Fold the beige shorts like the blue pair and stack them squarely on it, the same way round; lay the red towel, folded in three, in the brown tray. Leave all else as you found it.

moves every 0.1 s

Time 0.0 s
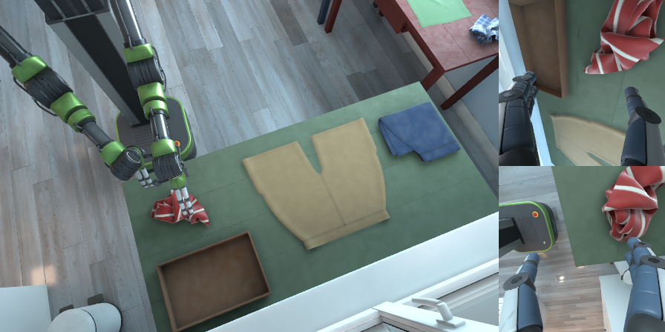C570 R394778349500600500529500404126t500425646i512574647m488574647e339699390 L437773319514588454475548584126t500575645i512426647m488426647e409710413

R498499501 L499499501
B500501500
B500505501
B501510501
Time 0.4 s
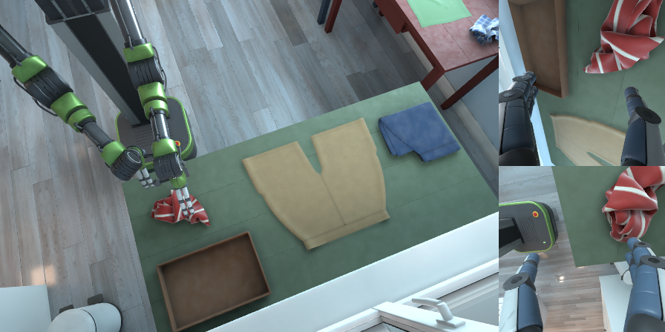C570 R395778349500600500529500404126t500425646i512574647m488574647e339699390 L438773319514588454475548584126t500575645i512426647m488426647e410710413

B502515502
B502520503
R501499502 B502526504
B503530504
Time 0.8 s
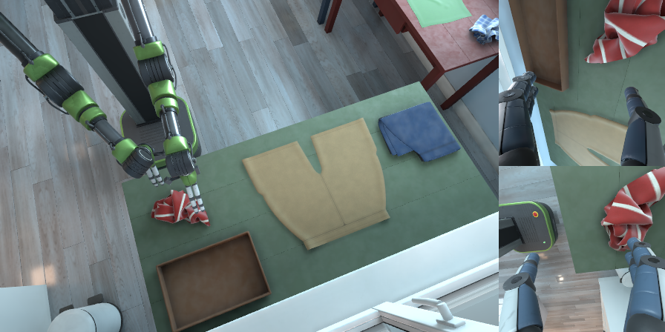C570 R405778352500600500530500405126t500425646i512574647m488574647e348699392 L449773322514588455474548584126t500575645i512426647m488426647e418710415

B503534505
B503539506
B504543506
B505547506
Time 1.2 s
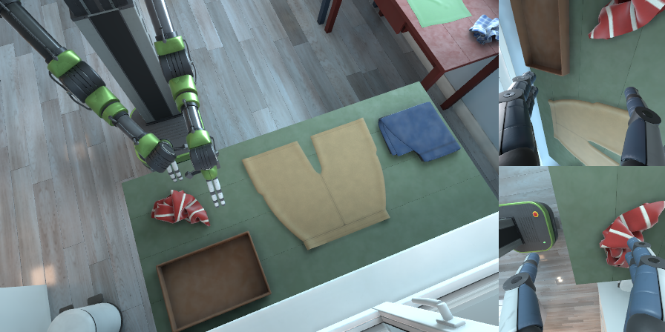C570 R424778356500600500531500405126t500425646i512574647m488574647e365699396 L468773327515588455472548583126t500575645i512426647m488426647e435710420

B505551507
L500499501 B504554508
B504557509
B505560509
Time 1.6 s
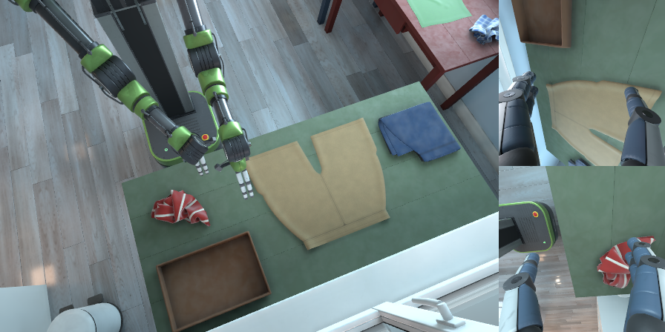C570 R450778363500600500534500406126t500425646i512574647m488574647e389699401 L495773335516588455470548583126t500575645i512426647m488426647e458710427

B506563509
B506564509
B506566509
B506568509
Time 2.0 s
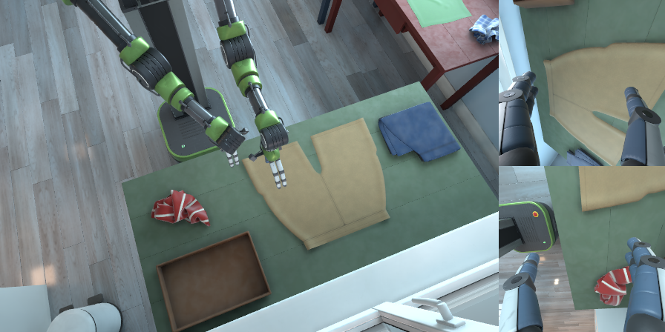C570 R480778372500600500536500407126t500425646i512574647m488574647e418699408 L525773345517588456468548582126t500575645i512426647m488426647e486710436

B506569510
B506569510
B506569510
B506569510
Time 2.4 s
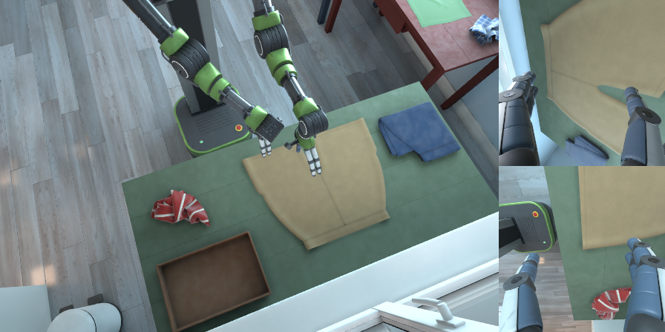C570 R511778383500600500539500408126t500425646i512574647m488574647e448699417 L558773357518588456466548581126t500575645i512426647m488426647e516710446

B506569510
B505568510
B505566509
B506564509
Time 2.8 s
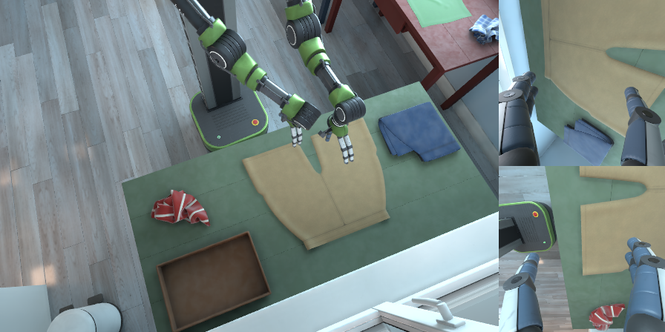C570 R542778394500600500541500409126t500425646i512574647m488574647e478699427 L589773370519588456463548580126t500575645i512426647m488426647e545710458

B506563509
B505561509
B505558508
B505554508
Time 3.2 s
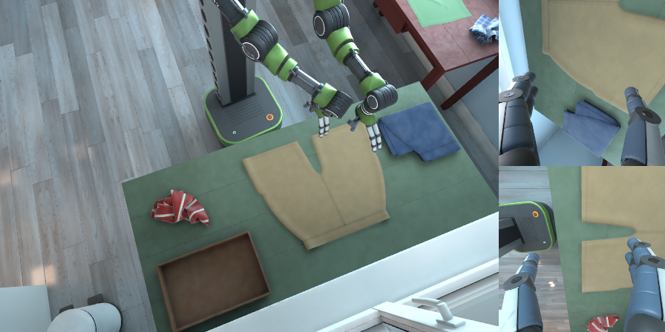C570 R569778405500600500544500410126t500425646i512574647m488574647e504699436 L617773382521588457461548579126t500575645i512426647m488426647e571710468

B504551508
B504548507
B504544506
B504539505
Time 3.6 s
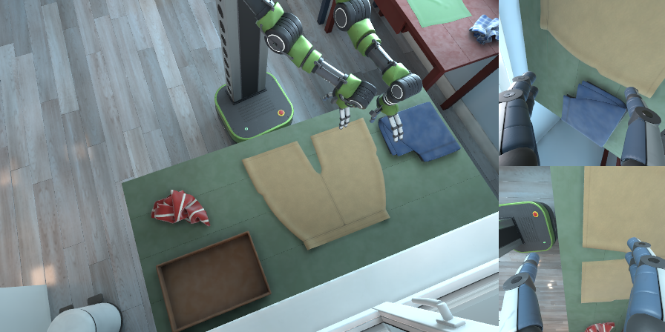C570 R590778414500600500545500411126t500425646i512574647m488574647e525699443 L638773391521588457460548578126t500575645i512426647m488426647e591710478

B503535505
B503531504
B502526504
B502521503
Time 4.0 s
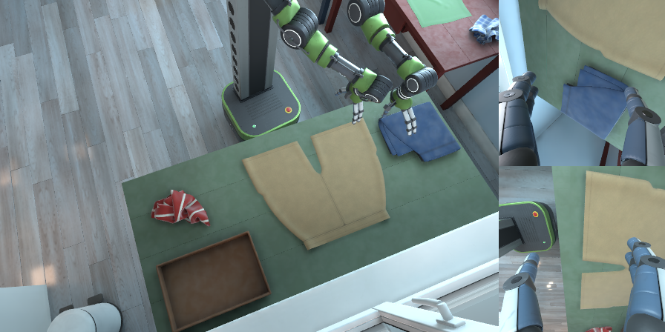C570 R603778419500600500547500411126t500425646i512574647m488574647e539699449 L651773398522588458459548578126t500575645i512426647m488426647e604710484

B501516503
B501511502
B501506501
hold
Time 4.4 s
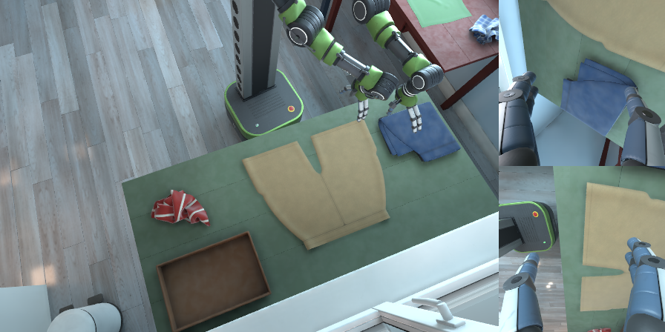C570 R607778421500600500547500412126t500425646i512574647m488574647e544699451 L655773400522588458459548578126t500575645i512426647m488426647e609710486

hold
hold
hold
hold
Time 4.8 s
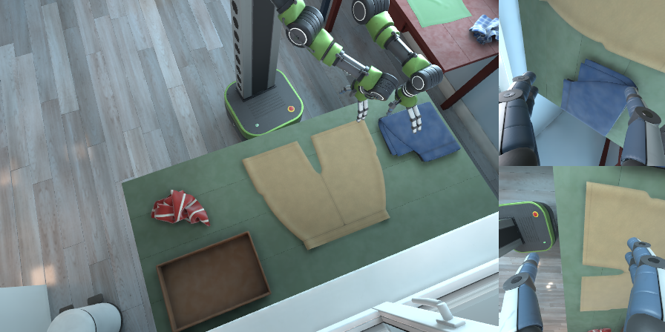C570 R606778421500600500547500412126t500425646i512574647m488574647e544699451 L655773400522588458459548578126t500575645i512426647m488426647e609710486

hold
hold
hold
hold
R495498495499502500500t500508500i500492500m500492500 L497498500t500491500i500509500m500509500
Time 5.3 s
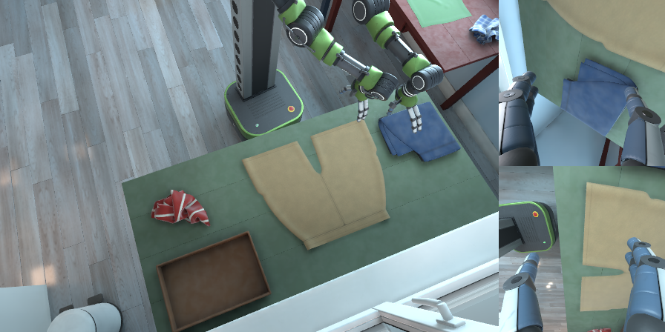C570 R607778421500600500547500412126t500425646i512574647m488574647e544699451 L655773400522588458459548578126t500575645i512426647m488426647e609710486

R493498488498505499500t500512500i500488500m500488500 L496498499t500488500i500512500m500512500
R489497477497509499500t500511500i500489500m500489500 L495498497499499500500t500489500i500511500m500511500
R485496469497513499500t500510499i500490499m500490499 L493497495499498499500t500489499i500511499m500511499
R480495458496517499500t500511500i500489500m500489500 L490496492498497499500t500489500i500511500m500511500
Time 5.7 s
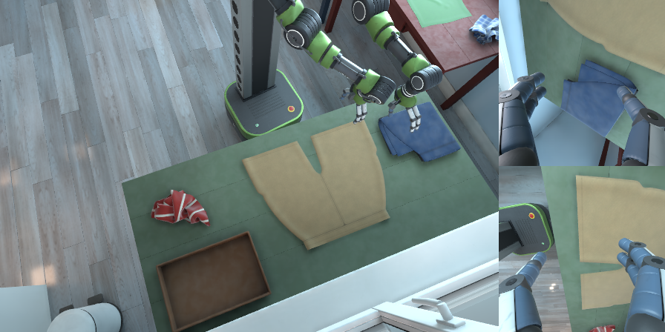C570 R604777414500600497539497408105t500438646i512560647m488560647e542700448 L654773399523588457458548577105t500562646i512440647m488440647e609710486

R475495451495520500500t500511500i500489500m500489500 L487496490498496499500t500489500i500511500m500511500
R471494447495521500500t500512500i500488500m500488500 L484496489498496499500t500488500i500512500m500512500
R469493446495522500500t500511500i500489500m500489500 L482495487497495500500t500488500i500512500m500512500
R467493447495522500500t500511500i500489500m500489500 L481494486497495500500t500489500i500512500m500512500
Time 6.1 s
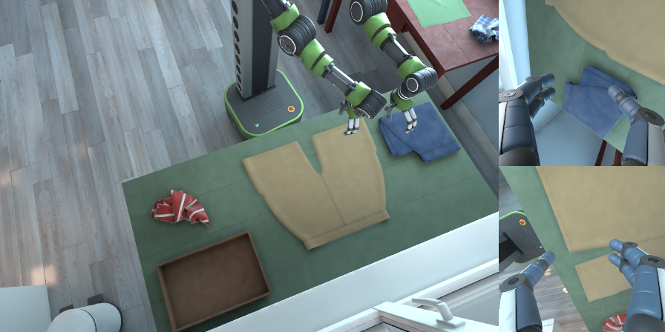C570 R596776397499600492516493402077t500452646i512546647m488546647e536700441 L650772395526586457455550574076t500547646i512454647m488454647e606710485

R465493449495523500500t500511500i500488500m500488500 L479493486497495500500t500488500i500512500m500512500
R462493451495523500500t500507500i500494500m500494500 L477493485497494500500t500497500i500502500m500502500
R460493452496523500500t500508499i500494499m500494499 L476493485497494500500t500488498i500509499m500509499
R459492453496523500500t500503500i500497500m500497500 L474493484497493501500t500495500i500505500m500505500
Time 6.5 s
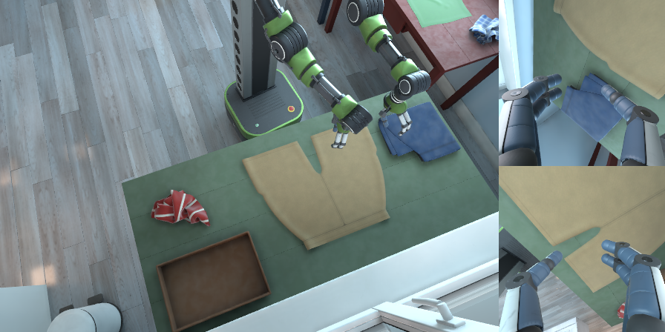C570 R583774379496599488489487401057t500463646i512537647m488537647e529700434 L643770389529585456450553568057t500537645i512463647m488463647e603710483

R457492455496522500500t500507499i500494499m500494499 L472493484497493501500t500489498i500509499m500509499
R456492457496522500500t500517496i500486498m500486498 L470493484496492501500t500501500i500501500m500501500
R454492458497523500500t500504500i500497500m500497500 L469493485496492501500
R453492460497523500500t500496501i500502501m500502501 L467492485496492502500t500504501
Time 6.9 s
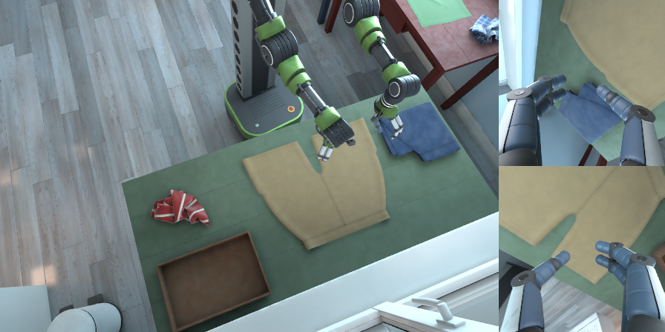C570 R571772365493599486467484407037t500474644i512528645m488528645e521700428 L634768384532584455444555562045t500531644i512469646m488469646e599709481

R451492462497523500500 L465492485497492503500
R450492464497523500500 L463492485497491503500
R449492466497523500500 L461492486497491503500
R448492468497523500500 L460492488497491503500
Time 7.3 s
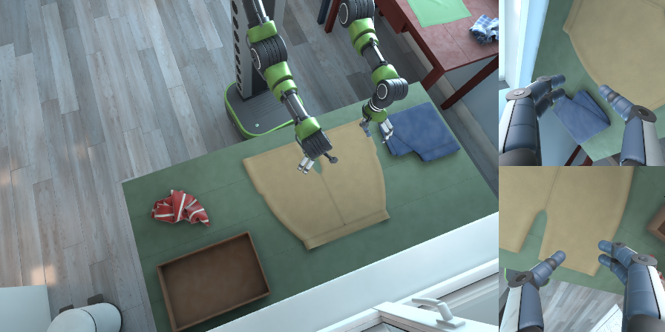C570 R552769350489598485440481422048t500467645i512532647m488532647e512700423 L621765378534583456436555553049t500534645i512468646m488468646e594708478

R446491470498523500500 L459491489497491504500
R445491472498523500500 L457492490497491505500
R445491473498523500500 L455492491497490505500
R444491475498522500500 L454492492498490505500
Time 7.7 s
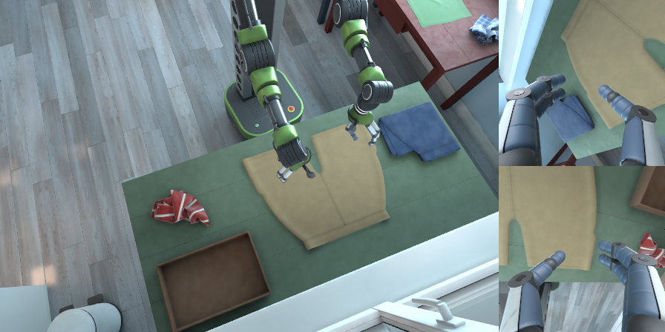C570 R533767340485598487421480442049t500466645i512532647m488532647e503699420 L606763374535583457428553544049t500534645i512468646m488468646e588708477

R444491477498523500500 L452492493498490506500
R443491480498523499500 L451492495499490506500
R442491482498523499500 L449493497499490507500
R442491484498522499500 L448493499500490507500
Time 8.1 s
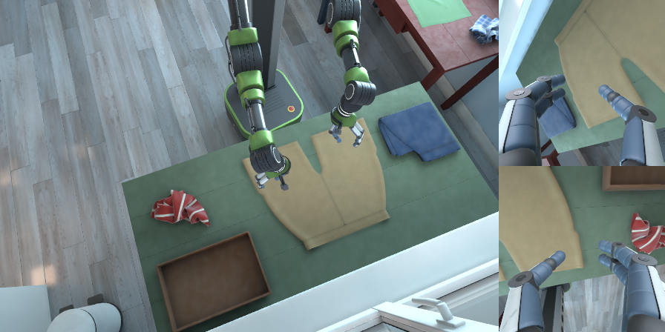C570 R514764332483598490408480466049t500466645i512532647m488532647e493699417 L590761371535585460419549534049t500534645i512468646m488468646e581707475

R441491486499522499500 L447493501500490508500
R441490488499523498500 L446492502500490508500
R441490490499523498500 L445492504501490508500
R440491492498523498500 L444492506501490508500
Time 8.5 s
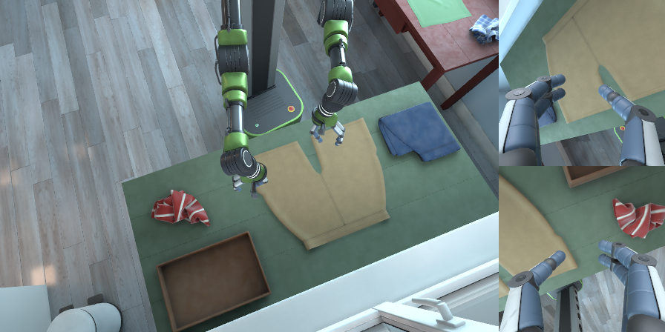C570 R493761327483598494402482492049t500466645i512532647m488532647e484698416 L571759371532588464412541524049t500534645i512468646m488468646e575706474

R440491493498523498500 L444493508502490508500
R440491495498523498500 L443493510502490509500
R440490497499523498500 L443493512503491509500
R440490500499522497500 L442492514504491509500
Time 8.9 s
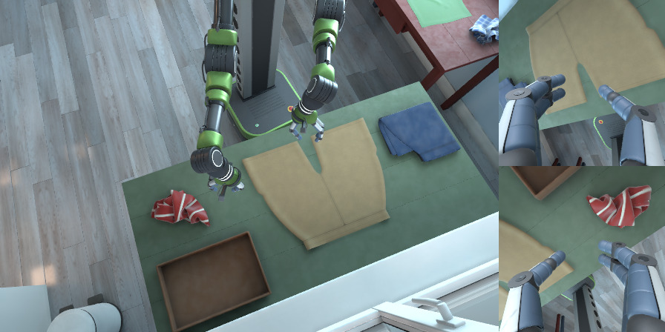C570 R473759324484599497403485519049t500466645i512532647m488532647e474698416 L551756374527592470406532514049t500534645i512468646m488468646e567705474

R439489501499522497500 L442492515504491509500
R439489503498522497500 L442492517505491509500
R439489505498523497500 L443492519505491509500
R440489507498523497500 L443491521506492509500
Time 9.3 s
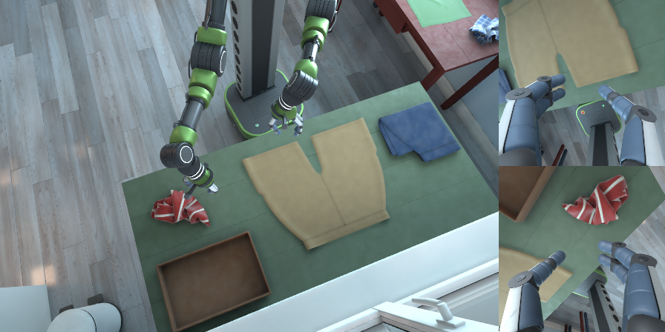C570 R452756324487599499411489544049t500466645i512532647m488532647e464698417 L531754379520596478402522505049t500534645i512468646m488468646e560703474

R440489509498523497500 L443491522506492509500
R440489510498522496500 L444491524507492509500
R440489512498522496500 L445492525507492509500
R440489514497522496500 L446491527507492509500
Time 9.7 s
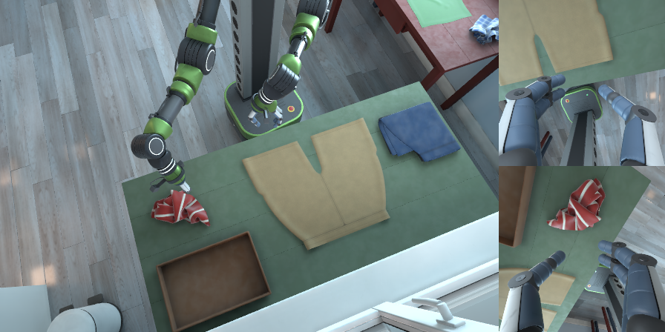C570 R431752327492600500425494566049t500466645i512532647m488532647e454697420 L512752387512599488401511497049t500534645i512468646m488468646e553702476

R442489516497522496500 L448490527507493509500
R448489516497520496500 L454490526507494508500
R456489515498517497500 L461491522507495506500
R466491512498513498500 L470493518505496505500
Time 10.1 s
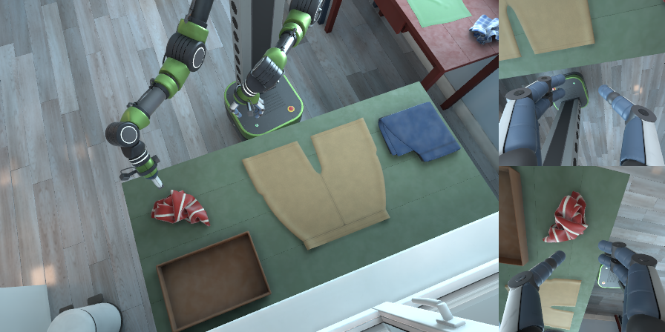C570 R413749332497600498443500582049t500466645i512532647m488532647e446697424 L495749395504600496401503489049t500534645i512468646m488468646e548701477

R475493509499510499500 L478494514504497504500
R485495506499506499500 L488496509
hold
hold
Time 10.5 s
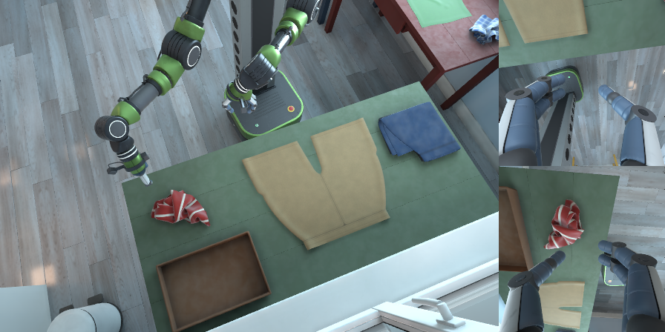C570 R406748334498600497451502587049t500466645i512532647m488532647e443697425 L489748399500600500401500487049t500534645i512468646m488468646e546701478

hold
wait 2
R501498503 L501499502
R501497504 L501498503
hold
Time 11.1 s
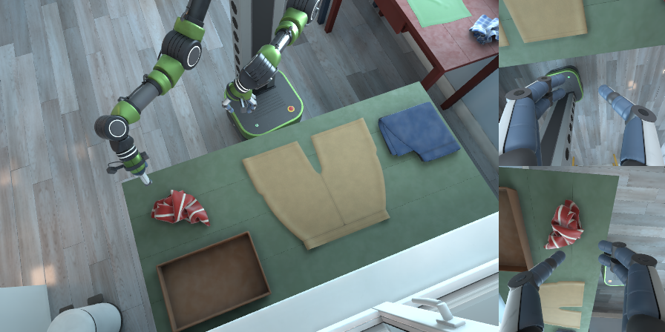C570 R406747334498600497451502587049t500466645i512532647m488532647e443697426 L489747399500600500401500487049t500534645i512468646m488468646e546701478

hold
hold
R501499502 L501499502
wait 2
B501500504
B502500512
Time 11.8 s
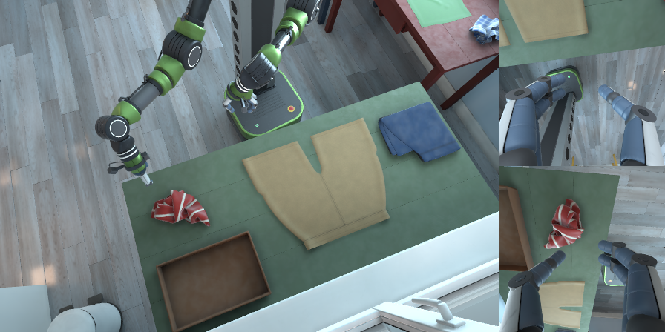C570 R407747333498600497450502587049t500466645i512532647m488532647e443697425 L490747399500600500401500486049t500534645i512468646m488468646e546701478

B503500522
B505500531
B507500541
B508500550
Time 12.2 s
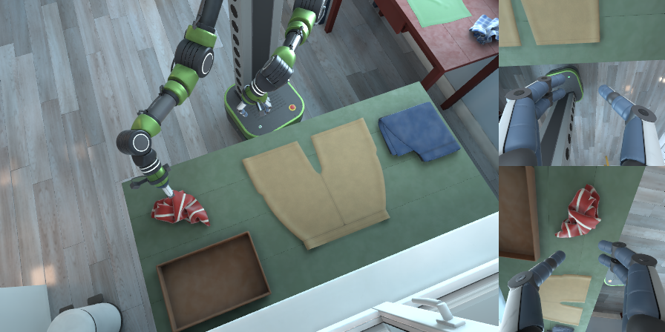C570 R429747321499600497442502581049t500466645i512532647m488532647e454697417 L505747394500600500403500476049t500534645i512468646m488468646e552701479

B509500558
B511500564
B512500570
B512500575
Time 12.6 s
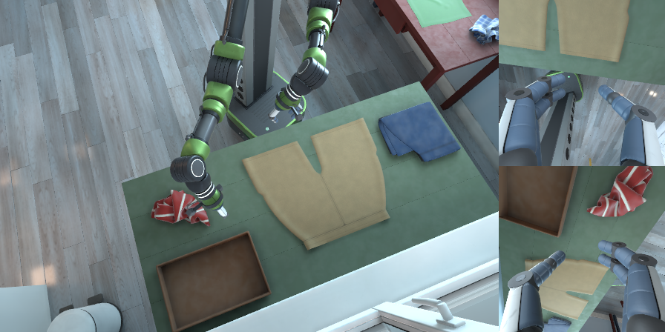C570 R475747303499600497427502568049t500466645i512532647m488532647e479697403 L534747390500600500409500458049t500534645i512468646m488468646e564701482

B513500580
B514500582
B514500583
B513500583
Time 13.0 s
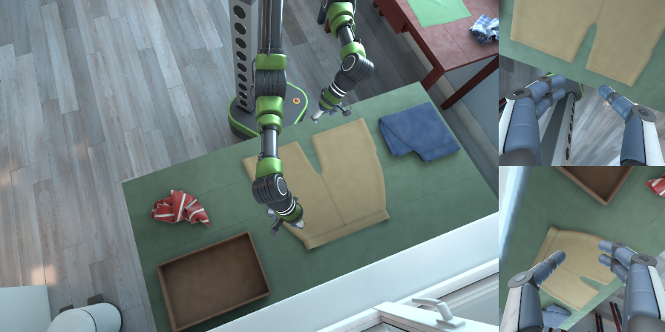C570 R527747294500600497414501552049t500466645i512532647m488532647e514697392 L567747391500600500420500440049t500534645i512468646m488468646e578701488

B513500582
B513500580
B513500576
B512500571
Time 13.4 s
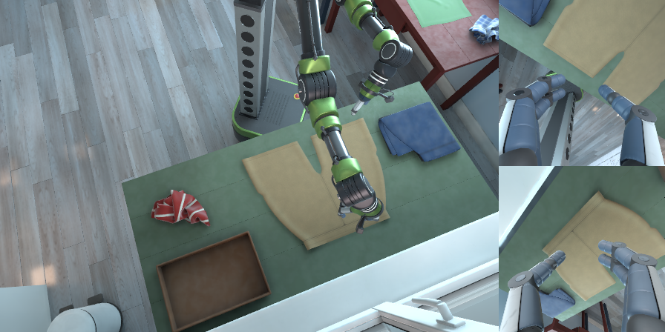C570 R592747298501600497404501528049t500466645i512532647m488532647e550697390 L606747403500600500438500421049t500534645i512468646m488468646e590702498

B510500564
B509500557
B508500550
B507500542
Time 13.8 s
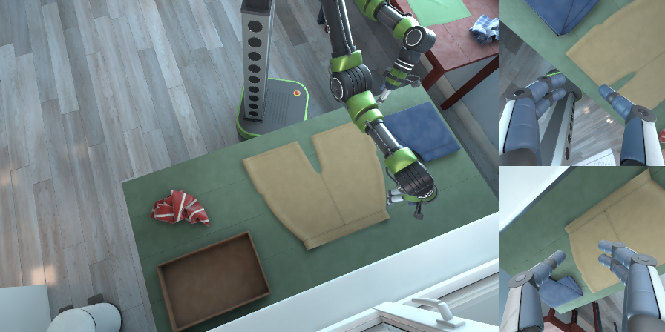C570 R631747310501600497401501512049t500466645i512532647m488532647e576697393 L628747415500600500452500412049t500534645i512468646m488468646e597702507

B505500532
B504500522
B502500512
hold
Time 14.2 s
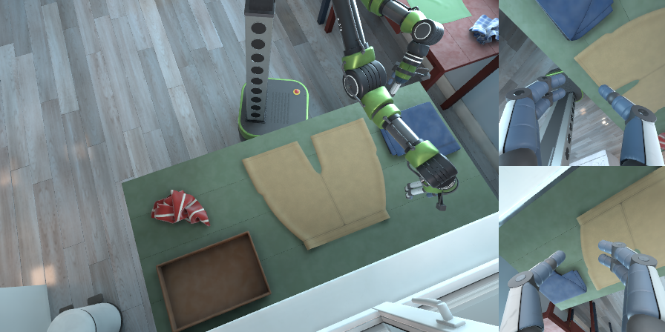C570 R644747315501600497400501506049t500466645i512532647m488532647e587697396 L635747420500600500457500410049t500534645i512468646m488468646e599701511

hold
hold
hold
hold
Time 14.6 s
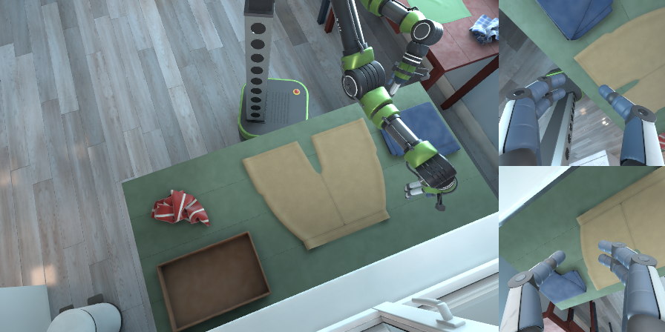C570 R643747315501600497400502506049t500466645i512532647m488532647e587697396 L634747420500600500457500410049t500534645i512468646m488468646e599701511

hold
R499500502 L499500502
R498503501e501502498 L498504501e501502498
R498509501e501508498 L498509501e501508498
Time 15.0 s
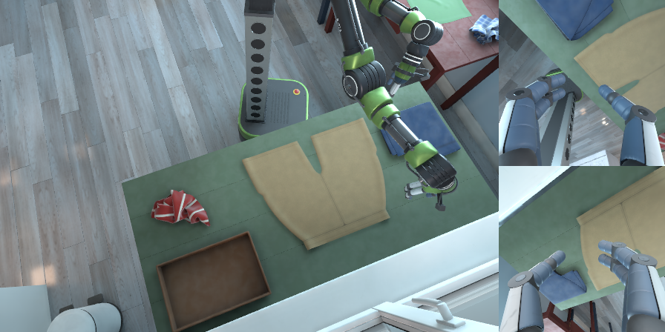C570 R644748315501600497400502506049t500466645i512532647m488532647e587698396 L635748420500600500457500410049t500534645i512468646m488468646e599702511

R498515501e501514498 L498516501e501515498
R499521502e501519498 L499521501e501520498
R499527502e501522498 L499527501e501523498
R499531502e501524498 L499531502e501524499
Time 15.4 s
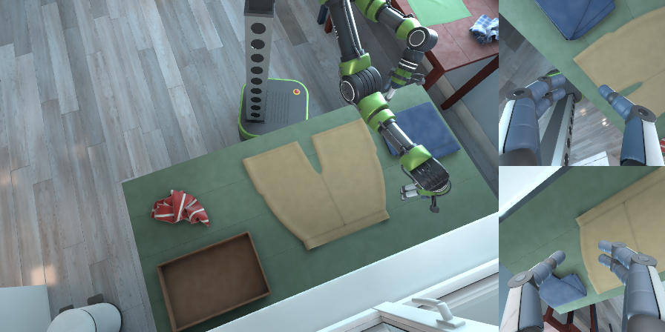C570 R643756315501600497400501506049t500466645i512532647m488532647e587704396 L634756420500600500457500410049t500534645i512468646m488468646e599708511

R499529501e501523498 L499530502e501524499
R499526501e501523498 L499527502e501524498
R499524501e501523498 L499525501e501524498
R499524502e501524498 L499525501e501524498
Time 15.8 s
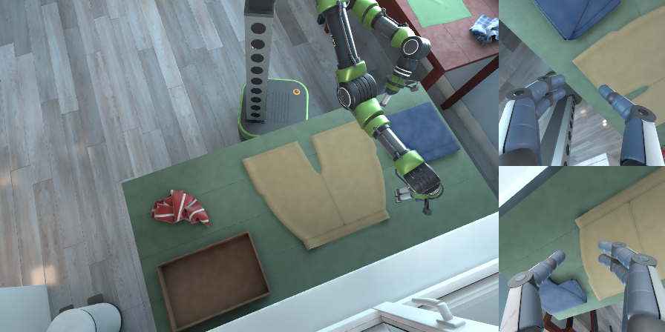C570 R644766315501600497400502506049t500466645i512532647m488532647e587713396 L634766420500600500457500410049t500534645i512468646m488468646e599718511

R499525502e501524498 L499526501e501524498
R499524502e501524498 L499525501e501524498
R499525502e501524498 L499525502e501524498
R499526501e501524498 L499526502e501524498
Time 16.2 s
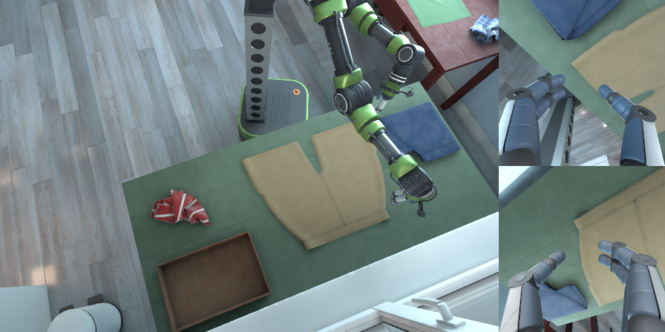C570 R644775315501600497400502506049t500466645i512532647m488532647e587723396 L635775420500600500457500410049t500534645i512468646m488468646e599727511

R499525501e501524498 L499525502e501524498
R499525501e501524498 L499525501e501524498
R499524501e501524498 L499525501e501524498
R499526502e501524498 L499527501e501524498
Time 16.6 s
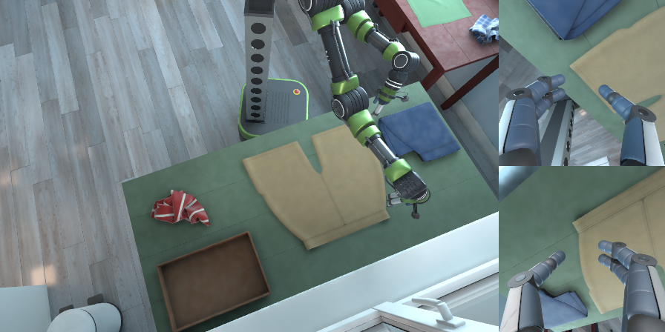C570 R644783315501600497400502506049t500466645i512532647m488532647e587732396 L635783420500600500457500410049t500534645i512468646m488468646e599736511

R499525502e501524498 L499526501e501524498
R499525502e501524498 L499526501e501524498
R499525501e501524498 L499525501e501524498
R498525501e501524498 L499525502e501525498
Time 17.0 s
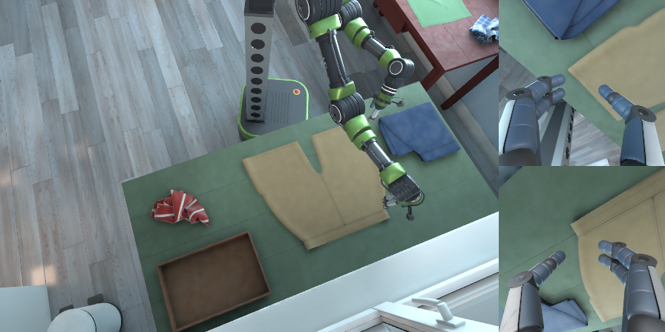C570 R644794315501600497400502506049t500466645i512532647m488532647e587741396 L635794420500600500457500410049t500534645i512468646m488468646e599745511

R498524501e501524498 L499525502e501525498
R499522501e501524498 L499522502e501524498
R499518502e501523498 L499518501e501522498
R499511502e501516498 L499512501e501515498
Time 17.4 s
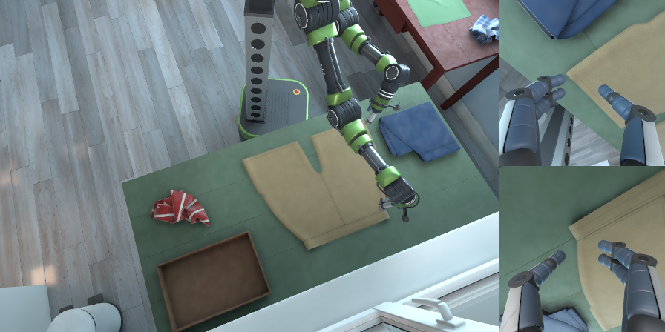C570 R643801315501600497400502506049t500466645i512532647m488532647e587750396 L635801420500600500457500410049t500534645i512468646m488468646e599754511

R499505502
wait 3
R499499501
hold
hold
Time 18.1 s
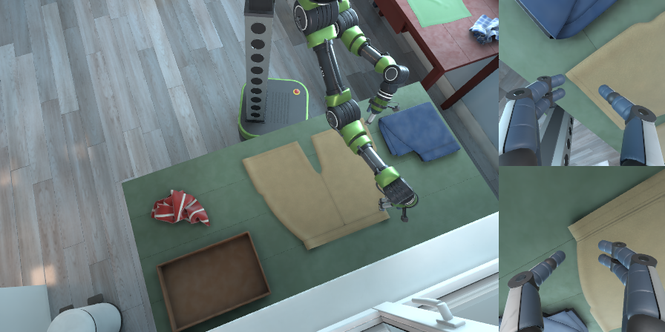C570 R643802315501600497400502506049t500466645i512532647m488532647e587752396 L634802420500600500457500410049t500534645i512468646m488468646e599756511

R499502501 L499503502
R498507502 L498508503
R498515502501500500500 L497516504
R497522502502500501500 L497522505
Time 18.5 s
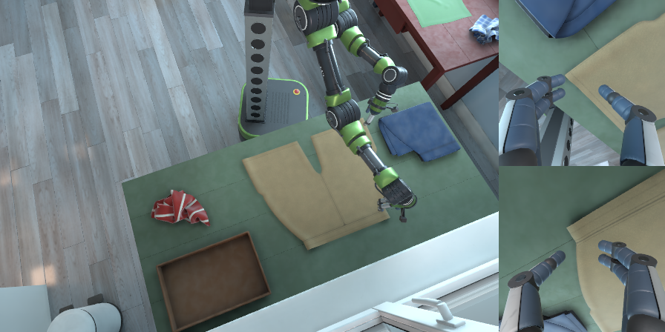C570 R643806315501600498400501506049t500466645i512532647m488532647e587752396 L634805421500600500457500410049t500534645i512468646m488468646e599757512

R497526502 L497527505
R497527502501500501500 L497528505
R497525502501500500500 L497526504
R498521502 L498522503
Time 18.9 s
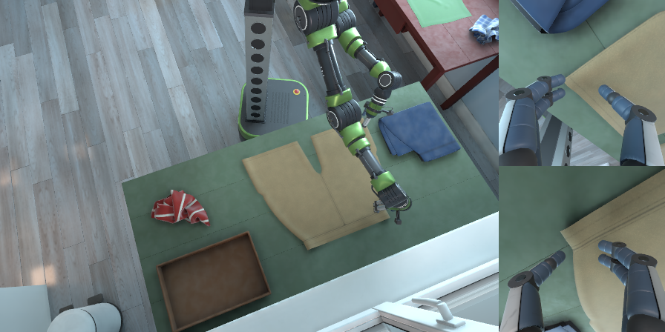C570 R643815315500600500400500506049t500466645i512532647m488532647e587751395 L633815422500600500457500410049t500534645i512468646m488468646e598759513

R498516502 L498518502
R499512502 L499513502
R499509501 L499510502
R499506501 L499507501
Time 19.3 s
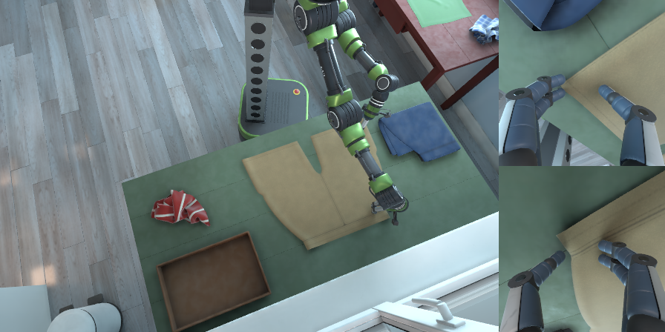C570 R642820315500600500400500506049t500466645i512532647m488532647e587749394 L633820422500600500457500410049t500534645i512468646m488468646e598759513

R499504501 L499505501
R499502502 L499503501
R499501502
hold
hold
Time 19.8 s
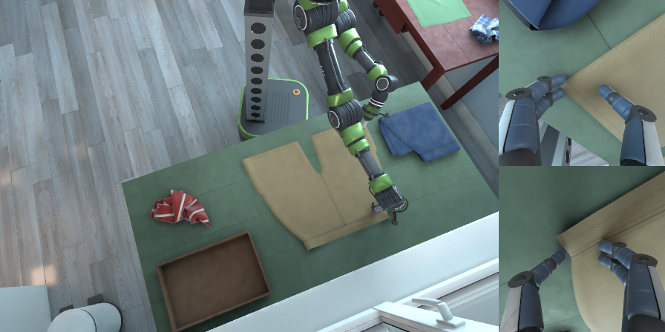C570 R642820315500600500400500506049t500466645i512532647m488532647e588749394 L633821422500600500457500410049t500534645i512468646m488468646e598759513

R498502502500500501500t500505500i500495500m500495500 L499501500t500495500i500504500m500504500
R497502502500500502500 L498501499
R496502502t500505500i500495500m500495500 L498502498i500504500m500504500
R495502502t500505500i500495500m500495500 L498502498t500495500i500504500m500504500
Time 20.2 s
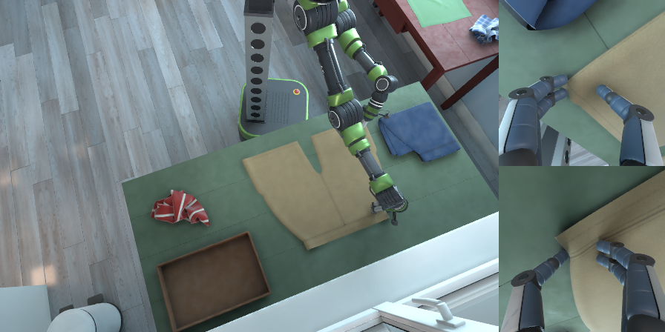C570 R642821315498600500400498506041t500471646i512529646m488529647e588748393 L633821421500600500457500410042t500530645i512471646m488471646e598759513

R495502502t500505500i500495500m500495500 L498502498i500504500m500504500
R495502502t500505500i500495500m500495500 L497502498t500496500i500504500m500504500
R495502502t500505500i500495500m500495500 L497502498t500496500i500504500m500504500
R495502502t500505500m500495500 L497502498t500496500i500504500m500504500
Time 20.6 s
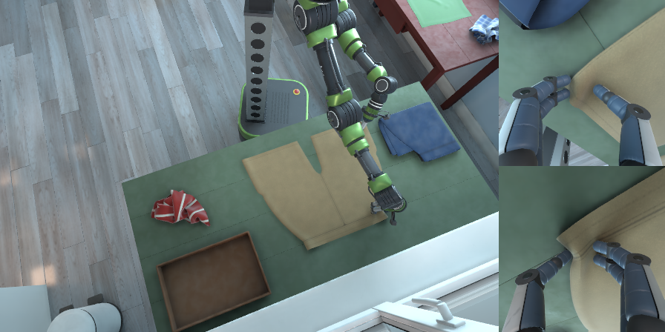C570 R640821315498600500400498506030t500477646i512524646m488524647e587749394 L632821420500600500457500410032t500525645i512476646m488476646e598758512

R495502502t500505500i500496500m500495500 L498502498t500496500i500504500m500504500
R495502502t500505500i500496500m500495500 L498502498i500504500m500504500
R495502502t500505500i500496501m500495500 L498502498t500497501i500504501m500504501
R495502502t500505500i500496501m500495500 L498502498t500497501i500504501m500504501
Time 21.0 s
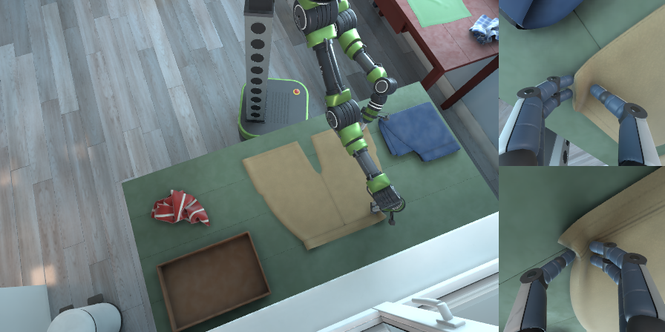C570 R639821316498600500400498506020t500482646i512519646m488519646e586750394 L632821419500600500457500410023t500520645i512480647m488480647e598756511

R495502502t500506500i500496501 L498502498t500497501i500505500m500505500
R495502502t500506500i500496500m500495500 L498502498t500496501i500506500m500506500
R495502502t500506499i500496500m500495500 L497502498t500496501i500506500m500506500
R495502502t500506499i500496500m500496500 L497502498t500496501i500506500m500506500
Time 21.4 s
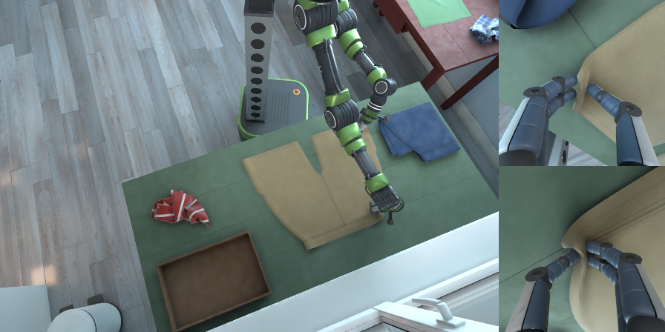C570 R638821316498600500400498506008t500488646i512514646m488514646e585752395 L631821417500600500457500410012t500515645i512486647m488486647e598755509

R495502502t500506500i500496501m500496501 L498502498t500496500i500506499m500506499
R496502502i500497501m500496500 L498503499t500495500i500506499m500506499
Rt500505500i500496501m500496500 Lt500496500i500506500m500506500
Rt500507499i500495500m500495500 L499502501t500496500m500505500
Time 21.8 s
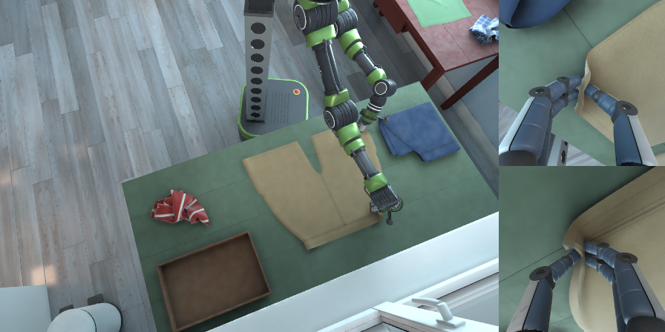C570 R637820316498600499400498506003t500491647i512511647m488511647e585752395 L631821416500600500457500410002t500511645i512492647m488491647e598754509

Rt500502499i500495500m500495500 Lt500501500i500505500m500505500
R498503502i500499500m500494500 Li500507499m500507499
Rt500509496i500495498m500495498 L499503501i500507499m500507499
Rt500520490i500487494m500487494 Lm500507499
Rt500529483i500480490m500480489 Lt500490496i500509495m500509495
Rt500531481i500478489m500478488 Lt500479490i500517491m500517491
Lt500472484i500523486m500523486
hold
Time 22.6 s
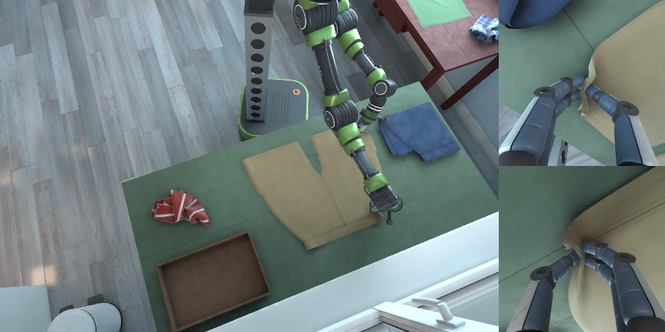C570 R637821316498600500400498506000t500492646i512509646m488509647e585753395 L631821416500600500457500410000t500511644i512496647m488495647e598754508

Lm500522487
hold
R498501502 L499500502
R498500502 L499498502500500500500
R497497501 L498494501499500499500
R496493501 L497489500498500499500
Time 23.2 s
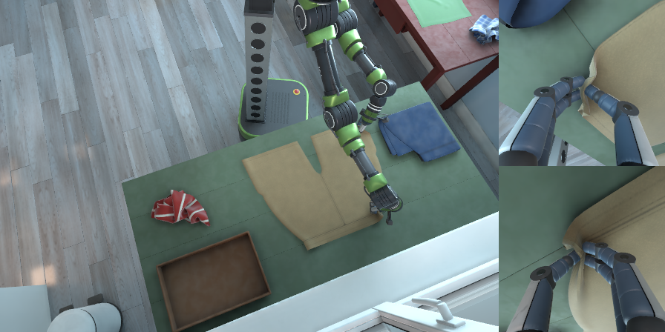C570 R637820316498600500400498506000t500493646i512509646m488509647e585753396 L631820416500600500457500410000t500511644i512496647m488496647e598755509

R495489501501499499500 L496484500497500499500
R494485501501499498500 L495480500496500499500
R493483500501499497500 L494478499494500498500t500475486
R493482499501500496500 L493477499493500497500
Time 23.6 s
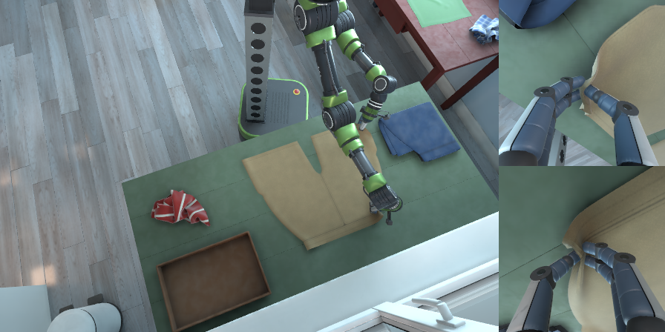C570 R635817315500600501400500505000t500493646i512509646m488509647e583754396 L630815416502600495457496410000t500510644i512496647m488496646e596759511

R492482499501500496500 L492477499492500497500
R491482499501499495500 L492477498492500497500
R490483499502499495500 L492478497491500497500
R490483498502499495500 L491479497491500496500
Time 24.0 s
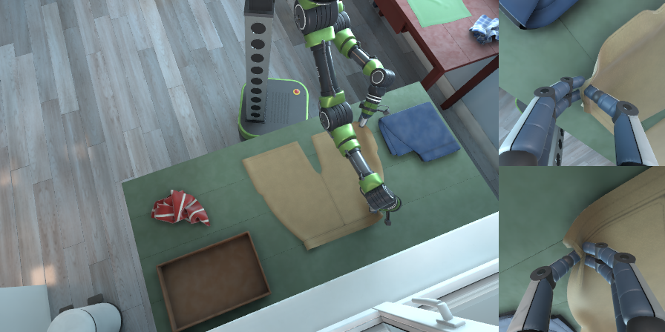C570 R633811315505600502400505505000t500493646i512509646m488509647e580755395 L627807414505599486457489410000t500510644i512496647m488496646e593764515

R490484498502499495500 L491479497490500496500
R489484498501499495500 L490479497490500496500
R488484498502499495500 L489479496490500496500
R488484498502499495500 L489479496490500496500
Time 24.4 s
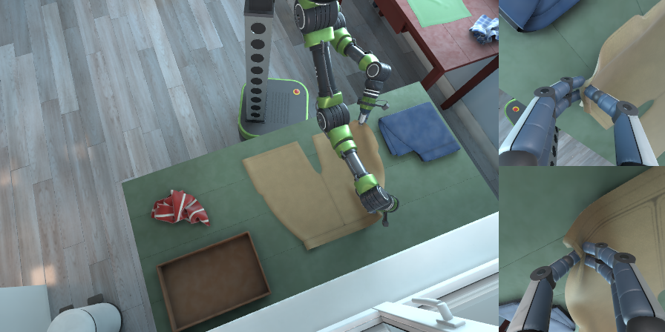C570 R629806314511599504401511504000t500493646i512509646m488509647e578755394 L624800413510596474456481412000t500510644i512496647m488496647e590768519

R487484497502499494500 L489479495489500496500
R487484497502499494500 L489480496489500496500
R486484497502499494500 L488480495488500496500
R486484497502499494500 L487481495488500496500
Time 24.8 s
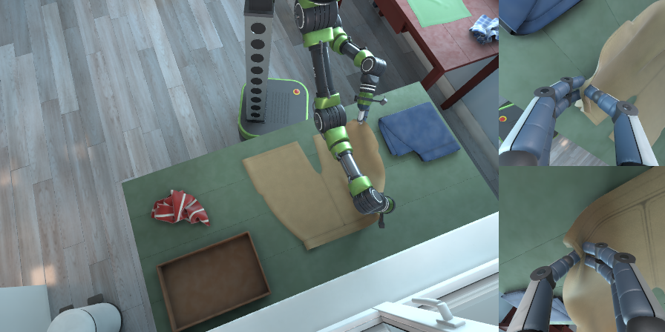C570 R625801312518598507402517503000t500493646i512509646m488509647e574754393 L621793410514592462455472415000t500510644i512496647m488496647e587771522

R486485497502499494500 L487481495488500495500
R485486497502499494500 L487481495488500495500
R486487497502499494500 L487482495488500496500
R487488498501500494500 L488485495489500496500
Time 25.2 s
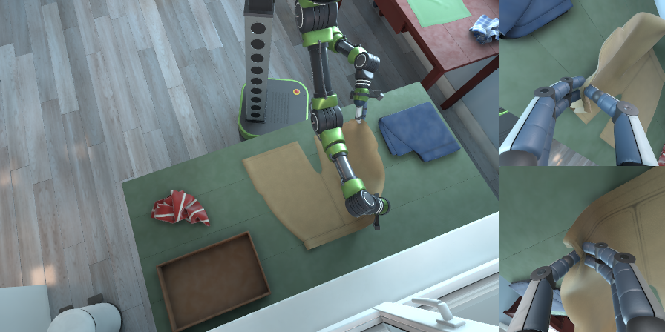C570 R621796311524597509403524502000t500493646i512509646m488509647e571753391 L617787408519585450454463420000t500509644i512496647m488496647e583775526

R489490498501500496500 L490488496491500497500
R492492499501500497500 L493491498493500497500
R494494500501499498500 L495493499
hold
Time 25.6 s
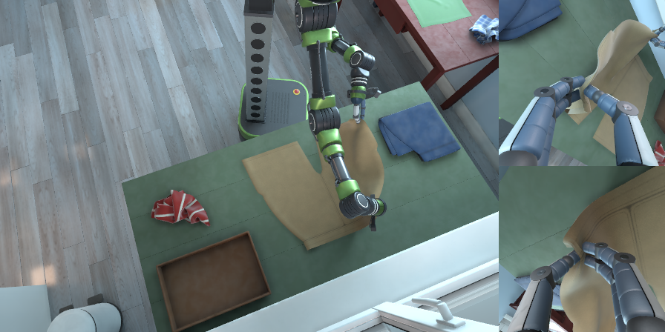C570 R618794310528595511404528503000t500493646i512509646m488509647e568752390 L614783406522579443452458423000t500509644i512496647m488496647e581776528

hold
hold
hold
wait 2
B496498502
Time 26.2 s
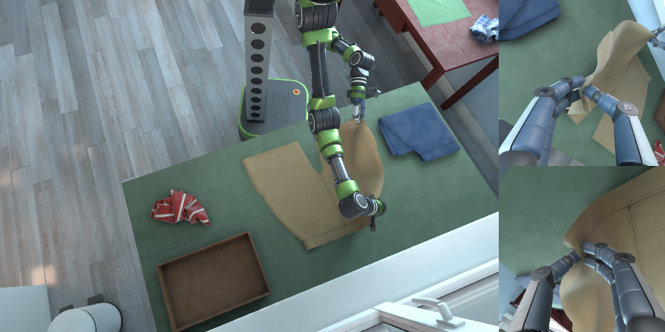C570 R618794310529595511404529502000t500493646i512509646m488509647e568752390 L614783406522579443452457423000t500509644i512496647m488496647e581776528

B489495505
B480492509
B471489512
B464485515
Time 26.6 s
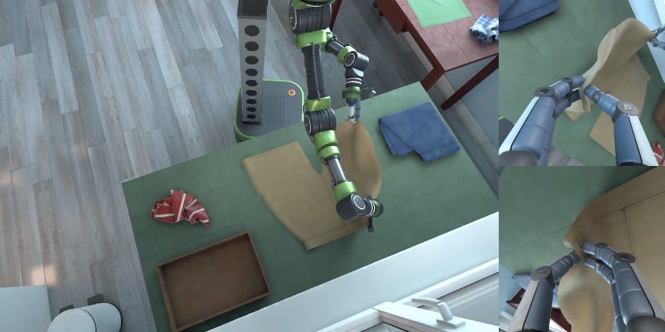C570 R614794310528595512404529499000t500493646i512509646m488509647e563752388 L608783405523579443454457422000t500509644i512496647m488496647e573776527

B457481518
B451479521
B446477523
B442475525
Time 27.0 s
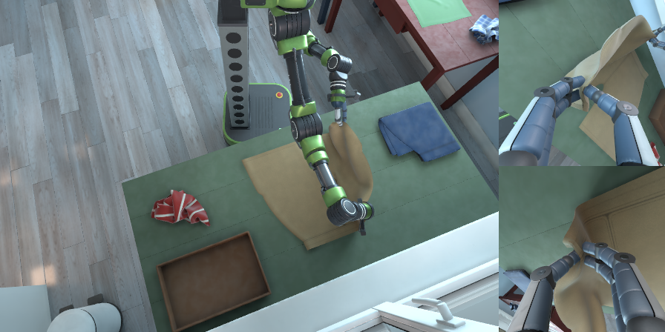C570 R606794307528595514404529493000t500493646i512509646m488509647e551752383 L593783402527579445459457419000t500509644i512496647m488496647e552776522

R499498501 B438473527
B435472528
B434471528
B434471528
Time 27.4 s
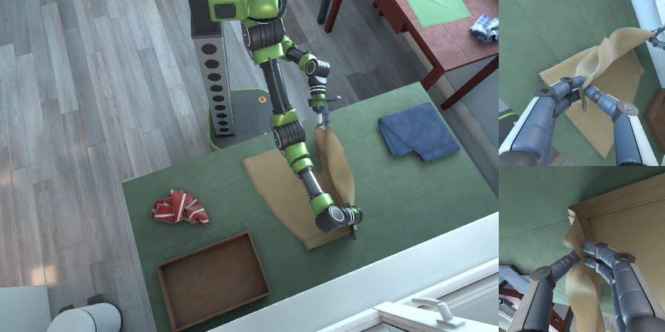C570 R595794304526595516405529486000t500493646i512509646m488509647e534752374 L574783397532579447466458416000t500509644i512496647m488496647e524776513

B435471528
B437472527
L500499501 B440474526
B444476524
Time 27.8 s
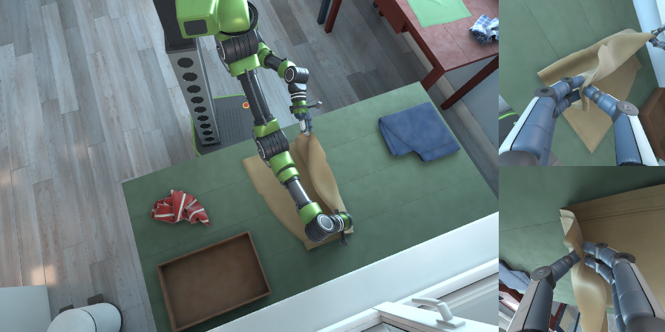C570 R585794299525595518407529478000t500493646i512509646m488509647e519752364 L557783391536579450473458414000t500509644i512496647m488496647e498776502

B448478522
B454481520
B461484517
B468487513
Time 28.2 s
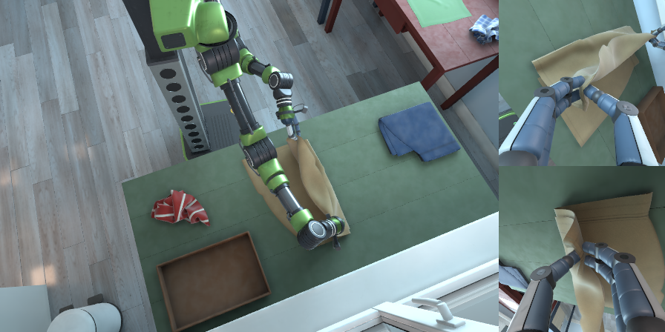C570 R577794295524595519408529473000t500493646i512509646m488509647e507752357 L545783386538579452477458412000t500509644i512496647m488496647e478776493

B476490510
B485493507
B493496503
hold
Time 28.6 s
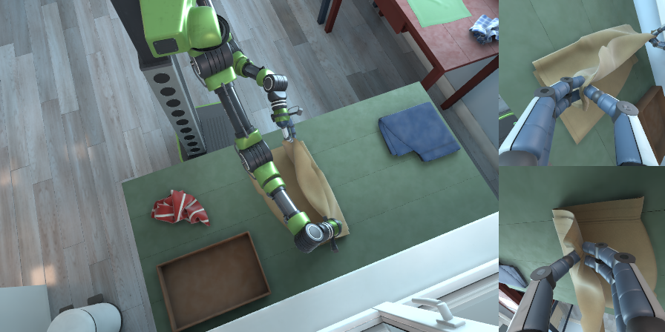C570 R575794294524595520409529472000t500493646i512509646m488509647e503752354 L541783384539579453479458412000t500509644i512496647m488496647e471776489

hold
hold
hold
hold
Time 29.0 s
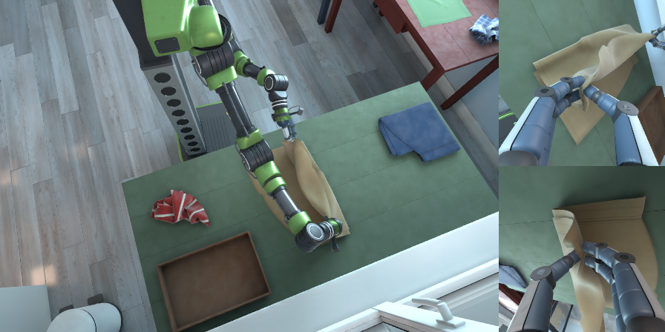C570 R576794294524595520409529472000t500493646i512509646m488509647e503752354 L542783384539579453479457412000t500509644i512496647m488496647e472776489

hold
hold
hold
hold
hold
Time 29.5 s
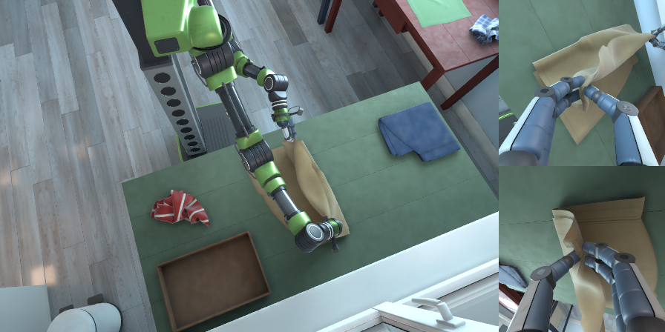C570 R576794294524595520409529472000t500493646i512509646m488509647e503752354 L541783384539579453479458412000t500509644i512496647m488496647e471776489

hold
R498499501 L497501500
R497500500500500499500 L494503499
R496501500500501498500 L491506498
R495502499 L488507497
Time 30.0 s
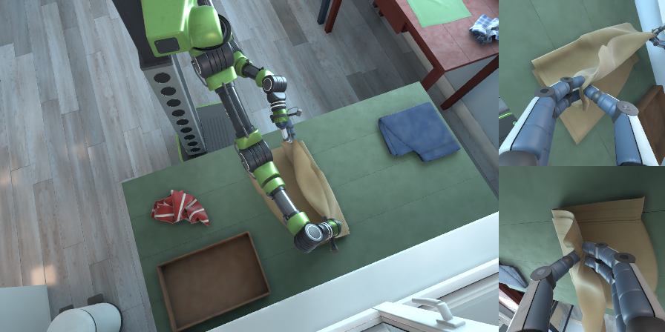C570 R575794294525595520409530472000t500493646i512509646m488509647e503752354 L540785383539579453479458412000t500509644i512496647m488496647e471777489

R494504499501502497500 L485510496
R494505499501502497500 L483512495501500499500
R493506499501502497500 L482514494501499499500
R493506498500502497500 L481514494501499498500
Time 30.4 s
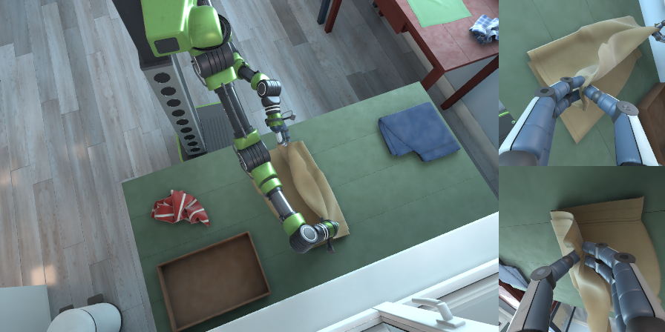C570 R574796293528594520409532474000t500493646i512509646m488509647e501754354 L535788382540579453479458412000t500509644i512496647m488496647e468778490

R493507498500502496500 L481514494501499498500
R493507498500502496500 L481514494502499498500
R493507499501502496500 L481514494502499498500
R493507499501502497500 L481514494503498498500
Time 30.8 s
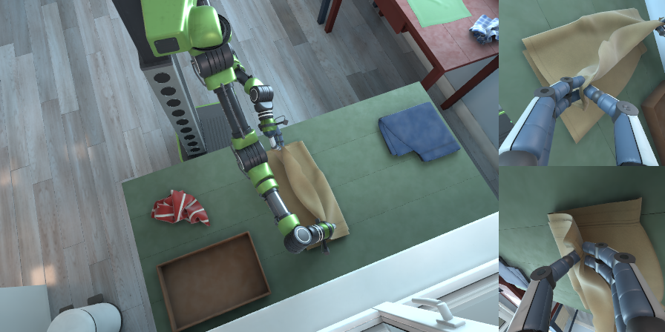C570 R572799292533592520410537477000t500493646i512509646m488509647e499756355 L529794379542579456479461410000t500509644i512496647m488496647e464779490

R493508498501502497500 L481515494503498497500
R494508498500502497500 L481514494503498497500
R493509498500502497500 L481515494503498496500
R493509499500502496500 L480514493503498496500
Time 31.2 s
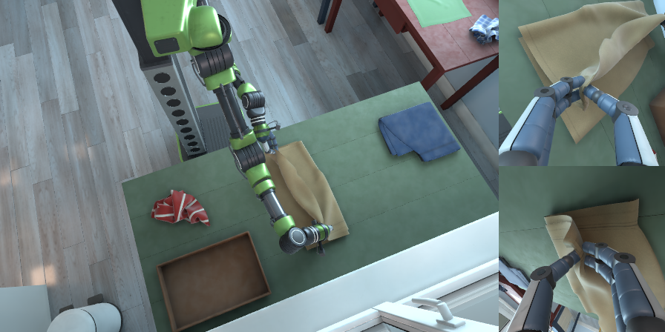C570 R570803291536591519411540479000t500493646i512509646m488509647e497757355 L523799377546579460480465408000t500509643i512496647m488496647e461780490

R493509499501502496500 L481514493504498496500
R493509499501502496500 L480514493504498496500
R493509498501502497500 L481514494505497496500
R494510498500502497500 L481514494505497495500
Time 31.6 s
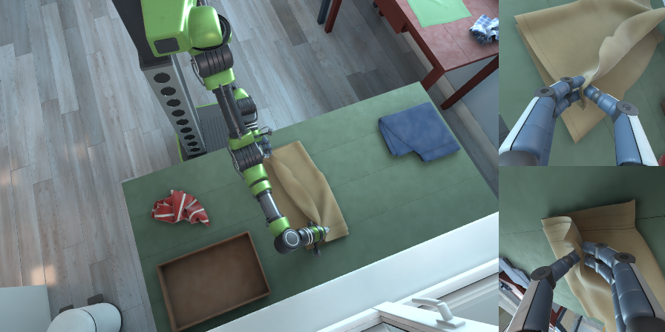C570 R568806291541589520412544482000t500493646i512508646m488509647e495759356 L516805374551579466481471406000t500509643i512496647m488496647e457780489

R494510498500502497500 L480514493505497495500
R494511499500502496500 L480514493505497495500
R493511499 L480514493506496494500
R493512499501502497500 L481514494506496494500
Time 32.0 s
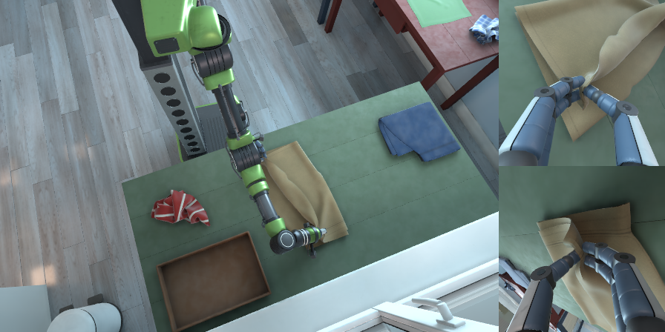C570 R566810290544588519413547483000t500493646i512508646m488509647e493760356 L510810372557577473484479404000t500509643i512496647m488496647e454780486

R493512498501502497500 L480514493506496494500
R493511498501502496500 L481514494507496494500
R494510499 L482513494506496494500
R495509499500501497500 L485511495506497494500
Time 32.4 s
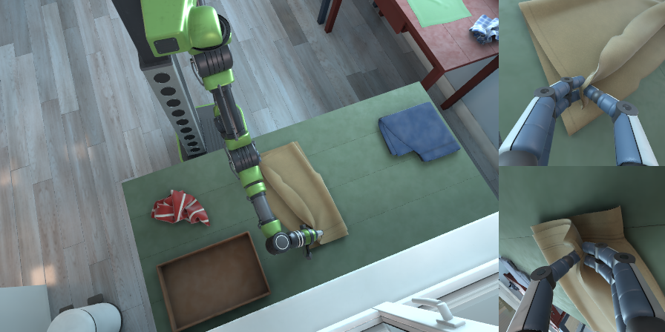C570 R565815289548586519415551486000t500493646i512508646m488509647e491760355 L505815370564575482487487402000t500509643i512496647m488496647e451778482

R496507500500501498500 L488509496504498496500
R496505500500501498500 L491506498503498497500
L494503499502499498500
hold
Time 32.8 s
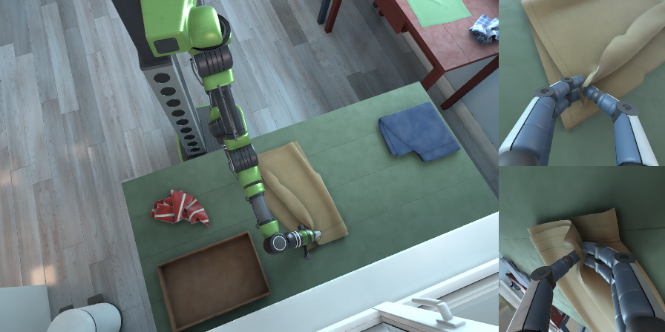C570 R564817289550585519416552487000t500493646i512508646m488509647e491760355 L502817369567573486489491401000t500509643i512496647m488496646e450777479

hold
R499499501 L499499501
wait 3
Rt500526484i500482491m500481490 Lt500479489i500518490m500518490
R499498501t500508493i500496496m500495496 L499499501t500494496i500503496m500503496
Rt500488499i500512500m500512500 Lt500512501i500484499m500485499
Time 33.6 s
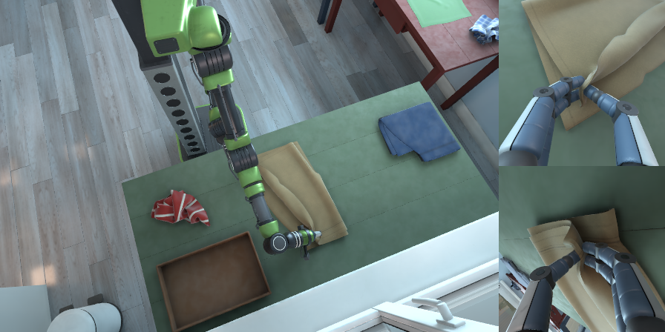C570 R564817289550585519416552487000t500492645i512509645m488509646e491760355 L502817369567573486489492401000t500509643i512495646m488494646e450777479

Rt500480500i500518501m500517501 Lt500518502i500480500m500479500
R499498501t500478501i500519502m500519501 Lt500520503i500477501m500478501
Rt500487501i500511501m500511501 Lt500511502i500487501m500487501
Rt500496500i500504500m500504500 Li500495500m500496500
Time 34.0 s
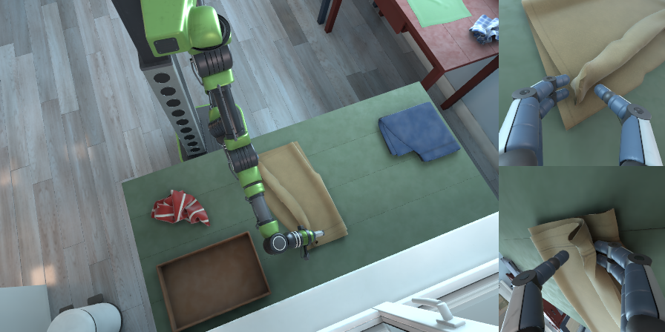C570 R564817289550585519416552487038t500472646i512527647m488527647e491760355 L502817369567573486488492401038t500528646i512473647m488473647e450777479

Lt500499500
R499498501t500501500i500499500m500499500 L499498501t500499500
R498497501 L499497500
R498496501 L498497500
R497496501 L497496500
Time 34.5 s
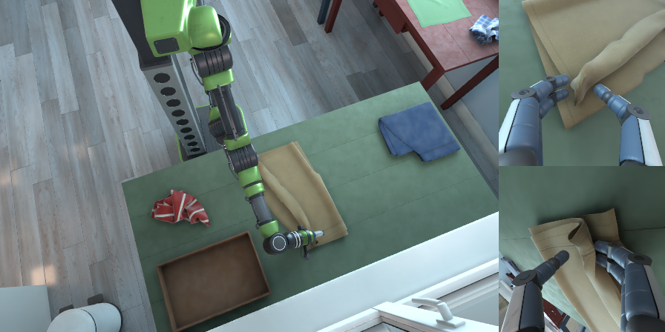C570 R564816289550585519416552487037t500472646i512526647m488526647e490760355 L502816369567573486489492401037t500527646i512474647m488473646e450777479

R497495500 L497496500
R496495500 L496495500499500501500
R495494499 L495496499499501501500
R494495499 L494496499499501502500
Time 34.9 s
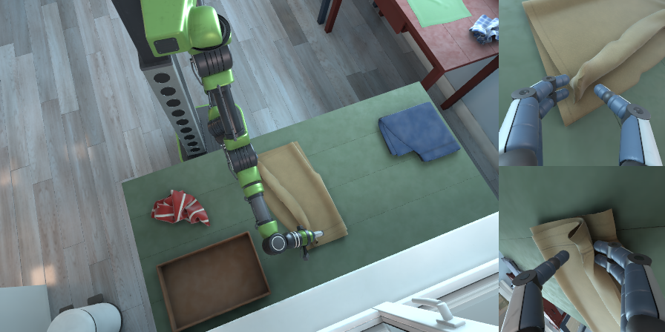C570 R563815288550585519416552487037t500472646i512526647m488526647e490760355 L501815368566573485488491401037t500527646i512474647m488473646e449777479

R493495499500500501500 L493496499499502502500
R491496498 L492496498499503503500
R489496497 L489496497498503503500
R487496496499500501500 L487497496498504504500
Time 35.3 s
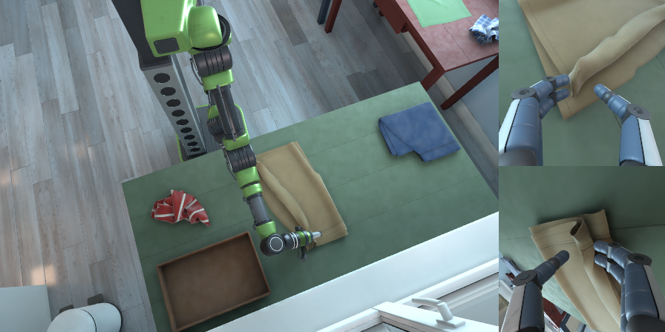C570 R560814287549585519415551487037t500472646i512526647m488526647e489761355 L498814368564575483486489402037t500527646i512474647m488473646e449777480

R485496496 L485497495498504505500
R483497495499500502500 L484497495497505506500
R482497495 L483497495497505506500
R482496494 L482497495497505506500
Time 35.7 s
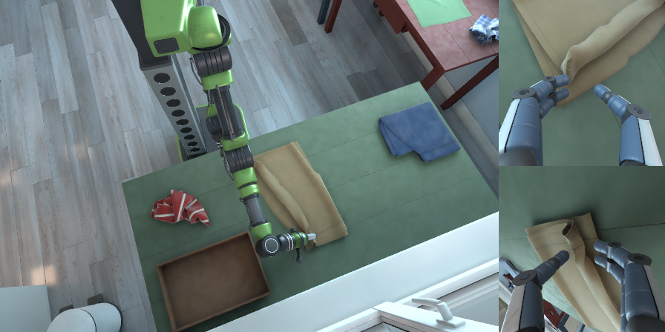C570 R555813285547586518414550486037t500472646i512526647m488526647e487761355 L493813366558578477482485403037t500527646i512474647m488473646e448778481

R480495494500500501500 L482496495497505506500
R479493493499500502500 L483494496497505506500
R477490493 L484492499497506506500
R474486492499500502500 L485488501497505505500
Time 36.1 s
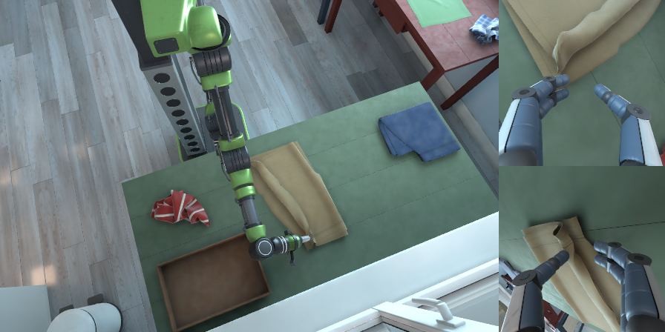C570 R548811283546587517414548486037t500472646i512526647m488526647e484761354 L487812364551581471477481405037t500527646i512474647m488473646e448778482

R472481491 L486485503497505505500
R471477490 L487481504498504505500
R472474490500500501500 L489480505498504504500
R475475492 L491481506499503503500
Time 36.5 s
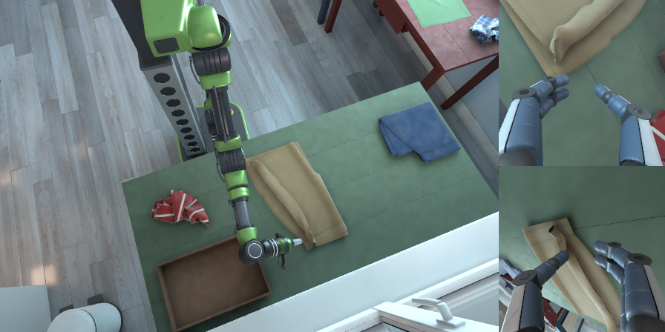C570 R538805279545588517413547486037t500472646i512526647m488526647e480760352 L482806365544583466473476407037t500527646i512474647m488473646e448779484

R480477494500500501500 L494484506499502502500
R485482496 L497488505499501502500
R491487498 L498493504
R495492499
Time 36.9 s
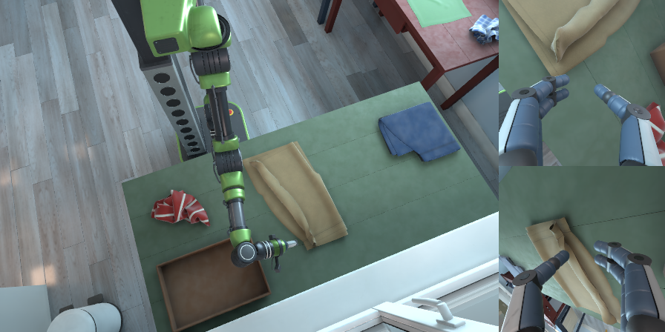C570 R533798277544588517413547486037t500472646i512526647m488526647e478759351 L481802366542584464472475407037t500527646i512474647m488473646e448780485

hold
R499498501 L500499501
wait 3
R500499501
R501499501
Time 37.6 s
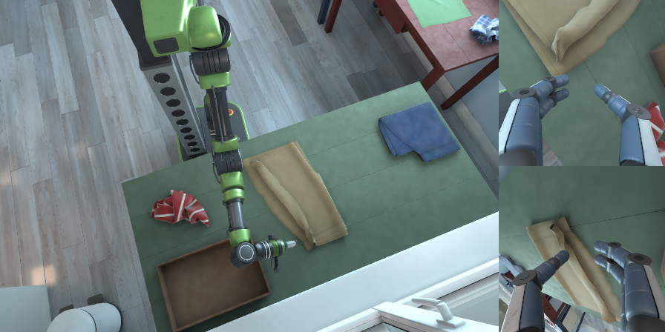C570 R532798277544588517413547486037t500472646i512526647m488526647e478759351 L481802366542584464472475407037t500527646i512474647m488473646e448780485

hold
hold
R500499501 L500500501
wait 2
Rt500492500i500508500m500508500 L507499504501500499500t500508500i500492500m500492500
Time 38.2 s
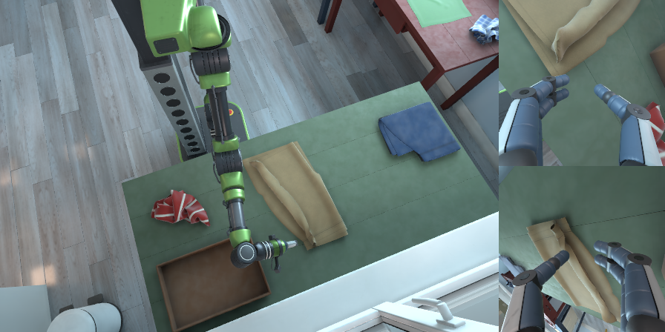C570 R533798277544588517413547486037t500472646i512526647m488526647e478759350 L481802366542584464472475407037t500527646i512473647m488473646e448780485

Rt500484500i500517500m500517500 L514498508502500497500t500517500i500484500m500484500
Rt500476500i500524500m500524500 L525497514504500495500i500485500
Rt500475500i500526500m500525500 L533497519506499493500m500490500
Rm500518499 L543497525508499490500
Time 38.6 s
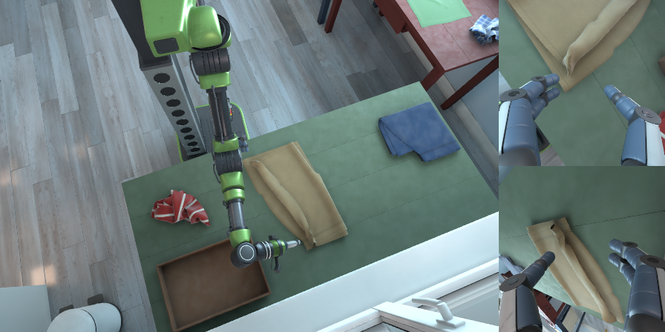C570 R533798277544588517413547486088t500446646i512552647m488552647e478759350 L490801371547583469471481406068t500543646i512458647m488458647e449780486

L549496531510499489500
L554496535511500488500
L555495538511500488500
L554495540512500488500
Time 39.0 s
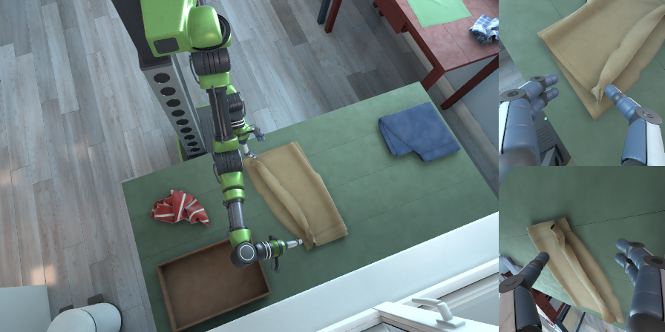C570 R533798277544588517413547486100t500441646i512558647m488558646e478759350 L509800383558579479469497405069t500544646i512458647m488458647e453781489

R500499502 L552495542512500489500
R501498505500501501500 L550495543513500490500
R503498510500502502500 L549495545513500490500
R505497516500503503500 L548495547514501490500
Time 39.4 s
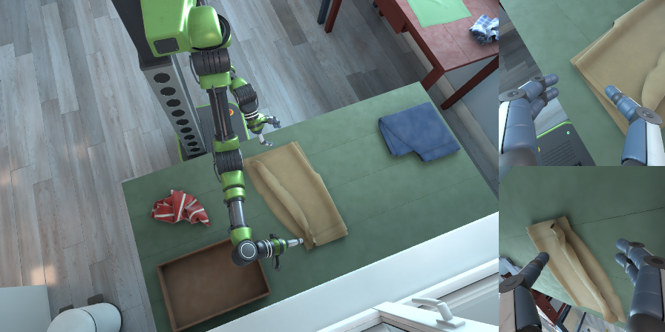C570 R533797279543589516412545487100t500441646i512558647m488558646e478760352 L526798398567573490469515406069t500544646i512458647m488458647e457782493

R507497522500505503500 L547495549514501491500
R509496528499506504500 L545495550514501491500
R511496534500508505500 L543496552515502492500
R513496537500508506500 L540496554515502493500
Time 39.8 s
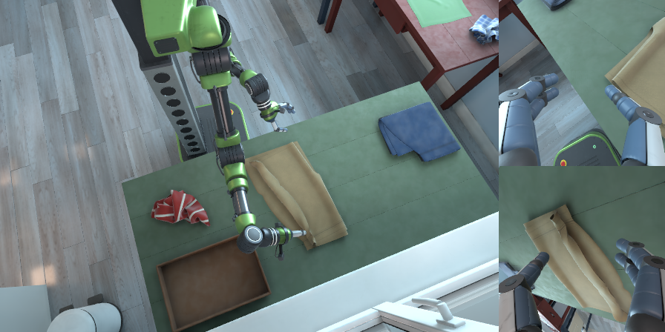C570 R537797288539591513409540494100t500441646i512558647m488558646e479768361 L542797415574567500470533411069t500544646i512458647m488458647e460783497

R513497538500509507500 L538497555516503494500
R513498538500509507500 L536497556516503495500
R512498538500510507500 L534497557516503495500
R513498538500510507500 L532498559516504496500
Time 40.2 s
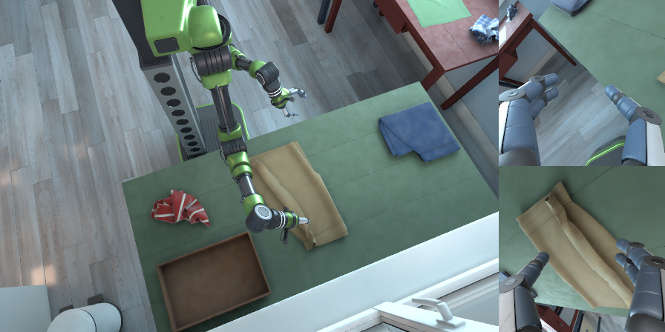C570 R541796300533594508405532504100t500441646i512558647m488558646e481776373 L555796434578562509469551420069t500544646i512458647m488458647e462784502

R513499538500510507500 L529499561516504497500
R513500537500511507500 L526501562517505498500
R513502537500511508500 L524501563517505499500
R513503537500512508500 L520502564517506501500
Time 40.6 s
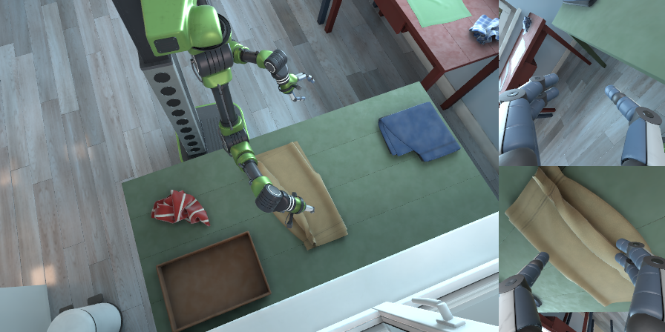C570 R546797313525597505404524516100t500441646i512558647m488558646e482781384 L564796455580558515465566433069t500544646i512458647m488458647e463785508

R513505537500512509500 L517504566516506502500
R512507536500513509500 L514505567516506503500
R512508535500513509500 L511507567515507504500
R511510532500513509500 L506508567515507505500
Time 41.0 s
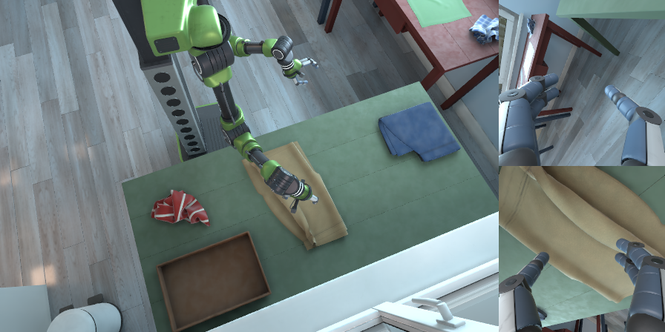C570 R550800325515599502406513531100t500441646i512558647m488558646e483785393 L570798478580557519458575450069t500544646i512458647m488458647e463786514

R510513529500513510500 L502510567514508506500
R509515525500513510500 L497511567514508507500
R508518523500513510500 L493513567513509508500
R507523520499510507500 L489515565511509510500
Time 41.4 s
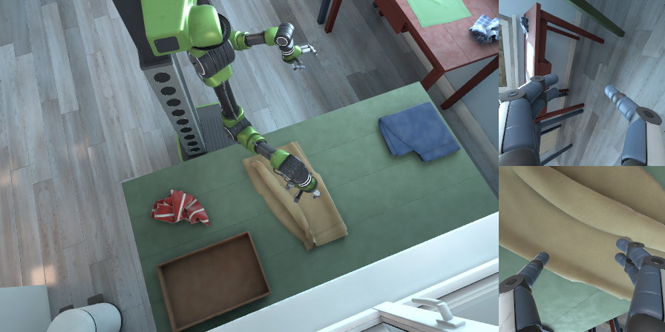C570 R554805333503600500411503545100t500441646i512558647m488558646e484786399 L569802501577561520447578467069t500544646i512458647m488458647e460788520

R505527518499507505500 L485516563510509511500
R503528513 L483516556508509510500
R502526508 L482514547506508509500
R500522505 L484511536504506507500
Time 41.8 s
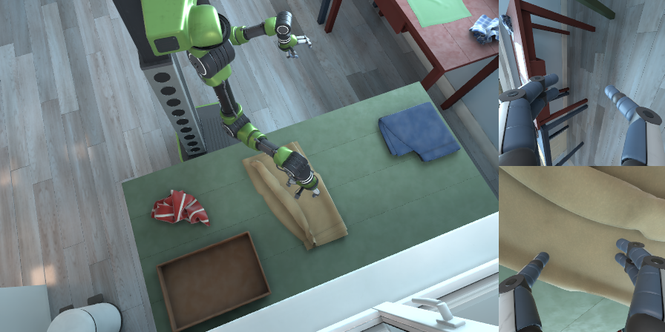C570 R555815337500600500413500549100t500441646i512558647m488558646e482787403 L563808519571568517435573480069t500544646i512458647m488458647e456789524

R500516503 L487508526503504506500
R499509501 L491506515
hold
R499500501
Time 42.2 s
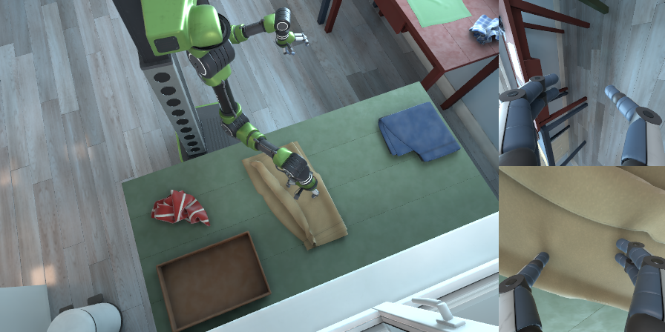C570 R555818338500600500413500549100t500441646i512558647m488558646e481788405 L561810524569571517431571483069t500544646i512458647m488458647e454789525

R499499501
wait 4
R499499500
L499499501
hold
hold
R497498499500501500500
R495498497
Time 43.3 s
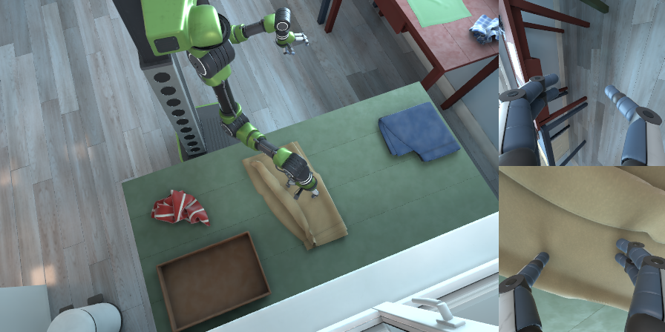C570 R555818338500600500413500549100t500441646i512558647m488558646e481788405 L561810524569571517431571483069t500544646i512458647m488458647e454789525

R492499495500503500500
R490499494500503500500
R487499492500504500500
R485499490500505500500
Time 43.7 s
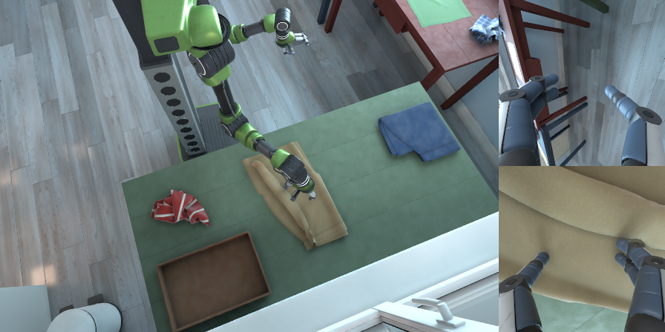C570 R552818335500600500415500552100t500441646i512558647m488558646e480788404 L561810524569571517431571483069t500544646i512458647m488458647e454789525

R483499489500506500500
R483499488500506500500
R483499488500506500500
R483499488500506500500
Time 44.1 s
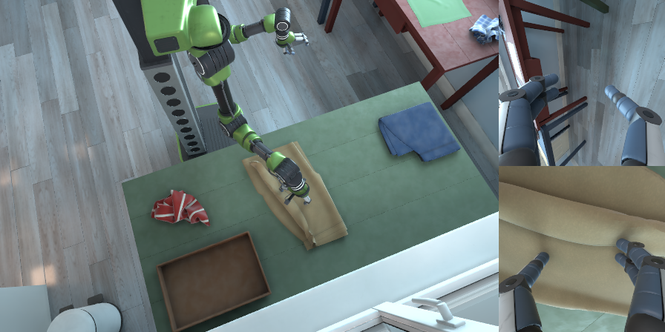C570 R546818331500600500419500559100t500441646i512558647m488558646e479788404 L561810524569571517431571483069t500544646i512458647m488458647e454789525

R483499488500506500500
R483499488500506500500
R483499488500505500500
R483499488500505500500
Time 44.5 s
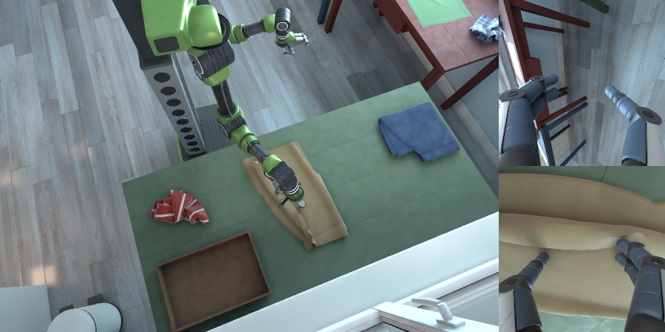C570 R541818326500600500423500564100t500441646i512558647m488558646e478788404 L561810524569571517431571483069t500544646i512458647m488458647e454789525

R483498488500505500500
R483496489499506500500
R484495489499506500500
R484495489500506500500
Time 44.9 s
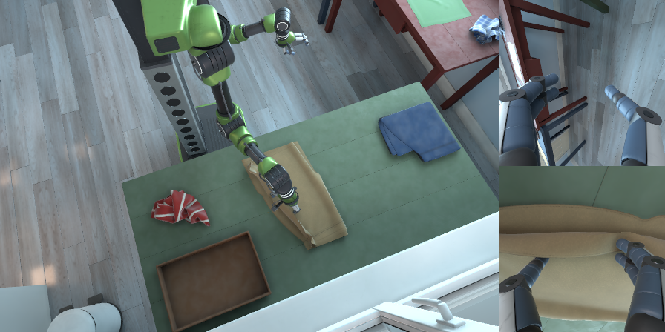C570 R535817323500600500428500569100t500441646i512558647m488558646e477788403 L561810524569571517431571483069t500544646i512458647m488458647e454789525

R484495488500505500500
R483494488500504500500
R483494488
R483495489
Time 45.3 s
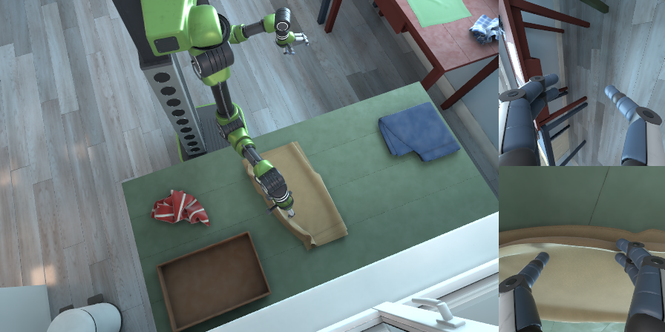C570 R530816318500600500431500572100t500441646i512558647m488558646e476788402 L561810524569571517431571483069t500544646i512458647m488458647e454789525

R483496489500501500500
R483497489
R483497488
R484497488
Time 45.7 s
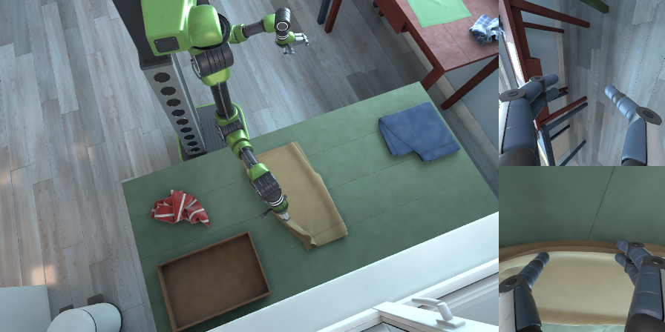C570 R524815314500600500431500573100t500441646i512558647m488558646e476787400 L561810524569571517431571483069t500544646i512458647m488458647e454789526

R484497488
R484496488
R484493489
R485490490
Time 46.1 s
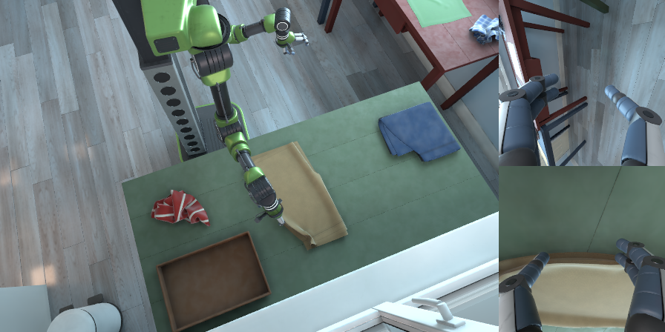C570 R519814310500600500431500572100t500441646i512558647m488558646e475787398 L561810524569571517431571483069t500544646i512458647m488458647e454789525

R485489491
R486488491
R489485492
R491482494
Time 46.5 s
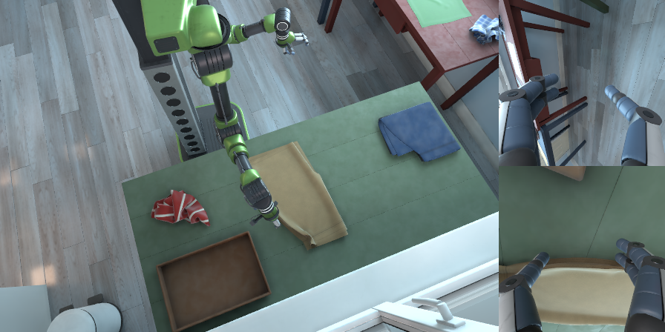C570 R515810307500600500431500573100t500441646i512558647m488558646e475786395 L561810524569571517431571483069t500544646i512458647m488458647e454789525

R493481496
R493481497
R494482497
R494484497
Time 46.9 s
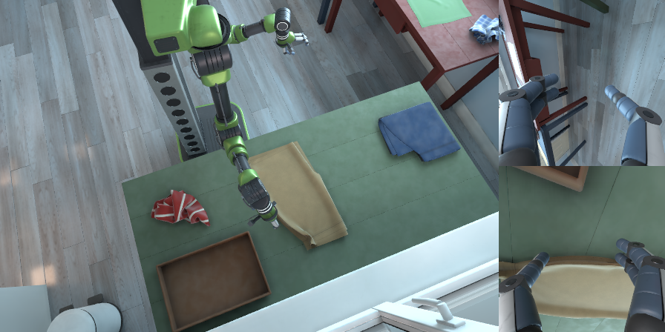C570 R513804306500600500431500573100t500441646i512558647m488558646e475785392 L561810524569571517431571483069t500544646i512458647m488458647e454789525

R496488498
R497491499
R498494499
hold
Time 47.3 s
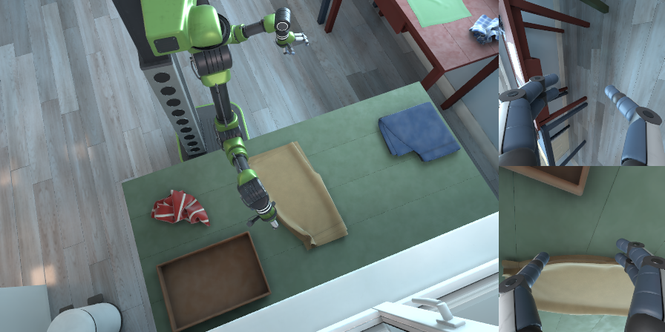C570 R512801305500600500431500573100t500441646i512558647m488558646e476785390 L561810524569571517431571483069t500544646i512458647m488458647e454789525

hold
hold
R503499500t500503500i500497500m500495500
R509499499500499500500t500511500i500489500m500487500
R517499497500498500500t500511500i500489500m500487500
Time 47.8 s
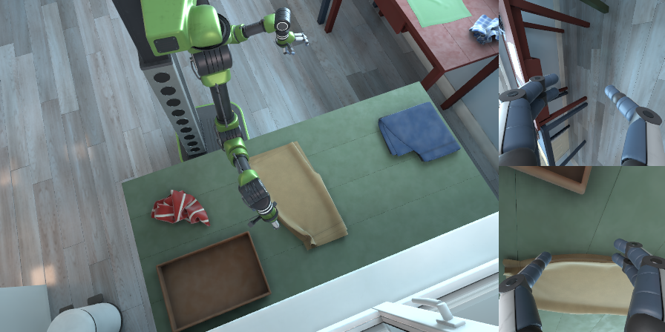C570 R514801304500600500431500572087t500447646i512552647m488550646e476785389 L561810524569571517431571483069t500544646i512458647m488458647e454789525

R523499495499497500500t500511500i500489500m500487500
R529499494499497500500t500511500i500489500m500488500
R535499493500496500500t500511500i500488500m500488500
R539499493500496500500t500511500i500488500m500488500
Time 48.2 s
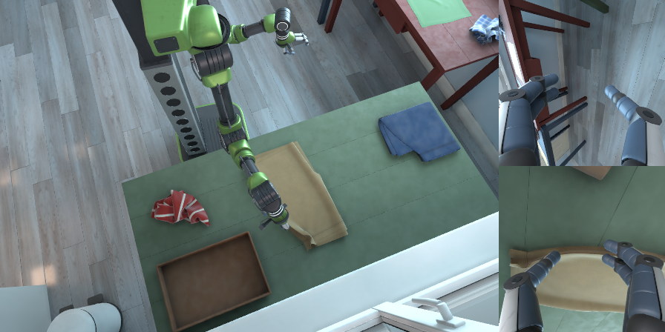C570 R525801302499600500428499569060t500460646i512539647m488536646e480783386 L561810524569571517431571483069t500544646i512458647m488458647e454789525

R540499492500496499500t500512500i500488500m500488500
R540499492500496499500t500512500i500488500m500488500
R540498492500496499500t500503499i500497499m500498500
R540499492499496500500t500512497i500490498m500491498
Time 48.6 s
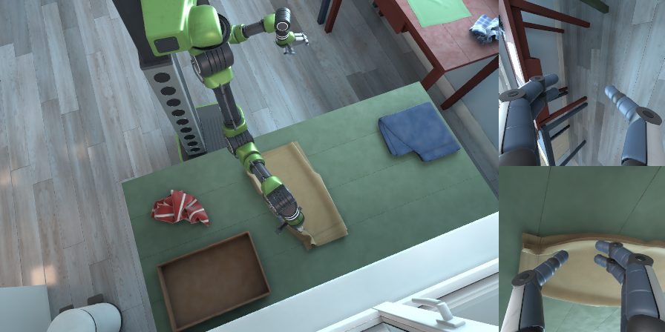C570 R539801299500600501425499566039t500471645i512528646m488526646e487779381 L561810524569571517431571483069t500544646i512458647m488458647e454789525

R541500493499496500500t500503500i500498500m500499500
R540501493499495499500t500512497i500491498m500491498
R540502493500495499500t500500501i500499501m500500501
R540503492500495499500t500506498i500495499m500495499
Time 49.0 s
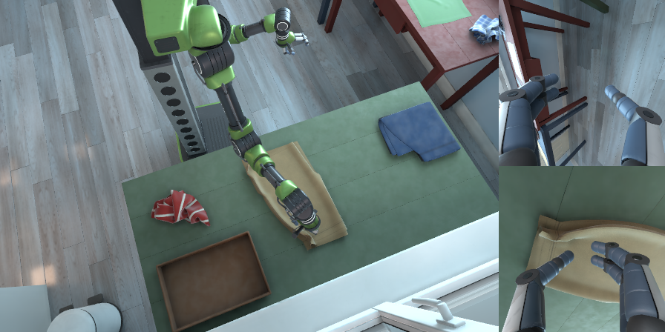C570 R553802296500600500421499562025t500479644i512522646m488521646e494775376 L561810524569571517431571483069t500544646i512458647m488458647e454789526

R540505492500495500500t500496502i500501501m500503501
R539507492
R538511493499497499500m500503501
R535516493
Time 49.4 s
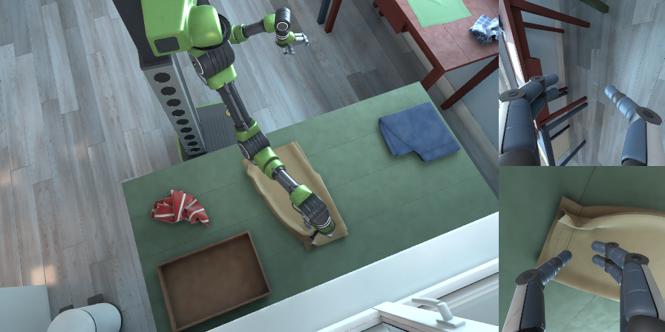C570 R567805293499600500419499558029t500476646i512522646m488523646e501769371 L561810524569571517431571483069t500544646i512458647m488458647e454789526

R530521493
R521525494
R512525495
R505521497
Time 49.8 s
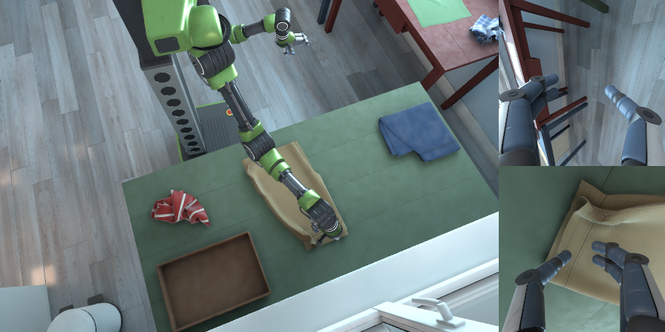C570 R574814291500600500418500558030t500476646i512523646m488523646e506764369 L561810524569571517431571483069t500544646i512458647m488458647e454789526

R500516499
R497509499500501500500
R495504499500502500500
R493500497500503500500
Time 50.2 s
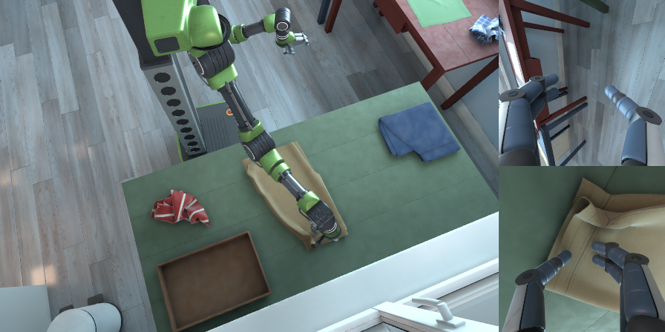C570 R574817290500600500419500559030t500476646i512523646m488523646e506764368 L561810524569571517431571483069t500544646i512458647m488458647e454789526

R490499497500503500500
R488499495500504500500
R486498494500505500500
R485498493500506500500
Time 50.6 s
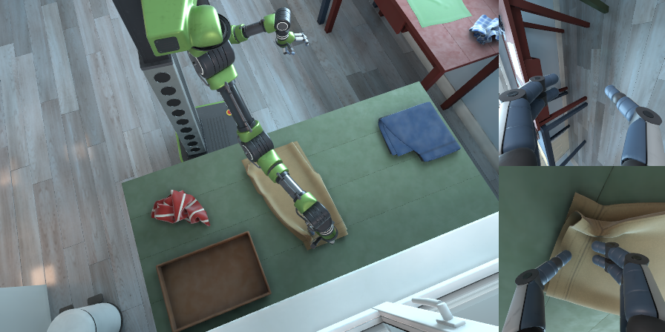C570 R570817288500600500422500563030t500476646i512523646m488523646e504765368 L561810524569571517431571483069t500544646i512458647m488458647e454789526

R484498493500506500500
R484499493499506500500
R484499493499506500500
R484499493500505500500
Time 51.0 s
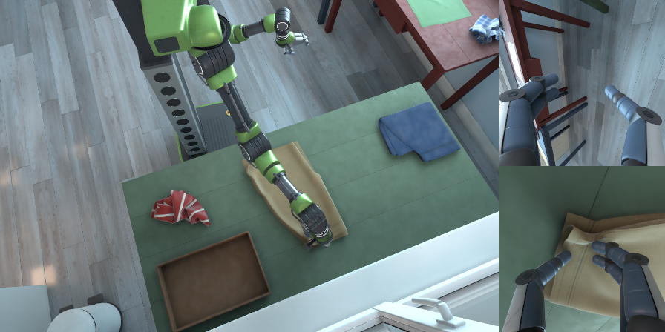C570 R565817286500600500427500568030t500476646i512523646m488523646e502766368 L561810524569571517431571483069t500544646i512458647m488458647e454789526

R484499493500505500500
R484499494500505500500
R484499494500506500500
R484498493
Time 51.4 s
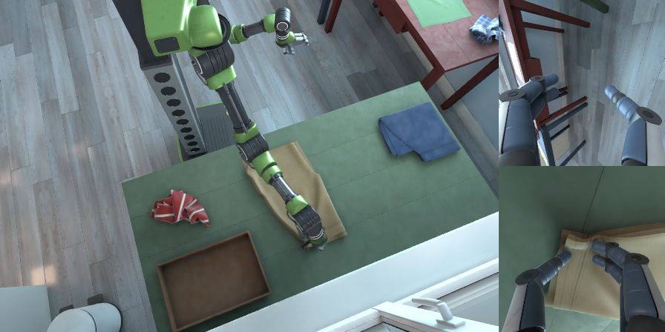C570 R560817283500600500431500573030t500476646i512523646m488523646e500767368 L561810524569571517431571483069t500544646i512458647m488458647e454789526

R484498493500503500500
R484499493
R484499493
R484498493
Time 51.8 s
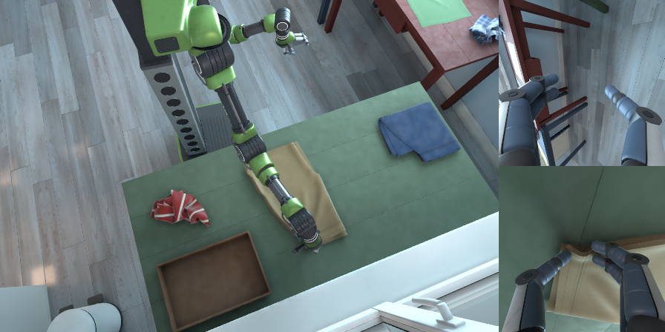C570 R555817281500600500432500574030t500476646i512523646m488523646e498768367 L561810524569571517431571483069t500544646i512458647m488458647e454789526

R485497493
R486495494
R486492494
R487489495
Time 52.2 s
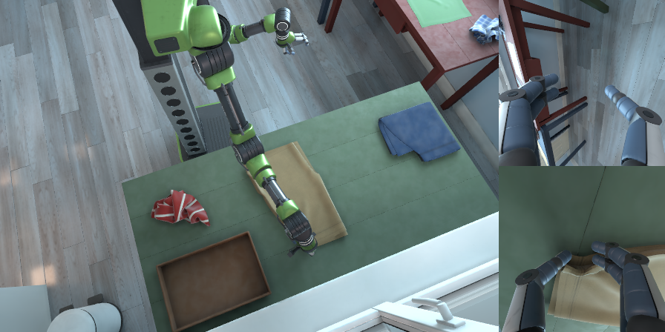C570 R550816278500600500432500574030t500476646i512523646m488523646e496768366 L561810524569571517431571483069t500544646i512458647m488458647e454789526

R489487496
R492485497
R493484498
R494483498
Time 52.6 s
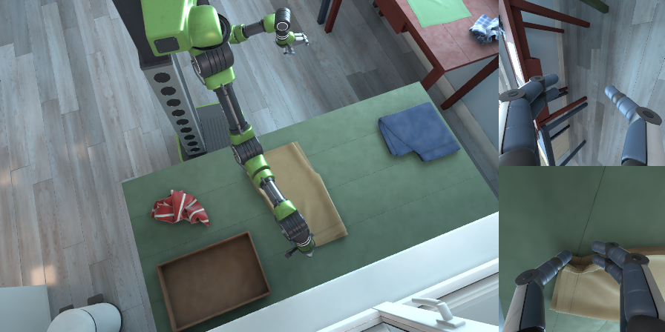C570 R547811277500600500432500574030t500476646i512523646m488523646e495767366 L561810524569571517431571483069t500544646i512458647m488458647e454789526

R495483499
R495482498
R496483499
R496484499
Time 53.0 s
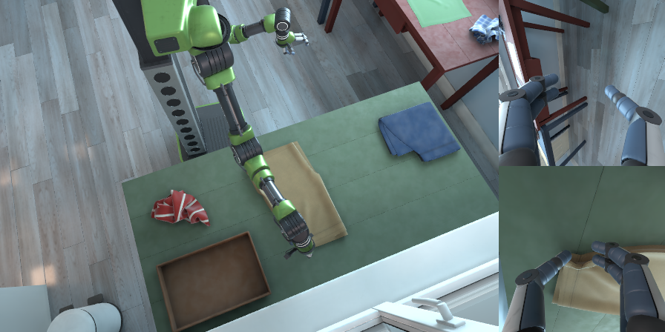C570 R546806277500600500432500574030t500476646i512523646m488523646e495767365 L561810524569571517431571483069t500544646i512458647m488458647e454789526

R496486499
R496489499
R497492500
hold
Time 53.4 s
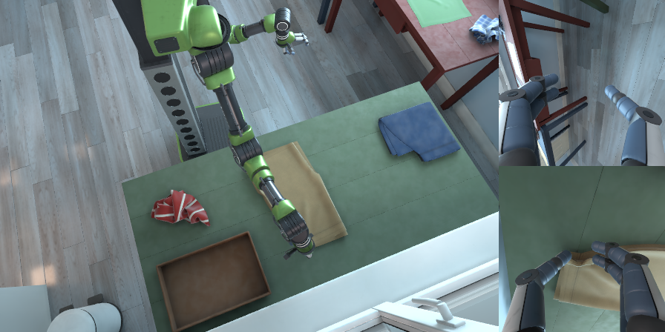C570 R545802276500600500432500574030t500476646i512523646m488523646e495766364 L561810524569571517431571483069t500544646i512458647m488458647e454789526

hold
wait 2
R499495500e500496500 L499496500e501497500
R499490500e500491500 L499490500e501491500
R499482500e500483500 L499483501e501483500
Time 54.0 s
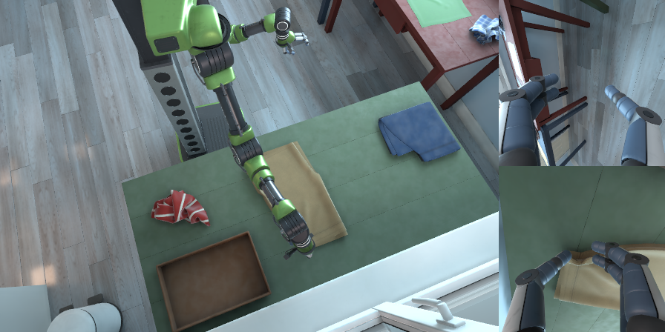C570 R545801276500600500432500574030t500476646i512523646m488523646e495765364 L561809524569571517431571483069t500544646i512458647m488458647e454788526

R499475501e500477500 L499476501e502477500
R499469501e500474499 L499470501e503474500
R499468501e500473499 L499469501e503474500
R499470501e500474499 L499470501e503474500
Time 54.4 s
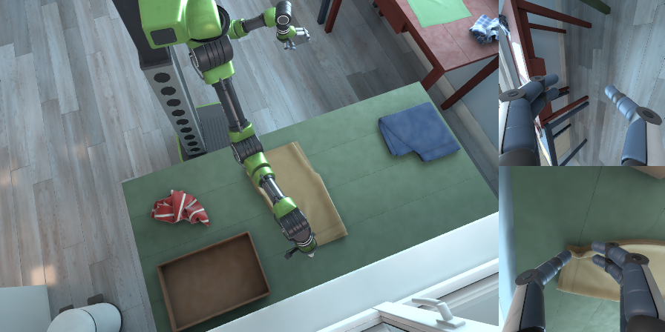C570 R545792276500600500432500574030t500476646i512523646m488523646e495757363 L561800524569571517431571483069t500544646i512458647m488458647e455780525

R499472501e500474499 L499472501e502474500
R499473501e500474500 L499473500e501474500
R499474500e500474500 L499475500e501474500
R499474500e500474500 L499475500e501474500
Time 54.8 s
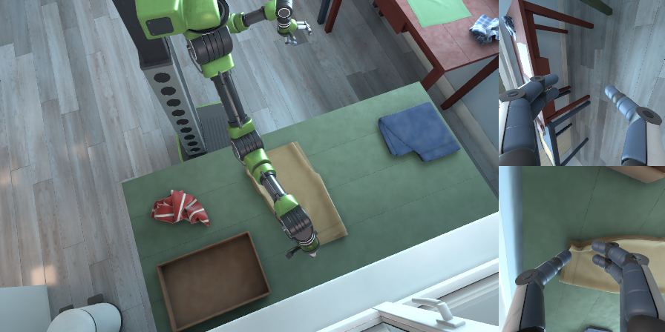C570 R545783276500600500432500574030t500476646i512523646m488523646e495748363 L561791524569571517431571483069t500544646i512458647m488458647e455771525

R499473501e500474500 L499474501e501474500
R499473501e500474500 L499473501e501474500
R498473501e500474500 L499474501e501474500
R498474501e500474500 L499474501e501474500
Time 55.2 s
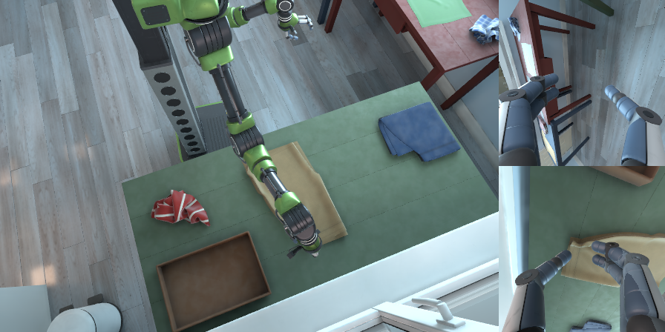C570 R545774276500600500432500574030t500476646i512523646m488523646e495740363 L561782524569571517431571483069t500544646i512458647m488458647e455763525

R498474501e500474500 L499475501e501474500
R499474501e500474500 L499475501e500474500
R499474501e500474500 L499475501e500474500
R499477500e500474500 L498478500e499474500
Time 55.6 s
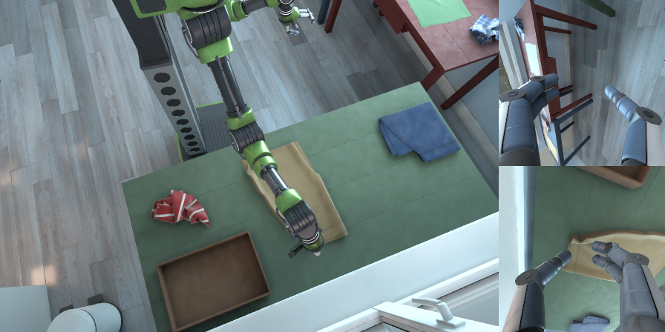C570 R545765276500600500432500574030t500476646i512523646m488523646e495731363 L561773524569571517431571483069t500544646i512458647m488458647e455754525

R499483500e500478501 L498483500e499478500
Le499486500
L499496501
hold
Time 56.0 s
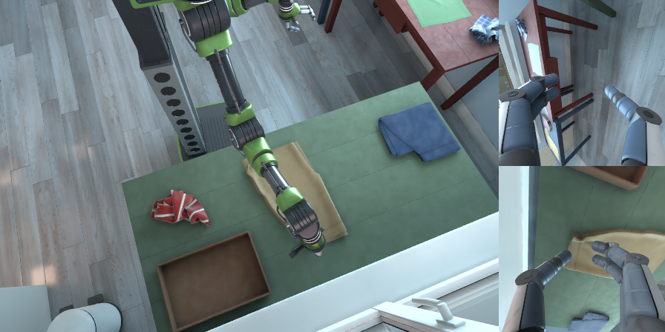C570 R545762276500600500432500574030t500476646i512523646m488523646e495725364 L561769524569571517431571483069t500544646i512458647m488458647e454748526

R499498501
hold
hold
R502499505499498500500t500492500i500509500m500509500
R506500509499495502500t500483500i500517500m500517500
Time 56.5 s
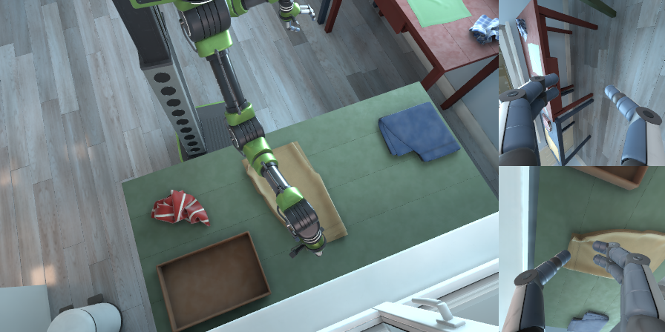C570 R546762276499600500432500573037t500472646i512526647m488527647e495725364 L561769524569571517431571483069t500544646i512458647m488458647e454748526

R512501515498491504500t500482500i500519500m500519500
R516502519497487506500
R521503524496484507500
R524504529496481508500
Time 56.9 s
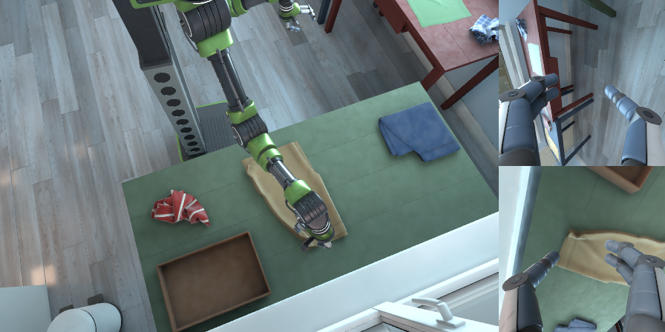C570 R552763283493600496421497562068t500457646i512542646m488542647e497727367 L561769524569571517431571483069t500544646i512458647m488458647e454748526

R526503532496479508500t500499500
R526504534496478509500
R526503533495478508500
R525503534495478508500
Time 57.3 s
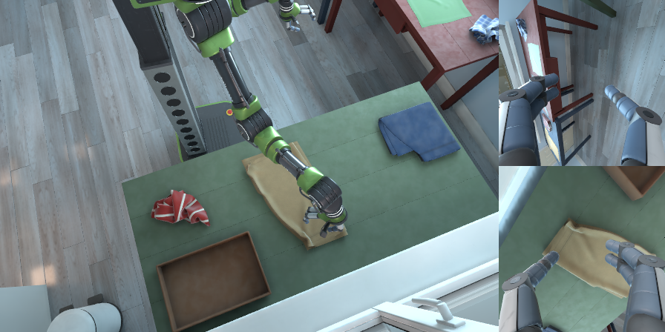C570 R561764294485598487409491540069t500457646i512543646m488543646e501729373 L561769524569571517431571483069t500544646i512458647m488458647e454748525

R525503534495478508500
R524502534495478508500
R523502534495478508500
R522502535494478507500
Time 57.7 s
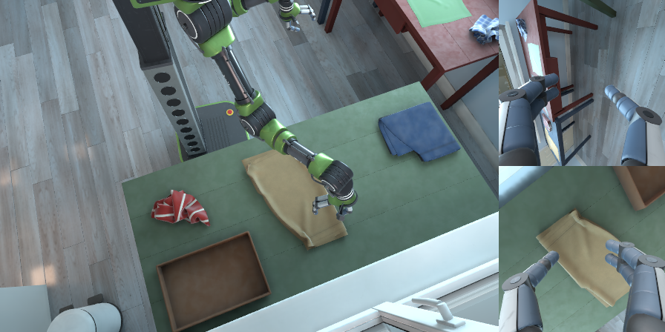C570 R569766305480595476403483516069t500456646i512543646m488543646e504731379 L561769524569571517431571483069t500544646i512458647m488458647e454748525

R522501535494478507500
R522500535494478507500
R521501536495478507500
R520501536495478507500
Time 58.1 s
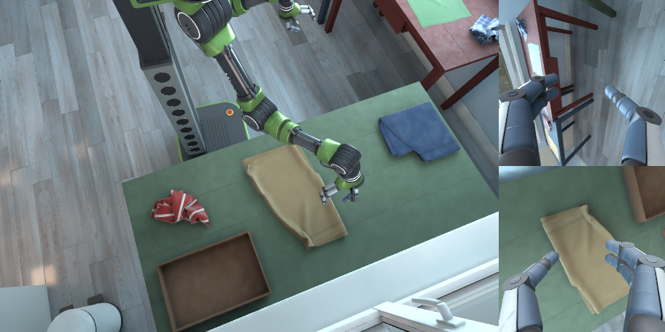C570 R577766316480591464403475492069t500456646i512543646m488543646e506734386 L561769524569571517431571483069t500544646i512458647m488458647e454748525

R520500537495477506500
R520500537494477506500
R519500538494477506500
R518500538494478505500
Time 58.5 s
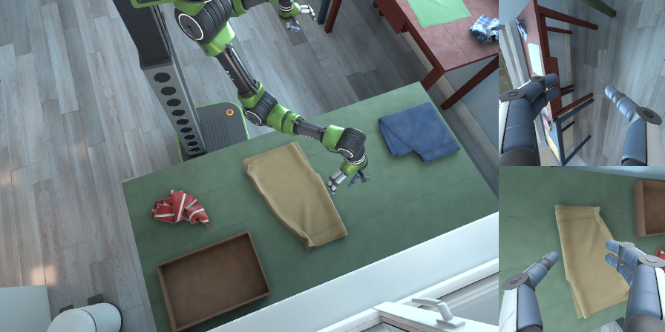C570 R584767329484587453411467468069t500456646i512543646m488543646e507736393 L561769524569571517431571483069t500544646i512458647m488458647e454748525

R517499538494478505500
R517500539494478505500
R516499539494477505500
R516499540494477505500
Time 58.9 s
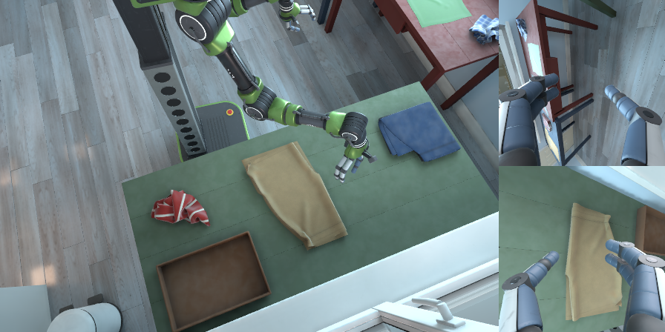C570 R591767341493582444425459449069t500456646i512543646m488543646e507737399 L561769524569571517431571483069t500544646i512458647m488458647e454748525

R514499541495477505500
R514499542494477505500
R513499542494477505500
R512499543494477504500
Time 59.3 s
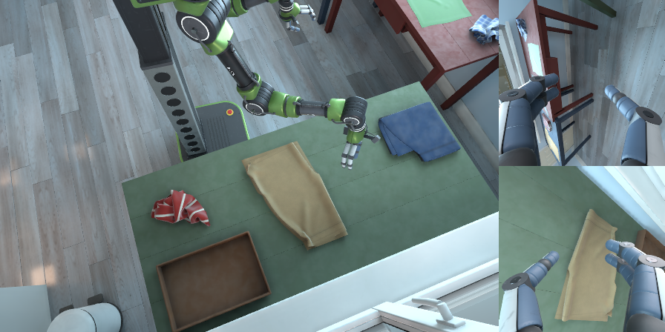C570 R596767355504578438444450434069t500456646i512543646m488543646e506739405 L561769524569571517431571483069t500544646i512458647m488458647e454748525

R511499543495477504500
R510499543495477504500
R509499544494477504500
R508499544494477504500
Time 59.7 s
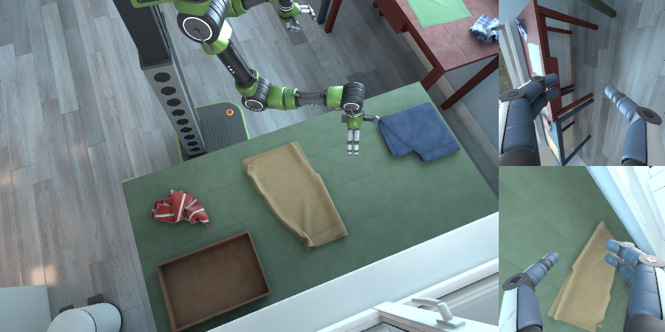C570 R600767370518574435466443425069t500456646i512543646m488543646e504741410 L561769524569571517431571483069t500544646i512458647m488458647e454748525

R506499545494477503500
R505500546495477503500
R504500546495477503500
R503499546495477503500
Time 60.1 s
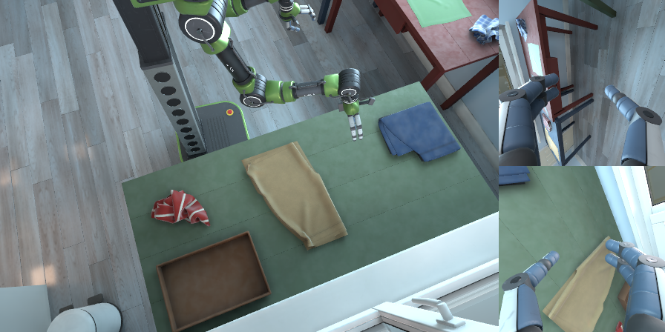C570 R603767385533571438489437423069t500456646i512543646m488543646e501742415 L561769524569571517431571483069t500544646i512458647m488458647e454748525

R501499546495477503500
R499500547495477503500
R498500547495477503500
R497500547495477503500
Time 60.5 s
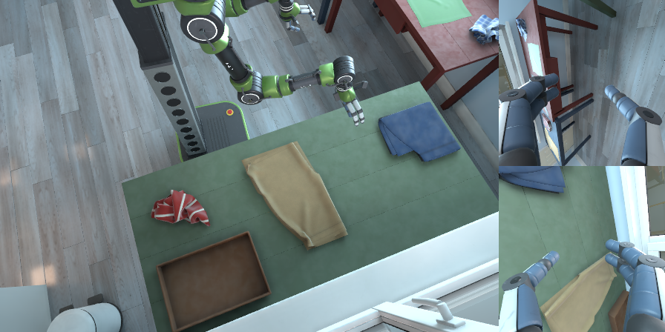C570 R604767402547569444512433427069t500456646i512543646m488543646e498744419 L561769524569571517431571483069t500544646i512458647m488458647e454748525

R495500547495477503500
R494500548495476503500
R492500548495476503500
R490500547495476502500
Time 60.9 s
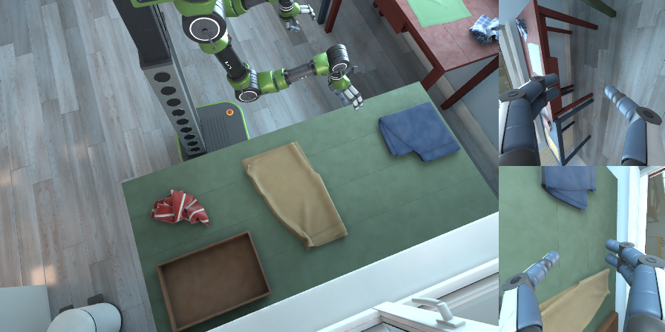C570 R602767418559567455534429438069t500456646i512543646m488543646e494745422 L561769524569571517431571483069t500544646i512458647m488458647e454748525

R489500547495477502500
R487501546495477502500
R485501546495477502500
R483501545496476503500
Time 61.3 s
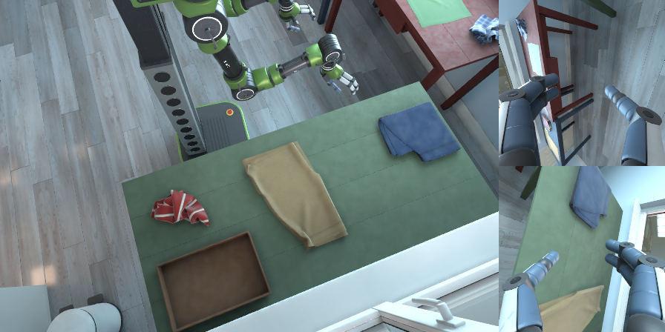C570 R598767434568566468550427454069t500456646i512543646m488543646e490746425 L561769524569571517431571483069t500544646i512458647m488458647e454748525

R481501545496476503500
R480501545496476502500
R478502544496476502500
R477501543496476502500
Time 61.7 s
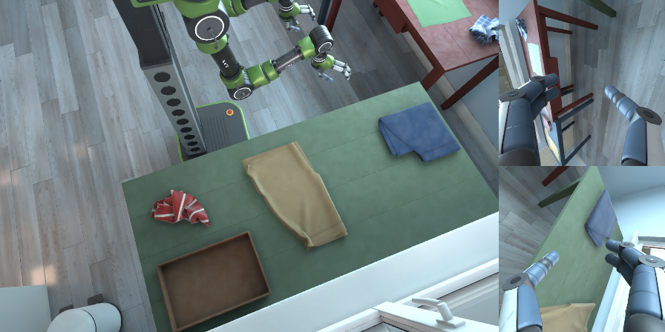C570 R592768450573567485563426474069t500456646i512543646m488543646e486747426 L561769524569571517431571483069t500544646i512458647m488458647e454748525

R475502542496477502500
R473502541496477502500
R471501540496476502500
R470501538496476502500
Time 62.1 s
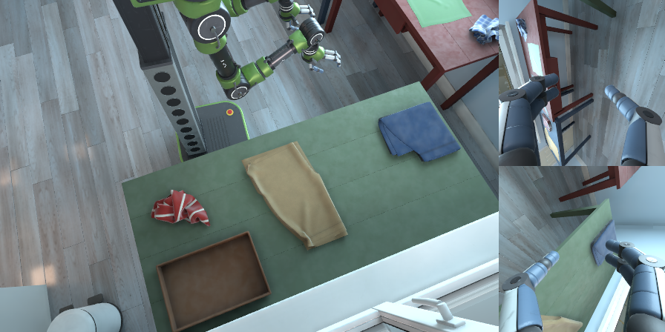C570 R583769464573569502569427496069t500456646i512543646m488543646e482748427 L561769524569571517431571483069t500544646i512458647m488458647e454748525

R471501533496479502500
R476501527497482502500
R484501517
R491500508499494501500
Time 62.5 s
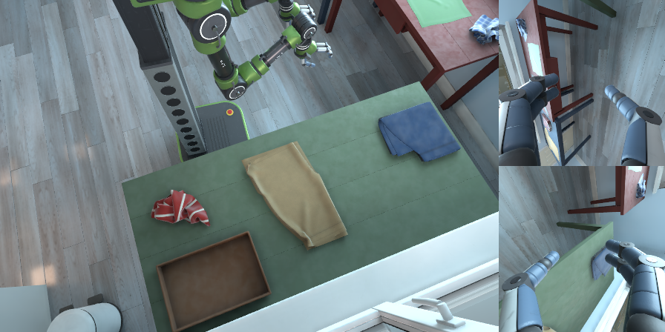C570 R575769473570570513569429512069t500456646i512543646m488543646e479748427 L561769525569571517431571483069t500544646i512458647m488458647e454748525

hold
hold
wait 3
R500500500
hold
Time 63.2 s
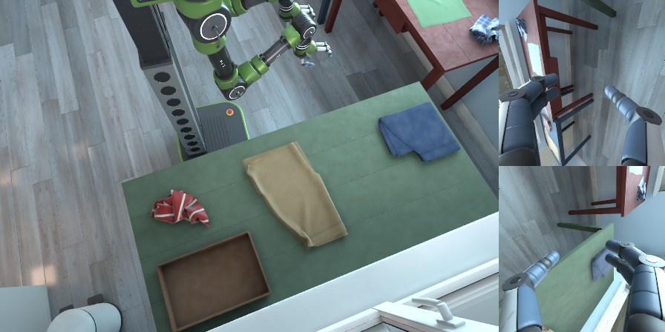C570 R575769474570570513569429513069t500456646i512543646m488543646e479748427 L561769524569571517431571483069t500544646i512458647m488458647e454748525

hold
hold
R495500503500497500500
R492500506500495500500
R492500506
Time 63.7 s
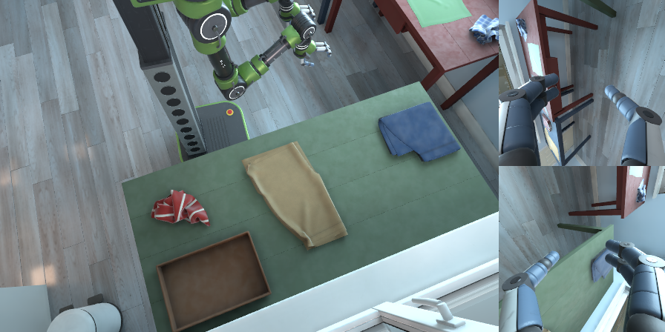C570 R574770475569570515569429515069t500456646i512543646m488543646e478748427 L561769524569571517431571483069t500544646i512458647m488458647e454748525

hold
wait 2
R499499500
hold
B501500498
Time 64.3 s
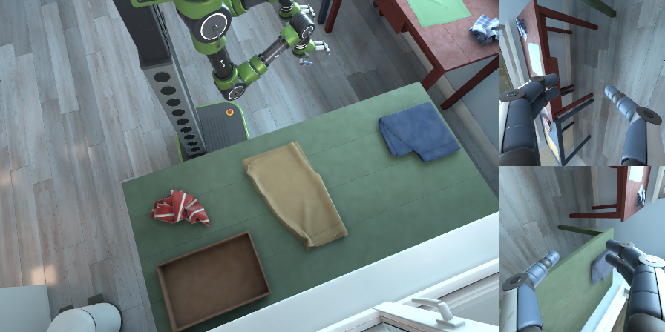C570 R573770476569570516569429516069t500456646i512543646m488543646e478748427 L561769524569571517431571483069t500544646i512458647m488458647e454748525

B502501493
B504502486
B506504479
B508505472
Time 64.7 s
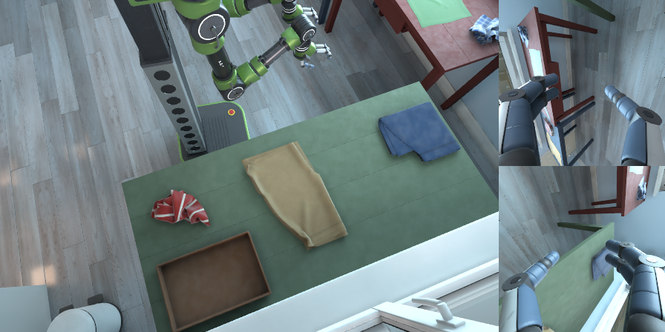C570 R574769471570570514569429513069t500456646i512543646m488543646e478748426 L564769521569571514431571486069t500544646i512458647m488458647e458748526

B511506464
B513506457
B515507450
B516508445
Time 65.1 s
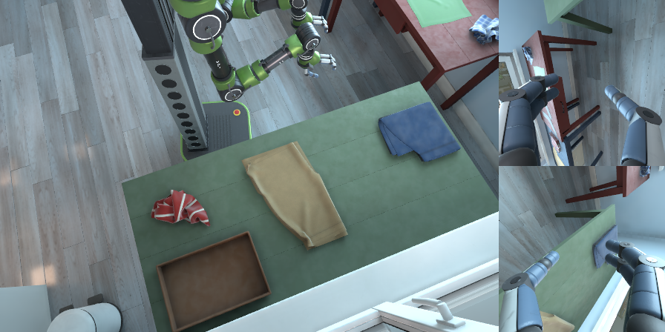C570 R579770456571570504570429503069t500456646i512543646m488543646e477748425 L576769506571571504430571496069t500544646i512458647m488458647e469748526

B518509439
B520509434
B521510429
B522511425
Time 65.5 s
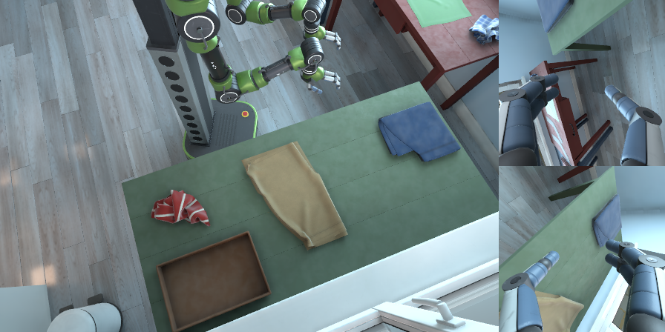C570 R581770433570570490570429490069t500456646i512543646m488543646e475748423 L588769483570571490430571510069t500544646i512458647m488458647e486748524

B524511421
B525511418
B525512416
B525512415
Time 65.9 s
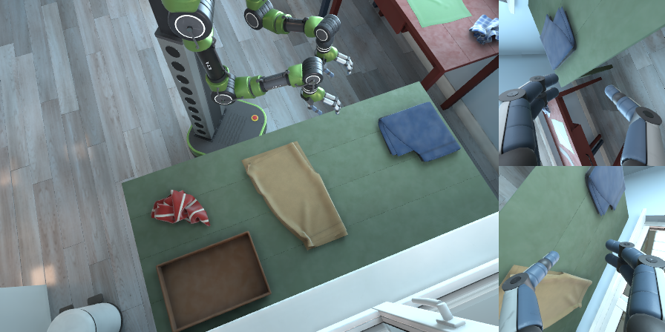C570 R578770405566571473565429473069t500456646i512543646m488543646e472748421 L596769452566571474434571526069t500544646i512458647m488458647e507748516

B526512414
B526512413
B526512413
B526512414
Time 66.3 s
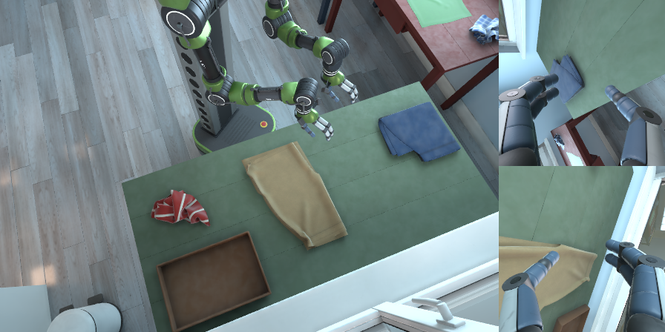C570 R567770378557570457556429458069t500456646i512543646m488543646e469748420 L597769419557571458443571542069t500544646i512458647m488458647e527748503

B525511416
B524511419
B523511422
B523511425
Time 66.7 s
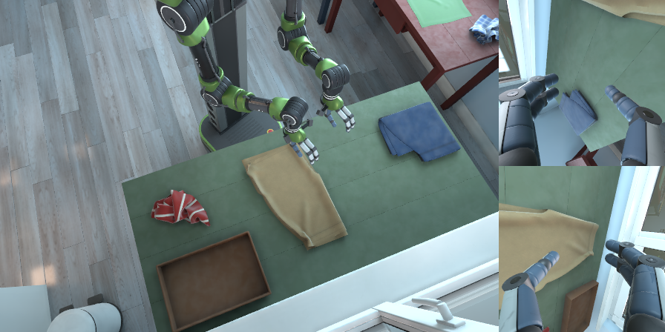C570 R551770356545571445545429445069t500456646i512543646m488543646e465748420 L589769388546571446455571554069t500544646i512458647m488458647e542748487

B521510429
B520509435
B518509440
B516508445
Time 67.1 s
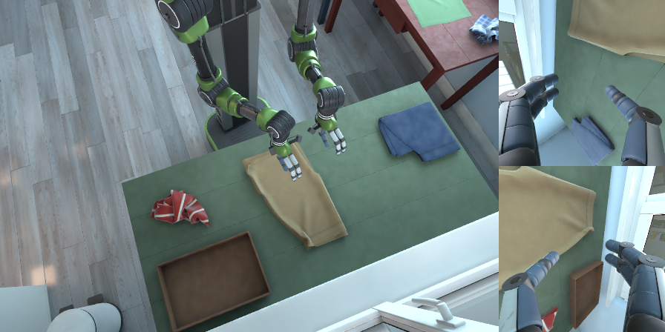C570 R535770341534571438534429438069t500456646i512543646m488543646e463748420 L579769366535571438466571562069t500544646i512458647m488458647e551748471

B514507451
B512506458
B510506465
B508505472
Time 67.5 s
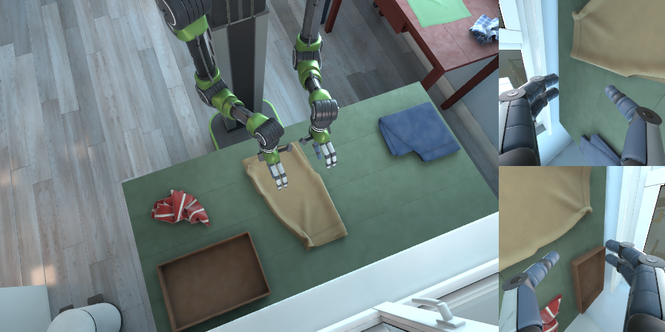C570 R523770334527570434526429434069t500456646i512543646m488543646e461748421 L570769353527571435473571565069t500544646i512458647m488458647e555748460

B507503479
B504502486
hold
hold
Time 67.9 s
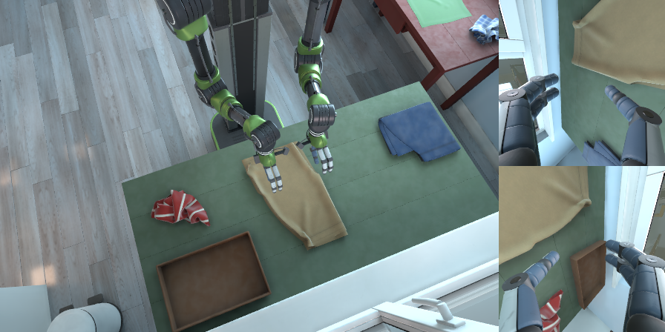C570 R520770332524571433524429434069t500456646i512543646m488543646e460748421 L567769350525571434475571566069t500544646i512458647m488458647e556748456

hold
R500502501 L500502501
R500506500501500500500 L500506500
R500511500502500501500 L500511500502500501500
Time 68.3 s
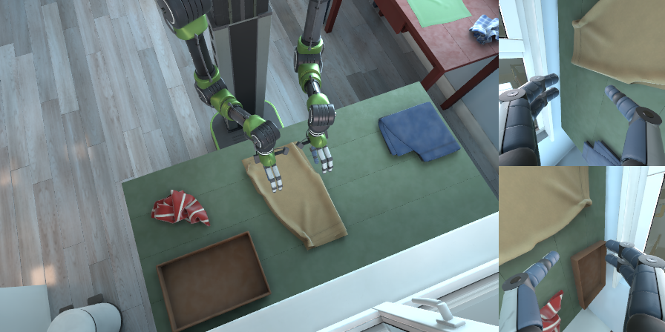C570 R520771332524571434524429433069t500456646i512543646m488543646e460748421 L567770350525571434475571566069t500544646i512458647m488458647e556748456

R500514501503500501500 L500514500503500501500
R500518501505500502500 L500518500505500502500
R500522501506500502500 L501522500506500502500
R501526501508500503500 L501526500508500503500
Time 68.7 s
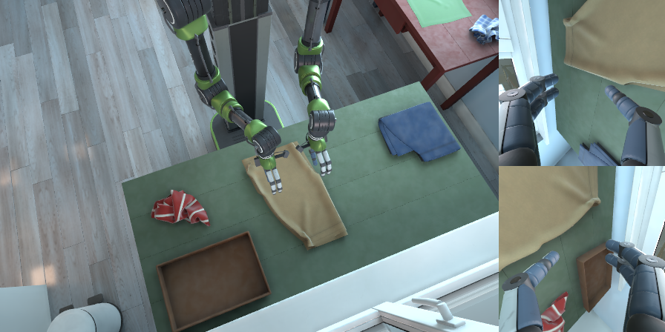C570 R520777332523575438525434429069t500456646i512543646m488543646e461748420 L567777350523575438474566570069t500544646i512458647m488458647e556748455

R501530501509500503500 L501530500509500503500
R501532501510500504500 L501532500510500504500
R501533501510500504500 L501533500510500504500
R501533501510500504500 L501533500510500504500
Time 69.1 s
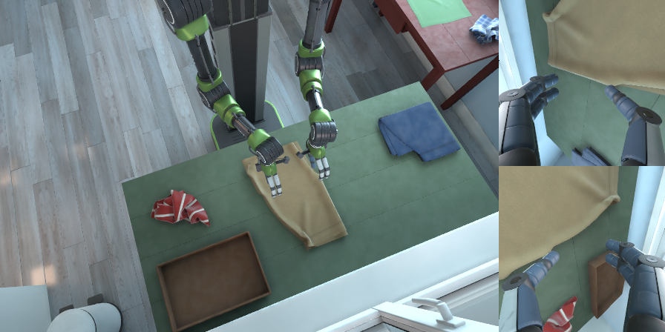C570 R521789332519583447528444422069t500456646i512543646m488543646e463747417 L568789350520583447471556578069t500544646i512458647m488458647e556747451

R501533501511500504500 L501534500511500504500
R501532500511500504500 L501533499511501504500
R500532500512500504500 L501533499512501504500
R501532500512500504500 L501532499512501505500
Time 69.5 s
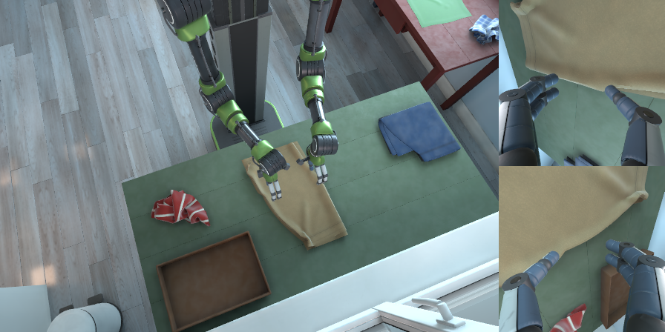C570 R521801332515590459530456416069t500456646i512543646m488543646e467746411 L568801349515590459470544585069t500544646i512458647m488458647e557746445

R501532500513500504500 L500532500513500505500
R500530500513500505500 L500530500513500505500
R500527500514500505500 L500527500513500505500
R500523500514500505500 L501523499513500505500
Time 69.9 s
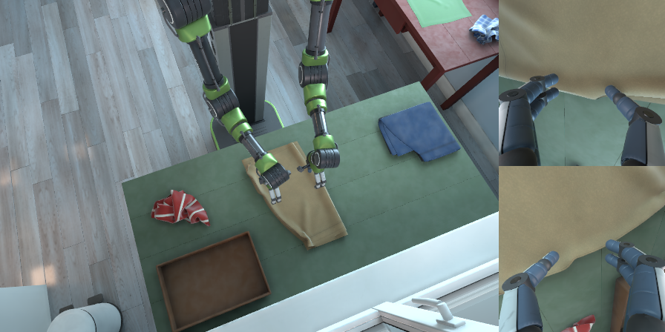C570 R521811332509596473533472410069t500456646i512543646m488543646e472743403 L568811349510596473467529590069t500544646i512458647m488458647e559742435

R500520500514500505500 L500520499514500505500
R500516499513500505500 L500516499514500505500
R500512499513500505500 L500512500514500505500
R500508500512500504500 L500508500512500505500
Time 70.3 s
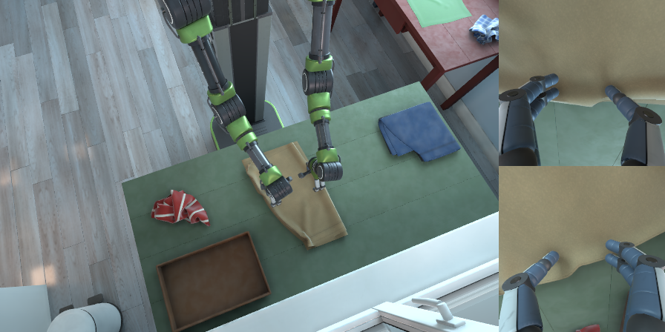C570 R521817332504599489534488407069t500456646i512543646m488543646e478737393 L568817349504599489466511593069t500544646i512458647m488458647e561736423

R500505500511500504500 L500505500511500504500
R500504501509500503500 L500504500508501503500
R500504500506500502500 L500505501506501502500
R499506501 L500506502
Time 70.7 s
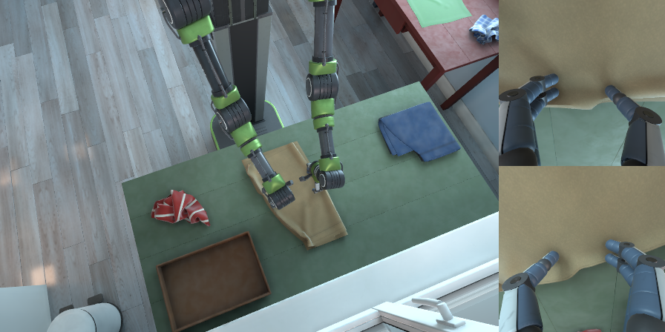C570 R521819332500600499534499406069t500456646i512543646m488542646e483730384 L568819349500600499467501594069t500544646i512458647m488458647e563729413

R499506501 L500506502
R499505502501500500500 L500504502
hold
hold
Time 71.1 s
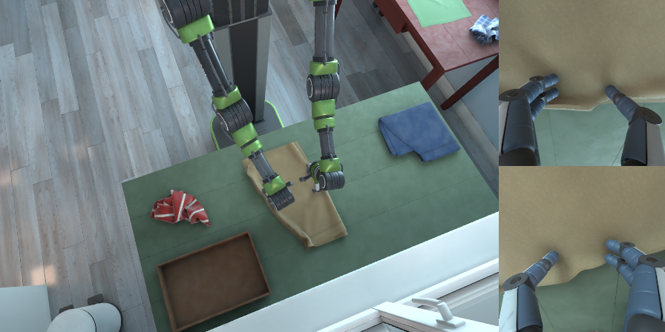C570 R521820332500600500534500406069t500457646i512543646m488542646e484728382 L568820349500600499467501594069t500544646i512457647m488457646e563727410

Rt500499500
Li500499500m500499500
hold
Rt500505500i500495501m500495501 Lt500495500i500505500m500505500
Ri500495500m500495500
Ri500495500m500495500 L500502501
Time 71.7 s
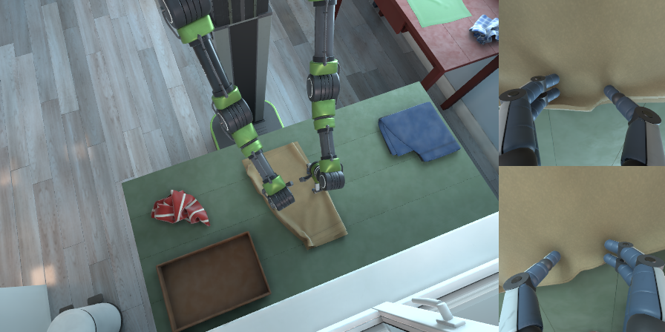C570 R521820332500600500534499406064t500460646i512541646m488540647e484727381 L568820349500600499467501594065t500542646i512460646m488460646e563727410

Rt500505500i500495500m500495500 Lt500495500i500505500m500505500
Rt500505500i500495500m500495500 Lt500495500i500505500m500505500
Rt500505500i500495500m500495500 Li500505500m500505500
Rt500505500i500495500m500495500 Lt500495500i500505500m500505500
Rt500505500i500495500m500495500 Lt500495500i500505500m500505500
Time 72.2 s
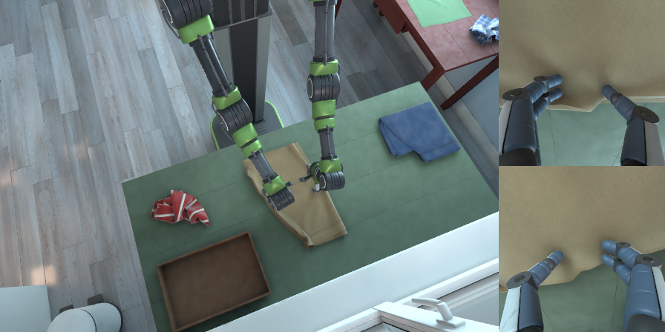C570 R521820332500600500534499406055t500465646i512537646m488536646e484728382 L568820349500600499467501594057t500538646i512464646m488464646e563727410

Rt500505500i500495500m500495500 Lt500495500i500505500m500505500
Rt500505500i500495500m500495500 Lt500495500i500505500m500505500
R499502502t500505500i500495500m500495500 Lt500495500i500505500m500505500
Rt500506500i500495500m500495500 Lt500495500i500505500m500505500
Rt500506500i500495500m500495500 Lt500495500i500505500m500505500
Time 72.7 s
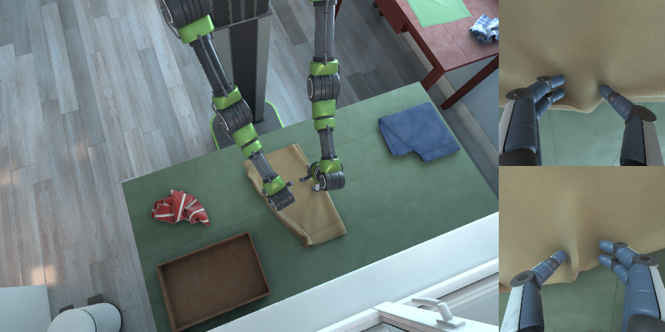C570 R521820332500600500534499406046t500469646i512533646m488532647e485727381 L568820349500600499467501594050t500535646i512468647m488467647e563727410

Rt500506500i500495500m500495500 Lt500495500i500505500m500505500
Rt500506500i500495500m500495500 Lt500495500i500505500m500505500
Rt500506499i500495500m500495500 Lt500494500i500505500m500505500
Rt500506499i500495500m500495500 Li500505500m500505500
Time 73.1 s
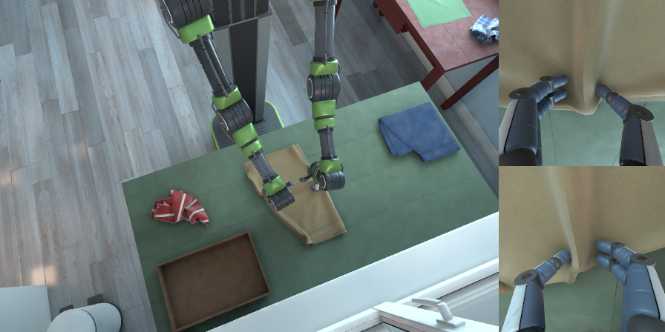C570 R521820332500600500534500406038t500475646i512530647m488529647e485727381 L568820349500600500467501594043t500531646i512471647m488471647e563727410

Rt500506500i500495500m500495500 Lt500494500i500505500m500505500
Rt500505500i500495500m500495500 Lt500494500i500505500m500505500
Rt500505500i500495500m500495500 Lt500494500i500505500m500505500
Rt500506500i500495500m500495500 Lt500494500i500505500m500505500
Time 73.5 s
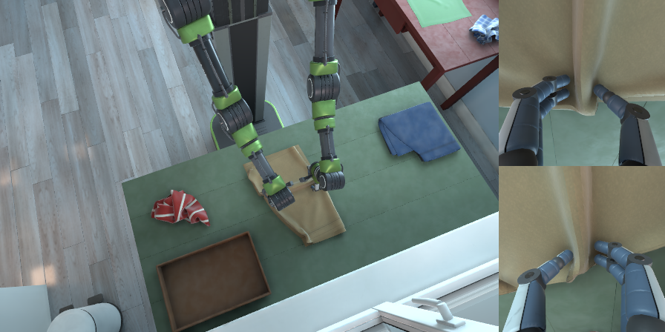C570 R521820332500600500534499406030t500479646i512526647m488525647e485727381 L568820349500600500467501594035t500526646i512475647m488474647e563727410

Rt500506500i500495500m500495500 Lt500494500i500506500m500506500
Rt500506500i500495500m500494500 Lt500494500i500506500m500506500
Rt500501499i500495500 Lt500494500i500506500m500506500
Ri500495500m500494500 Lt500493500i500506500m500506500
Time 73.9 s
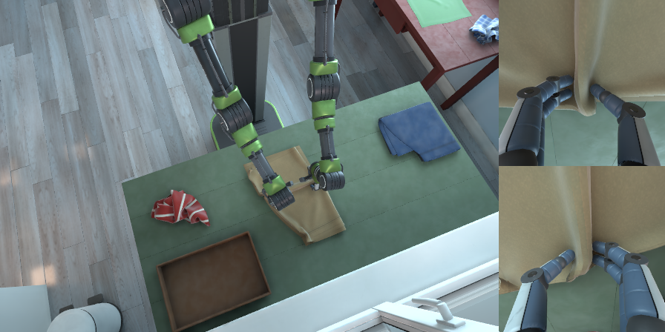C570 R521820332500600500534500406024t500481646i512522647m488522647e485727381 L568820349500600499467501594025t500521646i512479647m488479647e563727410

Ri500495500m500494500 Lt500493499i500506499m500506499
Ri500495500m500494500 Lt500493499i500507499m500506499
Rt500501500i500494500m500494500 L499503503t500493499m500506499
Rt500501500i500494500m500493500 Li500506500
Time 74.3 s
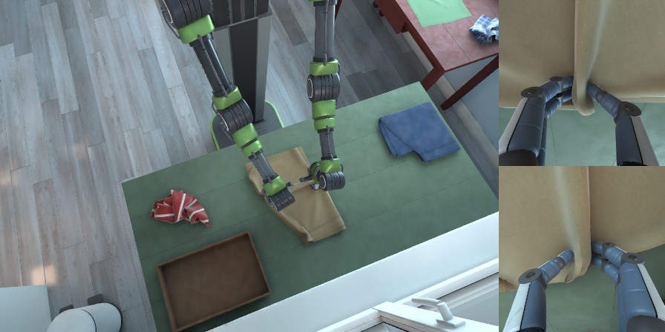C570 R522820332500600499534499406022t500479646i512518647m488518647e485727381 L568820349500600499467501594015t500515646i512484647m488483647e563727410

Ri500494500 Lt500500499m500505500
Ri500494499m500493499 Lt500501500i500506500m500505500
Ri500493500m500492499 Li500502499m500505500
Ri500494499 Lm500506499
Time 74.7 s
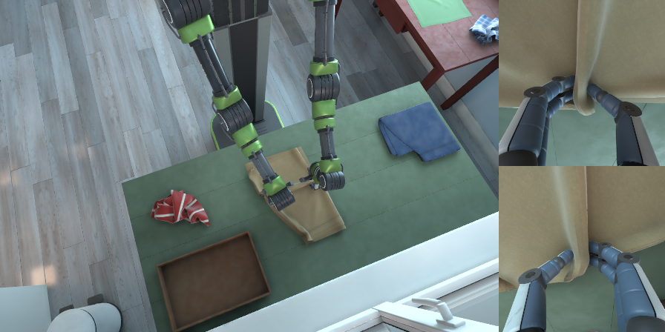C570 R522820332500600499534499406017t500479646i512513647m488513647e485727381 L568820348500600499467501594014t500516646i512485647m488486647e563727410

Ri500494499m500498499 Lm500506499
Ri500493499 Lm500507500
hold
Ri500498499 Lt500495498i500504499m500504498
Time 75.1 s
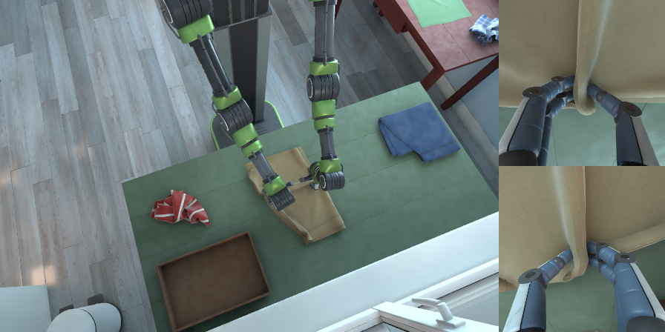C570 R522820332500600500534499406016t500479646i512511648m488513647e485727381 L568820348500600499467501594012t500516646i512485647m488488648e563727410

Rt500512496i500491496m500491497 Lt500484493i500512496m500513494
Rt500522490i500483492m500483493 Lt500474487i500520492m500520490
Rt500529485i500477488m500478489 Lt500474485i500520490m500521489
Rt500525487i500480490m500481491 Lt500476486i500518491
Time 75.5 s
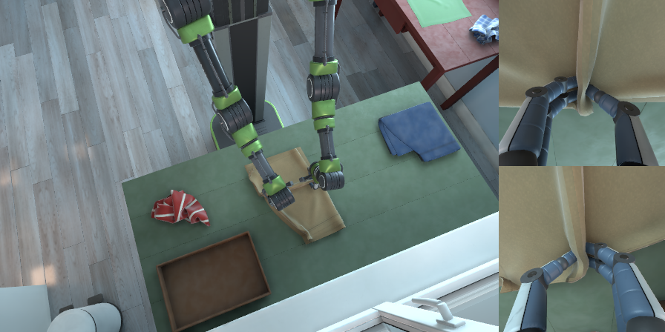C570 R521820332500600500534500406004t500487642i512507645m488508645e485727381 L568820349500600499467501594003t500511644i512490645m488492645e563727410

Rt500522489
Lt500476487
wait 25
R498500502499500500500 L500499502
R498497502 L500497502499500500500
R499495502497500499500 L500494502497500499500
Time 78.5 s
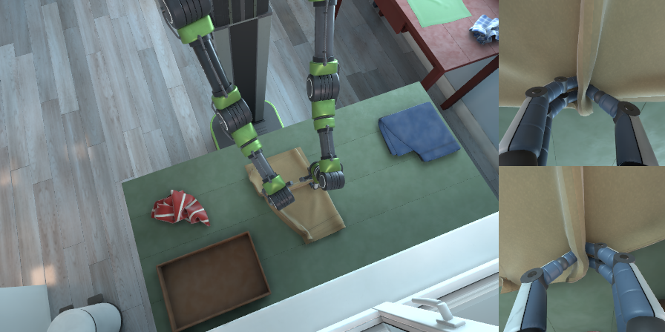C570 R521820332501600499534499406004t500487642i512507645m488508645e484728382 L568820349500600499467501594003t500511644i512490645m488492645e563728411

R499493502495500499500 L500492502495499498500
R499493502493500498500 L499492503493500497500
R498492502492500497500 L499493503492500497500
R498492502490500496500 L499493503491500497500
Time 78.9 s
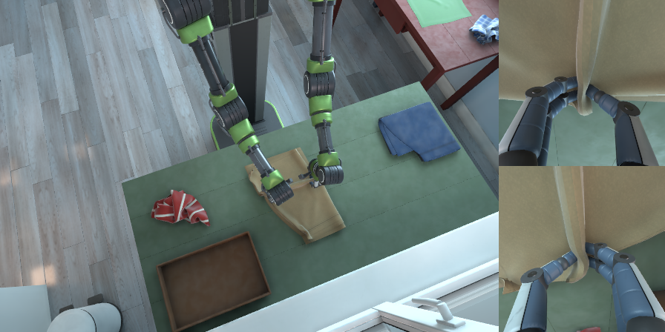C570 R521817332503600491534491406004t500487642i512507645m488508645e480734389 L568817349503600491467509594003t500511644i512490645m488492645e562734419

R498492502489500496500 L500492502489500496500
R499490502488500496500 L500489502488500496500
R499486502488500496500 L500486503488500496500
R499483503488500496500 L500483503488500496500
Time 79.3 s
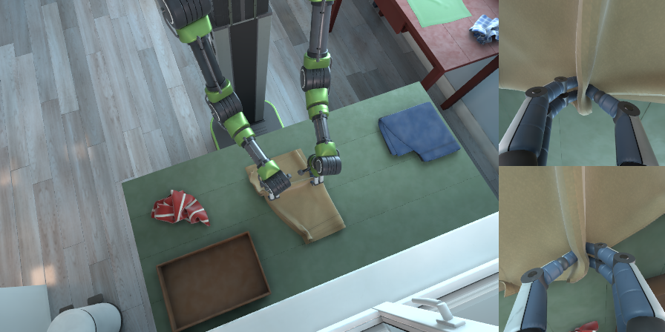C570 R521814332508597478533476409004t500487642i512508646m488509645e475740398 L568814349507597478467523592003t500511644i512490645m488492645e560740429

R499480503488500495500 L499480503488500495500
R499478502488500495500 L499478502488500495500
R499476502488500495500 L499476502488500495500
R499473501488500496500i500480490 L500474501488500496500
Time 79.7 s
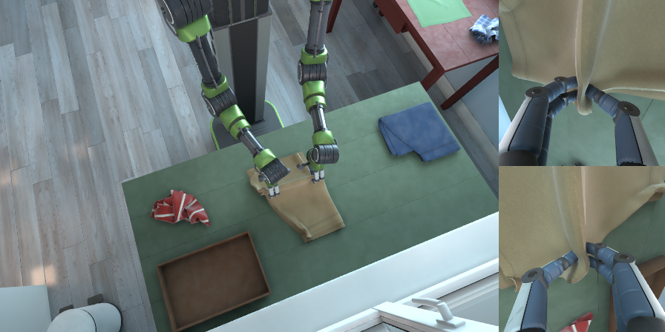C570 R521806333513593465531462413004t500488642i512508646m488509646e470744407 L568806349513593465469538587003t500511644i512490645m488492645e558744439

R500472501488500496500 L501472501488500496500
R502471499488500496500 L503470499488500496500
R504471497489500496500 L505470497488500496500
R507471494490500497500 L508471494490500496500
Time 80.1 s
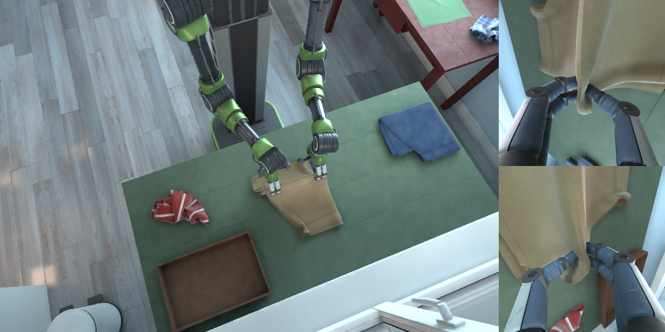C570 R522796332517586452529449419004t500488642i512508646m488509646e466746413 L569796348517586452471551581003t500511643i512490645m488492646e557746446

R509472491491500497500m500480490 L510473492491500497500
R511474489492500497500 L512474489493500497500
R512475488493500497500 L513475488493500498500
R513476487494500498500 L514476487494499497500
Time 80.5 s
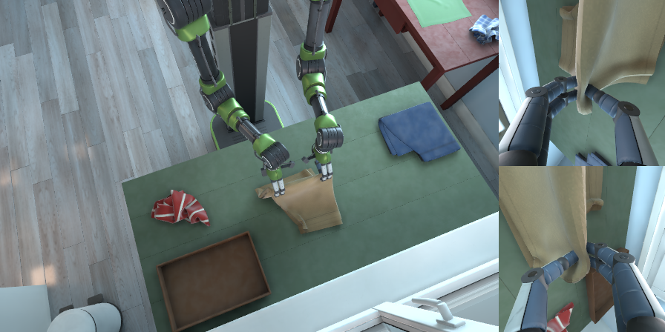C570 R526788327520581445527441424004t500488642i512508646m488509646e467746412 L573788344519581445473558577003t500511643i512489645m488491646e558746446

R514476487494500498500 L514477487494499498500
R514477486494500498500 L514477487494500498500
R514478486495500498500 L515477486494500498500
R515478485495500498500 L515477486495500498500
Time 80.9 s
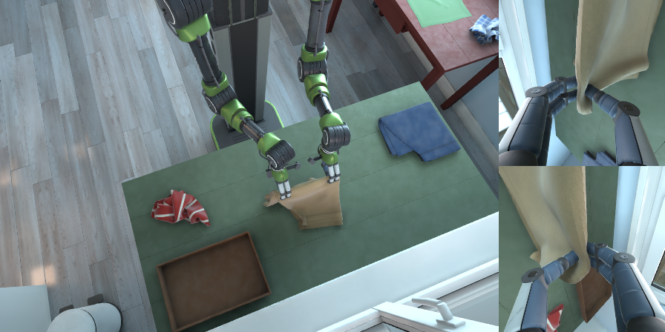C570 R531780322522577440526436428003t500488642i512508646m488509646e470745409 L578780339521577440474564573003t500511643i512489645m488491646e559745444

R515478485496500498500 L515478486495500498500
R515478486496500498500 L515478486496500498500
R515478486496500499500 L516478486495500498500
R515478486496500499500 L516477486496500498500
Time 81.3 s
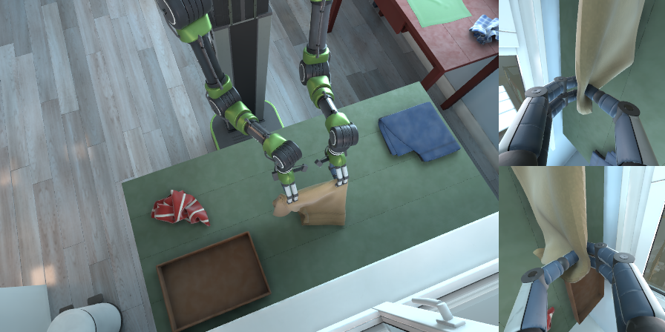C570 R537773317523574436525432431003t500488642i512508646m488509646e474742405 L584773334523574436475568569003t500511643i512489646m488491646e561744439

R514477486495500499500 L515477486496500498500
R514477486495500498500 L515477486496500498500
R513477486496500498500 L514477487495500498500
R513476486496500498500 L514476487495500498500
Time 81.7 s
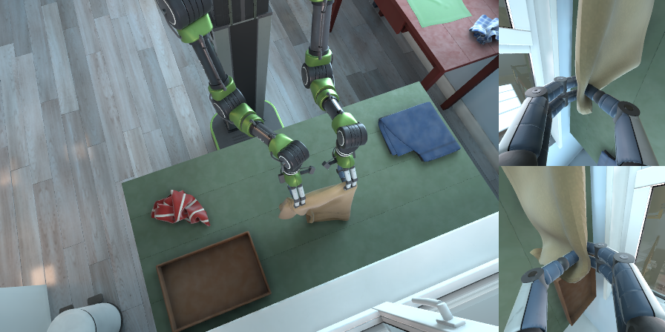C570 R542765312524570433524429434003t500488642i512508646m488509646e478740401 L589765328524570433477571566003t500511643i512489646m488491646e563742435

R513475487496500498500 L513476487495500499500
R512474488495500498500 L513474488495500499500
R511474490495500498500 L512474490495500498500
R508475492495500499500 L509474492495500498500
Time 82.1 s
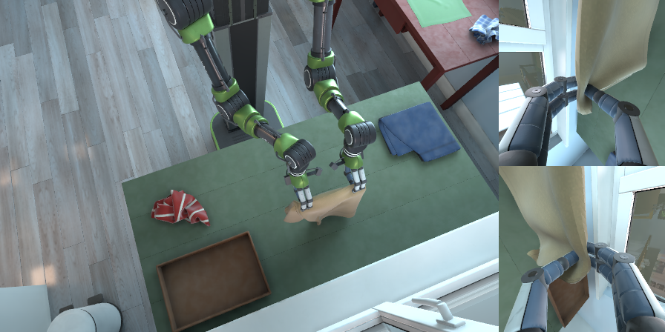C570 R546757307526566429522425438003t500488642i512508646m488509646e482737397 L593757324525566429478575562003t500511643i512489646m488491646e565740431

R506477494495500499500 L507476494496500498500
R504479496496500499500 L504479496496499499500
R502482498497500498500 L503482498497499499500
R500486499497500499500 L501486499497500499500
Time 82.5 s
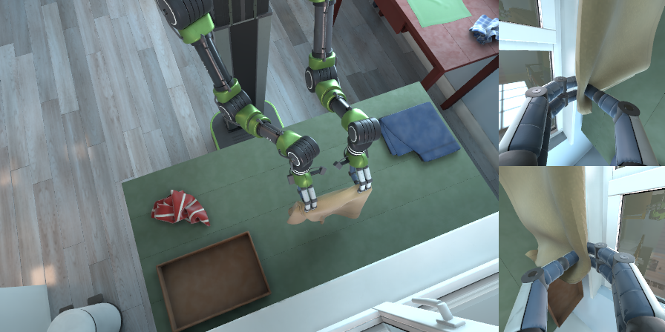C570 R548751306526563427521422441003t500488642i512508646m488509646e484736396 L595751322526563427478577559003t500511643i512489646m488491646e565739428

R499489500 L500489500
L500493501498500499500
hold
R499498501
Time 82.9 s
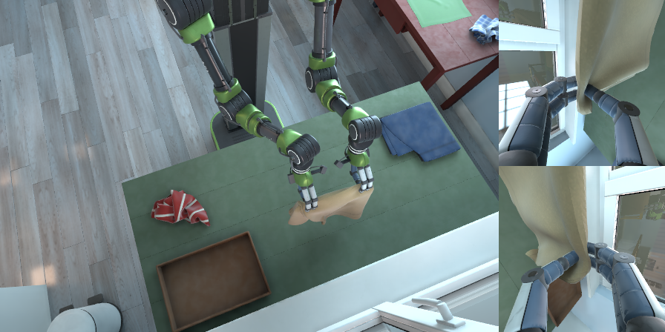C570 R548748305526562426521421442003t500488642i512508646m488509646e484735395 L595748322526561426479579558003t500511643i512489646m488491646e566739428

hold
hold
hold
hold
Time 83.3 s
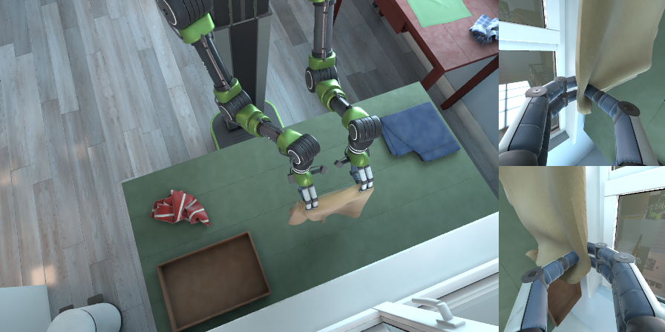C570 R548748305526562426521421442003t500488642i512508646m488509646e485735395 L595748322527561426479579558003t500511643i512489646m488491646e566739428

hold
hold
hold
hold
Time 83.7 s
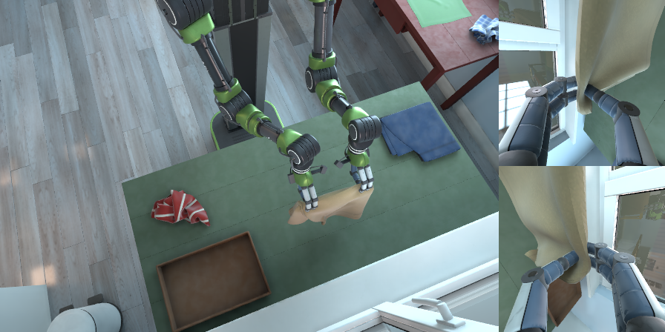C570 R548748305526562426521421442003t500488642i512508646m488509646e485735395 L595748322527561426479579558003t500511643i512489646m488491646e566739428

hold
hold
hold
hold
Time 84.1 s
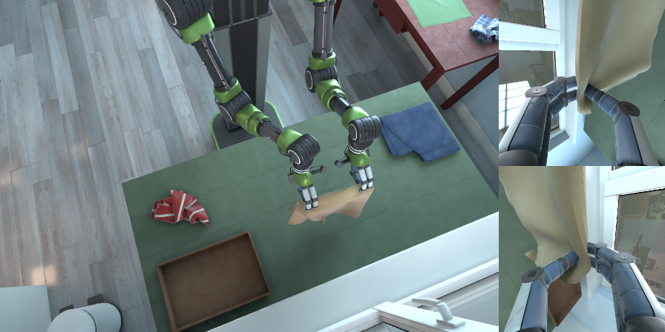C570 R548748305526562426521421442003t500488642i512508646m488509646e485735395 L595748322527561426479579558003t500511643i512489646m488491646e566739428

hold
hold
hold
hold
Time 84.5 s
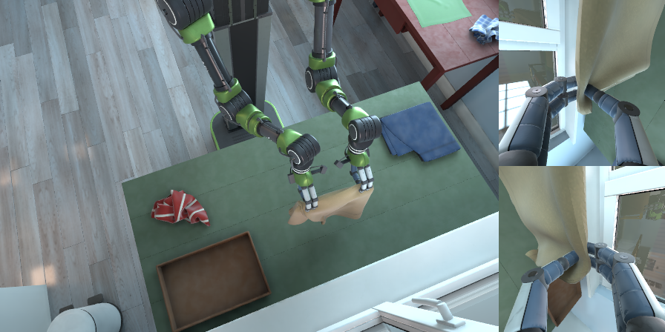C570 R548748305526562426521421442003t500488642i512508646m488509646e485735395 L595748322527561426479579558003t500511643i512489646m488491646e566739428

hold
hold
hold
hold
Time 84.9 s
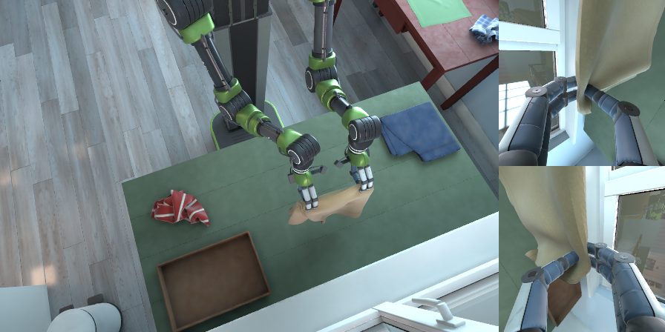C570 R548748305526562426521421442003t500488642i512508646m488509646e485735395 L595748322527561426479579558003t500511643i512489646m488491646e566739428

hold
hold
B500502499
B500506499
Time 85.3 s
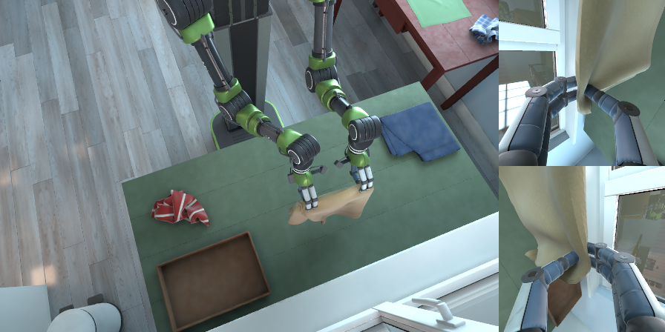C570 R548748305526562426521421442003t500488642i512508646m488509646e485735395 L595748322526561426479579558003t500511643i512489646m488491646e566739428

B499513500
B498520500
B497527500
B496533500
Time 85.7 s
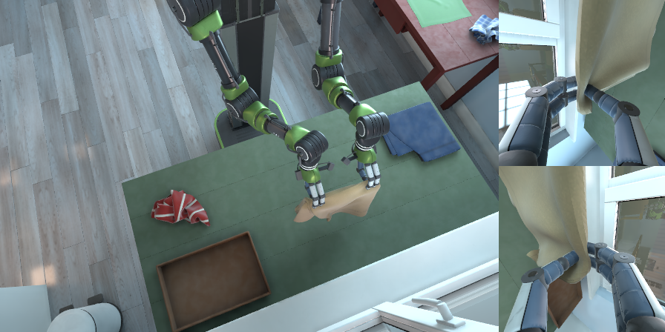C570 R556748309526562426521421442003t500488642i512508646m488509646e492735399 L603748326527561426480579558003t500511643i512489646m488491646e573739432

B496539500
B496545500
B495550500
B494554500
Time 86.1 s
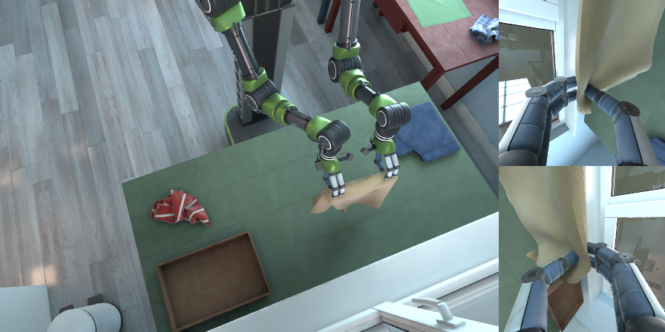C570 R574748318526562426521421442003t500488642i512508646m488509646e508735407 L621748334527561426479579558003t500511643i512489646m488491646e589739440

B494559500
B494563501
B493566500
B493567500
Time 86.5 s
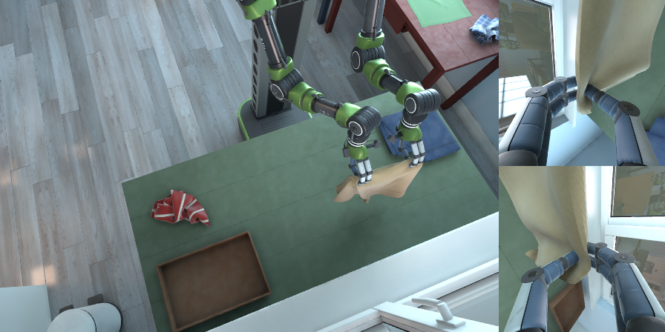C570 R598748330526562426521421442003t500488642i512508646m488509646e532735418 L645748346526561426479579558003t500511643i512489646m488491646e613739451

B493569500
B493571500
B493571500
B493570500
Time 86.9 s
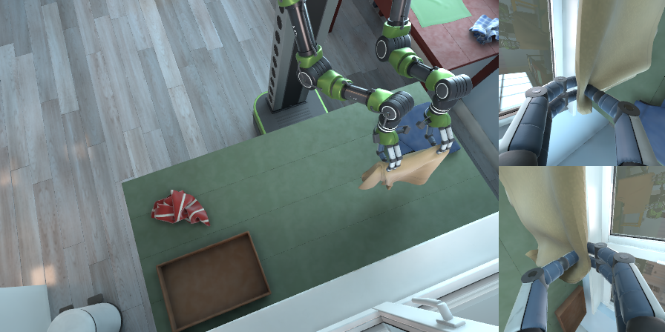C570 R625748343526562426521421442003t500488642i512508646m488509646e559735431 L673748359526561426479579558003t500511643i512489646m488491646e640739464

B493569501
B493568500
B493566500
L498499501 B493562500
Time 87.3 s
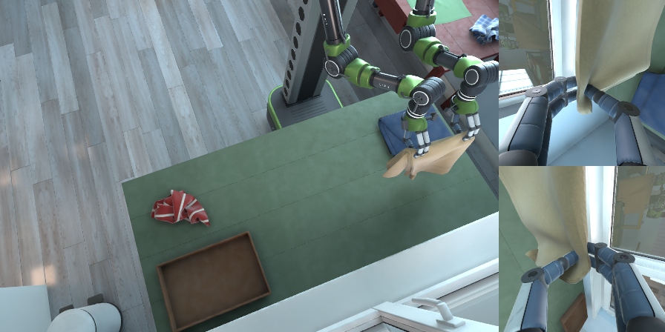C570 R651748355526562426521421442003t500488642i512508646m488509646e585735444 L698748372526561426479579558003t500511643i512489646m488491646e666739477

B494558500
B495554500
R497499500500500499500 B495550500
B495544500
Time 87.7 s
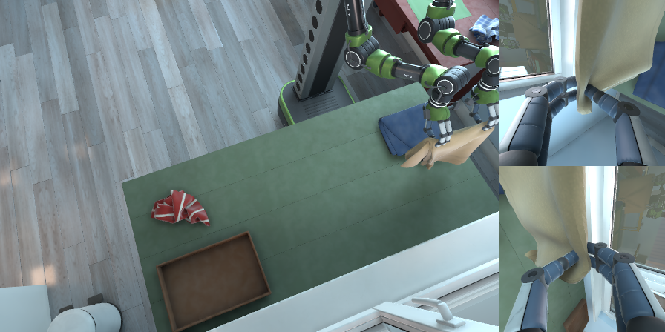C570 R672748365526562426521421442003t500488642i512508646m488509646e606735454 L719748382526561426479579558003t500511643i512489646m488491646e686739487

B496538500
B497532500
B498526500
B498519500
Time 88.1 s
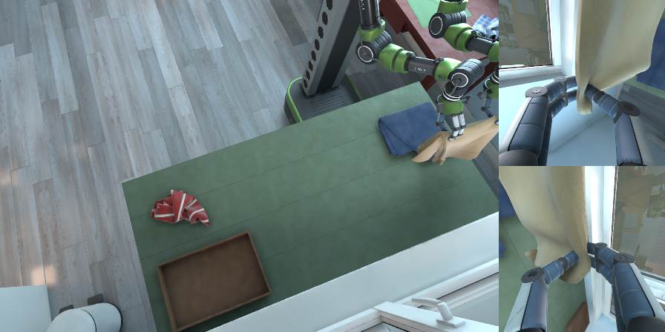C570 R683748371526562426521421442003t500488642i512508646m488509646e618736460 L730748387526561426479579558003t500511643i512489646m488491646e699739493

B499512500
hold
hold
hold
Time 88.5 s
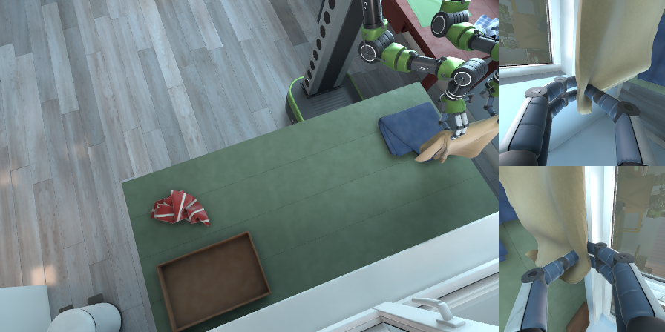C570 R685748371527562426521421442003t500488642i512508646m488509646e621736462 L732748388526561426479579558003t500511643i512489646m488491646e702739494

hold
hold
hold
hold
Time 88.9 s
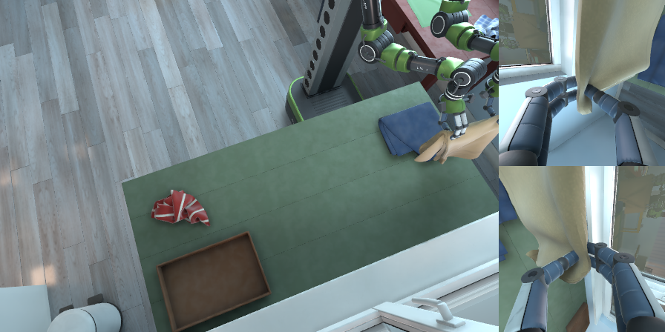C570 R685748372527562426521421442003t500488642i512508646m488509646e621735462 L732748388526561426479579558003t500511643i512489646m488491646e702739495

hold
hold
hold
R499499501 L499499501
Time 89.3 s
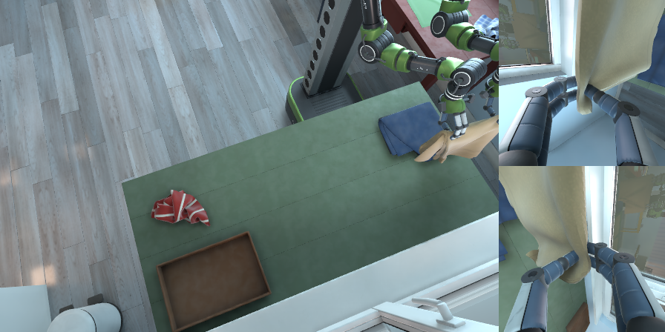C570 R685748371527562426521421442003t500488642i512508646m488509646e621735462 L731748388526561426479579558003t500511643i512489646m488491646e702739495

hold
hold
hold
hold
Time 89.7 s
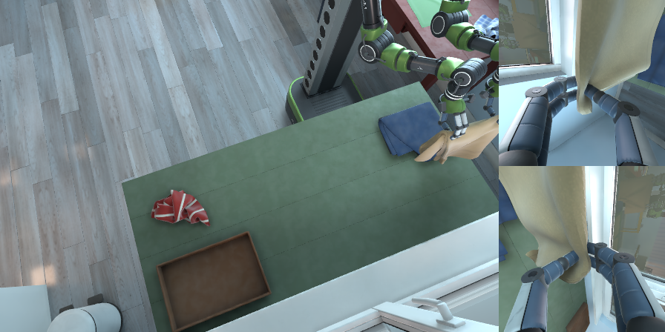C570 R685748372527562426521421442003t500488642i512508646m488509646e621735462 L732748388526561426479579558003t500511643i512489646m488491646e702739495

hold
R499501499 L500501500
R500503498 L500503498
R501507496 L501507496
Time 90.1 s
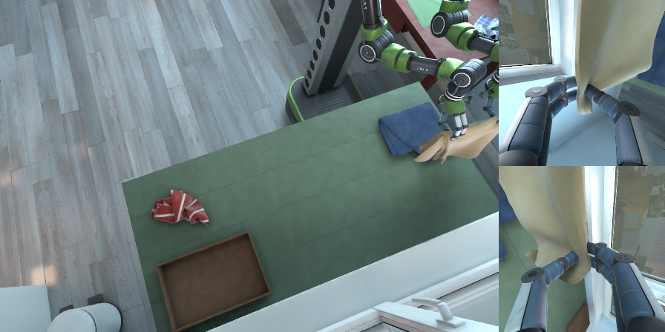C570 R685749371527562426521421442003t500488642i512508646m488509646e621735461 L732749387526561426479579558003t500511643i512489646m488491646e702739494

R501511495 L501510496
R500516495 L500515497
R500519497499499500500 L500519499499499500500
R499522500 L498521502499499499500
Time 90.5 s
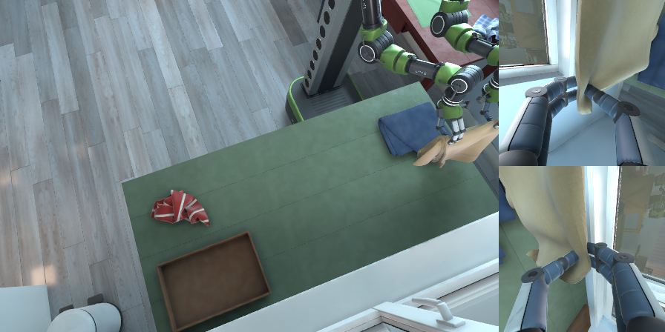C570 R686755369527561426521421442003t500488642i512508646m488509646e621736461 L732755386527561426479579557003t500511643i512489646m488491646e702739495

R498522502499499499500 L498521504
R496523505499499499500 L496521507499499499500
R496522508 L496522509
R495521511 L495520511
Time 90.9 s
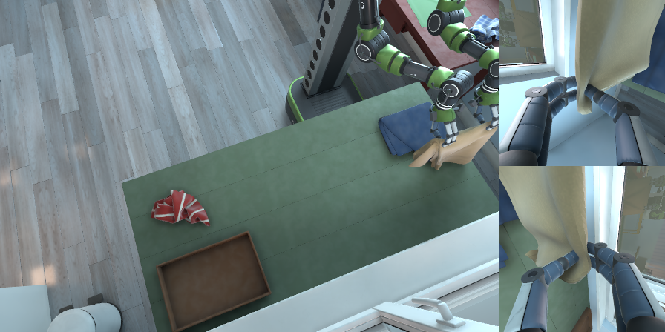C570 R685763370528561426521421443003t500488642i512508646m488509646e618738464 L731762388528561426479580557003t500511643i512489646m488491646e701741499

R495520513498500500500 L495520513499500500500
R494518515 L495518515
R494518516 L494518516498500500500
R493517516499500499500 L494517516
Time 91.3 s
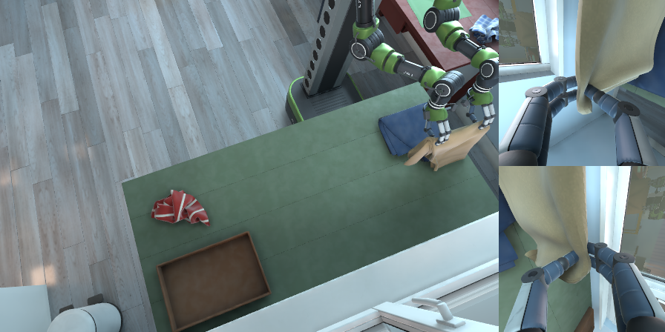C570 R683769375528560425521420444003t500488642i512508646m488509646e615741469 L730769393528560425479580556003t500511643i512489646m488491646e699744505

R493517516 L494518516499500499500
R493517517 L494517517499500499500
R493516517 L494517517
R493517517499500500500 L493516518
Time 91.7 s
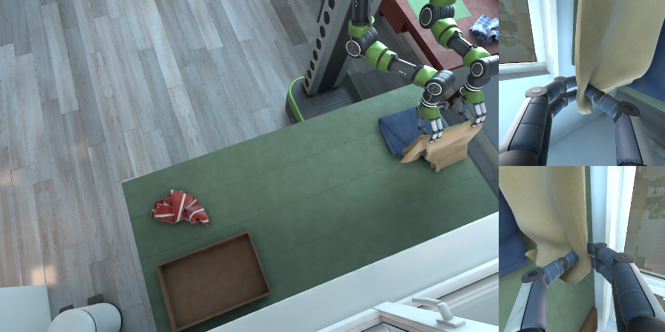C570 R681775381528559424520419445003t500488642i512508646m488509646e611743474 L728775398529559424480581555003t500510643i512489646m488491646e697746512

R493516518 L493516518499500500500
R493516518 L493515518
R492515518499500499500 L493515518
R492514518 L493514518499500499500
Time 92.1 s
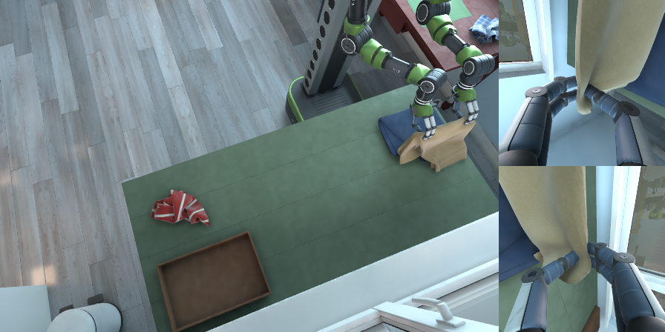C570 R679781386528558424520419446003t500488642i512508646m488509646e607746479 L725781404528558424479581555003t500510643i512489646m488491646e695748519

R492514519 L493514519
R493514519499500500500 L493514520499500499500
R493514519 L493514519
R492514519499500500500 L493514519499500500500
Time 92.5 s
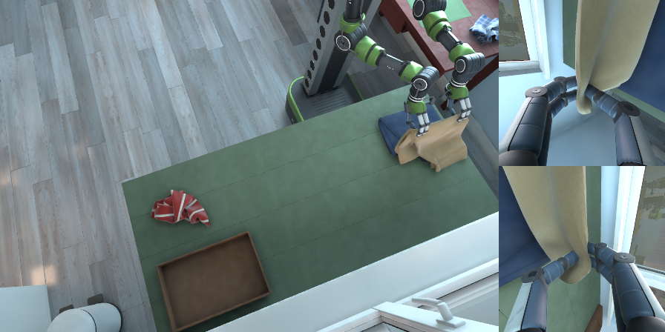C570 R677786393528557423520418446003t500489642i512508646m488509646e602747485 L723786410529558424480582554003t500510643i512489646m488491646e694749527

R492514519 L493514519
R492515519499500499500 L493514519498500500500
R492515519 L493515519
R492515519 L493515519
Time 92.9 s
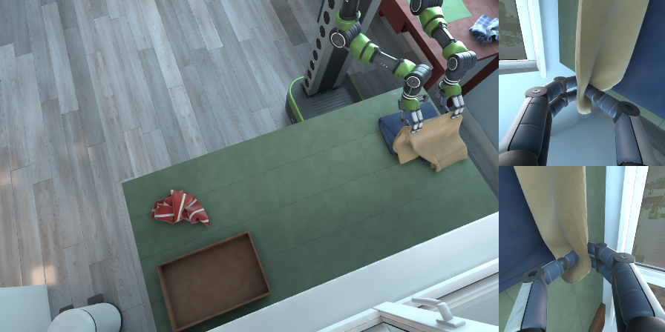C570 R674791399529557423519418447003t500489642i512508646m488509646e598748490 L721791416529556423480583553003t500510643i512489646m488491646e692749534

R493514519499500500500 L493514519499500499500
R493514519 L493514519
R493514519499500500500 L493514519
R492514519 L493514519499500500500
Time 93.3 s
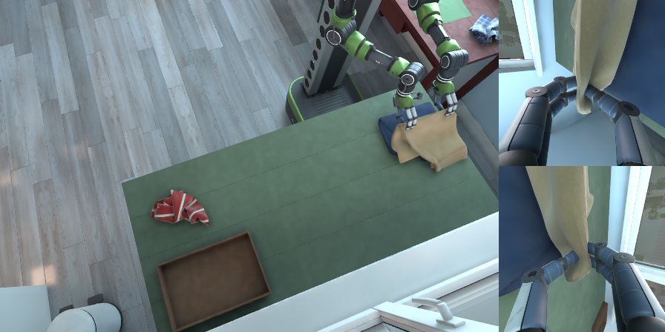C570 R672796405529556422519417448003t500489642i512508646m488509646e593749494 L719796422530556422481583552003t500510643i512489646m488491646e691749541

R492514519499500499500 L492514519
R492514519 L492514519
R492514519 L493514520499500500500
R492514519499500500500 L493514520
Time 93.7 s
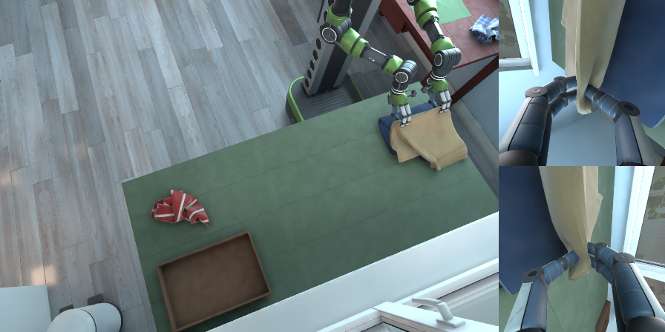C570 R670801411529555422519417448003t500489642i512508646m488509646e589749498 L716801429529555422481583552003t500510643i512489646m488491646e690749547

R492514520499499500500 L493513520499500499500
R492513520 L492513520
R492513520499500500500 L492513520499501499500
R492512520 L492512521
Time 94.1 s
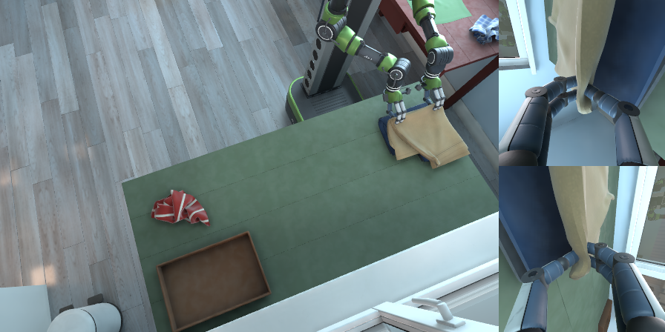C570 R667806418529554421519416449003t500489642i512508646m488509646e584749501 L714806435530554421482584551003t500510643i512489646m488491646e690748554

R492512520499500499500 L493512521499500500500
R493510519 L493510519
R493508516 L494509516499500500500
R494506513499500500500 L495506513
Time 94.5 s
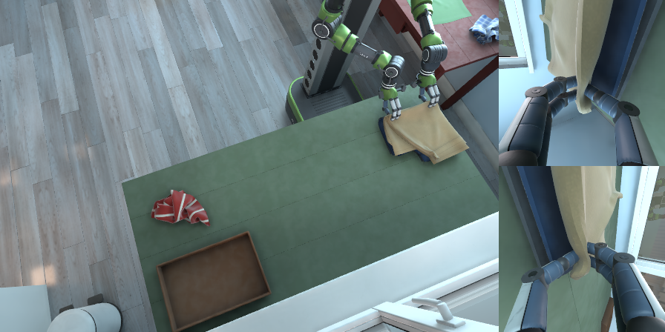C570 R665809424530553421518415450003t500489642i512508646m488509646e580749503 L712809441530554421482584550003t500510643i512489646m488491646e689746560

R496504510 L496504510
L498502506
hold
hold
R499500501
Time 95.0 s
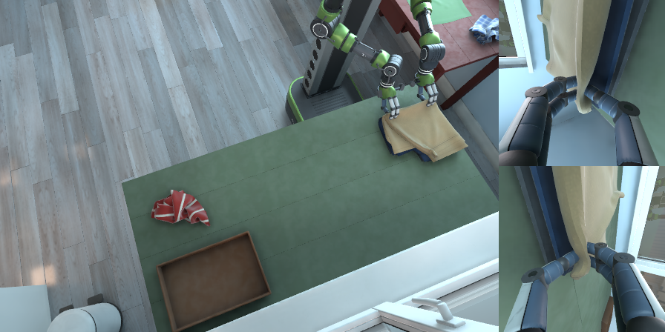C570 R664810425530553420518415450003t500489642i512508646m488509646e578749504 L711810443529553421482585550003t500510643i512489646m488491646e689746562

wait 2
R500499500t500516492i500483491m500484491 L500498501t500481490i500516493m500516492
R500498500t500502499i500499497m500499497 L500497500t500497498i500501498m500501498
R500497499t500484503i500518500m500517500 L500497499t500516502i500485501m500483501
R500496499t500478504i500524501m500523501 L500497499t500523503i500479501m500477501
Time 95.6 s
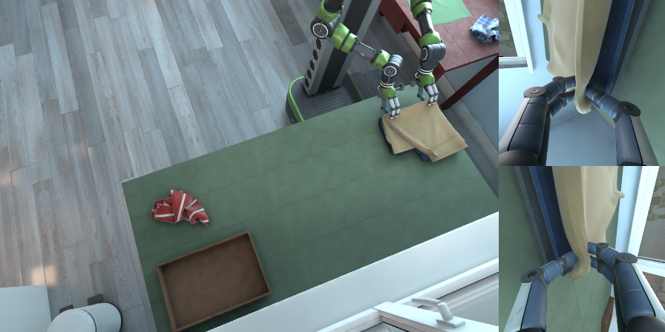C570 R664810425530553420518415450010t500486642i512512645m488513645e578749504 L711810443529553421482585550009t500513643i512486646m488487646e689746562

R500496498t500477503i500524501m500524501 L500496499t500525502i500479501m500476501
R501496498t500488501i500513500m500513500 L500496499t500515501i500488500m500487500
R500498499t500491501i500504500m500504500 L500498499t500513501i500496500m500496500
R500498499 L501499499500500500500t500511501
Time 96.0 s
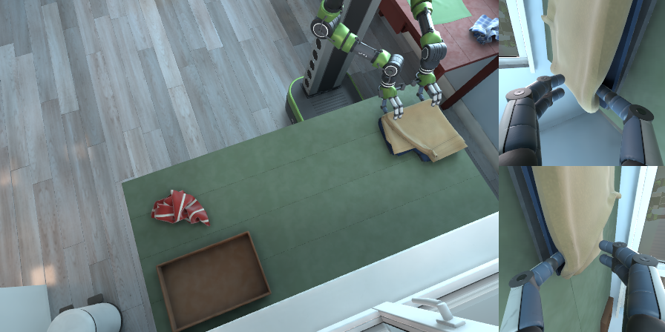C570 R665809424530553420518415450048t500469645i512533646m488534646e579749504 L711808442530553421482585550046t500530645i512467647m488466647e689746561

R500498499t500494501 L501499499t500511501m500501500
R500498498t500494500 L501499499
R500498498t500495500 L500499499
R500498498 L500500499
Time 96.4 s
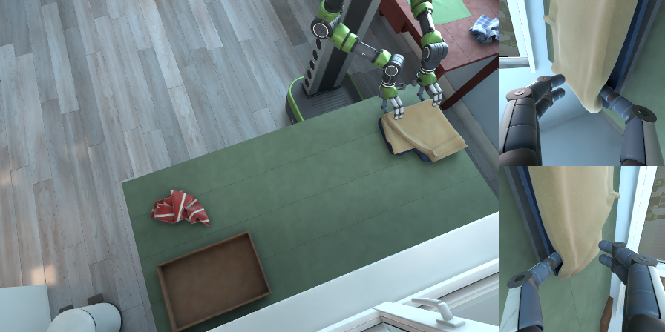C570 R665808424530553421518415450051t500465645i512533647m488533646e579749504 L711807441530553420481585550050t500534645i512467647m488467647e689746561

R500498500 L500500501
R499499503 L499501503
R498500507t500499501 L498501507
R496500510 L496501510
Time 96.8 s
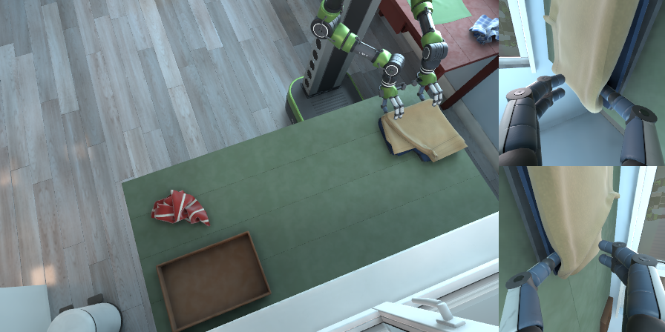C570 R665808424530553421518415450052t500464645i512533647m488533646e579749504 L711807442530553420482585550051t500535645i512467647m488467647e689746561

R495500513t500500501 L494501515
R494499515 L494501516t500505501
R494498517t500501500 L493500518
R493497518t500502499 L493498519t500498500
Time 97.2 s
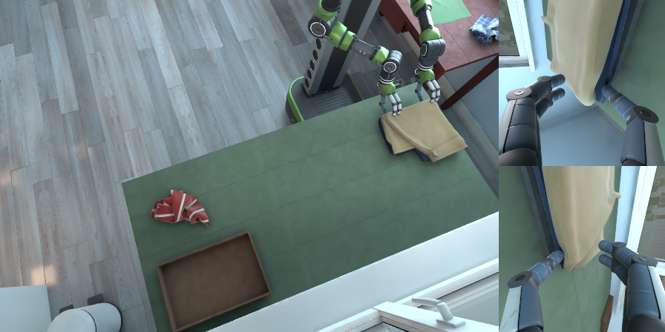C570 R663807429529553420518415450052t500464646i512533647m488533646e575748505 L710807447530553421482585550056t500540646i512467647m488467647e690744566

R493494519t500502499 L492494518t500495499
R493491518 L493490518t500494499
R494484516t500501500 L494484515
R495479512 L495479513
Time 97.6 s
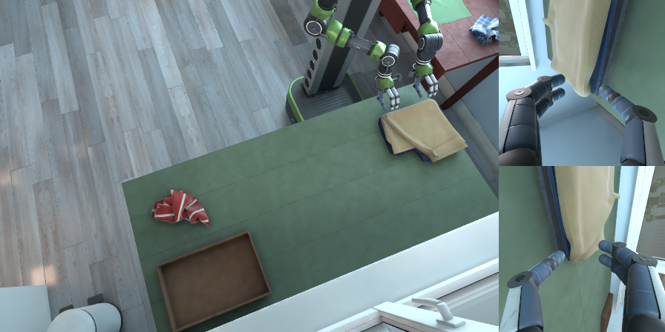C570 R661805435530553420518415450050t500466645i512533647m488533646e570747507 L707805453530553421482585550050t500535645i512467647m488467647e690742572

R495475508 L495475508
R494472503 L495472503
R489466496 L490466496499500500500
R483460489499500500500 L485460489
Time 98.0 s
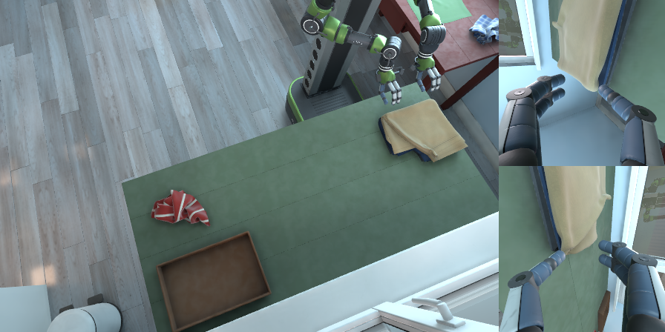C570 R659795437530553421518415450050t500466646i512533647m488533646e567746508 L705795454529553420482585550050t500534645i512467647m488467647e692741575

R477458482 L478458483499500499500
R473460477 L474459478499500499500
R469464473 L472463474
R468467470499500499500 L471466471
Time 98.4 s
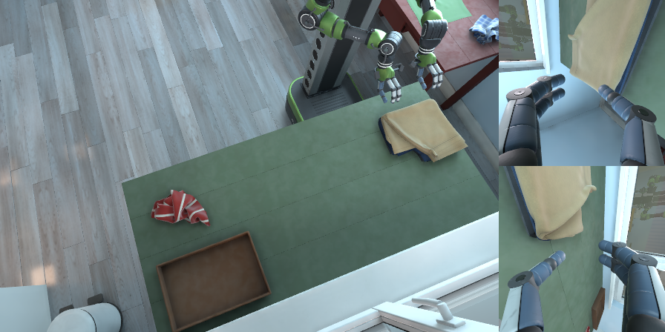C570 R650782430530553421519415451049t500466646i512533647m488533646e566745514 L697781447530552420482586549050t500534645i512467647m488467647e697743568

R467469468 L469469469499500500500
R465471467498501500500 L468472468
R464474467498501500500 L467474468
R464476467 L467476467
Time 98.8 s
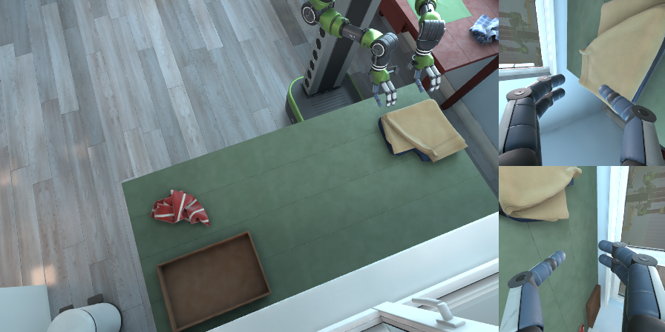C570 R638772419531552420518414452049t500466646i512533647m488533646e570745519 L687772437530551420482586548050t500534645i512467647m488467647e697748553

R463478466 L466478467499500500500
R462479465 L466480466
R462482464 L465482466
R462484465499501500500 L466484467
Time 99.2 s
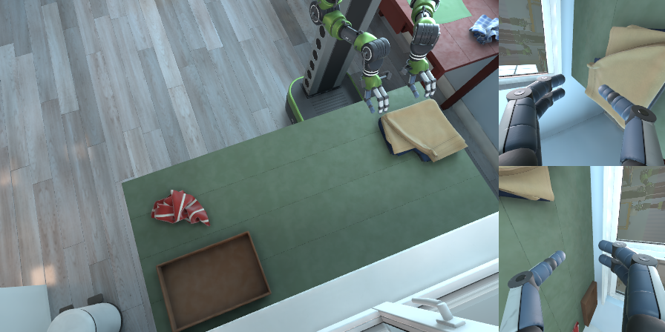C570 R626765406531551420518414452049t500466646i512533647m488533646e580747519 L675765425530550419482586547050t500534645i512467647m488467647e692749537

R467488470 L470487472
R474491478 L476491478499500500500
R485495488499500500500 L485494488
R493497496
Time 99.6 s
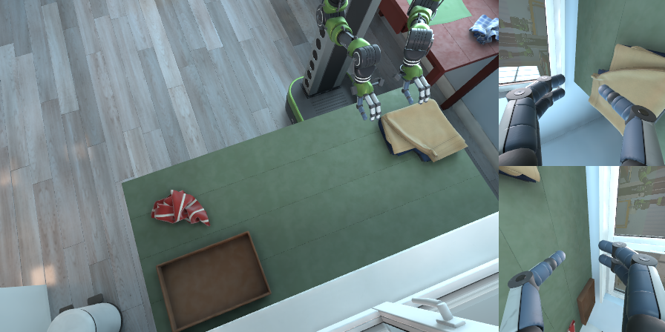C570 R616761397531550419517414453049t500466646i512533647m488533646e585748513 L666761416531550419483587547050t500534645i512467647m488467647e687749526

hold
hold
hold
hold
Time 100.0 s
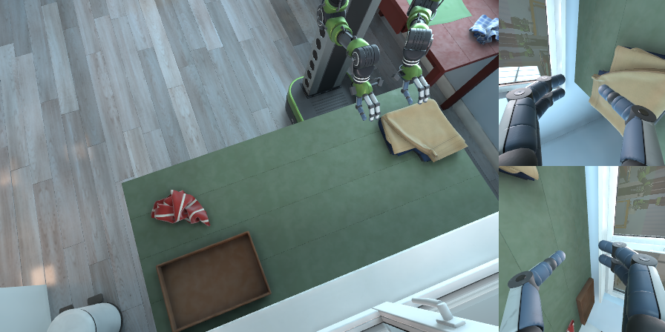C570 R616761397531550419517413453049t500466646i512533647m488533646e585748513 L666761416531550419482587547050t500534645i512467647m488467647e687749526

L500500500
hold
R501499501
hold
hold
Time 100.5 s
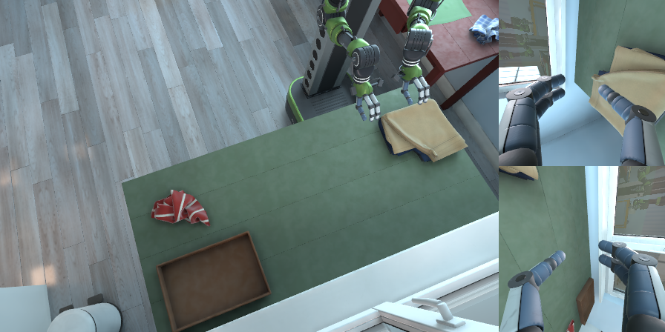C570 R616761397531550419517413453049t500466646i512533647m488533646e585748513 L666761416530550419482587547050t500534645i512467647m488467647e687749526

hold
hold
B500498500
B500494500
B500489500
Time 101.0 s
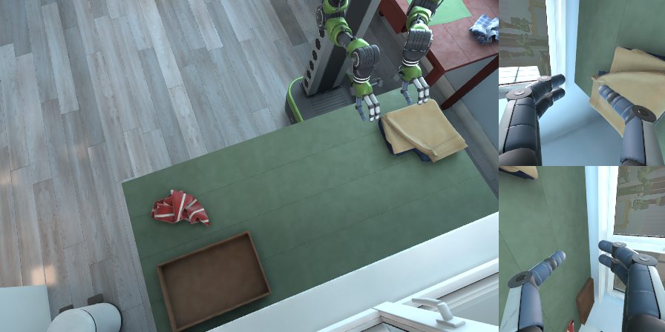C570 R615761397530550419517413453049t500466646i512533647m488533646e584748513 L665761416530550419482587547050t500534645i512467647m488467647e686749525

B500484500
B500479500
B500474500
B500469500
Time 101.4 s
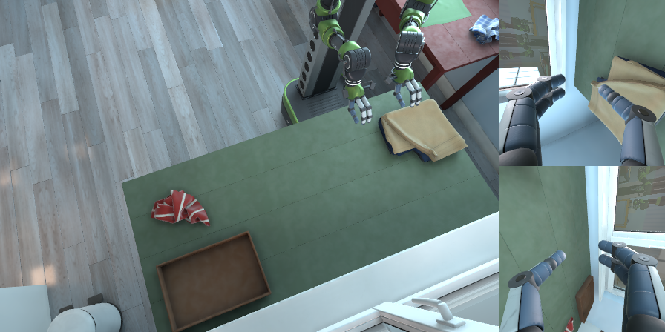C570 R606761393530550419517413453049t500466646i512533647m488533646e576748510 L656761412530550419482587547050t500534645i512467647m488467647e678749523

R499500501 B499465501
B499461501
B500457500
B500454500
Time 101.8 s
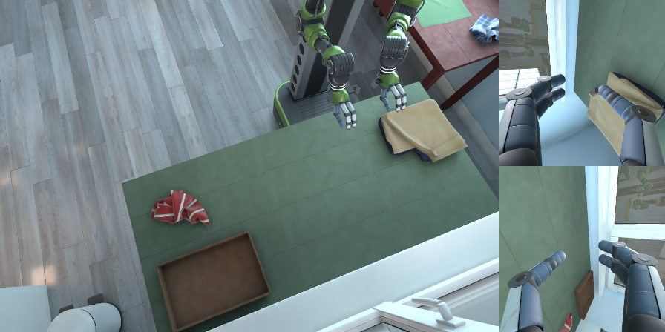C570 R590761388531550419517413453049t500466646i512533647m488533646e561748505 L640761407530550419482587547050t500534645i512467647m488467647e663749517

B499450500
B499446501
B500443501
B500440501
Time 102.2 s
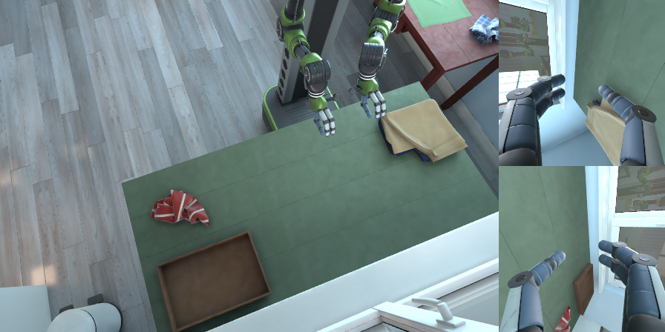C570 R569761380531550419517413453049t500466646i512533647m488533646e540748497 L618761399531550419482587547050t500534645i512467647m488467647e642749510

B499437500
B499435500
B500433500
B500431501
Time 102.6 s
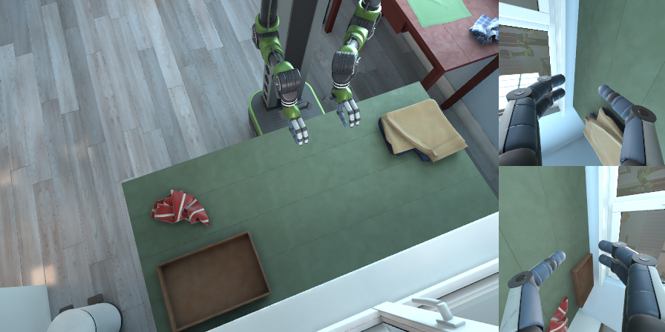C570 R546761372531550419517413453049t500466646i512533647m488533646e514748488 L596761391531550419482587547050t500534645i512467647m488467647e616749501

B499430501
B499429501
L500499502 B500428500
B500427500
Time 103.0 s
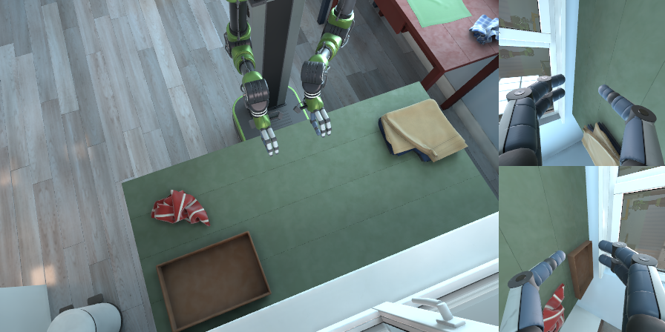C570 R514761360531550419518413453049t500466646i512533647m488533646e486748477 L564761379531550419482587546050t500534645i512467647m488467647e588749490

B499427501
B499427501
B499428501
B499429500
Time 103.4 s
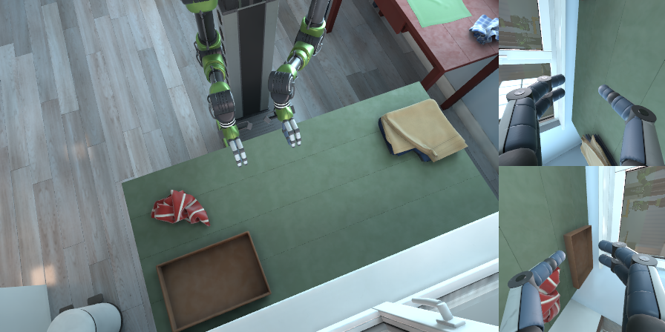C570 R489761351531550419518413453049t500466646i512533647m488533646e457748467 L539761370531550419482587547050t500534645i512467647m488467647e559749480

B499430500
B500431500
B500432501
B500435501
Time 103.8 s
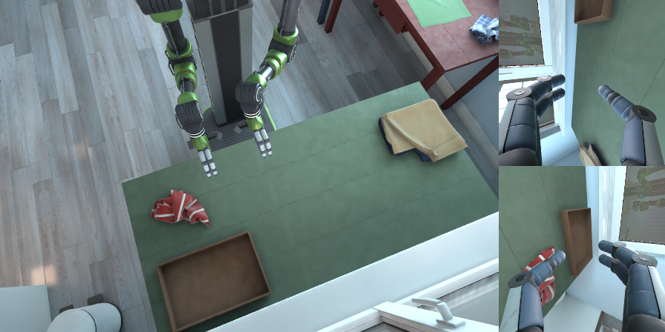C570 R459761339531550419518413453049t500466646i512533647m488533646e430748457 L508761359531550419482587547050t500534645i512467647m488467647e532749470

B499437501
B499440500
B499443500
B500446500
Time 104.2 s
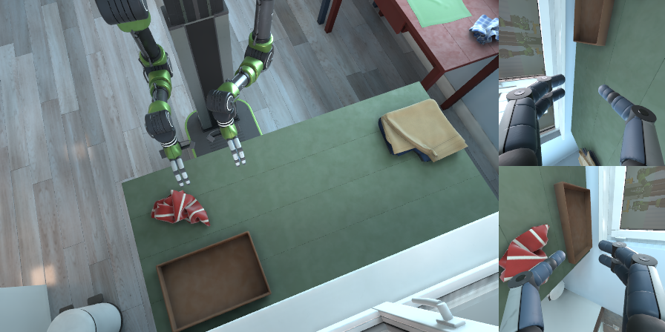C570 R435761331532550419518413453049t500466646i512533647m488533646e406748448 L485761350531550419482587546050t500534645i512467647m488467647e508749461

B500449501
B500453501
B500457500
B500461500
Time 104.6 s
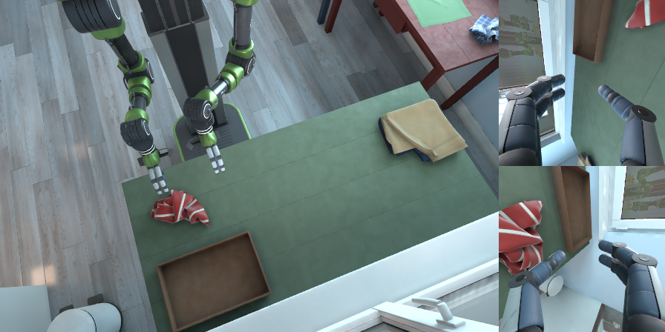C570 R417761324532550419518413453049t500466646i512533647m488533646e387748440 L467761343531550419482587546050t500534645i512467647m488467647e489749454

B499465500
B499469501
B500474500
B500479500
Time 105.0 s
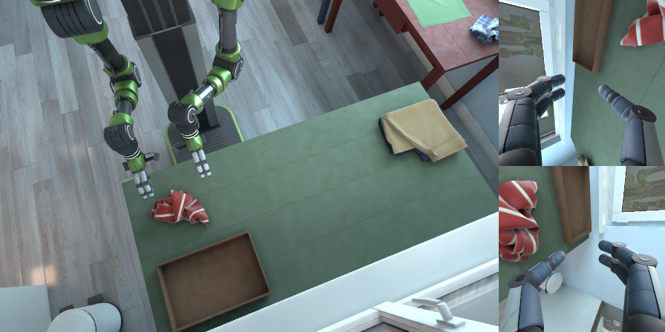C570 R405761320532550419518413453049t500466646i512533647m488533646e374748436 L455761339532550419482587546050t500534645i512467647m488467647e476749450

B500484500
B500488501
B500493500
hold
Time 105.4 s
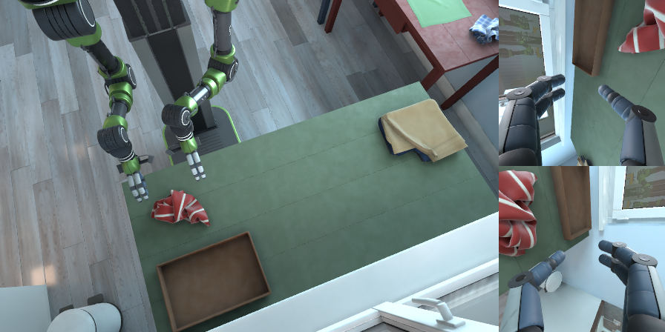C570 R402761318532550419518413453049t500466646i512533647m488533646e369748434 L451761338532550419482587546050t500534645i512467647m488467647e471749448

hold
hold
hold
hold
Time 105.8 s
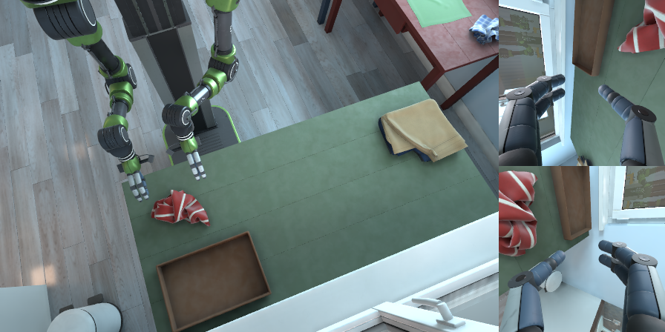C570 R402761318532550419518413453049t500466646i512533647m488533646e369748434 L452761338532550419482587546050t500534645i512467647m488467647e471749448

R495500500 L496501502t500499500i500502500m500502500
R490500499 L492502503500499500500t500497500
R483500497 L486504505500498500500t500488497i500509498m500510498
R477501494500499500500 L481506505500498500500t500498500i500502500m500502500
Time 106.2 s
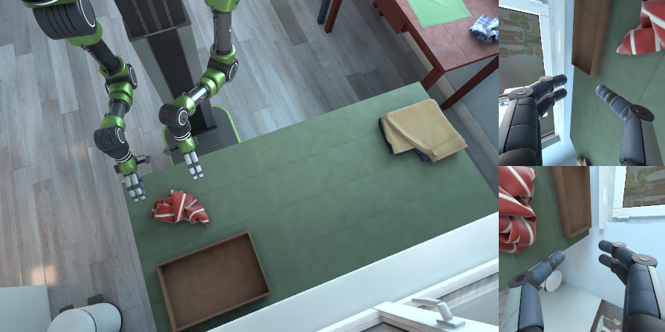C570 R398761318532550419518413453049t500466646i512533647m488533646e370748434 L449762339533550420481587546038t500527644i512472646m488472646e471748448

R469501492 L474511507500497500500t500489497i500510498m500510498
R464502490500499500500 L468516508500497500500t500502502i500499501m500499501
R462502490 L464519509500496500500t500502501
R462502491500499500500 L464521509500496500500
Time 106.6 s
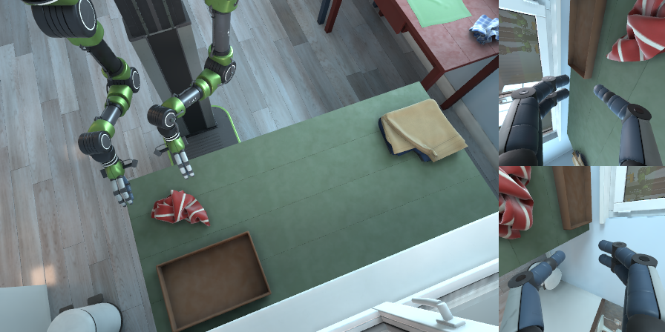C570 R386762314533550420518413453049t500466646i512533647m488533646e373748432 L438768341536550421480587545037t500527645i512473647m488473647e468748446

R464502491 L464523508500496500500m500498500
R467502492 L466525508500497500500
R469502493500499501500 L467527508500497501500
R470501493 L468527507500497501500
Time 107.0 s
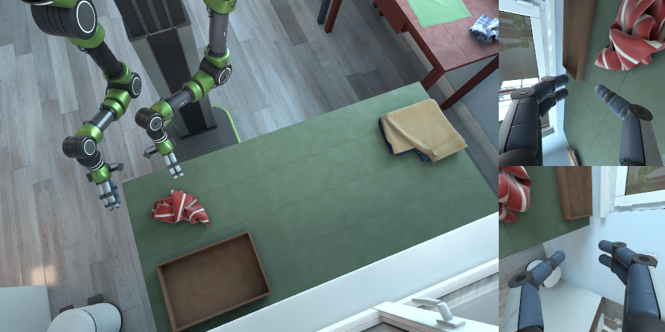C570 R375763311534550420519413454049t500466646i512533647m488533646e374749428 L426776343540550423478587544039t500529645i512472647m488472647e464747444

R471501493 L469529507500497501500
R472501493 L470530506500496500500
R474501493500499500500 L471532506500496500500
R475501494 L473532505
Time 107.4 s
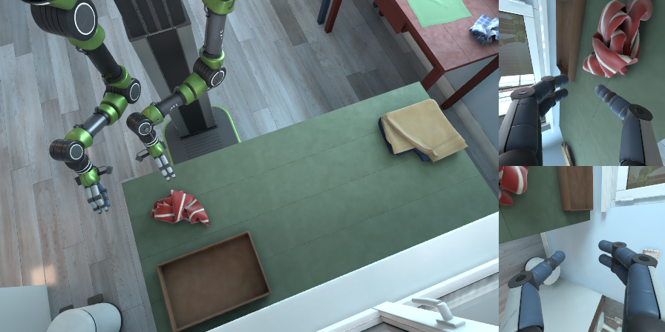C570 R365764308535550421520413454049t500466646i512533647m488533646e374749423 L416787345544549425476587543039t500529645i512472647m488472647e458746441

R476501494 L475534504500497501500
R477501495500499501500 L477535503501497501500
R478500495 L480537501501496501500
R480500495499499500500 L484538500501496501500
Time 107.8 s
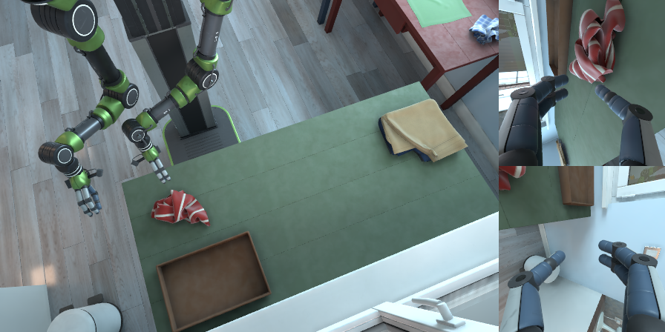C570 R358765306536550421521414454049t500466646i512533647m488533646e372749418 L409798345546550427474587542039t500529645i512472647m488472647e451743436

R483500496499499500500 L489535498500496501500
R486500497 L494530498500496501500
R490500499 L498523498
R494499500 L500517498500498500500
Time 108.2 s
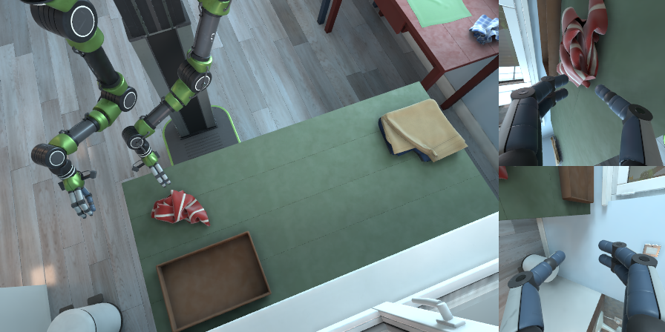C570 R352765304537550421521413455049t500466646i512533647m488533646e371749415 L406810344550550429472587541039t500529645i512472647m488472647e445740431

L501510499
hold
R500499501
hold
R501499501500499500500
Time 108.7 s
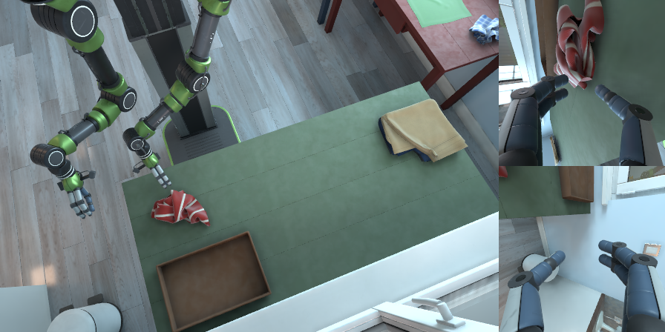C570 R352765304537550421521413455049t500466646i512533647m488533646e371749414 L406812344551550429471587541039t500529645i512472647m488472647e444739430

hold
hold
hold
R502501502500499500500t500505500i500495500m500495500 L502497503500502500500
R504504504500496500500 L503495506500503500500
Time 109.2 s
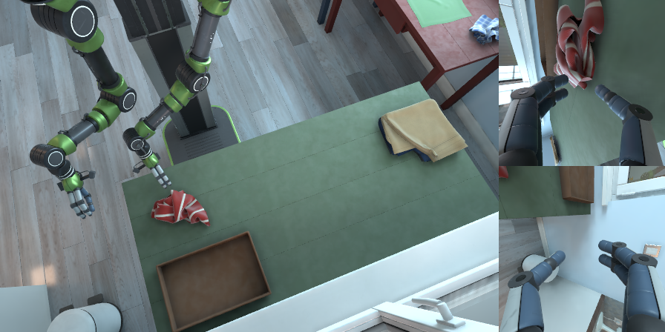C570 R352765304537550422521413455048t500467646i512532647m488532646e370749414 L406811344550550429472587541039t500529645i512472647m488472647e444739430

R508508505500493500500t500505500i500495500m500495500 L506491509500505500500
R511510507500491500500t500504499i500497499 L509488512500507500500
R515515509500488500500t500510498i500493499m500493499 L514485515500510500500
R518519511500486500500t500501500i500499500m500499500 L518482518500512500500
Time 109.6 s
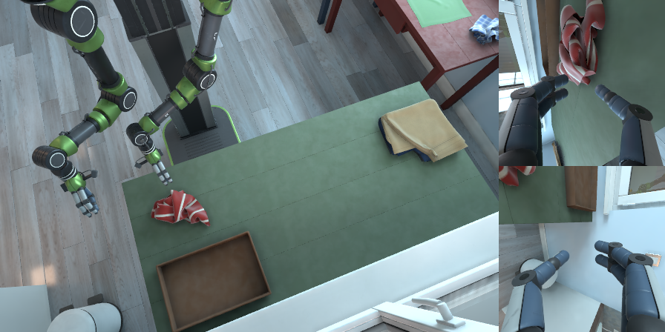C570 R355769306545550426526413457035t500474645i512526646m488527646e371749415 L408808347544550426475586543039t500529645i512472647m488472647e451743436

R520523512500484500500 L523480520499513500500
R521525512500484500500t500495501 L526480520499513500500
R521527512500484500500 L529481520499512500500
R522528512500484500500t500499500i500501500 L531481519500512500500
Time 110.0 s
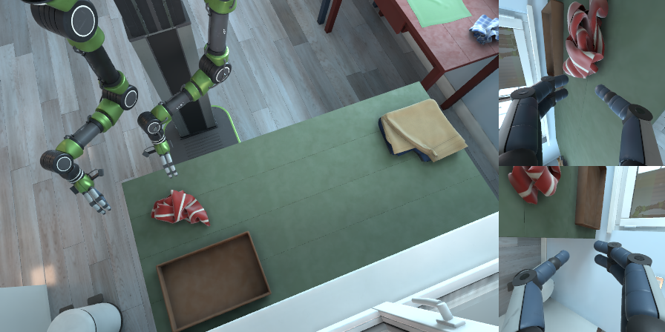C570 R362777310558550435533413463037t500472645i512526647m488526646e372749416 L416802354532550420481586547039t500529645i512472647m488472647e465748448

R522529512500484500500 L533482518500512499500
R522530512500484501500 L534482517499513499500
R522531511500484501500 L535484516499513500500
R521532510500484500500 L536485516499513500500
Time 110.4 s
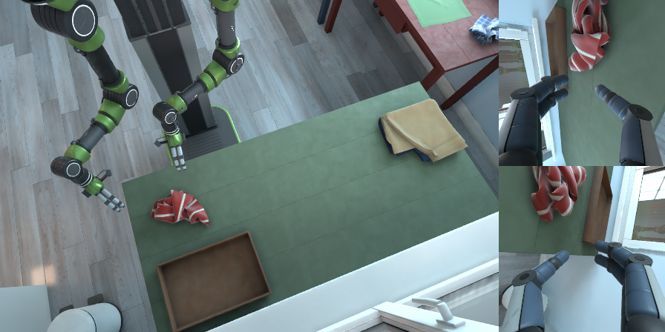C570 R370788314569550448540413470037t500472645i512527647m488526646e372749417 L427796359519550416489586549039t500529645i512472647m488472647e478749460

R520532509500483500500 L537486514499513500500
R519532507500483500500 L537488513499513500500
R518533506500484500500 L537490510500512499500
R517533504500484500500 L536492509500512499500
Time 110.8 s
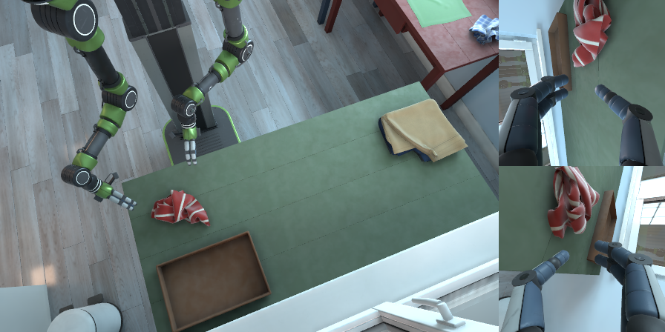C570 R377799316578550463545413478037t500472645i512527647m488526646e371749414 L439792363506550414496586550039t500529645i512472647m488472647e486748473

R515530503500486500500 L532494507500511500500
R512525501500488501500 L527495506499510500500
R508519501500491501500 L520497504499507500500
R505514500499493501500 L514498503499505500500
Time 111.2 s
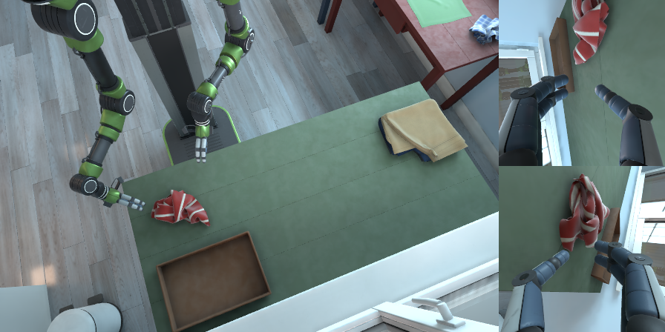C570 R382809317583550475548413485037t500472645i512527647m488526646e370749409 L449790365495550414503586550039t500529645i512472647m488472647e487745483

R503508500 L508499501499503500500
R501503500500498500500
hold
hold
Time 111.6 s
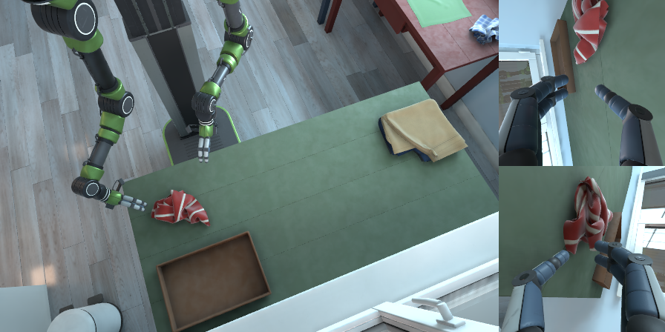C570 R382811317584550478548413487037t500472645i512527647m488526646e369748407 L451790365493550414504587550039t500529645i512472647m488472647e486745484

hold
hold
hold
L500500502
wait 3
R500499500500499500500
R501499499500498500500
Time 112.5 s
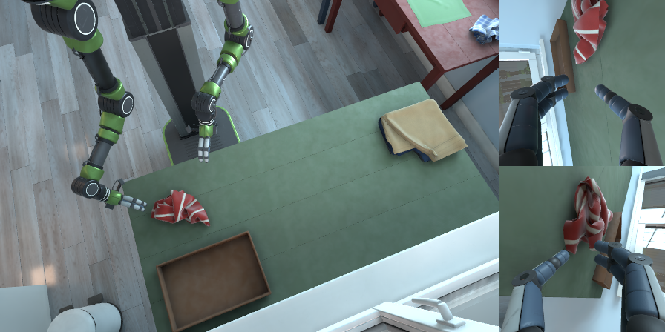C570 R382811317584550478548413487037t500472645i512527647m488526646e369748407 L451790365493550414504587550039t500529645i512472647m488472647e487745485

R502498498500496500500
R504498497499494500500
R507497496499492500500
R510497495500491500500
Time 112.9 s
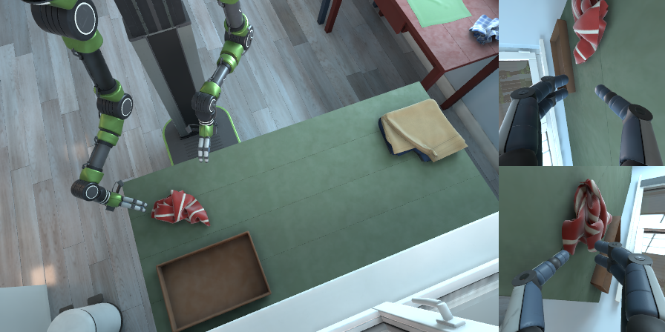C570 R383810316585550483549413491037t500472645i512527647m488526646e368748404 L451790365493550414504587550039t500529645i512472647m488472647e487745485

R513497496500490500500
R515497496500490500500
R516498497500490500500
R516498497500491500500
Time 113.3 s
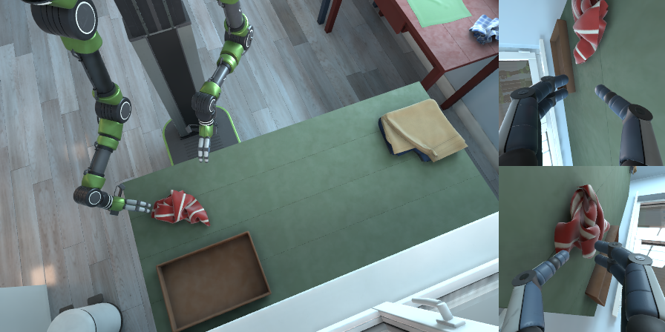C570 R388810314586550493550413496037t500472645i512527647m488526646e368747399 L451790365493550414504587550039t500529645i512472647m488472647e487745485

R516498497500493500500
R516498498500494500500
R517498499
R517498500
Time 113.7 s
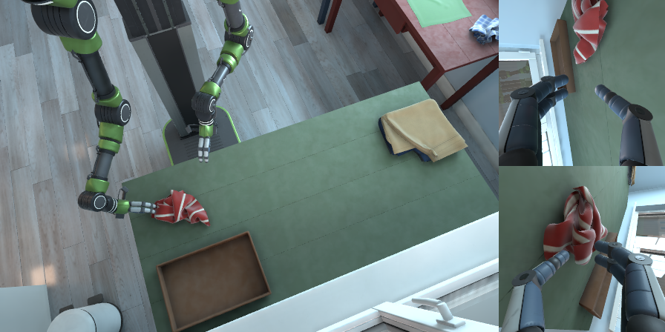C570 R394809313587550500550413500037t500472645i512527647m488526646e369746396 L451790365493550414504587550039t500529645i512472647m488472647e487745485

R515499500
R513499500
R510499500
R507499501
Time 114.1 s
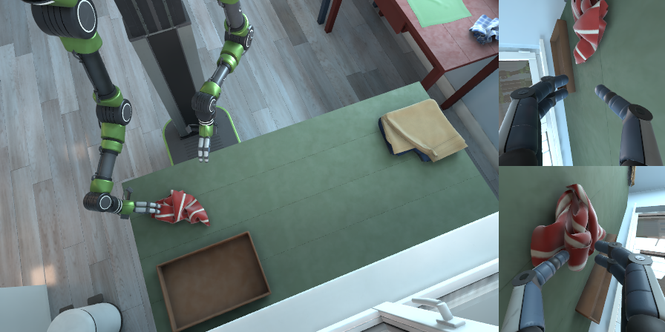C570 R399809313587550501550413500037t500472645i512527647m488526646e370746396 L451790365493550413504587550039t500529645i512472647m488472647e487745485

R504499501
hold
hold
hold
R497499501
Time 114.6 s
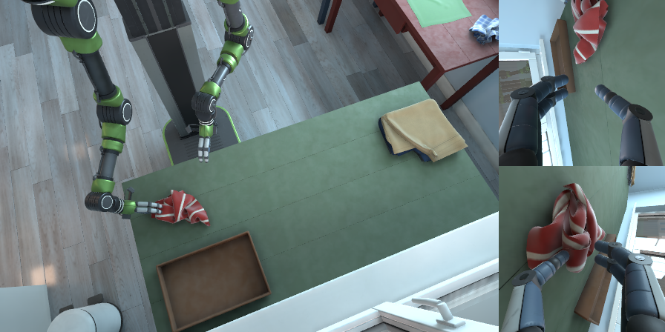C570 R400809313587550500550413500037t500472645i512527647m488526646e370746396 L451790365493550414504587550039t500529645i512472647m488472647e487745485

R494500501
R490500501
R487501501
R485501501
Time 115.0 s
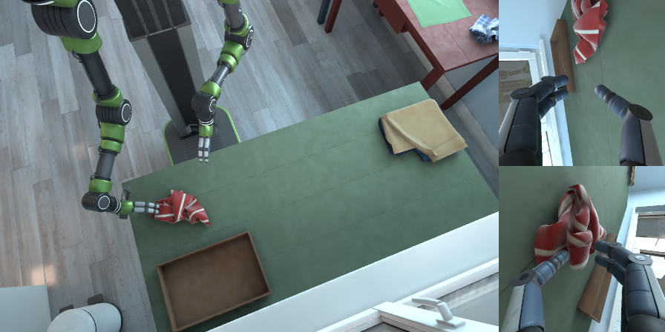C570 R396810313587550500550413500037t500472645i512527647m488526646e369746396 L451790365493550414504587550039t500529645i512472647m488472647e487745485

R485502501
R487502500
R491503501
R495502501
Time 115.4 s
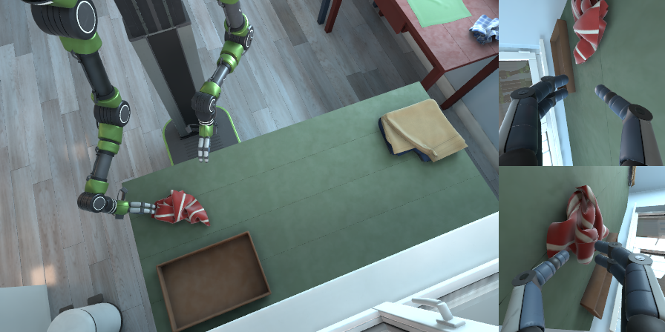C570 R392811313587550500550413500037t500472645i512527647m488526646e368746395 L451790365493550414504587550039t500529645i512472647m488472647e487745485

hold
hold
hold
R498498501 L494501499501499500500
R495496501 L487503497
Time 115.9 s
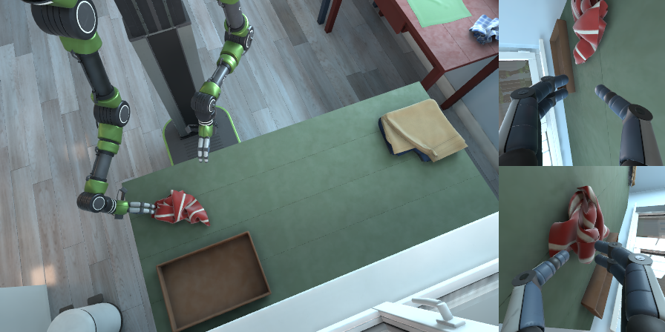C570 R391811313587550500550413500037t500472645i512527647m488526646e368746395 L450790365493550414504587550039t500529645i512472647m488472647e487745484

R492494501 L478506494501498500500
R490493500 L470508492501497500500
R489490500 L461511491502496500500
R487487500 L453513490502496500500
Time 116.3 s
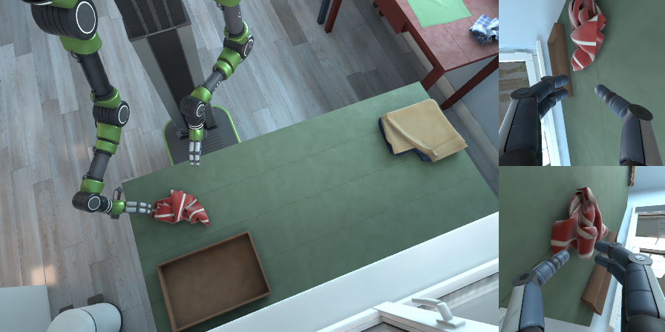C570 R388808313587550500550413500037t500472645i512527647m488526646e367746395 L439793362497551414502586551039t500529645i512472647m488472647e486747476

R487484500 L448515490503496500500
R488483500 L447516489503496500500
R489481500 L448518488503495500500
R490479500 L451520487503495500500
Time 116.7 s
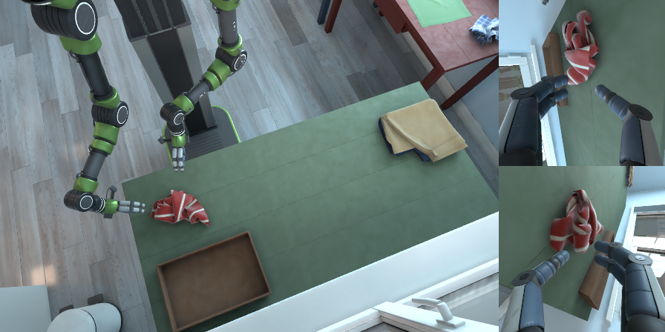C570 R384803313587550500550413500037t500472645i512527647m488526646e366746395 L422800358502554416499584554039t500529645i512472647m488472647e479749462

R492479500 L458520486503495501500
R495480501 L467519485503495501500
R497483501 L479516485503496501500
R499486501 L489512486502497500500
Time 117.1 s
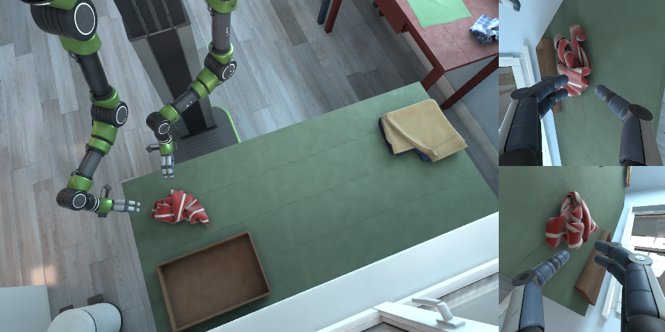C570 R382796312587550500550413500037t500472645i512527647m488526646e366746395 L411806352507557418496582556039t500529645i512472647m488472647e468749451

R500491501 L496507491
L499503496501499500500
hold
hold
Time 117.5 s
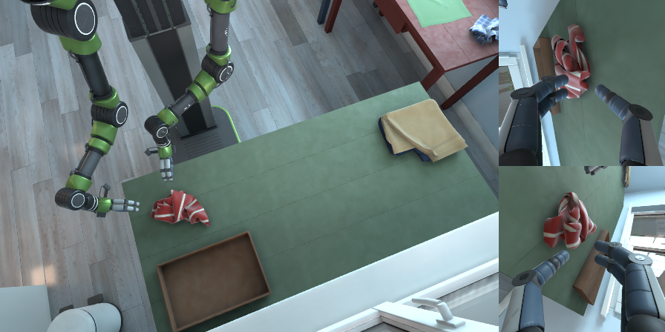C570 R382795312587550500550413500037t500472645i512527647m488526646e366746395 L410808350508558419495582557039t500529645i512472647m488472647e466748448

hold
L501500501500501498500t500496500i500505500m500505500
L501501501500502496500
L500502500501504493500t500496500i500505500m500505500
L499503499501505491500t500496500i500505500m500505500
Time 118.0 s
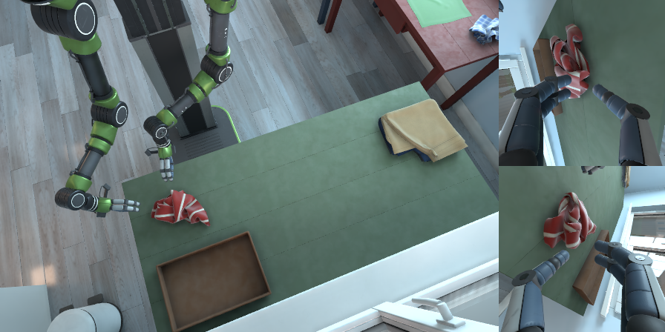C570 R382795312587550500550413500037t500472645i512527647m488526646e366746395 L410808350509558419501581558031t500525645i512477647m488477647e465748447

L498503497502507488500i500503499m500502499
L497505496502508485500t500489496i500509497m500509497
L496505494502509484500t500497499i500503499m500502499
L495507493502509483500t500492497i500507498m500507498
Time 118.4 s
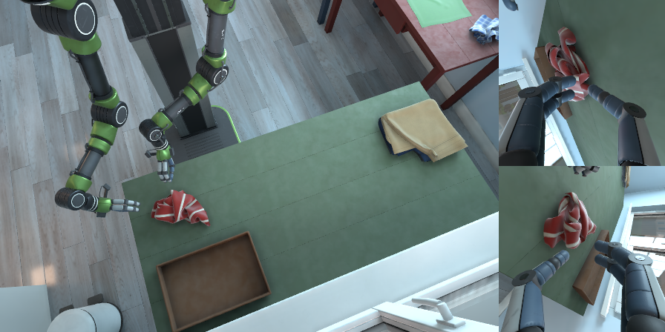C570 R381795312587550500550413500037t500472645i512527647m488526646e366746395 L409810348511558419520578559018t500518643i512483645m488482645e461747443

L495506492502509483500t500502501i500499501m500498501
L495506491502509483500t500496500i500503500m500503500
L495506490502509483500t500505503i500495502m500496502
L496505490503508483500
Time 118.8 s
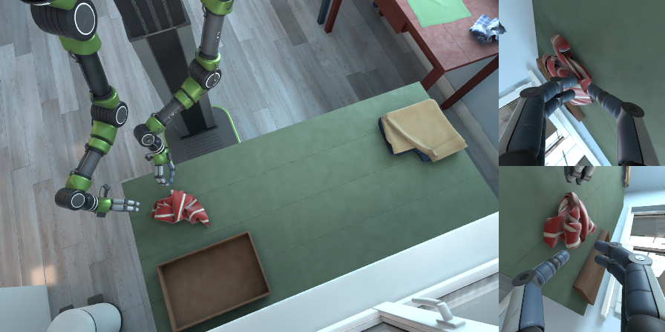C570 R381795312587550500550413500037t500472645i512527647m488526646e366746395 L407813345514557419542571557018t500518645i512483646m488482646e454744438

L496504491503508483500
L497503492502509483500
L498503494502508485500t500501500
L499502495502507487500
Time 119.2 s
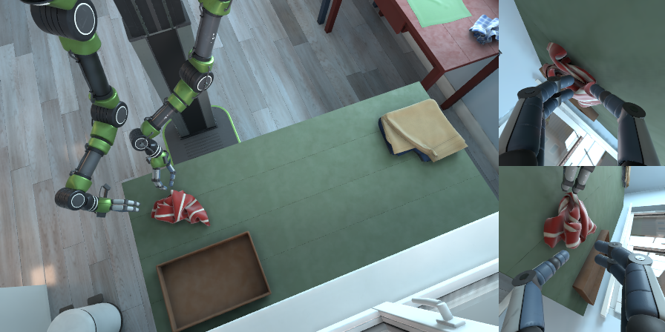C570 R381795312587550500550413500037t500472645i512527647m488526646e366746395 L406814342517557419560559554024t500521646i512480647m488480646e447741432

L500501497502505490500
L500500498501504493500
L500499500500502496500
L501499501500501498500
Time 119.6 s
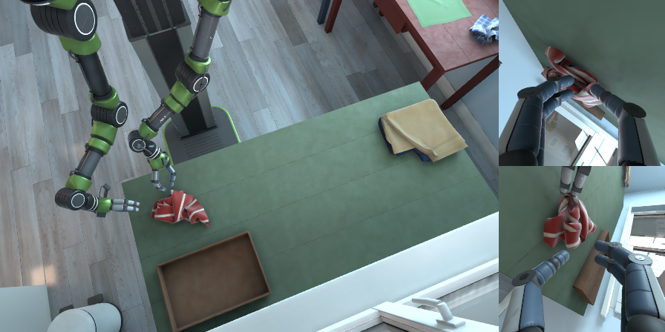C570 R382795312587550500550413500037t500472645i512527647m488526646e366746395 L406814341518556419567554552024t500521646i512480647m488480646e444739430

L501499501
hold
hold
L503500498
L505500495
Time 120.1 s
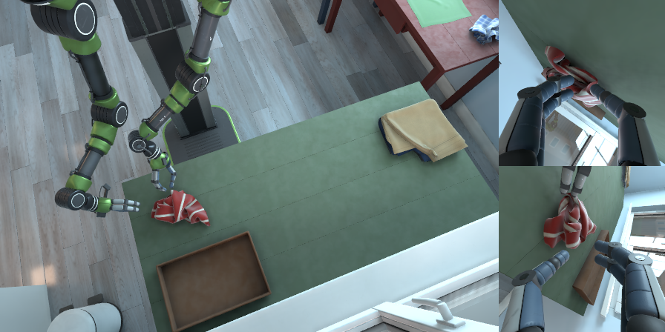C570 R381795312587550500550413500037t500472645i512527647m488526646e366746395 L407814340518556419567553552024t500521646i512480647m488480646e443739429

L507500493
L507500492
L506500490
L505500489
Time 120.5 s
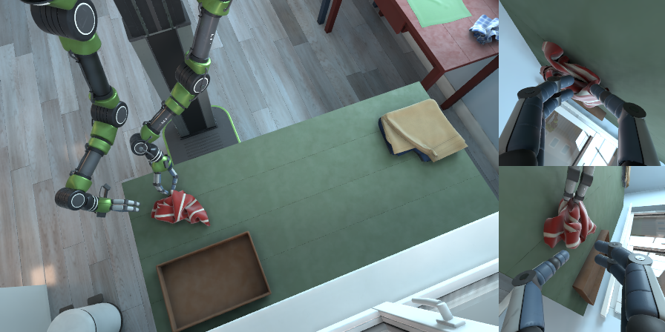C570 R382795312587550500550413500037t500472645i512527647m488526646e366746395 L408815337518556419567553552024t500521646i512480647m488480646e444738428

L505499489
L505499491
L504499495
L502499498
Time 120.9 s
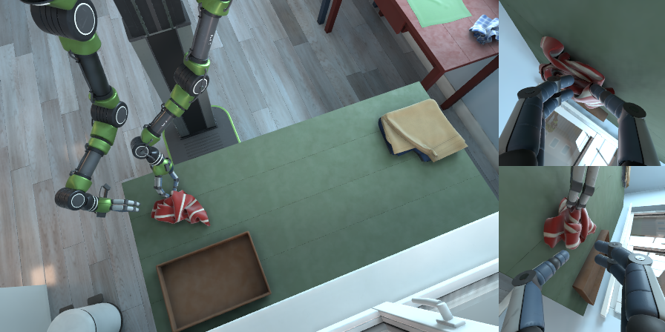C570 R381795312587550500550413500037t500472645i512527647m488526646e366746395 L410815334518556419567553552024t500521646i512480647m488480646e443737425

hold
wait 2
Lt500495500i500505500m500505500
L501500502
L502500502t500495500i500505500
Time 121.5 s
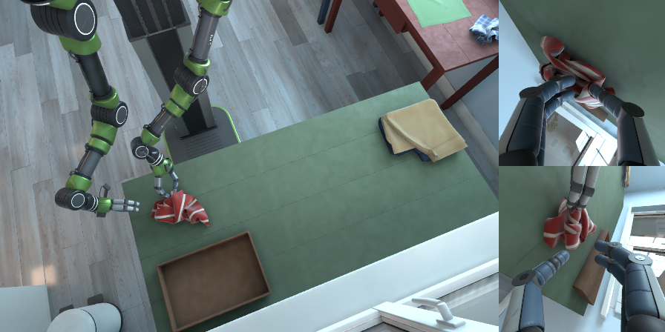C570 R381795312587550500550413500037t500472645i512527647m488526646e366746395 L410815333518556419567553552018t500518646i512483647m488483646e443737425

L502501503t500495500i500505500m500505500
Lt500495500i500505500m500505500
L502500503t500495500i500505500
L502500502t500495500i500505500m500505500
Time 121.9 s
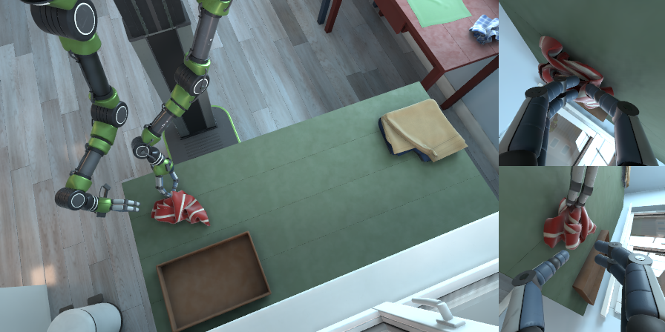C570 R382795312587550500550413500037t500472645i512527647m488526646e366746395 L410815334518556419567553552007t500512646i512488647m488488647e444737426

L503500502t500495500i500505500m500505500
L502500502t500495500i500505500m500505500
Lt500495500i500506500m500505500
Lt500494500i500506500m500505500
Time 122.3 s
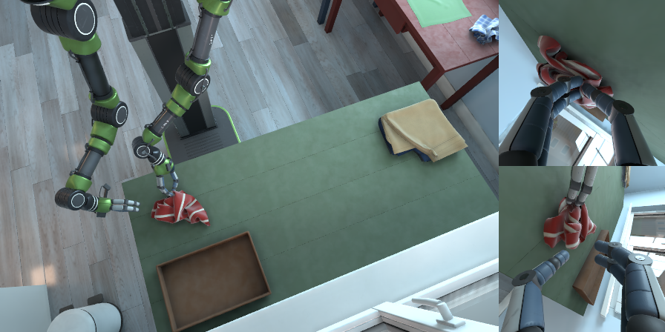C570 R382795312587550500550413500037t500472645i512527647m488526646e366746395 L411815334518556419567553552000t500508646i512493647m488492647e444738426

Lt500493499i500507499m500506499
Lt500498499m500508499
Lt500486493i500512495m500512495
Lt500475486i500519490m500520490
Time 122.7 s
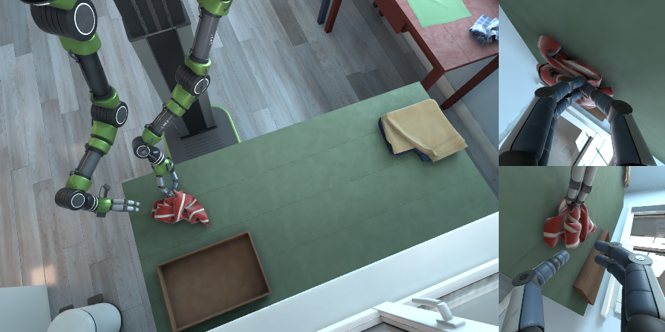C570 R381795312587550500550413500037t500472645i512527647m488526646e366746395 L411815334518556419567553552000t500507647i512496648m488495648e444738426

Lt500468479i500524485m500524485
Lt500470480i500524486
Lm500523487
Lt500471481
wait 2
L501497501
L501493501499501502500
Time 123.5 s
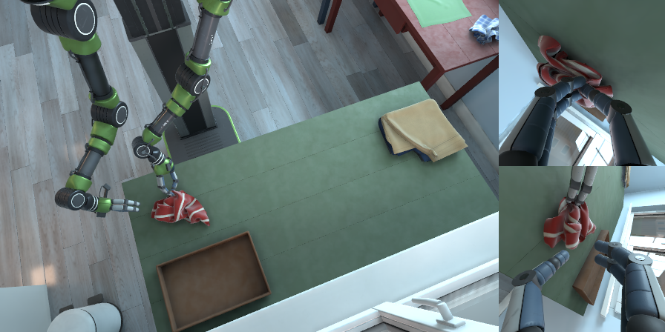C570 R381795312587550500550413500037t500472645i512527647m488526646e366746395 L411815334518556419567553552000t500505646i512497647m488496647e444738426

L502487501498501504500
L502481501498502506500
L505474501497503507500
L507469501496504509500
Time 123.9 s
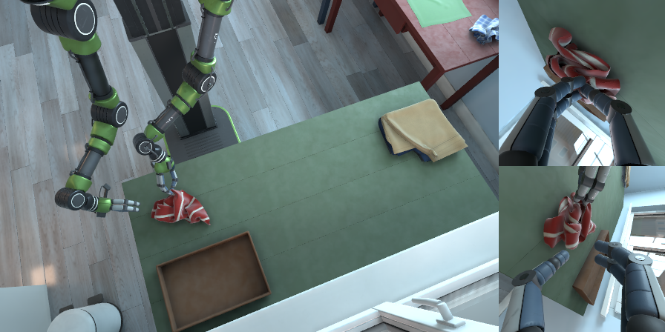C570 R381795312587550500550413500037t500472645i512527647m488526646e366746395 L412808334512555417565559549000t500505646i512497647m488496647e449741431

L511464501495504511500
L515459501495505513500
L520457500494505514500
L524457501494506515500
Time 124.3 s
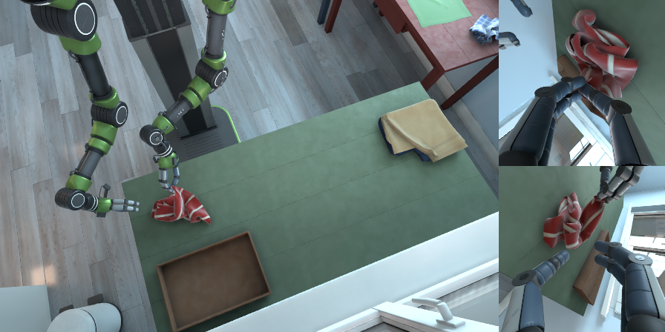C570 R382795312587550500550413500037t500472645i512527647m488526646e366746395 L416795334499552414557571542000t500505646i512497647m488496647e460746440

L528458501493506515500
L531459501493506515500
L533461501493505515500
L535463501494505515500
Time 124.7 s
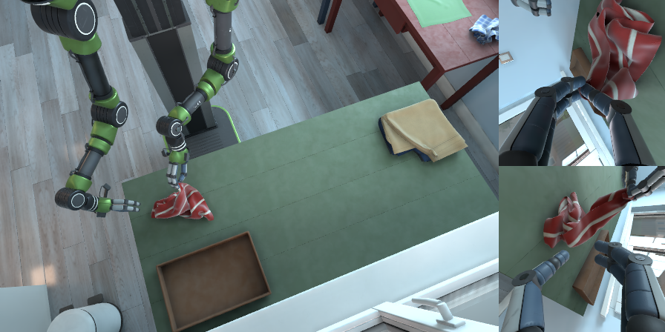C570 R382795312587550500550413500037t500472645i512527647m488526646e366746395 L425783334486545412547581534000t500505646i512497647m488496647e471749450

L536465502494505515500
L538466503494505514500
L539468503494505514500
L540469504494505514500
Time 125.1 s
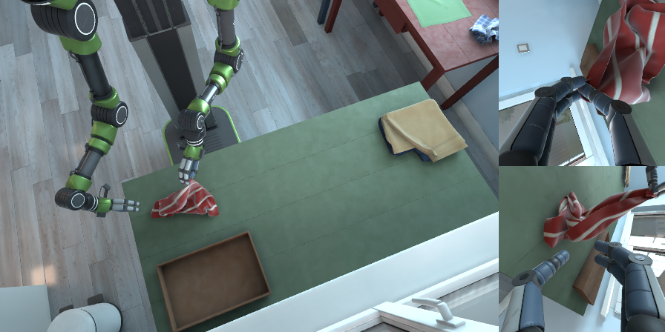C570 R382795312587550500550413500037t500472645i512527647m488526646e366746395 L439770334472535411533591525000t500505646i512497647m488496647e476749459

L540470504494506515500
L540471505494506515500
L540471506494505515500
L540471507494505514500
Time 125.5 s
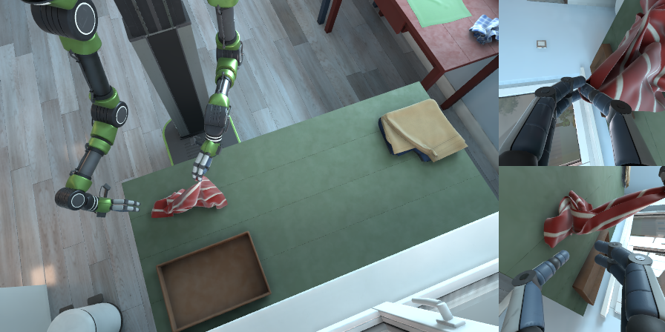C570 R382795312587550500550413500037t500472645i512527647m488526646e366746395 L452760336461523411518597518000t500505646i512497647m488496647e477749466

L538472508494505514500
L535475508494505513500
L530478508495504511500
L525482507496503509500
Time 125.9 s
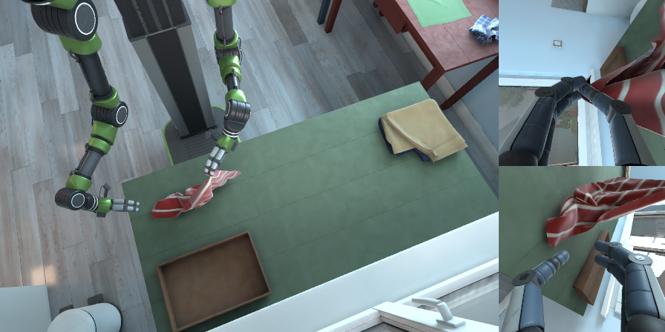C570 R382795312587550500550413500037t500472645i512527647m488526646e366746395 L463751338453512412504599511000t500505646i512497647m488496647e475749468

L519486506497502508500
L514489505497502506500
L510492504498501504500
hold
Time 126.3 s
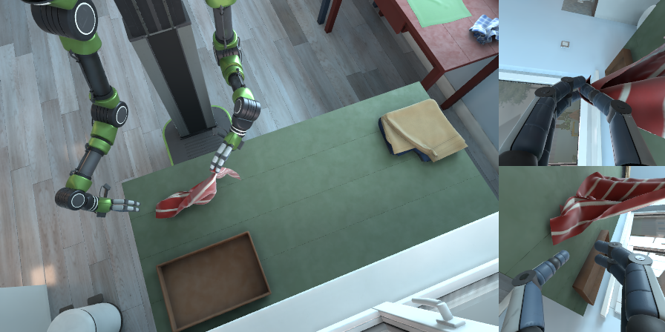C570 R382795312587550500550413500037t500472645i512527647m488526646e366746395 L468748339451506413498600508000t500505646i512497647m488496647e474749467

hold
hold
hold
hold
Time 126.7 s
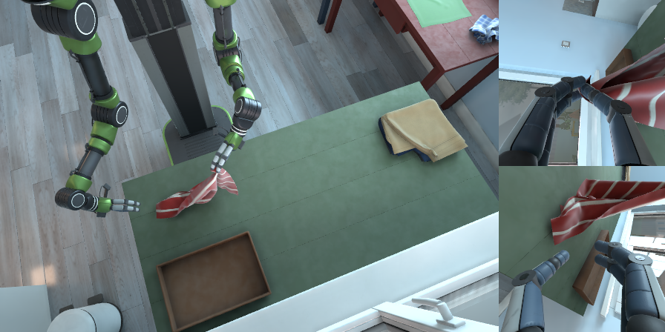C570 R382795312587550500550413500037t500472645i512527647m488526646e366746395 L468748339451506413497600508000t500505646i512497647m488496647e474749467

hold
hold
hold
hold
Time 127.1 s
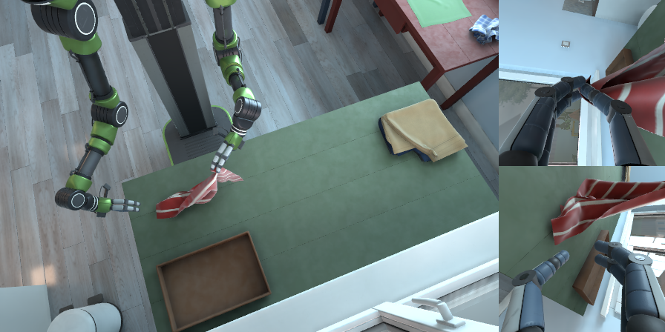C570 R382795312587550500550413500037t500472645i512527647m488526646e366746395 L468748339451506413497600508000t500505646i512497647m488496647e474749467

hold
hold
hold
hold
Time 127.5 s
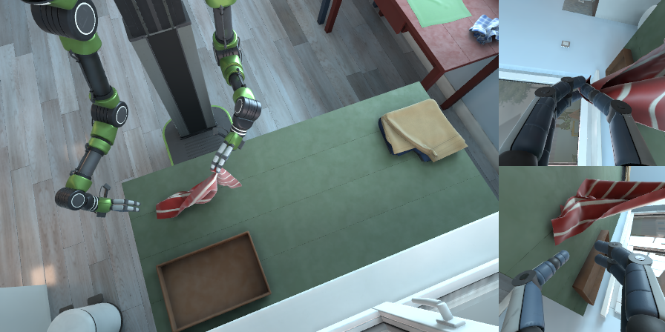C570 R382795312587550500550413500037t500472645i512527647m488526646e366746395 L468748339451506413497600508000t500505646i512497647m488496647e474749467

hold
hold
hold
hold
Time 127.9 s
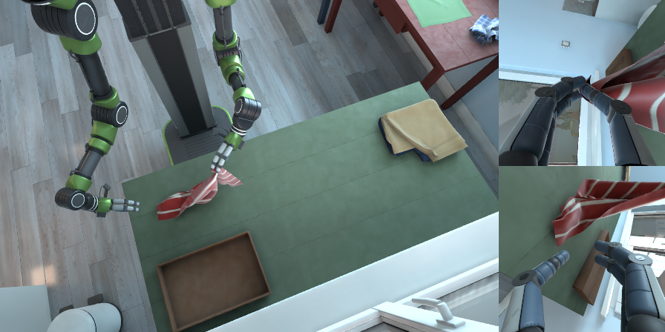C570 R382795312587550500550413500037t500472645i512527647m488526646e366746395 L468748339451506413497600508000t500505646i512497647m488496647e474749467

hold
hold
hold
hold
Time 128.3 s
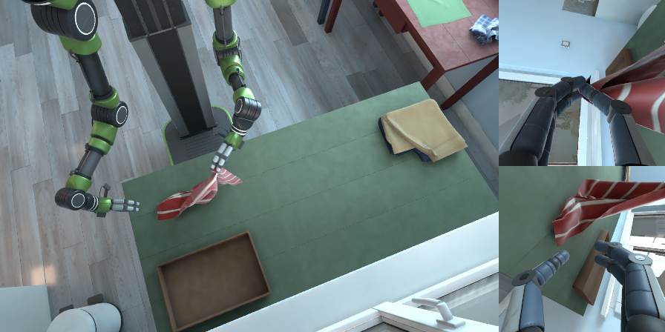C570 R382795312587550500550413500037t500472645i512527647m488526646e366746395 L468748339451506413497600508000t500505646i512497647m488496647e474749467

hold
hold
hold
hold
hold
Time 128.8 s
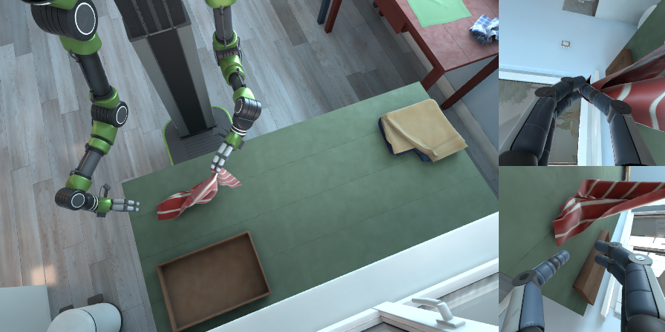C570 R382795312587550500550413500037t500472645i512527647m488526646e366746395 L468748339451506413497600508000t500505646i512497647m488496647e474749467

hold
hold
hold
hold
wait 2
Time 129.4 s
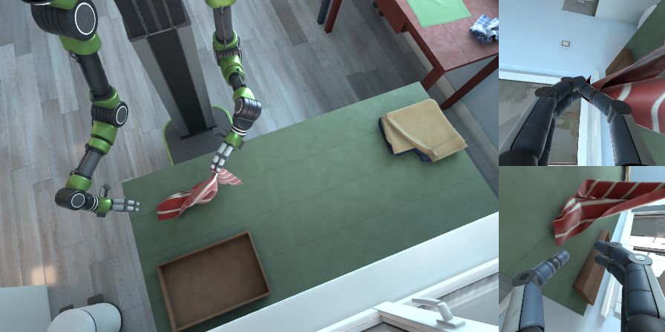C570 R382795312587550500550413500037t500472645i512527647m488526646e366746395 L468748339451506413497600508000t500505646i512497647m488496647e474749467

hold
hold
hold
hold
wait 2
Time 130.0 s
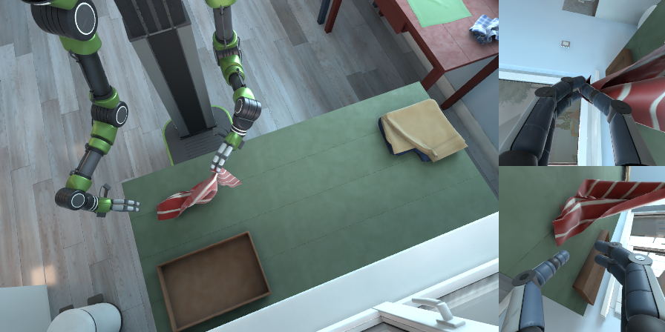C570 R382795312587550500550413500037t500472645i512527647m488526646e366746395 L468748339451506413497600508000t500505646i512497647m488496647e474749467

hold
hold
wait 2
L500499501500500501500
L500496501501500503500
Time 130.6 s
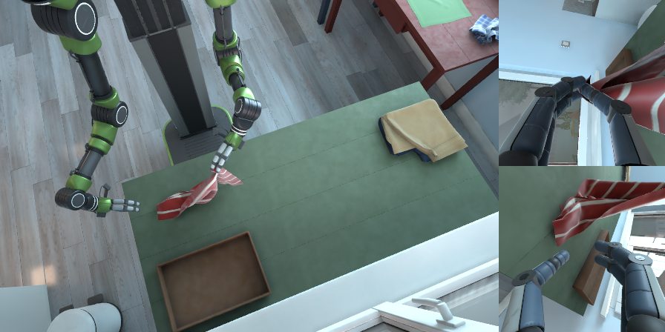C570 R382795312587550500550413500037t500472645i512527647m488526646e366746395 L468748339451506413497600508000t500505646i512497647m488496647e474749467

L501492500503500505500
L502486500505499508500
R500499501 L502481499508498510500
L503475498510496514500
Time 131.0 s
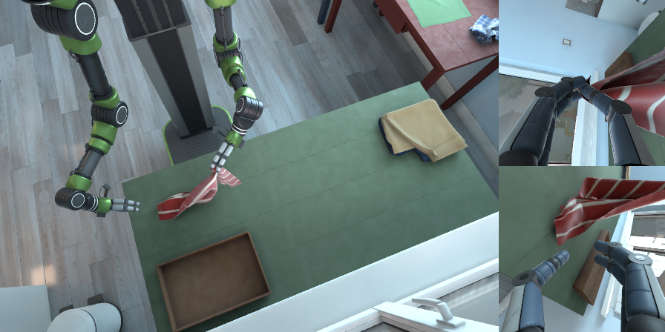C570 R382795312587550500550413500037t500472645i512527647m488526646e366746395 L469744339451507413489598514000t500505646i512497647m488496647e474749464

L503471496511496517500
L503469496512495519500
L503469496513496519500
L503470497513496520500
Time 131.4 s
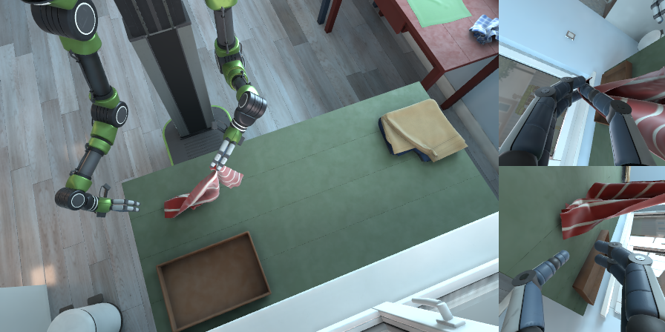C570 R382795312587550500550413500037t500472645i512527647m488526646e366746395 L470734337455509411468591526000t500505645i512497647m488496647e476749457

L504471497512495520500
L504472496512495520500
L503472496512495520500
L503473496512495520500t500472482
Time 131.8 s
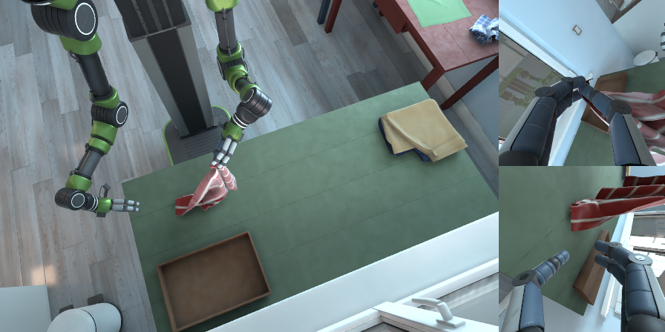C570 R382795312587550500550413500037t500472645i512527647m488526646e366746395 L471725336458513410447577536000t500504645i512497647m488496647e479749449

L503474497511494520500
L504475497511494520500
L503476497511494520500
L503477496511494520500
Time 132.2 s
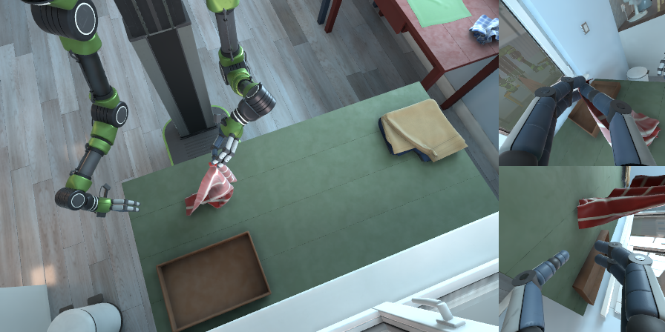C570 R382795312587550500550413500037t500472645i512527647m488526646e366746395 L472716334461515409428556541000t500504645i512497647m488496647e482748443

L503478496511493520500
L503478496510493520500
L503479497510493520500
L503480497510493521500
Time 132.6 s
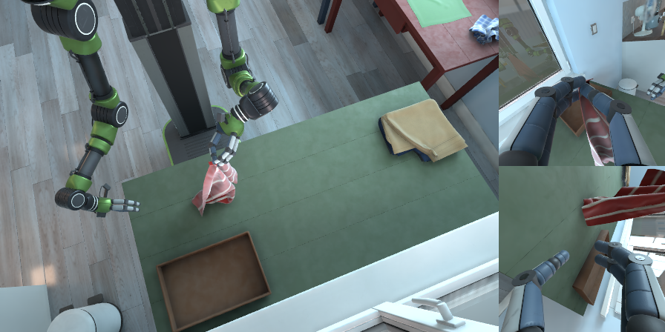C570 R382795312587550500550413500037t500472645i512527647m488526646e366746395 L473709332464519408414532540000t500504645i512497647m488496647e484747439

L504481497510493521500
L504482497509493521500
L504482497509492520500
L503483497509492520500
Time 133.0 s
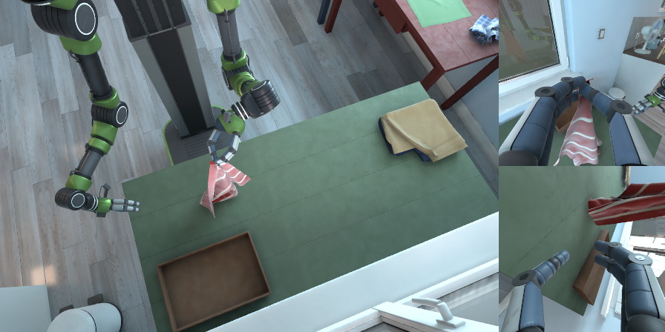C570 R382795312587550500550413500037t500472645i512527647m488526646e366746395 L474703331467521408406506535000t500504645i512497647m488496647e485746437

L503484496509492521500
L503486496509492521500
L503486497508492521500
L503487497508491520500
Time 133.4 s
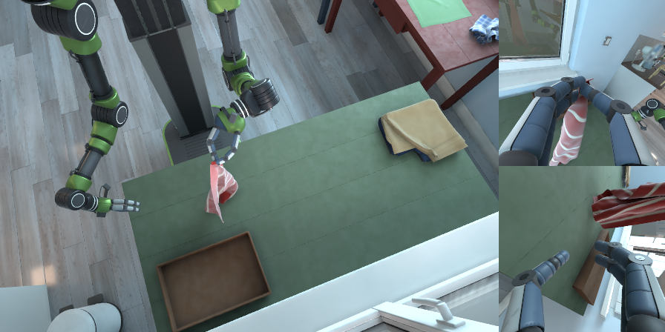C570 R382795312587550500550413500037t500472645i512527647m488526646e366746395 L475699329470524408405483526000t500504645i512497647m488496647e485746436

L503487497508491521500
L503488497508491521500
L503489497508491521500
L503491497507491520500
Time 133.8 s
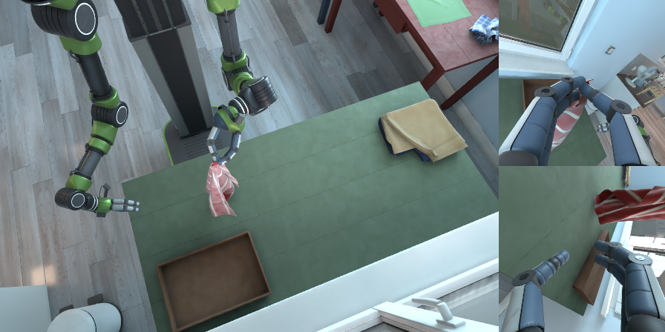C570 R382795312587550500550413500037t500472645i512527647m488526646e366746395 L476694327474527407411455512000t500504645i512497647m488496647e484746436

L504492496507490520500
L504492496507490521500
L503492497507490521500
L503493497507490521500
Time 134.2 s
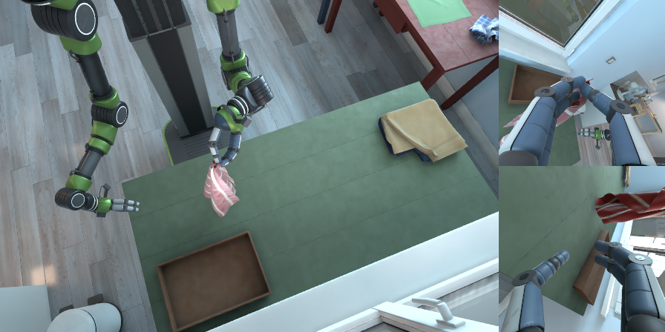C570 R382795312587550500550413500037t500472645i512527647m488526646e366746395 L478692325478530407424435497000t500504645i512497647m488496647e483746437

L503494497506490520500
L504495497506490520500
L503496497506490520500
L503497497505490519500
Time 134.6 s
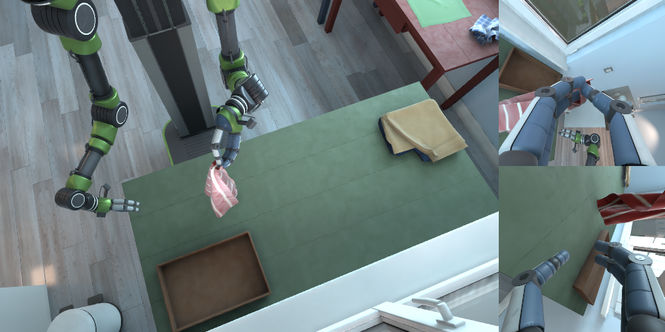C570 R382795312587550500550413500037t500472645i512527647m488526646e366746395 L479690324481532407440421485000t500504645i512497647m488496647e482747438

L502498498504491516500
L502498499503493512500
L502498500502495509500
hold
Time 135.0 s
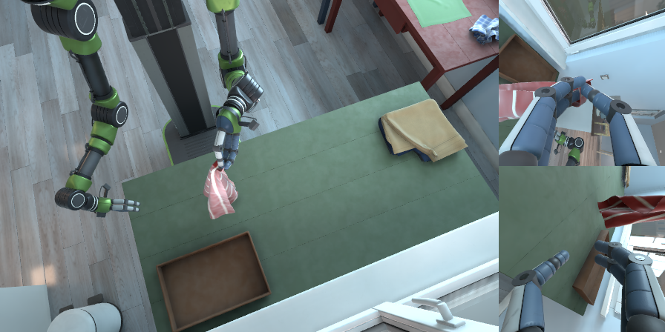C570 R381795312587550500550413500037t500472645i512527647m488526646e366746395 L480690323484534407458413475000t500504645i512497647m488496647e481747439

hold
hold
L500500501
hold
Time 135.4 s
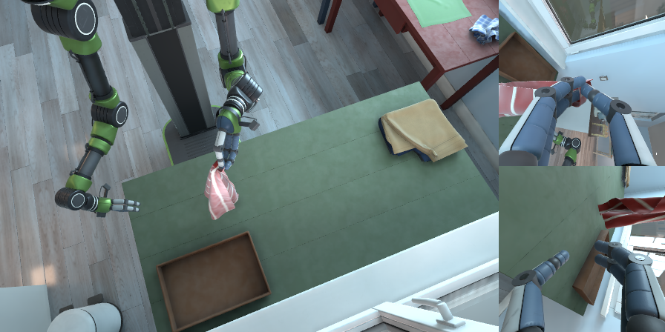C570 R382795312587550500550413500037t500472645i512527647m488526646e366746395 L480690323484534407460412475000t500504645i512497647m488496647e481747439

hold
hold
hold
hold
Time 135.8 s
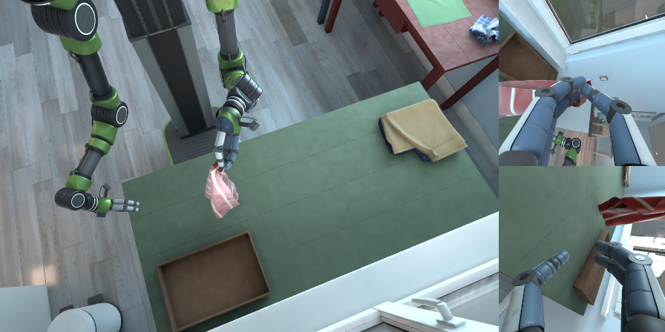C570 R382795312587550500550413500037t500472645i512527647m488526646e366746395 L480690322484534407460412475000t500504645i512497647m488496647e481747439

hold
hold
hold
hold
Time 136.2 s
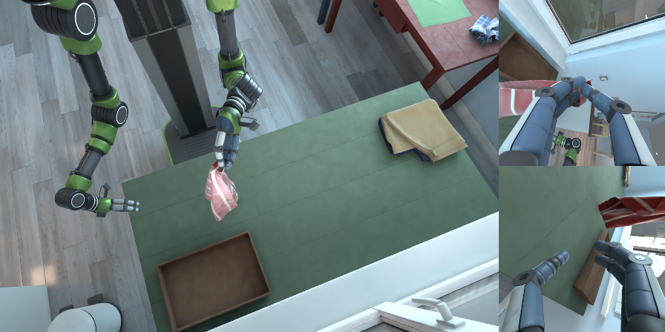C570 R382795312587550500550413500037t500472645i512527647m488526646e366746395 L480690322484534407460412475000t500504645i512497647m488496647e481747439

hold
hold
hold
hold
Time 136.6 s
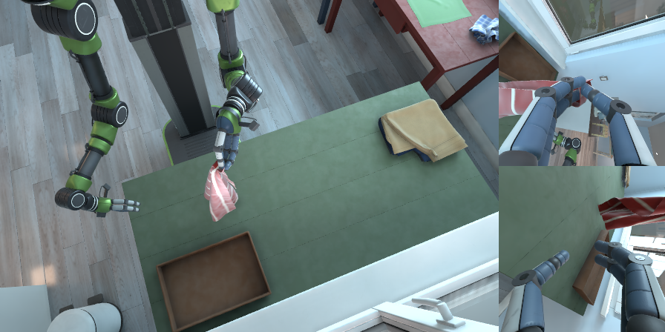C570 R382795312587550500550413500037t500472645i512527647m488526646e366746395 L480690322484534407460412475000t500504645i512497647m488496647e481747439

hold
hold
hold
hold
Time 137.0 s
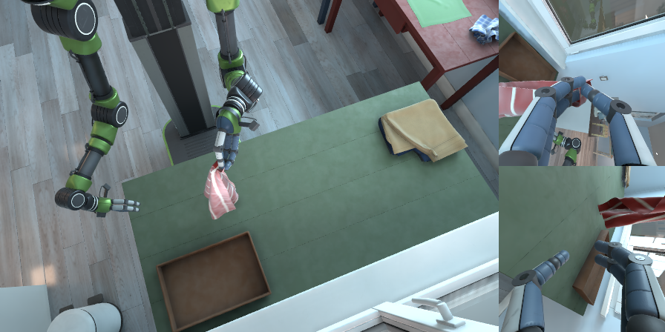C570 R382795312587550500550413500037t500472645i512527647m488526646e366746395 L480690322484534407460412475000t500504645i512497647m488496647e481747439

hold
hold
hold
hold
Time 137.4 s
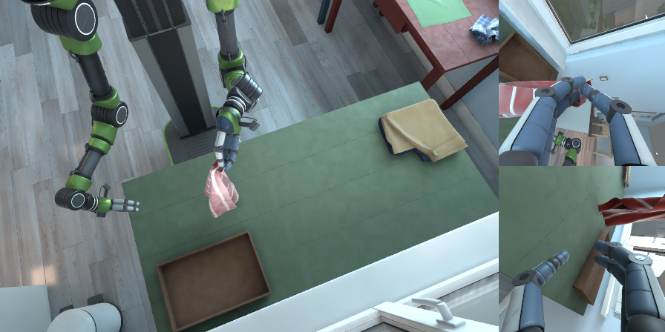C570 R382795312587550500550413500037t500472645i512527647m488526646e366746395 L480690322484534407460412475000t500504645i512497647m488496647e481747439

hold
hold
hold
hold
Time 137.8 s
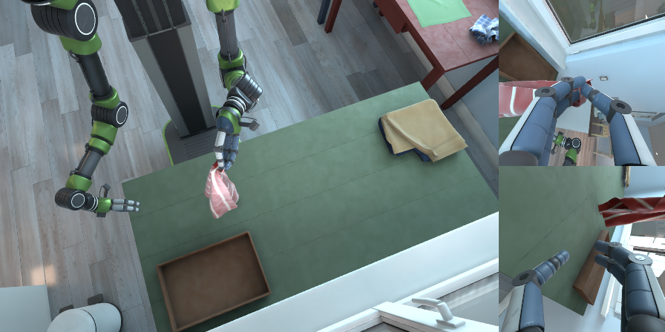C570 R382795312587550500550413500037t500472645i512527647m488526646e366746395 L480690322484534407460412475000t500504645i512497647m488496647e481747439

hold
hold
hold
hold
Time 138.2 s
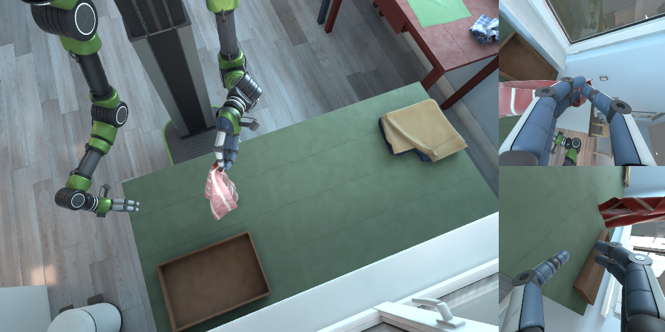C570 R382795312587550500550413500037t500472645i512527647m488526646e366746395 L480690322484534407460412475000t500504645i512497647m488496647e481747439

hold
hold
hold
R501499502500501500500 L506497499501500500500
R502499503501502499500 L512495495
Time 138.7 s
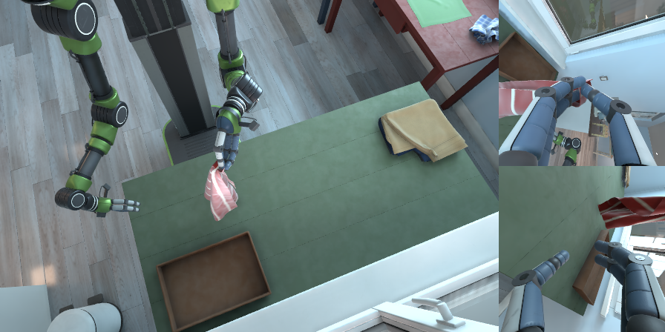C570 R382795312587550500550413500037t500472645i512527647m488526646e366746395 L480690322484534407460412474000t500504645i512497647m488496647e481747438

R504499504502504498500 L522493490
R506500505502505497500 L529491486501500499500
R507500506503507496500 L538489481
R509500507504509495500 L545487477501500498500
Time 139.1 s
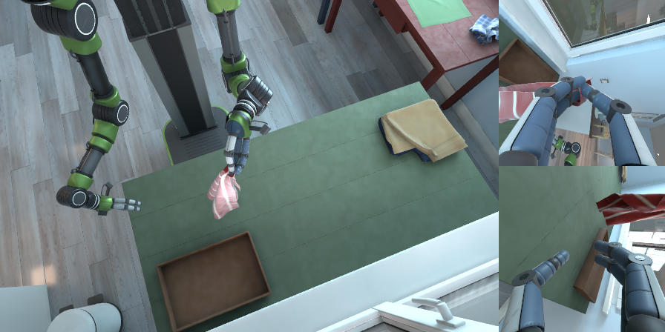C570 R383795313588547497547412495037t500472645i512527647m488526646e366747397 L489687317484535408459413473000t500504645i512497647m488496647e485745431

R509499508506511494500 L550487474502500497500
R510499510507512493500 L551487473502500497500
R511499511508513493500 L552490473502500497500
R512499512509514492500 L551492474502500497500
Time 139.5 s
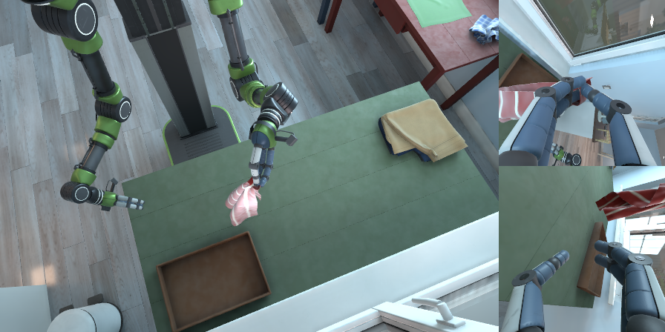C570 R387795316590541488539410482037t500472645i512527647m488526646e368748402 L506684308485538409456415472000t500504645i512497647m488496647e495738419

R512499513510516491500 L548496476502501496500
R512499514511517490500 L543500478503501495500
R512499515512517490500 L535506483503501495500
R512499515512517490500 L526511487503500495500
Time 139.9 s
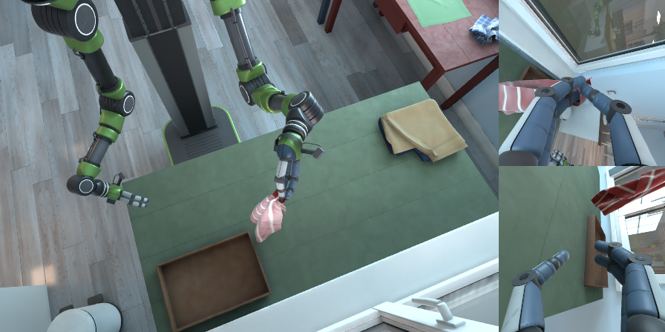C570 R391794320591534475524410464037t500472645i512527647m488526646e370749410 L521684299486542410452418470000t500504645i512497647m488496647e504732411

R510498515513516490500 L515515493503500496500
R510498516513516490500 L507519497503500496500
R509498517514515490500 L498523503503501495500
R509499517514515490500 L490527508503501495500
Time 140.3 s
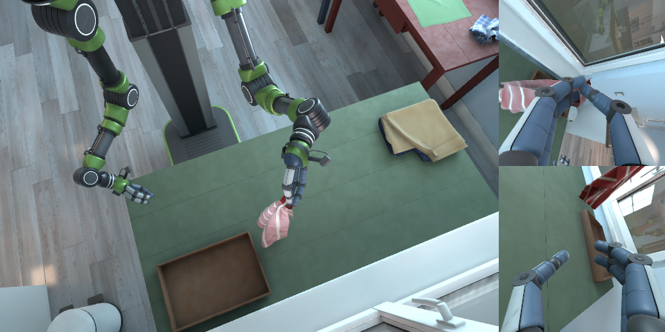C570 R394794325588529462505415448037t500472645i512527647m488526646e372749418 L525690297487545412447422467000t500504645i512497647m488496647e505731411

R508499517515515490500 L480530513503501495500
R508499518515515491500 L473531517503501496500
R507498518515514491500 L466532521503501496500
R507498517515513491500 L461532524503501496500
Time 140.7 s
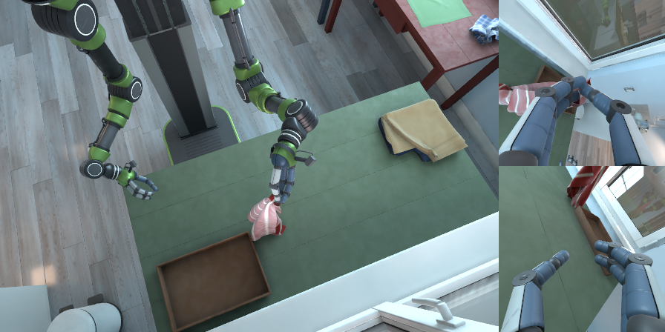C570 R397794330583527452486426434037t500472645i512527647m488526646e375749426 L517701302489549414443426465000t500504645i512497647m488496647e499737418

R506499516514511491500 L458531526502501496500
R506499516513510492500 L456530527502501496500
R505499515512509493500 L455529528502501497500
R505499515512509494500 L455527529502501497500
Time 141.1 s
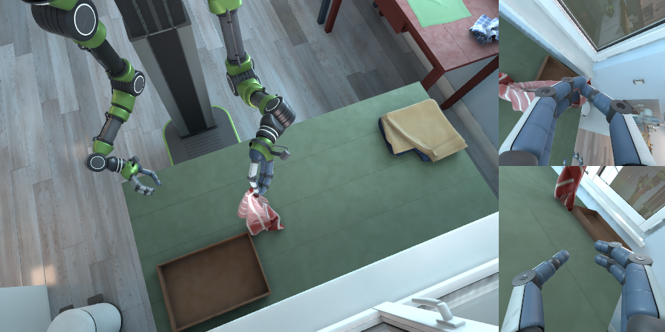C570 R399793335579528446471440426037t500472645i512527647m488526646e377748432 L502712311491552415439429464000t500504645i512498647m488496647e489744430

R505498514511508494500 L454526529502501497500
R505498514511507494500 L454524529502501497500
R504498513510507494500 L453523529502501498500
R504499513510507494500 L453522530502501498500
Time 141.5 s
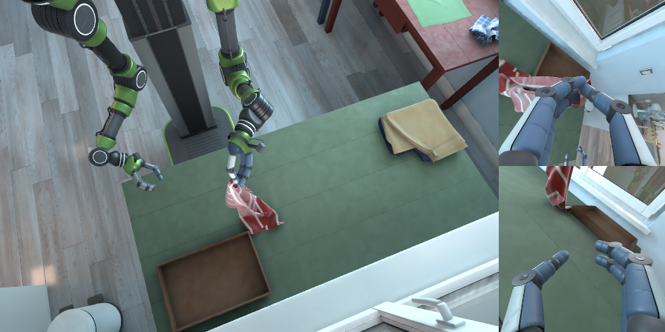C570 R401793339576530442460452422037t500472645i512527647m488526646e379747437 L487720321492554416436432463000t500504645i512498647m488496647e481748444

R504499513510506494500 L453521530502501498500
R504499513510506495500 L453520531502501498500
R504498513509505495500 L452519531501501498500
R504498512509505495500 L453518530501501498500
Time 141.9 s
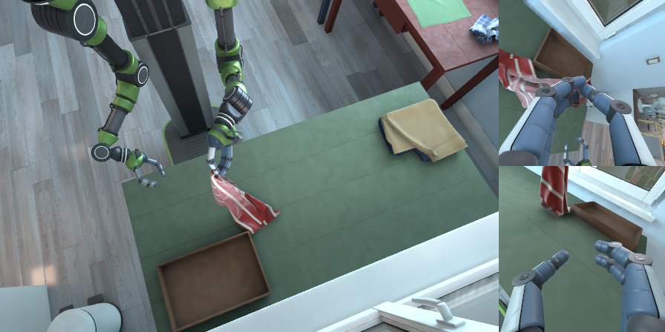C570 R402793343574532440451464420037t500472645i512527647m488526646e381746441 L471728331493556417434435462000t500504645i512498647m488496647e476749459

R504498512508504495500 L457515528501501498500
R503499509507504496500 L463512524501501498500
R502499508505503497500 L471509519
R502499506504502498500 L479507514
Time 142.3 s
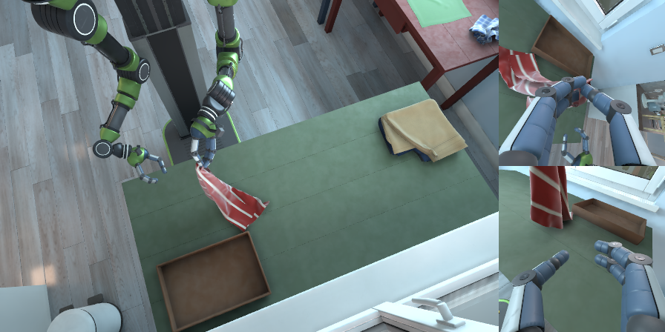C570 R403792347572534440446474420037t500472645i512527647m488526646e382745444 L457733339494557418433437461000t500504645i512498647m488496647e476749470

L488504508
hold
hold
L499500501
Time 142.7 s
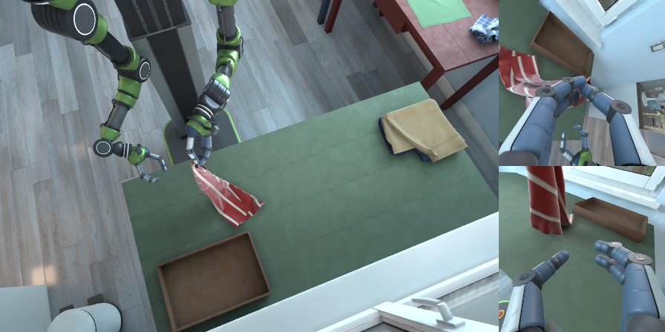C570 R404792347572534440445476420037t500472645i512527647m488526646e382745445 L454734341493557418432437462000t500504645i512498647m488496647e477748472

hold
hold
L500499501
hold
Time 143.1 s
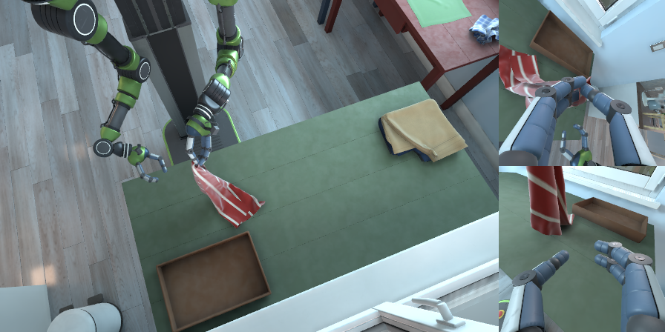C570 R404792347572534440445476420037t500472645i512527647m488526646e382745445 L454734341493557418432437462000t500504645i512498647m488496647e477748472

hold
hold
hold
hold
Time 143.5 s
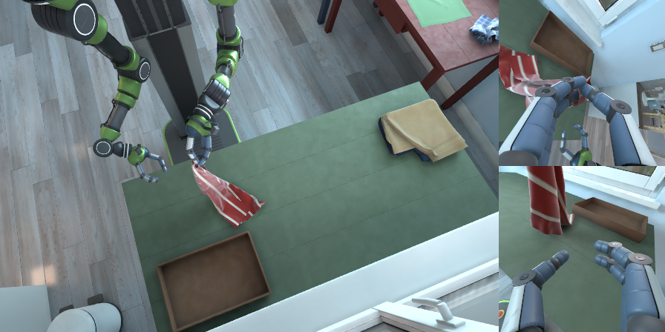C570 R404792347572534440445476420037t500472645i512527647m488526646e382745445 L454734341493557418432437462000t500504645i512498647m488496647e477748472

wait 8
R503499500499500498500 L500498499
R506498499498501496500 L501496496
R512496498497502494500 L502492492499499501500
R516495497496502491500 L504489488
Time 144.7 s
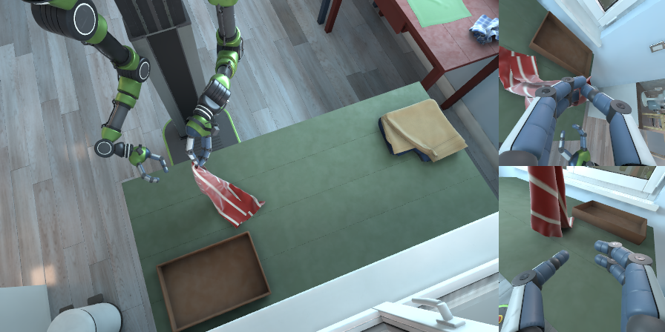C570 R405792347573531439443476421037t500472645i512527647m488526646e382745445 L455733340493557418433437462000t500504645i512498647m488496647e477749470

R520494496496503488500 L505485483498499502500
R522493495496504486500 L505483479498499502500
R523493495497506485500 L505481477497498503500
R521494496497507485500 L505480477497498503500
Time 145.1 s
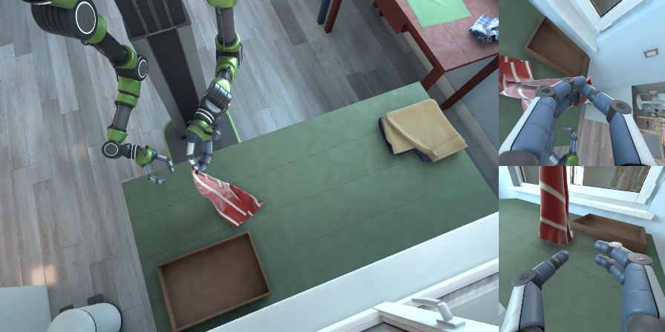C570 R413789345574517434437482425037t500472645i512527647m488526646e379745446 L456727333493555417435434462000t500504645i512498647m488496647e476749462

R518496497498508485500 L506480477497498503500
R515498498500508485500 L506480478497498502500
R511500499501507488500 L506482480497498502500
R506501500501505492500 L505485482497499502500
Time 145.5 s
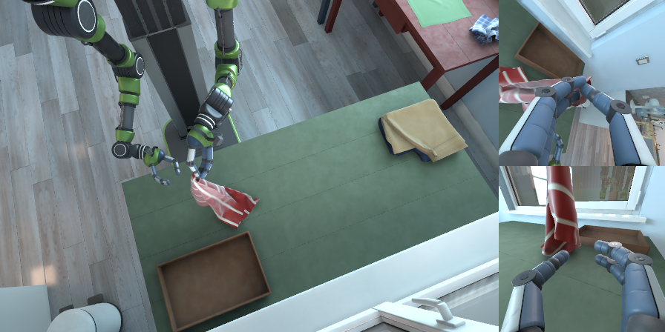C570 R418788343570505428429491430037t500472645i512527647m488526646e376745447 L458722326493552415437431463000t500504645i512498647m488496647e476749452

R503501501501503496500 L503488486498499502500
R501500501500502498500 L502491491
L501494496
hold
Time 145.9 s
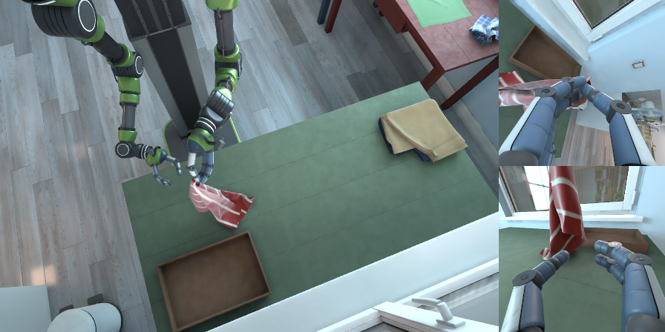C570 R419788343567502426426496433037t500472645i512527647m488526646e375745448 L459718320493550414439429463000t500504645i512498647m488496647e476749447

L500498501499500500500
L500499501
hold
hold
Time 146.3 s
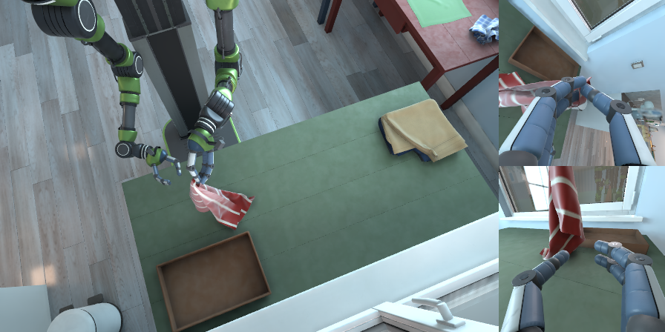C570 R419788343567502426426496433037t500472645i512527647m488526646e375745448 L459718320493550414439429464000t500504645i512498647m488496647e476749447

hold
hold
hold
hold
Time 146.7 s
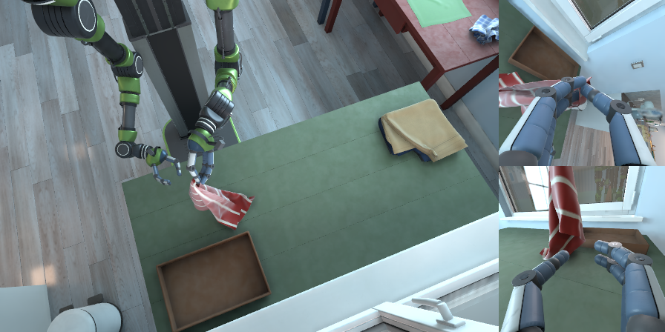C570 R419788343567502426426496433037t500472645i512527647m488526646e375745448 L459718320493550414439429464000t500504645i512498647m488496647e476749447

hold
hold
hold
hold
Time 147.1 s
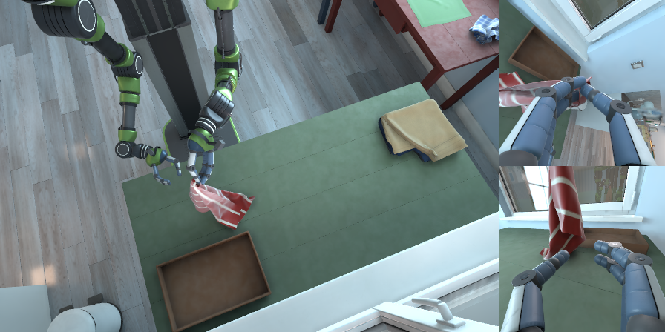C570 R419788343567502426426496433037t500472645i512527647m488526646e375745448 L459718320493550414439429464000t500504645i512498647m488496647e476749447

hold
hold
R503501500498501500500
R506504498496502500500
R510507496494503500500
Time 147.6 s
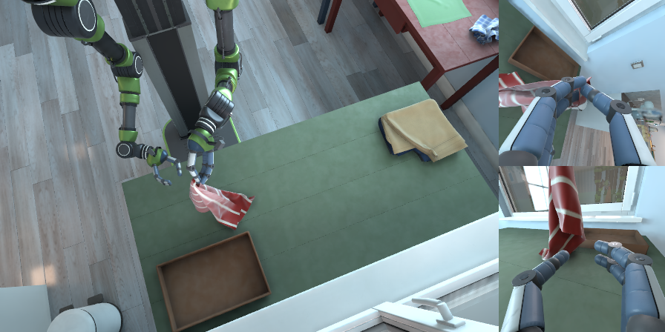C570 R420789343566501425425495434037t500472645i512527647m488526646e375745448 L459718320493550414439429464000t500504645i512498647m488496647e476749447

R512509494491505500500
R516511490488506500500
R519511487486508500500
R521511483485508500500
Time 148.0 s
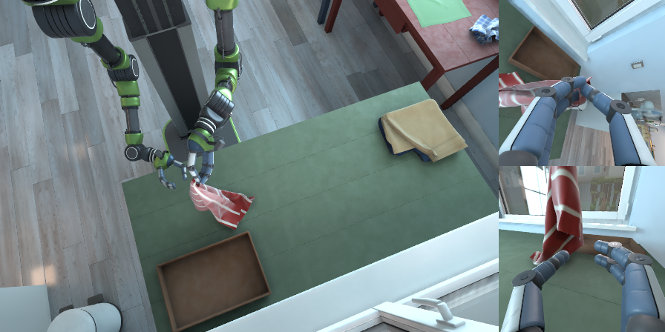C570 R425792339561491421421487440037t500472645i512527647m488526646e371746443 L459718320493550414439429464000t500504645i512498647m488496647e476749447

R521509481485508501500
R520507479486508501500
R519504478489507501500
R518500477493504500500
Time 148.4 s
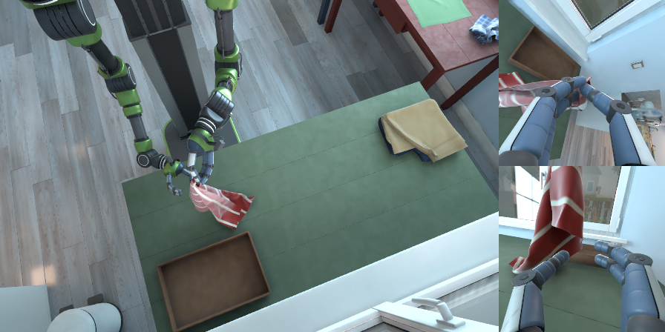C570 R432795332553477418416478451037t500472645i512527647m488526646e369748433 L459718320493550414439429464000t500504645i512498647m488496647e476749447

R518497476
R517494476
R517493476
R515493479
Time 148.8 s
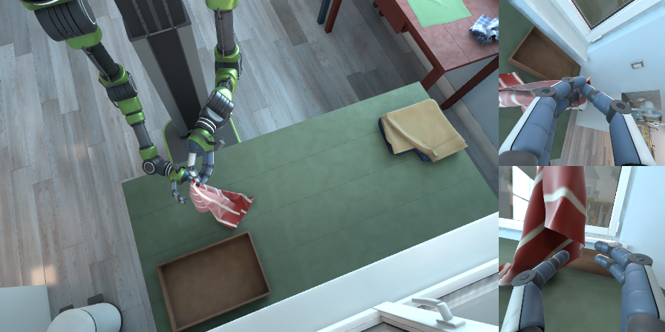C570 R438793323552475418415476453037t500472645i512527647m488526646e371749424 L459718320493550414439429464000t500504645i512498647m488496647e476749448

R512493482
R509494486
R507495491
R504496495
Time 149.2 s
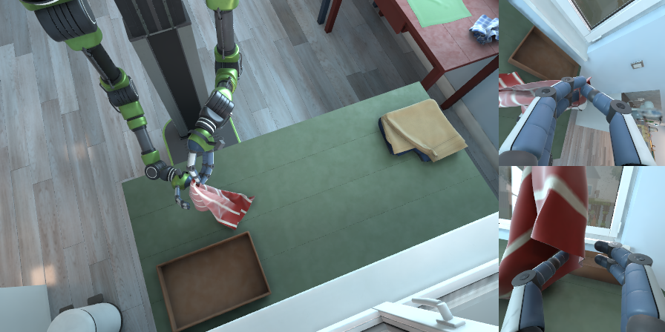C570 R441792318552475418415476453037t500472645i512527647m488526646e373749419 L459718320493550414439429464000t500504645i512498647m488496647e476749448

R502498498
hold
hold
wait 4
Rt500503500i500497500m500497500
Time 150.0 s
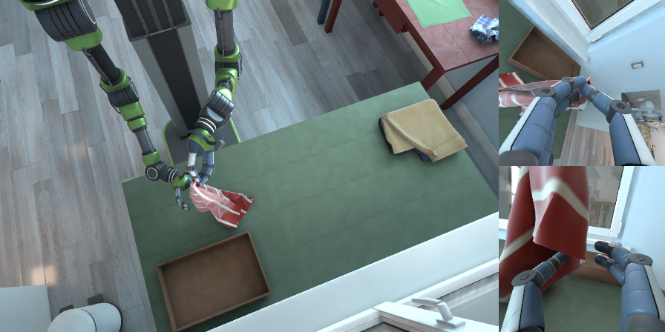C570 R442791317552475418415476453037t500472645i512527647m488526646e373749419 L459718320493550414439429464000t500504645i512498647m488496647e476749448

Rt500505500i500495500m500496500
Rm500496500
Rt500505500i500495500m500496500
Rt500505500i500495500m500496500
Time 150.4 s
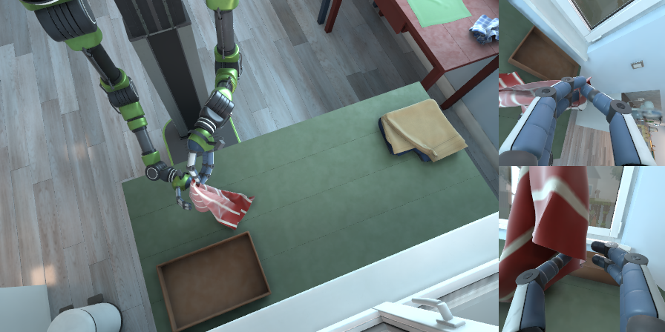C570 R442791317552475418415476453027t500478645i512521647m488522646e373749419 L459718320493550414439429464000t500504645i512498647m488496647e476749448

Rt500505500i500495500m500496500
Rt500505500i500495500m500496500
Rt500505500i500495500m500496500
Rt500505500i500495500m500496500
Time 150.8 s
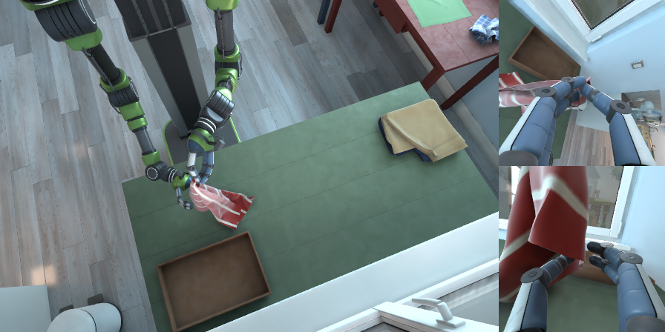C570 R442791317552475418415476453015t500484645i512515647m488517646e373749419 L459718320493550414439429464000t500504645i512498647m488496647e476749448

Rt500505500i500495500m500496500
Rt500505500i500495500m500496500
Rt500505500i500495500m500496500
Rt500505500i500495500m500496500
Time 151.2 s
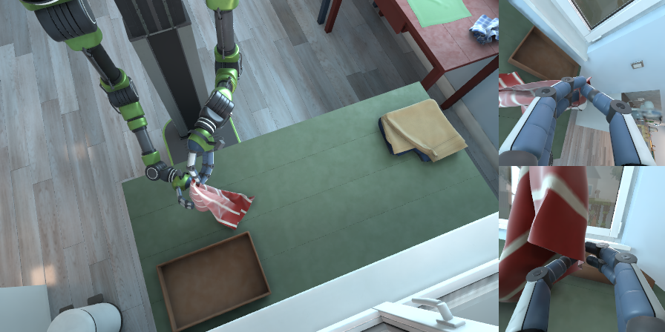C570 R442791317552475418415476453004t500490645i512510647m488513646e373749419 L459718320493550414439429464000t500504645i512498647m488496647e476749448

Rt500505500i500495500m500496500
Rt500505500i500495500m500496500
Rt500505500i500495500m500495500
Rt500506500i500494500m500495500
Rt500502499i500493499m500494499
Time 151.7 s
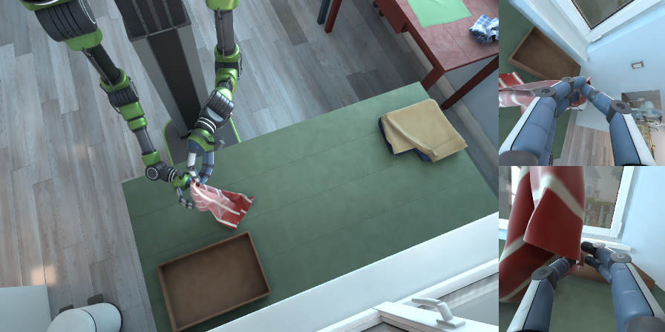C570 R442791317552475418415476453000t500493647i512507649m488510648e373749419 L459718320493550414439429464000t500504645i512498647m488496647e476749448

Rm500493499
Rm500492499
Rm500492499
Rt500507497i500493497m500495498
Rt500519491i500485493m500487493
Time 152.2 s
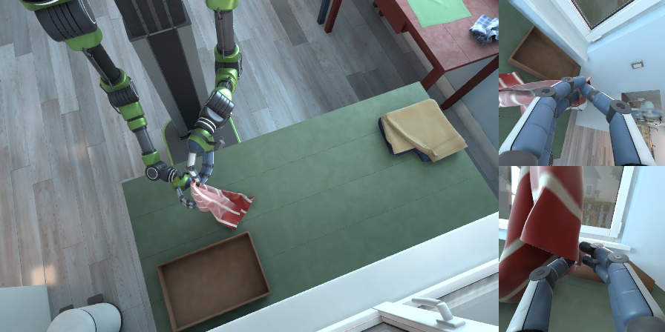C570 R442791317552475418415476453000t500490647i512505648m488506648e373749419 L459718320493550414439429464000t500504645i512498647m488496647e476749448

Rt500528484i500478488m500480488
Rt500531480i500475485m500476486
Rt500528482
Ri500476486m500479488
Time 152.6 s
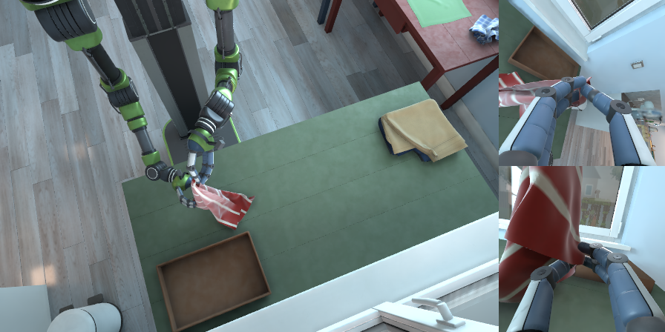C570 R442791317552475418415476453000t500495645i512503647m488504646e373749419 L459718320493550414439429464000t500504645i512498647m488496647e476749448

hold
hold
hold
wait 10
R498496500499500502500 L500497501
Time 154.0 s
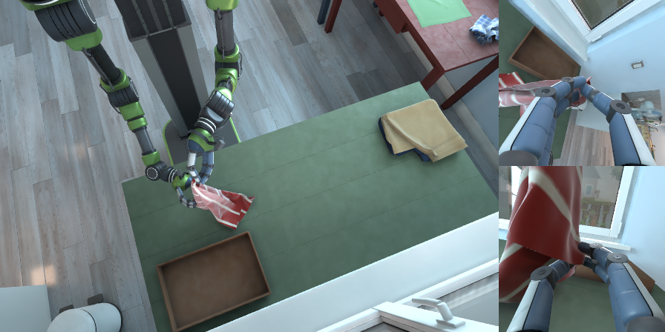C570 R442791317552475418415476453000t500495645i512503647m488504646e373749419 L459718320493550414439429464000t500504645i512498647m488496647e476749448

R495493499498500503500 L500495501499500501500
R492489498496499505500 L500492502498501502500
R490486498495499506500 L500490502497501503500
R487481497493499509500 L500488503496502503500
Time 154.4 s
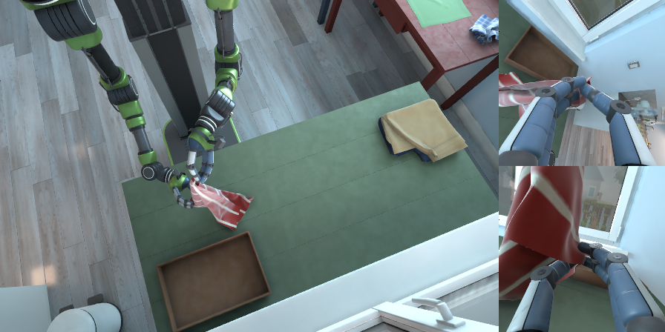C570 R439788316555475420417469453000t500495645i512503647m488504646e372749421 L459715320491548413441427466000t500504645i512498647m488496647e476749447

R484477497492498510500 L501486504496502503500
R481472496491498512500 L501484506495503504500
R479469496490498514500 L501483508494503505500
R477467497489498515500 L502482509493503505500
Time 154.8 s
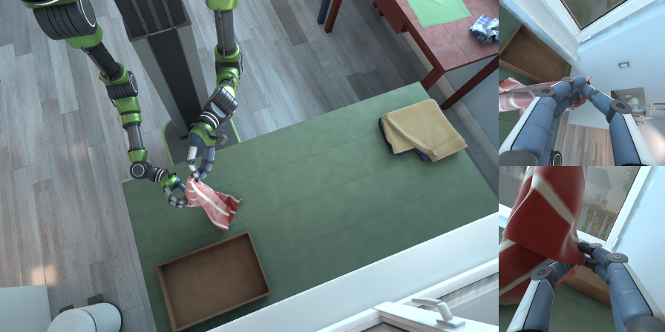C570 R433779315560475424424452455000t500495645i512502647m488504646e371749426 L460710322486542410443422473000t500504645i512498647m488496647e476749448

R476466498488498516500 L502482510493503505500
R476466500488498516500 L502483512494503505500
R477465501488498515500 L502484513494503506500
R478466502488497515500 L502484514494503506500
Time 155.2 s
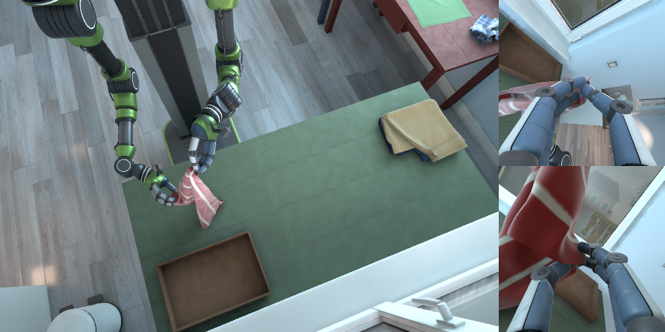C570 R425767315567477429436433461000t500495644i512502647m488504646e372749431 L460704325481534408447417480000t500504645i512498647m488496647e476749450

R478466503488497515500 L502485515493503505500
R478466504488497516500 L501486516493503505500
R478467505489498515500 L501487517493503505500
R479468506489498515500 L501488517493503505500
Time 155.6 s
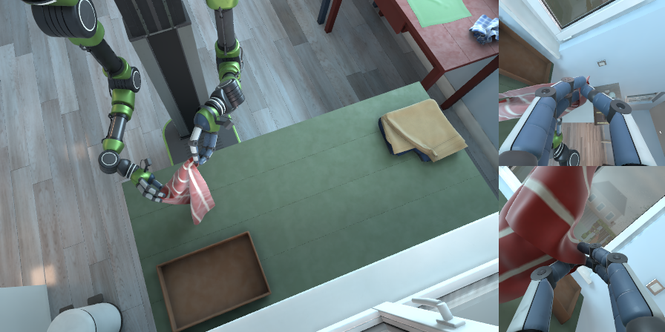C570 R418756316573481434451418469000t500495644i512502647m488504646e374748433 L461699330475526407452413489000t500504645i512498647m488496647e476749455

R479469507488498515500 L501490518494503505500
R480470508488498516500 L500490518494503505500
R481470509488498516500 L500491519494503506500
R482471510488497515500 L499493519493503506500
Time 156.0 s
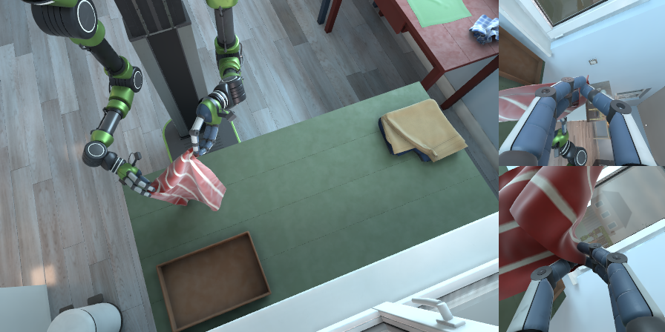C570 R411746318578487439468407480000t500496644i512502647m488504646e375748434 L461696336471517406457410497000t500504645i512498647m488496647e476749460

R482473511488497515500 L499494519493503506500
R483474511488497515500 L498495519493503505500
R484476512489498515500 L498496519494503505500
R486479512489498514500 L497497518494503505500
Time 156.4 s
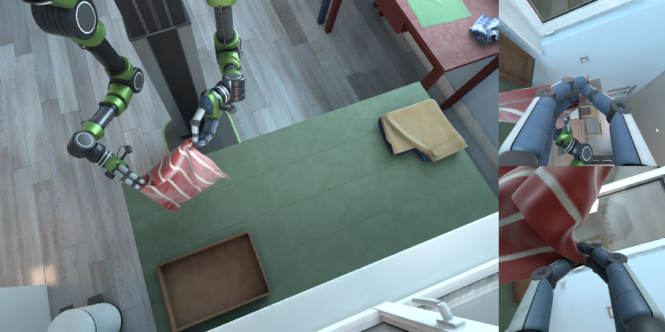C570 R405738322582493443486401492000t500496644i512501647m488504646e376748433 L460694342467508406463407505000t500504645i512498647m488496647e475749467

R488482512490498513500 L497498516494503504500
R491485510492498511500 L497499514495502504500
R492488509493498509500 L497500511496502503500
R494491507495499507500 L497500509
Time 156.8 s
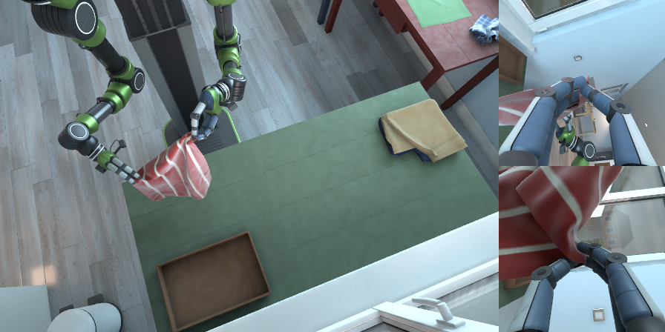C570 R402733325584498445499400502000t500496644i512501647m488504646e377748433 L459694347464502407467406511000t500504645i512498647m488496647e474748473

R496494506496499505500 L498500507498501502500
hold
R499498502
hold
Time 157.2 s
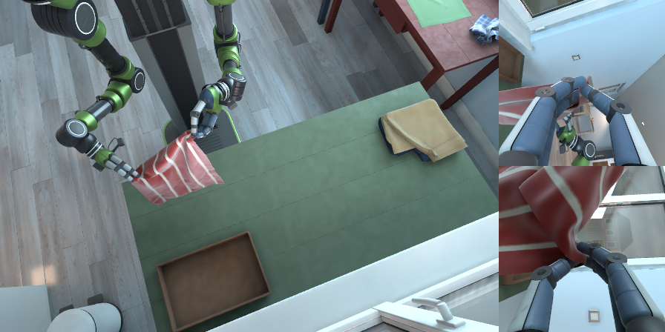C570 R401732326584500446502400504000t500496644i512501647m488504646e377748434 L459694348464500407468406512000t500504645i512498647m488496647e474748475

hold
hold
hold
hold
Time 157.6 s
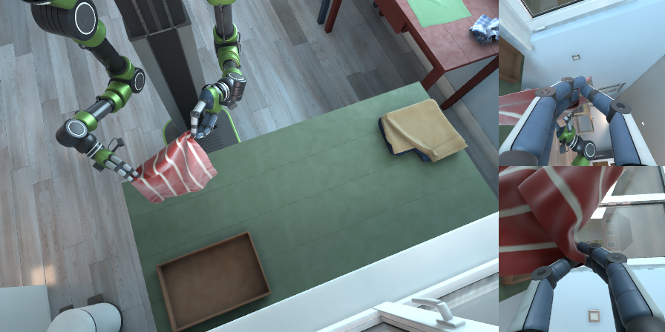C570 R401732326584500446502400504000t500496644i512501647m488504646e377748434 L459694348464500407468406512000t500504645i512498647m488496647e474748475

hold
hold
hold
hold
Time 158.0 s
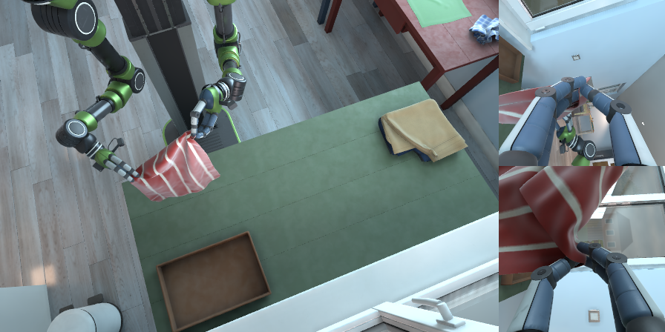C570 R401732326584500446502400504000t500496644i512501647m488504646e377748434 L459694348464500407468406512000t500504645i512498647m488496647e474748475

hold
hold
hold
hold
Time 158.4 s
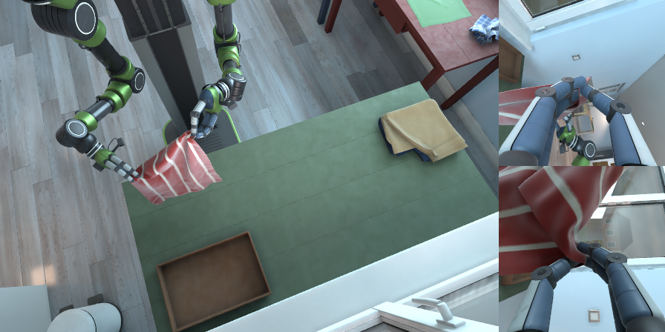C570 R401732326584500446502400504000t500496644i512501647m488504646e377748434 L459694348464500407468406512000t500504645i512498647m488496647e474748475

hold
hold
hold
hold
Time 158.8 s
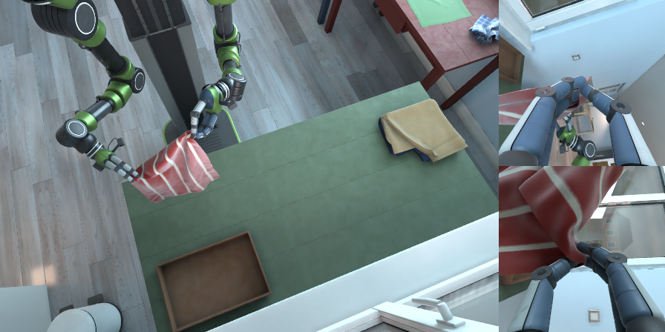C570 R401732326584500446502400504000t500496644i512501647m488504646e377748434 L459694348464500407468406512000t500504645i512498647m488496647e474748475

hold
hold
hold
hold
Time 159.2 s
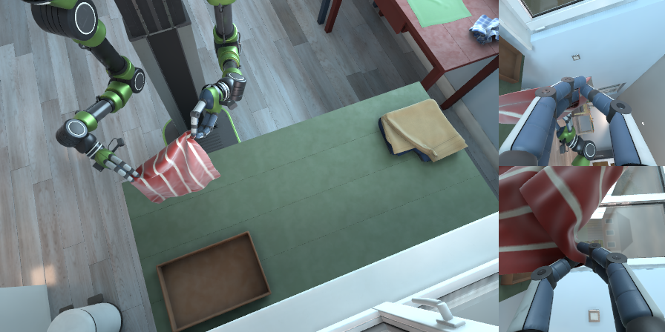C570 R401732326584500446502400504000t500496644i512501647m488504646e377748434 L459694348464500407468406512000t500504645i512498647m488496647e474748475

hold
hold
hold
hold
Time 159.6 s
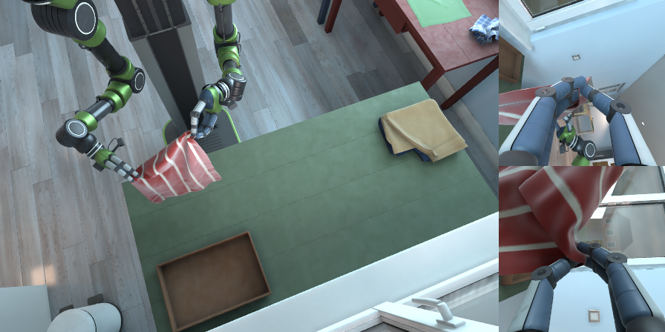C570 R401732326584500446502400504000t500496644i512501647m488504646e377748434 L459694348464500407468406512000t500504645i512498647m488496647e474748475

hold
hold
hold
hold
hold
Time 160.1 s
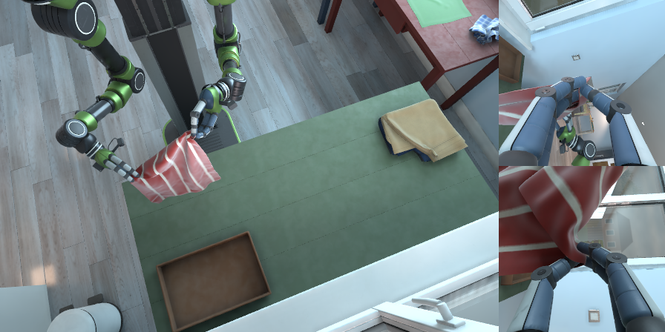C570 R401732326584500446502400504000t500496644i512501647m488504646e377748434 L459694348464500407468406512000t500504645i512498647m488496647e474748475

hold
hold
hold
hold
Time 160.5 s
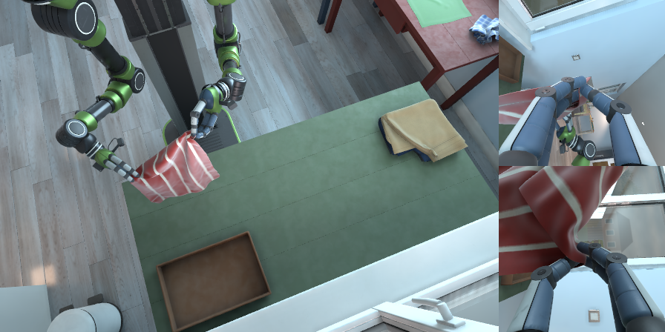C570 R401732326584500446502400504000t500496644i512501647m488504646e377748434 L459694348464500407468406512000t500504645i512498647m488496647e474748475

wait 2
R494504505500504499500 L498506506
R488508509501506497500 L496514511
R486514514502506497500 L494519515
R489516517502504499500 L494519517
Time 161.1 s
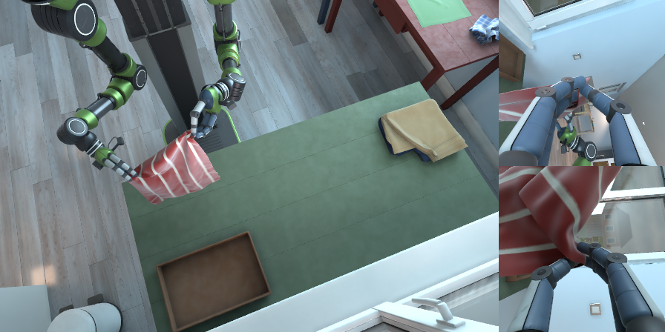C570 R398734328581498442500400503000t500496644i512501647m488504646e379747438 L458698350464500407468406512000t500504645i512498647m488496647e473747479

R493519516503502500500 L494520517
R495521514503500501500 L495521515501501499500
R497523510504500501500 L496522510503501499500
R498523505504500502500 L498522504504500498500
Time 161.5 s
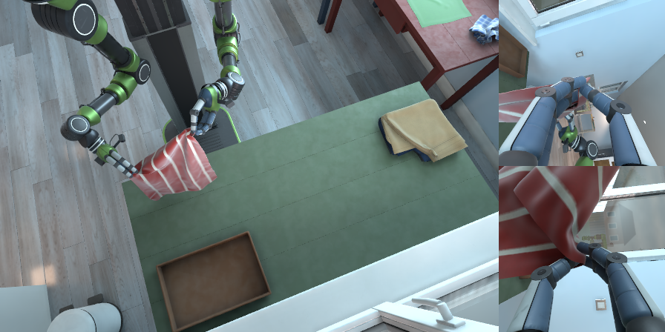C570 R396741333580501440500400499000t500496644i512501647m488504646e383746443 L456705355463501407468406511000t500504645i512498647m488496647e473745487

R502521495505500502500 L502522494504500498500
R505519486506500503500 L506520484504500498500
R508517478506500503500 L510518475504500499500
R510518473507500503500 L512518469505500498500
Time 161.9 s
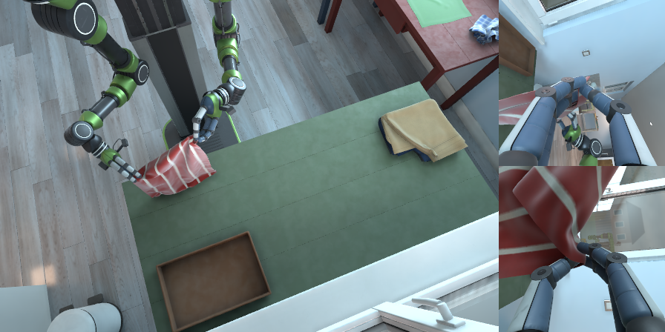C570 R398749330580507441503400493000t500496644i512501647m488504646e380746441 L457712351463507407466406507000t500504645i512498647m488496647e472745485

R511518469507500503500 L513519464506500498500
R512519467508500503500 L514520462507500497500
R513522466509500504500 L515522461508500497500
R513524465510500504500 L515524462508500497500
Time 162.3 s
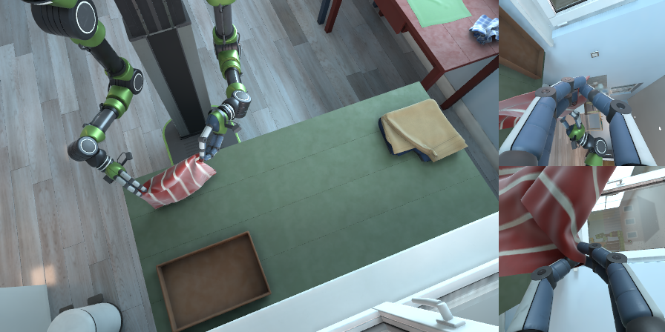C570 R401755320580514442506401485000t500496644i512502647m488504646e375749430 L461718340463513408463407501000t500504645i512498647m488496647e473748472

R513526465511500504500 L515526463508500497500
R513527465511501505500 L514528464508500497500
R513528466512501505500 L513529465509500497500
R513529466512500505500 L513529466510500496500
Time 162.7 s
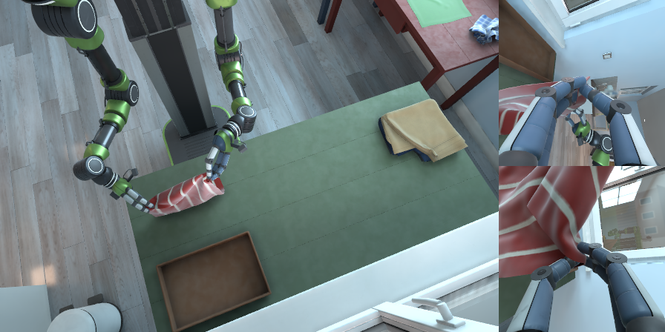C570 R406766306579526444511405471000t500496644i512502647m488504646e373749417 L467729325464524410460409491000t500504645i512498647m488496647e476749459

R513530466513500505500 L513530466511499496500
R513530466513500505500 L513530467510499496500
R509521476509500504500 L509522477507499497500
L505511489504500498500
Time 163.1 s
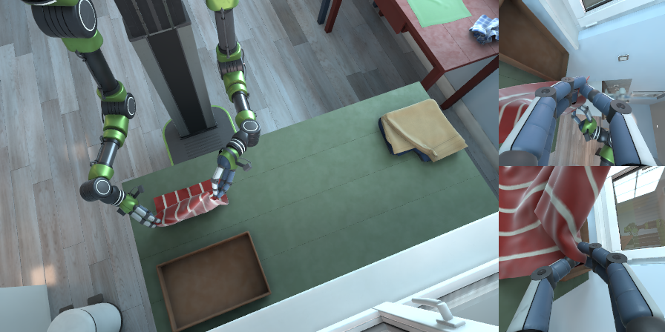C570 R410776294577538449516411458000t500496644i512502647m488504646e372748402 L471739314466536413456412481000t500504645i512498647m488496647e478749449

hold
hold
hold
hold
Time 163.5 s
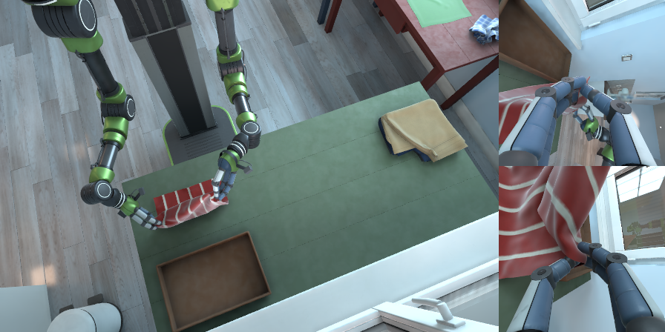C570 R410776294577539449517411457000t500496644i512502647m488504646e372747401 L471740313466538414455413480000t500504645i512498647m488496647e478749448

hold
hold
hold
hold
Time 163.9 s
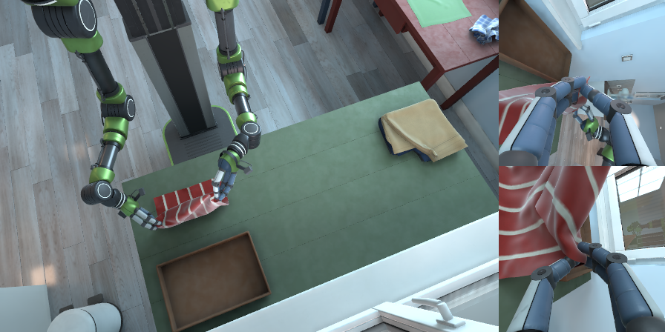C570 R411777294577539449517411457000t500496644i512502647m488504646e372747400 L471740313466538414455413480000t500504645i512498647m488496647e479749448

hold
hold
hold
hold
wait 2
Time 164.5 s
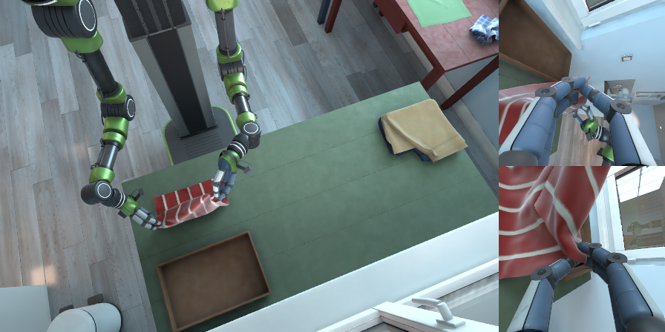C570 R411777294577539449517411457000t500496644i512502647m488504646e372747401 L471740313466538414455413480000t500504645i512498647m488496647e478749448

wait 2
R501500502 L501499503 B501500498
R503500504 L502499507500499500500 B504501496
R505500507501499500500 L504500511500498500500 B507502492
R508500509501497500500 L506500515500497500500 B510503489
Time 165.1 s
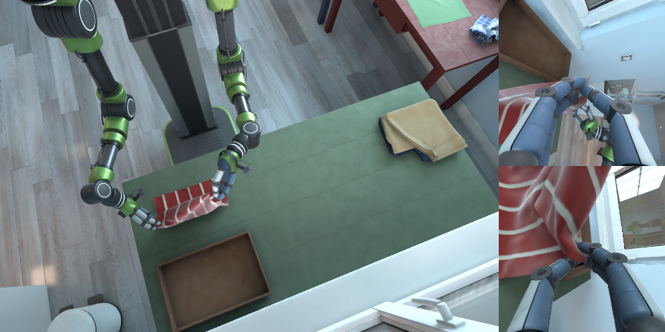C570 R410777294577539449516411457000t500496644i512502647m488504646e373748400 L471740313466538414455413480000t500504645i512498647m488496647e479749447

R510500511500496500500 L508501518500497500500 B512504487
R511499513500496500500 L508499521500496500500 B513504485
R511499514500496500500 L508500523500496500500 B514504484
R511498515500496500500 L508499524500496500500 B514504484
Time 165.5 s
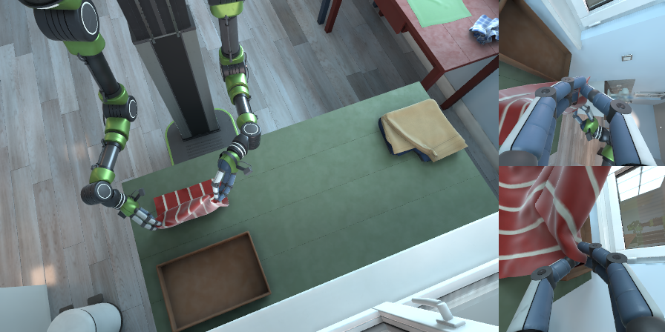C570 R410777293577539449516412456000t500496644i512502647m488504646e374748400 L471740312466538414455413480000t500504645i512498647m488496647e481749447

R510499514500496500500 L508499523500496500500 B513504485
R510499513500496500500 L507499521500496500500 B512504486
R509499511 L506499518 B511504488
R507499509500498500500 L505499515500498500500 B508503490
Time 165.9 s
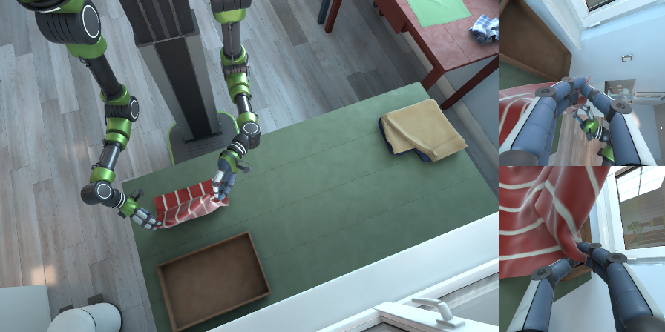C570 R411777294577539449516412456000t500496644i512502647m488504646e376748400 L472740313466538414455413480000t500504645i512498647m488496647e482749448

R505499507500498500500 L504500511 B505501493
R502499505
L499499504500499500500
hold
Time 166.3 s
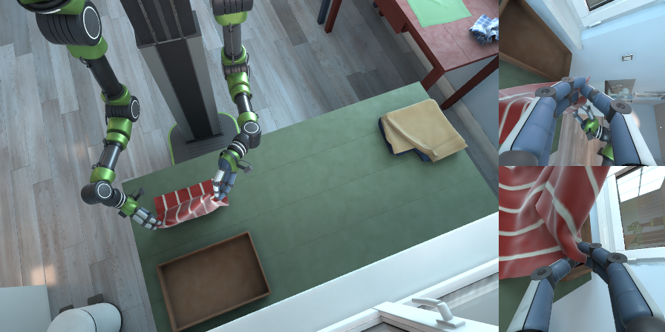C570 R411777294577539450517412456000t500496644i512502647m488504646e376748400 L472740314466538414455413480000t500504645i512498647m488496647e482749449

L500499501
hold
hold
hold
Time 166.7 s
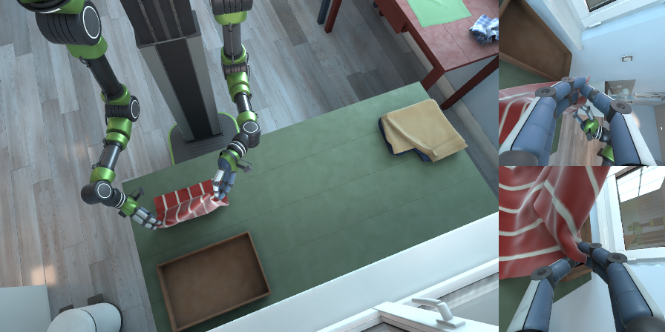C570 R411777294577539450517412456000t500496644i512502647m488504646e376748400 L472740314466538414455413479000t500504645i512498647m488496647e482749449

hold
L499499502
hold
hold
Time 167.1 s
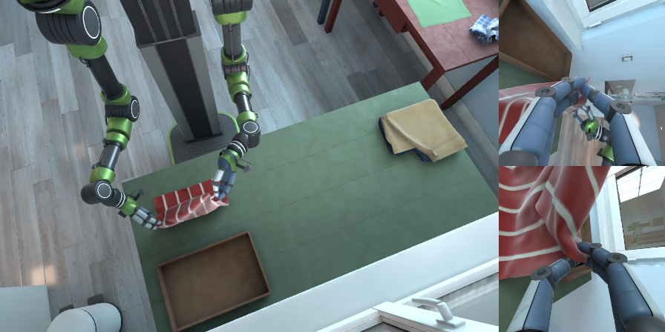C570 R411777294577539450517412456000t500496644i512502647m488504646e376748400 L471740314466538414455413479000t500504645i512498647m488496647e482749449

hold
hold
hold
R501502498501500500500 L502502497
R503505495503501501500 L504504493501500500500
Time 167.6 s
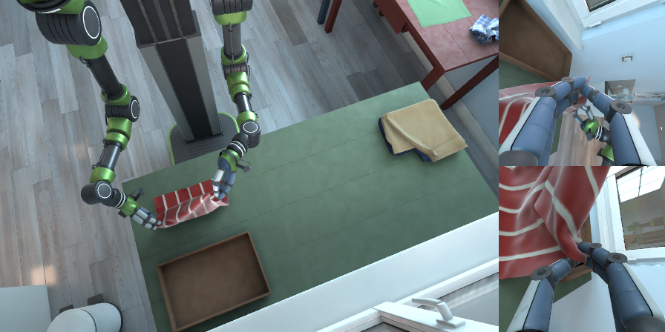C570 R411777294577539450517412456000t500496644i512502647m488504646e376748400 L471740313466538414455413479000t500504645i512498647m488496647e482749449

R505509489505501502500 L506509487503500499500
R507513485506500502500 L508514482505500499500
R508517480507500503500 L510518476506500498500
R509521477509500503500 L511522471508500497500
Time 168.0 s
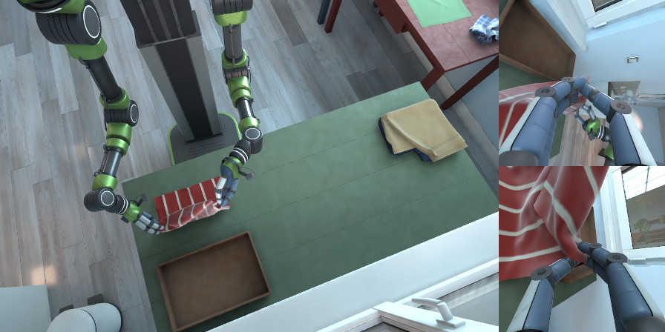C570 R413781289576544452518415451000t500496644i512502648m488504646e376747393 L474745308467542416454415476000t500504645i512498647m488496647e483749443

R509522476510500504500 L512523468508500497500
R509522477510500504500 L512524467508500497500
R508521478509500504500 L513524468508500497500
R508521479509500504500 L513523468508500496500
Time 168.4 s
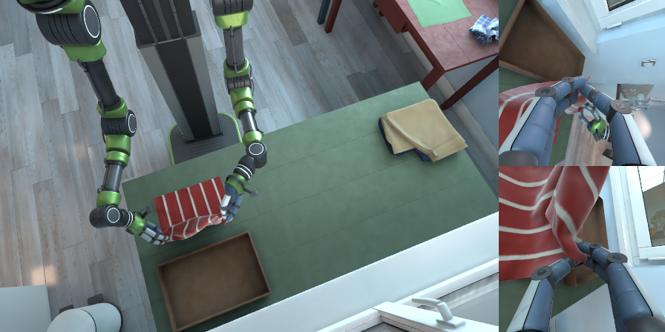C570 R416790281574552458522422441000t500496644i512503648m488504646e377744381 L478754296468551420451419468000t500504645i512498647m488496647e486749431

R507519481509500504500 L513522467508500497500
R507517483509500504500 L513522467507500497500
R506515485508500503500 L513523467507500497500
R506514486507500503500 L513523467507500497500
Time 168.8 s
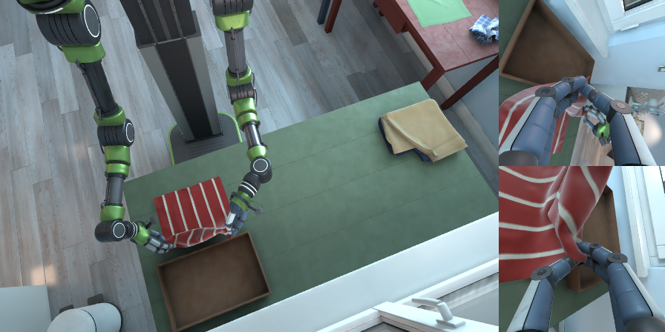C570 R418796274572559464525429434000t500496644i512503648m488504646e379738369 L482762285470559425448424461000t500504645i512498647m488496647e489746418

R505513488 L512523467506500497500
R504512489503501501500 L512524468506499498500
R503511491 L512525469505499498500
R503509491 L512526470505499498500
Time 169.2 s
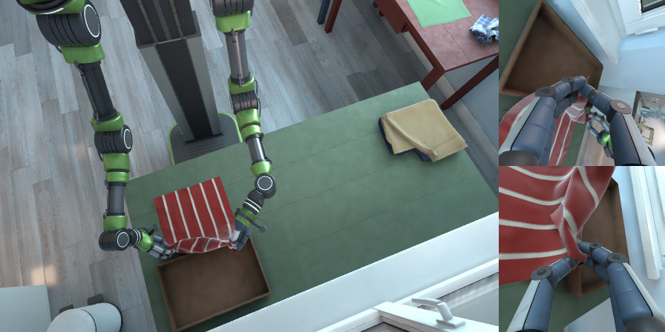C570 R420801270571562466525433430000t500496644i512503648m488504646e380734361 L487771273472565429446428456000t500504645i512498647m488496647e492742405

R503508493500500501500 L511528470504500498500
R503507494 L511529472504500498500
R503506495 L509527476504500498500
R502505496 L508524481
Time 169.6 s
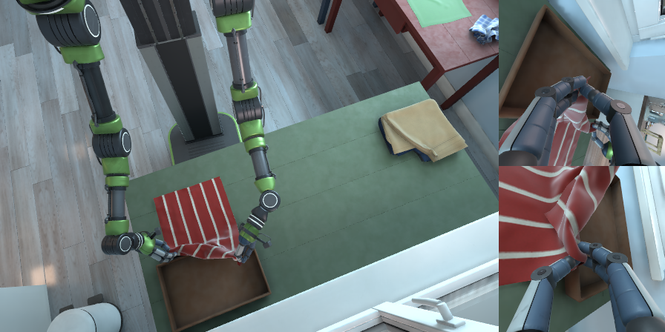C570 R421804267571562466526433430000t500496644i512503648m488504646e380731356 L490781263473569433444432453000t500504645i512498647m488496647e496734391

R502503498 L506519486503500499500
R501502499 L504514491
L502507496
hold
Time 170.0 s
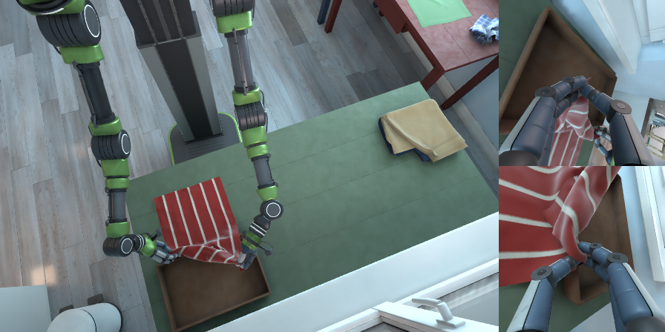C570 R421805266570562466526433430000t500496644i512503648m488504646e381729354 L492787259473571434444433451000t500504645i512498647m488496647e498728383

R500499501
hold
hold
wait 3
L500497502
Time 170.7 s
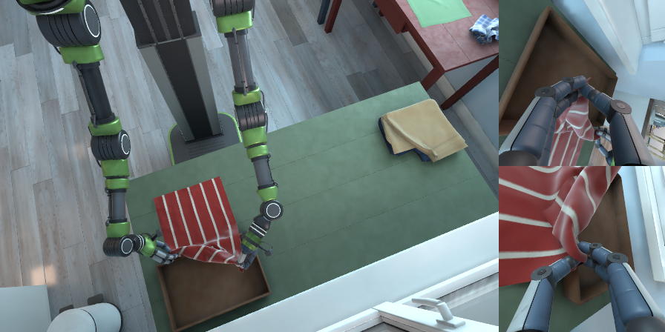C570 R421806266570562466526433430000t500496644i512503648m488504646e381729354 L492787258473571434444433451000t500504645i512498647m488496647e498728383

hold
hold
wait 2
Rt500521487i500480488m500483490 L499499501t500477485i500518489m500518489
Rt500502496i500500496m500500497 Lt500496495i500500497m500500497
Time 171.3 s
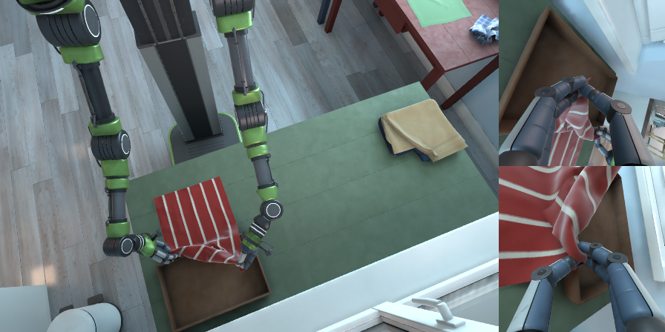C570 R421806266570562466526433430000t500496644i512503648m488505646e381729354 L492787258473571434444433451000t500504645i512497646m488496647e498728383

Rt500481501i500521500m500515500 Lt500517500i500483500m500482500
Rt500477503i500527500m500520501 Lt500524501i500477500m500476500
Rt500470503i500525500m500526501 Lt500530502i500473501m500473501
Rt500483501m500517501 Lt500518500m500484500
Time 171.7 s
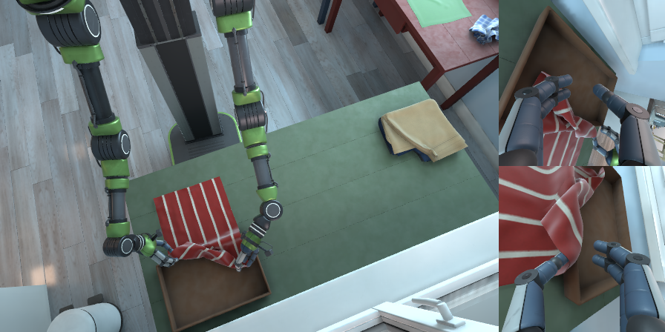C570 R421806266570563466526433430039t500471646i512528647m488526647e381729354 L492787258474571434444433451039t500529646i512474647m488472647e498728383

Rt500492500i500506499m500509500 Lt500507500i500491500m500493500
Rt500499500
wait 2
R499498501 L501498502
R497497501 L502497503
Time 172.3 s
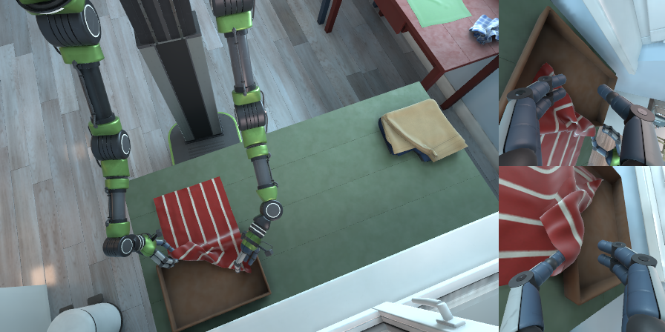C570 R421805266570563466526433430047t500467645i512532646m488531647e381729354 L492787258474571434444433451047t500533646i512469646m488469646e498728383

R493496501 L503495505
R489496502 L505493507
R484495502 L507491508
R481493501 L509490510
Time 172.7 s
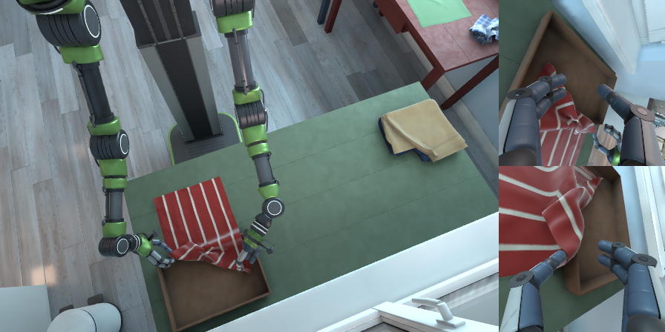C570 R417804266570563466526433430047t500467645i512532646m488531647e379729355 L494785260474571434444433451047t500533646i512469646m488469646e498730385

R479492500 L510489510
R480492500 L509489510
R483494501 L506491509500501499500
R489496502501500501500 L502493507500503497500
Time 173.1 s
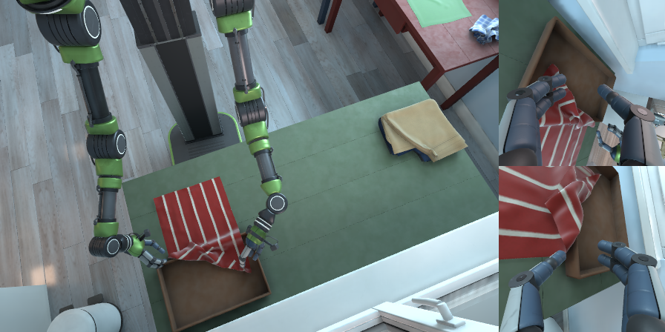C570 R411802266570562466526433430047t500467645i512532646m488531647e377730355 L496782263474571434444434451047t500532646i512469646m488469646e498733389

R495498504502500502500 L498496507500505494500
R498499505503501502500 L494498508500508492500
R498499506504501503500 L491499510500511490500
R497500507505501504500 L489499513500514487500
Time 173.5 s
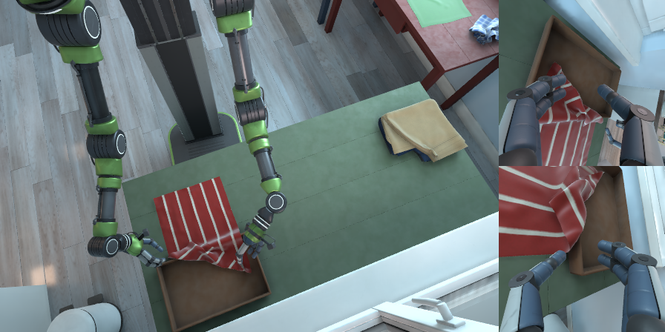C570 R409802267568566468527437427047t500467645i512532646m488531647e376730356 L495781266474573437432440457047t500532646i512469646m488469646e498733390

R497500508506501506500 L487500515500516486500
R497501508506501506500 L486501517500517485500
R498501509507501506500 L486503517500517485500
R498502510507502506500 L487503517500518485500
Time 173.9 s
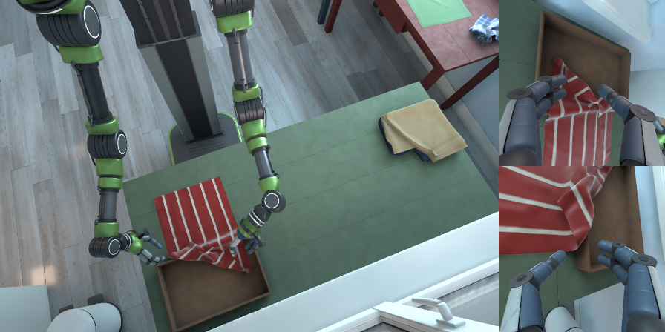C570 R408803270563573473530444423047t500467645i512532646m488532647e377730355 L490782271476578442416454472047t500532646i512469646m488469646e497734392

R498502510506502507500 L487505518501518486500
R497502511506502507500 L487505518501518486500
R498502510505501507500 L487507520501519486500
R498503510506501507500 L488508520501519487500
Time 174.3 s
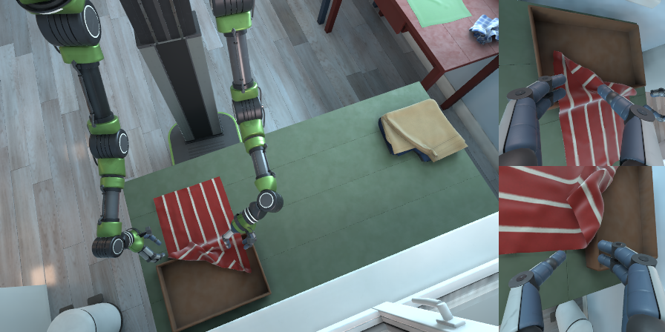C570 R407804273556579477533452418047t500467645i512532646m488532647e379730356 L486784277478582447405469492047t500532646i512469646m488469646e495735392

R499503511506501507500 L488509520501519487500
R499503511506502507500 L488510520502519487500
R499503511505502507500 L488510521502520488500
R499504511505502508500 L489511522502520488500
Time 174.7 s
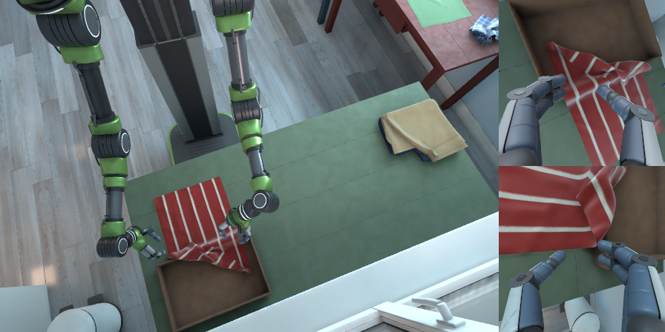C570 R407806276549585481535461415047t500467645i512532646m488532647e380730356 L482788284479586454402483514047t500532646i512469646m488469646e494735392

R499504512505502508500 L489513522503520488500
R500505512505502508500 L489514522503520488500
R500505512504502508500 L490515522503520489500
R500505512504502508500 L491515523504520489500
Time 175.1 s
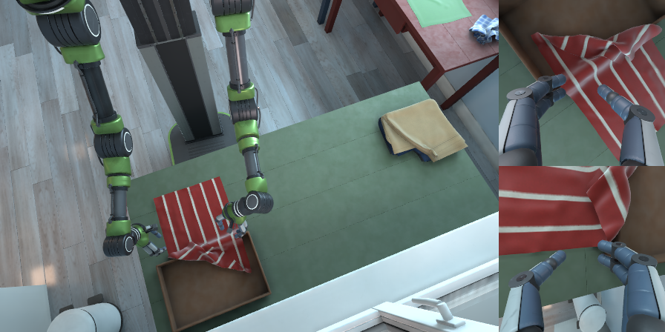C570 R406808280540590485536469412047t500467645i512532646m488532647e382731357 L478793291481590461407496536047t500532646i512469646m488469646e492735392

R500505513504502508500 L491516523504520489500
R501505513505502509500 L492516523505520489500
R501506513505502509500 L492517523505520490500
R501506513504502509500 L492517523505520490500
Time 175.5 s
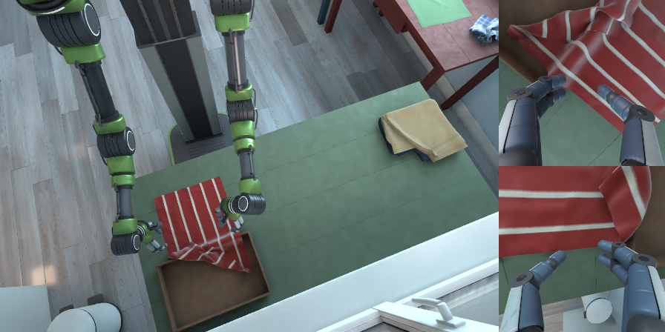C570 R406810284531595489536478410047t500467645i512532646m488532647e384731358 L475799299484594470418505557047t500532646i512469646m488469646e489735392

R501506513504502509500 L492518524506520490500
R502506514503502509500 L493518524506520490500
R502506513503502510500 L494518524507520490500
R503506514503502510500 L494519523507520491500
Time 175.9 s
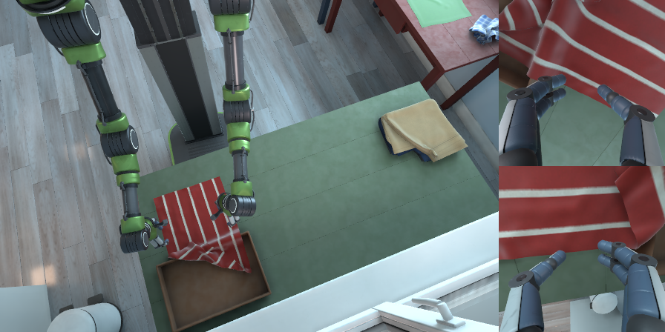C570 R406813288520598492536485408047t500467645i512532646m488532647e386732359 L473806307489597479435509575047t500532646i512469646m488469646e487735391

R504506514503502510500 L494519522508520491500
R504507514503502510500 L494520522508519491500
R504507513503502510500 L494519521508518491500
R504506512502501509500 L495517519508516492500
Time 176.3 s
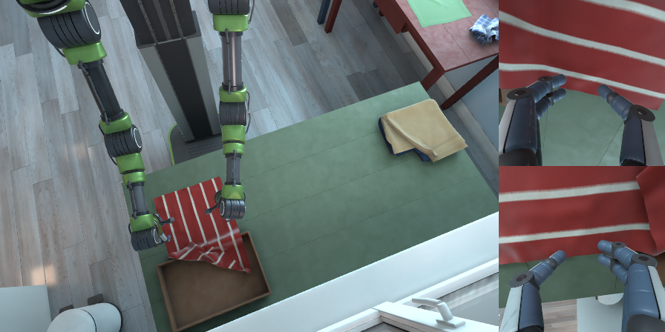C570 R407816293508600495535493407047t500467645i512532646m488532647e390732359 L471813314496599490454507589047t500532646i512469646m488469646e483733388

R504504510501501507500 L496513515507513494500
R503504509501501505500 L497510511505510495500
R502502506501501504500 L498506508503506497500
L499502504502503498500
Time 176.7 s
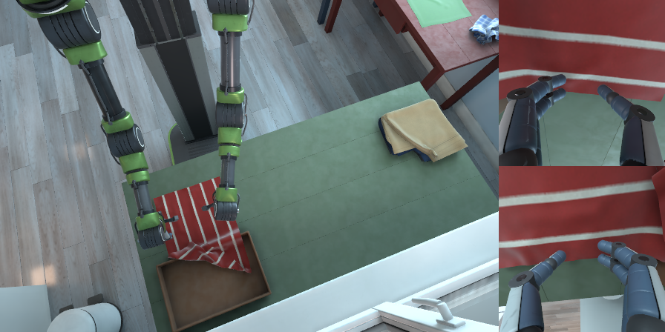C570 R408817295502600497535496406047t500467645i512532646m488532647e392731359 L470817318501600496465504593047t500532646i512469646m488469646e481731385

R500499502 L500500503
hold
hold
L500499501
R500500501 L500500501
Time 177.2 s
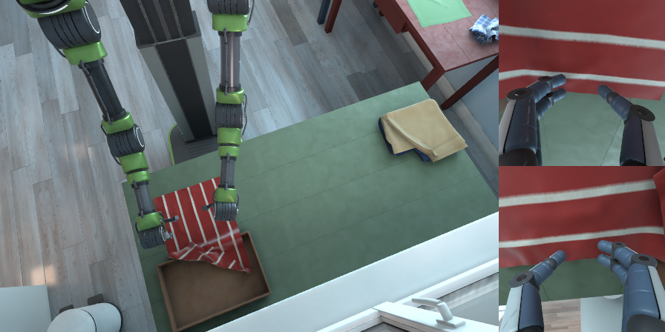C570 R408817295501600497535497406047t500467645i512532646m488532647e392731359 L470817318501600497465503594047t500532646i512469646m488469646e480731385

R500503501501500500500 L500503501501500501500
R500507501502500501500 L500507501502500501500
R500508501 L500509501
R500508501 L500508500
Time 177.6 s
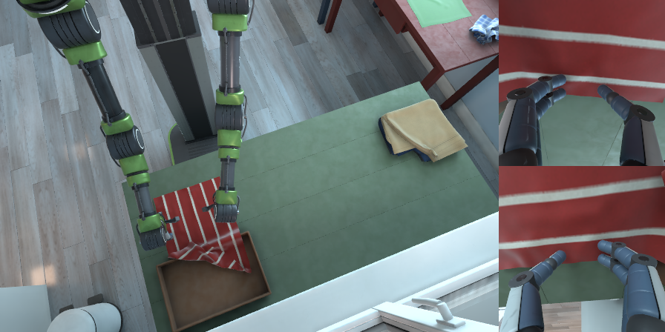C570 R408820295500600499535499406047t500467645i512532646m488532647e393729356 L470819318501600499465501594047t500532646i512469646m488469646e480729382

R500507502 L500507501
R500505502 L500505501
hold
hold
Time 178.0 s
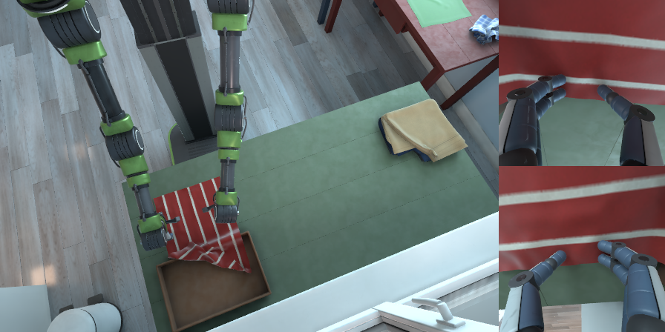C570 R408821295500600499535499406047t500468645i512532646m488532647e393728355 L470821318500600499465501594046t500532645i512469646m488469646e480727380

hold
Rm500499500
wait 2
R500502502t500505500i500495500m500495500 Lt500495500i500505500m500505500
hold
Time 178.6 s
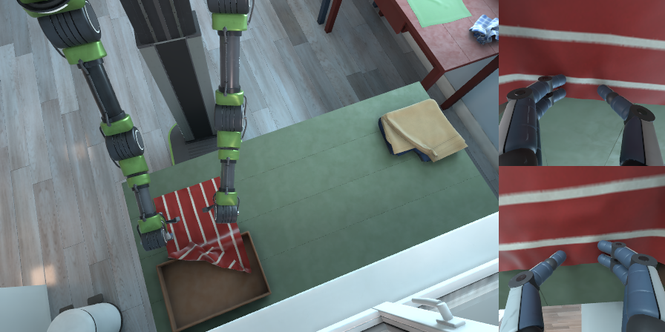C570 R408821295500600499535499406046t500468645i512531646m488531647e393727354 L470821318500600499465501594045t500532645i512469646m488469646e480726379

Rm500495500
Rt500504500i500495500m500495500 Lt500495500i500505500m500505500
Rt500504500i500495500m500495500 Li500505500m500505500
Rt500504500m500495500 Lt500496500
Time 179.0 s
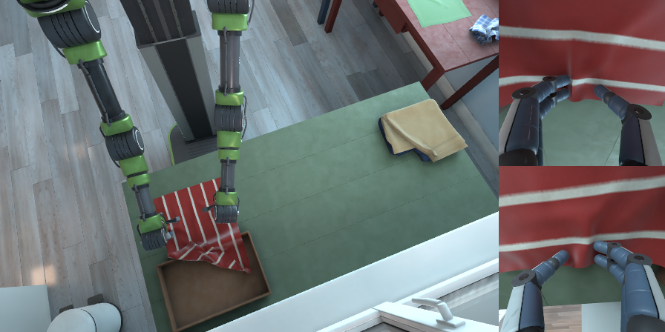C570 R408821295500600499535499406036t500472645i512525646m488525646e393727355 L470821318500600499465501594034t500527645i512475646m488475646e480726379

Rt500504500i500495500m500495500 Lt500496500i500505500m500504500
Rt500504500i500495500m500495500 Lt500496500i500505500m500504500
Rt500504500m500495500 Lt500496500m500504500
Rt500504500i500495500m500496500 Lt500496500i500505500m500504500
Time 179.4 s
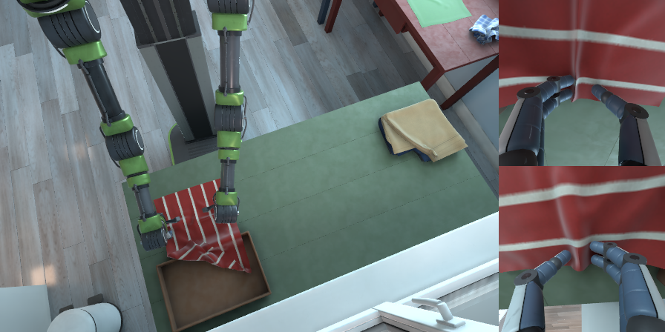C570 R408821295500600499535499406027t500476645i512520646m488520646e393727355 L470821318500600499465501594026t500523645i512480646m488479646e480726379

Rt500504500i500495500m500496500 Lt500496500i500505500m500504500
Rm500496500 Lt500496500m500504500
Rt500504500i500495500m500496500 Lt500496500i500505500m500504500
Ri500495500m500496500 Li500505500m500504500
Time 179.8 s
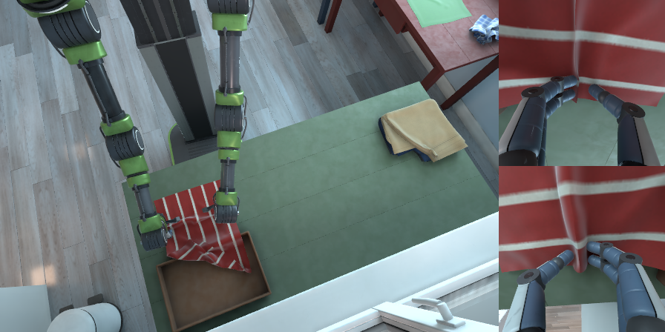C570 R408821295500600499535499406019t500480645i512515646m488516646e393727355 L470821318500600499465501594017t500518645i512485646m488484646e480727379

Rt500503500m500496500 Lt500497500m500504500
Rt500503500i500495500m500496500 Lt500497500i500505500m500504500
Rt500503501i500495500m500496500 Lt500497500i500505500m500504500
Rt500503501m500496500 Lt500497500m500504500
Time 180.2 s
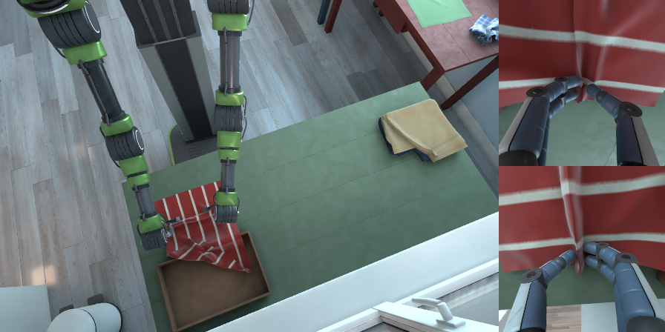C570 R408821295500600499535499406010t500483645i512510646m488511646e393728355 L470821318500600499465501594009t500515645i512490646m488488646e480727379

Rt500503500i500495500m500496500 Lt500497500i500505500m500504500
Rt500504500i500495500m500496500 Lt500497501i500505500m500504501
Rt500504500i500495500m500496500 Lt500497501i500505500m500504501
Ri500495500m500496500 Lt500496500i500505500m500504500
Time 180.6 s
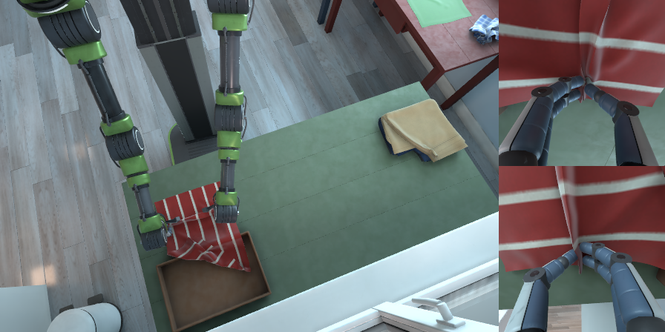C570 R408821295500600499535499406002t500487645i512505647m488507646e393727355 L470821318500600499465501594002t500512646i512494647m488492647e480727379

Rt500504500i500495500m500496500 Lt500495500i500506500m500506500
Rt500499501m500496501 Lt500499500m500506500
Rt500499500m500496500 Li500502499m500506499
Rt500505498i500495498m500497498 Lt500491497i500507497m500506497
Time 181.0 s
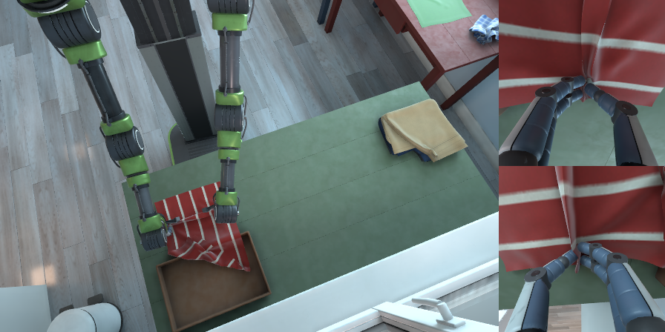C570 R408821295500600499535499406000t500486646i512502647m488503647e393727355 L470821318500600499465501594000t500513646i512496648m488495648e480727379

Rt500517492i500487493m500489494 Lt500480491i500515492m500514493
Rt500526487i500480489m500483490 Lt500472484i500523487m500520488
Rt500528484i500478487m500481488 Lt500470482i500525486m500522487
Rm500481489
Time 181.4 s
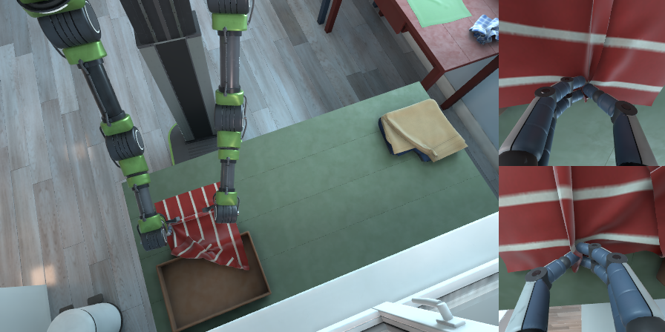C570 R408821295500600499535499406000t500490644i512500646m488502645e393728355 L470821318500600499465501594000t500510645i512497647m488497646e480727379

Rt500526485
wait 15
R500494500499500499500 L501495502499500499500
R500487499497500499500 L501487502497500498500
R500482498493500497500 L502482501493500497500
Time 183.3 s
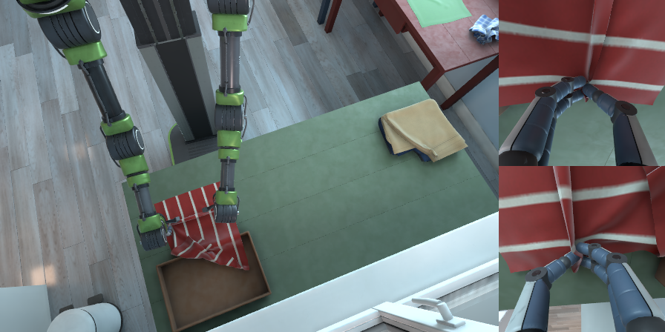C570 R409820295501600498535498406000t500490644i512500646m488502645e393729357 L470820318501600498465502594000t500510645i512497647m488497646e480729382

R500481499490500497500 L501481501490500496500
R500482501488500496500 L501483502488500496500
R500483500487500496500 L501484501488500496500
R500484500487500495500 L502484500488500495500
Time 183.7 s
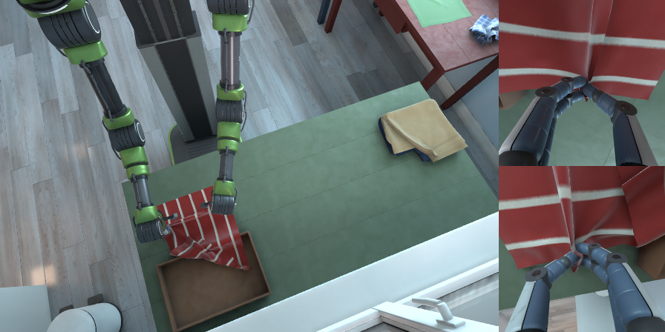C570 R409814294505599485534484407000t500490644i512500646m488502645e389737368 L471813317505599485465516593000t500510645i512497647m488497646e480737394

R500485498488500495500 L502484498488500495500
R500485498488500495500 L501485499488500495500
R500485498489500496500 L501485499488500496500
R500489500492500497500 L501489500492500497500t500473484
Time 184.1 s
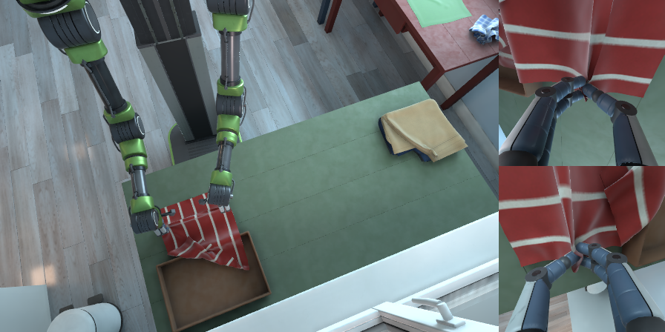C570 R409809293511595472533470411000t500490644i512500646m488502645e387741376 L471808316511595472467530589000t500510645i512497647m488497646e480741402

hold
hold
hold
R500500500
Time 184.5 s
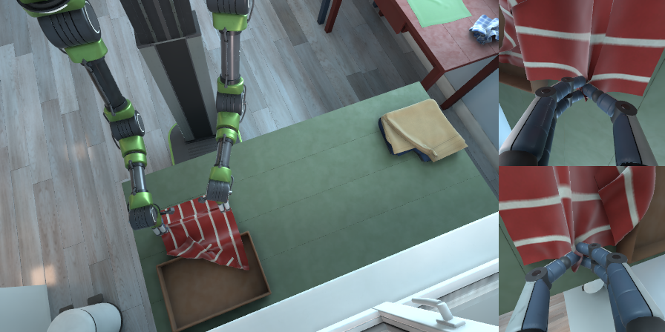C570 R409807293512594468533466412000t500490644i512500646m488502645e386742379 L471807316512594468467534588000t500510645i512497647m488497646e480742404

hold
hold
hold
hold
hold
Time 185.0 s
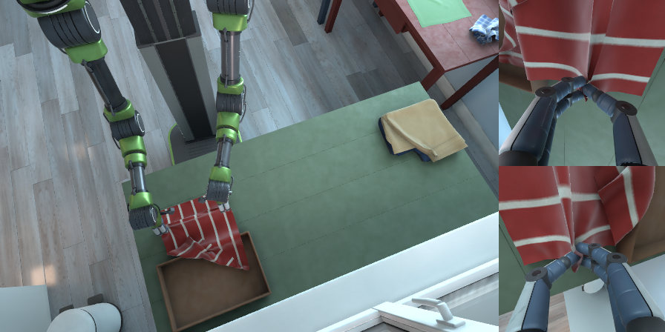C570 R409807293512594468533466412000t500490644i512500646m488502645e386742379 L471807316512594468467534588000t500510645i512497647m488497646e480742404

hold
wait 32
R500496500498500500500 L501496501498500499500
R500492500495500499500 L501492500495500498500
R500486499492500497500 L501486499492500497500
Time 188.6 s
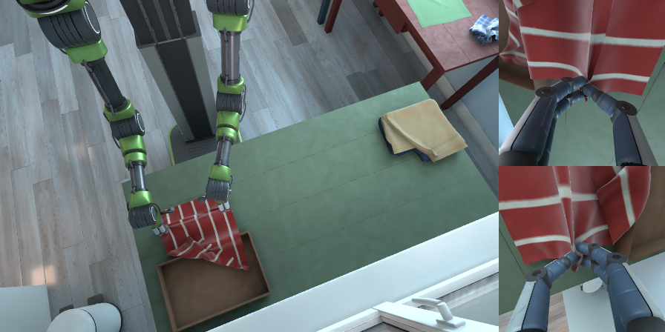C570 R409806292513593465532463413000t500490644i512500646m488502645e386743380 L471805315513593465468537587000t500510645i512497647m488497646e480742405

R501480498489500496500 L501480499489500496500
R501471496486500495500 L502472498486500495500
R502464495484500494500 L503464496484500494500
R503458493483500494500 L504458493483500493500
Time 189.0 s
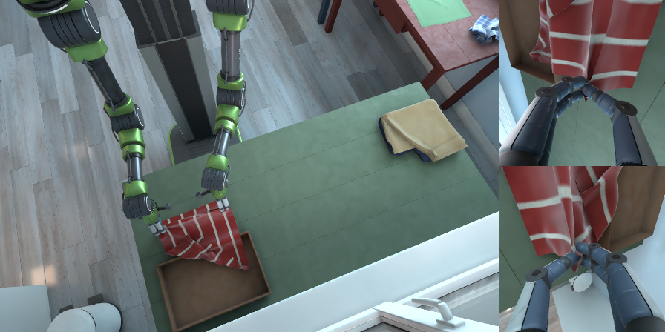C570 R410796291518585451530448420000t500490644i512500646m488502645e384745387 L472795314518585451470553580000t500509645i512497647m488497646e480745412

R503455491483500494500 L504455492483500493500
R503453491483500494500 L504454491484500494500
R503453491484500494500 L504454492484500494500
R504453491484500494500 L504453492485500494500
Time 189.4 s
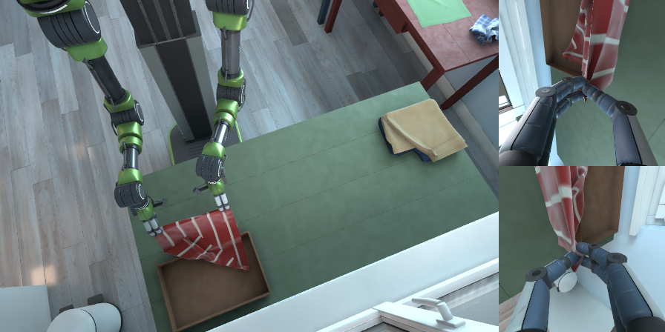C570 R411780287524573436525432432000t500490644i512500646m488502645e382747392 L473780310524573436475569568000t500509645i512497647m488497646e479746417

R503453491485500494500 L504453492485500494500
R503452492485500495500 L504452492486500495500
R503452492486500495500 L504453492486500495500
R503452491487500495500 L503453492487500495500
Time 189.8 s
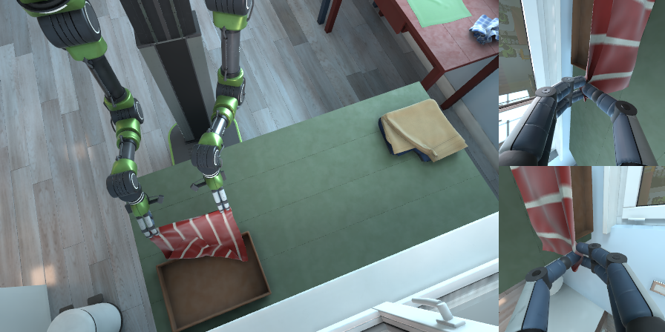C570 R413764284528560425521420444000t500490644i512500646m488502645e381747394 L475763307528560425479580556000t500509645i512497647m488497646e479746418

R503452491488500495500 L504453492488500495500
R503452491488500495500 L503452492488500495500
R503452491488500496500 L503452493488500495500
R503452492488500496500 L503453494488500496500
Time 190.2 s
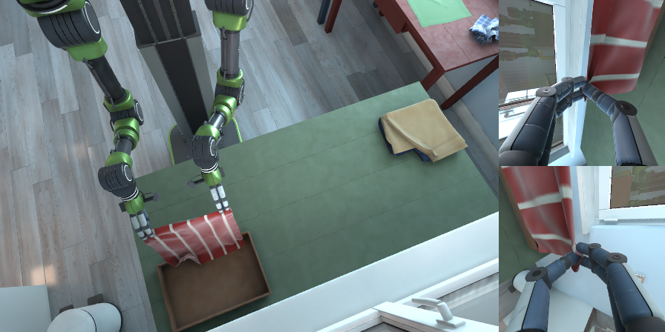C570 R414747281531547417517412456000t500490644i512500646m488502645e382747393 L475747303531547417484588544000t500509645i512497647m488497646e478746417

R502452493488500496500 L503453495489500496500
R502457496490500496500 L503457496490500496500
R501463497491500497500 L502463497491499497500
R501471498493500497500 L502472498493499497500
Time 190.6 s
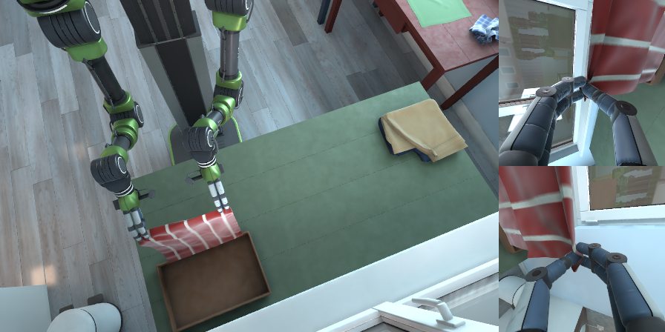C570 R414734279532537413513407465000t500490644i512500646m488502645e382746390 L476734302532537413487593535000t500509645i512497647m488497646e477745414

R501478498495500498500 L501479499495500498500
R501487499 L501487500
R500493500
R500498501499500500500
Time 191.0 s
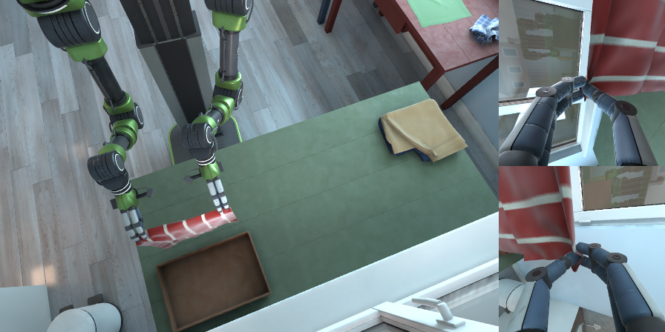C570 R415729278533533412511406469000t500490644i512500646m488502645e383746389 L476729301533533411489594531000t500509644i512498647m488497646e477745413

hold
R500500501
hold
hold
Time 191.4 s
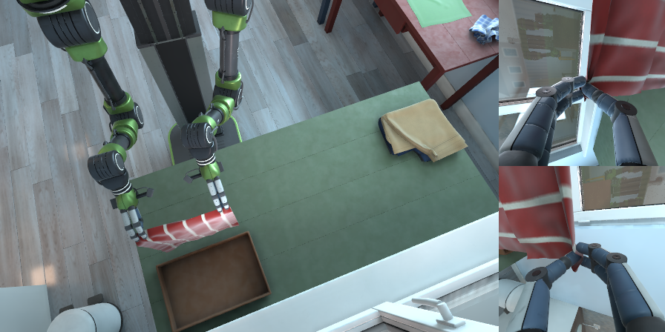C570 R415728278533532411511405470000t500490644i512500646m488502645e382746389 L476728301533533411489594531000t500509644i512498647m488497646e477745413

hold
hold
hold
hold
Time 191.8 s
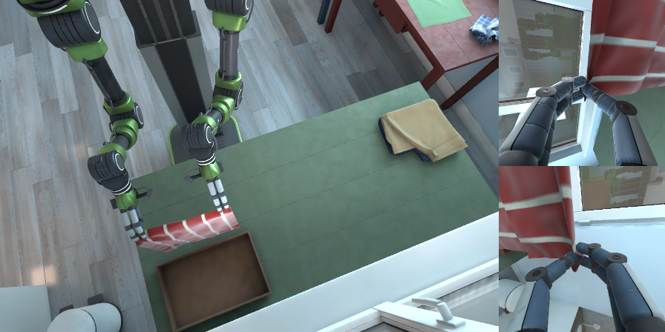C570 R415728278533532411511405470000t500490644i512500646m488502645e382746389 L476728301533533411489594531000t500509644i512498647m488497646e477745413

hold
hold
hold
hold
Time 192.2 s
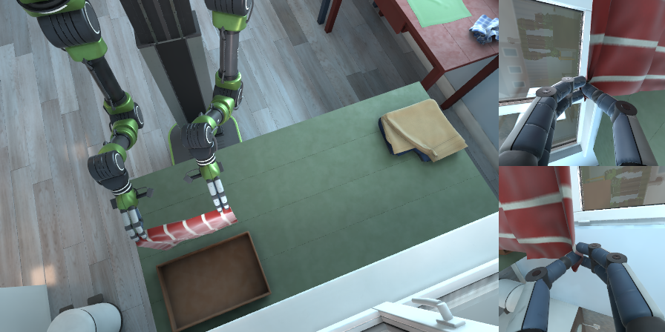C570 R415728278533532411511405470000t500490644i512500646m488502645e382746389 L476728301533533411489594531000t500509644i512498647m488497646e477745413

hold
hold
hold
hold
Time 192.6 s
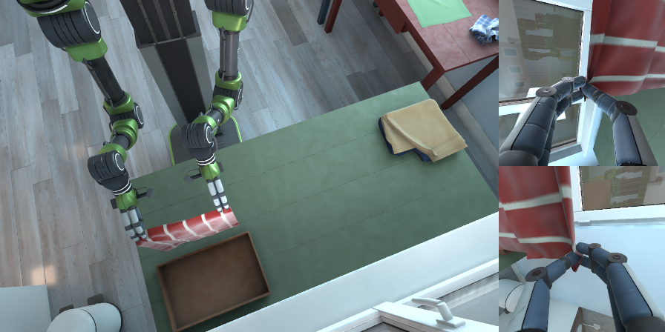C570 R415728278533532411511405470000t500490644i512500646m488502645e382746389 L476728301533533411489594531000t500509644i512498647m488497646e477745413

hold
hold
hold
hold
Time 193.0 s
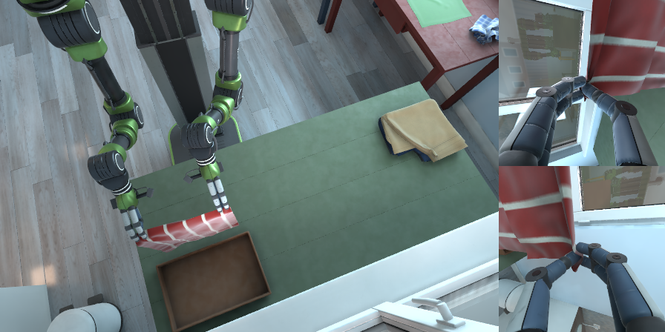C570 R415728278533532411511405470000t500490644i512500646m488502645e382746389 L476728301533533411489594531000t500509644i512498647m488497646e477745413

hold
hold
hold
hold
B501500500
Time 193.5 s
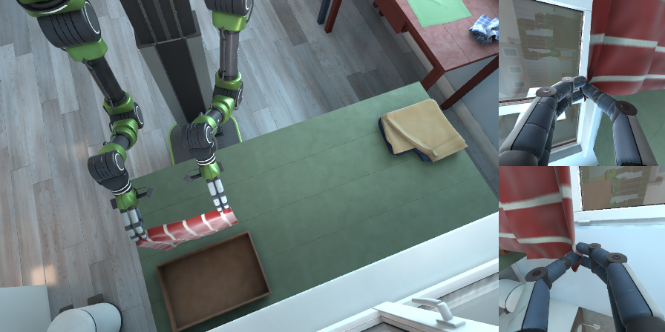C570 R415728278533532411511405470000t500490644i512500646m488502645e382746389 L476728301533533411489594531000t500509644i512498647m488497646e477745413

B508500500
B520500500
B533500500
B541500500
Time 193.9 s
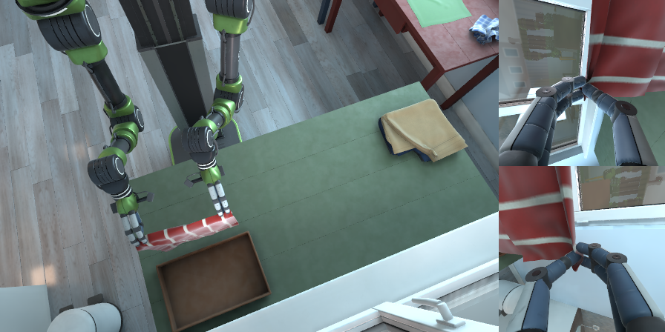C570 R416728273533532411511405470000t500490644i512500646m488502645e384746382 L478728296533532411489595530000t500509644i512498647m488497646e479745405

B544500500
B541500499
B532500499
B518500500
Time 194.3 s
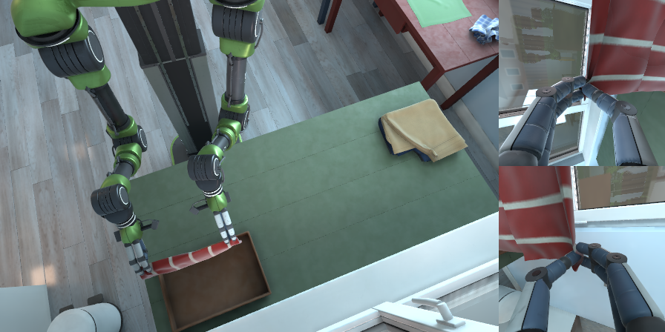C570 R421729253533533411511406469000t500490644i512500646m488502645e389746366 L483729276532533412489594531000t500509644i512497647m488497646e483745389

hold
hold
hold
hold
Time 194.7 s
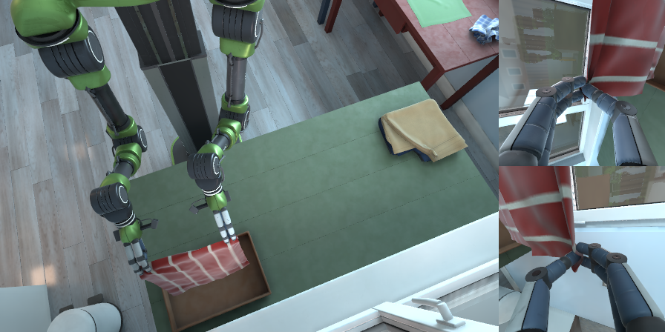C570 R421728255533532411511405470000t500490644i512500646m488502645e389746365 L482728278533532411489595530000t500509644i512498647m488497646e483745388

hold
hold
hold
hold
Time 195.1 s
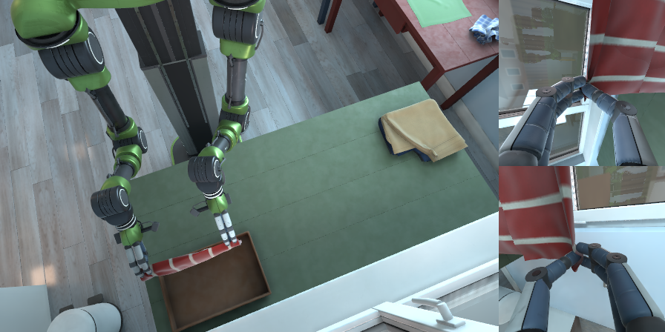C570 R421729253533533411511405469000t500490644i512500646m488502645e389746364 L483729276533533411489594531000t500509644i512498647m488497646e483745388

hold
L500499503
hold
hold
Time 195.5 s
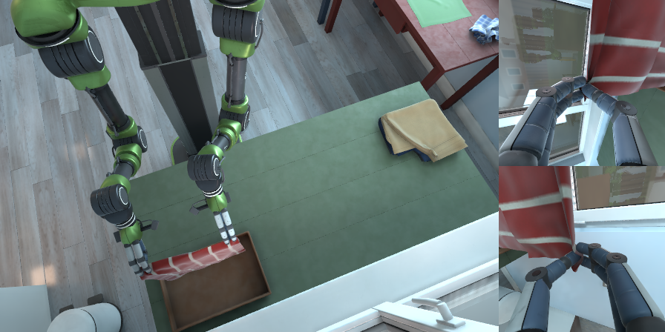C570 R421728254533532411511405470000t500490644i512500646m488502645e389746364 L483728277533533411489594531000t500509644i512498647m488497646e483745388

R500500501
R500499502
R500499502 L500499502
hold
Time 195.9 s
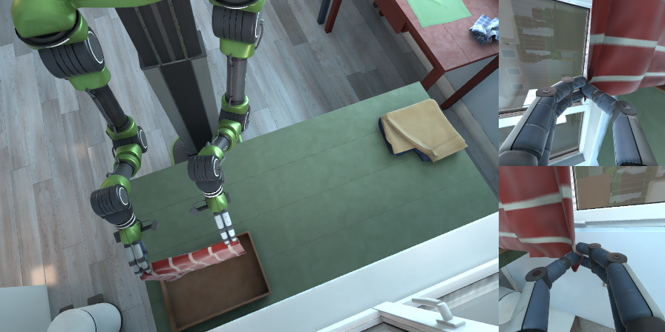C570 R421728254533532411511405470000t500490644i512500646m488502645e389746365 L483728276533533411489594531000t500509644i512498647m488497646e483745388

hold
hold
hold
hold
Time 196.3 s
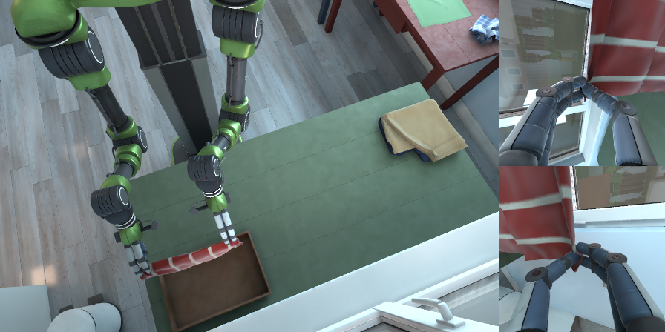C570 R421728254533533411511405469000t500490644i512500646m488502645e389746364 L483728276533533411489594531000t500509644i512498647m488497646e483745388

hold
hold
hold
hold
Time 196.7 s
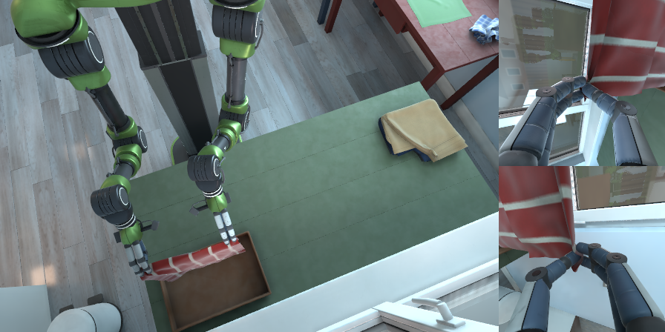C570 R421728254533533411511405469000t500490644i512500646m488502645e389746364 L483728276533533411489594531000t500509644i512498647m488497646e483745388

hold
hold
hold
hold
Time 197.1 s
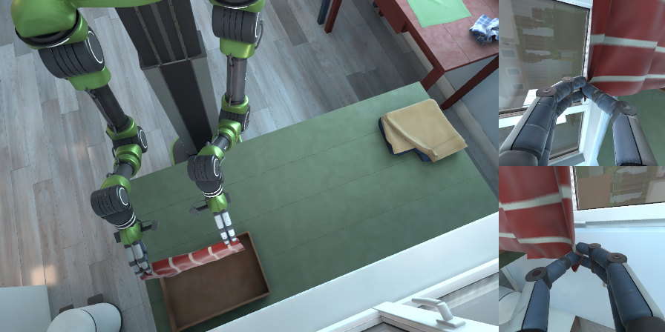C570 R421728254533533411511405469000t500490644i512500646m488502645e389746364 L483728276533533411489594531000t500509644i512498647m488497646e483745388

hold
hold
hold
hold
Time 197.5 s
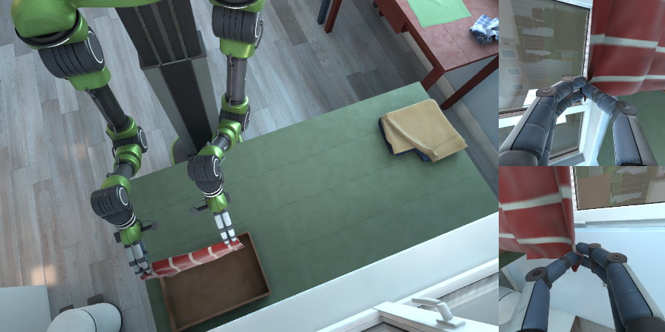C570 R421728254533533411511405469000t500490644i512500646m488502645e389746364 L483728276533533411489594531000t500509644i512498647m488497646e483745388

hold
hold
hold
hold
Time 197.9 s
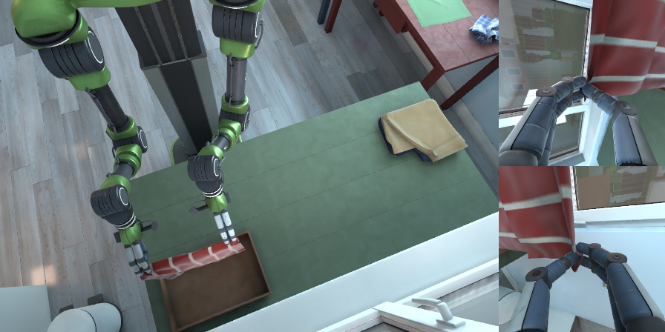C570 R421728254533533411511405469000t500490644i512500646m488502645e389746364 L483728276533533411489594531000t500509644i512498647m488497646e483745388

hold
hold
hold
hold
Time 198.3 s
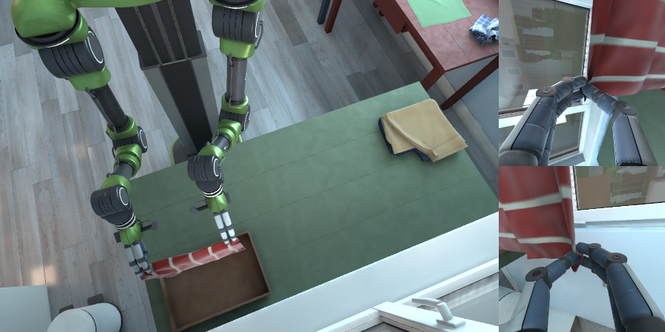C570 R421728254533533411511405469000t500490644i512500646m488502645e389746364 L483728276533533411489594531000t500509644i512498647m488497646e483745388

hold
hold
hold
hold
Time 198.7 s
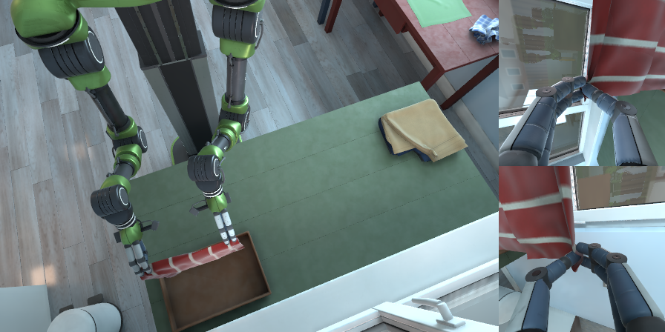C570 R421728254533533411511405469000t500490644i512500646m488502645e389746364 L483728276533533411489594531000t500509644i512498647m488497646e483745388

hold
hold
hold
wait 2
R499506506502500501500 L500506506501500501500
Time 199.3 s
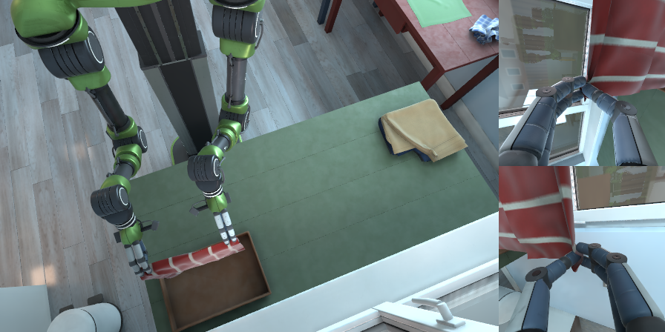C570 R421728254533533411511405469000t500490644i512500646m488502645e389746364 L483728276533533411489594531000t500509644i512498647m488497646e483745388

R498513510504500501500 L499513510503500501500
R496519513505500502500 L498519513505500502500
R496521512505500502500 L497521513505500502500
R497521508505500502500 L498522509506499502500
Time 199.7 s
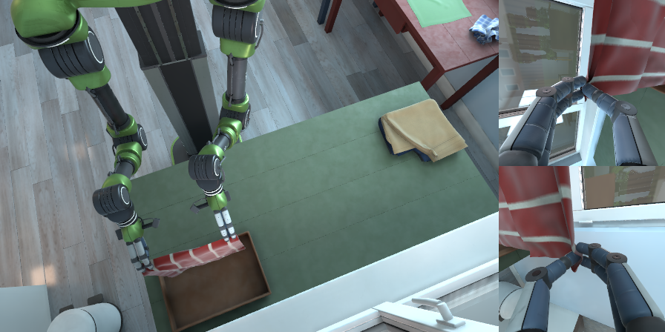C570 R420734257532537413513407465000t500490644i512500646m488502645e388747368 L482734280532537413487593535000t500509644i512498647m488497646e484746391

R499521503505500502500 L499522504506499502500
R502520494506500502500 L503520495506500502500
R506519485506500502500 L507519486505500502500
R510517475505500502500 L511518475504500502500
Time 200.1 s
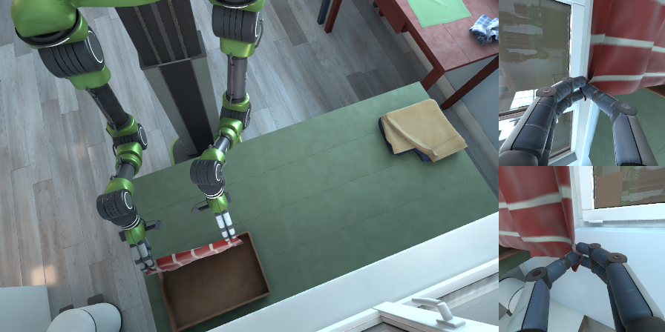C570 R421741256531544416515410459000t500490644i512500646m488502645e389747367 L482741279531544416485590541000t500509644i512498647m488497646e484746391

R513517467504500502500 L514518466504500502500
R515520459503500502500 L517521458504500501500
R517524453504500502500 L518524453505500502500
R517527454504500502500 L518527454504500501500
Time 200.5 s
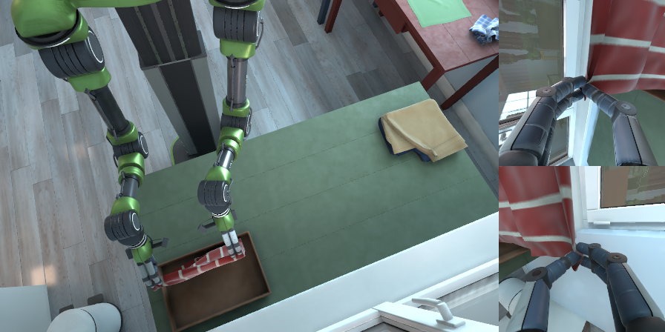C570 R425749242530549418517413454000t500490644i512500646m488502645e392743356 L487749266531548418483587545000t500509644i512498647m488497646e485742381

R516529458504500501500 L517529457504500502500
R515531463503500501500 L516531462503500501500
R514532465502500501500 L515532465503500501500
R513534467502500501500 L514534467502500501500
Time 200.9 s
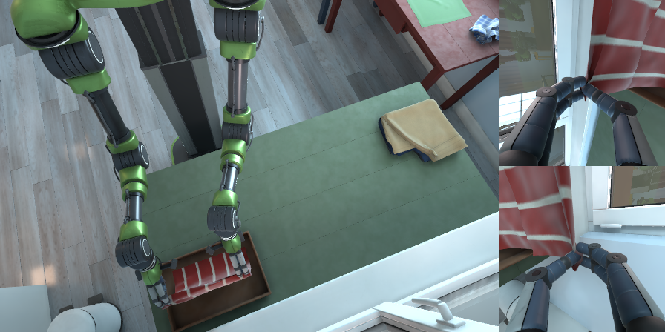C570 R431760228530552420518415451000t500490644i512500646m488502645e395738345 L492760251530553420482585549000t500509644i512498647m488497646e486738371

R512535468503500501500 L514535468502500501500
R511534471503500501500 L512535471502500501500
R510531475503500501500 L511532475503501501500
R507526481502500501500 L509527481503501501500
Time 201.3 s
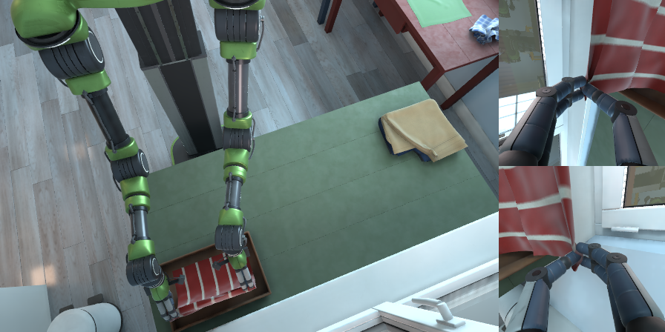C570 R435772218529555422519417448000t500490644i512500646m488502645e398732335 L496772241529555422481584552000t500509644i512498647m488497646e487732362

R505520487502500501500 L507520487503500501500
R503512493 L504512493502500501500
hold
hold
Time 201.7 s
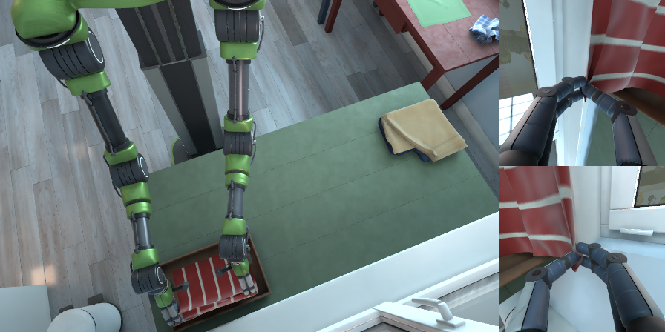C570 R436778214529557423520418446000t500490644i512500646m488502645e400728331 L498777237529557423480582554000t500509644i512498647m488497646e488729357

hold
hold
hold
hold
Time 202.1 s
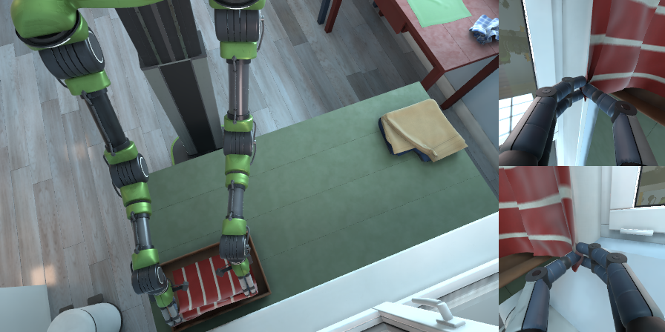C570 R436777214529557423520418446000t500490644i512500646m488502645e400728331 L498777237528558423480582554000t500509644i512498647m488497646e488729357

hold
R500506501502500501500 L501507501501500501500
R500515502504500502500 L501515501504500501500
R499523505507500503500 L500523504507500503500
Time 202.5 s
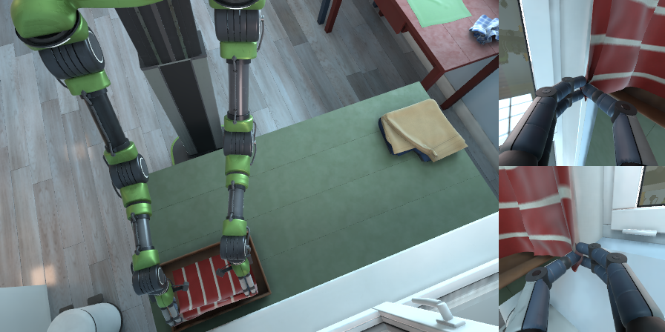C570 R436779214528559424520419445000t500490644i512500646m488502645e400727330 L498780237528559424480581555000t500509644i512498647m488497646e488728356

R497528510509500504500 L498527508509500503500
R494529516511500504500 L496530516511500504500
R492529522513500505500 L494530522513500505500
R490528528515500505500 L491528528515500506500
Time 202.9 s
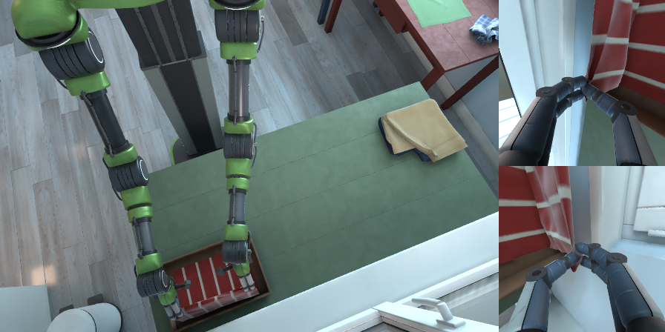C570 R435790218525569432524427436000t500490644i512500646m488502645e401725328 L497790241525569432476573564000t500509644i512498647m488497646e489726354

R489527532516500506500 L490527531516500506500
R488527535516500506500 L489528534516500506500
R487528536515500506500 L488528535515500506500
R487527536514500505500 L488528536515500505500
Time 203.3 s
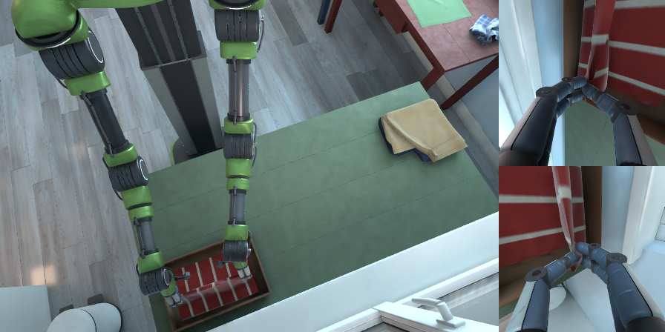C570 R431800229520581445528442424000t500491644i512500646m488502645e401725328 L493800251520581445472559576000t500509644i512498647m488497646e489726354

R487526535514500505500 L489526535514500505500
R488523533513500505500 L490523533514500505500
R489520530512500505500 L491520530512500505500
R491517527510500504500 L492517526510500504500
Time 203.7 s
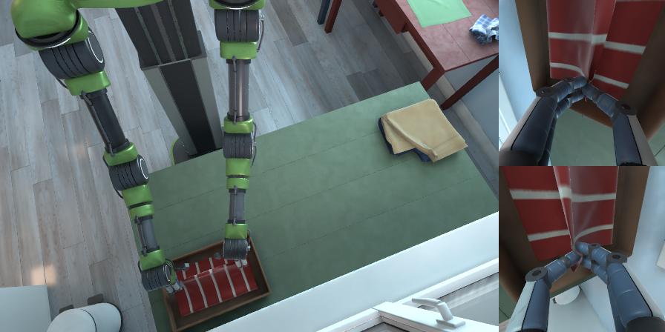C570 R427809240516590458531455416000t500491644i512500646m488502645e401726329 L489808262515590458469544584000t500509644i512498647m488497646e488726354

R492514523507500503500 L493515523507500502500
R494510519505500502500 L494511519505500501500
R495507515t500524486 L496508515
hold
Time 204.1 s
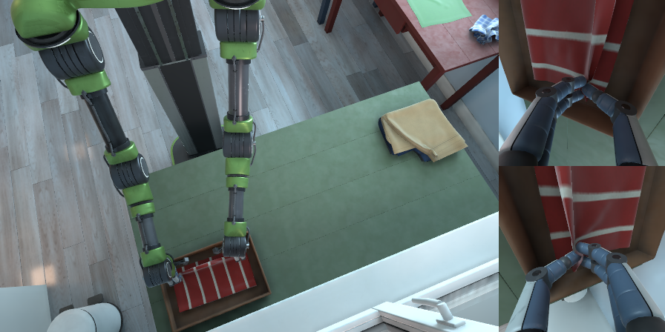C570 R425813247513593465532462413000t500491644i512500646m488502645e400728331 L487813268513592464468538587000t500509644i512498647m488497646e488727356

R498501505
hold
hold
L500499502
hold
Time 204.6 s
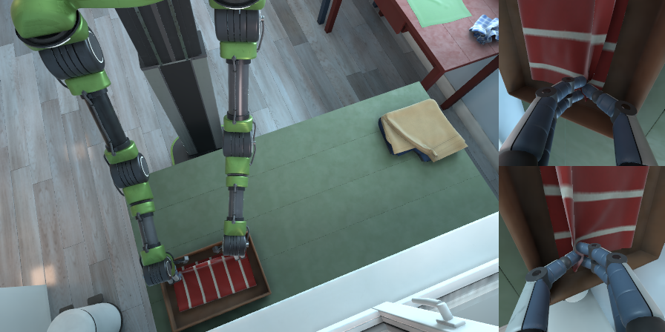C570 R424814248513593465532463413000t500491644i512500646m488502645e400729332 L487814269513593465468538587000t500509644i512498647m488497646e488728356

hold
R500498501t500521488i500483490m500484491 L501498501t500477487i500519489m500517490
R500498500t500507496i500499496m500499497 L502498500t500491494i500503495m500503496
R500497498t500491501i500517500m500515501 L502497499t500509500i500485499m500486500
R500496497t500485502m500521501 L503497498t500516502i500480500m500480501
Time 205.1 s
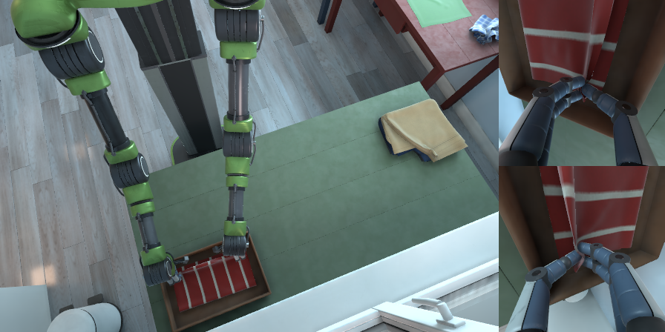C570 R424814248513593465532463413000t500491643i512504645m488506645e400728331 L487813269513593465468538587000t500509643i512494646m488494645e488728356

R500496497t500482503i500523501m500521502 L503497498t500519502i500479500m500480501
R500496497t500490502i500514501m500512501 L503496498t500511502i500488501m500488501
R500496498i500507500m500504500 Lt500503500m500496500
Ri500501500 L502496500i500500501
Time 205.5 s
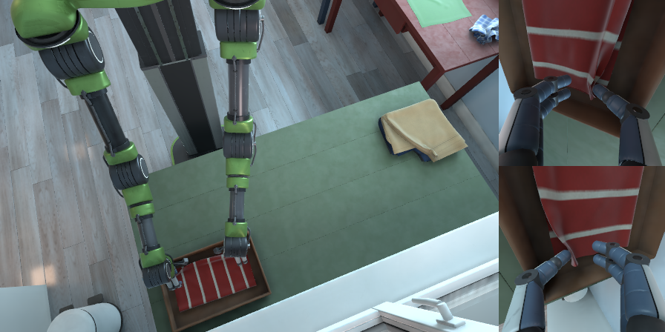C570 R424812246513593465532463413032t500475646i512524646m488524647e400727330 L488812268513593465468538587033t500526646i512476647m488476647e488727355

R499497500 Li500501500
R499497501 L501497502i500501500
R497496503 L500496505
R496494507 L500494508
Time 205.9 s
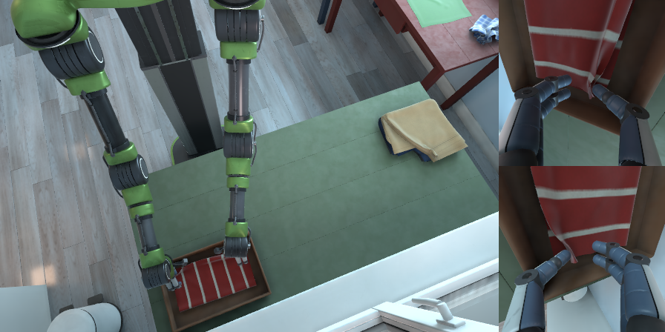C570 R424812246513593465532463413032t500475646i512524646m488524646e400727330 L488812268513593465468538587032t500525645i512476647m488476647e489727355

R495491511 L498491512
R495487515499500500500 L496488515499500500500
R494485518498500499500 L493485518498500500500
R493482521496500498500 L492482521496500499500
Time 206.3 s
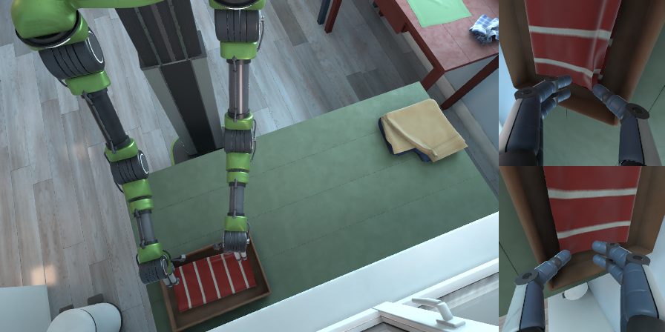C570 R422808250513592464532462413032t500475646i512524646m488524646e398733337 L487808272513592464468538587032t500525645i512477647m488476647e488733362

R491479524494500497500 L491479524494500498500
R490476528491500497500 L490476528491500496500
R489472531488500496500 L489472531488500495500
R488469533485500495500 L489469533485500495500
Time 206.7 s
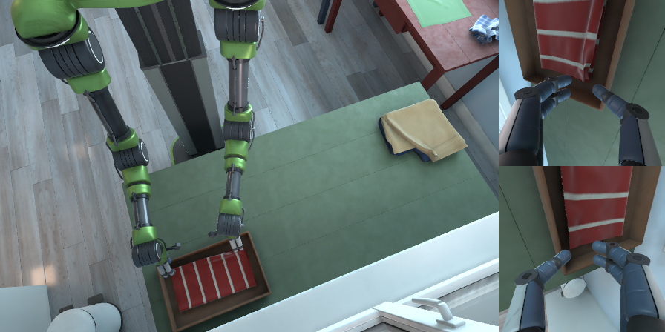C570 R419801258516588456531453417032t500475646i512524646m488524646e393742352 L484800281517588456470547583032t500525645i512477647m488476647e487741377

R488467534484500494500 L488467534484500494500
R488466533483500494500 L488467533484500494500
R489468530485500494500 L489468530485500494500
R491471526487500495500 L491472526487500495500
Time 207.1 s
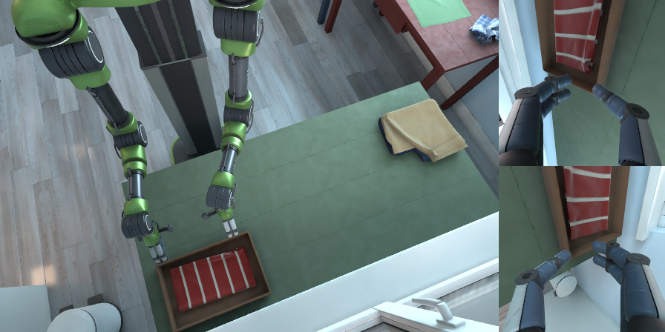C570 R415789269522577440527436428032t500475646i512523646m488524646e387748372 L480789291522577440474564573032t500525645i512477647m488476647e487747396

R493478520490500496500 L493478520490500497500
R495485514492500498500 L495485514492500498500
R497492507
R499496503
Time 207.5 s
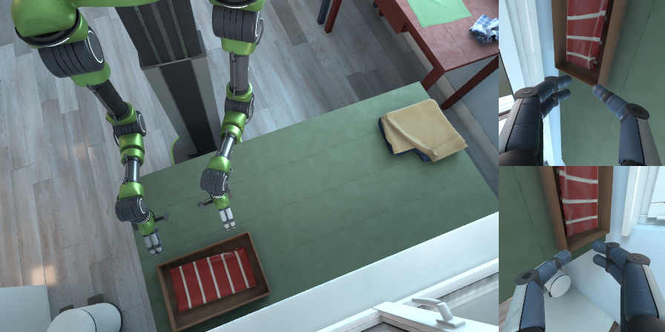C570 R413783274525570433525429434032t500475646i512523646m488524646e385749382 L478783297524570433476571566032t500525645i512477647m488476647e488749405

L500498501
hold
hold
hold
hold
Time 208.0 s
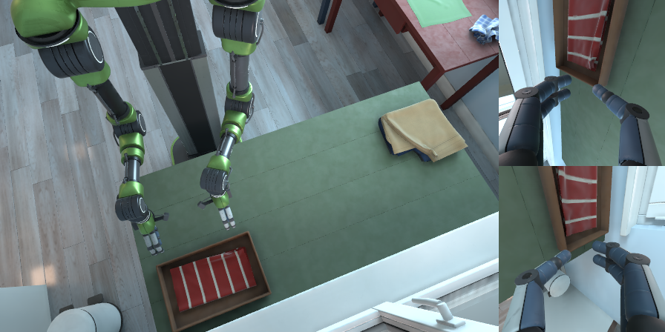C570 R413783274525570433525428435032t500475646i512523646m488524646e385749382 L478783297524570433476572565032t500525645i512477647m488476647e488749405

hold
L500501501
hold
hold
hold
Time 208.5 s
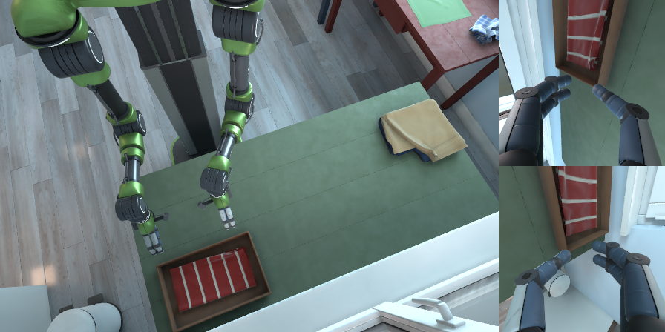C570 R413783274525570433525428435032t500475646i512523646m488524646e385749382 L478783297524570433476572565032t500525645i512477647m488476647e488749405

R499498503499500499500t500496499i500504500m500504500 L500498502499500499500t500504500i500495500m500496500
R498496505t500488499i500513500m500513500 L500496505t500513500i500487500m500488500
R496494508498500499500t500480499i500521500m500520500 L499493508498500499500t500520500i500479500m500480500
R495491511497500499500t500475500i500526500m500525500 L498491512497500499500t500525500i500475500m500475500
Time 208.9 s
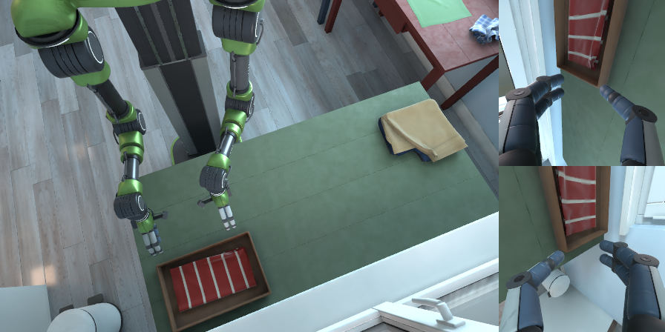C570 R412782275525569432524427436060t500461645i512538647m488538647e384749384 L478782298525569432476573564060t500540646i512462647m488462647e488749407

R493488514495500498500t500473500i500528500m500527500 L497488516495500498500t500527500i500473500m500472500
R491486516494500498500t500475500i500523500m500524500 L497487519494500498500t500524500i500474499m500472499
R489484518493500498500t500480501i500522500m500522500 L497485521493500498500t500520501i500480500m500478500
R489484519493500497500m500515500 L496484522493500497500i500487499m500486499
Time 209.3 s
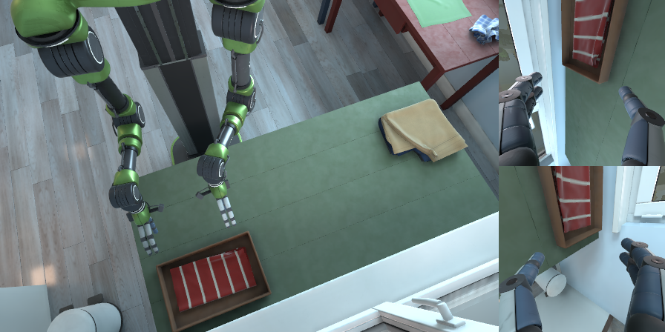C570 R409777281527563427522422441121t500431646i512569647m488568647e383749392 L477777304526563427478578559121t500569647i512432647m488430647e489749414

R489484520492500497500t500492500i500509500 L497483522492500497500t500509499i500492499
R489484520492500497500t500496499m500503500 L496484523492500497500m500498500
R489485519492500497500i500501500 L497485522491500497500
R490486518492500497500 L496486521492500497500i500499500
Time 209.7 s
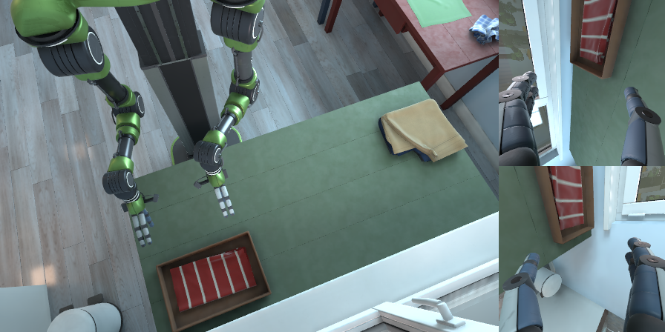C570 R406771287529555422519417448126t500425646i512574647m488574647e381748403 L476772311529555422481584551126t500575646i512427646m488426647e493749423

R491488516492500497500 L497487518492500497500
R492489514493500498500 L498489516493500498500
R494491511495500498500 L498492512495500498500
R496494508496500499500 L499494508
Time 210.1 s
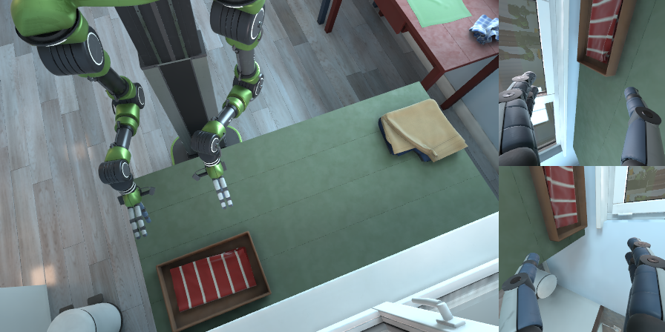C570 R403768291531549418517413455126t500425645i512574647m488574647e381746411 L475768316530548418483588545126t500575645i512426646m488426647e496748429

R498497505 L499497505498500499500
hold
hold
hold
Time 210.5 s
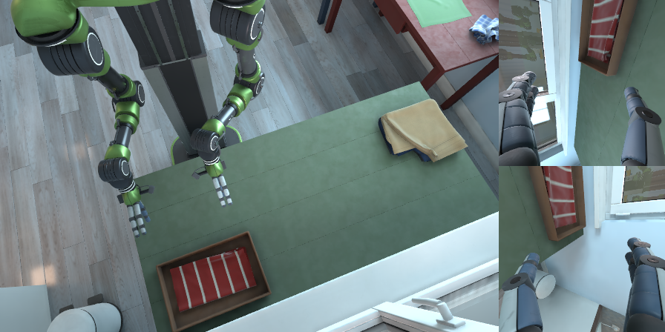C570 R403767292531547417517412456126t500425645i512574647m488574647e381746414 L475768317530547417484588544126t500575645i512426646m488426647e497748430

hold
hold
hold
hold
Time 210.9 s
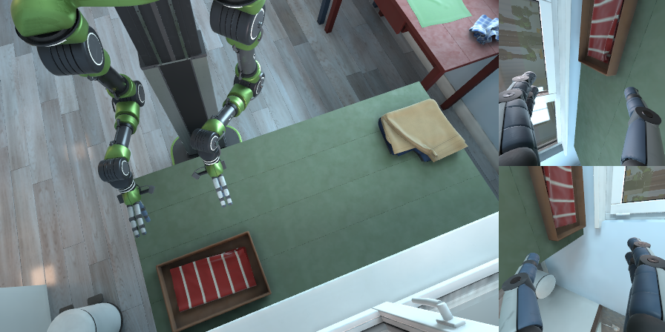C570 R403767292531547417517412456126t500425645i512574647m488574647e381746414 L475768317530547417484588544126t500575645i512426646m488426647e497748430

hold
hold
hold
hold
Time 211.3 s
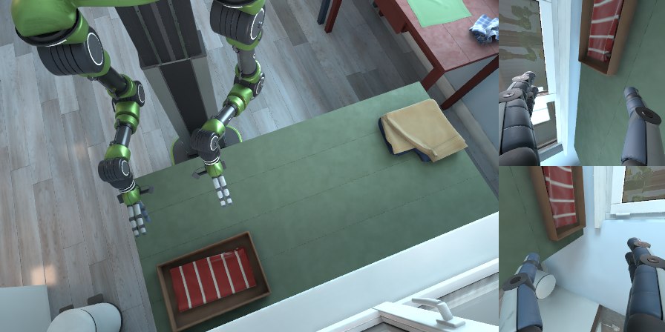C570 R403767292531547417517412456126t500425645i512574647m488574647e381746414 L475768317530547417484588544126t500575645i512426646m488426647e497748430

done
